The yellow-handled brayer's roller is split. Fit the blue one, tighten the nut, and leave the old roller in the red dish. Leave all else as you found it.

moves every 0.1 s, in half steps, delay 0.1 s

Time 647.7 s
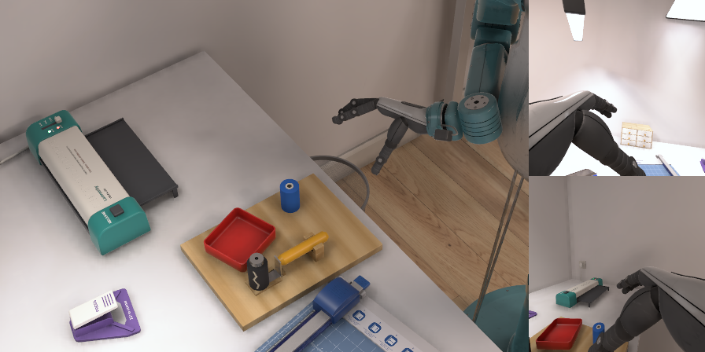C548 R526787528427565478447466578096t515488623i521606624m504606625e596767587 L586751416415549519542543580096t515512623i521394624m504394625e696776448

hold
B501498496
B502494485
B504488469
B506482455
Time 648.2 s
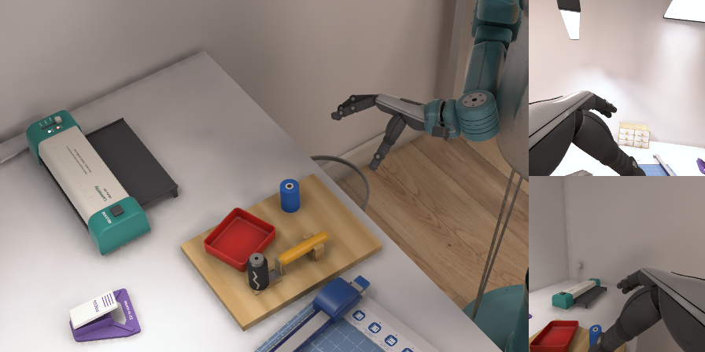C548 R525787531426564481450466579096t515488623i521606624m504606625e596767589 L582751418415549522545543578096t515512623i521394624m504394625e694776447

B508478444
B509475436
B509473432
B509472431
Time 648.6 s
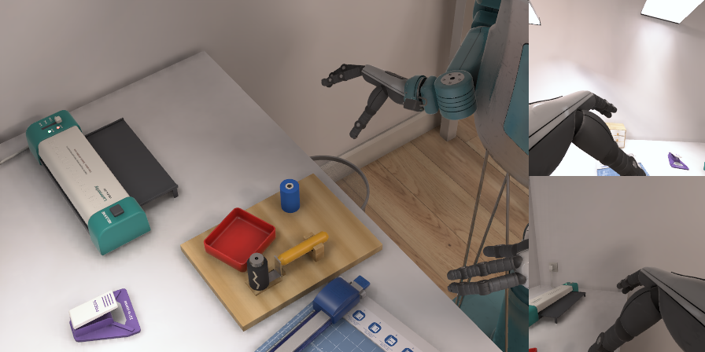C548 R520787555424565494465466587096t515488623i521606624m504606625e600767598 L555751434421549536558543569096t515512623i521394624m504394625e673776443

B509473432
B508476438
B507479447
B505484459
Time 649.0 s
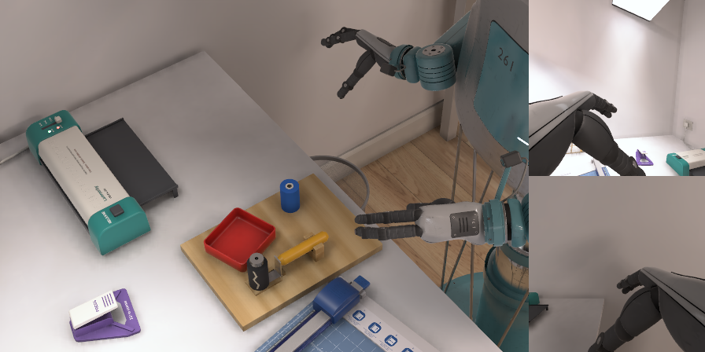C548 R519787583424565509483466593096t515488623i521606624m504606625e607767609 L529751457430549551571543556096t515512623i521394624m504394625e646776442

B503490473
B502495488
hold
hold
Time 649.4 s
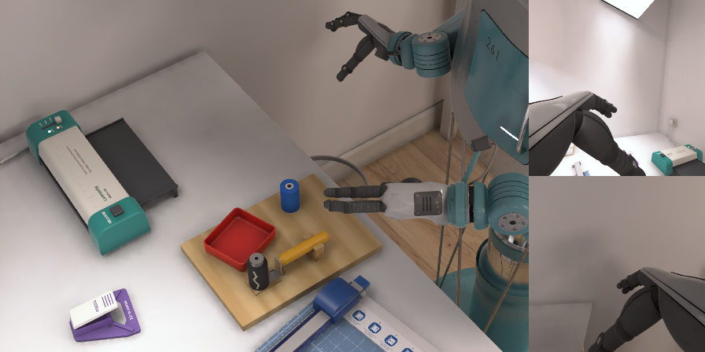C548 R521787593425565515489466593096t515488623i521606624m504606625e610767614 L522751466433549556574543551096t515512623i521394624m504394625e634776444

hold
hold
hold
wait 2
Ri501500500m501500500
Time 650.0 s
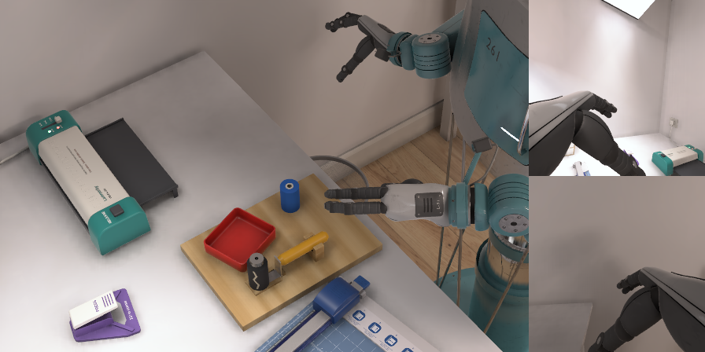C548 R521787593425565515489466593096t515488623i522605624m505606625e610767613 L522751466433549556574543551096t515512623i521394624m504394625e634776444

Ri502500500
Rm502500500
hold
Ri501500500
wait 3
R497500497
R488498490499496504500
R477494477498490508500
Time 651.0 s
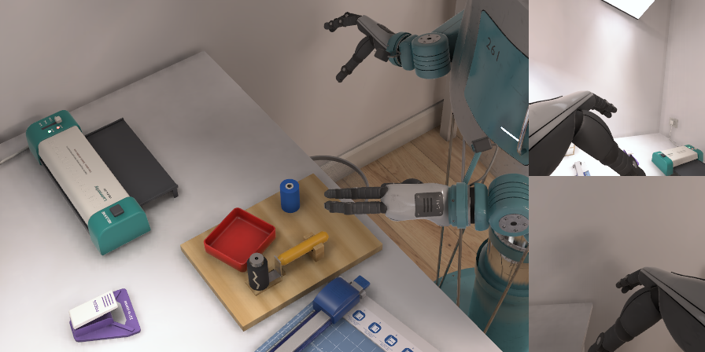C548 R520787592425564515489466593096t515488623i524605624m506606625e610767613 L522751466433549556574543551096t515512623i521394624m504394625e634776444

R463490463499482512500e483512493
R450486449497476518500e476516489
R438478433496470522500e466520486
R430470416497464526500e457522484
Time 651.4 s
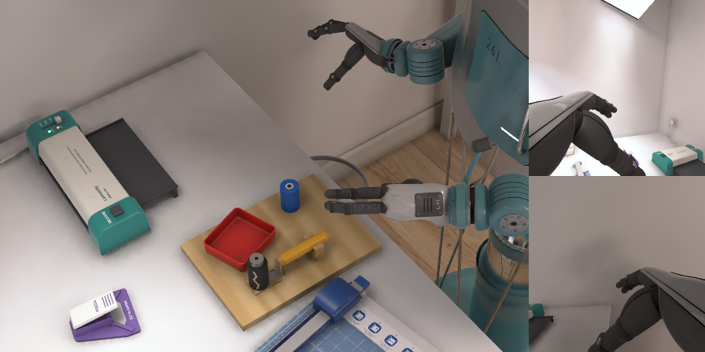C548 R511784583417556502480466592096t515488623i524605624m506606625e606770612 L522751466433549556574543551096t515512623i521394624m504394625e634776444

R427462398498458531500e449522482
R427454382497452532500e443524480
R430446366499444535500e436524478
R437438354502440538500e428520476
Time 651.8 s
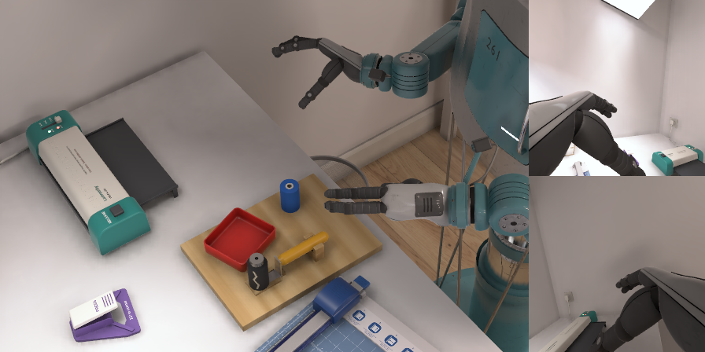C548 R496775559411537474460461583096t515488623i524605624m506606625e596775607 L522751466433549556574543551096t515512623i521394624m504394625e634776444

R449432342504436538500e420516473
R464430332508430540500e414512472
R482432327512426539500e409506470
R499440327518426538500e405500467
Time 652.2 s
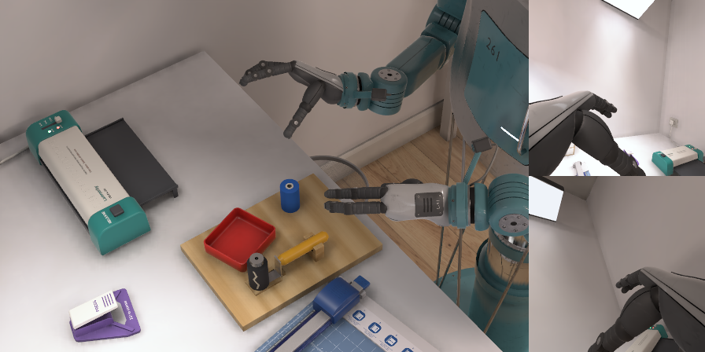C548 R487760523426515435439444556096t515488623i524605624m506606625e579779600 L522751466433549556574543551096t515512623i521394624m504394625e634776444

R514452332525426536500e403492467
R526466341532426534500e401484466
R534482358537426531500e401474468
R536500377544430529500e401466468
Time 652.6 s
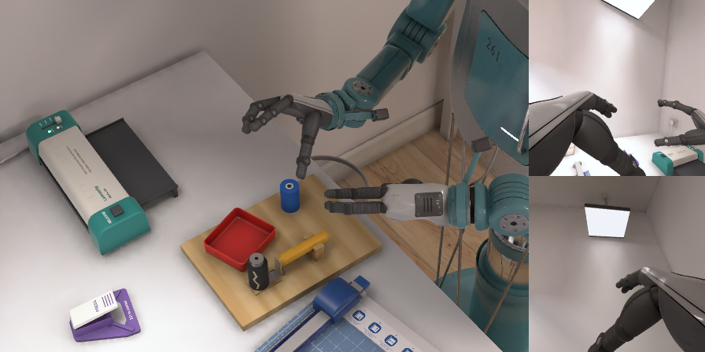C548 R492751487464516408439421510096t515488623i524605624m506606625e560778592 L522751466433549556574543551096t515512623i521394624m504394625e634776444

R533518397551438527500e405460469
R525532420556444524500e409454468
R513540446561450521500e415448470
R498546468564458518500e420442473
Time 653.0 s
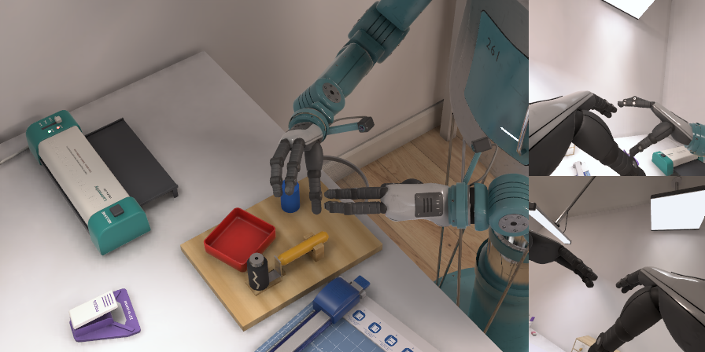C548 R500756467499547412462418457096t515488623i524605624m506606625e540770585 L522751466433549556574543551096t515512623i521394624m504394625e634776444

R484548489564466516500e428438476
R473544509562474515500e436438478
R462536525561482513500e443438482
R456526538559490510500e450440484
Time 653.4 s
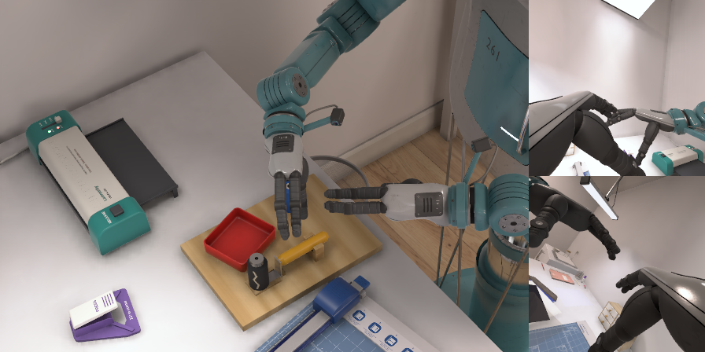C548 R497767467509581442485444419096t515488623i524605624m506606625e525758579 L522751466433549556574543551096t515512623i521394624m504394625e634776444

R452516545554494509500e458442486
R454508547548498507500e466446488
R455502548544502506500e472452490
R460496545538504506500
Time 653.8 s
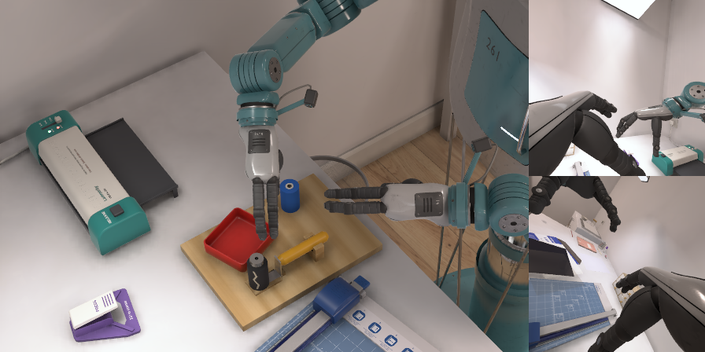C548 R487771478504597477491477403096t515488623i524605624m506606625e516745576 L522751466433549556574543551096t515512623i521394624m504394625e634776444

R468492539530504504500
R474490532522504502500
R483494524516502502500
R490496512510502503500
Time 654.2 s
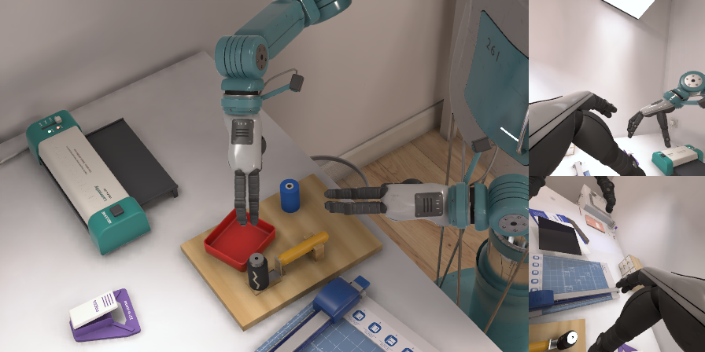C548 R480770487501600497489497401096t515488623i524605624m506606625e512738574 L522751466433549556574543551096t515512623i521394624m504394625e634776444

R497498503
hold
R500500500
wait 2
Rt500505501i500492501m500494500 L497504503496502501500t500495501i500505501m500506500
R498500501t500511501i500486501m500489500 L495508509491506504500t500489501i500511501m500511500
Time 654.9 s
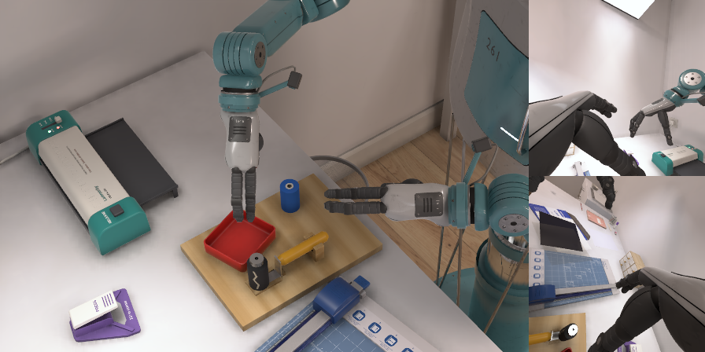C548 R479769488500600500488500401096t515488623i524605624m506606625e511736574 L522751466433549556574543551096t515512623i521394624m504394625e634776444

Rt500511501i500486501m500488500 L492512514484512504500t500489501i500512501m500512500
Rt500513500i500489500m500488500 L488516520480516505500t500488500i500512500m500512500
Rt500512500i500489500m500488500 L485520523475518508500t500488500i500511500m500512500
Rt500512500i500489500m500488500 L482522526473520509500t500488500i500511500m500512500
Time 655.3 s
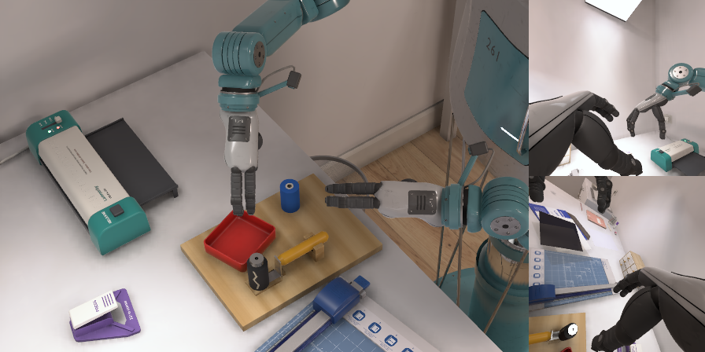C548 R479769488500600500488500401076t515500624i524590626m506593625e511736574 L520753469436553556577550540077t515500624i521408626m504407625e633774439

Rt500513500i500489500m500488500 L482524528471522508500t500487500i500511500m500512500
Rt500511500i500490500m500488500 L484524529471522508500t500489500i500511500m500512500
Rt500510500i500495500m500493500 L484524527471522508500t500497500i500502500m500501500
Rt500502500i500496500m500495500 L484522527471522508500t501482497i500512498m500506499
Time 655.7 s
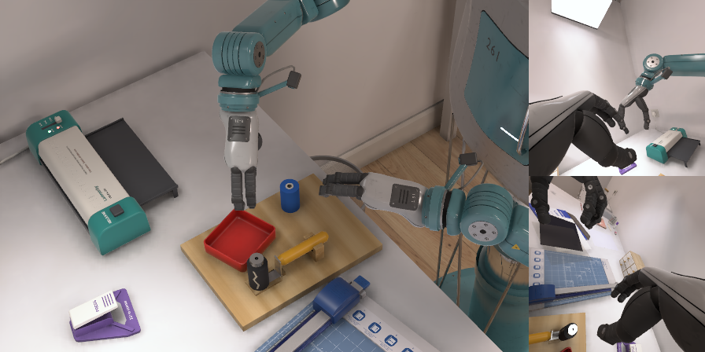C548 R479769488500600500488500401047t515515624i524576626m506578625e511736574 L517758475441561553577561516048t515485624i521422626m504422625e628770430

Rt500502500m500497500 L484522527471522508500t500499500i500503500m500503500
Rt500503499i500496499m500497499 L484524529471522508500i500501500m500502500
Rt501517497i499491498m500492498 L484524529471522508500t501486497i500510498m500507499
Rt500502500i500499500m500499500 L484524529471522508500t500501500i500499500m500501500
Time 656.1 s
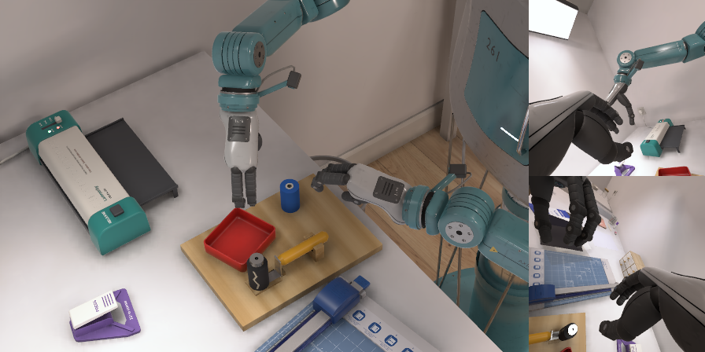C548 R479769488500600500488500401038t515520624i524572626m506573625e511736574 L513764481445568548574566490037t515479624i521427625m504426625e620764422

Ri500503501 L484522527471522508500
L484522529471520508500
L484522529473520509500
L486524529471522506500
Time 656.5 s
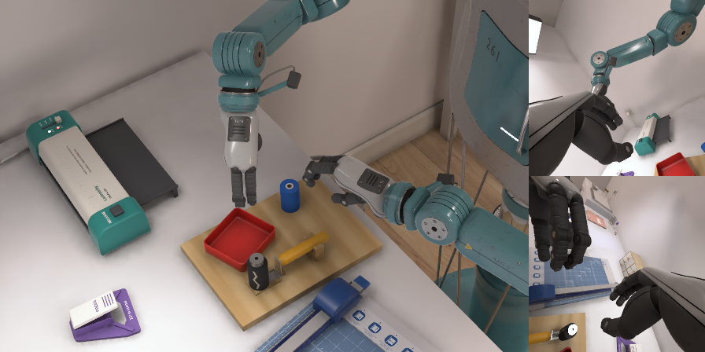C548 R479769488500600500488500401034t515523624i523572626m506571625e511736574 L510769486447575540566566464036t515478624i521427625m504427625e610758418

Rt500499500 L486524529471522506500
L484524529471522508500
L487522525475520508500
L488518521478516506500
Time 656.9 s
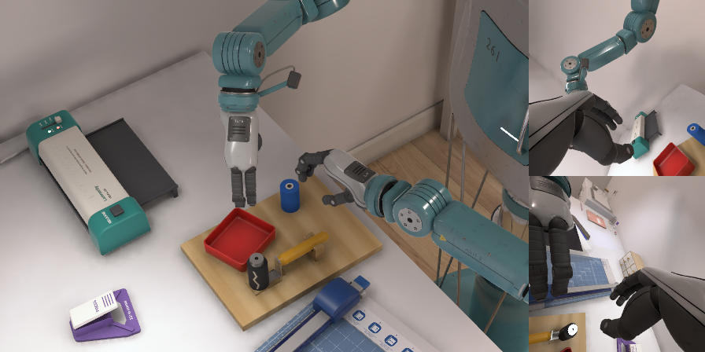C548 R479769488500600500488500401035t515522624i523572626m506572625e511736574 L507774492449580532555559441038t515480624i521427625m504427625e599751416

L491512516482512503500
L495508511489508503500
hold
hold
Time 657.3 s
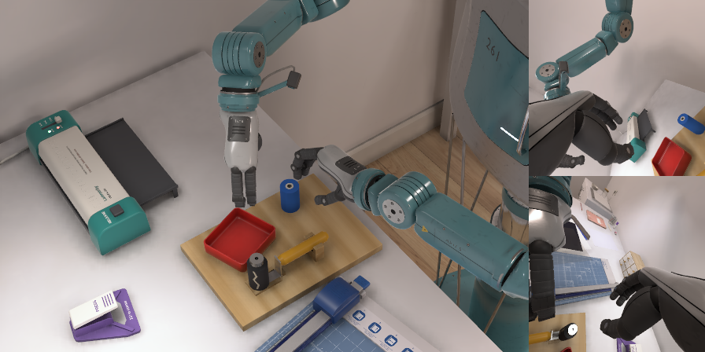C548 R479769488500600500488500401035t515522624i523572626m506572625e511736574 L504777496449582526547552429038t515480624i521427625m504427625e593747417

hold
hold
R500502500 L500502500
R500508500e502512494 L500508500
R500520500501500498500e502530492 L500520500e496516499
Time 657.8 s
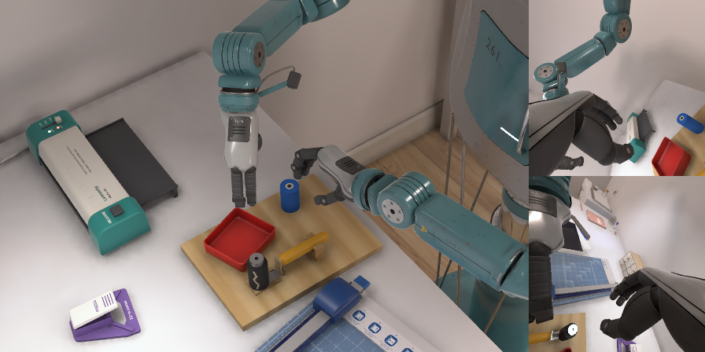C548 R479769488500600500488500401035t515522624i523572626m506572625e511736574 L504778496449582526547552429038t515480624i521427625m504427625e593747417

R500534500e500544494 L500532500e495534496
R500546500e499556496 L498544499e496548499
R498552499e499560496 L498554499e498554501
R500552500e499556498 L499552502e498554501
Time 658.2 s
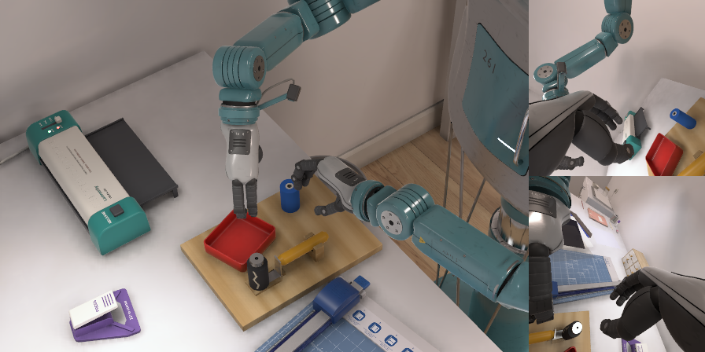C548 R479778488501600500488500401035t515522624i523572626m506572625e511745573 L504786496449582526547552429038t515480624i521427625m504427625e592754416

R500546500e496552499 L500544500501500498500e498552499
R500542500e494550498 L500540500e499550498
R500542500e494550498 L500542500e499550498
R500542500e494550500 L500544500e499550498
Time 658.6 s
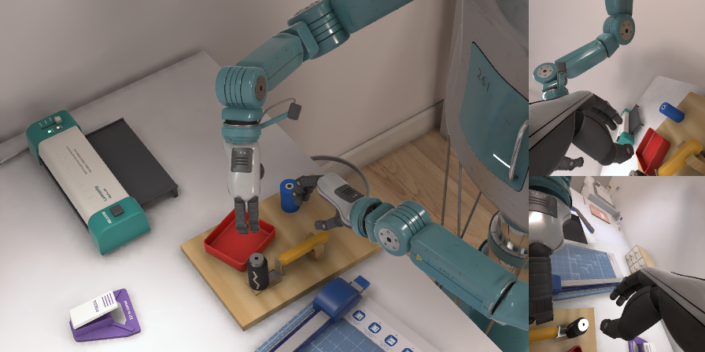C548 R479788488501600500488500401035t515522624i523572626m506572625e511757573 L504796496449582526547552429038t515480624i521427625m504427625e592765416

R500542500e494550500 L500544500e499550498
R500540500e492548500 L500538500e499550498
R500542500e492550498 L500540500e499550498
R500540500e492550498 L500540500e497550497
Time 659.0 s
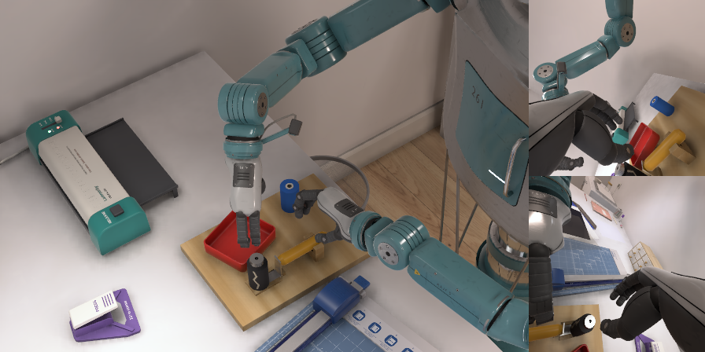C548 R479797488501600500488500401035t515522624i523572626m506572625e509767573 L504805496449582526547552429038t515480624i521427625m504427625e591776416

R500540500e492550500 L500540500e497552497
R500540500e492550500 L500542500e499554498
R500540500e492550500 L502542501e499554498
R500532500e490548499 L502532501499500502500e497552497
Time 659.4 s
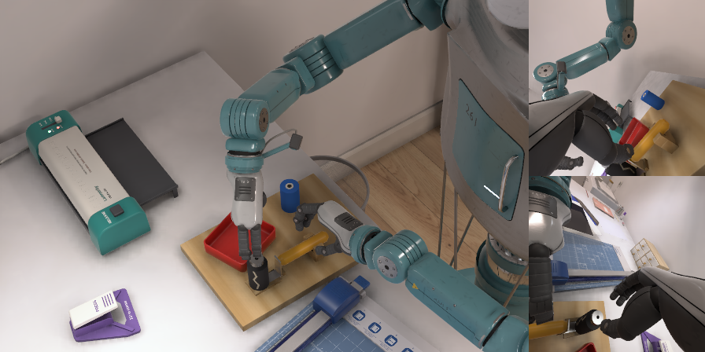C548 R479805488501600500488500401035t515522624i523572626m506572625e508778573 L504814496449582526547552429038t515480624i521427625m504427625e591787415

R500520500e488540497 L500520500e495544496
Re494522498 Le496524499
R502500501
hold
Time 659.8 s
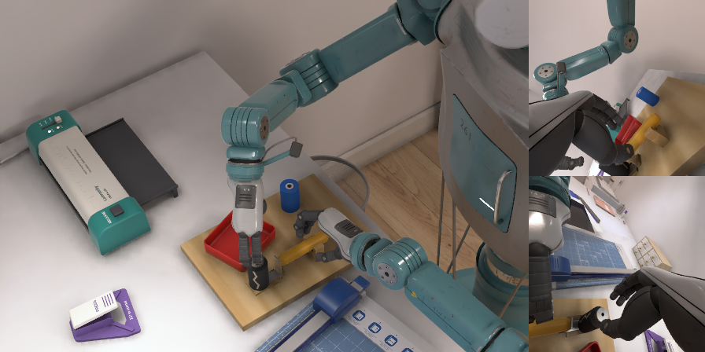C548 R478809488500600500488500401035t515522624i523572626m506572625e506786573 L504817495449582526547552429038t515480624i521427625m504427625e590795415

hold
hold
hold
R498512499 L495510505t500499500i500501500
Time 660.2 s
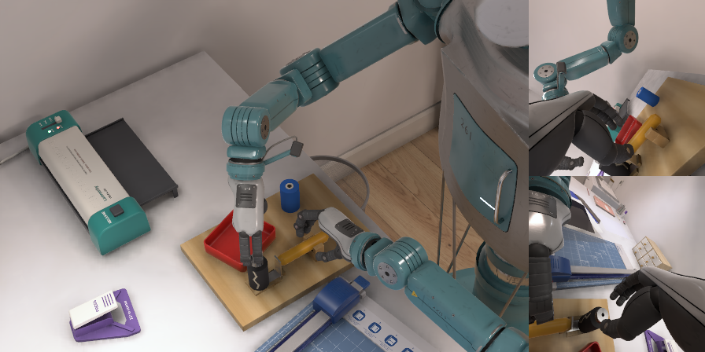C548 R479809488501600500488500401035t515522624i523572626m506572625e506786573 L504817496449582526547552429038t515480624i521427625m504427625e590795415

R496524499499498502500 L487522509t500494499i500504499m500502499
R496530499 L483530510t500498500i500501500m500501500
R498530499 L481532509t500493499i500505499m500503499
R500526500 L482530512t500502501i500499501m500499501
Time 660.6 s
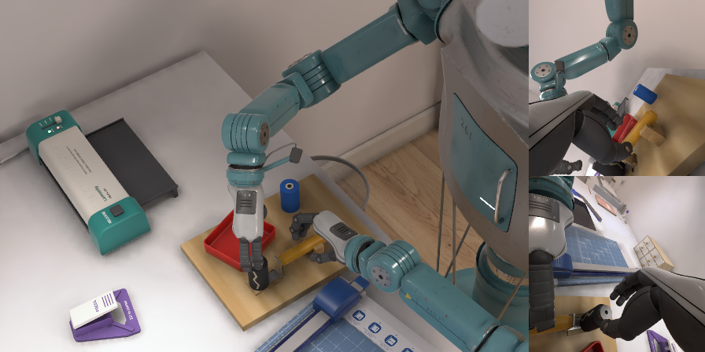C548 R478813488500600500489500401035t515522624i523572626m506572625e507788573 L502822497449582526547552429033t515476624i521429625m504428625e589796417

R500522500 L483526510t500500501i500501501m500502501
R499512502 L486522506t500500501i500500501m500500501
R500506500 L488520505t500493499i500505499m500503499
Lt500499500i500501500m500501500
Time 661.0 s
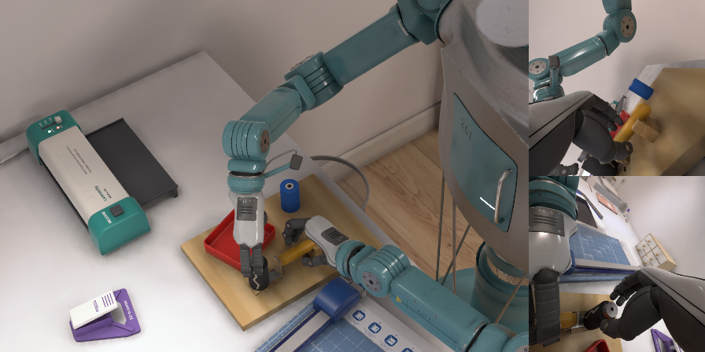C548 R478817488500600500489500401035t515522624i523572626m506572625e508789573 L498827499449582526547552429031t515475625i521430626m504429626e586798420

R500500500 L498504501t500501500m500501500
hold
Lt500496500i500506500m500505500
Lt500496500
Lt500496500i500506500m500505500
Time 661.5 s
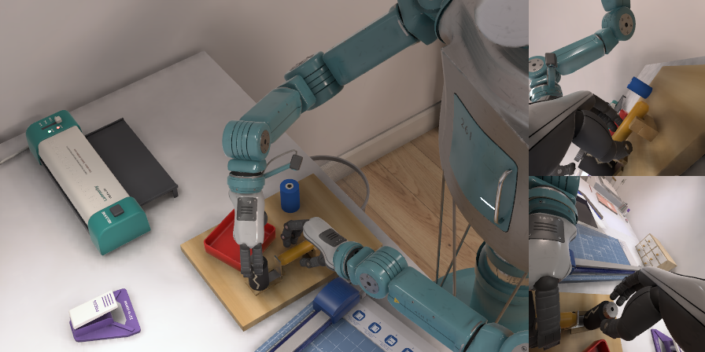C548 R478817488500600500489500401035t515522624i523572626m506572625e508789573 L498828499449582526547552429027t515474624i521432626m504431625e586798420

Lt500496500i500502500m500505500
Lt500498500i500504499m500501500
Lt500492498i500507498m500502499
Lt501487496i499511497m500504498
Lt501486495i499511496
Lt501485496i499512496m500506498
Lt501486496
hold
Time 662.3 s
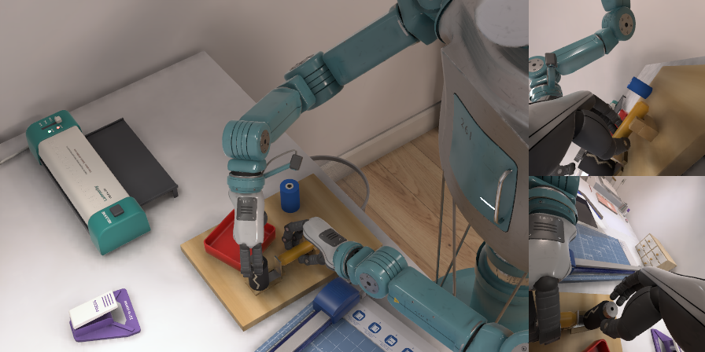C548 R478817488500600500489500401035t515522624i523572626m506572625e508789573 L498828499449582526547552429016t515469624i521437625m504437625e586798420

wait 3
Ri500498500
R501500498t500505499i500496499m500498499
Rt500502500m500498500
Rt500507500i500494500m500493500
Rt500509501m500490501
Rt500503500m500496500
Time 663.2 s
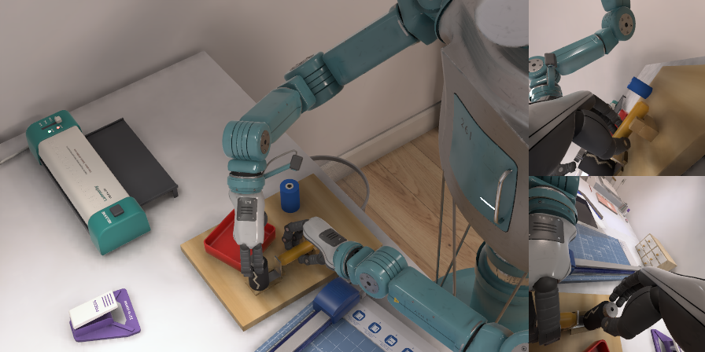C548 R478817488500600500489500401026t515526624i523567625m506567625e508789573 L498828499449582526547552429016t515469624i521437625m504437625e586798420

Ri500495500m500495500
Rt500505498i500497499m500499499
Rt501511497i500495498m500496498
hold
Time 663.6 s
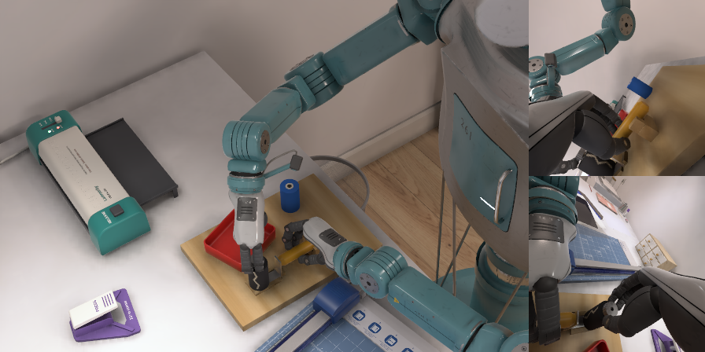C548 R478817488500600500489500401019t515529624i524563625m506562625e508789573 L498828499449582526547552429016t515469624i521437625m504437625e586798420

R500498500500494500500t501512497i499494498m500496498
R500498500500486500500t501513496i499493498m500495498
R501498498500474500500t501512497
R501498498500464500500i499492498
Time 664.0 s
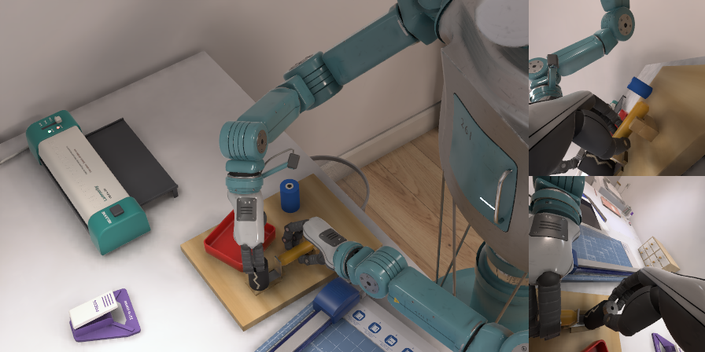C548 R478817488500600500496500400016t515531624i524564625m506561624e508789573 L498828499449582526547552429016t515469624i521437625m504437625e586798420

R500500500500456500500
R500500500500452500500t499513496i498491497
R502500501500450500500t498514496i498489497
R502500501500450500500t497516494i498487496m500496498
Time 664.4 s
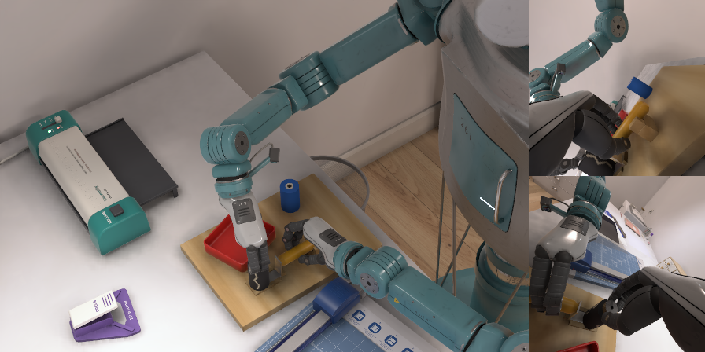C548 R478817487500600500528500404015t519532624i523565625m506559624e506785569 L498828499449582526547552429016t515469624i521437625m504437625e586798420

R502500501500452500500t496517494
R502498501502458501500t495516494
R502498501502468501500t493515495i499486496
R501500502500478500500
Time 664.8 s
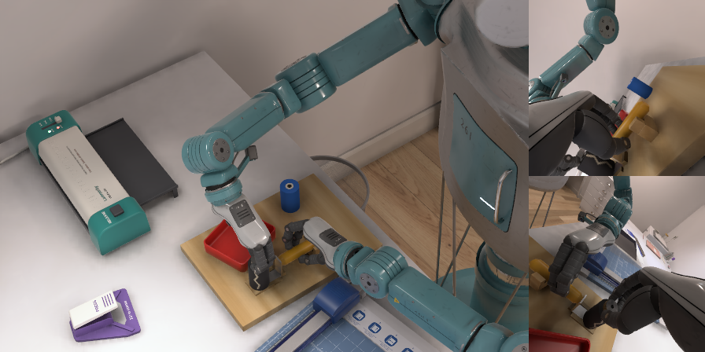C548 R478817487500600500556500417014t521533623i523565626m506558623e504780561 L498828499449582526547552429016t515469624i521437625m504437625e586798420

R501500502500488500500t491515495
hold
hold
Rt493512496i498490497m500497499
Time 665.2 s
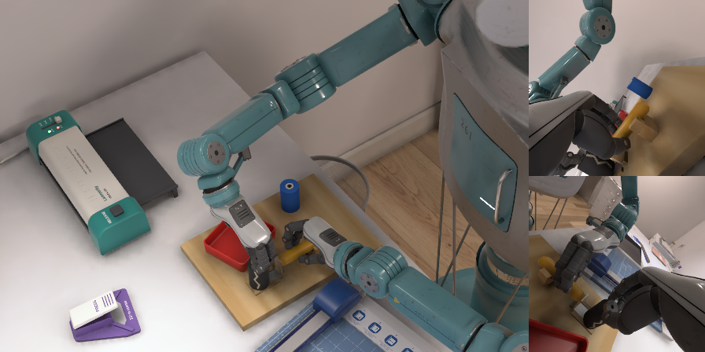C548 R478817487500600499562500421014t520533624i525564626m506559624e504778559 L498828500449582526547552429016t515469624i521437625m504437625e586798420

Rt499504499i499497499m500499500
Rt502500500i500501500m500499500
Rt502499500i500502500m500501500
Rt501498500i500502500m500502500
Rt500498500i500502500m500503500
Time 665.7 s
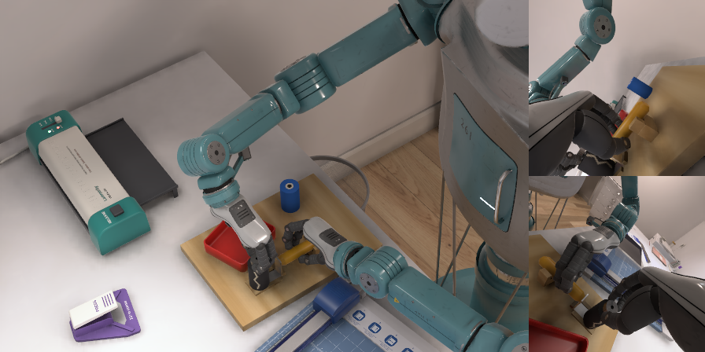C548 R478817487500600499562500422017t520531624i525566626m505560624e504778559 L498828500449582526547552429016t515469624i521437625m504437625e586798420

Rt499494500i500505500m500507500
Rt497494500i499503500m501509500
Rt496495501m501509501
Rt496497500m501504501
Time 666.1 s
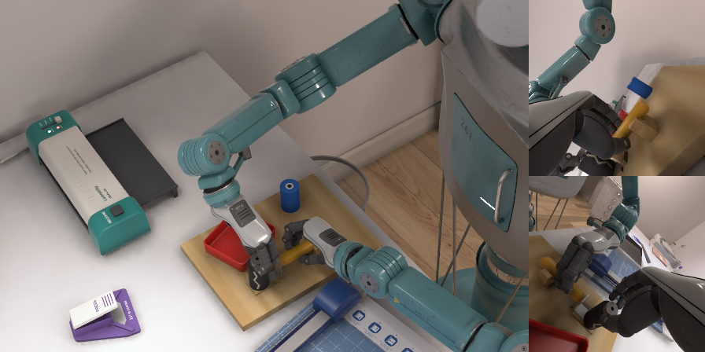C548 R478817488500600500562500422027t519526624i525570626m505567624e504778559 L498828499449582526547552429016t515469624i521437625m504437625e586798420

Rt498497500i500502500m501502501
R500500500500506500500t499498500
R500500500500516500500t499498500m500501500
R500500500500530500500
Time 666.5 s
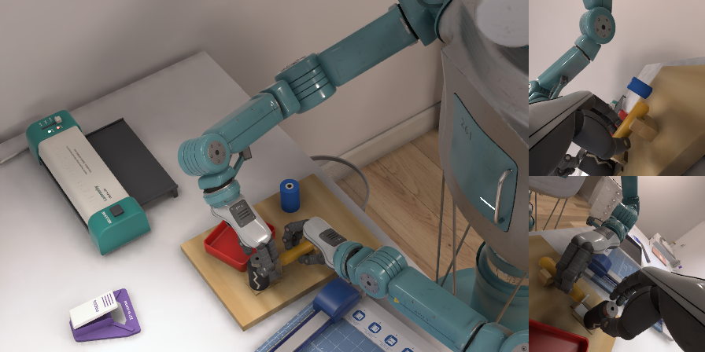C548 R478817488500600500561500421034t516522624i524572626m507571625e504778559 L498828499449582526547552429016t515469624i521437625m504437625e586798420

R498500499500546500500
R500502500500562500500
R500502500500570500500
R500500500500566500500
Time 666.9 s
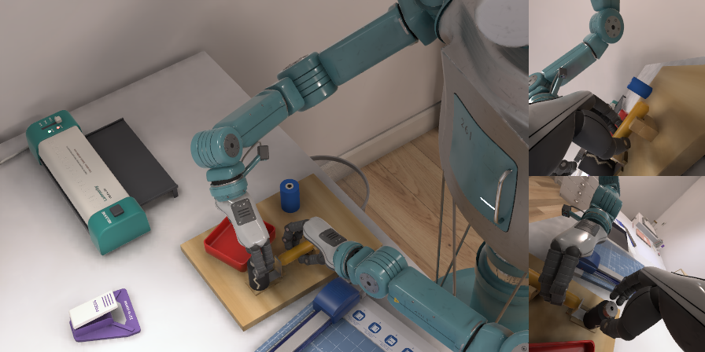C548 R478817487500600500533500406036t515521624i524572626m506572625e505784567 L498828499449582526547552429016t515469624i521437625m504437625e586798420

R500498500498554499500
R500500500498538499500
R500500500500524500500
hold
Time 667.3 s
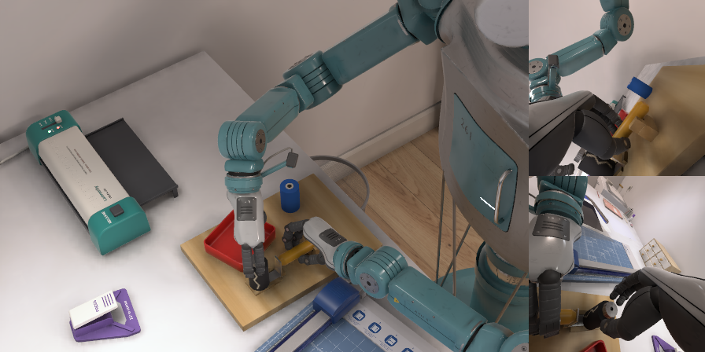C548 R478817488500600500494500400036t515521624i524572626m506572625e508789573 L498828499449582526547552429016t515469624i521437625m504437625e586798420

hold
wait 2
Rt500503500i500496500m500497500
Ri500497500m500499500
R502500499t501510498i499494499m500496499
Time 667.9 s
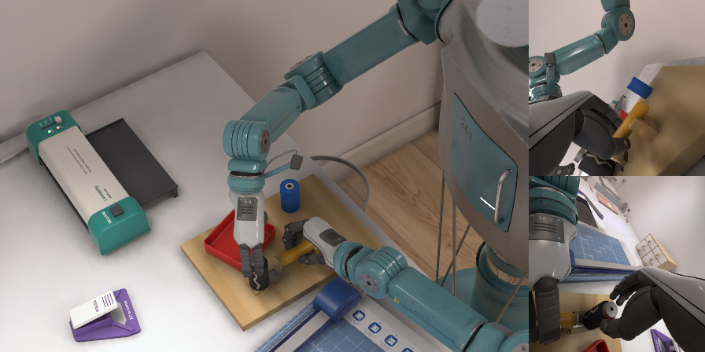C548 R478817488499600500489500401035t515522624i524572626m506572625e508789573 L498828499449582526547552429016t515469624i521437625m504437625e586798420

Rt500501500i500498500m500499500
Rt500507499i499495499m500496499
Rt500509498i499494499m500495499
Rt501516496i499491498m500492498
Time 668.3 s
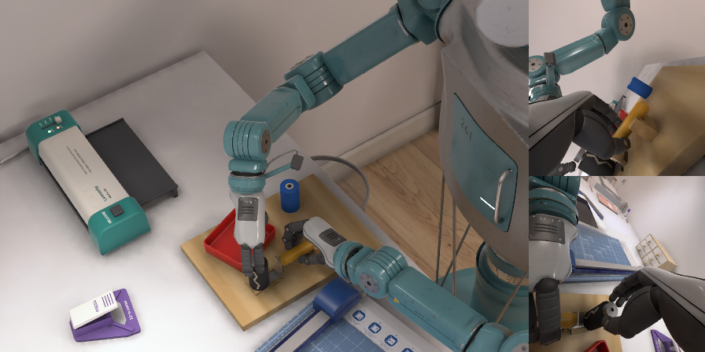C548 R478817488499600500489500401026t516527624i524567625m506569625e508789573 L498828499449582526547552429016t515469624i521437625m504437625e586798420

hold
R498500499i499493498
Rt501513496i499492498m500496499
R498500499500494500500t501511496i499494498m500497499
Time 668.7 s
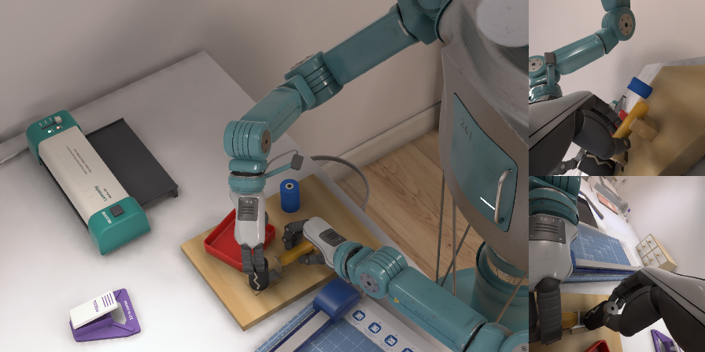C548 R479817488499600500489500401018t516531623i523564625m506563624e508789573 L498828499449582526547552429016t515469624i521437625m504437625e586798420

R498500499500486500500t501513496i499493498
R500500500500474500500t500514495i499492497m499496498
R501500498500464500500t500517495i499489497m499494498
R501500498500456500500
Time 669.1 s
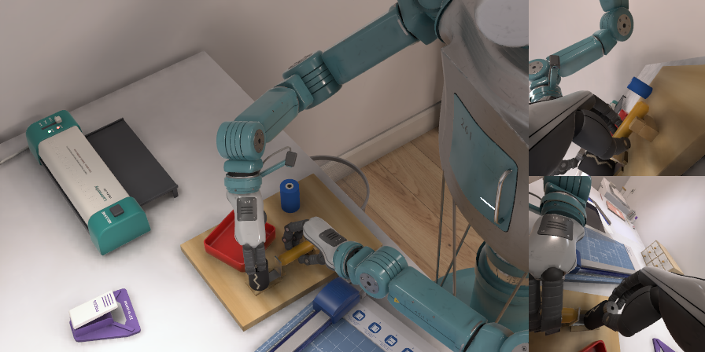C548 R478817488499600500503500400017t517532623i523564625m506563623e507788573 L498828499449582526547552429016t515469624i521437625m504437625e586798420

R500500500500452500500 Lt500485495
R500500500500450500500t498516495
R500500500500450500500
R500502500500454500500
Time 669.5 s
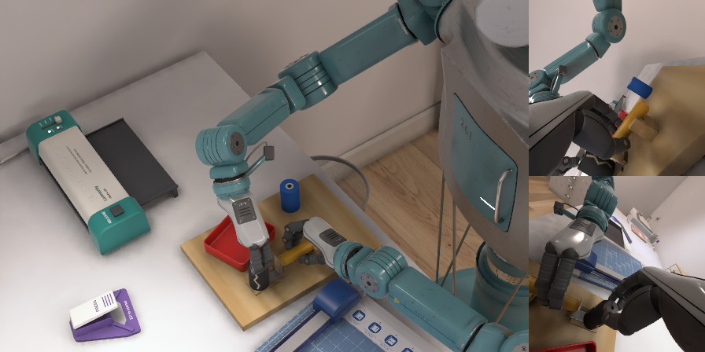C548 R478817488499600500537500407016t519532623i524564625m505562624e505784568 L498828499449582526547552429016t515469624i521437625m504437625e586798420

R500502500500460500500t497513496i498491497m501496499
R501500498502468501500t498510497i499493498m501497499
R500500500502478501500t499512496m501496498
Rt499511497m500496499
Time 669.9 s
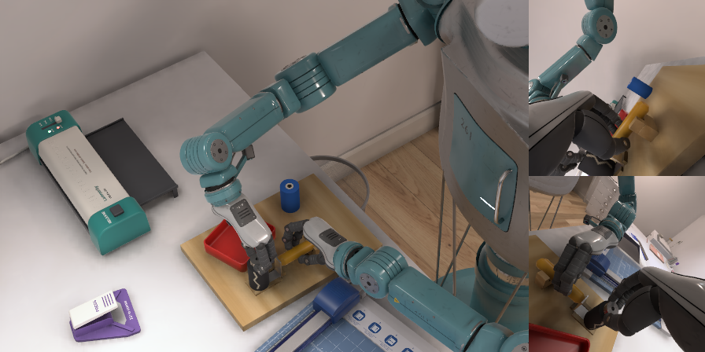C548 R479817487500600500560500420017t515531624i524563625m506563624e504779560 L498828499449582526547552429016t515469624i521437625m504437625e586798420

hold
R500500500500500500500i498494498
hold
hold
R498502499500492500500t501509497m500496498
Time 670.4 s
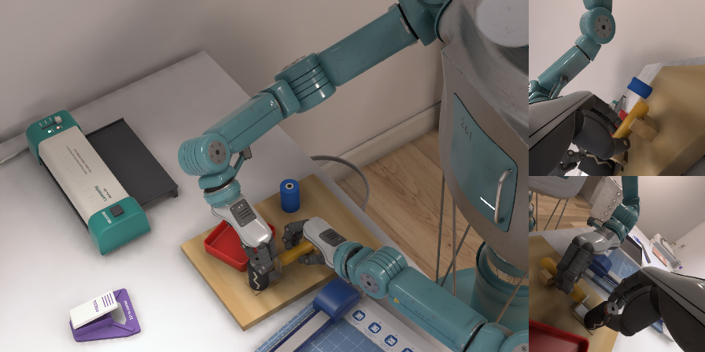C548 R479817488500600500562500422017t514531624i524563625m506564625e504778559 L498828499449582526547552429016t515469624i521437625m504437625e586798420

R498502499500482500500t501508498i499495499m500497499
R501500498500470500500
R501500498500462500500
R501502498500466500500t500507498i499496499m500498499
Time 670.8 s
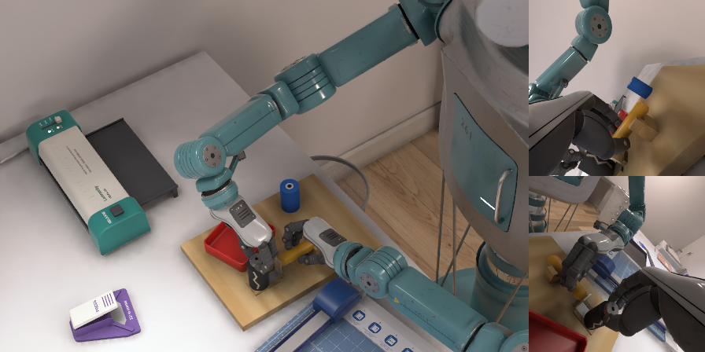C548 R478817488500600499571500430018t515531624i524563625m506563624e503775555 L498828499449582526547552429016t515469624i521437625m504437625e586798421

R500500500502476501500t500505498i499497499m500499499
R500500500502496501500t500502500i500499500m500499500
R500502500500518500500t500499500i500501500m500501500
R500502500500544500500t500499500m500501500
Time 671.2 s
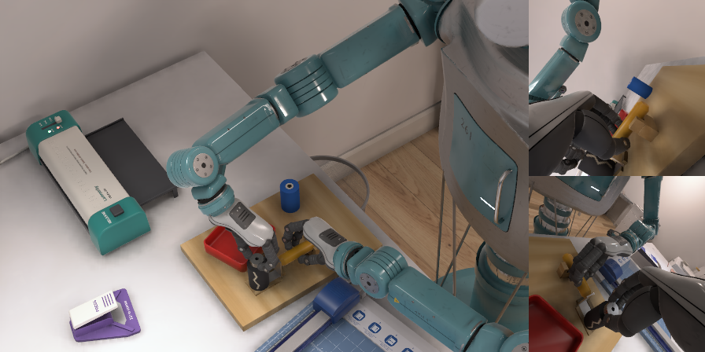C548 R479817487500600500582500443018t515530624i523563625m506564624e504771549 L498828499449582526547552429016t515469624i521437625m504437625e586798421

R500502500500566500500t500498500i500502500m500502500
R500500500500588500500t500498500i500503500m500503500e507556587
R500500500500602500500t500496500i500505500m500504500
R502500501500608500500
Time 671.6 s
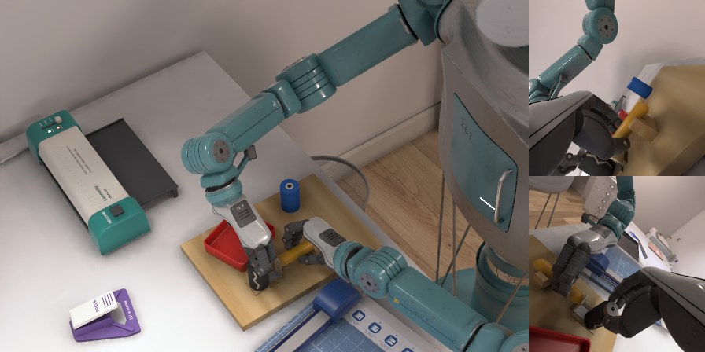C548 R478817488499600501549501413023t515528624i524565625m506566624e504781563 L498828499449582526547552429016t515469624i521437625m504437625e586798420

R502500499498610499500i500503500m500502501
R502498499498612499500t500498500m500502501
R501498498498614499500i500501500
R501498498498614499500
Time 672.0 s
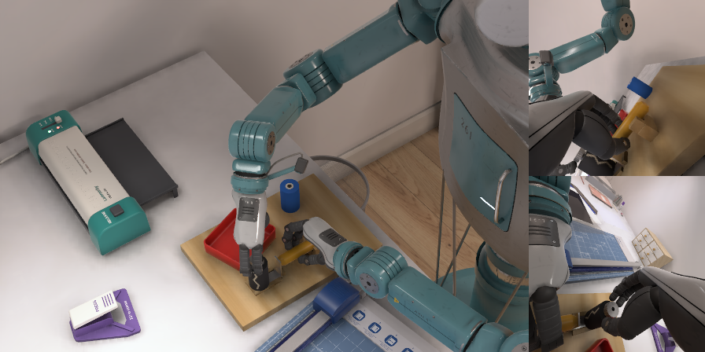C548 R479817488500600501471501404030t515525624i524570625m506569625e508790575 L498828499449582526547552429016t515469624i521437625m504437625e586798420

R499500498500614500500
R498500499500614500500
R500500500502614501500
R500500500502614501500
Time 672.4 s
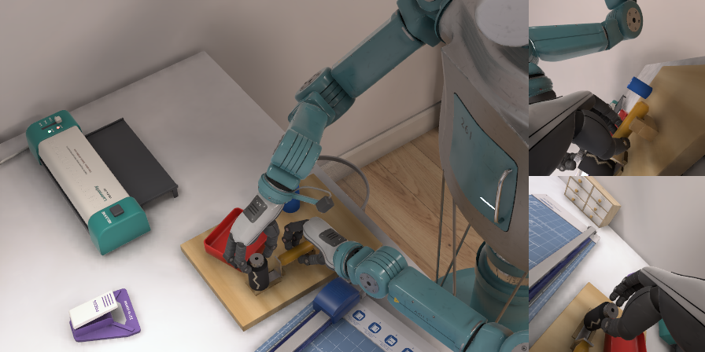C548 R478817487501600500410500456031t515524624i524570625m506570625e514795565 L498828499449582526547552429016t515469624i521437625m504437625e586798421

R501498498502610501500
R499498496501590502500e564504391
R501500498502570501500e588512392
R506506502503558497500e583500405
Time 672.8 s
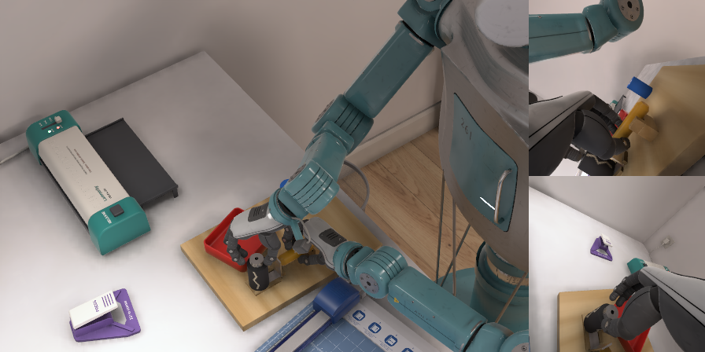C548 R478816487499600499405500530032t515524624i524570625m506570625e523796545 L498828499449582526547552429016t515469624i521437625m504437625e586798421

R506504502503554497500t500501500i500498500m500498500e559478421
R504504499502538499500t500504500i500495500m500495500e535476448
R502502499502518501500i500495500
R502502501502504501500i500495500m500495500
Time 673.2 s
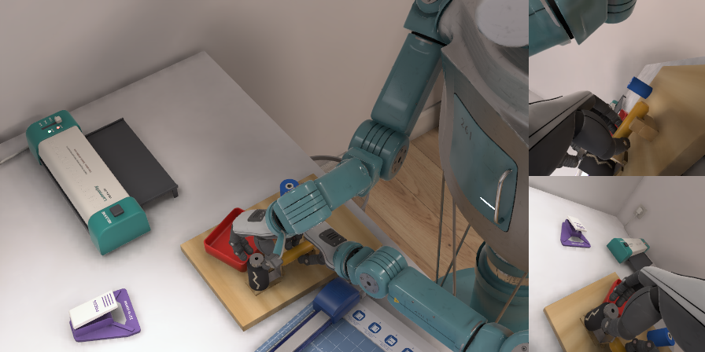C548 R478817487500600499423501563029t515525624i524568625m506568625e536794529 L498828499449582526547552429016t515469624i521437625m504437625e586798421

Rt500503501i500495500m500495500
R501500498i500495500m500495500
Rt500504500i500495500m500495500
Rt500500499i500494500m500500499
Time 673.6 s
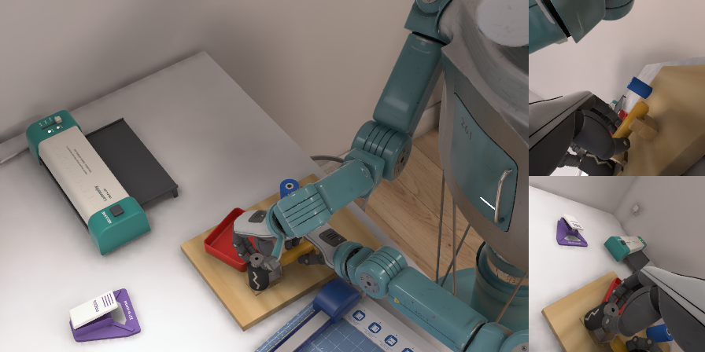C548 R479817488500600500424500565020t515528625i524562626m506563626e537793528 L498828499449582526547552429016t515469624i521437625m504437625e586798421

Rt501505499i500498499m500498499
Rt501510497i499497498m500496498
R502502499t501512497i499497498m500495498
hold
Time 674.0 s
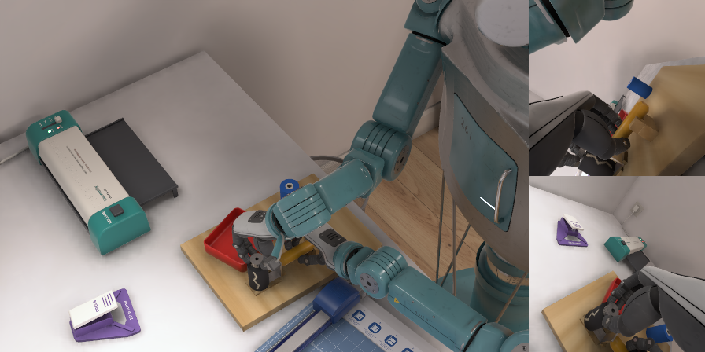C548 R478817487500600500424500565018t515529624i524561626m506562625e537793528 L498828499449582526547552429016t515469624i521437625m504437625e586798421

R501500498t501509498i499495499m500494498
hold
hold
R501500498500492500500
R501500498500480500500e488514521
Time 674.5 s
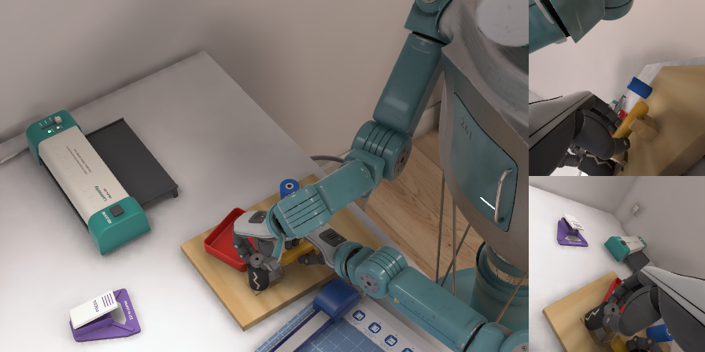C548 R479817487500600500423500564017t515530624i524561626m507562625e537793528 L498828499449582526547552429016t515469624i521437625m504437625e586798421

R500500500500460500500e472526548
R500500500500440500500e457528571
R498500499500420500500e440522595
R500500500500406500500t500511497i499495498e427508611
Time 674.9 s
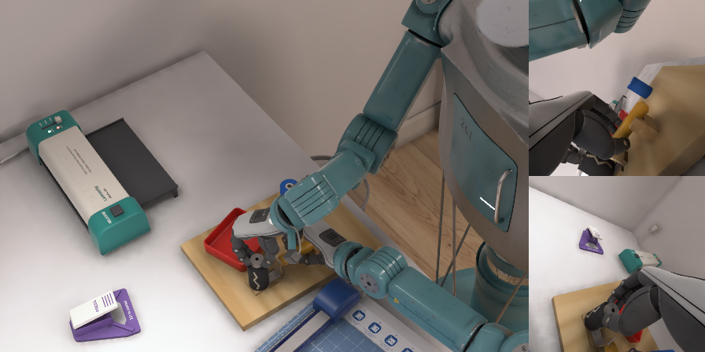C548 R479817487499600500406499535017t516529624i524561626m506562625e532798537 L498828499449582526547552429016t515469624i521437625m504437625e586798420

R500500500501400498500t500513497i499495498e439502607
R500500500501398498500t500514496i499494498m500494497e441486606
R500500500499398498500e447476601 Lt502485496i500511497
R500500500499398498500
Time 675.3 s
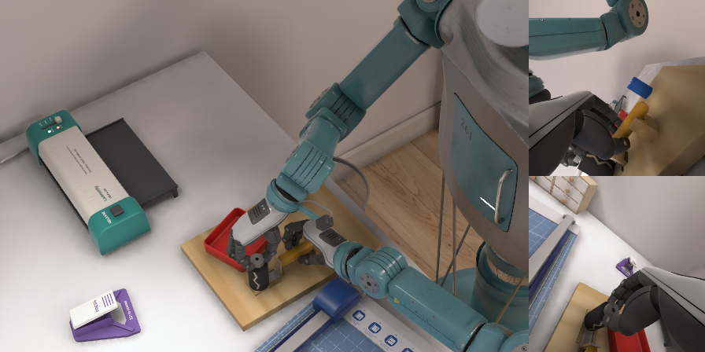C548 R479817487499600501407500464016t516530624i524561625m507562625e518798559 L498828499449582526547552429016t515469624i521437625m504437625e586798420

R500500500499396498500
R498500499499396498500
R498500501499398498500
R498500499498398499500
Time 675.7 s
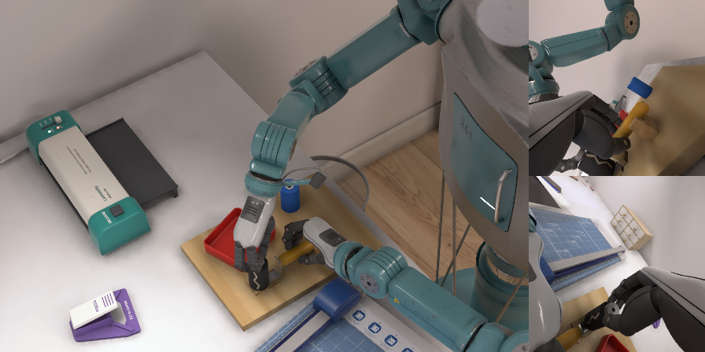C548 R479817487500600501457501410016t515530624i524561625m507562625e510792573 L498828499449582526547552429016t515469624i521437626m504437625e586798420

R498500499498398499500
R498500499498398499500
R501500498500398500500
R501500498500402500500
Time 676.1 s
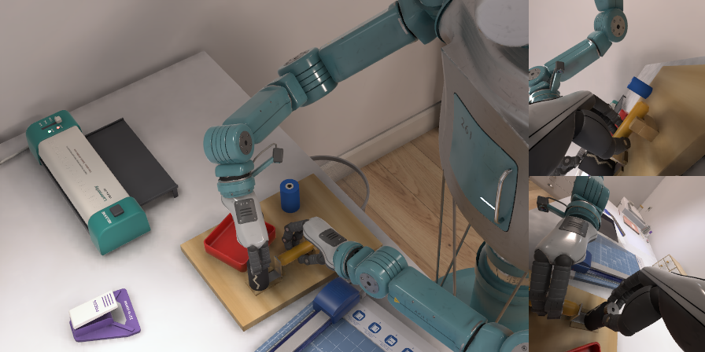C548 R479817487500600500529500404016t516530624i524561625m507562625e505784570 L498828499449582526547552429016t515469624i521437626m504437625e586798420

R501498498500412500500
R501498498500426500500
R501498498500448500500
R501500498502470501500t499510497i499495498m499495498
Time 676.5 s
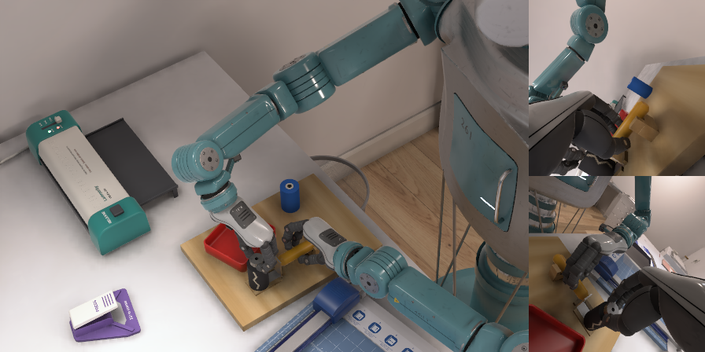C548 R479817487500600499578499437017t516530624i524561625m507562625e503773555 L498828499449582526547552429016t515469624i521437626m504437625e586798420

R501500498502494501500t500503499i500498499m500498499
R501498498502516501500t500499500i500501500m500501500
R500500500500544500500t500499500i500501500e493532556
R500500500500566500500t500498500i500502500m500502500
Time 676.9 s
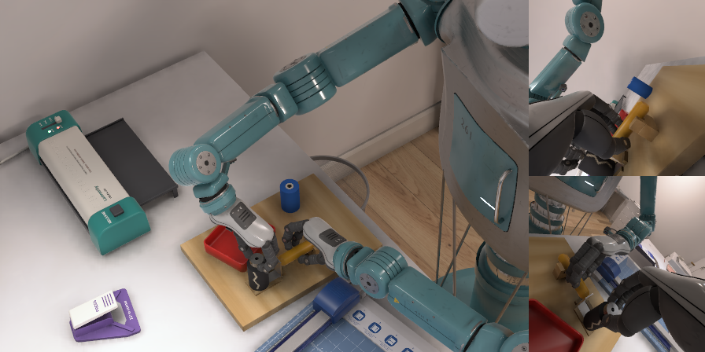C548 R479817487500600500577500436019t516528624i524562625m507563625e503771552 L498828499449582526547552429016t515469624i521437626m504437625e586798420

R502500501500588500500t500498500i500502500m500503500
R500500500500602500500t500495500i499507500m500506500
R502500501500608500500t500495500i499507500m500506500
R502500499498612499500t499497500
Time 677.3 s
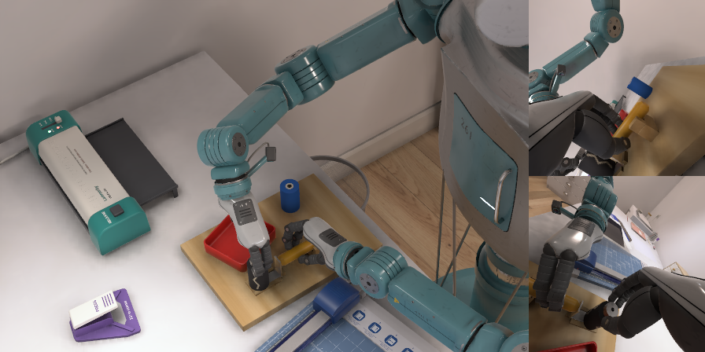C548 R478817487499600501521501402027t516525624i524567625m507567625e504781569 L498828499449582526547552429016t515468624i521437626m504437625e586798420

R502500499498612499500i500502500
R502498499498612499500
R501498498498614499500
R498500499500614500500
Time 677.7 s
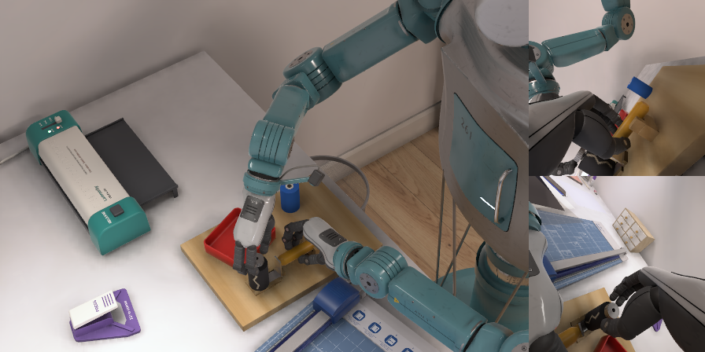C548 R479817487500600501443500418033t515523624i524570625m507570625e508789576 L498828499449582526547552429016t515468624i521437626m504437625e586798420

R498500499500614500500
R500500500500614500500
R502500501502614501500
R504500495502608501500e519482403
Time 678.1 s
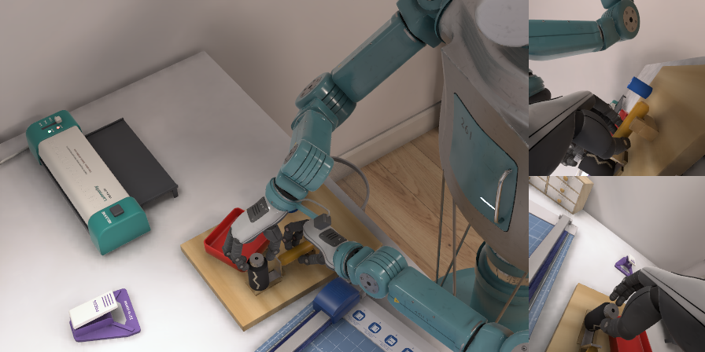C548 R479817487500600499401500486033t515523624i524570625m507570625e513794562 L498828499449582526547552429016t515468624i521437626m504437625e586798420

R505498491500576500500e465428447
R500500500502548499500e442408486
R495500511502534499500e458426493
R498500506501530498500e477446487
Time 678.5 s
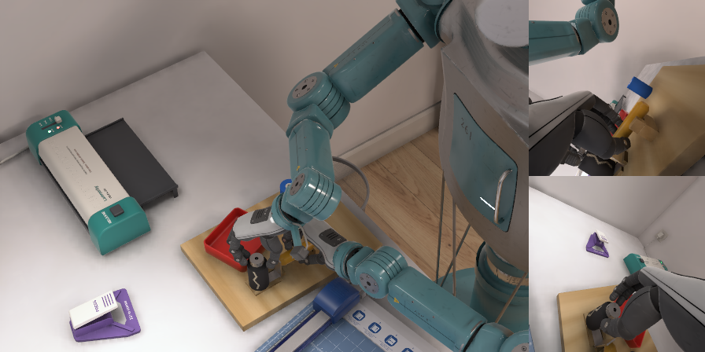C548 R479817487500600500407500536033t515523624i524570625m507571625e510783550 L498828499449582526547552429016t515468624i521437626m504437625e586798421

R499500502501528498500e484454483
R500500500501528498500e489458480
R501498498500528500500e496464478
R500498500500528500500t500502500i500498500m500499500e498466477
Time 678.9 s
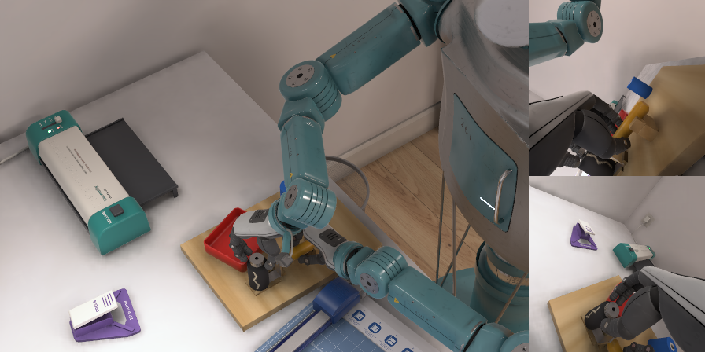C548 R479817487500600500416500554033t515523624i524570625m507571625e506773547 L498828499449582526547552429016t515468624i521437626m504437625e586798420

R500500500500552500500t500505500i500495500m500495500e506450456
R500500500500584500500t500505500i500495500e522440429
R500498500500594500500t500505500i500495500m500495500e537450421
R502498501500584500500t500504500i500495500m500495500
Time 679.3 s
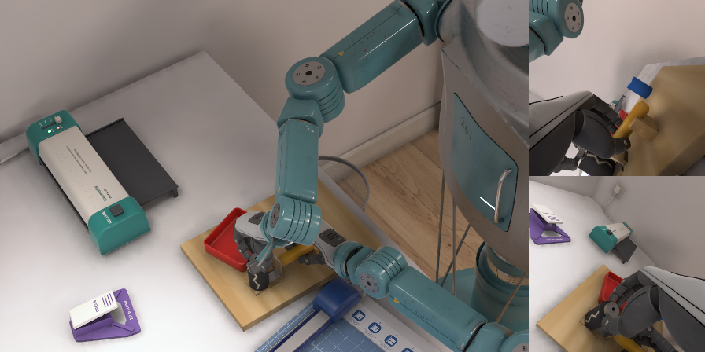C548 R479817487500600500449500586024t515527624i524566625m507566625e508763537 L498828499449582526547552429016t515468624i521437626m504437625e586798420

R500498500500560500500t500504500i500495500m500495500
R500500500500536500500t500504500i500499500m500495500
R499502502500510500500t501503499i500498499m499499499
R499502502500488500500t501508497i499496498m499497498e483496516
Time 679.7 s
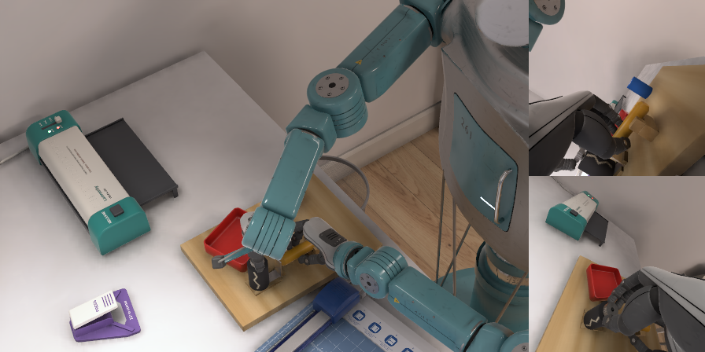C548 R479817487500600500485500599019t515529625i524563626m507563626e517759525 L498828499449582526547552429016t515468624i521437626m504437625e586798420

R498502499500462500500t502513496i499493498m499495497
R500500500500438500500
R500498500500416500500i499493498m500494498
R498500499500402500500t500511497
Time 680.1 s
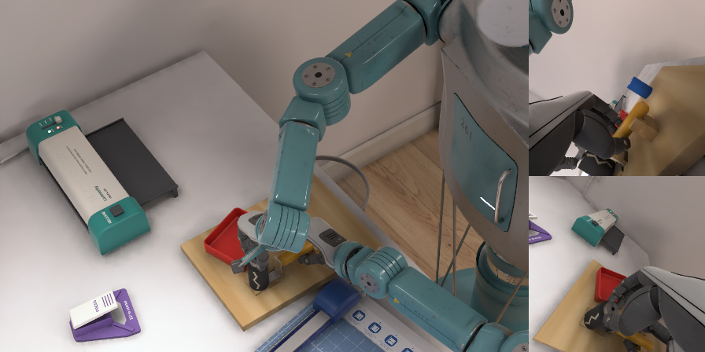C548 R479817487500600500453500588017t516531624i524563626m506563625e511759532 L498828499449582526547552429016t515468624i521437626m504437625e586798420

R500500500500392500500m500495498e452476584
R500500500500388500500
R500498500501388498500
R500500500501388498500e470472593
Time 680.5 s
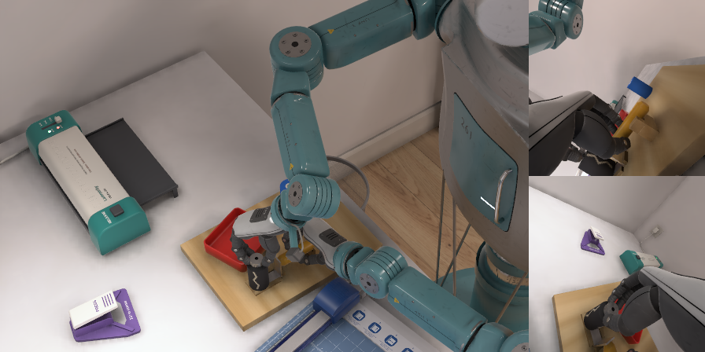C548 R479817487500600501404500529017t515530624i524562625m506563625e500755549 L498828499449582526547552429016t515468624i521437626m504437625e586798420

R501500498498388499500
R501498498498388499500
R500500500501388498500e491482583
R500500500501390498500
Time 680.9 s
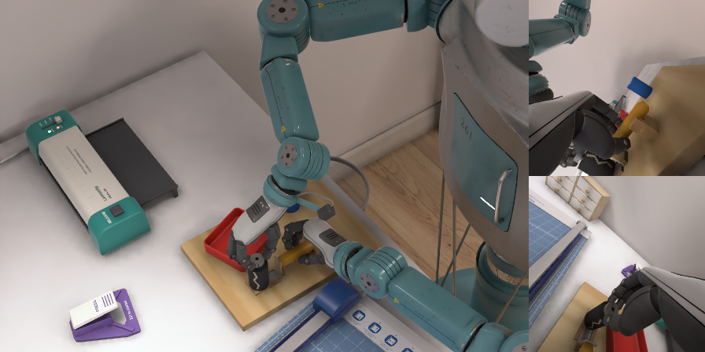C548 R479817487500600501413500450017t515530624i524562625m506563625e495751569 L498828499449582526547552429016t515469624i521437626m504437625e586798420

R500500500498404499500e499470541
R500500500498422499500
R501500498500432500500
R501500498500436500500
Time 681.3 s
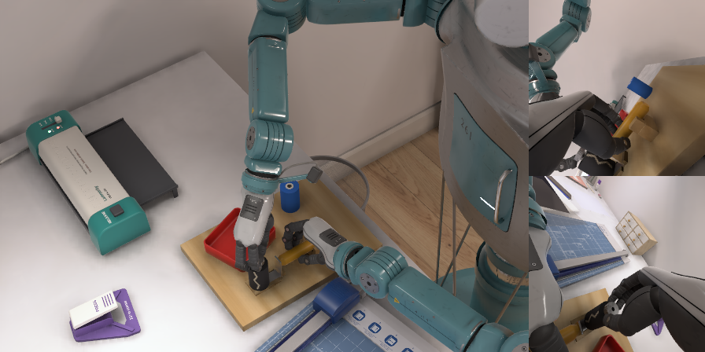C548 R479817488500600501462501408017t515531624i524562625m506563625e494745578 L498828499449582526547552429016t515469624i521437626m504437625e586798420

R498500499500436500500
R499500498500436500500e502552494
R501500498500434500500e504570487
R501498498500420500500e510580463
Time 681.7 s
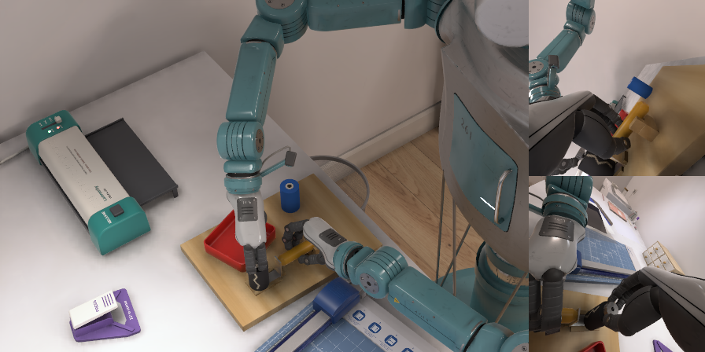C548 R479817487499600501507501400017t515530624i524562625m506562625e494750578 L498828499449582526547552429016t515469624i521437626m504437625e586798420

R500500500500404500500
R500500500501404498500
R502500499500414500500
R504500499500434500500
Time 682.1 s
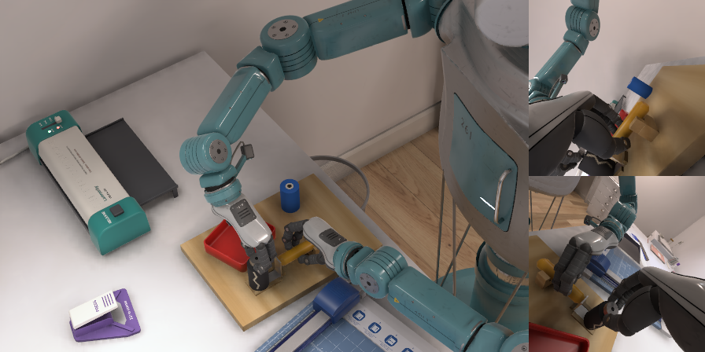C548 R478817487500600500565500424017t515530624i524562625m506562625e497761565 L498828499449582526547552429016t515469624i521437626m504437625e586798420

R502498499500458500500
R502498501502478501500
R502500501
R502500501
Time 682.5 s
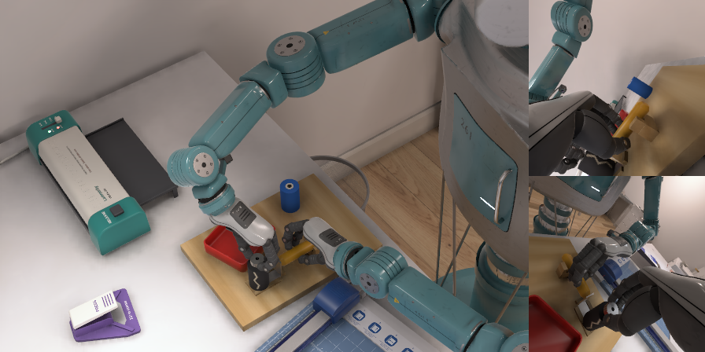C548 R479817487500600499583500444017t515530624i524562625m506562625e500761553 L498828499449582526547552429016t515469624i521437626m504437625e586798420

hold
hold
R500500500500508500500t500508498i499496499m500497499
R500500500500522500500t500502500i500499500m500499500
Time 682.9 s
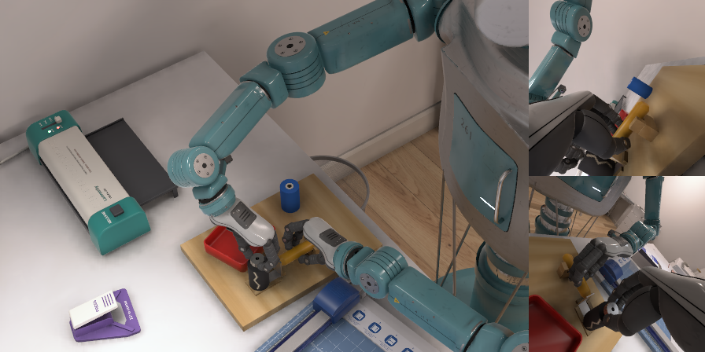C548 R479817487499600500583500444017t515530624i524562625m506563625e500760552 L498828499449582526547552429016t515469624i521437626m504437625e586798420

R500500500500544500500t500499500i500501500m500501500
R500500500500566500500t500499500i500502500m500501500
R500500500500586500500t501498500i500503500m500502500e485498598
R499500502498596499500t501498500i500503500m500503500
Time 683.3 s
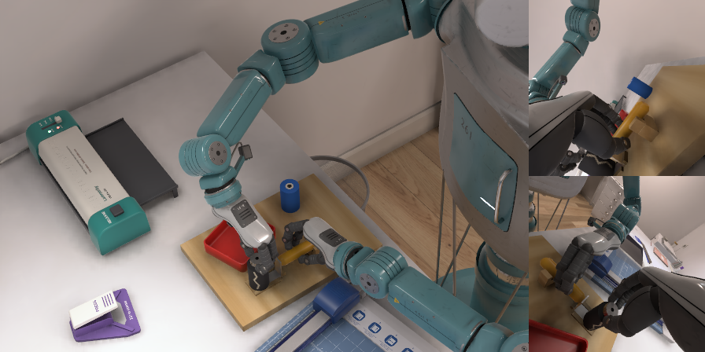C548 R479817487499600501556501417021t515528624i524564625m506564625e497762564 L498828499449582526547552429016t515469624i521437626m504437625e586798420

R502500501498592499500t501495500i500505500m500505500
R502500499498584499500t500496500i500505500m500505500
R502500499499580498500
R502500501499578498500
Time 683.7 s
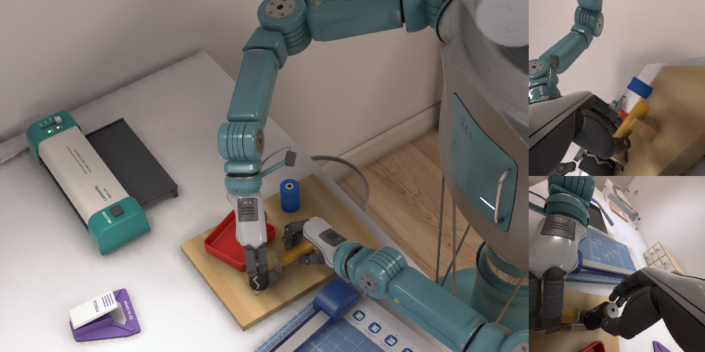C548 R479817487499600501495501400030t515524624i524569625m506569625e495758579 L498828499449582526547552429016t515469624i521437626m504437625e586798420

R501498498498578499500
R499500498500582500500
R499500498500594500500
R498498499500608500500
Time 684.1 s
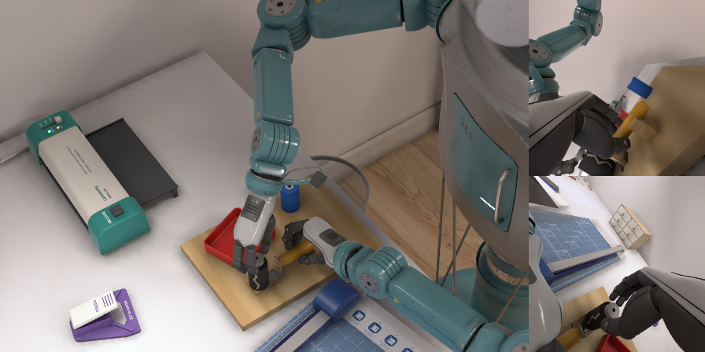C548 R479817488500600501441501420032t515523624i524570625m506570625e495757580 L498828499449582526547552429016t515469624i521437626m504437625e586798420

R498498499499614502500
R498500499499614502500e511518410
R498500499499614502500
R500500500500614500500
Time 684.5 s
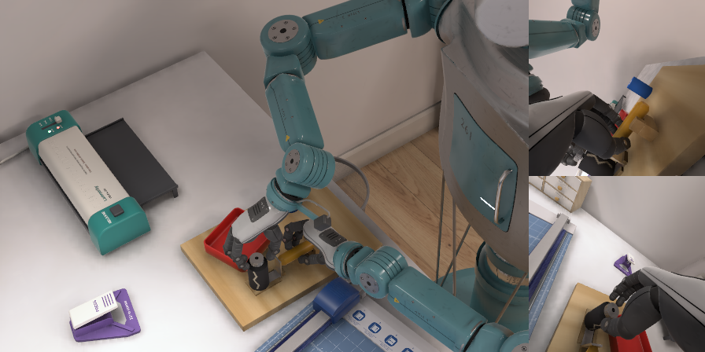C548 R479817487500600500401500488032t515523624i524570625m506570625e497762566 L498828499449582526547552429016t515469624i521437626m504437625e586798420

R502502501502614499500e532502395
R502502501502614499500t500504500i500497500m500497500e534470395
R501500498502612501500t500506500i500495500m500495500e538466401
R500498500502608501500i500495500
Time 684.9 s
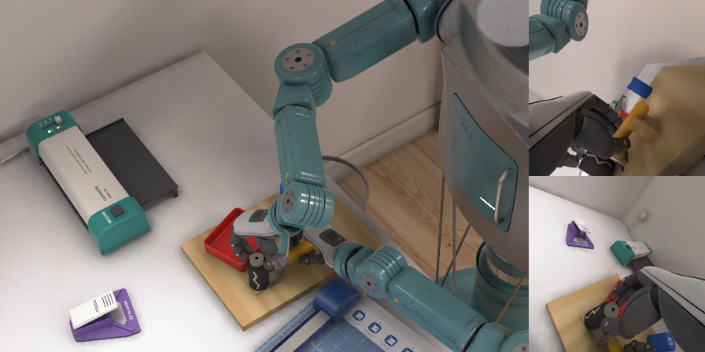C548 R479817487500600500424500565029t515525624i524569625m506569625e503761545 L498828499449582526547552429016t515469624i521437626m504437625e586798420

R502500501500594500500t500505500i500495500m500495500e549494422
R502500501500576500500t500504500i500495500m500495500
R500498500499552502500t500504500i500499500m500495500
R500502500500528500500t500501500i499499500m500499500
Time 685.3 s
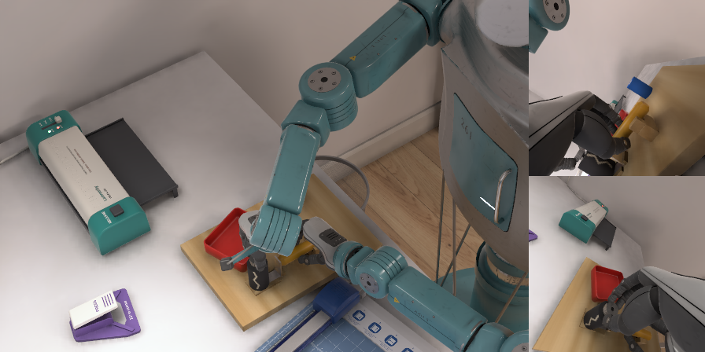C548 R479816487500600500478500597019t515530625i524564626m506563626e513759528 L498828499449582526547552429016t515469624i521437626m504437625e586798420

R499502502500504500500t501506498i499497499m500498499
R498502499500480500500t502511496i499494498m500496497
R498500499500454500500t502513496i499492498m500494497e463498544
R498500499500432500500
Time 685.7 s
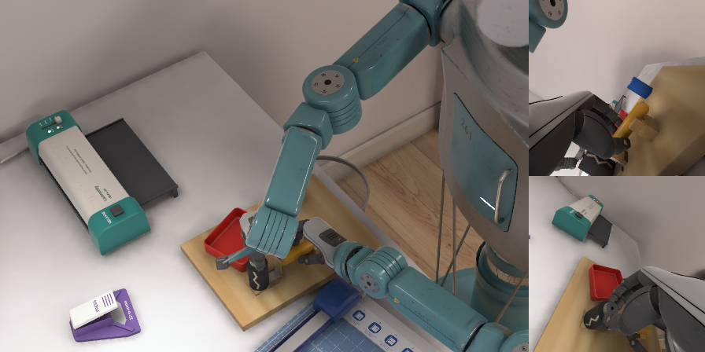C548 R479817487501600500475500597017t515531624i524564625m506562625e515759527 L498828499449582526547552429016t515469624i521437626m504437625e586798420

R498500501500412500500i499492498
R498500499500396500500e447480585
R498498499500390500500
R498500499500388500500
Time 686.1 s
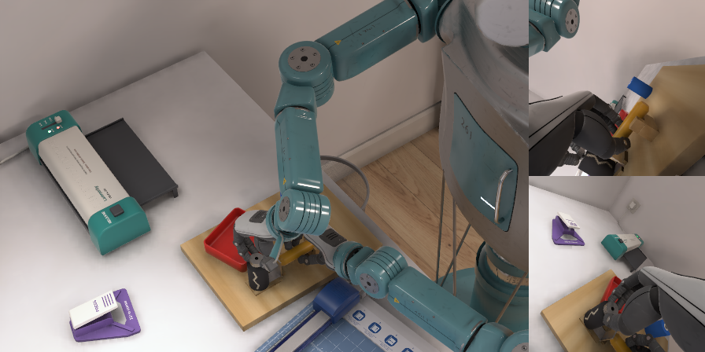C548 R479817487500600500420500561017t515531624i524563626m506562625e504757541 L498828499449582526547552429016t515469624i521437626m504437625e586798420

R498500499500386500500
R498500499498386499500
R499500498499386498500
R501500498500386500500e487480592
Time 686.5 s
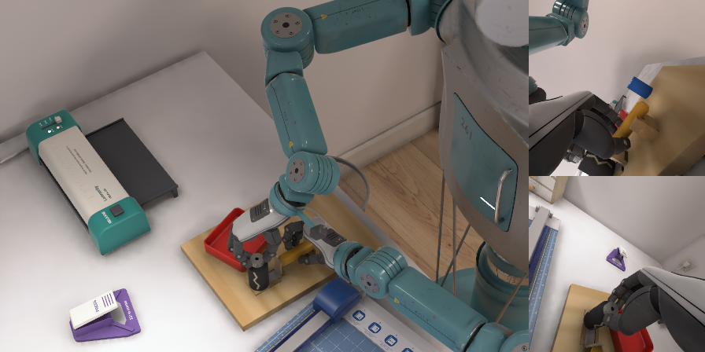C548 R479817487500600500401500484016t515531624i524563626m506562624e496753560 L498828499449582526547552429016t515469624i521437626m504437625e586798420

R500500500500388500500
R500500500501392498500
R500500500499408498500e499482539
R500500500498422499500
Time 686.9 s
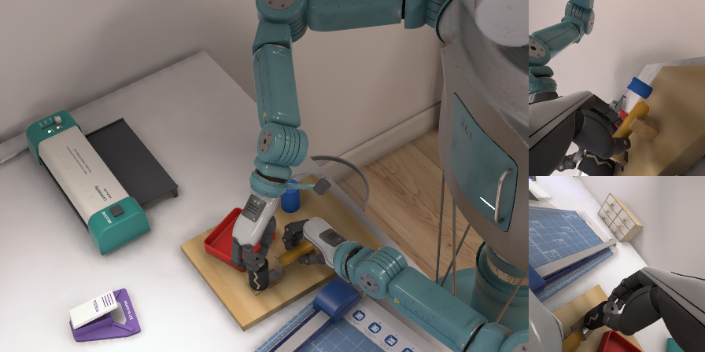C548 R479817488500600501443501418016t515531624i524563626m506562624e494749577 L498828499449582526547552429016t515469624i521437626m504437625e586798420

R500500500498430499500
R500500500500432500500
R501500498500432500500
R502500499500430500500e504554485
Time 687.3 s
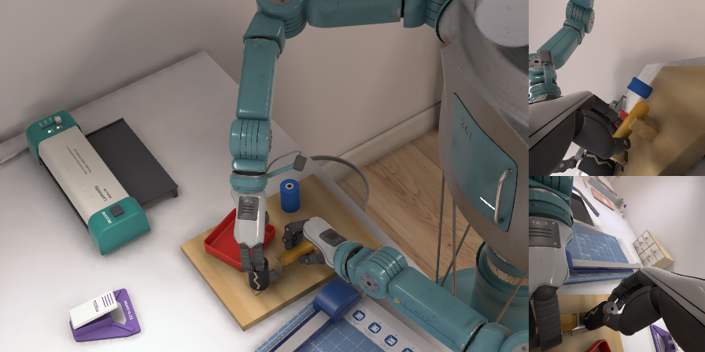C548 R479816488500600501490501401016t515531624i524563626m506562624e494748579 L498828499449582526547552429016t515469624i521437626m504437625e586798420

R502500499500424500500e507566469
R502500501500412500500e509560444
R500500500500406500500
R502500501500412500500
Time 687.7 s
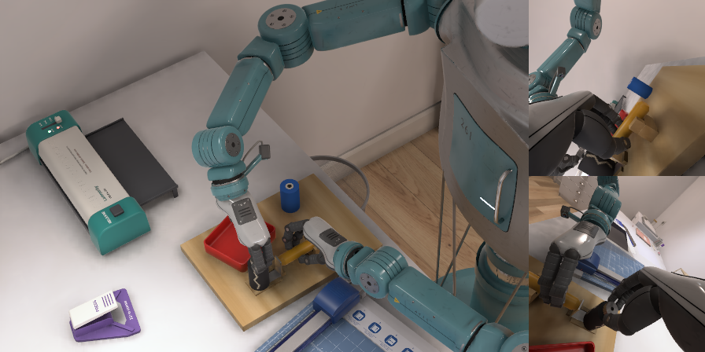C548 R479816487500600501546501411016t515531624i524563626m507562624e496760572 L498828499449582526547552429016t515469624i521437626m504437625e586798420

R502500499499426502500
R502500501499448502500
R502500501500472500500t500508498i499495499m500498500
R501500502502496501500t500502500i500499500m500499500
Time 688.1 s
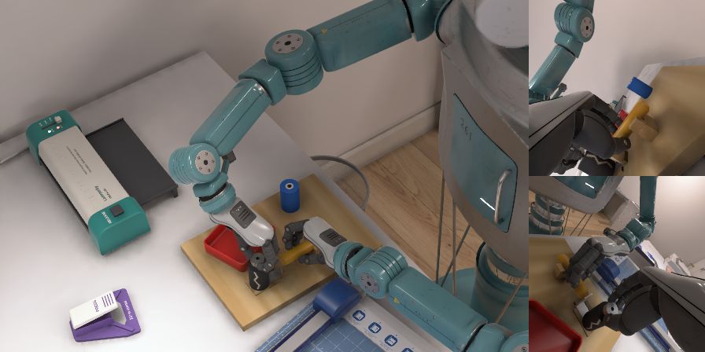C548 R479816487500600499581499441017t515531624i524563626m507562625e499761555 L498828499449582526547552429016t516469624i521437626m504437625e586798420

R499500502503520503500t500499500i500501500m500501500
R499502502501548502500t501499500i500502500e483502568
R499502502501572502500t501499500i500503500m500502500
R499500502502590501500t501499500i500503500m500503500
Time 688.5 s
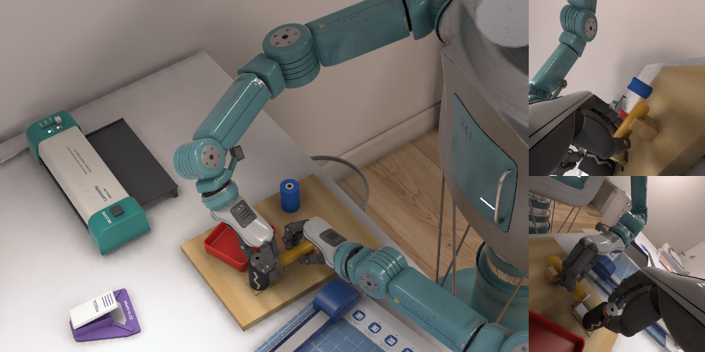C548 R479816487500600500566500425021t514528625i524564626m507563625e498761560 L498828499449582526547552429016t516469624i521437626m504437625e586798420

R500500500500598500500t501495500i500506500m500506500e491484591
R500498500498592501500m500506500
R500500500498582499500
R500500500498578499500t500499500
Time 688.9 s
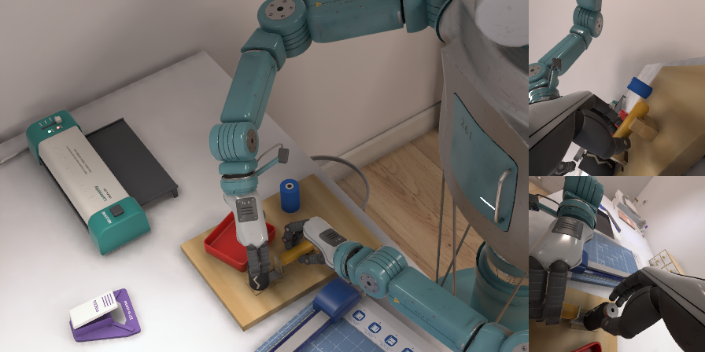C548 R479816488499600501506501400031t515524625i524570626m507569625e495758578 L498828499449582526547552429016t515469624i521437626m504437625e586798420

R502500501500578500500
R502500499500578500500
R499500498498584499500
R499500498498598499500
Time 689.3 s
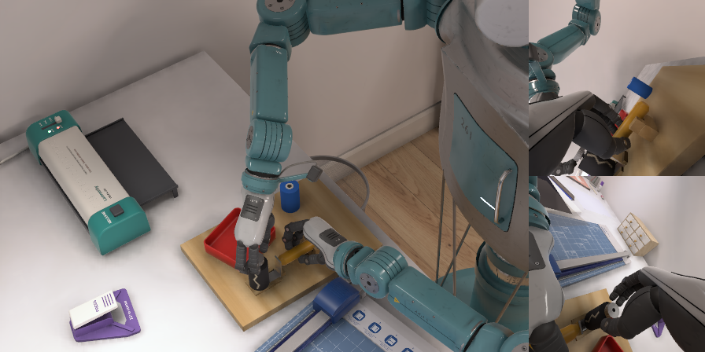C548 R479817488500600501452501412032t515523625i524571626m507570625e495755581 L498828499449582526547552429016t515469624i521437626m504437625e586798420

R498498499498608499500
R498498499499614502500
R498500499499614502500e512520406
R499500498502614501500
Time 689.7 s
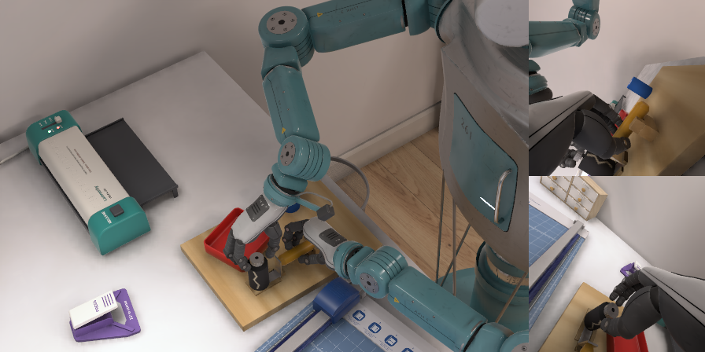C548 R479816487500600500404500472032t515523625i524571626m507570625e496760570 L498828499449582526547552429016t515469624i521437626m504437625e586798420

R498500499502614499500
R502502501502614499500e533498397
R504504501502614499500t500506500i500494500m500496500e534468400
R500498500501612502500m500495500e540468403
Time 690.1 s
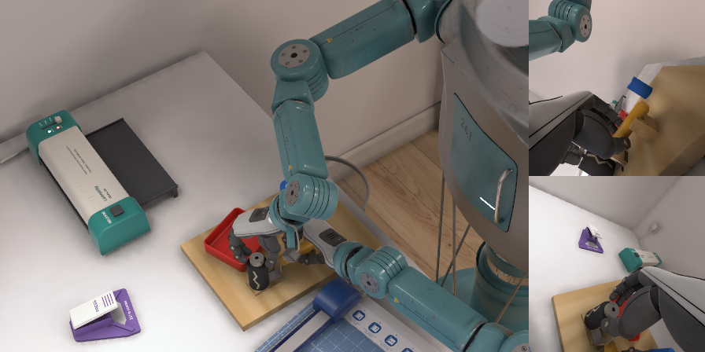C548 R479817487501600500414501552032t515523625i524571626m507570625e501762550 L498828499449582526547552429016t515469624i521437626m504437625e586798420

R498498499499604502500t500506500i500493500m500495500
R500498500500590500500t500505500i500493500m500495500
R502500501500572500500t500504500i500494500m500495500e550496433
R502502501500548500500t500501500i500497500m500499500 Lt502484494i499512496
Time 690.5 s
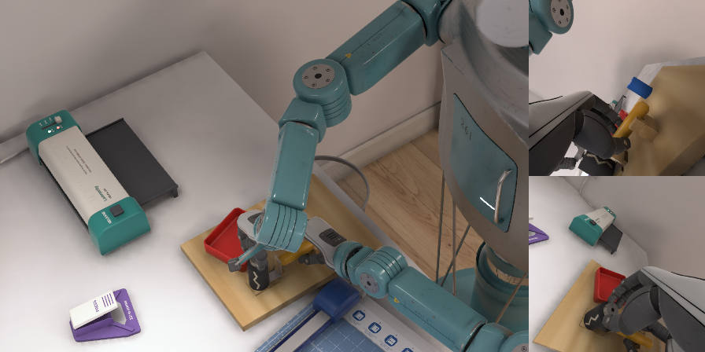C548 R479816487501600500469500595019t515530625i524563626m507564625e511759531 L498828499449582526547552429016t515469624i521437626m504437625e586798420

R500502500500528500500t501506498i499496498m500499499
Rt501512496i498494497m500497498
Rt502514495i498493497m499495497
Rm499495498 L500500500
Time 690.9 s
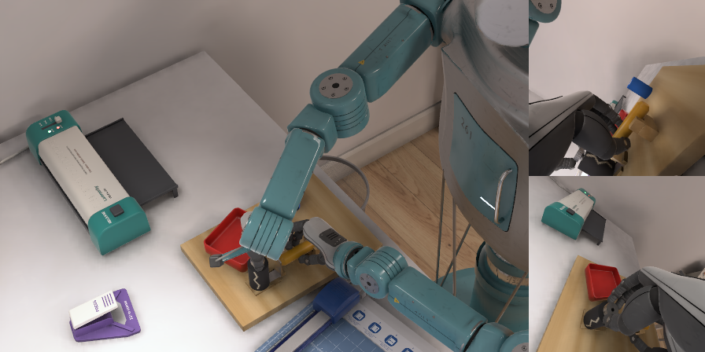C548 R479816487500600500487500599017t515531624i524562626m507563625e518758523 L498828499449582526547552429016t516469624i521437626m504437625e586798421

Rt501512497
Rm500496499
R499500502500492500500
R499500502500480500500
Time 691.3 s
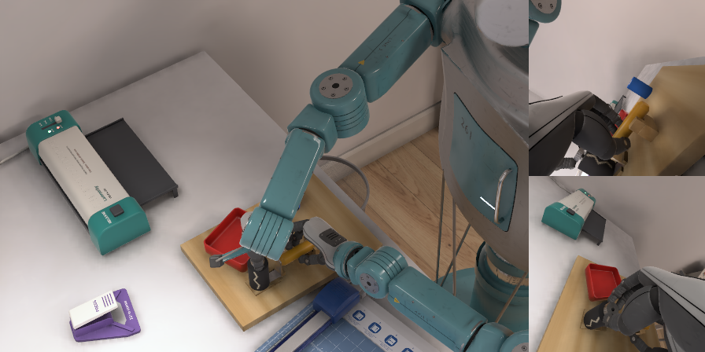C548 R479816487500600500487500599016t515531624i524562625m506563624e518758523 L498828499449582526547552429016t516469624i521437626m504437625e586798421

R498500499500460500500
R498500499500438500500t500510497m500497499
R500500500500416500500t500507497i499494498m500498499e445488572
R499500502500400500500t500509497i499493498
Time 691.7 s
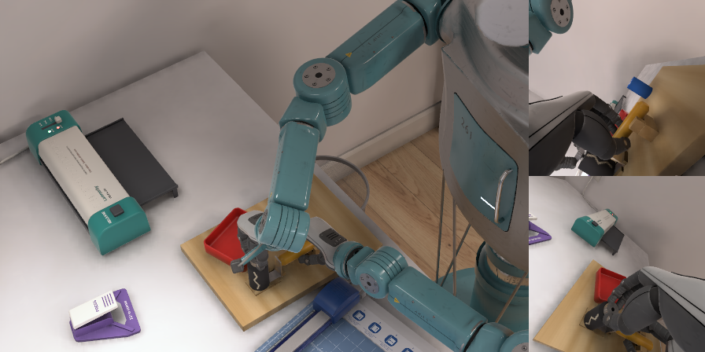C548 R479816487500600500454500589016t516531624i524562625m506563625e511759532 L498828499449582526547552429016t516469624i521437626m504437625e586798421

R499500502501392498500t500510497m500497499
R500498500501390498500t500512497i499493498m500496499e459472588
R501500498500388500500
R501500498500388500500
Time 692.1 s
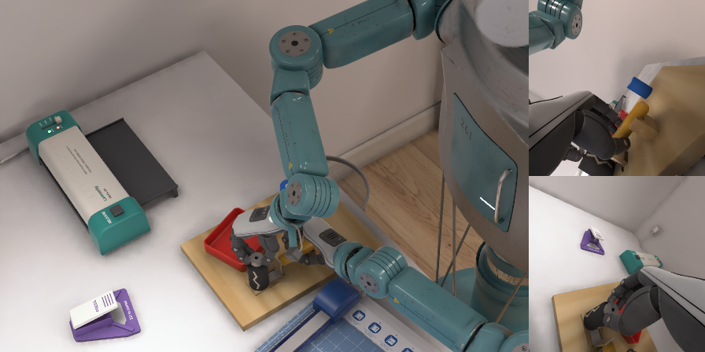C548 R479816487500600501404500530016t515531624i524562625m506563625e500754549 L498828499449582526547552429016t515469624i521437626m504437625e586798420

R500498500498388499500e477476597
R500500500499386498500
R500500500501388498500e491480583
R501500498501392498500
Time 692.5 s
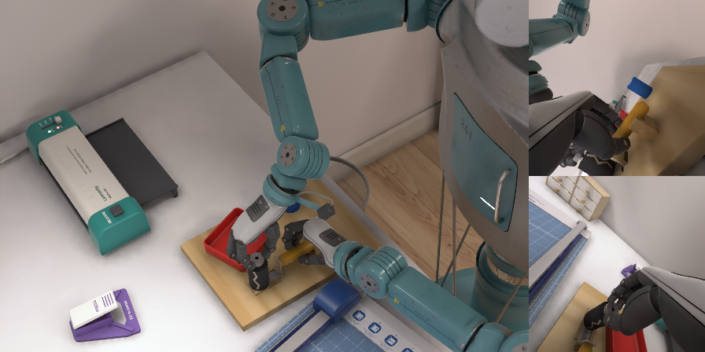C548 R479816488500600501414500450016t515531624i524562625m506563625e495749569 L498828499449582526547552429016t515469624i521437626m504437625e586798420

R501500498499404498500e499472541
R498500499498422499500
R498500499498434499500
R498500499500436500500t501511497i498493498
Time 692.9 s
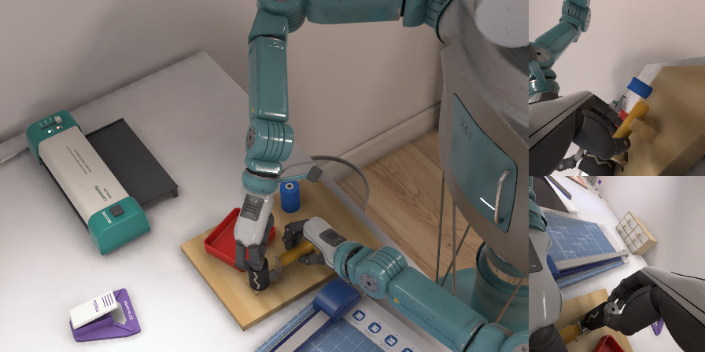C548 R479816488500600501462501408016t515531624i524562625m506563625e494745578 L498828499449582526547552429016t515469624i521438626m504437625e586798420

R498500499500436500500t500507498i498495499m501498499
R499498498500434500500t500509498i498494499e502552494
R501500498500434500500t500510497i499493498m501497499e504568487
R501500498500422500500t500512497e510578463
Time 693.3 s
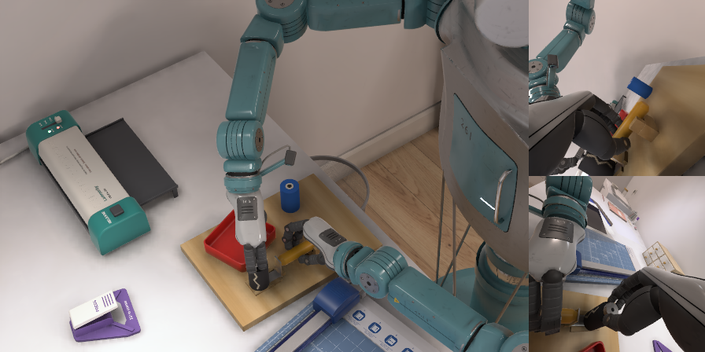C548 R479816488500600501507501400017t515531624i524562626m506563625e494750578 L498828499449582526547552429016t515469624i521438626m504437625e586798420

R500500500500404500500
R500500500500402500500
R501500498500412500500 Lt501484495
R502500499500436500500i498492497
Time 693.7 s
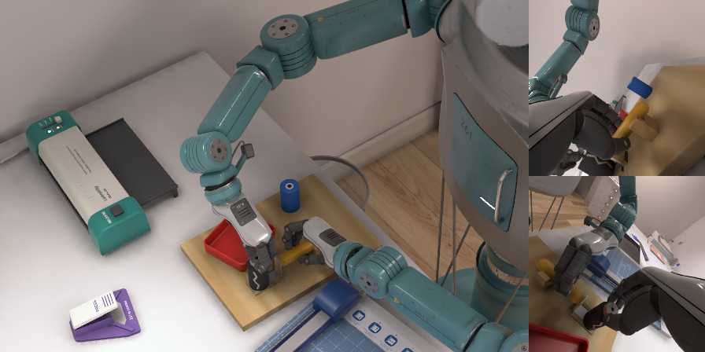C548 R479816487499600500566500424016t516531624i525562626m507563625e497761566 L498828499449582526547552429016t515469624i521438626m504437625e586798421

R502500499500458500500t500510497i498493498
R502500501502484501500t500505499i499497499m500498499
R502500499502508501500t500499500i500501500m500501500
R500500500502536501500i500501500
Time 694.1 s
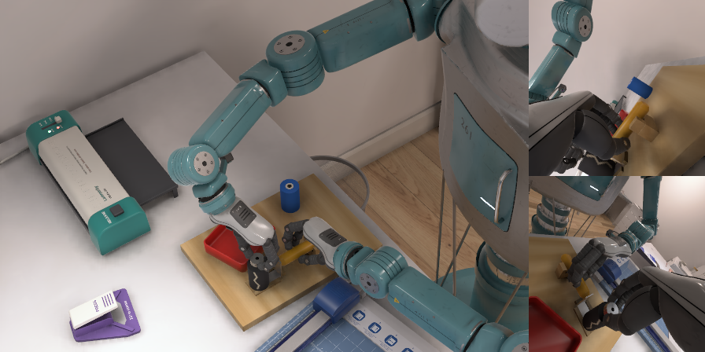C548 R479816487500600499581500442017t516530624i524562626m507563625e500760554 L498828499449582526547552429016t515469624i521438626m504437625e586798421

R500500500502560501500t500499500i500502500m500502500
R499500502500580500500t500499500i500502500m500503500e484502595
R502500501500594500500t501497500i500504500m500504500
R502500501500594500500t501494500i500507500m500505500
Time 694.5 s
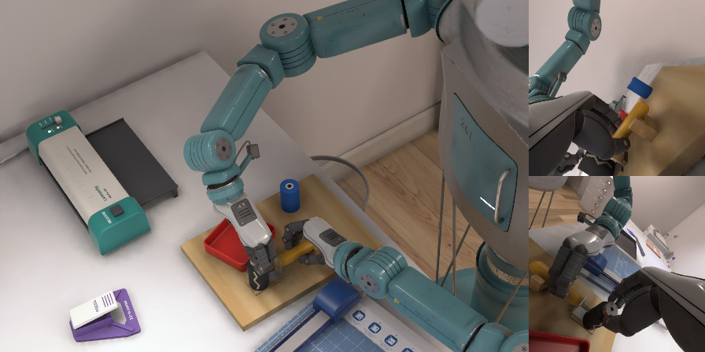C548 R478816487499600501546501411022t515528625i524565626m507566625e496761568 L498828499449582526547552429016t515469624i521438626m504437625e586798421

R502500501498586499500i500505500
R502500501499580498500t500497500
R502500499499578498500
R501500498498578499500i499500500
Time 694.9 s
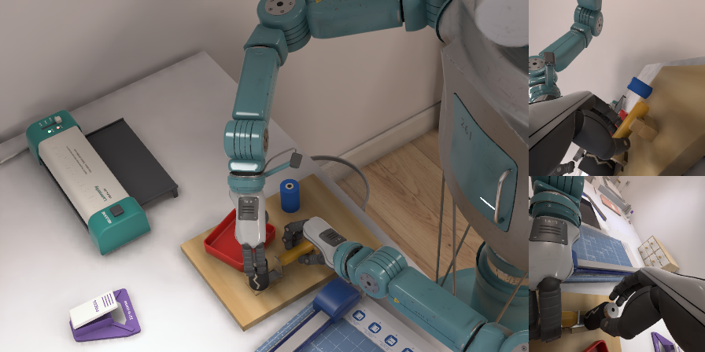C548 R479816488500600501485501401032t516523625i524570626m507570625e495757580 L498828499449582526547552429016t515469624i521438626m504437625e586798420

R500500500498580499500
R498498499500590500500
R499498498500604500500
R499498498499612502500
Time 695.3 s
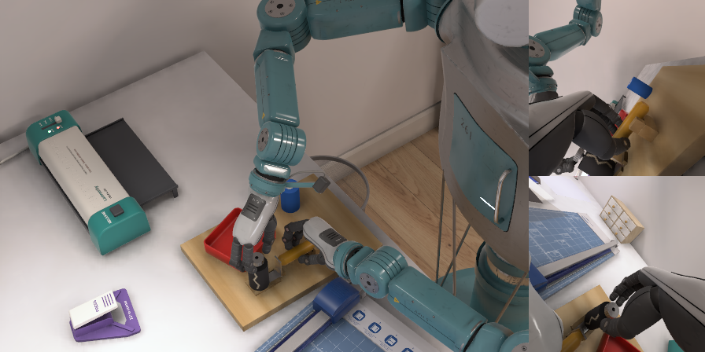C548 R479816488500600501431501428032t516523625i524570626m507570625e495757579 L498828499449582526547552429016t515469624i521438626m504437625e586798421

R498500499499616502500e510518413
R498500499500616500500
R500500500502614501500
R502502501502614499500e529510396
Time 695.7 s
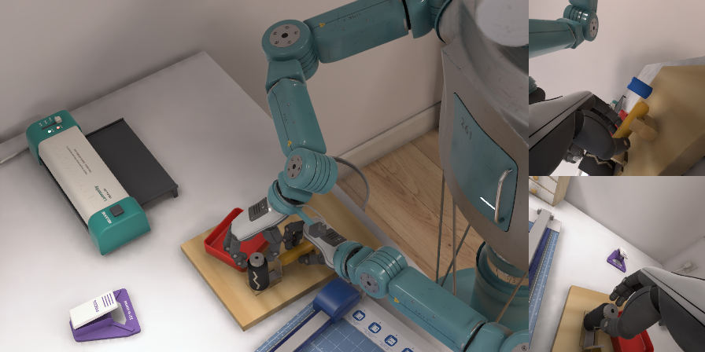C548 R479816487500600499400500503032t516523625i524570626m507570625e497762563 L498828499449582526547552429016t515469624i521438626m504437625e586798421

R504502501502614499500t500502500i500497500m500499500e531480397
R502500501502612501500t500506500i500494500m500495500e536466400
R501498498501610502500i500494500
R501498498500598500500t499505500i500494500m500495500e550494417
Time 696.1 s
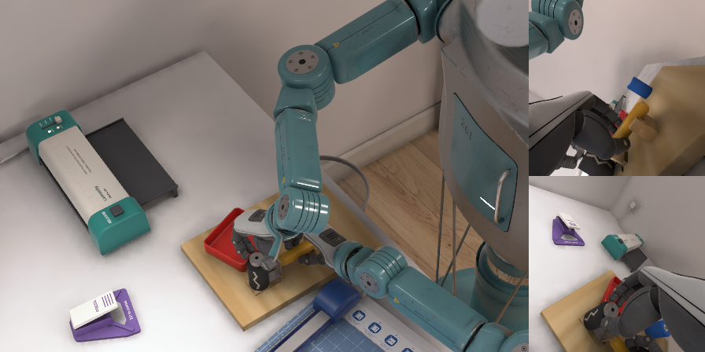C548 R479816487500600500434500575026t516526625i524567626m507567625e504760542 L498828499449582526547552429016t515469624i521438626m504437625e586798421

R502502501501582498500t499505500i500494500m500495500
R499500502500560500500t500504500i500499500m500498500
R502502501500536500500t500501499i500498499
R500502500502510501500t501506498i499496498m499497498
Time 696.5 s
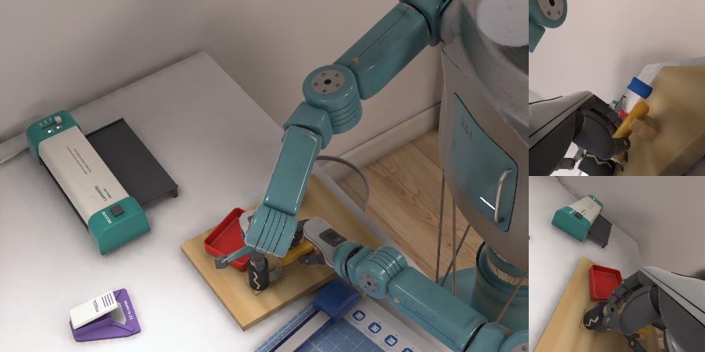C548 R479816487501600500482501598019t515530625i524563626m507564626e515759527 L498828499449582526547552429016t515469624i521438626m504437625e586798421

R500502500500488500500t501510497i499492498m499495498e486496513
R498500499499462502500t501513496i499492498m499494498
R498500501500438500500
R500500500500416500500
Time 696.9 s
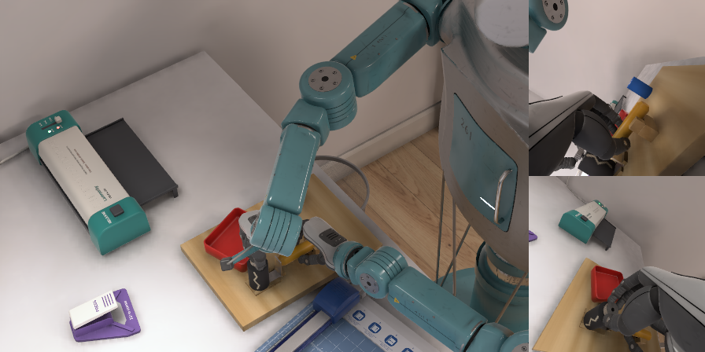C548 R479816487500600500467500594017t515531624i524562626m506563625e513758528 L498828499449582526547552429016t515469624i521438626m504437625e586798421

R500500500500400500500e446482580
R500500500500392500500
R500500500501388498500
R500500500501388498500
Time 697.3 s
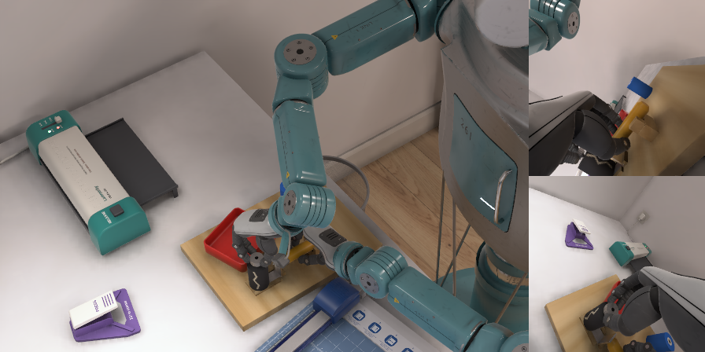C548 R479816487500600501412499548016t515531624i524561626m506563625e502755544 L498828499449582526547552429016t515469624i521438626m504437625e586798420

R500500500498388499500
R501500498498388499500
R501500498501388498500e486482594
R501500498501390498500
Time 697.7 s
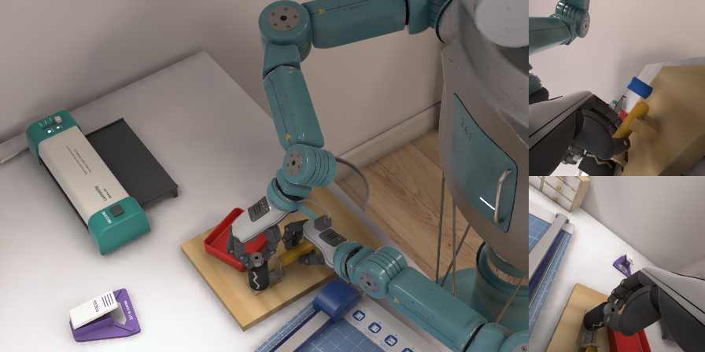C548 R479816487500600501405500468016t515531624i524561626m506563625e496752564 L498828499449582526547552429016t515469624i521438626m504437625e586798420

R502500501499392498500e497480570
R500500500499404498500
R500500500498418499500
R501500498500428500500
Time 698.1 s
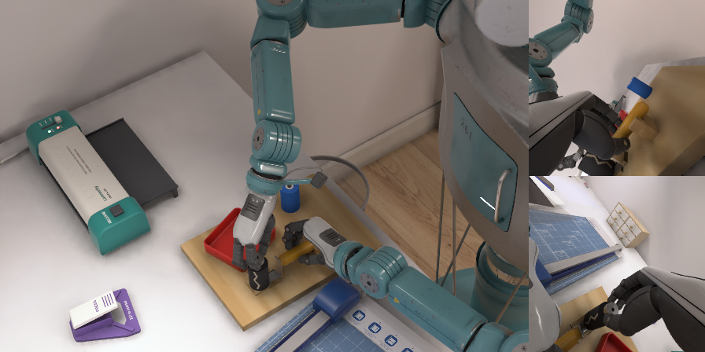C548 R479816488500600501451501413016t515531624i524561626m506563625e494748578 L498828499449582526547552429016t515469624i521438626m504437625e586798421

R498500499500432500500
R498500499500432500500
R499500498500432500500e503546488
R501498498500428500500e505560474
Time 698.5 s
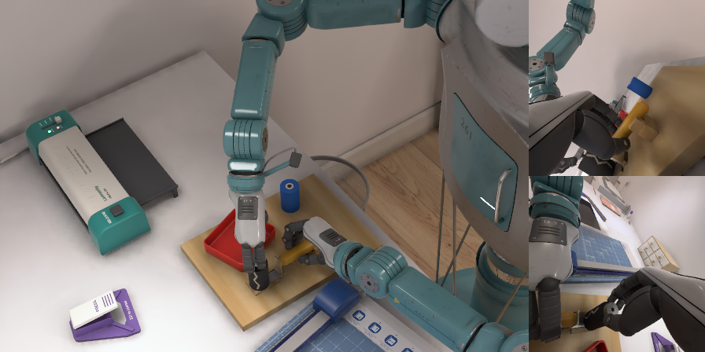C548 R479816488500600501498501400016t515531624i524561626m506563625e494749579 L498828499449582526547552429016t515469624i521438626m504437625e586798421

R501498498500416500500e509564453
R500500500500406500500
R501500498500408500500
R502500499500418500500
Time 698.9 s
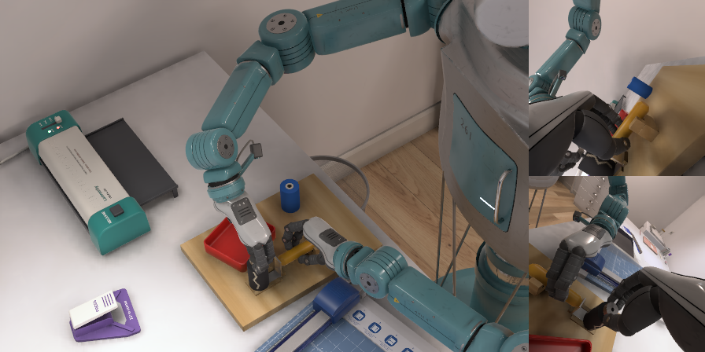C548 R479816488500600500556500417016t516531624i524561626m506562625e496761569 L498828499449582526547552429016t515469624i521438626m504437625e586798420

R502498499500442500500t499512497i498492497m501496498
R502498501502464501500
R502500501502482501500
R502500499502492501500
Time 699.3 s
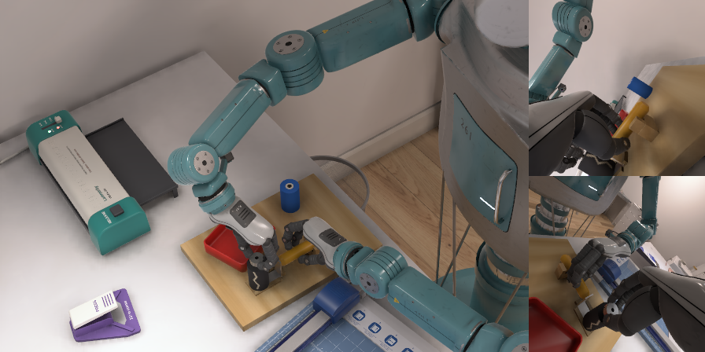C548 R479816487500600499582500443017t515530624i524561625m507563625e499761554 L498828499449582526547552429016t515469624i521438626m504437625e586798421

hold
hold
R500498500500510500500t501510498i499495499m500496499
R500500500500522500500t500504499i500498499m500499499
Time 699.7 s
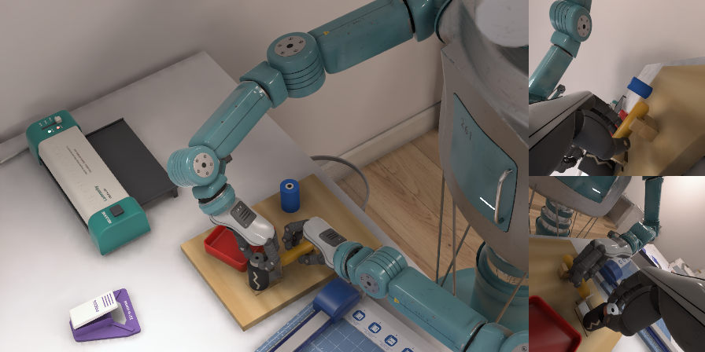C548 R479816487500600500583500444017t515530624i524561625m507563625e500760552 L498828499449582526547552429016t515469624i521438626m504437625e586798420

R500500500500544500500t500499500i500501500m500501500
R500500500500566500500m500501500e482500586
R500500500500586500500t501498500i499502500m500502500
R499500502500596500500t501498500i500502500m500503500
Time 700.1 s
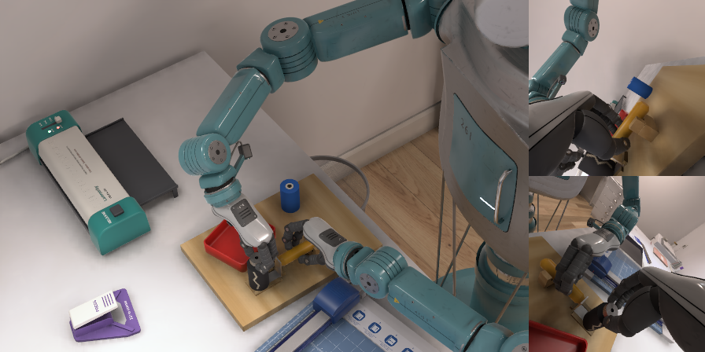C548 R479816487499600501556501417020t514528624i524563625m507564625e497761564 L498828499449582526547552429016t515469624i521438626m504437625e586798420

R500500500498592499500t501495500i500506500m500505500
R502498499498584499500t501495500i500507500m500505500
R502500499498580499500t500497500
R502500501498578499500t500499500
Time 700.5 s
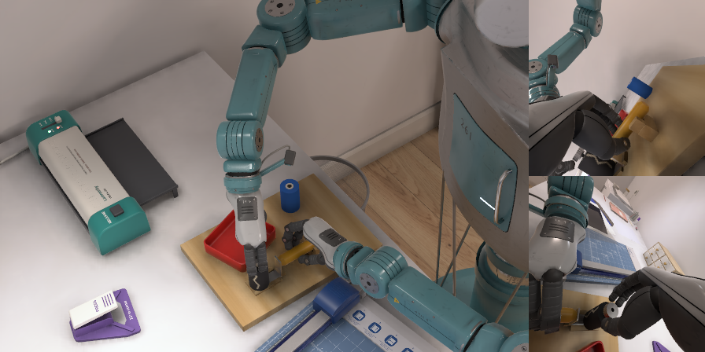C548 R479816487499600501495501400031t515523624i524569625m507569625e495757579 L498828499449582526547552429016t515469624i521438626m504437625e586798420

R502500501498578499500
R501500498498582499500
R499500498498596499500
R499498498500608500500
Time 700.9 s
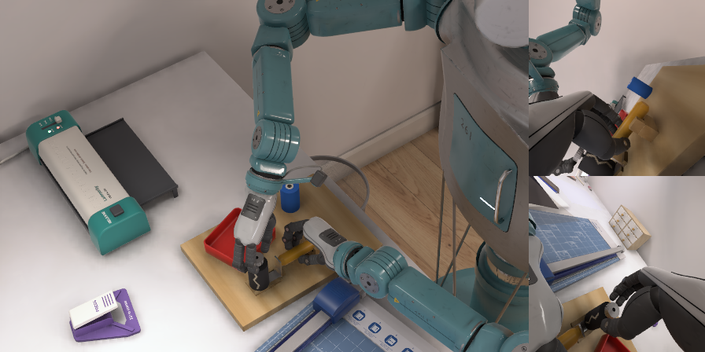C548 R479816488500600501441501420032t515523624i524570625m507570625e495756580 L498828499449582526547552429016t515469624i521438626m504437625e586798420

R499498498500612500500e505516423
R499498498500614500500
R498500499499614502500
R500502500502614501500e527520397
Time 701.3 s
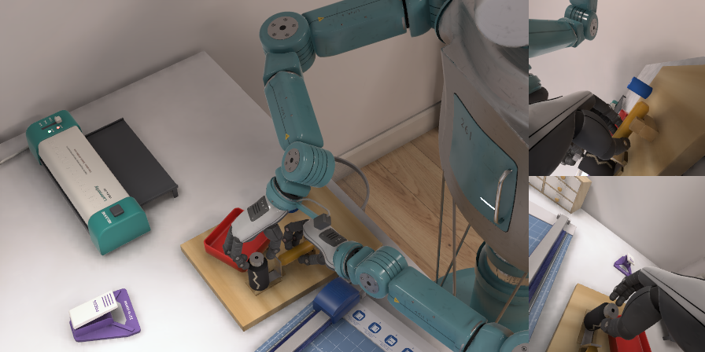C548 R479816487501600500401501488032t515523624i524570625m507570625e496760566 L498828499449582526547552429016t515469624i521438626m504437625e586798421

R500502500502614499500e531500397
R502502501502614499500t500504500i500497500m500497500e535474398 Lt502485495i499512496m501505498
R502500501502612501500t500506500i500495500m500496500e540470401
R500496500501608502500i500495500m500496500
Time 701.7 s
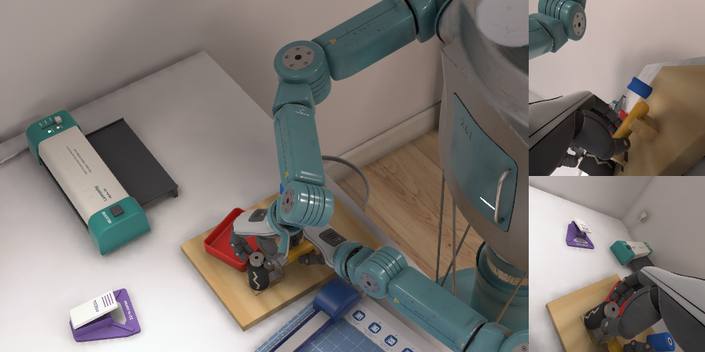C548 R479816487501600500424501565029t515525624i524569625m507569625e503760545 L498828499449582526547552429016t515469624i521438626m504437625e586798421

R500498500500594500500t500505500i500495500m500496500
R502500501500576500500t500504500i500495500m500496500e548496432
R501500502500552500500t500504500i500495500m500496500
R500500500500528500500t500499500i499500500m500498500
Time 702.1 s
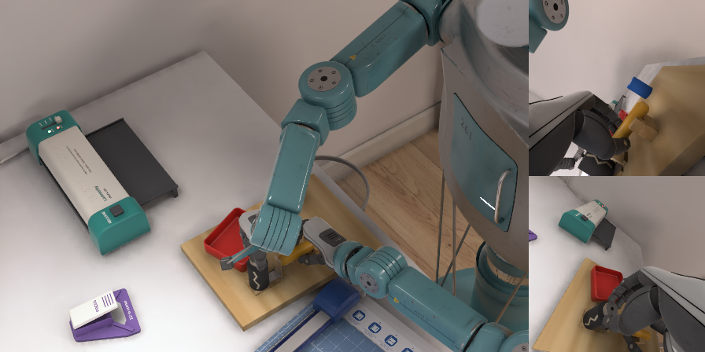C548 R479816487500600500478500597020t515529625i524564626m507564625e513758529 L498828499449582526547552429016t515469624i521438626m505437625e586798421

R498502501500504500500t501505498i499498499
R498500499500480500500t502511497i499496498m499497498
R498500499500454500500t502514496i499493498m499495498e461494543
R498500499499432502500
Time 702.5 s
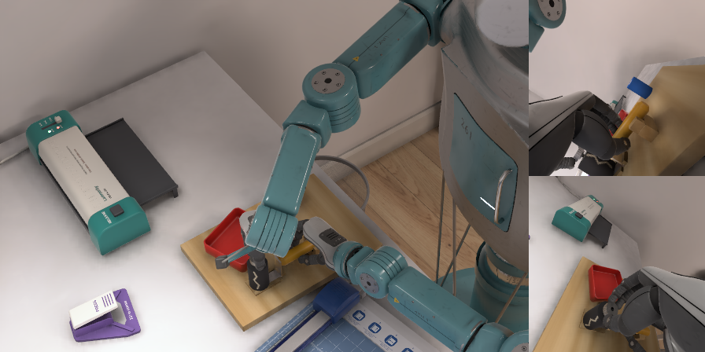C548 R479816487501600500475500597018t515531624i524564625m506564625e515758527 L498828499449582526547552429016t515469624i521438626m505437625e586798421

R499500502499412502500m500495498
R499498502500398500500i499493498e449476577
R498500499500390500500
R498500499500386500500
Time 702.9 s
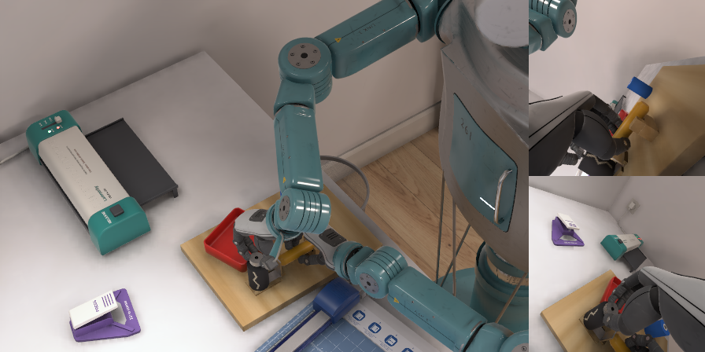C548 R479816487500600500421500561017t515531624i524563625m506563625e504755541 L498828499449582526547552429016t515469624i521438626m505437625e586798420

R500500500501386498500
R498500499501386498500
R498498499500386500500
R500498500498388499500e487482592
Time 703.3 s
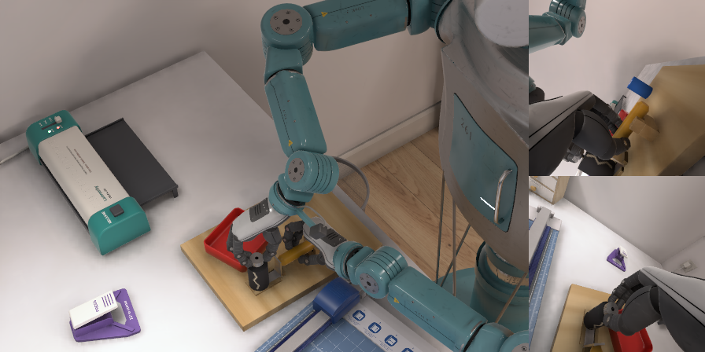C548 R479816487500600501401501483017t515531624i524563625m506563624e496750560 L498828499449582526547552429016t515469624i521438626m505437625e586798420

R500500500498388499500
R500500500500392500500
R500500500500408500500e500482537
R501500498498424499500
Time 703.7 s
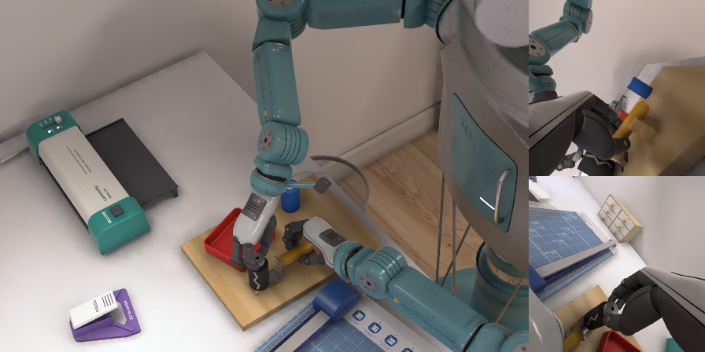C548 R479816488500600501443501418017t515531624i524563625m506563624e494747577 L498828499449582526547552429016t515469624i521438626m505437625e586798420

R501500498498432499500
R498500499500434500500
R498500499500434500500t500510497m500496499
R501500498500434500500t500512497e503560490
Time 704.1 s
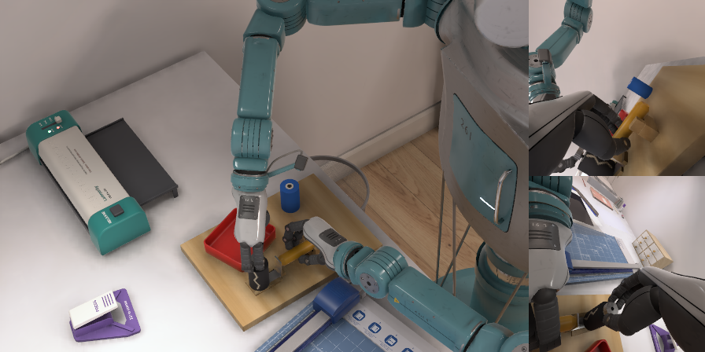C548 R479816488500600501489501401017t515531624i524563625m506563624e494746579 L498828499449582526547552429016t515469624i521438626m505437625e586798420

R501500498500428500500e507574475
R500500500500414500500
R502500501500404500500t499512496
R502500499500408500500
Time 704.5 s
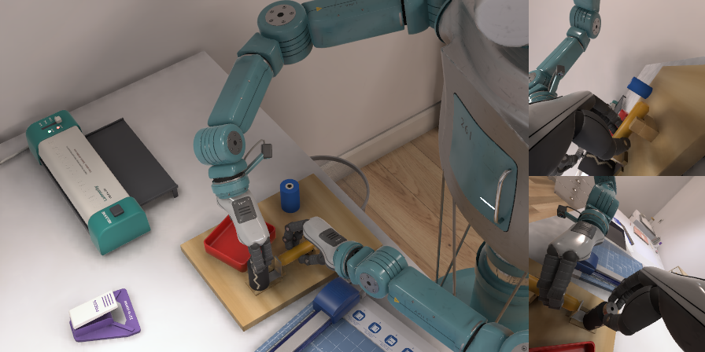C548 R478816488500600500544500410017t515531624i524563625m506563625e495758573 L498828499449582526547552429016t515469624i521438626m505437625e586798421

R502500499500422500500
R502500499500444500500
R502498501502468501500t500508498i499495499m500497499
R502500501502494501500t500502500i500499500m500499500
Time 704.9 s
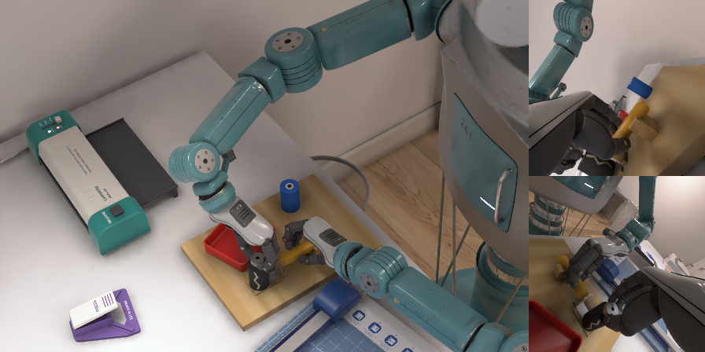C548 R479816487501600499581499441017t514531624i524563625m506563625e499760555 L498828499449582526547552429016t515469624i521438626m505437625e586798421

R500500500501518502500t501500500i500501500m500501500
R499500502501546502500t500499500i500502500m500502500
R500500500502568501500t500499500i500503500m500502500e482500586
R500500500500584500500t500498500i500503500m500502500
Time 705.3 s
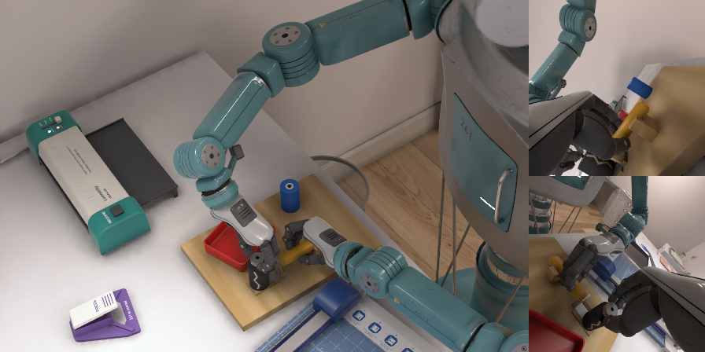C548 R479816487499600500567500426021t514529624i524565626m506565625e498761560 L498828500449582526547552429016t515469624i521438626m505437625e586798421

R500500500500592500500t501495500i500505500m500505500
R500498500498590499500e495472569
R502498501498582499500
R502500501498576499500
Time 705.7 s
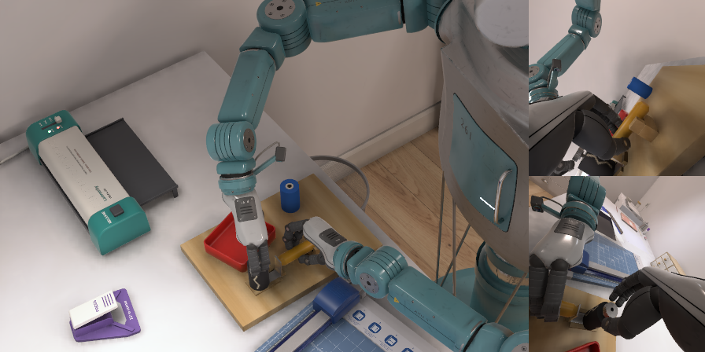C548 R479816488499600501510501400030t515524624i524570626m506569625e495757577 L498828499449582526547552429016t515469624i521438626m505437625e586798420

R502502499499576498500
R501500498499576498500e499496502
R501500498500578500500 Lm500504499
R499498498500590500500
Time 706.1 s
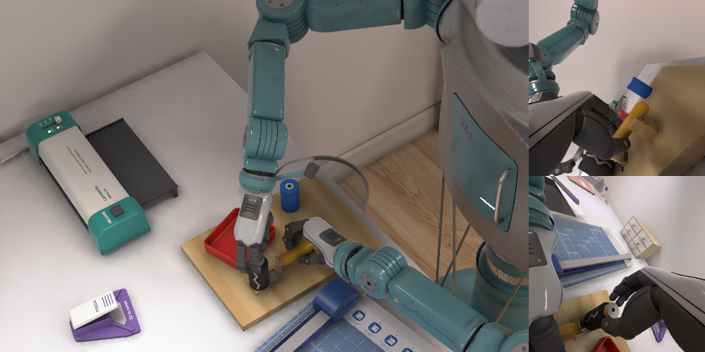C548 R479816488500600501456501410031t515524624i524570626m506570625e495753581 L498828500449582526547552429016t515469624i521438626m505437625e586798421

R499498498499604502500
R498498499499612502500e503518428
R498500499499614502500
R498500499500614500500e517516403
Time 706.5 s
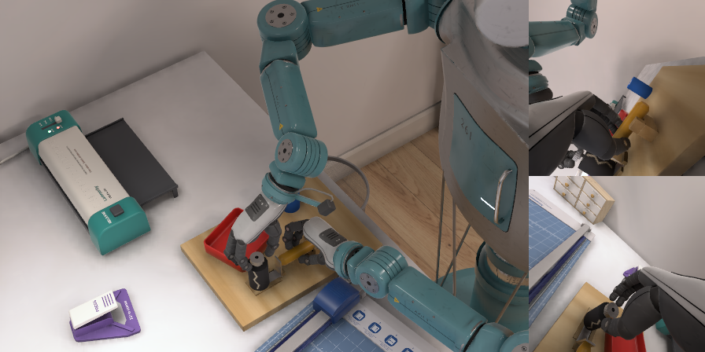C548 R479816487500600500407500464031t515524624i524570626m506570625e495756571 L498828500449582526547552429016t515469624i521438626m505437625e586798421

R500500500500614500500
R500500500502614501500e533516397
R502504501502614499500t500503500i500497500m500498500e535494396
R502502499502612499500t500505500i500494500m500495500e540476401
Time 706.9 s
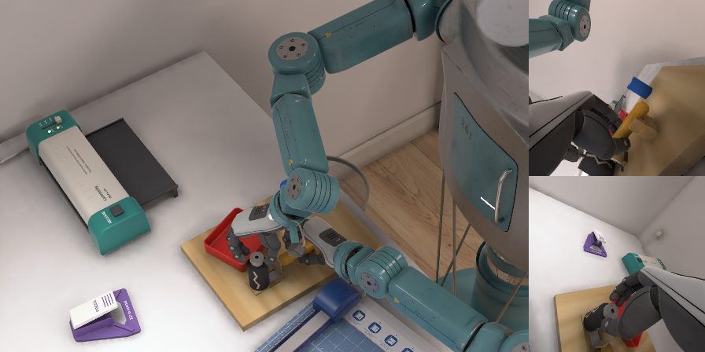C548 R479816487500600500410501544031t515524624i524570626m506570625e500760552 L498828500449582526547552429016t515469624i521438626m505437625e586798421

R501498498500610500500
R502498501500598500500t500504500i500494500m500495500e550496418
R502502501502582501500t500504500i500494500m500495500
R500498500501556502500t500504500i500499500m500495500
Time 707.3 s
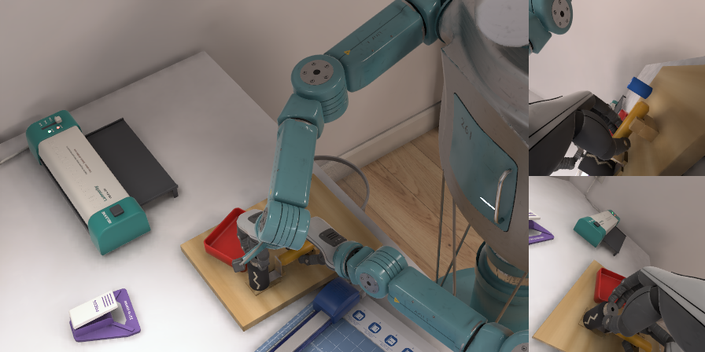C548 R479816487501600500465500594021t515529624i524564626m506564625e510758533 L498828499449582526547552429016t515469624i521438626m505437625e586798421

R502500501500534500500t501500500i500498499m500499500
R499500502500516500500t501505499i499496499m500498499
Rt502510497i499493498m500496498
R498500499t502514496i499492498m499494497
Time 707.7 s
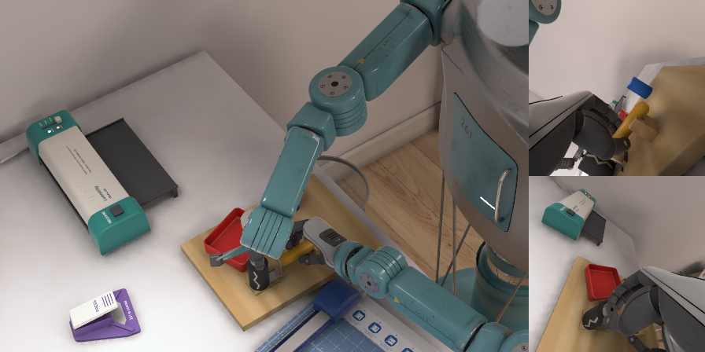C548 R479816487501600500487500599019t514529624i524563626m507563626e517757524 L498828499449582526547552429016t515469624i521438626m505437625e586798421

Rt502513496
Rt502513496i498491497m500493497
R500500500500496500500m500494498
R500500500500488500500
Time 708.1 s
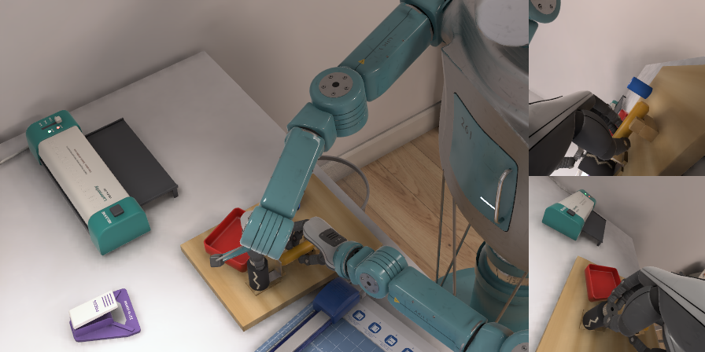C548 R479816487501600500486500599017t514530624i524562626m506562625e518758524 L498828499449582526547552429016t515469624i521438626m505437625e586798421

R498500499500470500500e467494535
R498500499500448500500
R498500499500426500500
R498498499498406499500
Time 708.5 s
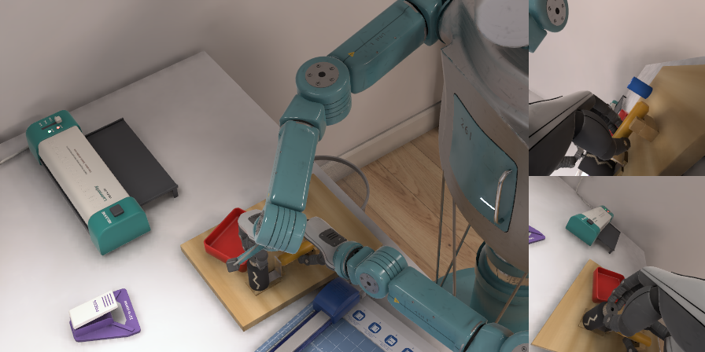C548 R479816487500600501459500591016t514530624i524562626m506562625e511757530 L498828499449582526547552429016t515469624i521438626m505437625e586798420

R498500499498394499500e450472583
R500500500500388500500
R500500500500386500500
R500500500501386498500e468472593
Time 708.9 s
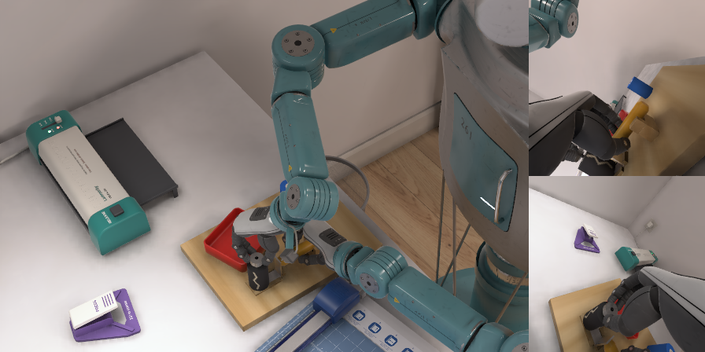C548 R479816487500600500407500537017t515530624i524562626m506561625e501752547 L498828499449582526547552429016t515469624i520438626m505437625e586798420

R500500500501388498500
R501500498500388500500e482480593
R501500498498388499500
R500500500499390498500e495484576
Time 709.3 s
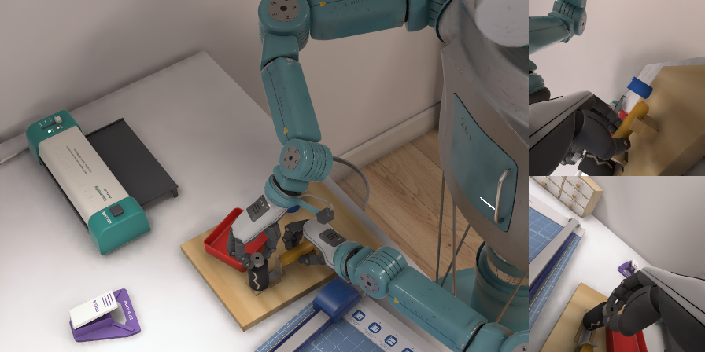C548 R479816487499600501410500457016t515530624i524562625m506561625e495747566 L498828499449582526547552429016t515469624i520438626m505437625e586798420

R502500501501398498500e499474549
R502500499500416500500
R501500498498430499500e501482511
R500500500498436499500
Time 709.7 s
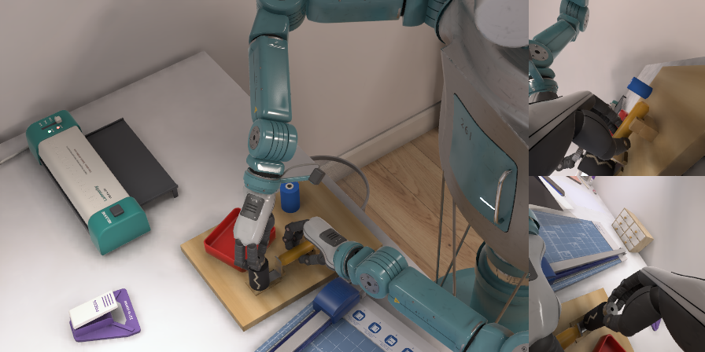C548 R479816487500600501457501410016t515530624i524562626m506561625e494743577 L498828499449582526547552429016t515469624i520438626m505437625e586798420

R500500500500438500500
R501500498500438500500e498554499
R501500498500436500500e501574496
R500500500500432500500e505580483
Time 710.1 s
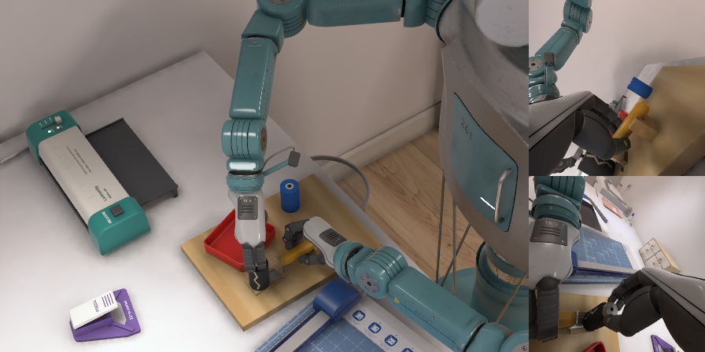C548 R479816487500600500500500400016t515530624i524562626m506561625e494746578 L498828499449582526547552429016t515469624i521438626m505437625e586798421

R500500500500416500500
R500502500500402500500
R502500499500406500500
R502500501499422502500
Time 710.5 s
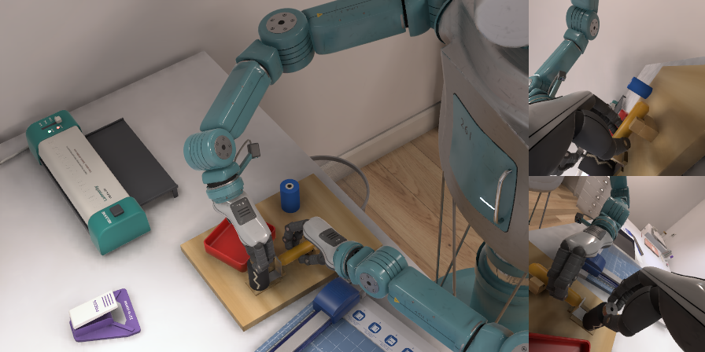C548 R479816487500600500559500419016t515530624i524562626m506561625e496759568 L498828499449582526547552429016t515469624i521438626m505437625e586798420

R502500501499446502500
R502500501502466501500
R500498500
R500496500
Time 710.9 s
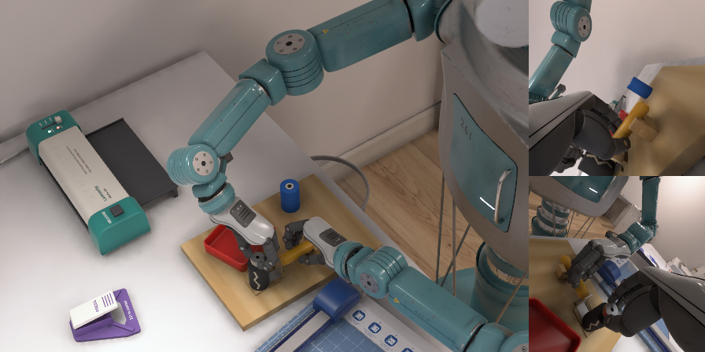C548 R479816487501600499583499444017t514530624i524562625m506561625e499760553 L498828499449582526547552429016t515469624i521438626m505437625e586798421

R499494502
R499494502501500502500
R498494501
R498496499t501510498i499494499m500498499
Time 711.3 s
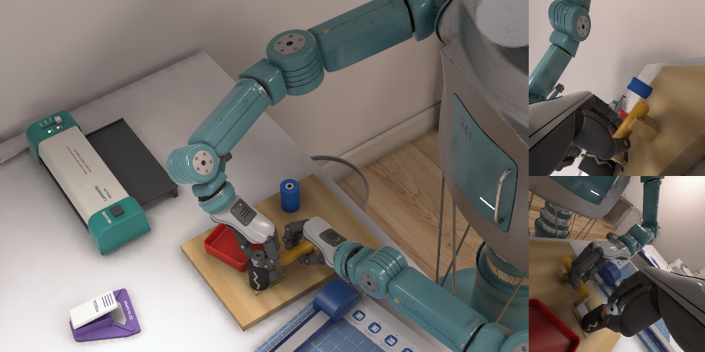C548 R479815487501600500583499445017t515530624i524562625m506561625e499759552 L498828499449582526547552429016t515469624i521438626m505437625e586798420

R498496499
hold
Rt501509498i499493498
hold
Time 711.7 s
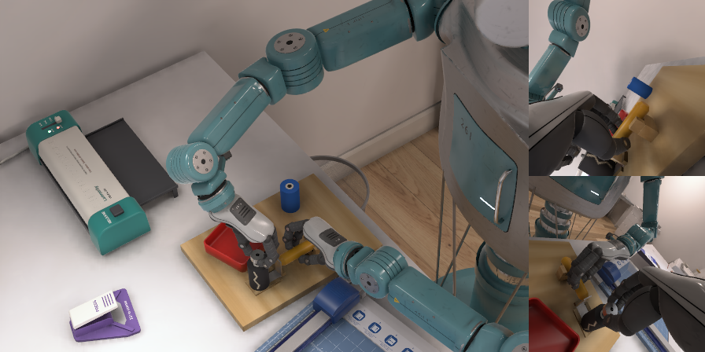C548 R479814487500600500583500445017t515530624i524562626m506562625e499759552 L498828499449582526547552429016t515469624i521438626m505437625e586798420

hold
R501492502
R503478505
R504476509500506500500
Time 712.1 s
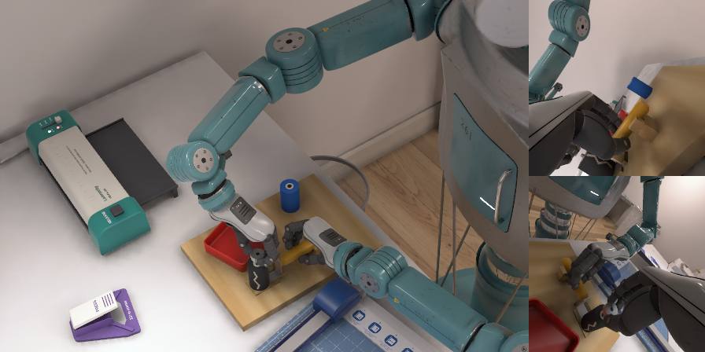C548 R479813488500600500583500445017t514530624i524562626m506562625e499758553 L498828499449582526547552429016t515469624i521438626m505437625e586798420

R505488512500518500500
R510500517500530500500
R512506522500534500500
R513506527500536500500
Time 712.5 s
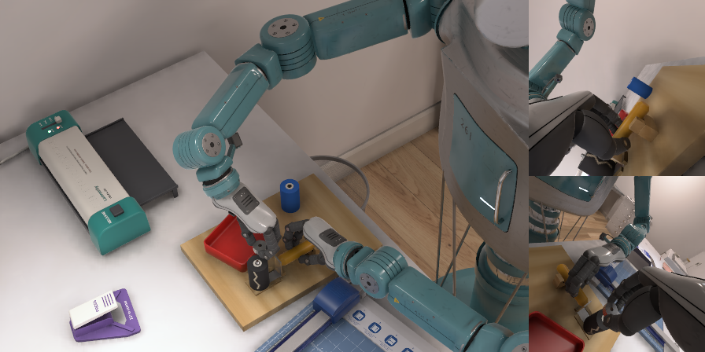C548 R481811491499600500574501432017t514530624i524562626m506562625e497758562 L498828499449582526547552429016t515469624i521438626m505437625e586798420

R515508527500538500500t501511497i499492498m500497499e495500576
R515510527500538500500t501512496i499492497m500496498e500496573
R515508527498536499500t501513496i499491497m500495498e502496567
R515508527499536498500i498491497
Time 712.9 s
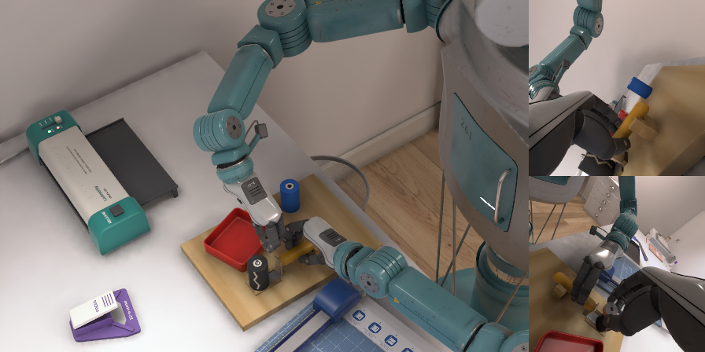C548 R484812496499600500553501415017t514530624i524562626m506561625e495758578 L498828499449582526547552429016t515469624i521438626m505437625e586798420

R513508527501538498500
R515508527500538500500
R515508527500536500500
R515508527500536500500
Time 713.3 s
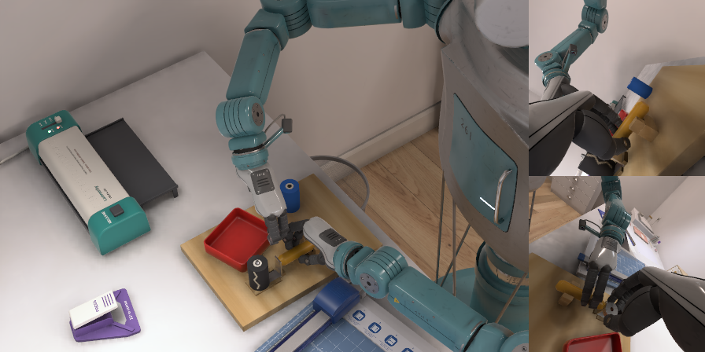C548 R487814502499600500528500404016t514530624i524562626m506561625e497758591 L498828499449582526547552429016t515469624i521438626m505437625e586798420

R515508527500538500500
R515508527500538500500
R515510527501536498500e513490537
R519512530501536496500e513494535 L499500498500500500500
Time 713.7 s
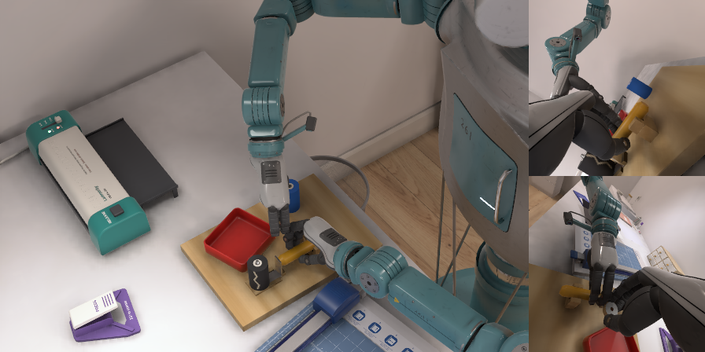C548 R489815508499600500500500400017t514531624i523563626m506561625e499756601 L498828500449582526547552428016t515469624i520438626m505437625e586798421

R523512529501536498500e514500533 Lt503485496m499505498
R523514527501536498500
R522514527502536499500
R518512526502536499500
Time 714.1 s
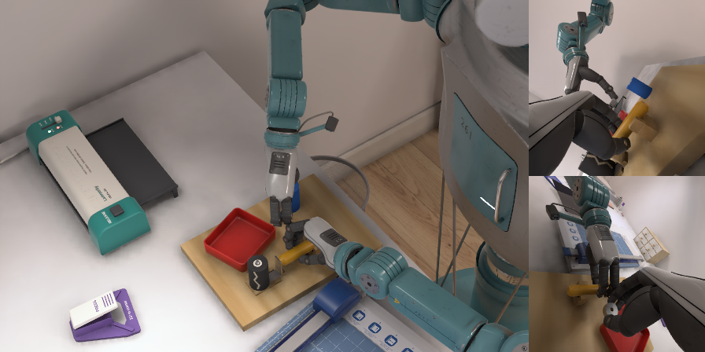C548 R493818514500600500474500404016t514530624i524562626m506561625e502756608 L498828500448581526546552428016t515469624i520438626m504437625e586798420

R513510527502538501500
R514510525500538500500
R512508522500538500500t503512497i499492497m500497499
R511510520500536500500t503513497m500496499
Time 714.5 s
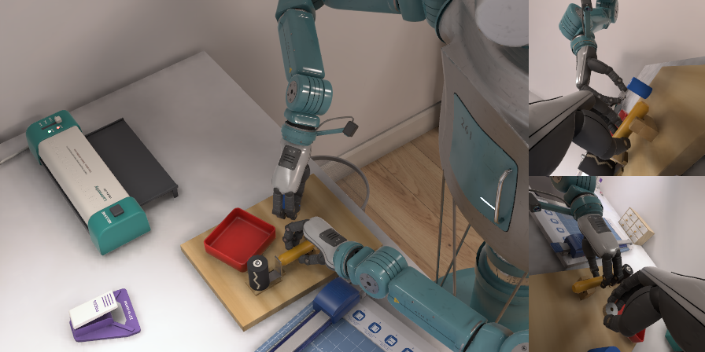C548 R496820519500600500448500414016t514530624i524562626m506561625e504759612 L498828499449582526547552428016t515469624i520438626m504437625e585798420

R510510517500536500500t502511497m500497499
R509520519500532500500t501510498i498493498
R512536522501522498500t501509498m500498499e507518504
R509546519502512499500e507518504
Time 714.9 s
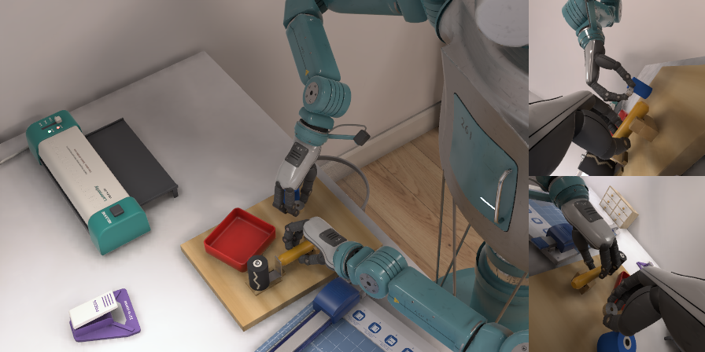C548 R498823524500600500429500429017t515530624i524562626m506561625e506763613 L498828499449582526547552428016t515469624i520438626m504437625e585798420

R504546507i499493498e506520500
R502540501e505518497
R500530500e503514497
R500518500e501508498
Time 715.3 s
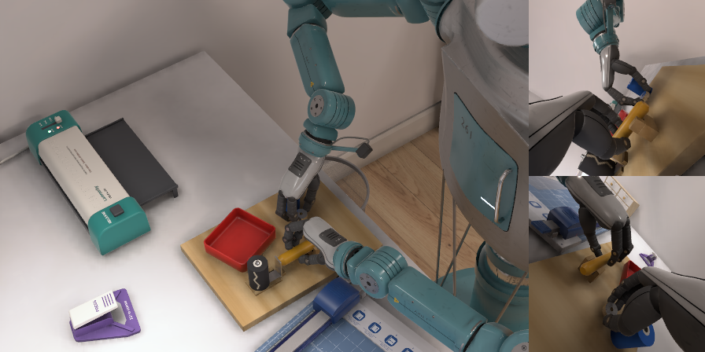C548 R499832525501600501427501432017t515530624i524562626m506561625e507767613 L498828499449582526547552428016t515469624i520438626m504437625e585797420

R500508500e500504500
hold
hold
Rt501507499i499495499
Rt500502500i500499500m500499500
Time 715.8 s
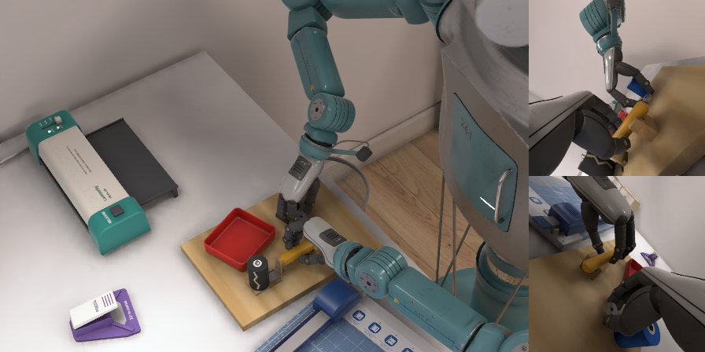C548 R499834525500600501427501432017t515530624i524562626m506562625e508769613 L498828499449582526547552428016t515469624i520438626m504437625e585798420

Rt500499500i500501500m500501500
Rt500499500i500501500m500502500
Rt500498500i500502500m500502500 Lt502485495i500511496
Rt500498500i500503500m500503500
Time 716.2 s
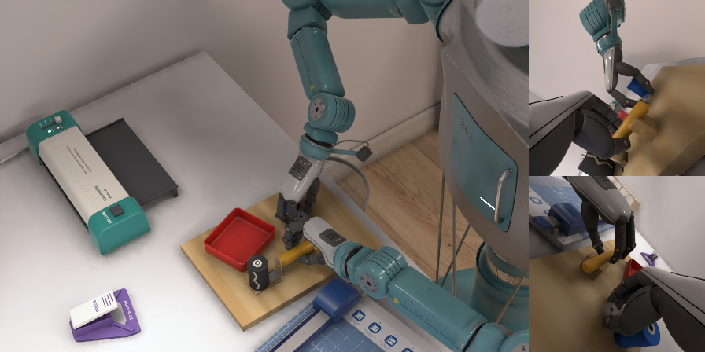C548 R499834525500600501427501432020t514528625i524564626m507563625e508769613 L498828499449582526547552428016t515469624i520438626m504437625e585798420

Rt500495500i500506500m500506500
Rt501497500
hold
Ri500501499
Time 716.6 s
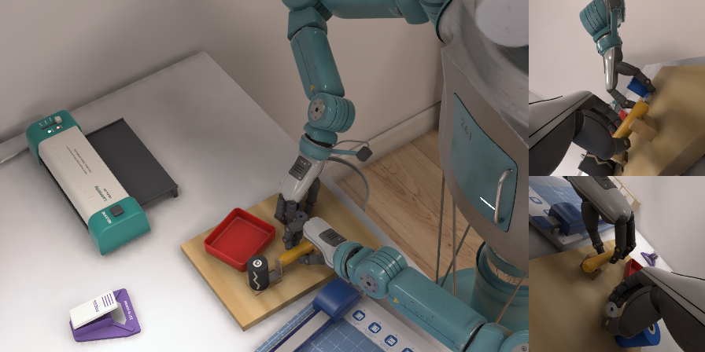C548 R499834525500600501427501432029t514524625i524569626m507568625e508769613 L498828499449582526547552428016t515469624i521437625m504437625e585798420

R500498500t500499500i500501499m500502500
R500484500498500501500t500495500i500505500m500505500
R498464499496502499500t500498500i500502500m500502500
R498440499490504493500t500493500i500506500m500506500
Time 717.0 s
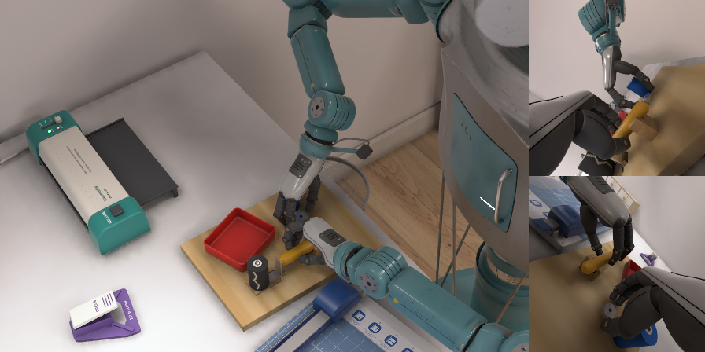C548 R499832525500600500427500432035t515522625i524572626m507572625e508768614 L498828499449582526547552428016t515469624i521437625m504437625e585798420

R494426498482506489500t500492500i500507500m500507500
R482432489476510483500
R470448475472512480500 L500500500
R461470462472512480500e496488501
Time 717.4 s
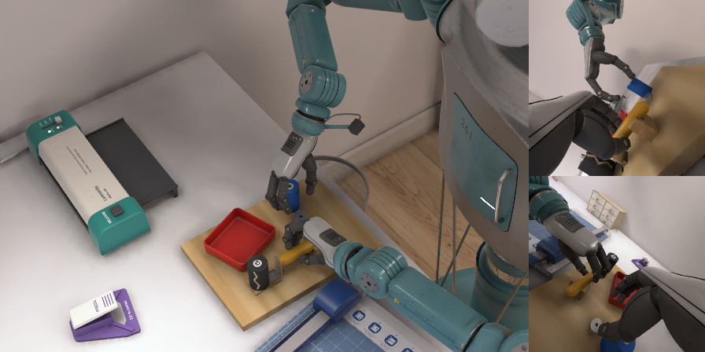C548 R497818523510599486423498436049t515515625i524579626m507579625e509762619 L498828499449582526547552428016t515469624i521437625m504437625e585798420

R457490455470510481500e491500487
R451500451470510481500
R449504451470512481500
R448506448470512481500
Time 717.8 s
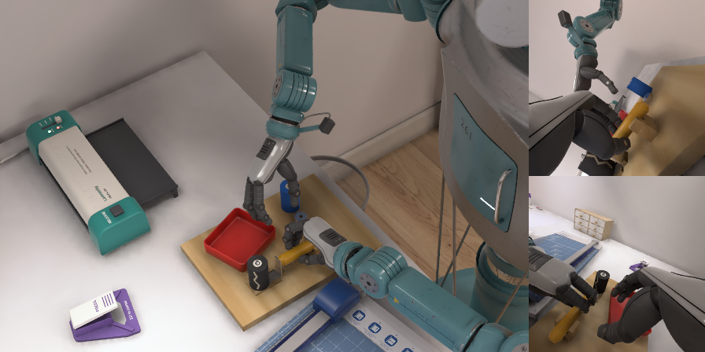C548 R488815513522591465418498443051t515514625i524580626m507579625e507762617 L498828499449582526547552428016t515469624i521438625m504437625e585798420

R450508449470512479500
R454506450472512482500
R460508451473512484500
R473516457479508488500
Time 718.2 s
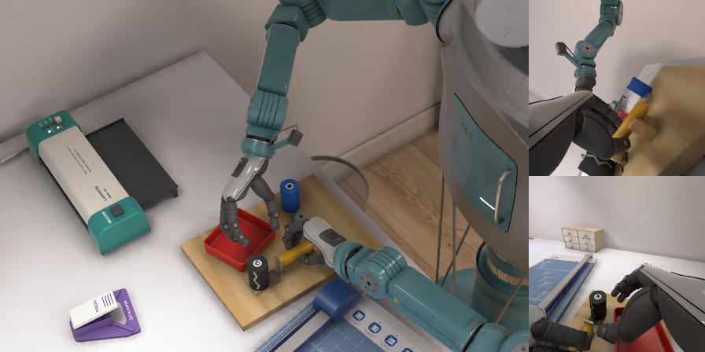C548 R478816501530578445413499450051t515514625i524580626m507579625e505767610 L498828499449582526547552428016t515469624i521438625m504437625e585798420

R486522461486506492500t500504500i500496500m500497500
R502528463t500505500i499498500m500498500
R510534465t501511498i499496499m500496499
R512532472500500500500t500503500i500498500m500499500
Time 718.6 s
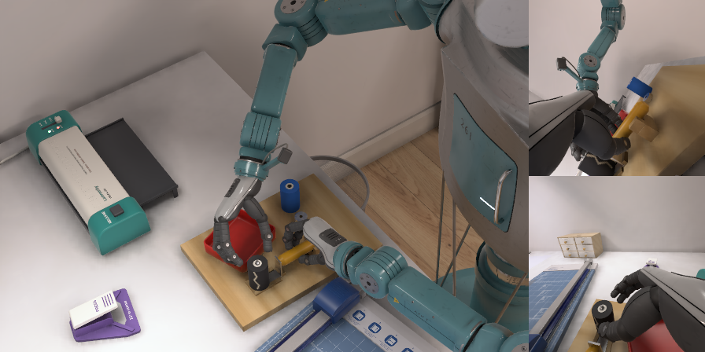C548 R477821492533571437411500454045t515517625i524577626m507577625e504773603 L498828499449582526547552428016t515469624i521438625m504437625e585798420

R510524480t500499500i500499500m500499500
R507512490
hold
hold
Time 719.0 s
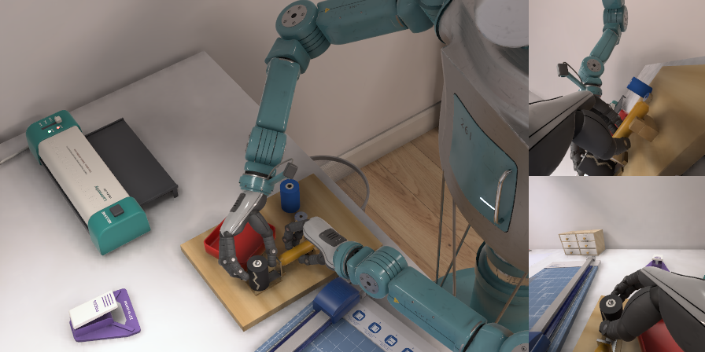C548 R478825488533571437411500454042t515519624i524576625m507576625e505778598 L498828499449582526547552428016t515469624i521438625m504437625e585798420

Rt500503500i500497500m500497500
Rt500505500i500495500m500495500
hold
Rt500504500i500495500m500495500
Rt500499500i500495500m500495500
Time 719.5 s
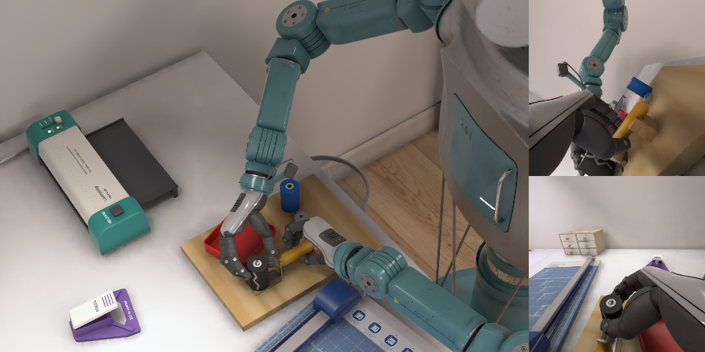C548 R478825488533571437411500454035t515522624i524571625m507572625e505778599 L498828499449582526547552428016t515469624i521438625m504437625e585798420

Rt500500499i500499500m499500500
Rt500507498i500498499m500499499
Rt501514497i499496498m500497498
Rt501517497i499493499m500493498
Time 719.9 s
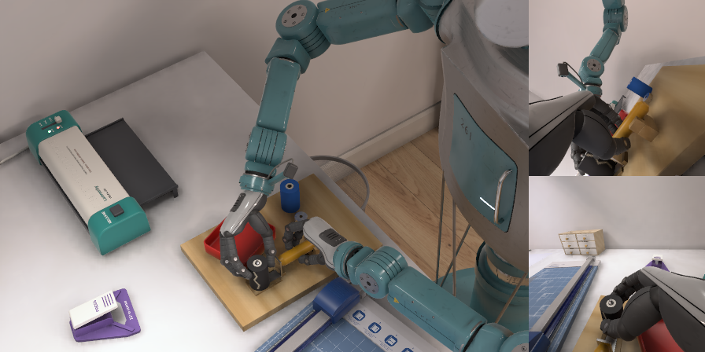C548 R478825488533571437411500454033t515523624i524570625m506570625e505778599 L498828499449582526547552428016t515469624i521438625m504437625e585798420

Ri499493499
Rt501514497
R498500499i499492498m500492498
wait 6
R500486500e496486501
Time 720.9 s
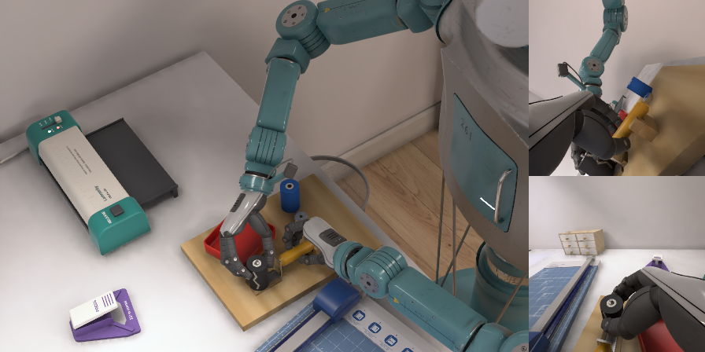C548 R478825488533571437411500454030t515524624i524569625m507570625e505778598 L498828499449582526547552428016t515469624i521438625m504437625e585798420

R500470500
R498454499
R500442500
R500436500
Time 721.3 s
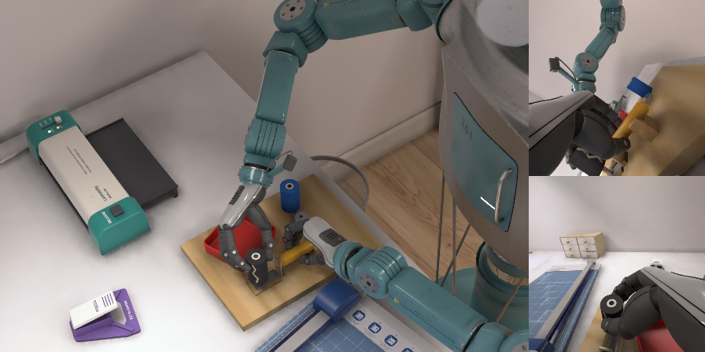C548 R478818488533571437411500454030t515524624i524569625m507570625e504774599 L498828499449582526547552428016t515469624i521438625m504437625e585798420

R499436504
R493440519
R487448538
R478474564
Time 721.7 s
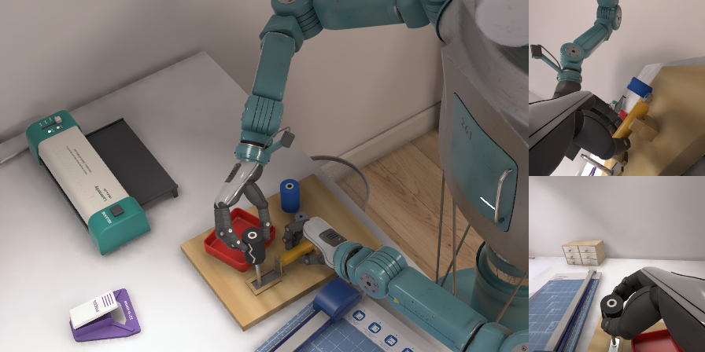C548 R477805491532571437411499454030t515524624i524569625m507570625e502768602 L498828499449582526547552428016t515469624i521438625m504437625e585798420

R471498581501500498500e519468557
R471516581
R475526568 Li500510497
R486542544t502514497
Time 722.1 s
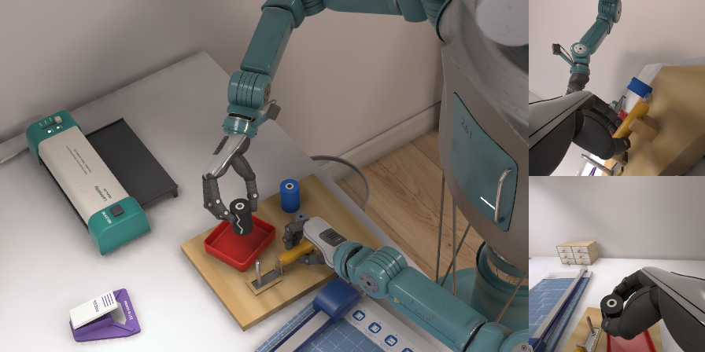C548 R471805507533571437411500454030t515524624i524569625m507570625e506762613 L498828499449582526547552428016t515469624i521438625m504437625e586797420

R492550521
R496546507
R499534502
R502518501
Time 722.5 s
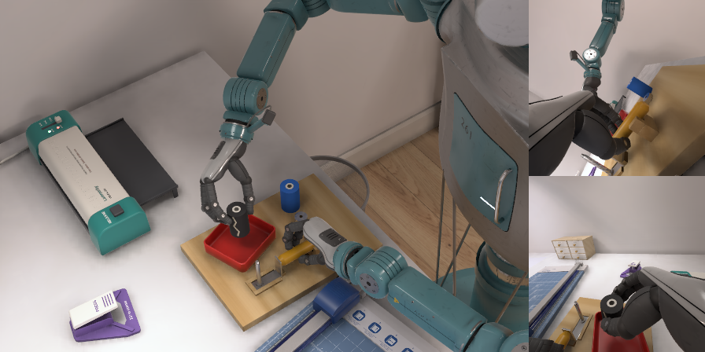C548 R470814511533571437411500454030t515524624i524569625m507570625e508764616 L498828499449582526547552428016t515469624i522437626m504437625e586797420

hold
hold
hold
R500512500
R500526500
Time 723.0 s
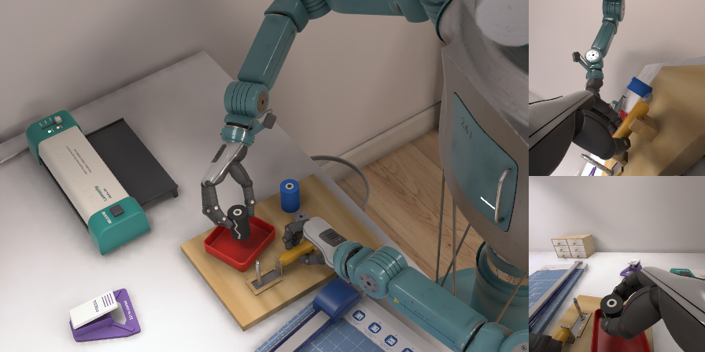C548 R470816511533571437411500454030t515524624i524569625m507570625e508765615 L498828499449582526547552428016t515469624i522437626m504437625e586797420

R500536500
R501538498
R500532500
R500524500
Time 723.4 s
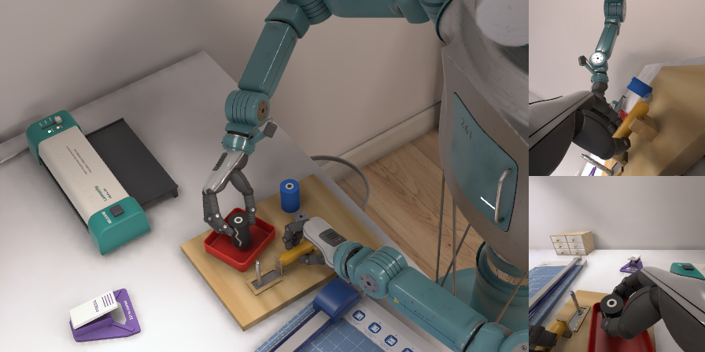C548 R470822511533571437411500454030t515524624i524569625m507570625e508768614 L498828499449582526547552428016t515469624i522437626m504437625e586797420

R500512500
R500504500
hold
hold
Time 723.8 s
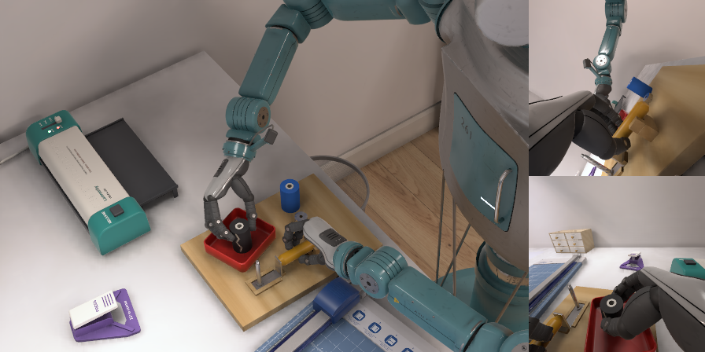C548 R470825511533571437411500454030t516524624i524569625m507569625e508770613 L498828499449582526547552428016t515469624i522437626m504437625e586797420

Rt501507499i500497500m500497499
Rt499500500i500499500m500499500
Rt500499500i500501500m500501500
Rt500499500i500502500m500502500
Rt500499500i500503500m500503500
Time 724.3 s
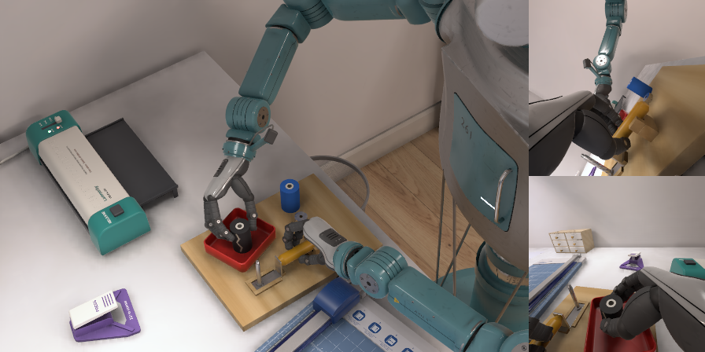C548 R470825511533571437411500454033t516522624i524570626m507570625e508770613 L498828499449582526547552428016t515469624i522437626m504437625e586797420

Rt500498500i500503500m500503500
Rt500494500i500505500m500505500
Rt500495500
Rt500497500
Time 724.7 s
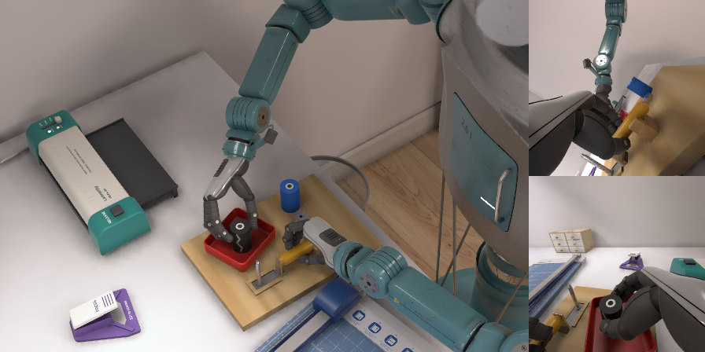C548 R470825511533571437411500454039t516520624i524574626m507574625e508770613 L498828499449582526547552428016t515469624i522437626m504437625e586797420

hold
R499494504t500496500i500504500m500504500
R494482513i500505500m500505500
R488464528t500496500
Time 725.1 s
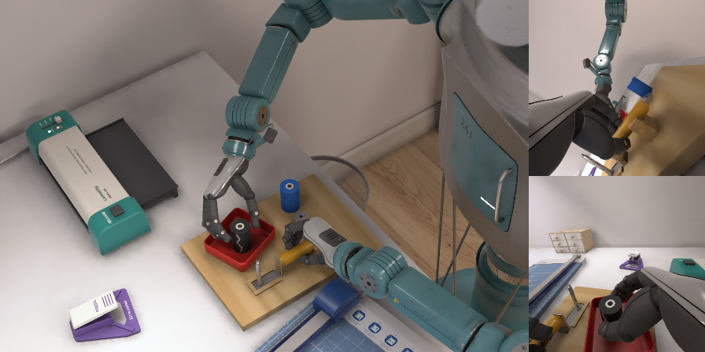C548 R470825512533571437411500454048t515515624i524578626m507578625e508770613 L498828499449582526547552428016t515469624i522437626m504437625e586797420

R486446542e509466534
R504446559500504500500
R540464573502514501500
R569484580500520500500
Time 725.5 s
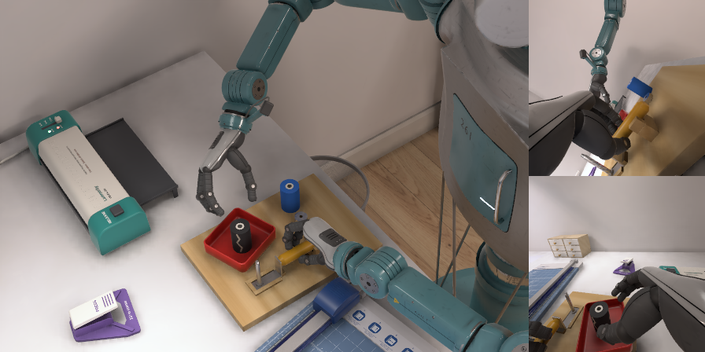C548 R469815522531571437410500456054t515513624i524581626m507581625e511763621 L498828499449582526547552428016t515469624i522437626m504437625e585798420

R582498579498522499500
R579510574501522498500
R571514566501518498500
R556514551500514500500
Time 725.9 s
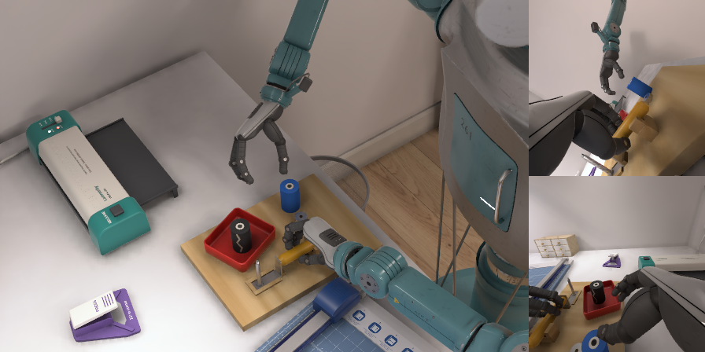C548 R485815539520571433404500471054t515513624i524581626m507581625e527757638 L498828499449582526547552428016t515469624i522437626m504437625e585798420

R540512536500510500500
R521508520
R508504508498502499500
hold
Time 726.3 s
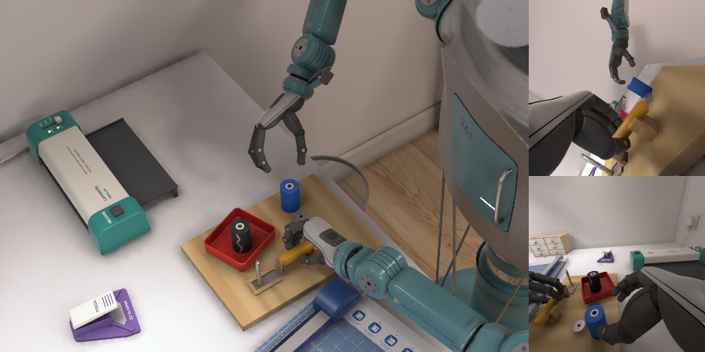C548 R492817545516571432403500477054t515513624i524581626m507581625e534752643 L498828499449582526547552428016t515469624i522437626m504437625e585798420

R500502500500500500500
hold
R501502498
R501510488
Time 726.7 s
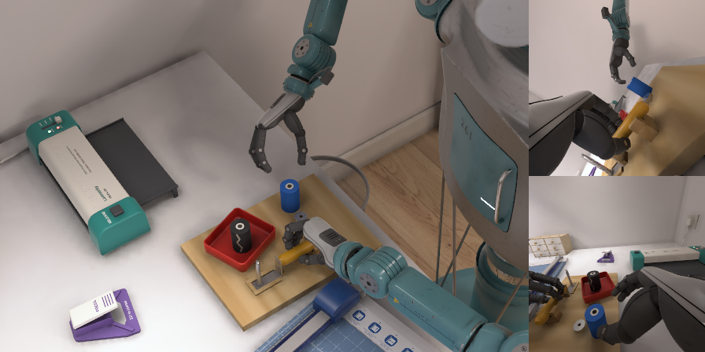C548 R492817546516571431403500477054t515513624i524581626m507581625e534752643 L498828499449582526547552428016t515469624i522437626m504437625e585798420

R505522476t500504500i500497500m500497500
R507532469i500499500m500499500
R508536465t500509499i499496499m500496499
R507532467t500501500i500499500m500499500
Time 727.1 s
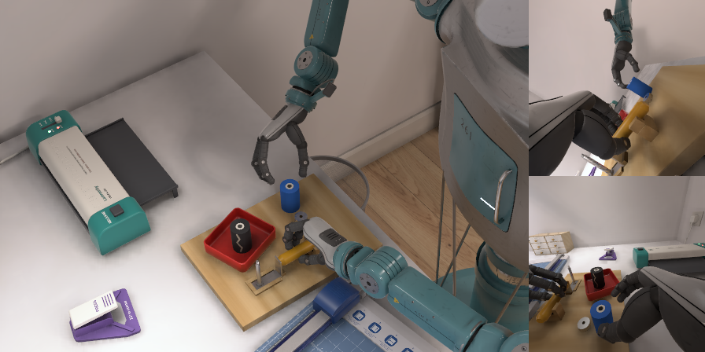C548 R493822540516571431403500477049t515516624i524580626m507580625e532757641 L498828499449582526547552428016t515469624i522437626m504437625e585798420

R505526474t500506500i500496500m500496500
R504514487t500497500i500499500m500499500
Rm500499500
R501500498 Lt503485495m500506497
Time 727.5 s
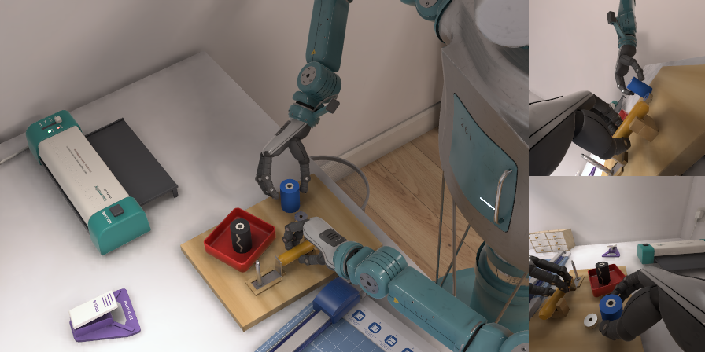C548 R494827536516571431403500477043t515519624i524577625m507577625e529764638 L498828499449582526547552428016t515469624i522437626m504437625e585798420

Rt500502500i500497500m500498500
Rt500505500i500496500m500495500
Ri500496500
Rt500504500i500496500m500495500
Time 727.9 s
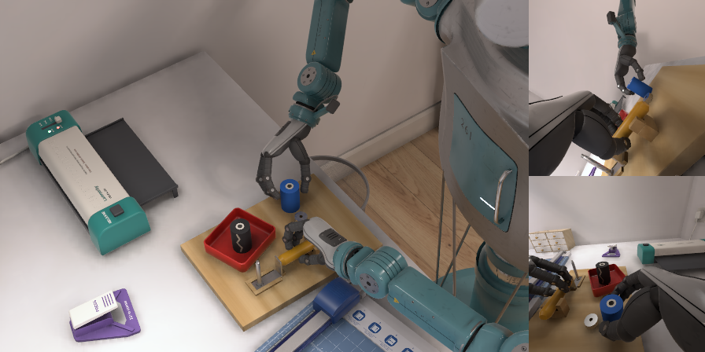C548 R494827536516571431403500477039t515520624i524574625m507574625e529764638 L498828499449582526547552428016t516469624i522437626m504437625e585798420

Rt500503500i500496500m500495500
Rt500503500i500496500
Rt500499500i500496500m500501500
Ri500496500
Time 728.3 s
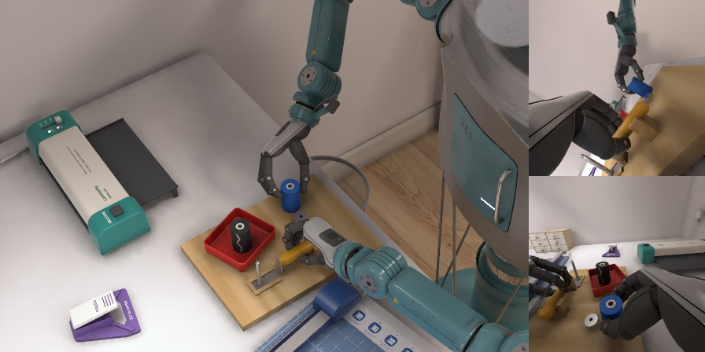C548 R494827536516571431403500477034t515521624i524569625m507570625e529764638 L498828499449582526547552428016t516469624i522437626m504437625e585798420

Ri500499500
Rt500507499i500499500m500496499
Rt501514498i500497499m499493498
Rt501518496i499494498m499491497
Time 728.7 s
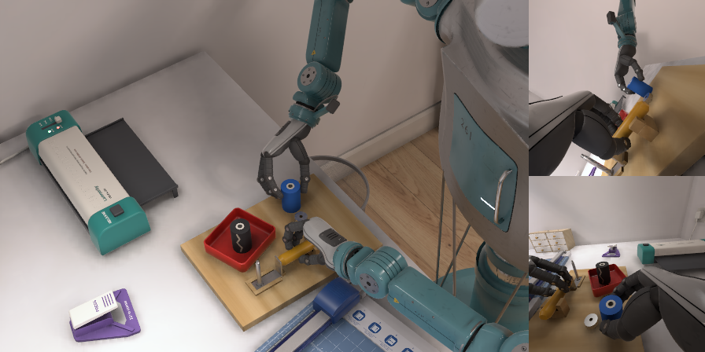C548 R494827536516571431403500477033t515521624i524568625m507570625e529764638 L498828499449582526547552428016t516469624i522437626m504437625e585798420

Rt501515497i499493498m500492498
Rt500510498i499494499m500494499
hold
hold
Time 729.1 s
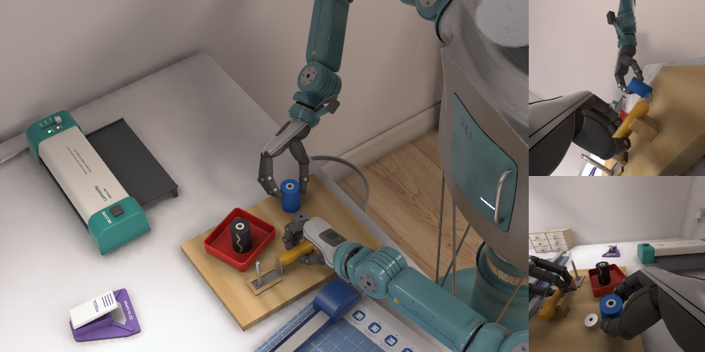C548 R494827536516571431403500477031t516523624i524568625m506570625e529764638 L498828499449582526547552428016t516469624i522437626m504437625e585798420

hold
R499486502
R498466499
R495442495500502500500
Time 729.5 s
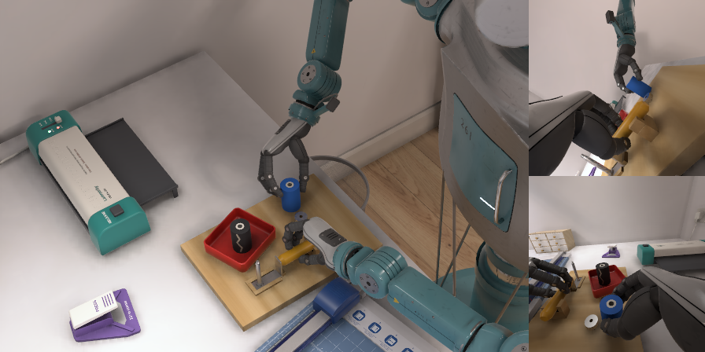C548 R494825536516571431403500477031t515523624i524568625m506570625e529763638 L498828499449582526547552428016t516469624i522437626m504437625e585798420

R491424489
R476418475t501512497m500494498
R463424454t501514497i499493498m500493498
R450450432t501515497i499492498m500492498e443520453
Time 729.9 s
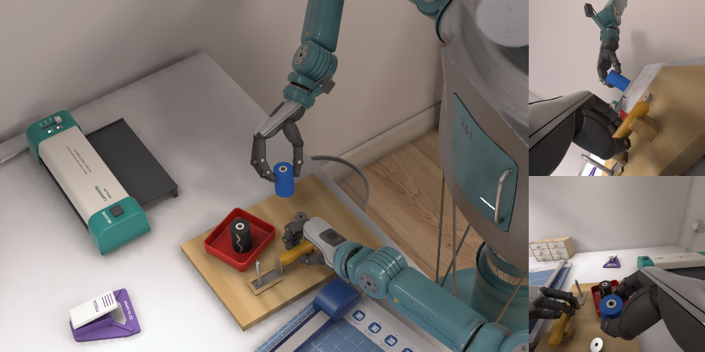C548 R490809532515571431402500478031t515523624i524568625m506570625e528758639 L498828499449582526547552428016t516469624i522437626m504437625e585798420

R447476415e430532432
R457490403
R471494396
R482498395
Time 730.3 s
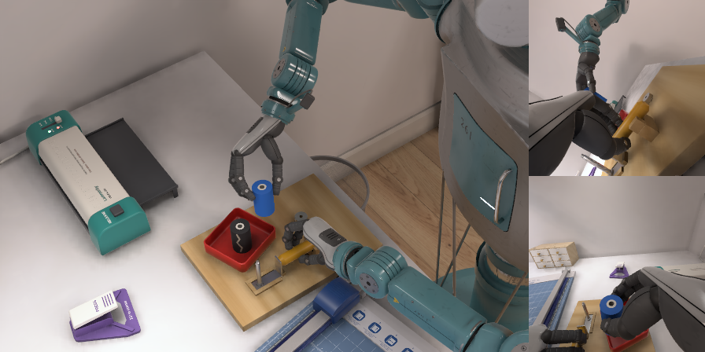C548 R481804513516571432403501478031t515523624i524568625m506569625e515764625 L498828499449582526547552428016t516469624i522437626m504437625e585798420

R487500397
R491502412
R495504430e475518433
R496510455
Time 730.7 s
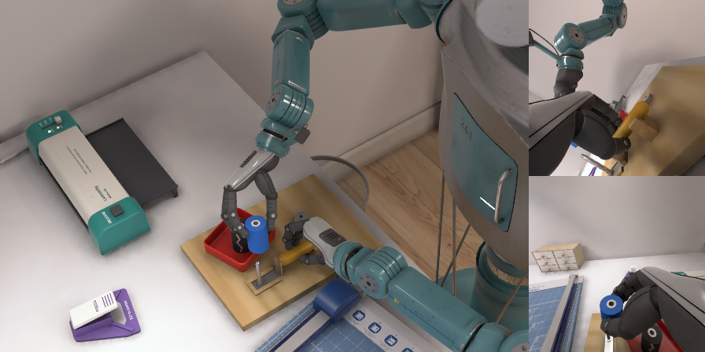C548 R479804493516571431402501478031t515523624i524568625m506569625e505772606 L498828499449582526547552428016t516469624i522437626m504437625e585798420

R498518477
R500514494
hold
hold
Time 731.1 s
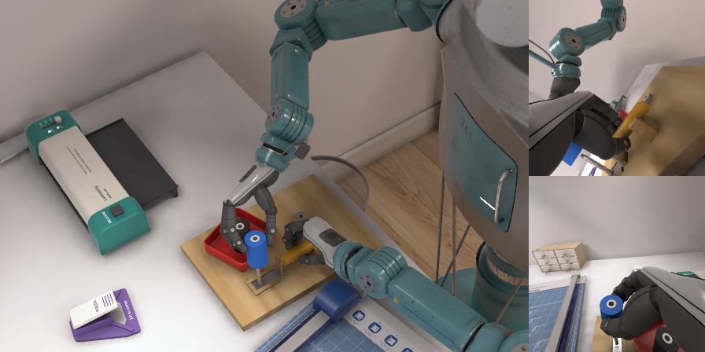C548 R479807488516571431402500478031t515523624i524568625m506569625e504775600 L498828499449582526547552428016t516469624i522437626m504437625e585798420

Lm500505498
hold
R500498500502500501500
R500498500505500504500
R501496498507500504500
R501498498508500502500
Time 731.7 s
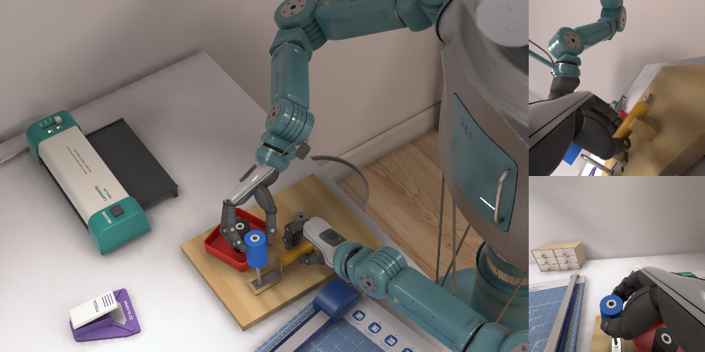C548 R478807489515572432402500478031t515523624i524568625m506569625e504774599 L498828499449582526547552428016t516469624i522437626m504437625e585798420

R498498499506500502500
R498498499504500501500
R500500500
hold
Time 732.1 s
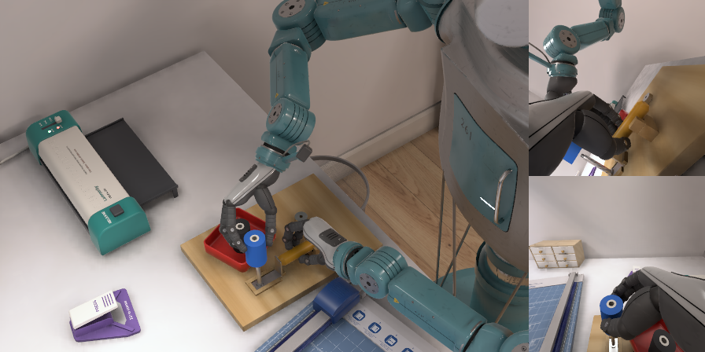C548 R478806488514575436402499478031t515523624i524568625m506569625e503773598 L498828499449582526547552428016t516469624i522437626m504437625e585798420

hold
hold
R500504500
R500508500501500498500
R500508500
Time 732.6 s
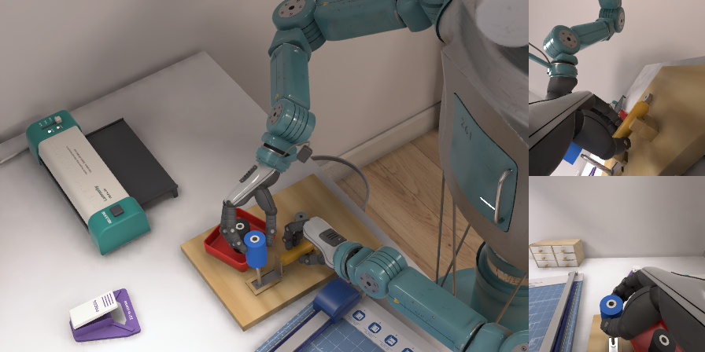C548 R478807488514575436402499478031t515523624i524568625m506569625e503774598 L498828499449582526547552428016t516469624i522437626m504437625e585798420

R500508500
R500510500
R500510500
R502510501
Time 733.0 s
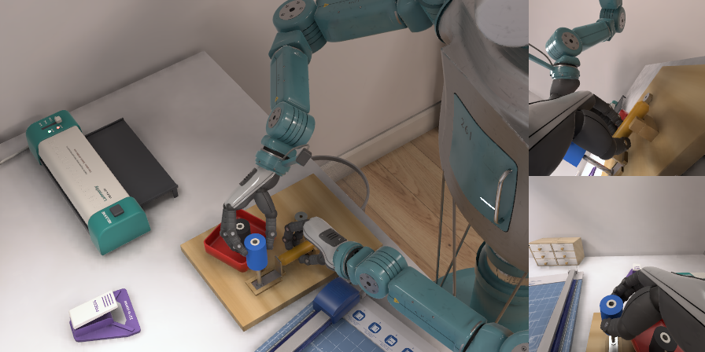C548 R478809488514575436402500478031t515523624i524568625m506569625e503774598 L498828499449582526547552428016t516469624i522437626m504437625e585798420

R502508501
hold
R500502500
hold
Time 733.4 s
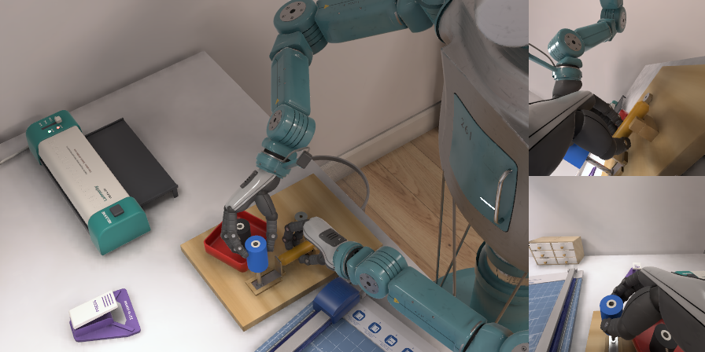C548 R478811488514575436402500478031t515523624i524568625m506569625e503775598 L498828499449582526547552428016t516469624i522437626m504437625e585798420

Lt501485496i499511497m500505499
hold
R500506500t502515497m500492497
R500518500
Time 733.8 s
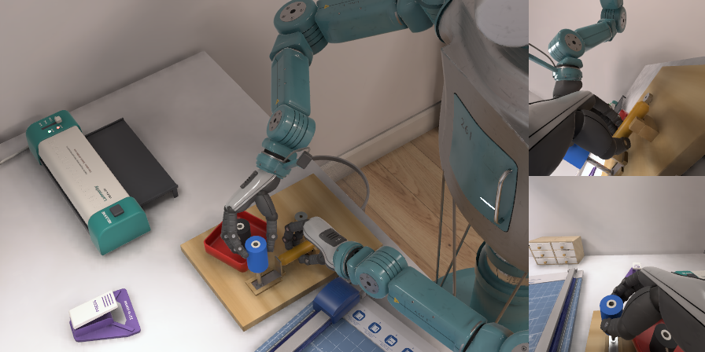C548 R478811488514575436402500478031t515523624i524568625m506569625e504775598 L498828499449582526547552428016t516469624i521437626m504437625e585798420

R500530500
R498540499e505514497
R500544500e507514498
R500540500
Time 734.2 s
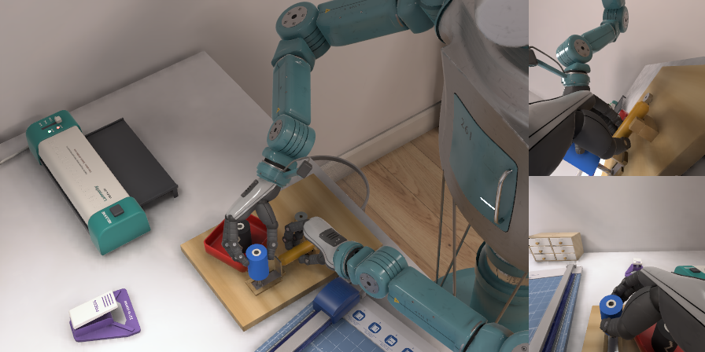C548 R478818488514575436402500478031t516523624i524568625m507569625e505778597 L498828499449582526547552428016t515469624i521438626m504437625e585798420

R500532500
R499524502
R500516500
hold
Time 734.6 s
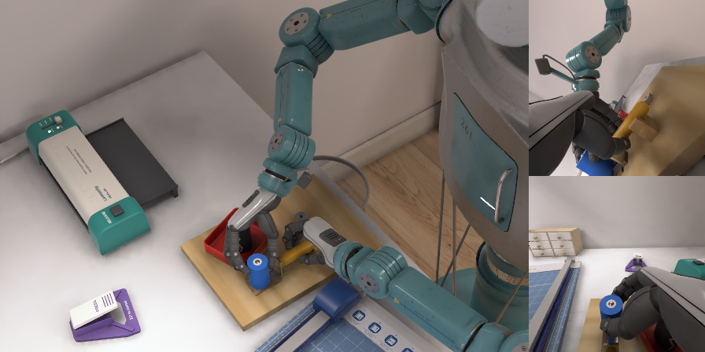C548 R478824489514575436402500478031t516523624i524568625m507569625e506781597 L498828499449582526547552428016t515469624i521438626m504437625e586798420

hold
hold
Rt501508499i499496499m500496499
Rt501500500i500499500m500499500
Rt500499500i500501500m500501500
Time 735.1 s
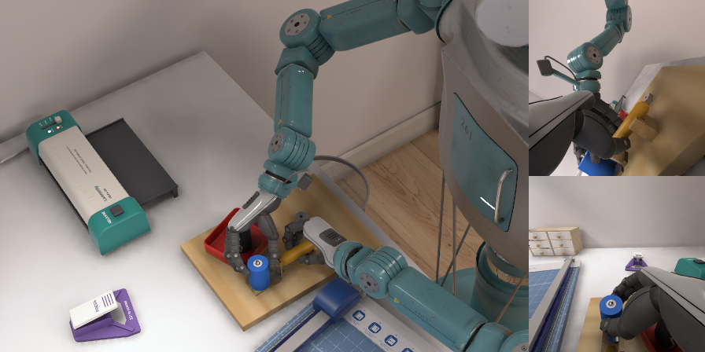C548 R478825488514575436402500478031t516522625i523568625m507569625e506782597 L498828499449582526547552428016t515469624i521438626m504437625e586798420

Rt500499500i500502500m500502500
Rt500499500i500503500m500502500
Rt500498500i500503500m500503500
Rt500495500i500507500m500506500
Rt500496500
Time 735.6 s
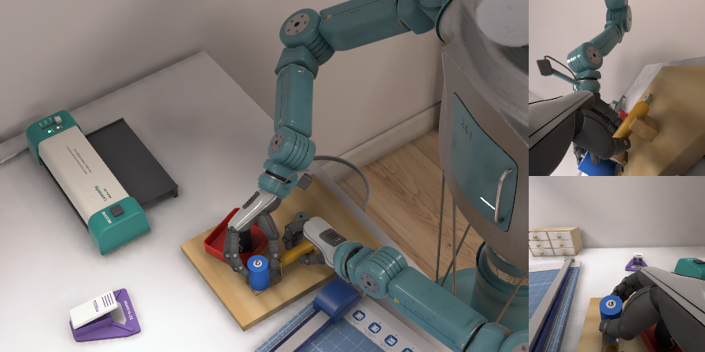C548 R478824488514575436402500478036t516520625i524571625m507572625e506782597 L498828499449582526547552428016t515469624i521438626m504437625e586798420

hold
hold
R498494506t500498500i500503500m500503500
R497482512
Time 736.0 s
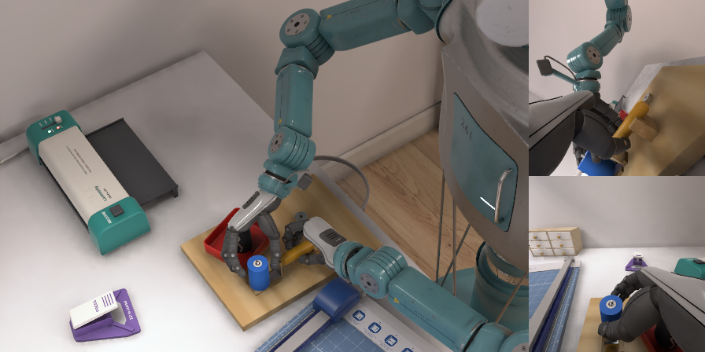C548 R478824488514575436402500478046t516516625i524577625m507577626e506782597 L498828499449582526547552428016t515469624i521438626m504437625e586798420

R495464524
R498446537
R504444545508498502500t500502500i500499500m500498500
R517458544521494508500t500506499i500498500m500497499
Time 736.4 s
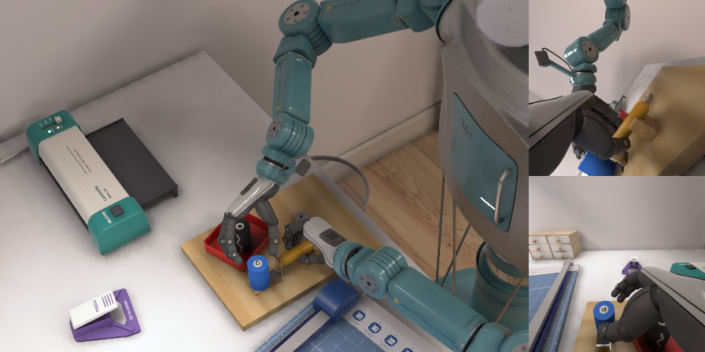C548 R478817493514575436402500478050t516515625i524579625m507580626e506777602 L498828499449582526547552428016t515469624i521438626m504437625e586798420

R527476543530492511500t500503500m500498500e489456518
R534484543535492510500t500502500m500499500
R536488543535492510500t500507499i500496499m500496499
R538488542535490510500t499500500i500499500m500499500
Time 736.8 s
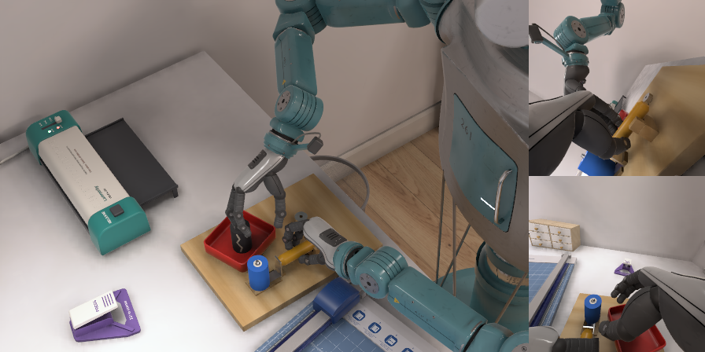C548 R482811503511587452404498474044t516518624i524577625m507577625e504769607 L498828499449582526547552428016t515469624i521438626m504437625e585798420

R539492540537490510500t500506499i500497500m500497499
R535498537537490508500t500497501i500499501m500499501
R535512539533492507500t500498500i500499500
R538534542531492509500
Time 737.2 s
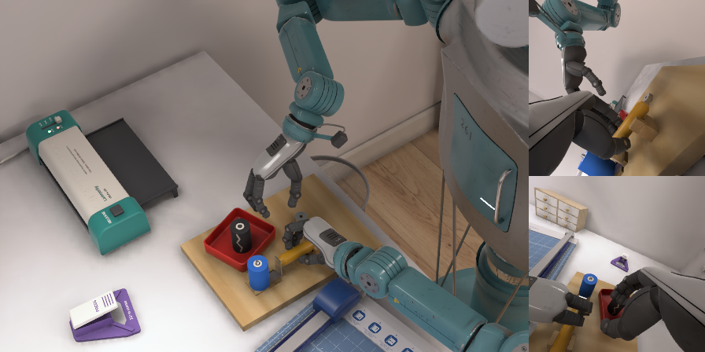C548 R490810513506597476406498467037t515522624i524575625m507574625e503764606 L498828499449582526547552428016t515469624i521437626m504437625e585798420

R536552541527494508500e502510499
R530564533521494506500e505518497
R520560524513496504500e507522498
R514546516510498503500
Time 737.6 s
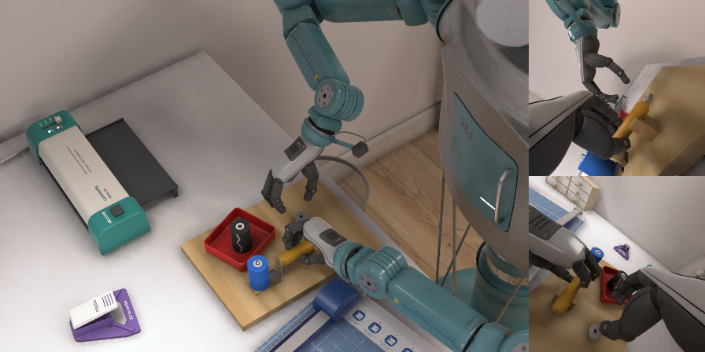C548 R497820522501600495408499462040t515519624i524574625m507574626e503766606 L498828499449582526547552428016t515469624i521437626m504437625e585798420

R508526508506500502500
R503512503
hold
R500500500
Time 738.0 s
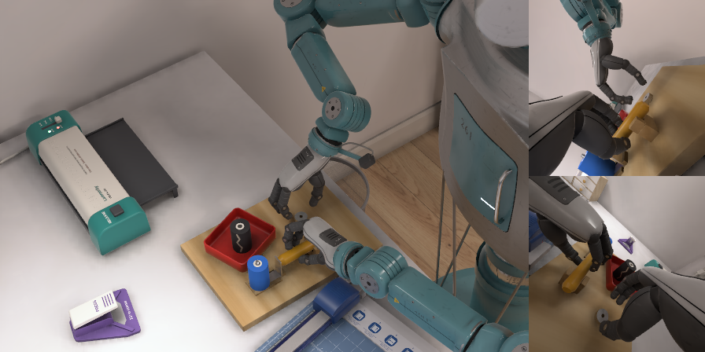C548 R499826525500600500408500461040t515519624i524574625m507574626e504769606 L498828499449582526547552428016t515469624i521437626m504437625e586798420

hold
R500500500
R502510501
R501520502t500502500i500498500m500497500
R501526502i500499500m500498499
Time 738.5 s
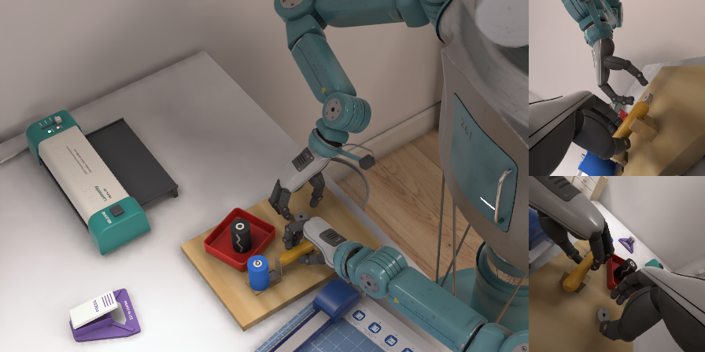C548 R499828525500600500408500461040t515519624i524574625m507574626e504770606 L498828499449582526547552428016t515469624i521437626m504437625e586798420

R502526501t500507499i500497500m500496499
R502524501t500500501i500501500m500499500
R500520500t500504500i500498500m500497500
R498512499t500499500m500501500
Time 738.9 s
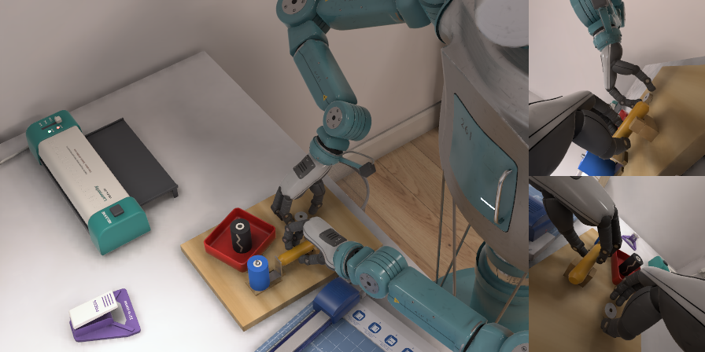C548 R499833525500600500408500461034t515523624i524573625m507571625e505772606 L498828499449582526547552428016t515469624i521437626m504437625e586798420

Rm500501500
hold
Rt500502500i500498500m500497500
Rt500504500i500496500m500495500
Ri500496500
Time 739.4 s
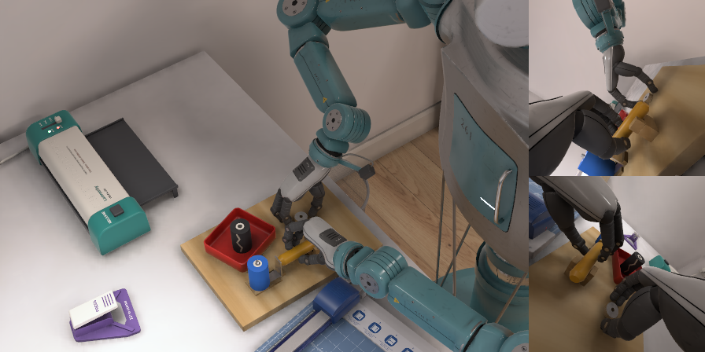C548 R499834525500600500408500461033t515523624i524571625m507571625e505773606 L498828499449582526547552428016t515469624i521437626m504437625e586798420

Rt500503500i500496500m500495500
Rt500503500i500496500m500495500
Ri500496500m500495500
Rt500503500i500496500m500495500
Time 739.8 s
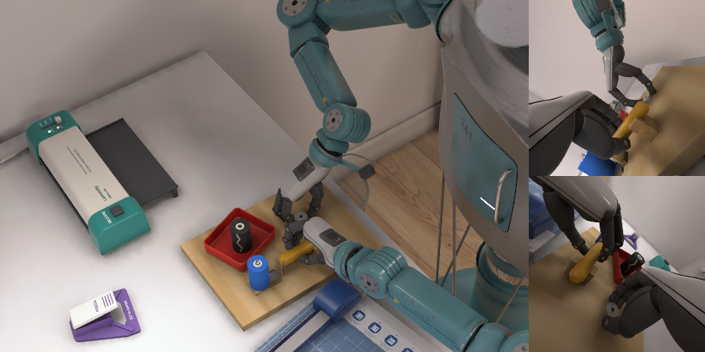C548 R499834525500600500408500461023t515527624i524566625m507564625e505773606 L498828499449582526547552428016t515469624i521437626m504437625e586798420

Rt500499500i500496500m500501500
Ri500495500m500501500
Ri500497500
Rt500506499i500499499m500496499
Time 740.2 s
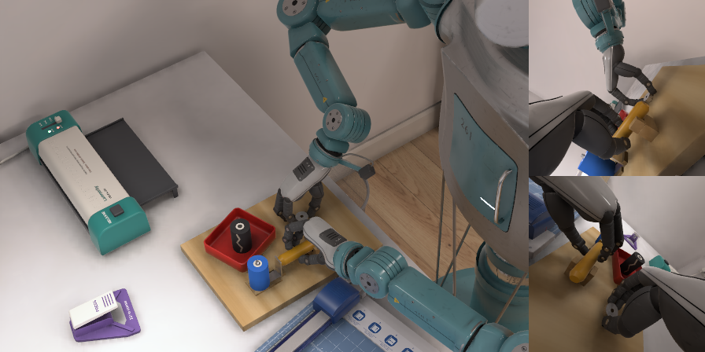C548 R499834525500600500408500461021t515527624i524562626m507563625e505773606 L498828499449582526547552428016t515469624i521437626m504437625e586798420

Rt501510498i500499499m500495498
Rt501508499i500500499m500496499
Ri499498499
Rt500507499i499497499m499496499
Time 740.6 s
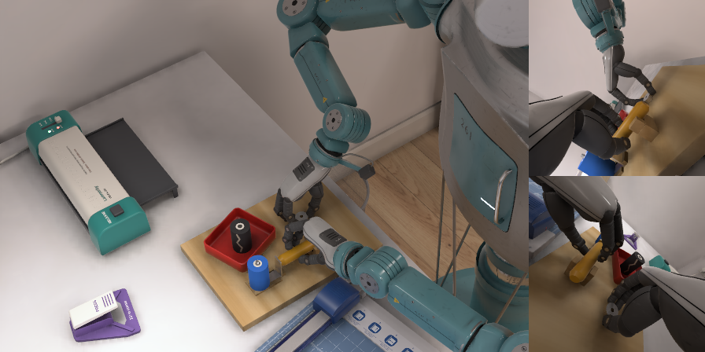C548 R499834525500600500408500461018t516529624i524562625m507562625e505773606 L498828499449582526547552428016t515469624i521437626m504437625e586798420

Rt500508498i499496499m499495498
hold
Rt500509498i499495499m500494498
R500492500
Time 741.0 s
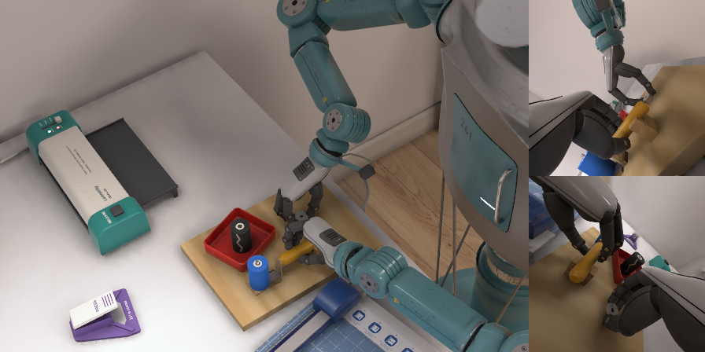C548 R499834525500600500408500461017t516529624i524562625m506561625e505773606 L498828499449582526547552428016t515469624i521437626m504437625e586798420

R500476500
R499466498500494500500
R497464495500482500500
R496466493500472500500e496464515
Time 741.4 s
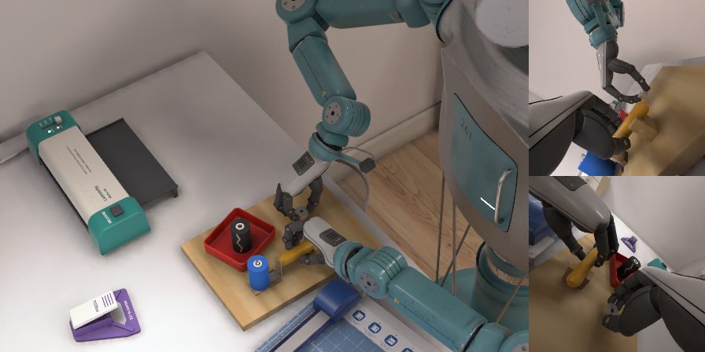C548 R499829525500600500409500458017t516529624i523561625m506561625e505771606 L498828499449582526547552428016t515469624i521437626m504437625e586798420

R494466490500466500500
R493466488500464500500
R493466488500462500500
R493468488501462498500 Lt503485495m500505498
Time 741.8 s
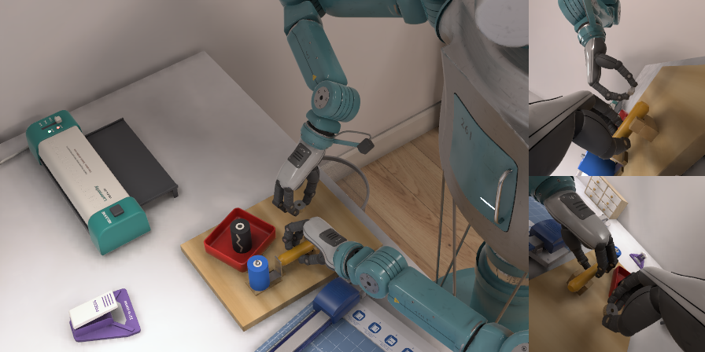C548 R498822523500600500422500437017t516529624i523561625m506561625e504764610 L498828499449582526547552428016t515469624i521438626m504437625e586798420

R491470487501462498500
R490472485500464500500
R488476482500464500500
R489480478500462500500
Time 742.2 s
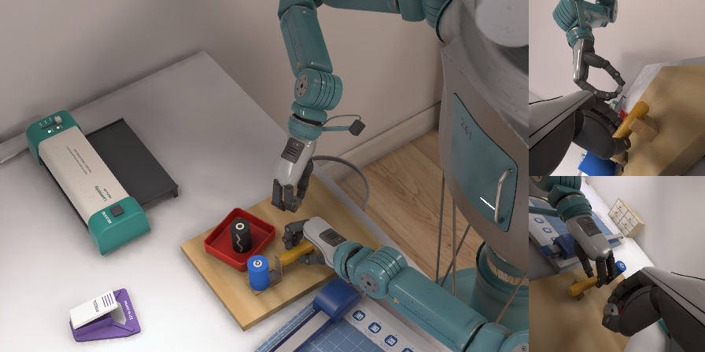C548 R496816520500600501442500418017t516529624i523561625m506561625e504758612 L498828499449582526547552428016t516469624i521438626m504437625e585798420

R489484478500462500500
R489488480500462500500e491476489
R487490480500462500500
R486490477500462500500
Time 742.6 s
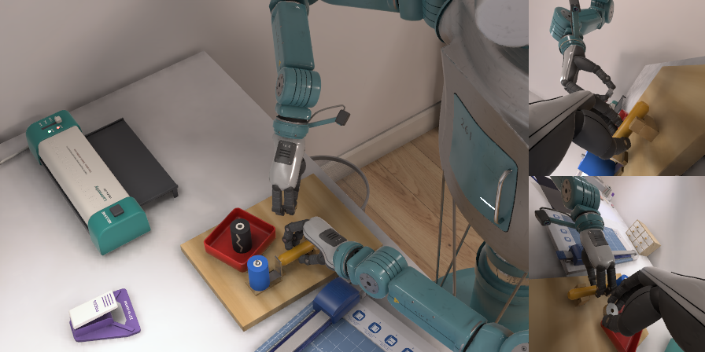C548 R494812515500600501467501405017t516529624i523561625m506561625e503754610 L498828499449582526547552428016t516469624i521438626m504437625e585798420

R485492473500462500500t500512497
R485494473498462499500t500513497i499495499m500494498
R485496473500462500500t500513496
R485498473500462500500i499494498m500493497
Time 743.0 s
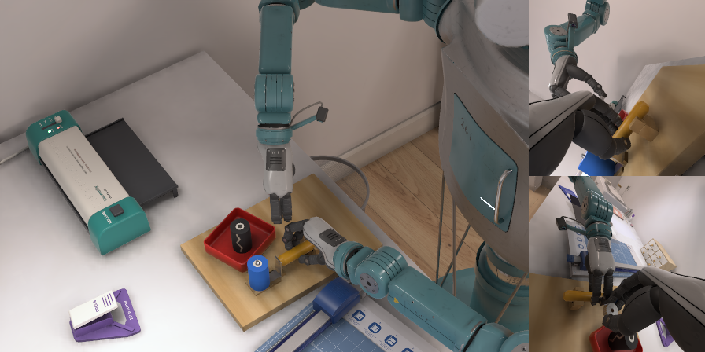C548 R491811510500600500495500400017t515529624i523561625m506561626e500752605 L498828499449582526547552428016t516469624i521437626m504437625e585798420

R485498473500462500500
R485496473500462500500
R485496473499462502500
R485496473499462502500
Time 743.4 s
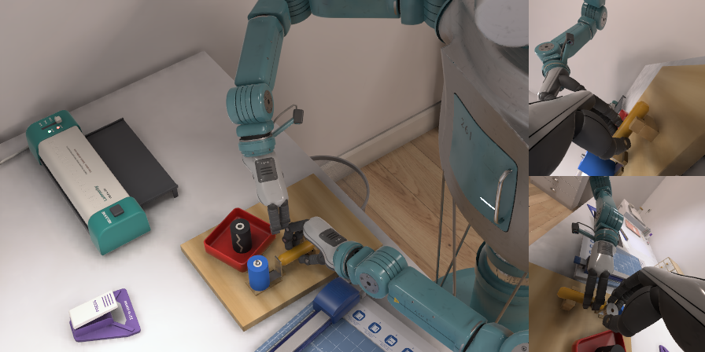C548 R488810504500600500522500402017t515529624i523561625m507561625e497753596 L498828499449582526547552428016t516469624i521438626m504437625e585798420

R485498473500462500500e490504445
R483496472500462500500
R483496472499462502500
R485496473499462502500
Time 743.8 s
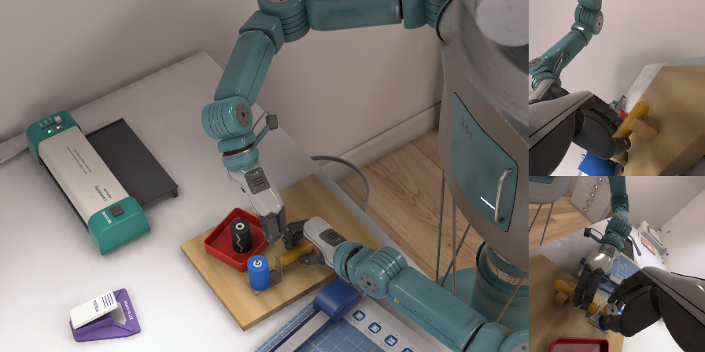C548 R484809498500600500548500412017t515529624i523561625m507561625e495755585 L498828499449582526547552428016t516469624i521437626m504437625e586797420

R485496473502462501500
R485496471502464501500
R485498471500464500500
R486498475500464500500
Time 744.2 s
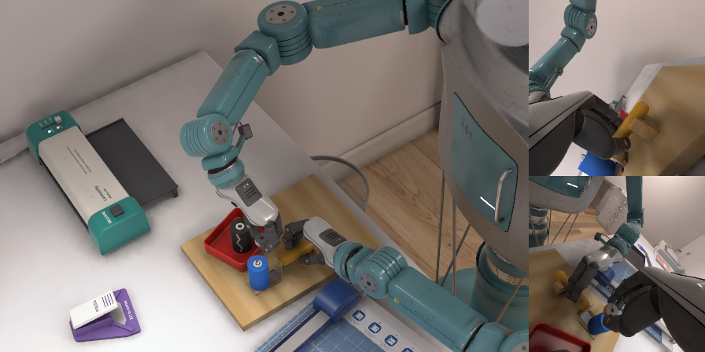C548 R481809492500600500570500429017t515529624i523561625m507561625e495756570 L498828499449582526547552428016t516469624i521437626m504437625e585797420

R489500480499468502500
R492504485499478502500
R494514492t501509498i500497499m499495498
R497516495502496501500
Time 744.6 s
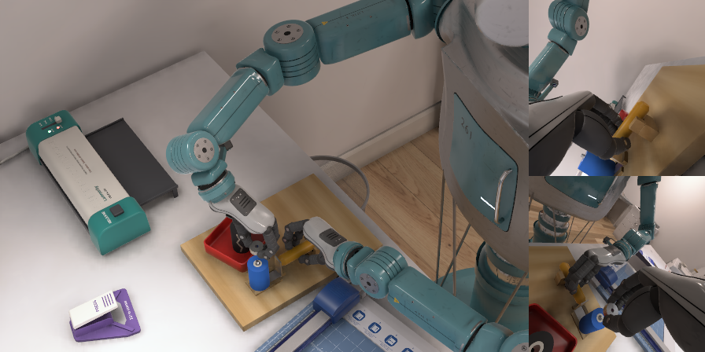C548 R479809488500600500583500444017t515529624i523561625m507561625e498756555 L498828499449582526547552428016t516469624i521437626m504437625e586797420

R499510498
hold
hold
R500510500
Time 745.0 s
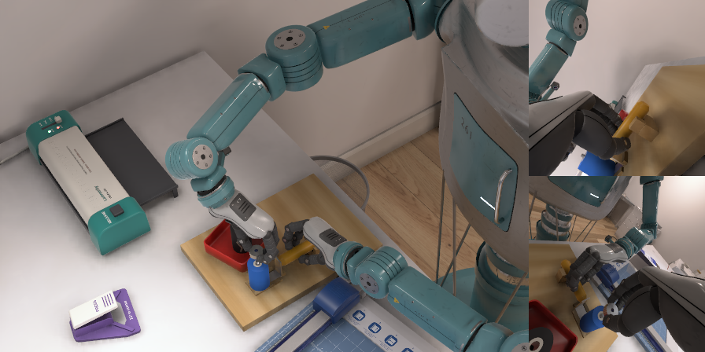C548 R479811488500600500584501445017t515529624i524561625m506561625e499757553 L498828499449582526547552428016t516469624i521437626m504437625e585797420

R500518500
R501518498
R501514498
R500512500
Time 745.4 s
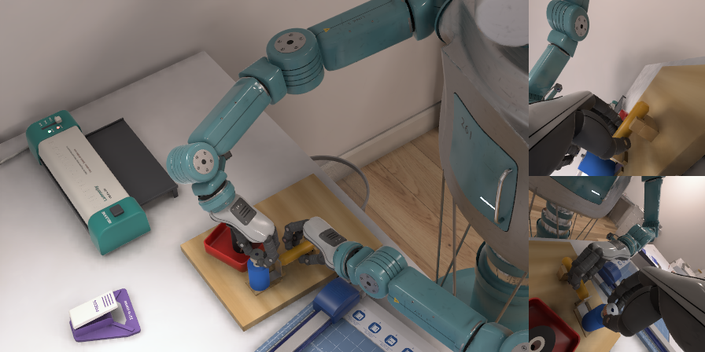C548 R479814487500600501584501445017t515529624i524561625m506561625e500758552 L498828499449582526547552428016t516469624i521438626m504437625e585797420

R500510500500502500500
R500506500498510499500 Lt501485495
R500502500500522500500e488498534
R498500499500544500500
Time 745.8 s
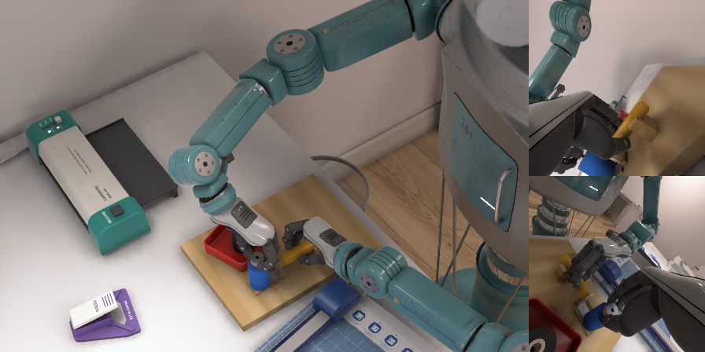C548 R479816487500600500581500441017t515529624i524561625m506561625e499759553 L498828499449582526547552428016t516469624i521438626m504437625e585797420

R498500499500566500500
R498500501500584500500
R500500500500596500500e489476590
R500500500498590499500t502510498i499495499m500494498e491456568
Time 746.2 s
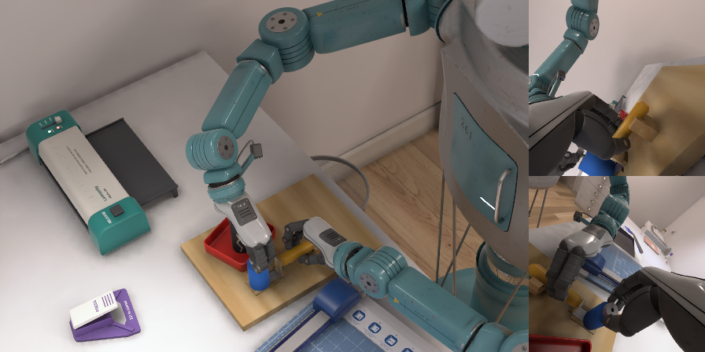C548 R479816487499600502541502409017t515529624i524561625m506561625e496759569 L498828499449582526547552428016t515469624i521438626m504437625e586798420

R500500500498578499500t502511497i498494498
R500500500498570499500t502512496m500493497
R500502500498568499500e499472512
R500502500501570498500e500492506
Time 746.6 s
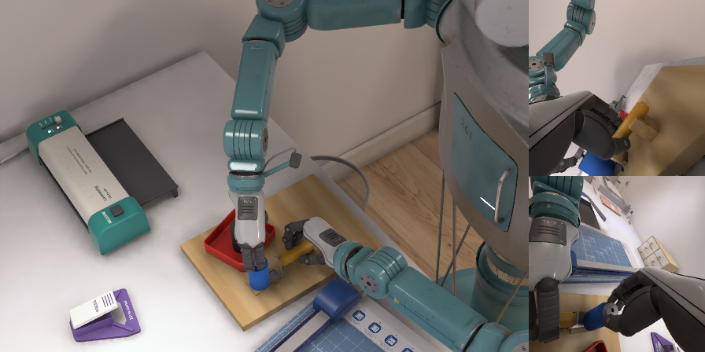C548 R479816487499600501486501401016t515530624i524561625m506560625e494750579 L498828499449582526547552428016t515469624i521438626m504437625e585798420

R500500500501572498500t502512497
R500500500500580500500
R500500500500594500500
R500500500500606500500e501516444
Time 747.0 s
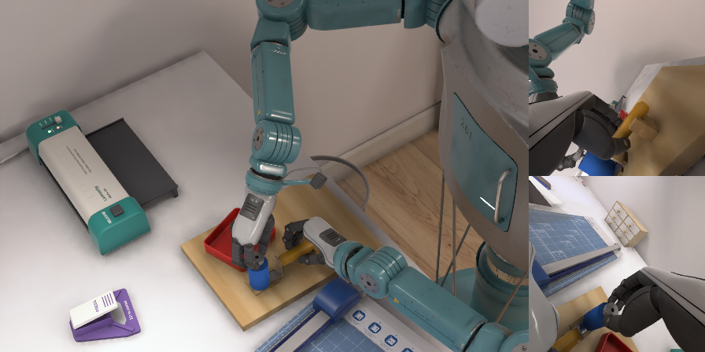C548 R479816488501600501436501423016t515530624i523561625m506560625e494749578 L498828500449582526547552428016t515469624i521438626m504437625e586798420

R500500500500612500500
R500500500500614500500e511516410
R500500500502614501500
R500500500502614501500
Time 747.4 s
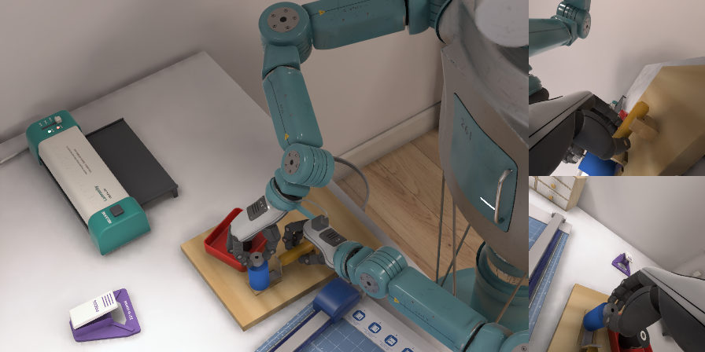C548 R478816488501600499400501492016t515529624i523561625m506560625e496753565 L498828499449582526547552428016t515469624i521438626m504437625e586798420

R502500501502616501500e534524401
R501500502502616499500e540510401
R502500501502612499500e545498405
R504500501502606499500
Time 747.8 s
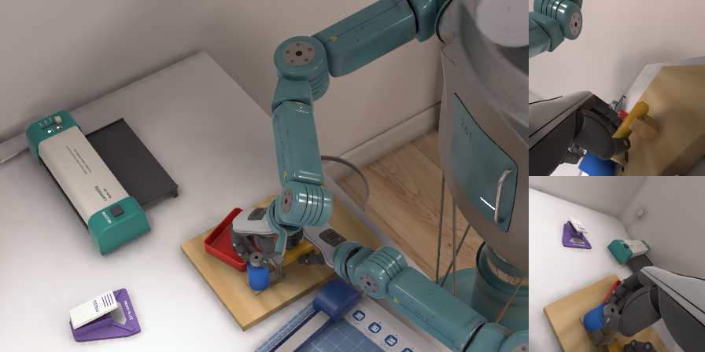C548 R478816488500600499426501568016t515529624i523561625m506560625e502757545 L498828499449582526547552428016t515469624i521438626m504437625e585798420

R502500501502594501500
R502500501501574498500
R504500501501550498500
R504500501501530498500
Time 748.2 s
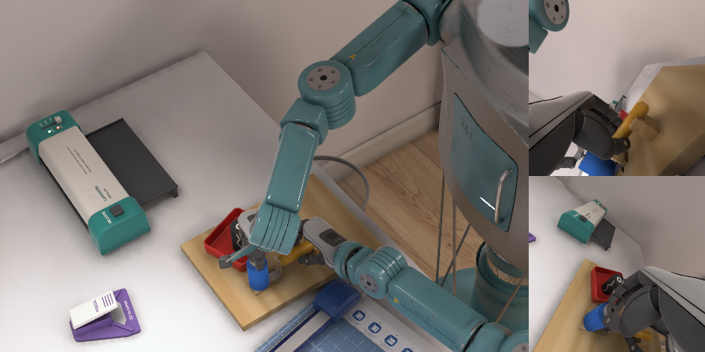C548 R478816488500600499478500598016t514529624i523561625m506560625e513758529 L498828499449582526547552428016t515469624i521437626m504437625e585798420

Rt503511497i499495499m500495498
Rt502509498i499496499m500496498
R502500501500500500500
hold
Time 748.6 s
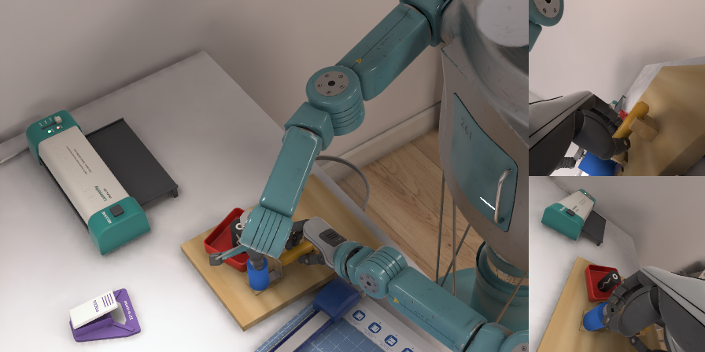C548 R479816488500600500487500599017t515529624i523561625m506560625e516758525 L498828499449582526547552428016t515469624i521438626m504437625e585798420

hold
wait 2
R500500500500490500500t501505499i500497499m500497499
R500500500500478500500t500501500i500499500m500499500
R500500500500456500500t500499500i500501500m500501500e464492540
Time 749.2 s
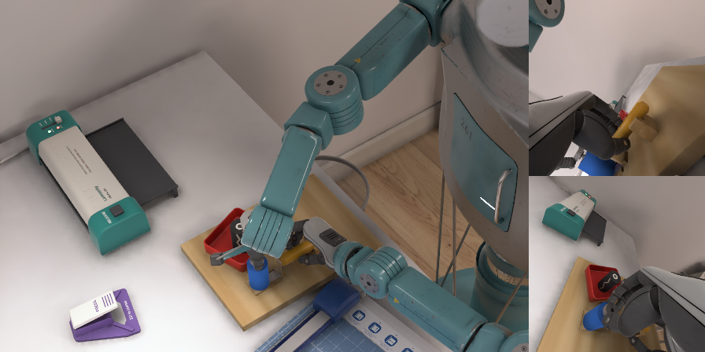C548 R479816488500600500484500599017t516529624i523561625m506560625e515758526 L498828499449582526547552428016t515469624i521437626m504437625e586798420

R498500499500434500500t499499500i500502500m500502500
R500500500500414500500t499498500i500502500m500502500
R500500500501400498500t499497500i500503500m500503500
R500500500501392498500t499494500i500507500m500508500e456472583
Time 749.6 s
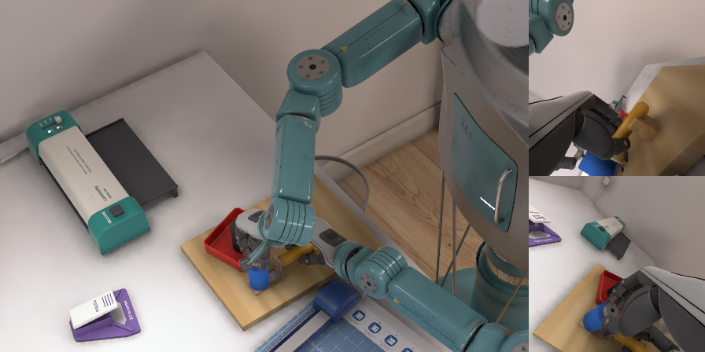C548 R479816488500600500443500582021t516527624i524563625m506562625e506757537 L498828499449582526547552428016t515469624i521437626m504437625e586798420

R500500500500388500500t500496500
R502500499500388500500t500498500
R502500499501388498500e472474592
R502500499501388498500t500501500m501500500 Lt503485495i499512496
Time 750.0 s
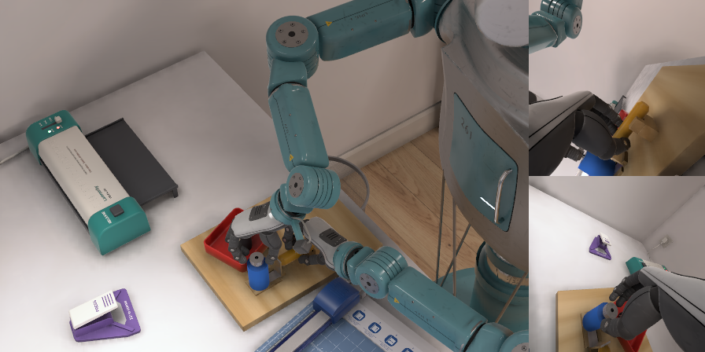C548 R478816488500600500401500515032t515522624i524570625m506570625e498751555 L498828499449582526547552428016t515469624i521438626m504437625e586798420

R502498501499388498500e487480592
R500498500498388499500
R500500500498390499500e498474560
R501500498501406498500
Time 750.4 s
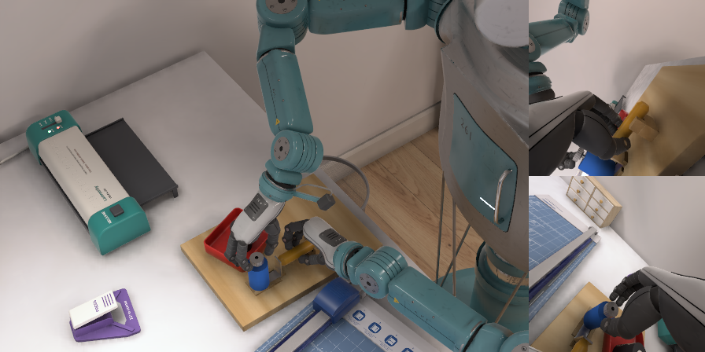C548 R479816488500600501422501438032t515523624i524570625m507570625e494747573 L498828499449582526547552428016t516469624i521438626m504437625e586798420

R497498497499426498500
R496498499498434499500
R496500499500436500500
R499498498500436500500
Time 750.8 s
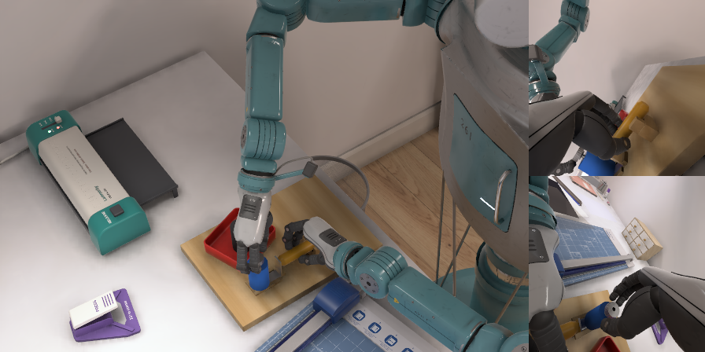C548 R479816488500600501471501404032t515523624i524570625m507570625e494743578 L498828499449582526547552428016t516469624i521438626m504437625e585798420

R501500498500436500500e502558494
R500500500500432500500t500503500i500497500m500497500e505574483
R500502500500416500500t500505500i500495500m500495500e509572455
R500502500500402500500t500505500i500495500
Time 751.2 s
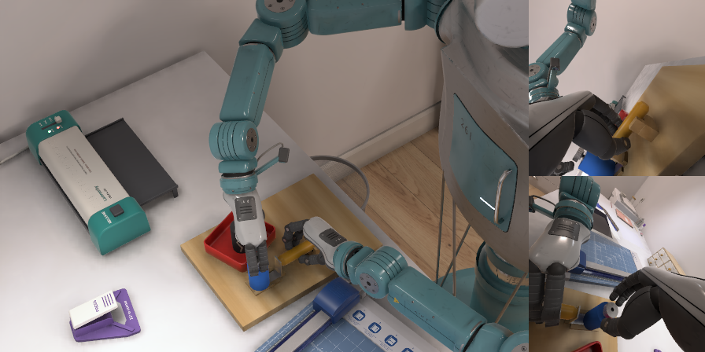C548 R479816488500600501517501401031t515524624i524570625m507570625e495754576 L498828500449582526547552428016t516469624i521438626m504437625e585798420

R502500499500406500500t500505500i500495500m500495500
R502500499499420502500t500505500i500495500m500495500
R500500500499442502500t500499500i500495500m500495500
R500500500499466502500m499500500
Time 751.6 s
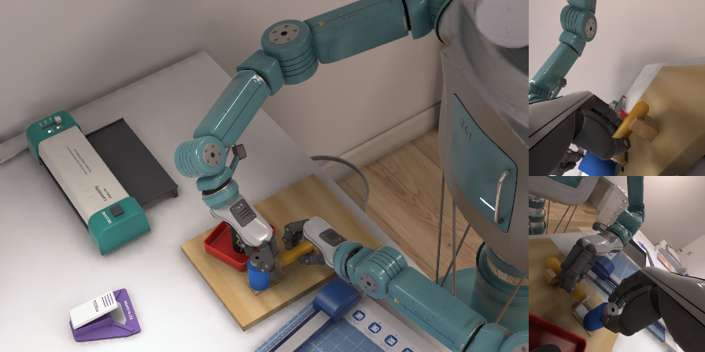C548 R479816488500600500573500432020t516529625i524564626m507563625e498761559 L498828499449582526547552428016t516469624i521438626m504437625e585798420

R500500500501492502500t500507498i500498499m500499499
R498500501502516501500t500513497i499497499m500498499
R496500501502544501500m500496499
R498500499502566501500i499496499e485498583
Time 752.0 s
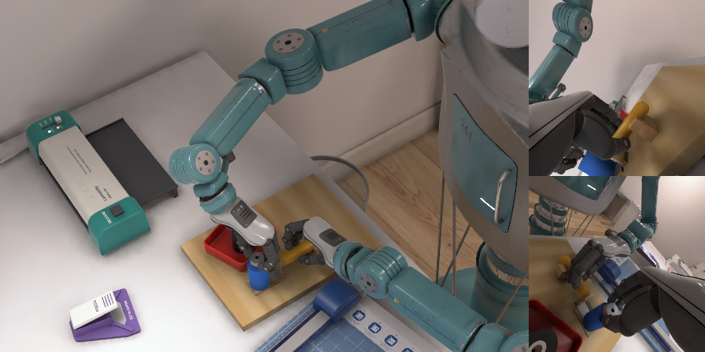C548 R479816488500600500579500439018t515529624i524562626m507562625e499760556 L498828499449582526547552428016t516469624i521438626m504437625e585798420

R500500500499586502500t501509498i499495498m500495498
R500500500499596502500t501511497i499494498m500494497
R500500500498592499500t502512497i499493498e493470571
R500500500498582499500t502513496
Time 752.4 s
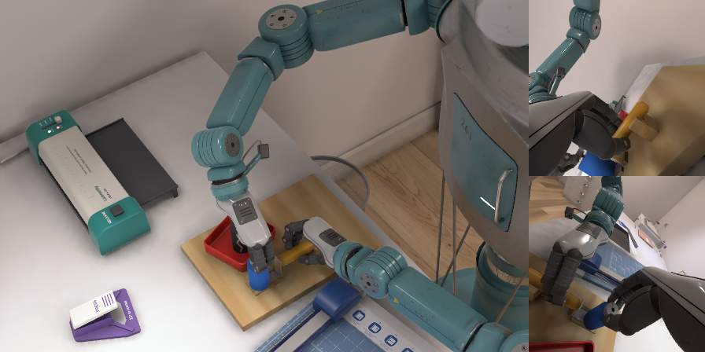C548 R479816488499600501533502405017t515530624i524562625m507562625e496759574 L498828499449582526547552428016t515469624i521438626m504437625e585798420

R500500500499578498500m499494498e498472529
R502500501499576498500
R502500501500576500500
R500500500500578500500
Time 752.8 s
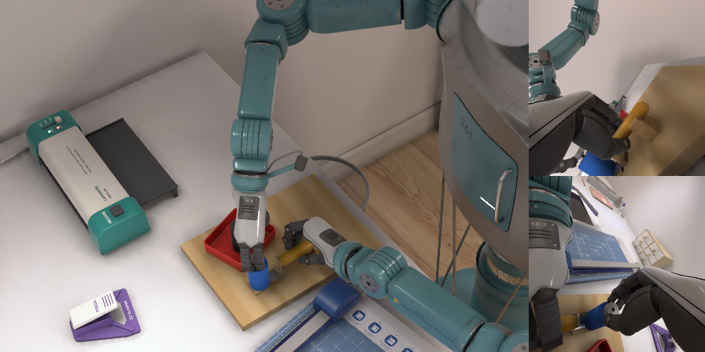C548 R479816488500600501476501403016t515531624i524562625m506562625e495753581 L498828499449582526547552428016t515469624i521438626m504437625e585797420

R499500498500590500500
R499500498500604500500
R498500499500614500500
R498500499500616500500e508518413
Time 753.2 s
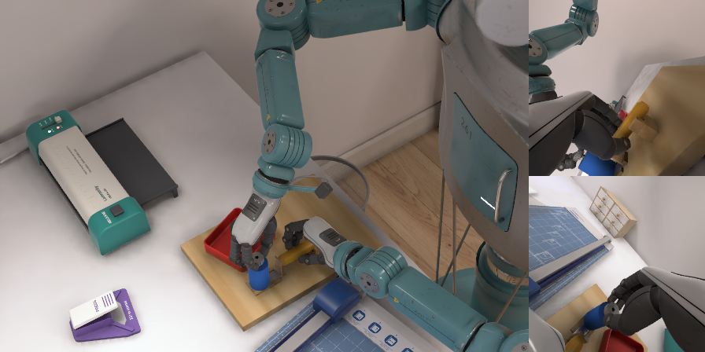C548 R479816488501600501422501437016t515531624i524562625m506562625e495755575 L498828500449582526547552428016t516469624i521438626m504437625e586797420

R500500500500616500500
R500500500502614501500
R500500500502614501500e532514395 Lt501485496
R502500501502614499500e535488396
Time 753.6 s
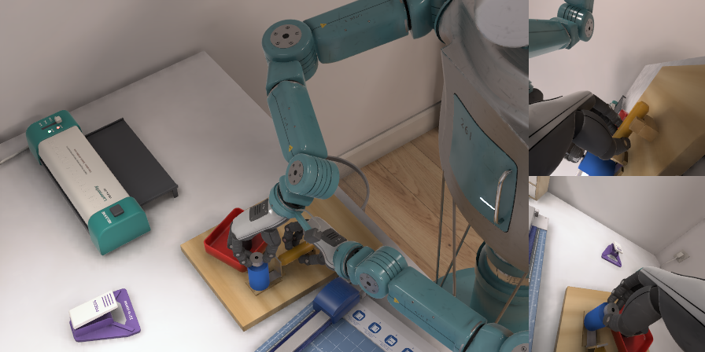C548 R479816487501600499401501515016t515530624i524562625m506562625e498760557 L498828499449582526547552428016t516469624i521438626m504437625e585798420

R502500501502614499500e541476399
R502498501502610501500
R502498501502598501500
R502500501500582500500
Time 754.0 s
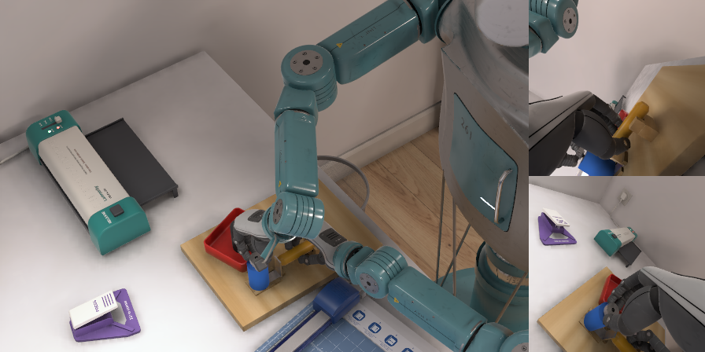C548 R479816487500600499443500582016t515530624i524562625m506562625e507758537 L498828499449582526547552428016t515469624i521438626m504437625e585798420

R502500501500558500500
R502500501500534500500t502510497i499495498m500495498
R500500500500508500500t500504499i499498499m500498499
R500500500500484500500t499500500i500501500m500501500e483494516
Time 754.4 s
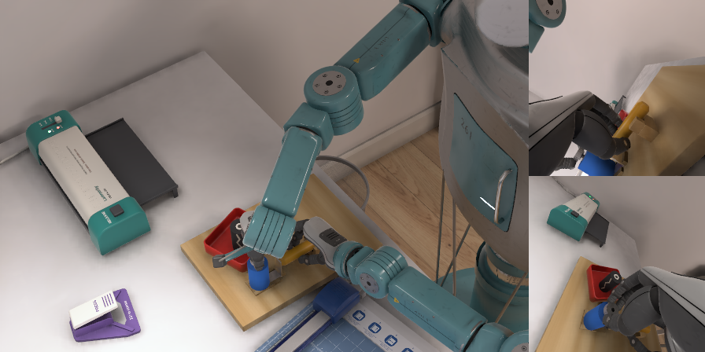C548 R479816488500600500485500599016t516530624i524562625m506561625e516759525 L498828499449582526547552428016t515469624i521438626m504437625e586798420

R498500501500458500500t499499500i500501500m500502500
R498500501500436500500t499498500i500502500m500502500
R498500499500414500500t499498500i500502500m500503500
R500500500500400500500t499495500i500506500m500506500
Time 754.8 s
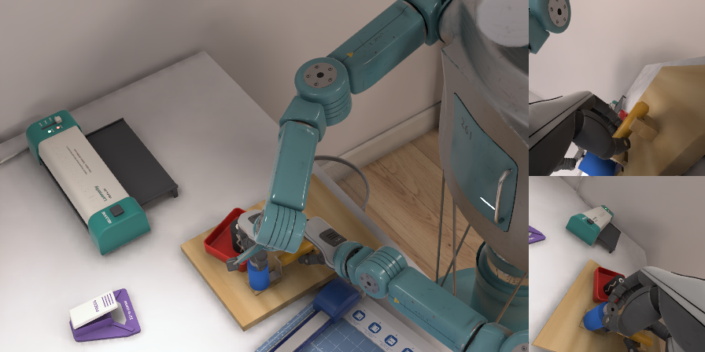C548 R479816488500600500459500591020t516528624i524564625m506564625e510758532 L498828499449582526547552428016t515469624i521438626m504437625e586798420

R502500501500392500500t500494500i500506500m500506500e452474588
R502500501501388498500t500496500
R502500501501388498500t500499500
R500500500501388498500e472474594
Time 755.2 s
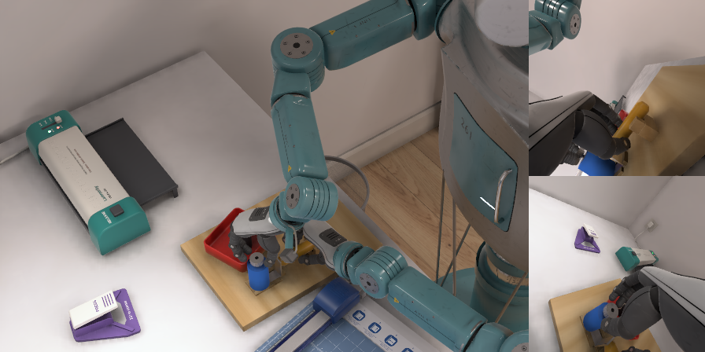C548 R479816488500600500407500537032t515523624i524570625m506570625e500754550 L498828499449582526547552428016t515469624i521438626m504437625e586798420

R500500500500388500500
R502500499499388498500e485480589
R502500499499390498500
R500500500501392498500e497482562
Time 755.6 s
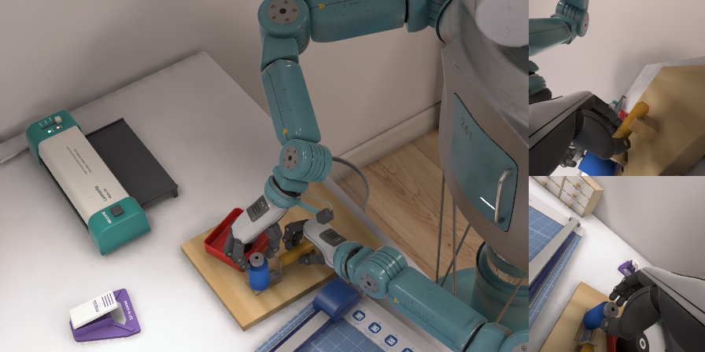C548 R479816488500600501410501457032t515523624i524570625m506570625e495749569 L498828499449582526547552428016t515469624i521438626m504437625e586798420

R498498499498406499500e500472537
R498498499498424499500
R498498499498434499500
R497500497500436500500
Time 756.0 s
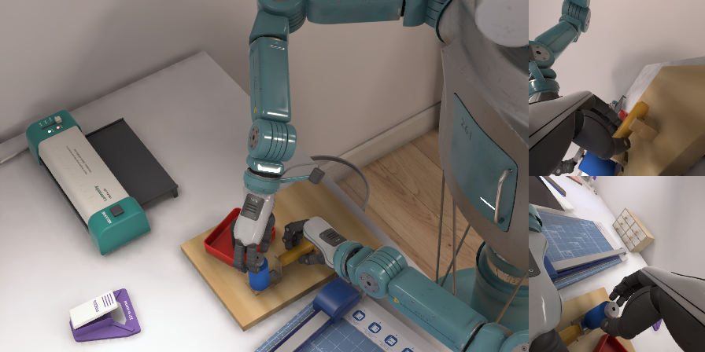C548 R479816488500600501458501409032t515523624i524570625m506570625e494744578 L498828499449582526547552428016t515469624i521438626m504437625e586798420

R497500497500436500500
R501500498500434500500e502556494
R500500500500430500500t500503500i500497500m501498500e504572485
R500500500500420500500t500506500i500495500m501495500
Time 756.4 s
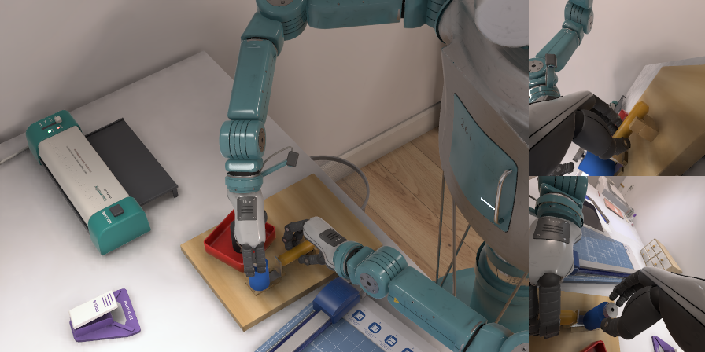C548 R479816487500600501503501400032t515523624i524570625m506570625e494750578 L498828499449582526547552428016t515469624i521438626m504437625e585798420

R500500500500408500500i500495500
R501500498500408500500t500505500i499495500m500495500
R502502499500418500500t500504500i499495500m500495500
R502502501500438500500t500499500i500495500m500495500
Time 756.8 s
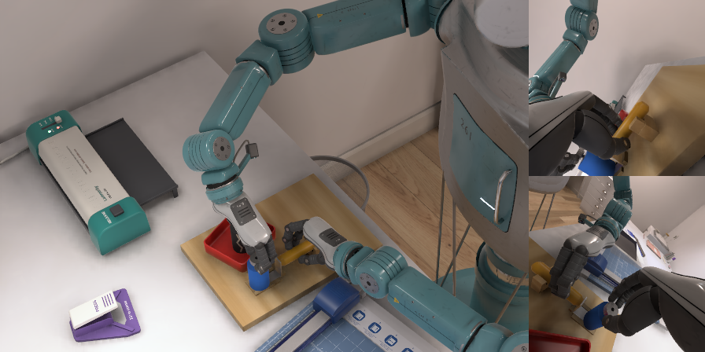C548 R479816488500600500560500420022t515529625i524565625m507565625e496759565 L498828499449582526547552428016t515469624i521438626m504437625e585798420

R500500500499458502500i500499500m500498500
R500500500501478502500t500506498i500498499
Rt500513497i499497499m500498499
Rt501516496i499494498m499496498
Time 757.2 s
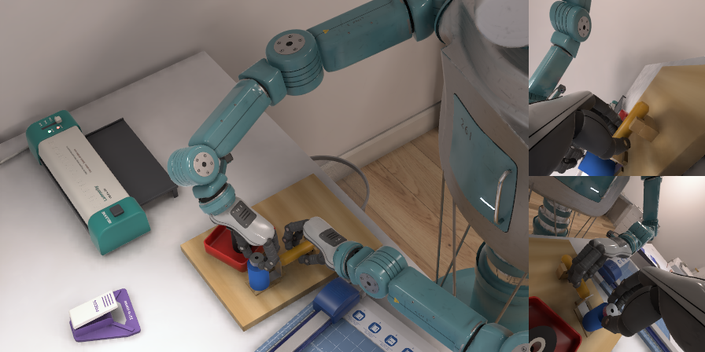C548 R479816487500600499583500444020t516527625i524562626m507562625e499760553 L498828499449582526547552428016t515469624i521438626m504437625e585798420

hold
R500500500i499493498m500494497
R500500500500502500500t501509498i499495499m500496499
R500500500500512500500
R500500500500526500500i499496499
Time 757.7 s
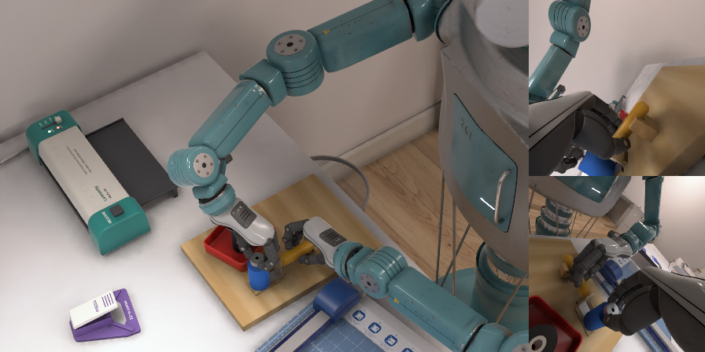C548 R479816487500600500583500444017t515530624i524562625m506562625e499759552 L498828499449582526547552428016t515469624i521438626m504437625e586798420

R498500501500548500500m500496498e484496566
R498500501500570500500
R499500502500588500500
R500500500500596500500t501512497i499494498m500495498e489470584
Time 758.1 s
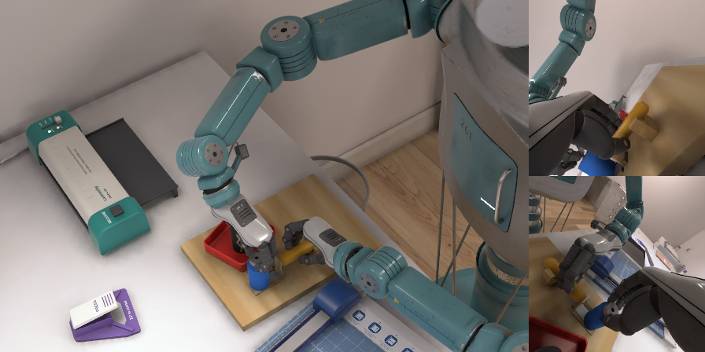C548 R479816488499600501560501420017t515530624i524562626m506562625e496759565 L498828499449582526547552428016t515469624i521438626m504437625e585798420

R500500500498588499500t501513496m500494498
R500500500498576499500t502514496
R500500500500570500500i499494498
R500502500500570500500t502513496
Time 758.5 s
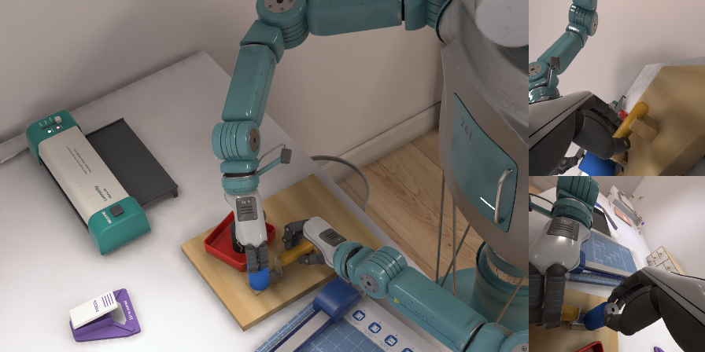C548 R479816488500600501502501400017t515531624i524562625m506562625e495752579 L498828499449582526547552428016t515469624i521438626m504437625e585798420

R500500500498570499500e499492502
R500500500498570499500
R500502500500582500500
R501500498500596500500
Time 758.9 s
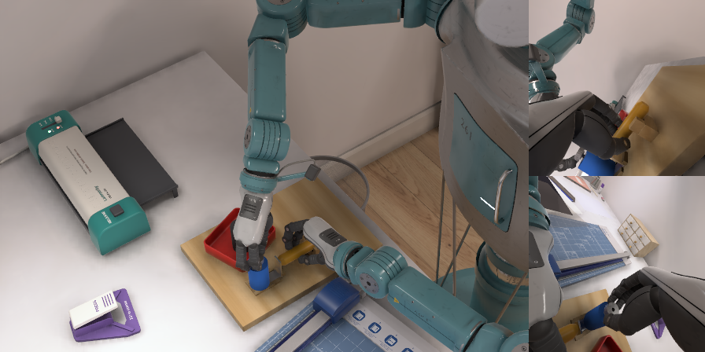C548 R479816488500600500454500411016t515531624i524562625m506563625e494749580 L498828500449582526547552428016t515469624i521438626m504437625e585798420

R499500498500608500500e503516438
R498500499500612500500
R500500500500614500500e512516404
R500500500502616501500
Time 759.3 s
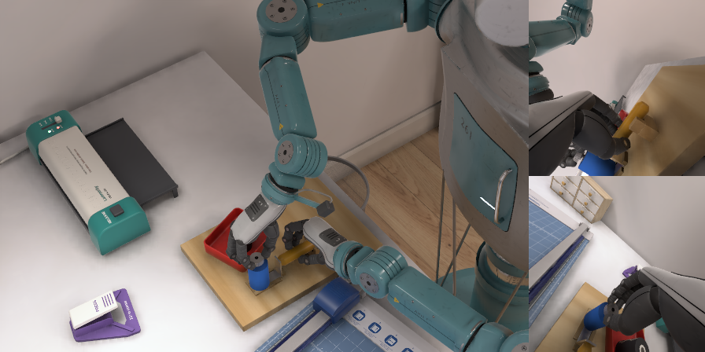C548 R479816488501600500406500466016t515531624i524562625m506563625e495753568 L498828499449582526547552428016t515469624i521438626m504437625e586798420

R500500500502616501500
R500500500502614499500e536524402
R502502501502614499500e542508404
R502500501502612499500e547496405
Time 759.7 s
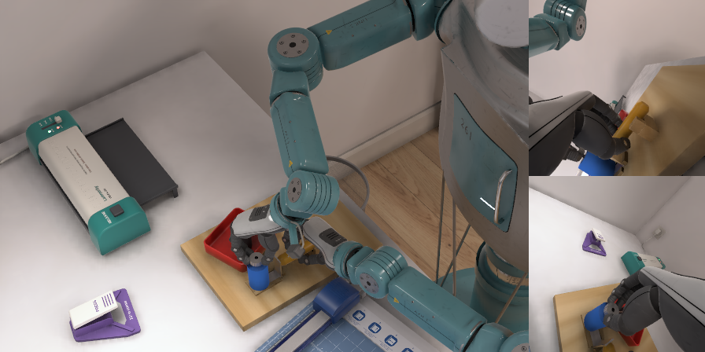C548 R478816488500600499411501546017t515531624i524562625m506562625e501757548 L498828499449582526547552428016t515469624i521438626m504437625e585798420

R502500501500602500500t503513496i498493498
R502500501500588500500 Lt503485495
R502500501500568500500
R502500501500544500500
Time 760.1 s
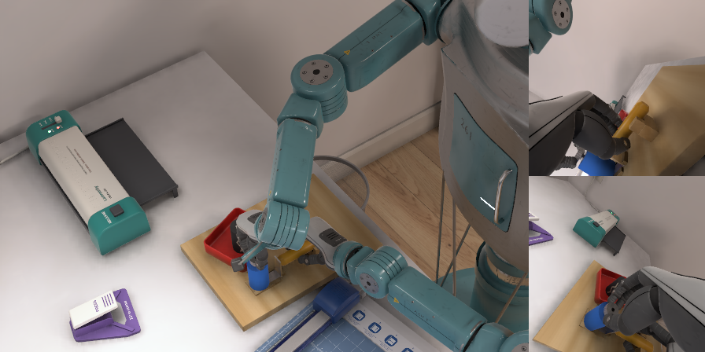C548 R479816488500600499466501594017t516531624i524562625m506562625e511758531 L498828499449582526547552428016t515469624i521438626m504437625e585798420

Rt501507499i499496499m500497499
R500500500500494500500t499500500i501500500m500501500
R500500500500470500500t499499500i500501500
R498500499500446500500t499499500i500502500m500502500e459492549
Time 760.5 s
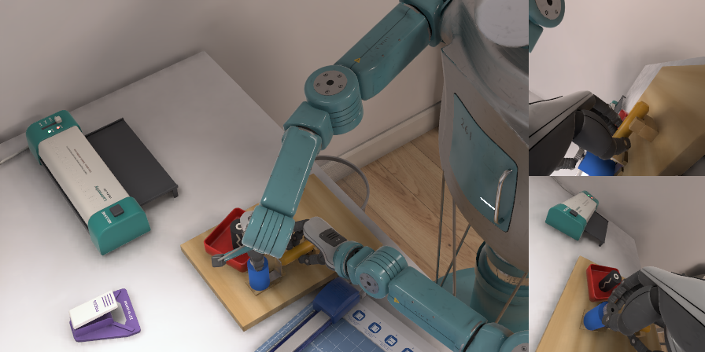C548 R479816488500600499482501598018t516530625i524562625m506562625e515758526 L498828499449582526547552428016t516469624i521438626m504437625e586798420

R498500499500422500500t499498500i499502500m500503500
R500500500500404500500t500498500i500503500m500503500
R500500500500394500500t499494500i500506500m500506500e452476582
R500500500500390500500
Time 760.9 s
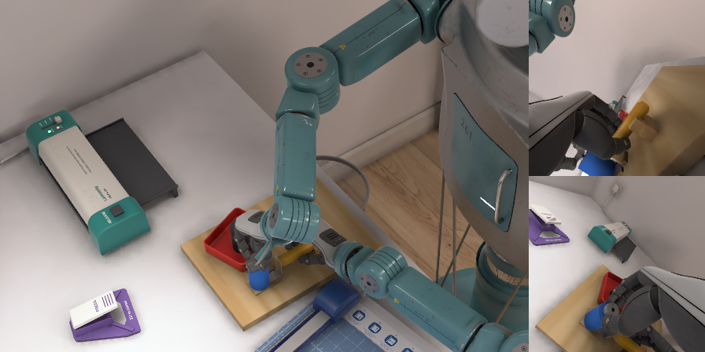C548 R479816487500600500435500576023t516527625i524565626m506565625e505756539 L498828499449582526547552428016t516469624i521438626m504437625e585798420

R502500501501388498500t500497500
R502502501501388498500e468472593
R502500501500388500500
R502500499499388498500e482478593
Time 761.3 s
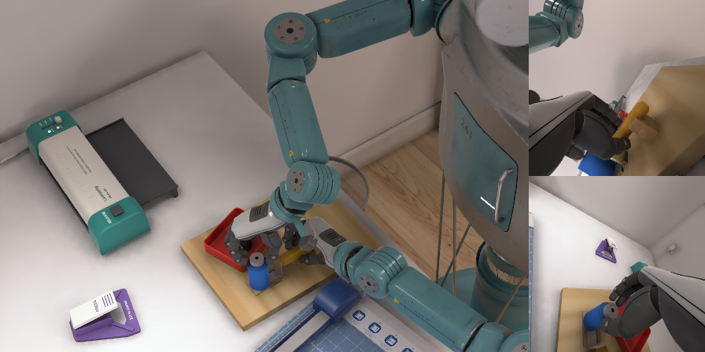C548 R478817488500600500400500505032t515523625i524570626m506570625e497751557 L498828499449582526547552428016t516469624i521438626m504437625e586798420

R502500501499388498500
R500500500501388498500e497480572
R500500500500398500500e500470546
R499496498498418499500
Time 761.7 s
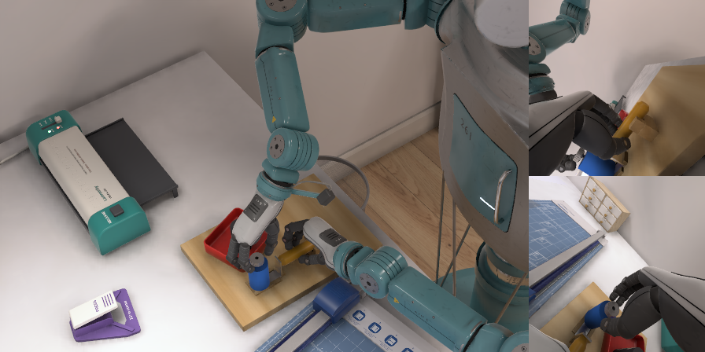C548 R479817488500600502429501430032t515523625i524570626m506570625e494747575 L498828499449582526547552428016t516469624i521438626m504437625e585798420

R499498498499434498500
R496500499498438499500
R496500499498438499500
R498500499500436500500
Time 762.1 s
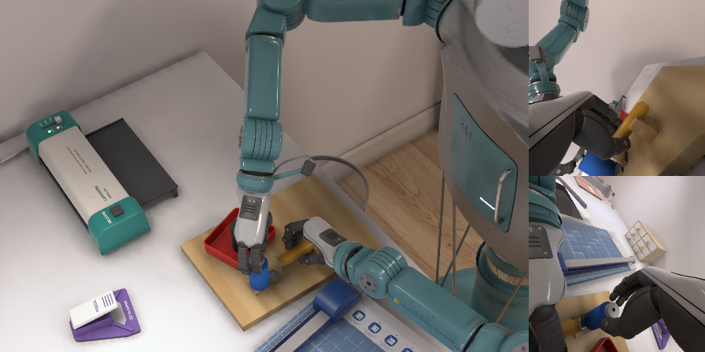C548 R479817488500600501475501403032t515523625i524570626m506570625e494743578 L498828499449582526547552428016t516469624i521438626m504437625e585798420

R501500498500434500500e503566490
R501500498500426500500t500507500i500494500m500495500e508580473
R500502500500410500500
R500502500500402500500t500507500i500494500m500495500
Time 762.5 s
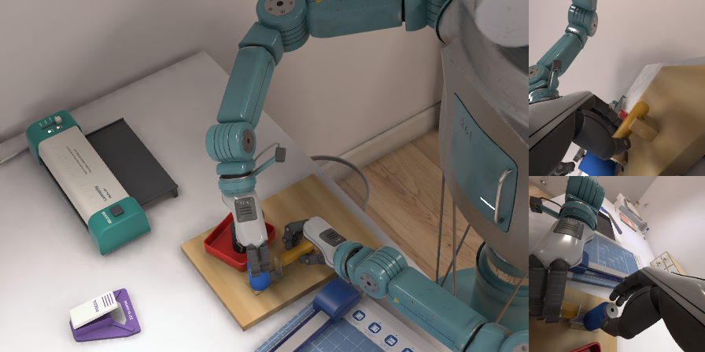C548 R479816487500600501523501403030t516524625i524569626m506570625e495756575 L498828499449582526547552428016t516469624i521438626m504437625e586798420

R501500498499408502500t500505500i500494500m500495500
R502500501499428502500t499500500i500494500m500495500 Lt501485495m501504499
R502500501499452502500i500499500m500495500
Rt500505499i500497499m500499500
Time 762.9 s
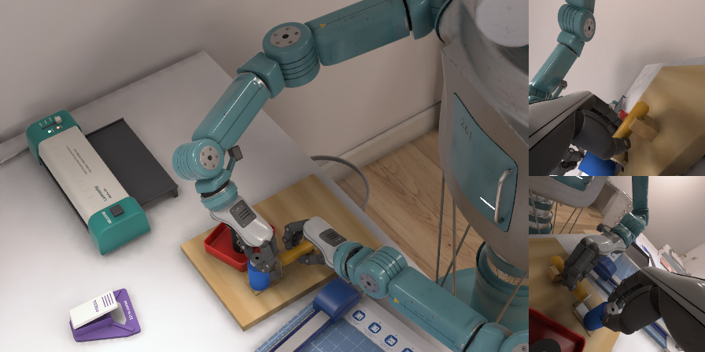C548 R479817488500600500576499435019t516529625i524563626m506563626e498760557 L498828499449582526547552428016t516469624i521438626m504437625e586798420

R498500499502502501500t500512497i499496499m500499499
R498500501502526501500t501514496i499495498m500498498
R498500499502552501500i499495498m500496498
R500500500501576502500i499493498m500495498
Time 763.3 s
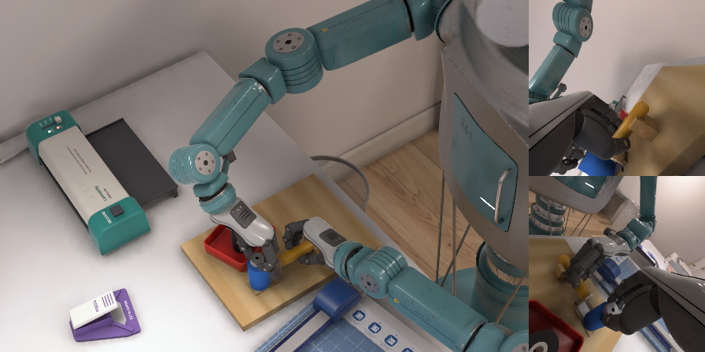C548 R479817488500600500577500436017t515530625i524562626m506563625e499760556 L498828499449582526547552428016t515469624i521438626m505437625e586798420

R500498500499592502500e485488600
R500498500498596499500t501512497m500494498
R500500500498588499500t502514497i498492498
R500500500498580499500t502515496m499493498
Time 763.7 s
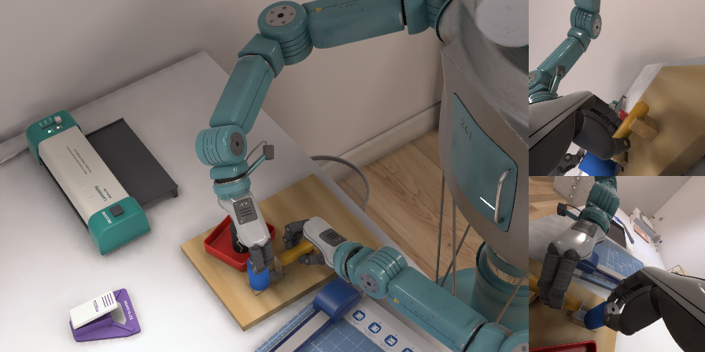C548 R479817488499600501526501403017t515531624i525562626m507562625e495758575 L498828499449582526547552428016t515469624i521438626m505437625e586798420

R502500501499576498500
R500500500499576498500
R501500498500576500500
R501500498500582500500
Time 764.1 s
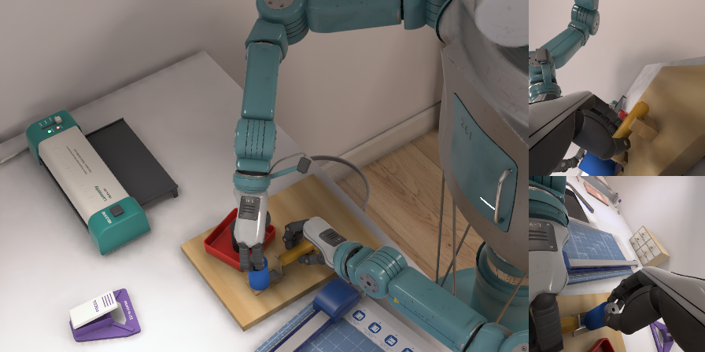C548 R479817488500600501471501404016t515531625i524562626m506562626e495753581 L498828499449582526547552428016t515469624i521438626m505437625e586798420

R501500498500596500500
R500500500500608500500
R498500499500614500500e506518421
R498500499500616500500
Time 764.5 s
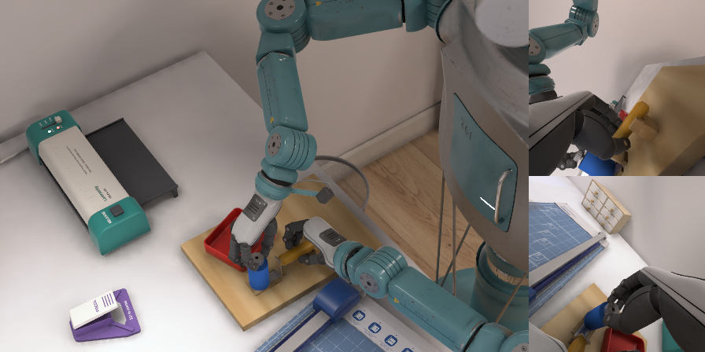C548 R479817488501600500417501444016t515531625i524562626m506562626e495756574 L498828499449582526547552428016t515469624i521438626m505437625e586798420

R500500500502616501500
R500500500502614501500e529520398
R501500498502614501500e533506397
R502502499502614499500e537482398
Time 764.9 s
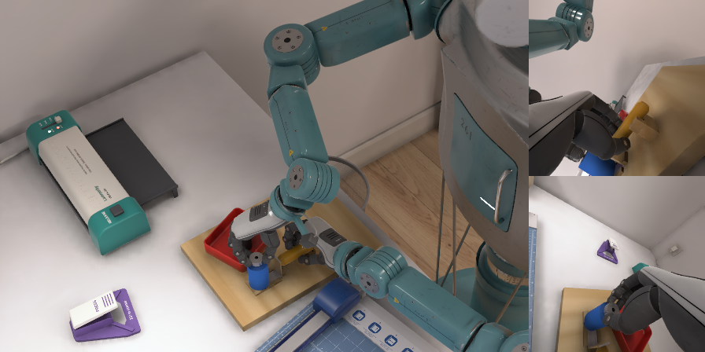C548 R479817488500600499403501523016t515531625i524561626m506562626e499760555 L498828499449582526547552428016t515469624i521438626m505437625e586798420

R502500501502612499500e542480402
R502498501500606500500
R502498501500592500500
R502500501500572500500
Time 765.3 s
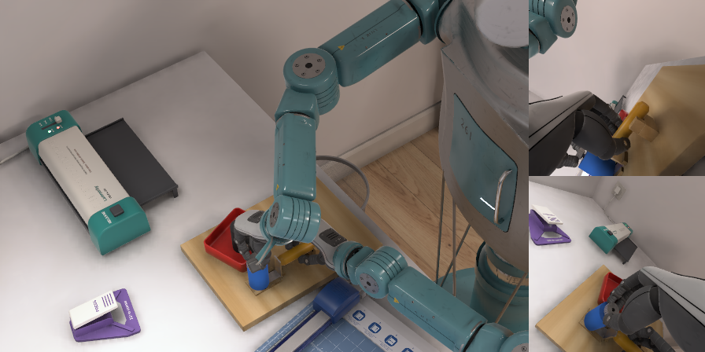C548 R478817488500600499449501586016t515531625i524562626m506562626e508758535 L498828499449582526547552428016t515469624i521438626m505437625e586798420

R502500501500548500500
R502500501500528500500
hold
R502500501500502500500
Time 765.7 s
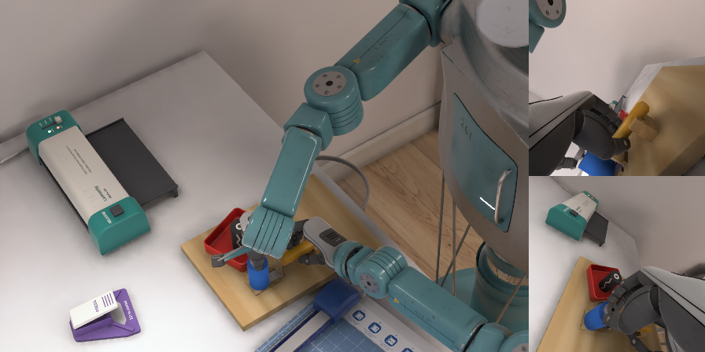C548 R479817488500600499486501599016t516531625i524562626m506562626e516759525 L498828500449582526547552428016t515469624i521438626m505437625e586798420

R500500500 Lt503485496
hold
hold
R500500500500490500500t501513496m500495497e489494509
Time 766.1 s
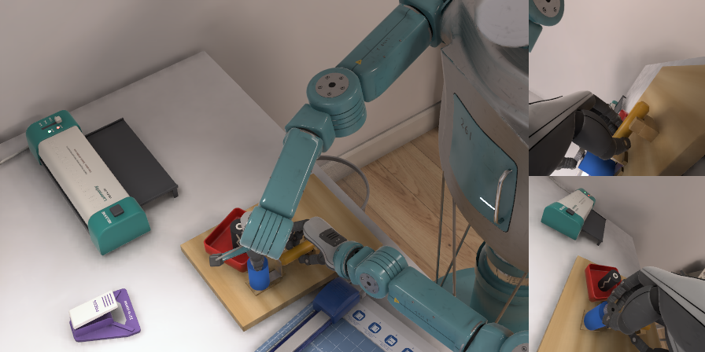C548 R479817488500600499488501599016t516531625i524562626m506562626e517759525 L498828499449582526547552428016t516469624i521438626m505437625e586798420

R500500500500476500500t501505499i499497499m500498499
R500500500500456500500t500499500i500501500m500501500
R498500499500434500500t499499500i500501500
R498500499500412500500t499498500i500502500m500502500
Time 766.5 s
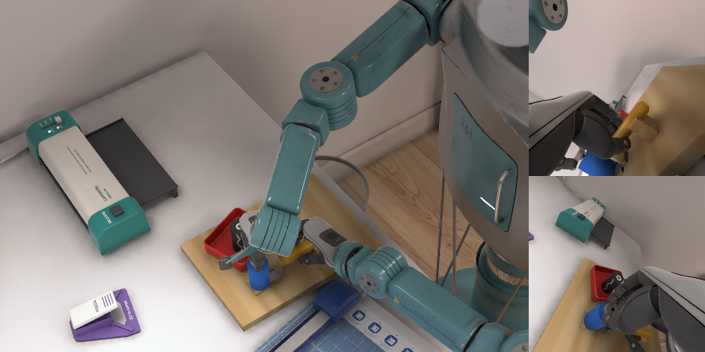C548 R479817487500600500471500596018t517530625i524563626m506562625e512758530 L498828499449582526547552428016t516469624i521438626m505437625e586798420

R498500499500398500500t499498500i500502500m500503500e449476579
R500500500501392498500t499496500i500505500m500505500
R502500501501390498500t499493499i500507499m500507500
R502500501501388498500t499493499m501505500e466472592
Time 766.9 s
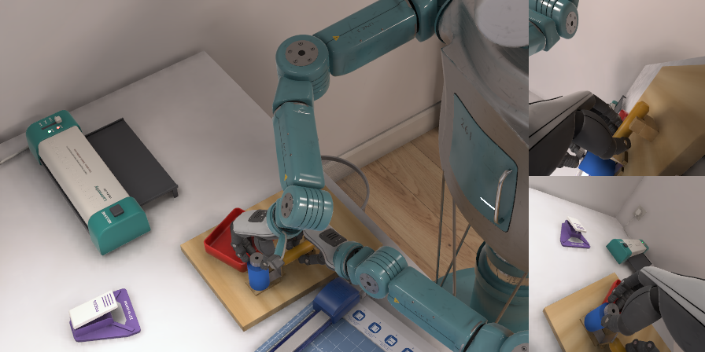C548 R478817487500600500416500553024t516527625i524565626m506565625e502754545 L498828499449582526547552428016t516469624i521438626m505437625e586798420

R502500501500388500500t499497500
R502498501498388499500t499500500i500501500e479476596
R502500501499388498500t500502500
R500500500501388498500
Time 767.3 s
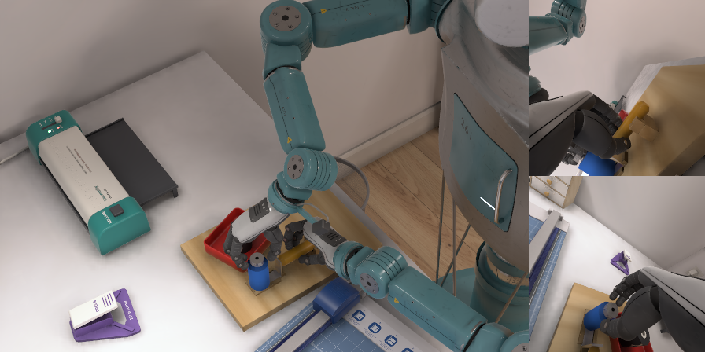C548 R479817488500600500403500475034t515522625i524571625m506570625e495749565 L498828499449582526547552428016t516469624i521438626m505437625e586798420

R501500498501390498500e498472560
R498500499498408499500
R496498499498426499500
R498500499500436500500
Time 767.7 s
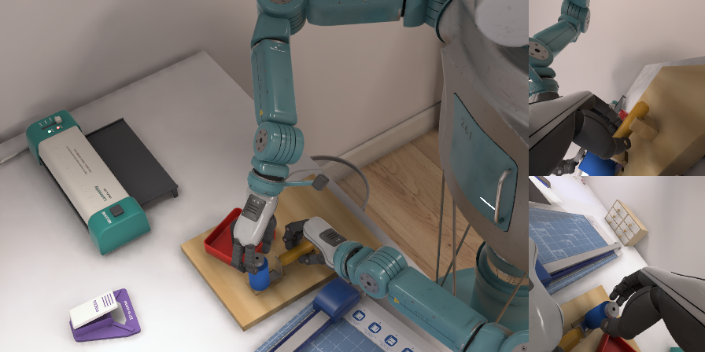C548 R479817488500600501448501414033t515523624i524571625m507570625e494745577 L498828499449582526547552428016t516469624i521438626m505437625e586798420

R499498498500438500500
R499500498500438500500
R499500498500436500500e502556494
R500500500500432500500t500502500i499498500m500497500e504572485
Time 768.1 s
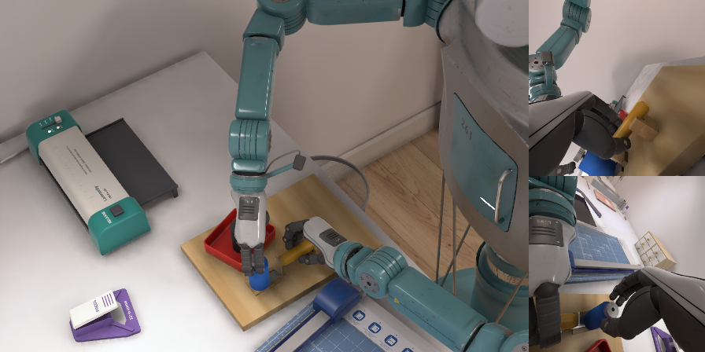C548 R479817488500600501491501400033t515523624i524571625m507570625e494746578 L498828499449582526547552428016t516469624i521438626m505437625e586798420

R500500500500418500500t500505500i499495500m500495500e509574459
R500502500500402500500i500495500m500495500
R502502501500404500500t500505500i500495500m500494500
R500500500500418500500t500504500i500495500m500494500
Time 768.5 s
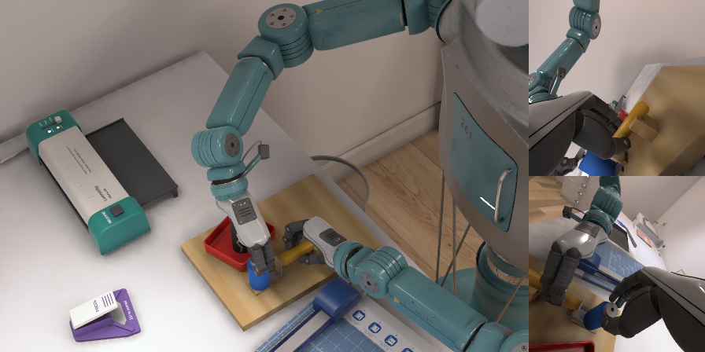C548 R479817488500600501548501412025t515527624i524567625m507566626e496760569 L498828499449582526547552428016t516469624i521438626m505437625e586798420

R500500500500440500500t500504500i500495500m500494500
R500500500499464502500t500499500i500495500m500499500
R500500500501490502500i500495500
R498500499501514502500t499504499i500499500m500497499
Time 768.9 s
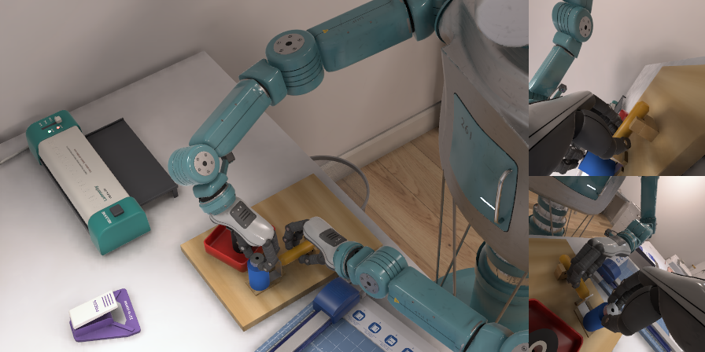C548 R479817487501600499582499442019t516528625i524562626m507562626e500760554 L498828499449582526547552428016t516469624i521438626m505437625e586798420

R498502501502542501500t500511498i499498499m500494498
R498502501502564501500t500513497i499497498m500494498e483498584
R498500501500584500500t501513497i499496498m499493497
R498500499500596500500t501514496i499494498m499492497
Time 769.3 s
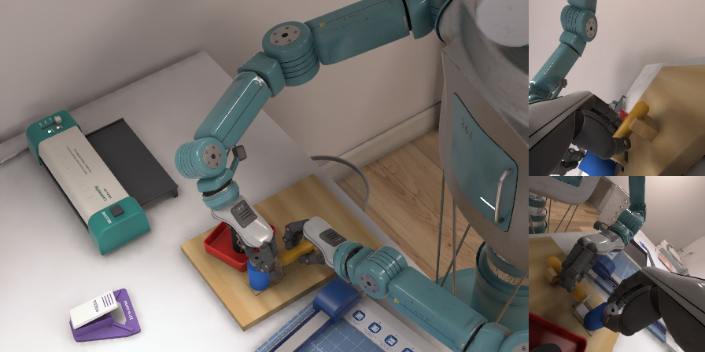C548 R479817488500600501564501423017t516529625i524561625m507562626e497761563 L498828499449582526547552428016t516469624i521438626m505437625e586798420

R499500502500594500500
R500500500498584501500e494462550
R500500500498576499500 Lt502485495m499505498
R500500500499576498500e500482516
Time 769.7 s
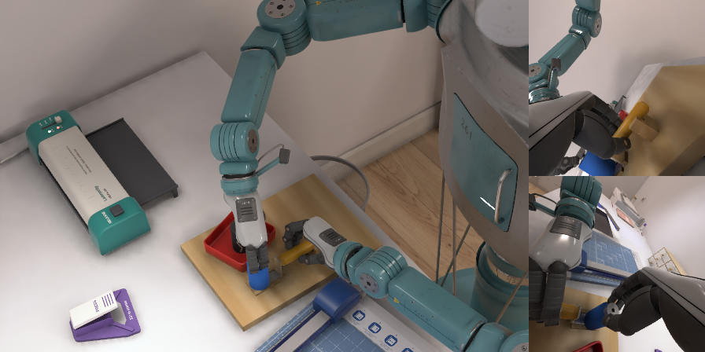C548 R479817488499600501504501400016t516530624i524561625m506562626e495756579 L498828499449582526547552428016t516469624i521438626m505437625e585798420

R500500500501576498500
R502502501500578500500
R500502500500588500500
R500500500500604500500
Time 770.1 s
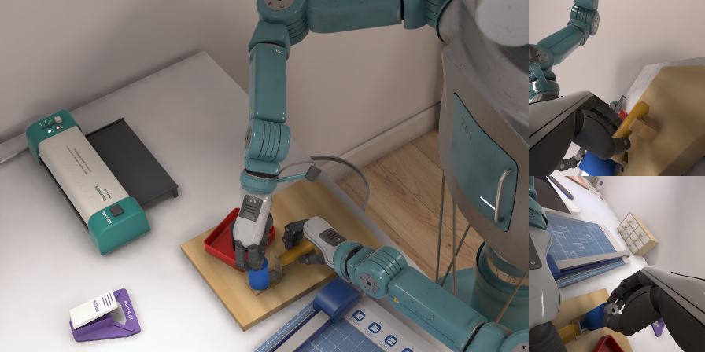C548 R479817488500600501451501413016t515530624i524561625m506562626e495754580 L498828500449582526547552428016t515469624i521438626m504437625e586798420

R500500500500612500500e503518430
R501500498500614500500m500491496
R500500500502616501500
R500500500502616501500e524520399
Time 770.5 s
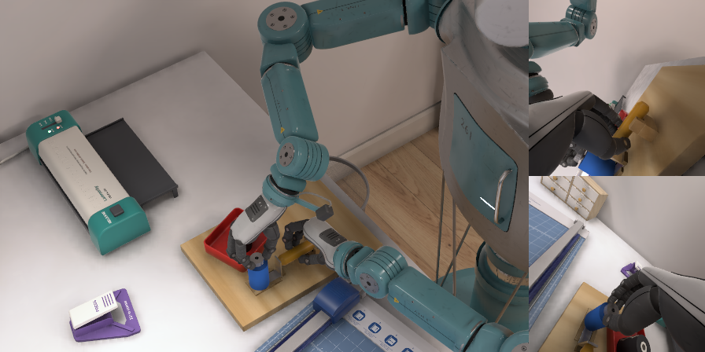C548 R479817487501600499404501471016t515530624i524561625m506562626e496758568 L498828499449582526547552428016t515469624i521438626m504437625e585798420

R502500501502614501500
R502502501502614499500e535494398
R502502501502614499500e539474399
R502500501502610501500
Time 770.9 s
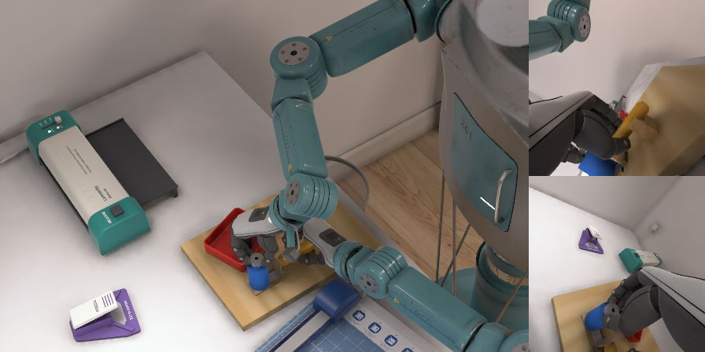C548 R478817487501600499414501551016t515530624i524560625m507561626e502760547 L498828499449582526547552428016t515469624i521438626m504437625e586798420

R502500501502598501500e550498418
R502500501500584500500
R502500501500560500500
R502500501500536500500t502512497i499496499m499493497
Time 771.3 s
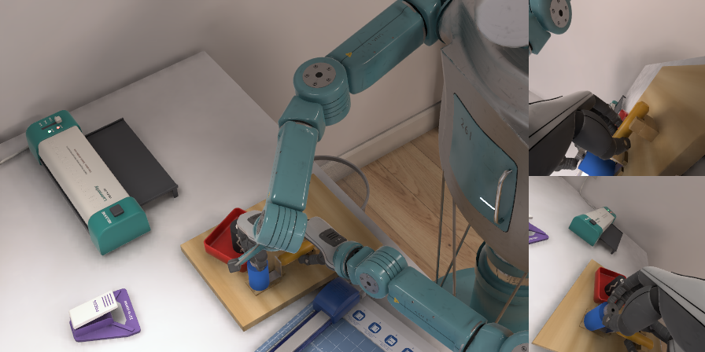C548 R479817487500600500470500595016t516530624i524560625m507562626e512758530 L498828499449582526547552428016t515469624i521438626m504437625e586798420

R502500501500510500500t501505499i500498500m500497499
R500500500500488500500t499500500i500501500m500501500e489492511
R498500501500462500500t499499500
R500500500500438500500t499498500i500501500m500502500
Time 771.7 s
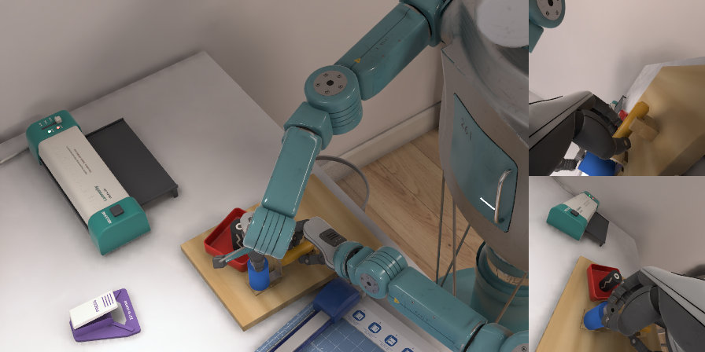C548 R479817488500600500481500598018t517529625i524561626m507562626e515758526 L498828499449582526547552428016t516469624i521438626m504437625e586798420

R500502500500416500500t499498500i500502500m500502500
R498500499500400500500t499496500i500505500m500505500
R500500500500392500500t499495500i500508500m500507500e452470582
R502500501500390500500t499497500i500506500
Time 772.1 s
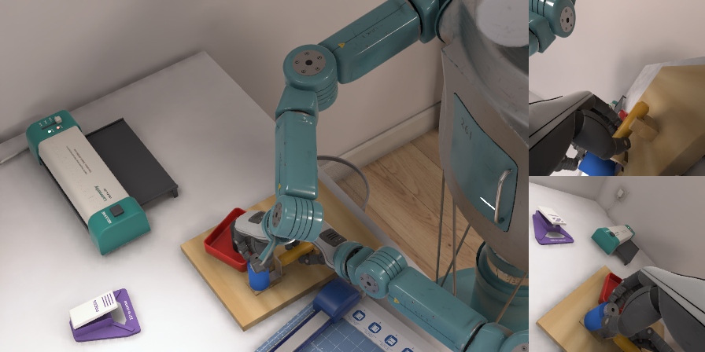C548 R479817487500600500431500572024t516526625i524564626m507565626e505756540 L498828499449582526547552428016t515469624i521438626m504437625e586798420

R502500501501388498500
R500500500501388498500e472474594
R500500500501388498500
R502500499501388498500e485478591
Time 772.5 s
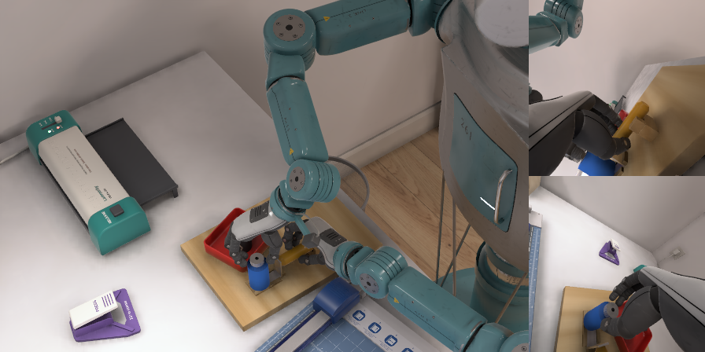C548 R478817488500600500400500499032t515523625i524570626m507571626e497750558 L498828499449582526547552428016t515469624i521438626m504437625e585798420

R502500499498388499500
R500500500499388498500e496474565
R498498501499404498500 Lt501485495
R496496499498426499500e501474517
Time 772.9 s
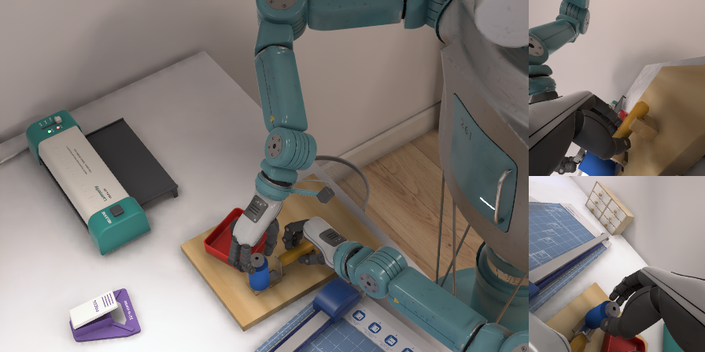C548 R479817488500600501433501426032t515523625i524570626m507571626e494745575 L498828500449582526547552428016t515469624i521438626m504437625e585798420

R499500498498438499500
R499500498500440500500
R498500499500438500500
R498500499500436500500e501564504
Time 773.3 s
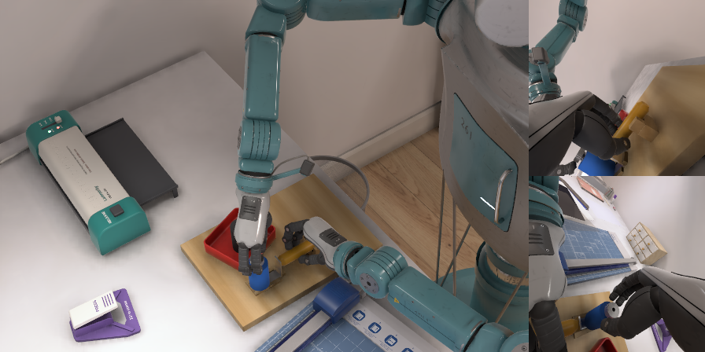C548 R479817488500600501477501403032t515523625i524570626m507571626e494742577 L498828499449582526547552428016t515469624i521438626m504437625e586798420

R498500499500436500500e504580495
R500502500500426500500t500508500i500494500m500494500e508580471
R500500500500408500500
R500502500500404500500i500494500m500494500
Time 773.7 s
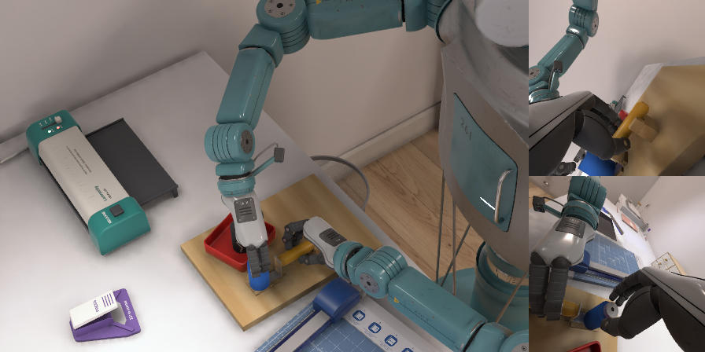C548 R479817488500600501525501403030t515524625i524569626m507570626e495757575 L498828499449582526547552428016t515469624i521438626m504437625e586798420

R501500498499412502500t500506500i500494500m500494500
R502500499499430502500t500501500i500494500m500494500
R502500501500454500500t500504499i499498499m500498499
R500500500502476501500t500510497i499498499m499497498
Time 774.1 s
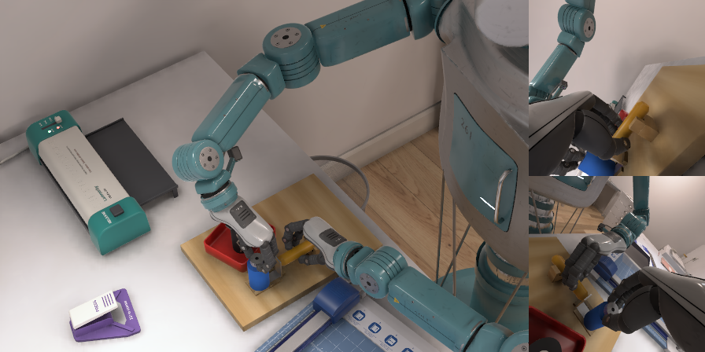C548 R479817487500600499577499436018t515529625i524562626m507563626e498761557 L498828499449582526547552428016t515469624i521438626m504437625e586798420

R500500500501490502500t501516495i499497498m499496497
Rt501516495i499495498m500494497
Ri499493498m500493497
hold
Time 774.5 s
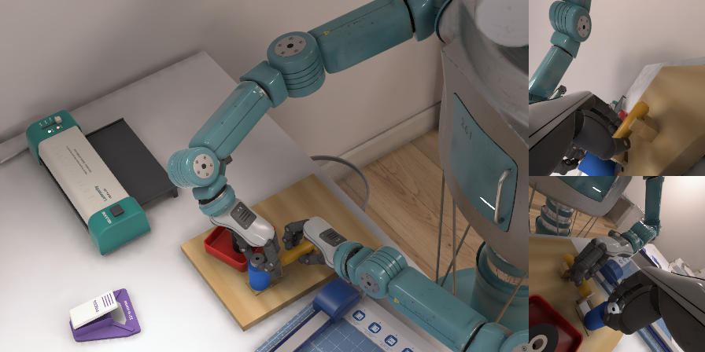C548 R479817488500600500583500445016t516531624i524563625m506563625e500760552 L498828500449582526547552428016t515469624i521438626m504437625e586798420

hold
R500498500500510500500
R500498500500522500500
R498500499500544500500t500513496i499494498
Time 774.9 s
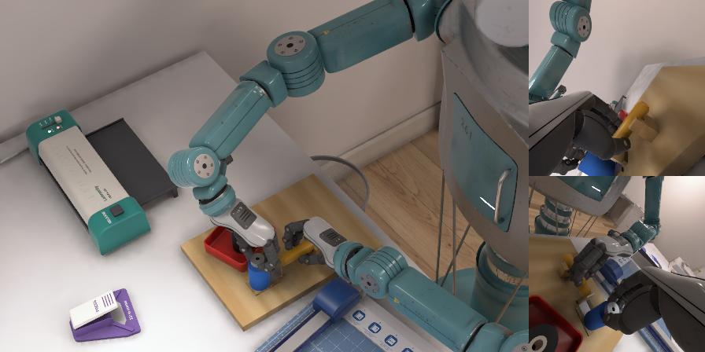C548 R479817487500600500582500443016t515531624i524562625m506563625e500760553 L498828499449582526547552428016t515469624i521438626m504437625e586798420

R500500500500566500500t501511497i499495499m500494498e483500584
R499500502500584500500t501509498i499496499m500495499
R500500500500592500500t501510497m500495498
R500500500500590500500t501511497i499495499m500494498
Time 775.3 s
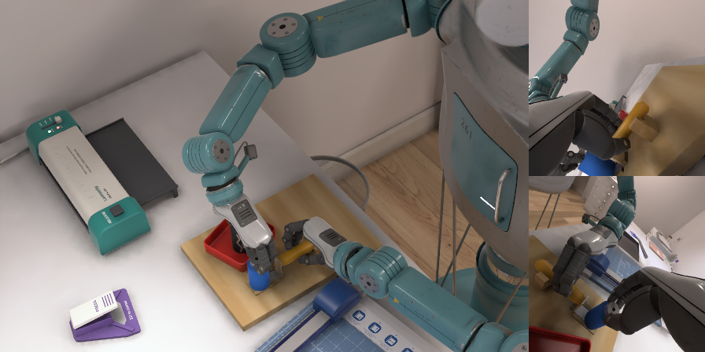C548 R479817488499600501549501413017t515531624i524562626m506563626e496760569 L498828499449582526547552428016t515469624i521438626m504437625e586798420

R500500500498582499500t501513496i499494498m500493497e495464548
R500500500498578499500e496468530
R502500499499576498500t502513496
R501500498499576498500
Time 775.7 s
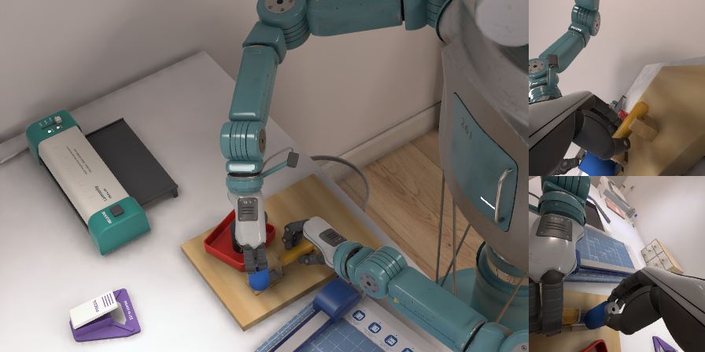C548 R479817488499600501491501400016t514531624i524562625m506563625e495754580 L498828499449582526547552428016t515469624i521438626m504437625e585798420

R500500500500576500500
R501500498500588500500
R501500498500604500500
R498500499500614500500
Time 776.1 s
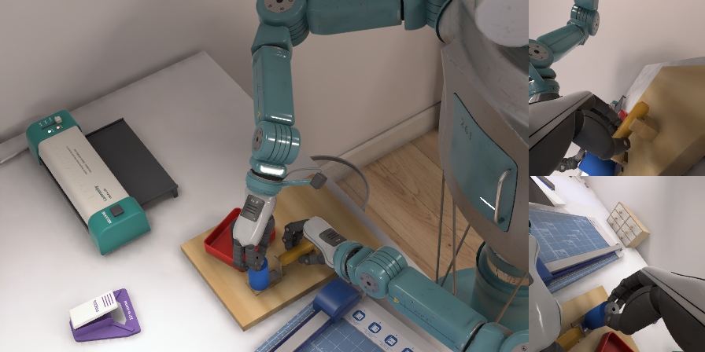C548 R479817488501600501438501422016t514531624i524562625m506563625e495755579 L498828500449582526547552428016t515469624i521438626m504437625e586798420

R498500499500616500500e508518411
R498498499500616500500
R500498500502614501500
R500500500502614501500e532518395
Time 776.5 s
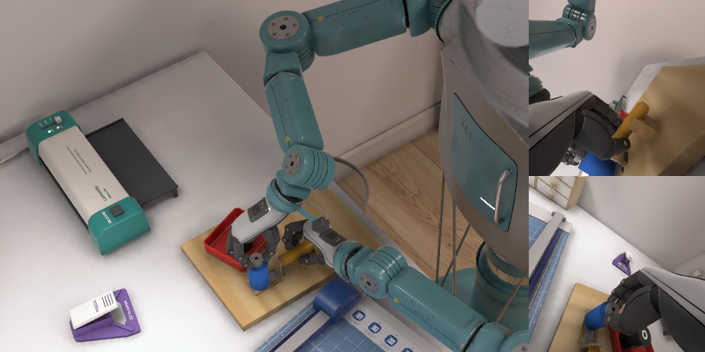C548 R479817488501600499400501492016t514531624i524562625m506563625e497759563 L498828499449582526547552428016t515469624i521438626m504437625e585798420

R502500499502614499500e535494396
R502500501502614499500e539476399
R500498500502610501500
R502498501502598501500e550496418
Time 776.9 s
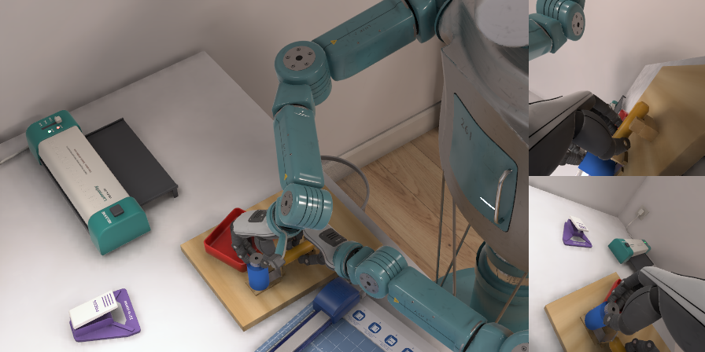C548 R479817488501600499427501568016t514531624i524562625m506563625e504759542 L498828500449582526547552428016t515469624i521438626m504437625e585798420

R502500501500584500500
R502500501500560500500
R502500501500536500500t502511497i498495499m500494498
R502500501500510500500t501505499i499498499m500498499
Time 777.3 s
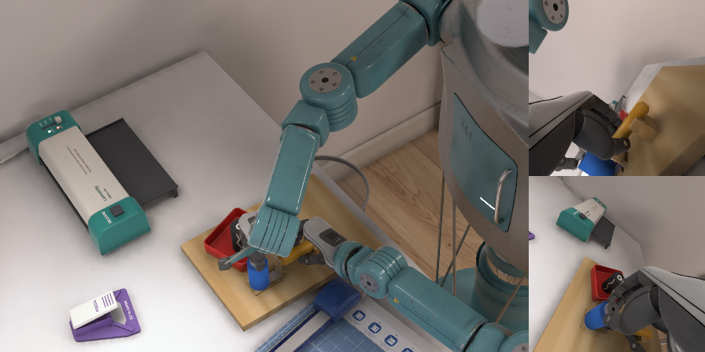C548 R479817487500600499479501598016t515531624i524562625m506563625e514759527 L498828499449582526547552428016t515469624i521438626m504437625e586798420

R500500500500488500500t499500500i500500499m500501500e489494511
R498500501500464500500t499499500i500501500
R498498501500442500500t499498500i500502500m500502500
R498500501500420500500t499498500i500502500m500502500
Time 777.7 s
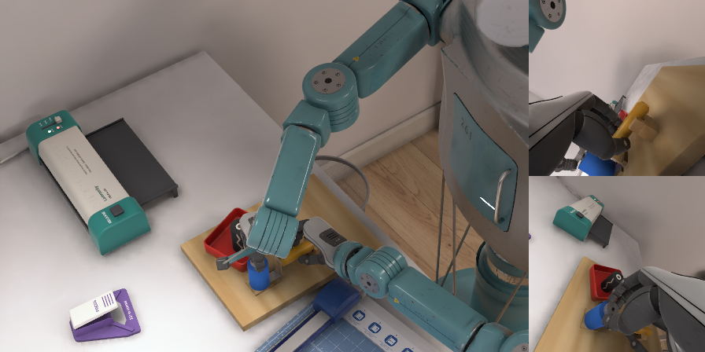C548 R479817487500600500474501596019t516530625i524563625m506564626e513758528 L498828499449582526547552428016t515469624i521438626m504437625e586798420

R500500500500406500500t499496500i500504500m500505500e450480573
R502500501500398500500t499494499i500506500m500505500
R500500500500394500500t500495499
R500500500501394498500t500497500e464472583
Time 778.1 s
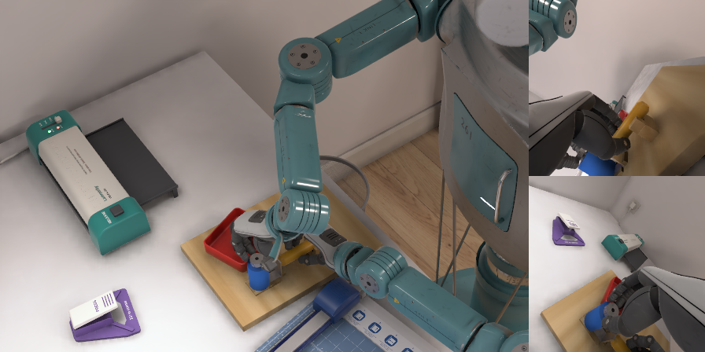C548 R479817487500600500421500561028t515525625i524567625m507568626e503754543 L498828499449582526547552428016t515469624i521438626m504437625e586798420

R502500501501394498500t501500500
R502500501500394500500e477474589
R502500501498394499500
R501500498499394498500
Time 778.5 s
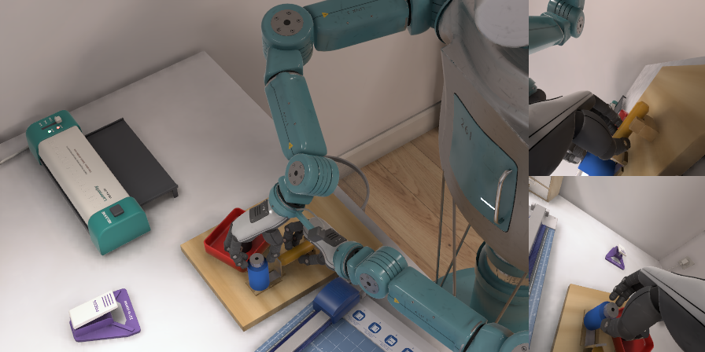C548 R479817488500600501401500487032t515523624i524570625m507570626e496749561 L498828499449582526547552428016t515469624i521438626m504437625e586798420

R500500500501396498500t500501500i499499500m500498500e495484571
R498498499500406500500t500505500i499495500m500494500
R498498499498418499500e499472525
R498500499499426498500t500504500i500496500m500495500
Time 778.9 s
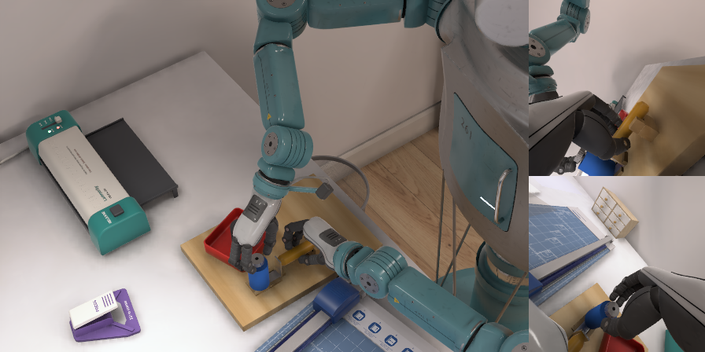C548 R479817488500600501436501423029t515524624i524569625m507568626e494746576 L498828499449582526547552428016t515469624i521438626m504437625e586798420

R498498499500432500500t500504500i500496500m500499499
R498498499500436500500t500501500i501500500m500498499
R501500498498448499500t500504499i500499500m500497499
R501500498498464499500t500508498i499497499m500495499
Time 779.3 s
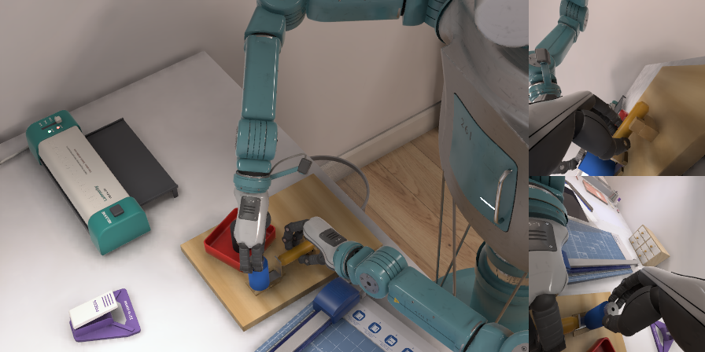C548 R479817488500600501481501402021t516529624i524564625m507565625e494743578 L498828499449582526547552428016t515469624i521438626m504437625e586798420

R500500500500486500500t500509497m500495498
R500500500500508500500t500509498i499495499m500495499
R501500498502532501500m500495498
R502500501502550501500
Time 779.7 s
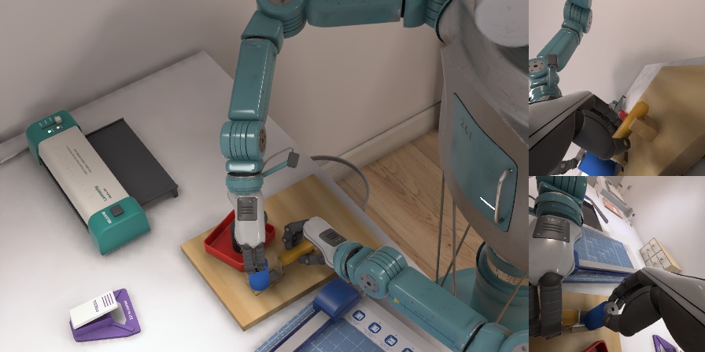C548 R479817488500600500494500400018t516530624i523564625m507563625e494746578 L498828499449582526547552428016t515469624i521438626m504437625e586798420

R504502501500562500500e500494500
R502502501500572500500i500497499e500536508
R500500500500582500500t502510497i500496499m499494498
R498500499500594500500
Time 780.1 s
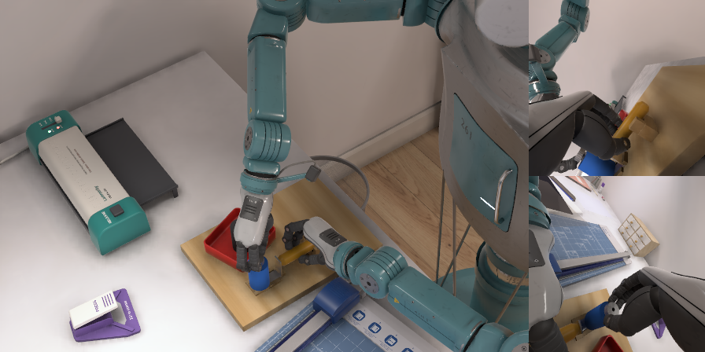C548 R479817488500600501453501412018t514530624i523563625m507563625e494745578 L498828500449582526547552428016t515469624i521438626m504437625e586798420

R499500498500602500500
R500500500499608502500e506518427
R500500500499608502500
R500500500500608500500e517518409
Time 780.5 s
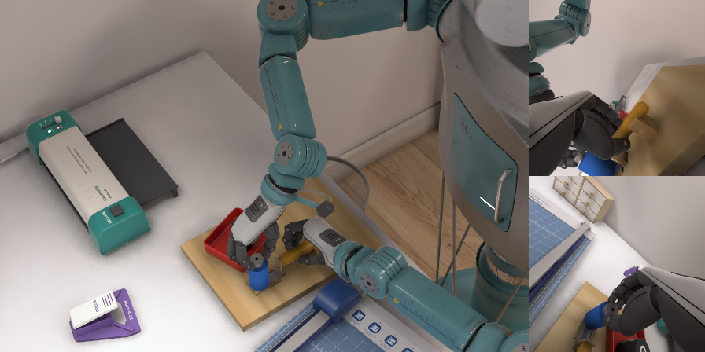C548 R479817488501600500407501464017t515530624i524563625m506562625e495750568 L498828499449582526547552428016t515469624i521438626m504437625e586798420

R500500500501608498500e525512405
R500500500502608501500
R500500500502608501500e538520409
R502500501502608499500
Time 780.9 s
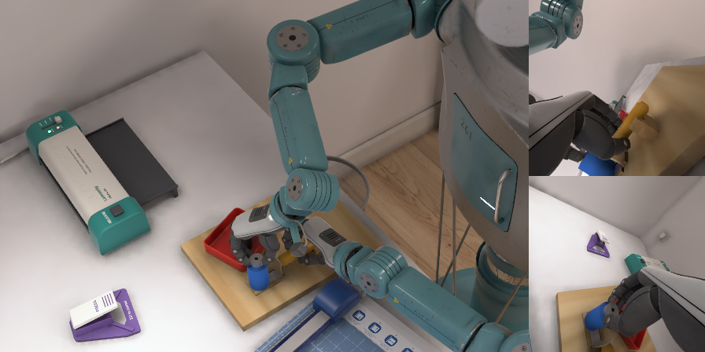C548 R479817487500600499408500540018t515530624i524563625m506562625e500754549 L498828499449582526547552428016t515469624i521438626m504437625e586798420

R502500501501604498500
R504502501501592498500t505509498i499498499
R504502501501578498500t504509498m500493497e550502431
R504502501502556501500t505508498
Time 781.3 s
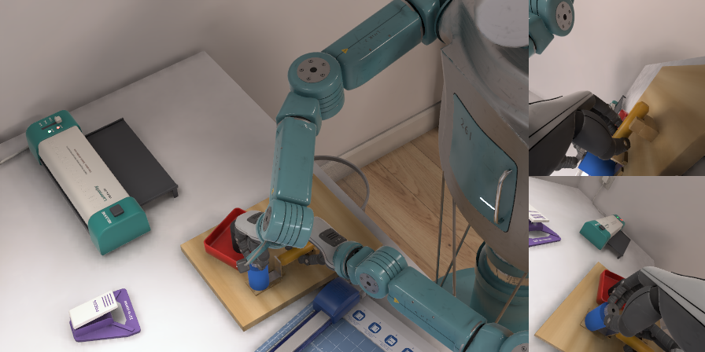C548 R478817487500600499459501591017t513530624i524561625m506563625e510758533 L498828499449582526547552428016t515469624i521438626m504437625e586798420

R502500501500534500500t505509498i499497499
R500500500500516500500t505506499i500497499m500497499
hold
Rt505508498i499496499m500496499
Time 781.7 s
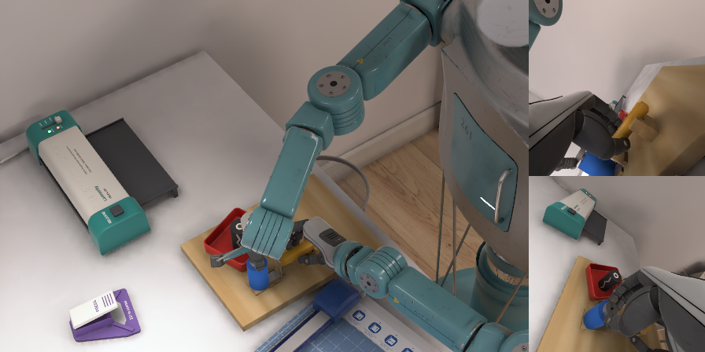C548 R479817488500600500487501599017t514531624i524563625m506561624e517758524 L498828500449582526547552428016t515469624i521438626m504437625e585798420

Rt505509498i499495499
Rm499495498
R498500499500496500500t503505499i500497499m500497499
R498500499500488500500t501500500i500500499m500499500
R498500499500472500500t500499500i500501500m500501500
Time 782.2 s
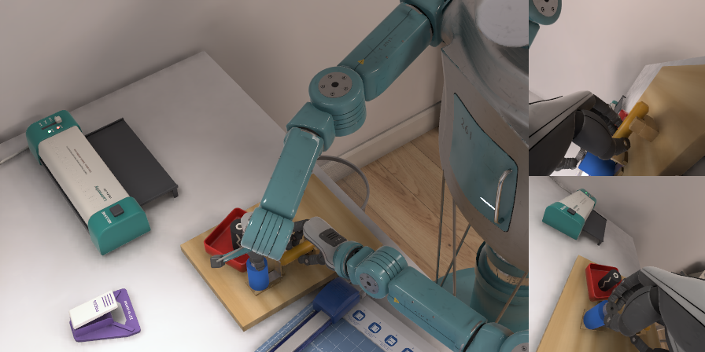C548 R479817487500600500486500599016t514531624i524564625m506561625e517758524 L498828499449582526547552428016t515469624i521438626m504437625e585798420

R498500501500448500500t500498500i500502500m500502500
R498500501500426500500t500498500i500502500m500503500e448488566
R500502500500408500500t500497500i500503500m500503500
R500502500500398500500t500492500i500506500m500509500
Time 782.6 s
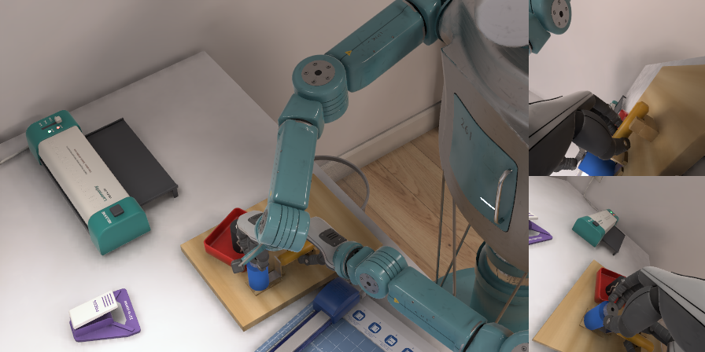C548 R479817487500600500453500588021t514529624i524566625m506564625e509757534 L498828499449582526547552428016t515469624i521438626m504437625e586798420

R500500500501396498500t501492500e458472584
R502498501501400498500t501495500m500506500
R502500499500412500500
R502500499498432499500e482482557
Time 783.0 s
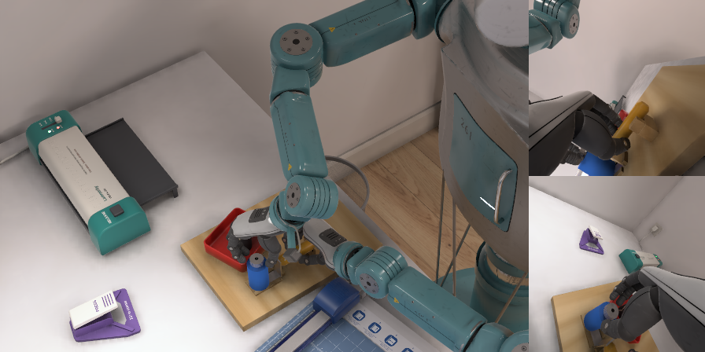C548 R479817487500600500405500533036t514521624i524571625m506572625e499752550 L498828499449582526547552428016t515469624i521438626m504437625e586798420

R500500500499456498500
R500500500501476498500i500501500
hold
hold
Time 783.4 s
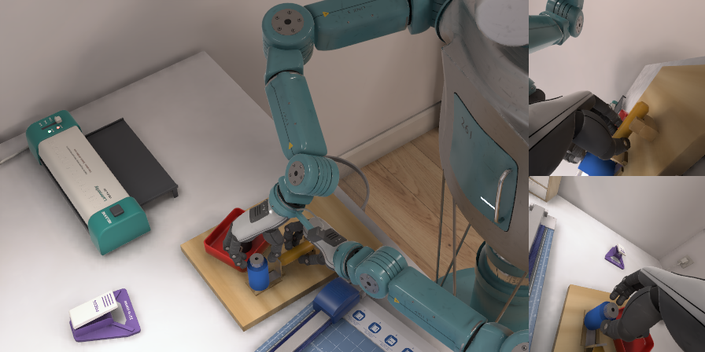C548 R479817487501600500400501496036t515521624i524572625m506573625e497749559 L498828499449582526547552428016t515469624i521438626m504437625e586798420

hold
Rt501504500i500496500m500496500
R498500499t501507500i500493500m500493500
Rt500511500i500489500m500489500
Rt500502500i499500500m500499500
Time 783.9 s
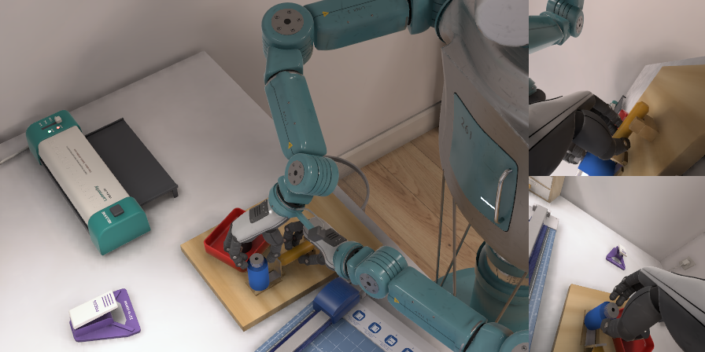C548 R479817487501600500400501496030t515524624i524569625m506569625e497749559 L498828499449582526547552428016t515469624i521438626m504437625e586798421

Rt500508498i499497499m500497498
Rt501514495i499495498m500495497
Rt502519494i499492498m500492497
hold
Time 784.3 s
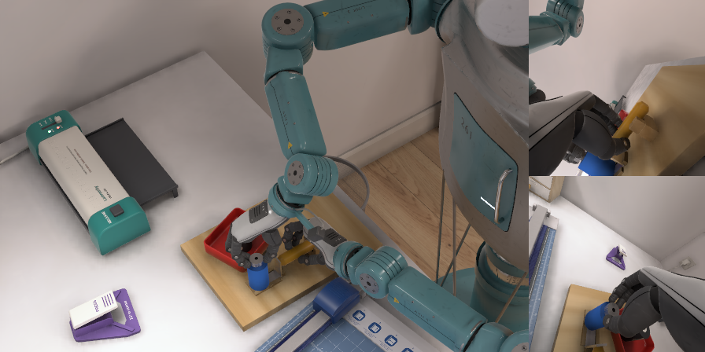C548 R479817487501600500400501496019t515530623i523564624m506564624e497749559 L498828499449582526547552428016t515469624i521438626m504437625e586798421

Ri499494498m499492497
Rt501517495i499493498
R498498499499508502500
R500498500499516502500t501514496i499495499m500493498
R501498498500528500500t501516495i499494499m500492498
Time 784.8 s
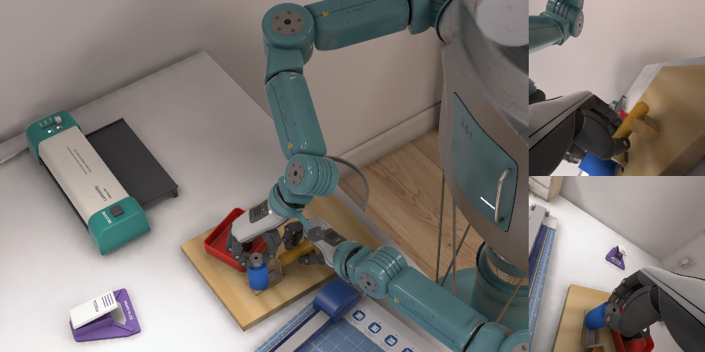C548 R479817487500600500400500498016t516532623i523562624m506563624e497749558 L498828500449582526547552428016t515469624i521438626m504437625e586798421

R498500499500540500500t501511497i500496499m500494498
R500500500500548500500i500497499
R500500500500554500500e515508454
R500500500500556500500t504513496i499497499m500491497
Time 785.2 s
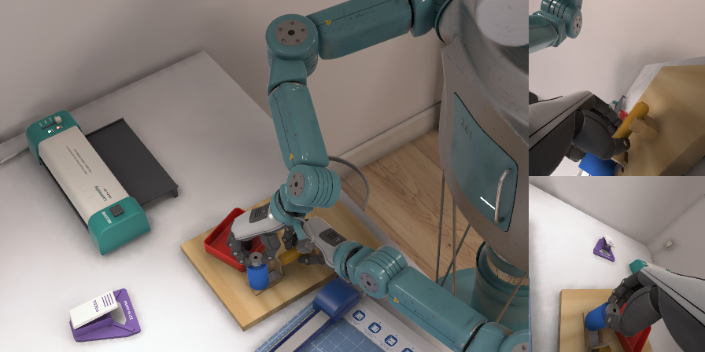C548 R479817487500600500403500524016t513532623i524561624m506565625e499752552 L498828500449582526547552428016t515469624i521438626m504437625e585798421

R502500501500554500500t505514496i499496499m499489496
R502500501501550498500t506516495m499488495
R502500501501546498500i499496499
R502500501500536500500t507516495m499487495
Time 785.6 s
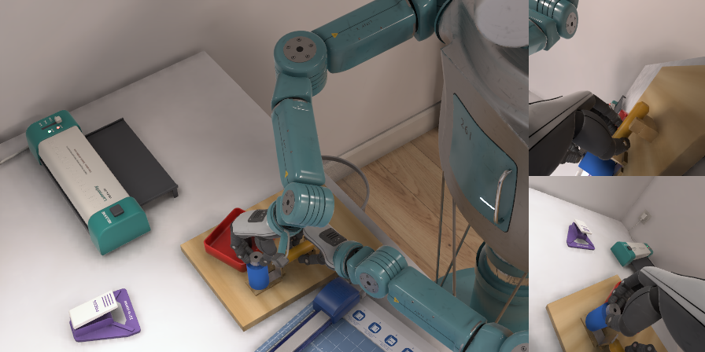C548 R478817487500600500420501560016t512533623i523561624m507566625e502754543 L498828500449582526547552428016t515469624i521438626m504437625e586798420

R502500501500524500500
R502500499500512500500
hold
Rt509515495i499495498
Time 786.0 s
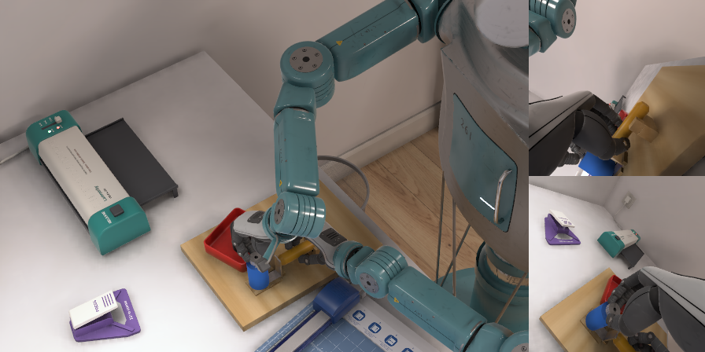C548 R478817487500600499432501574015t511533623i524561624m506566625e505756539 L498828500449582526547552428016t515469624i521438626m504437625e586798420

hold
hold
R502500501500494500500t505508498i499498499m500493497
R502500501500484500500t499500500i499500500m500500501 Lt502486496
R502500501500468500500t500499500i500501500m500501500e486486519
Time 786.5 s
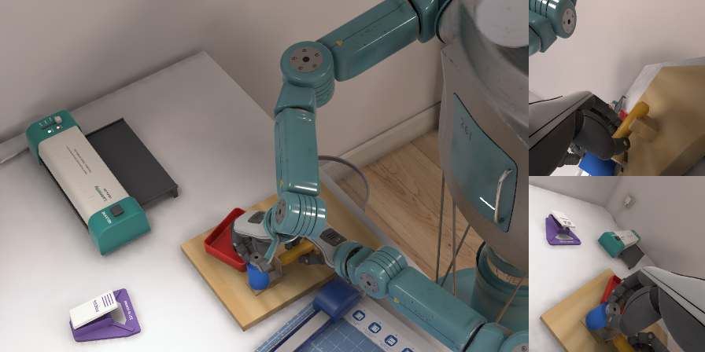C548 R478817487500600499430500572015t512533623i524561624m506566625e505756540 L498828500449582526547552428016t515469624i521438626m504437625e586798420

R502500501500454500500t500498500i500502500m500502500
R500500500500438500500t500498500i500502500m500502499
R499500502501430498500t500498500i500503500m500503500
R499500502501434498500t501492501i500507501m500505500
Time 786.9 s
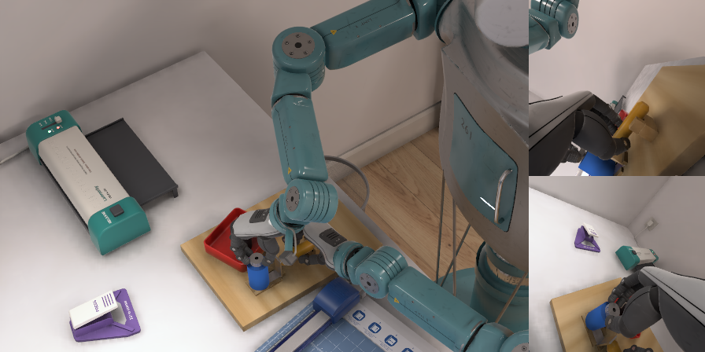C548 R479817487500600500409500542021t511530623i524563624m506568625e501753546 L498828500449582526547552428016t515469624i521438626m504437625e586798420

R500500500500444500500t503490501i500507501m500504500e483482545
R501500498500462500500i499506501
R500500500500478500500t502497500
R500500500500490500500t501500500
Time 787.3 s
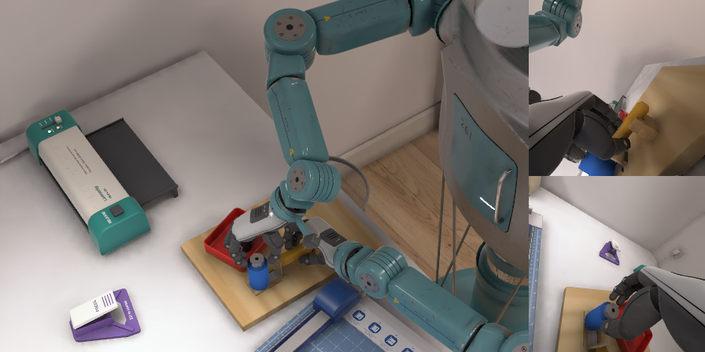C548 R479817487500600500400500507036t514521624i524571625m506573625e497750555 L498828499449582526547552428016t515469624i521438626m504437625e586798420

Ri500501500
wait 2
Rt501503500i500497500m500497500
R498502499i500499500m500499500
Rt501509498i500496499m500496499
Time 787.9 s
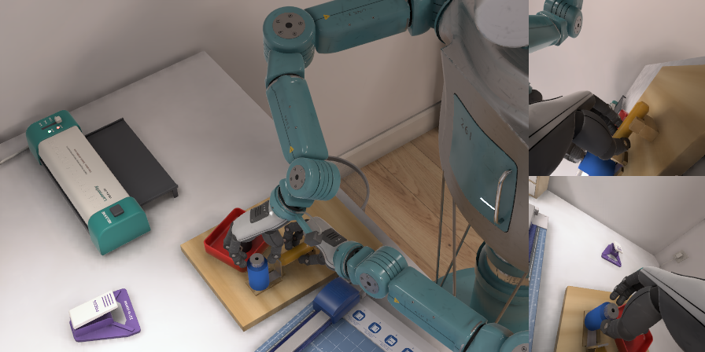C548 R479817487500600500400500505035t515522624i524572625m506572625e497750557 L498828499449582526547552428016t515469624i521438626m504437625e586798420

Rt501500500i500499500m501500500
Rt500506499i500496499m500496499
Rt501512497i499493499m500494498
Rt501519495i499490498m499491497
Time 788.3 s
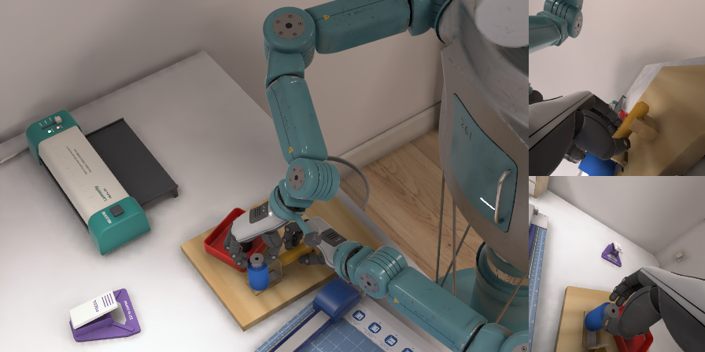C548 R479817487500600500400500505028t516526624i524569625m507570625e497750557 L498828499449582526547552428016t515469624i521438626m504437625e586798420

hold
Rt500497501i500503501m500502501
Rt500504499i500499500m500498500
Rt501512497i499496499m500495499
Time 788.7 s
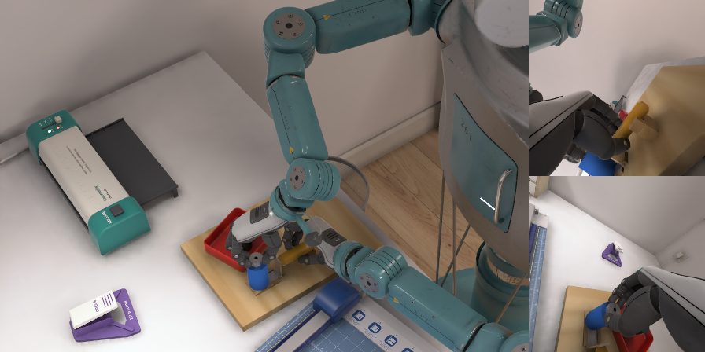C548 R479817487500600500400500505020t515530623i523564625m506566624e497750556 L498828500449582526547552428016t515469624i521438626m504437625e585798420

Rt502517495i499493498m500493498
Rt502518495i499493498m500492498
R498500499500506500500i499493498
R498500499500514500500i499493498m500491497
R500500500500526500500t500517494i499492498
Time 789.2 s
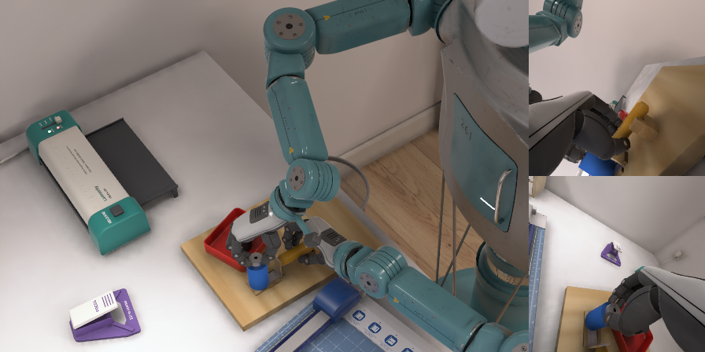C548 R479817487500600500400500508016t516533623i523562624m506565624e497750556 L498828500449582526547552428016t515469624i521438626m504437625e585798420

R500500500500536500500t500514496i500494499m500492498
R500500500500544500500t500511497i500496499m500493498
R500500500500548500500t502511497
R500502500500550500500e518508459
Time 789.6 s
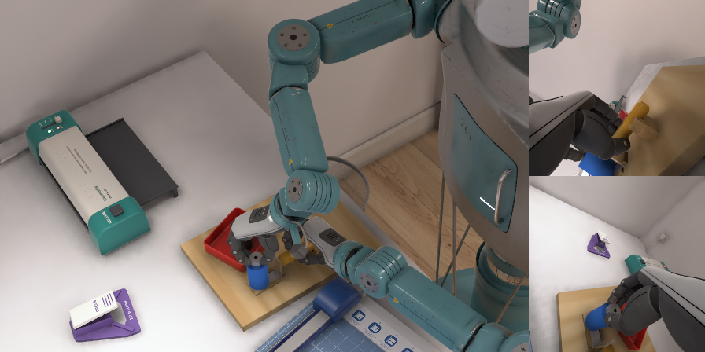C548 R478817487500600500406500535016t513533623i524561624m506565625e499752551 L498828500449582526547552428016t515469624i521438626m504437625e585798420

R502502501500548500500t504514496i499496499m499491497
R502500501500546500500t505515495i499496499m499489496
R502500501500542500500t506517494i499495499m499488495
R504502501500532500500
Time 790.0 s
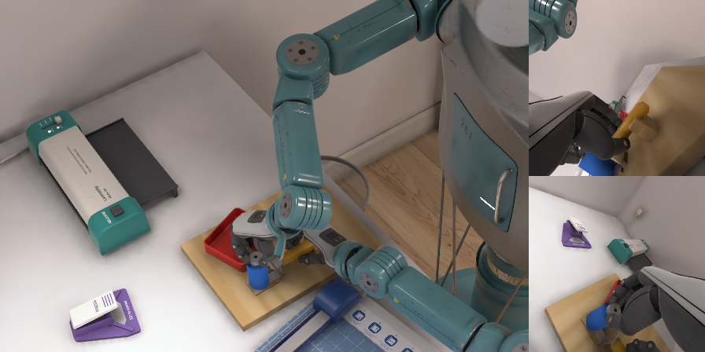C548 R478817487500600499423501564015t511534623i524560624m507567626e503754543 L498828500449582526547552428016t515469624i521438626m504437625e585798421

R504502501500522500500t508516494m499486494
hold
R504500501501504498500
Rt509516494
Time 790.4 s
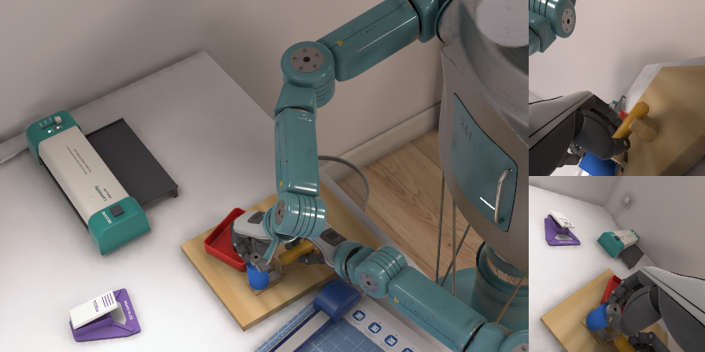C548 R478817487500600499432500574015t511534623i524560624m507567625e505756539 L498828500449582526547552428016t515469624i521438626m504437625e585798420

hold
hold
R500500500500500500500t510516495
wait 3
R500500500500500500500t511517494
hold
hold
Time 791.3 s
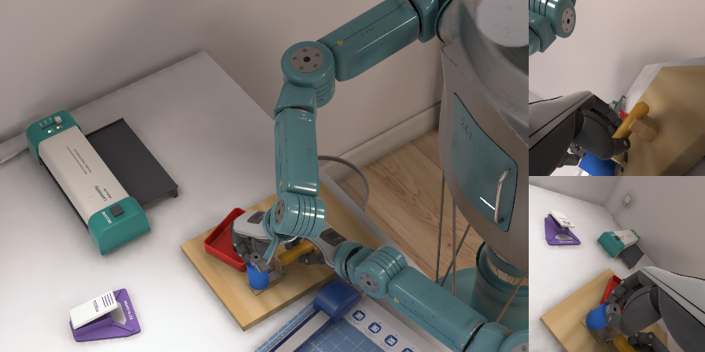C548 R478817487500600500432500573015t513533623i524560625m507567625e505756539 L498828500449582526547552428016t515469624i521438626m504437625e585798420

hold
Rt503514495m499486494
Rt499511496m499486494
Rt498510497i499498499m499487495 Lt503487497i499511497m501505498
Rt499505499i499499500m500494498 Lt501494499i500505499m500502499
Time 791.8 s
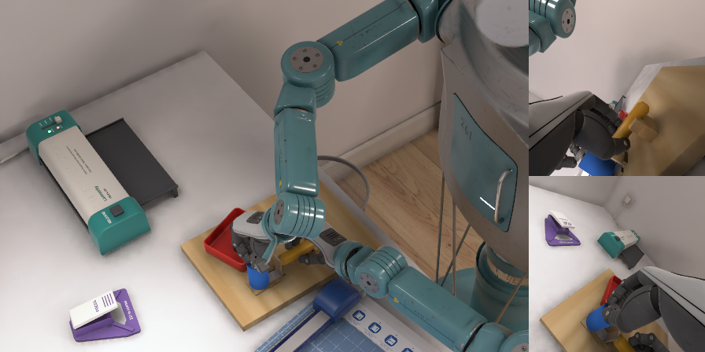C548 R478817487500600499432500573010t522537622i523558624m506565625e505756539 L498828500449582526547552428016t515469624i521438626m504437625e586798420

Rt501500500i500501500m501500500 Lt500501500i500499500m499500500
Rt501500499m501502500 Lm499499500
Rt500499500i500502500m500502500 Lt500502500i500499500m500498500
Rt500498500i500502500m500502500 Lt500502500i500498500m500498500
Rt500496500i500504500m500503500 Lt500504500i500497500m500496500
Rt497492501i500509501m500504500 Lt500506500i500492499m500494500
Rt495491501i500510501 Li500494499
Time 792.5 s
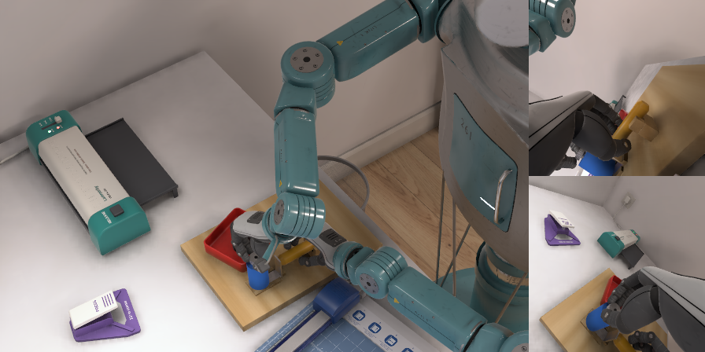C548 R478817487500600499432500573017t522534623i524562624m507569625e505756539 L498828499449582526547552428023t515472624i521434626m503433626e586798420

Rt494493502m500501500 Li500497499m501498500
Rt495495501i500502500m500498500
R500490500t497492500i500505500m500504500 L505492497t500506500i500495500m500495500
R502476499t499492500i500506500m500505500 L512482493t500507500m500494500
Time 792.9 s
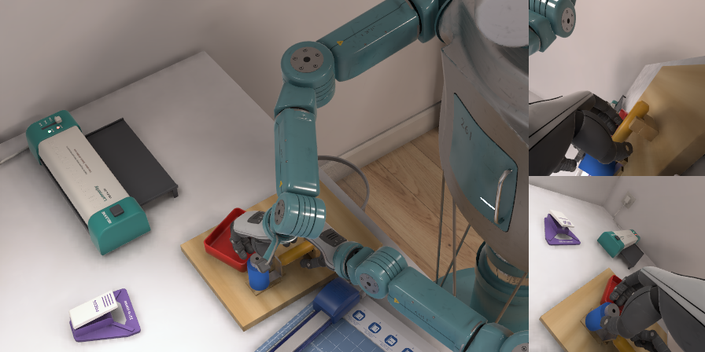C548 R478817487500600500432500573032t517525624i524571625m507572625e505756539 L498828499449582526547552428032t515477624i521429625m504429626e586798420

R501462504500498500500i500505500e492472508 L522466488
R498454514500494500500t500497500e486456521 L530452481
R495458526500482500500e479456538 L535440472
R495468532500472500500 L539432463
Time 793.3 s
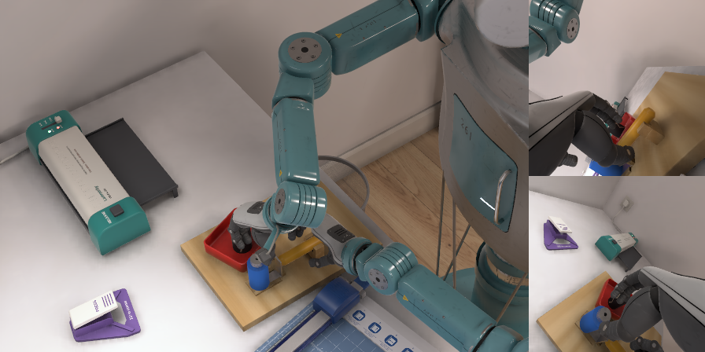C548 R478810488500600499431500572044t515517624i524576625m507577625e503750541 L502821497449582526547552428044t515483624i521424625m504423626e589796417

R496478538501466498500 L538434461
R495480540501464498500 L533444464
R493480542500464500500 L525456472
R494480544500466500500 L517470482
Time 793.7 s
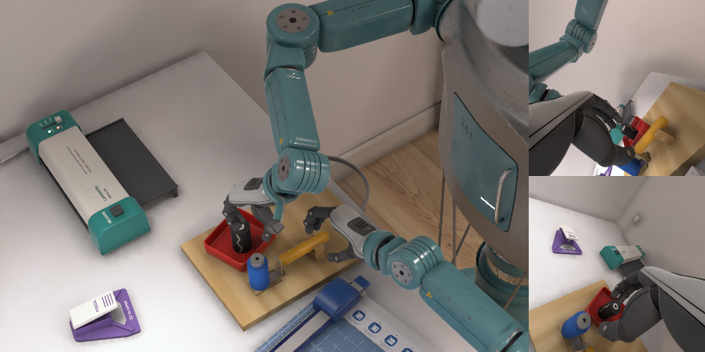C548 R477804496500600500416501554044t515517624i524577625m507577625e498744554 L510808489449582526547552428045t515483624i521424625m504423626e595789408

R494480544502466501500 L509484490
R492480543502466501500e492474573
R493482540500468500500
R495484534501472498500
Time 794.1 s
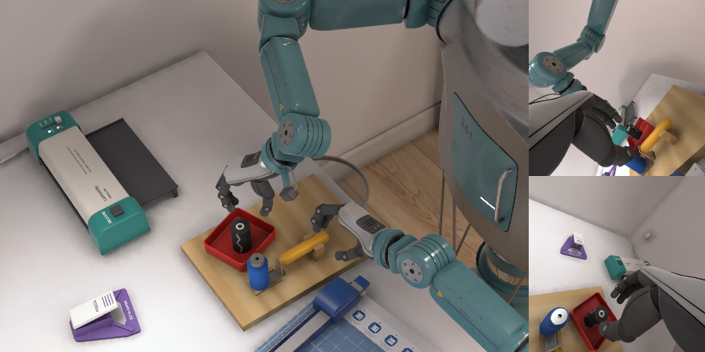C548 R476800505500600500405500531044t515517624i524577625m507577625e495740569 L512804486449582526547552428045t515483624i521424625m504423626e597786405

R497488526501478498500
R498492516500484500500
R500496508
R499498504500498500500
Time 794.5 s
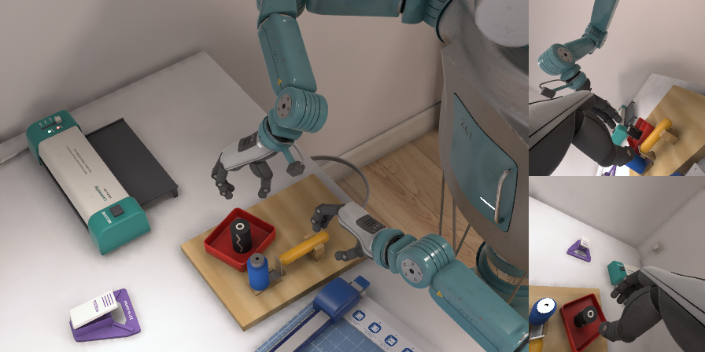C548 R475797511500600500401500514044t515517624i524577625m507577625e495738580 L512804487449582526547552428045t515483624i521424625m504423626e597786405

hold
hold
hold
hold
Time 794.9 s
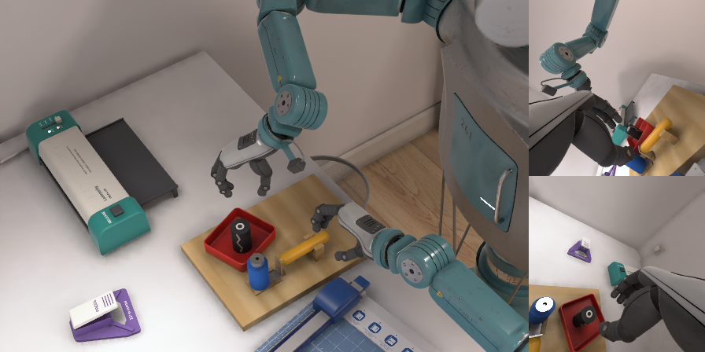C548 R475797511500600500401500513044t515517624i524577625m507577625e495737580 L512804486449582526547552428045t515483624i521424625m504423626e597786405

hold
hold
hold
hold
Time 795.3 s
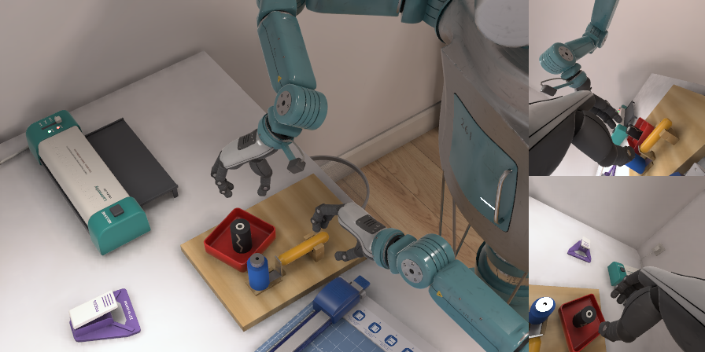C548 R475797511500600500401500513044t515517624i524577625m507577625e495737580 L512804487449582526547552428045t515483624i521424625m504423626e597786405

hold
hold
hold
hold
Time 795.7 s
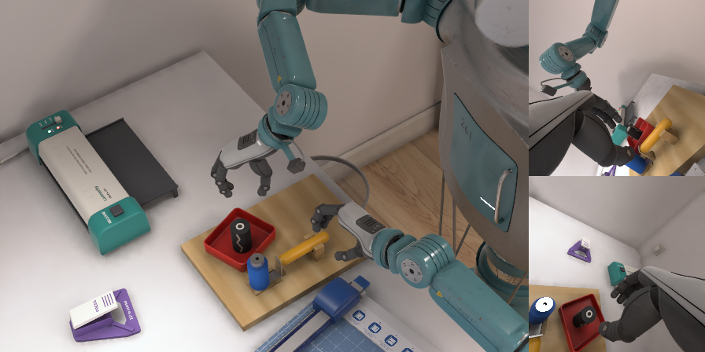C548 R475797511500600500401500513044t515517624i524577625m507577625e495737580 L512804487449582526547552428045t515483624i521424625m504423626e597786405

done
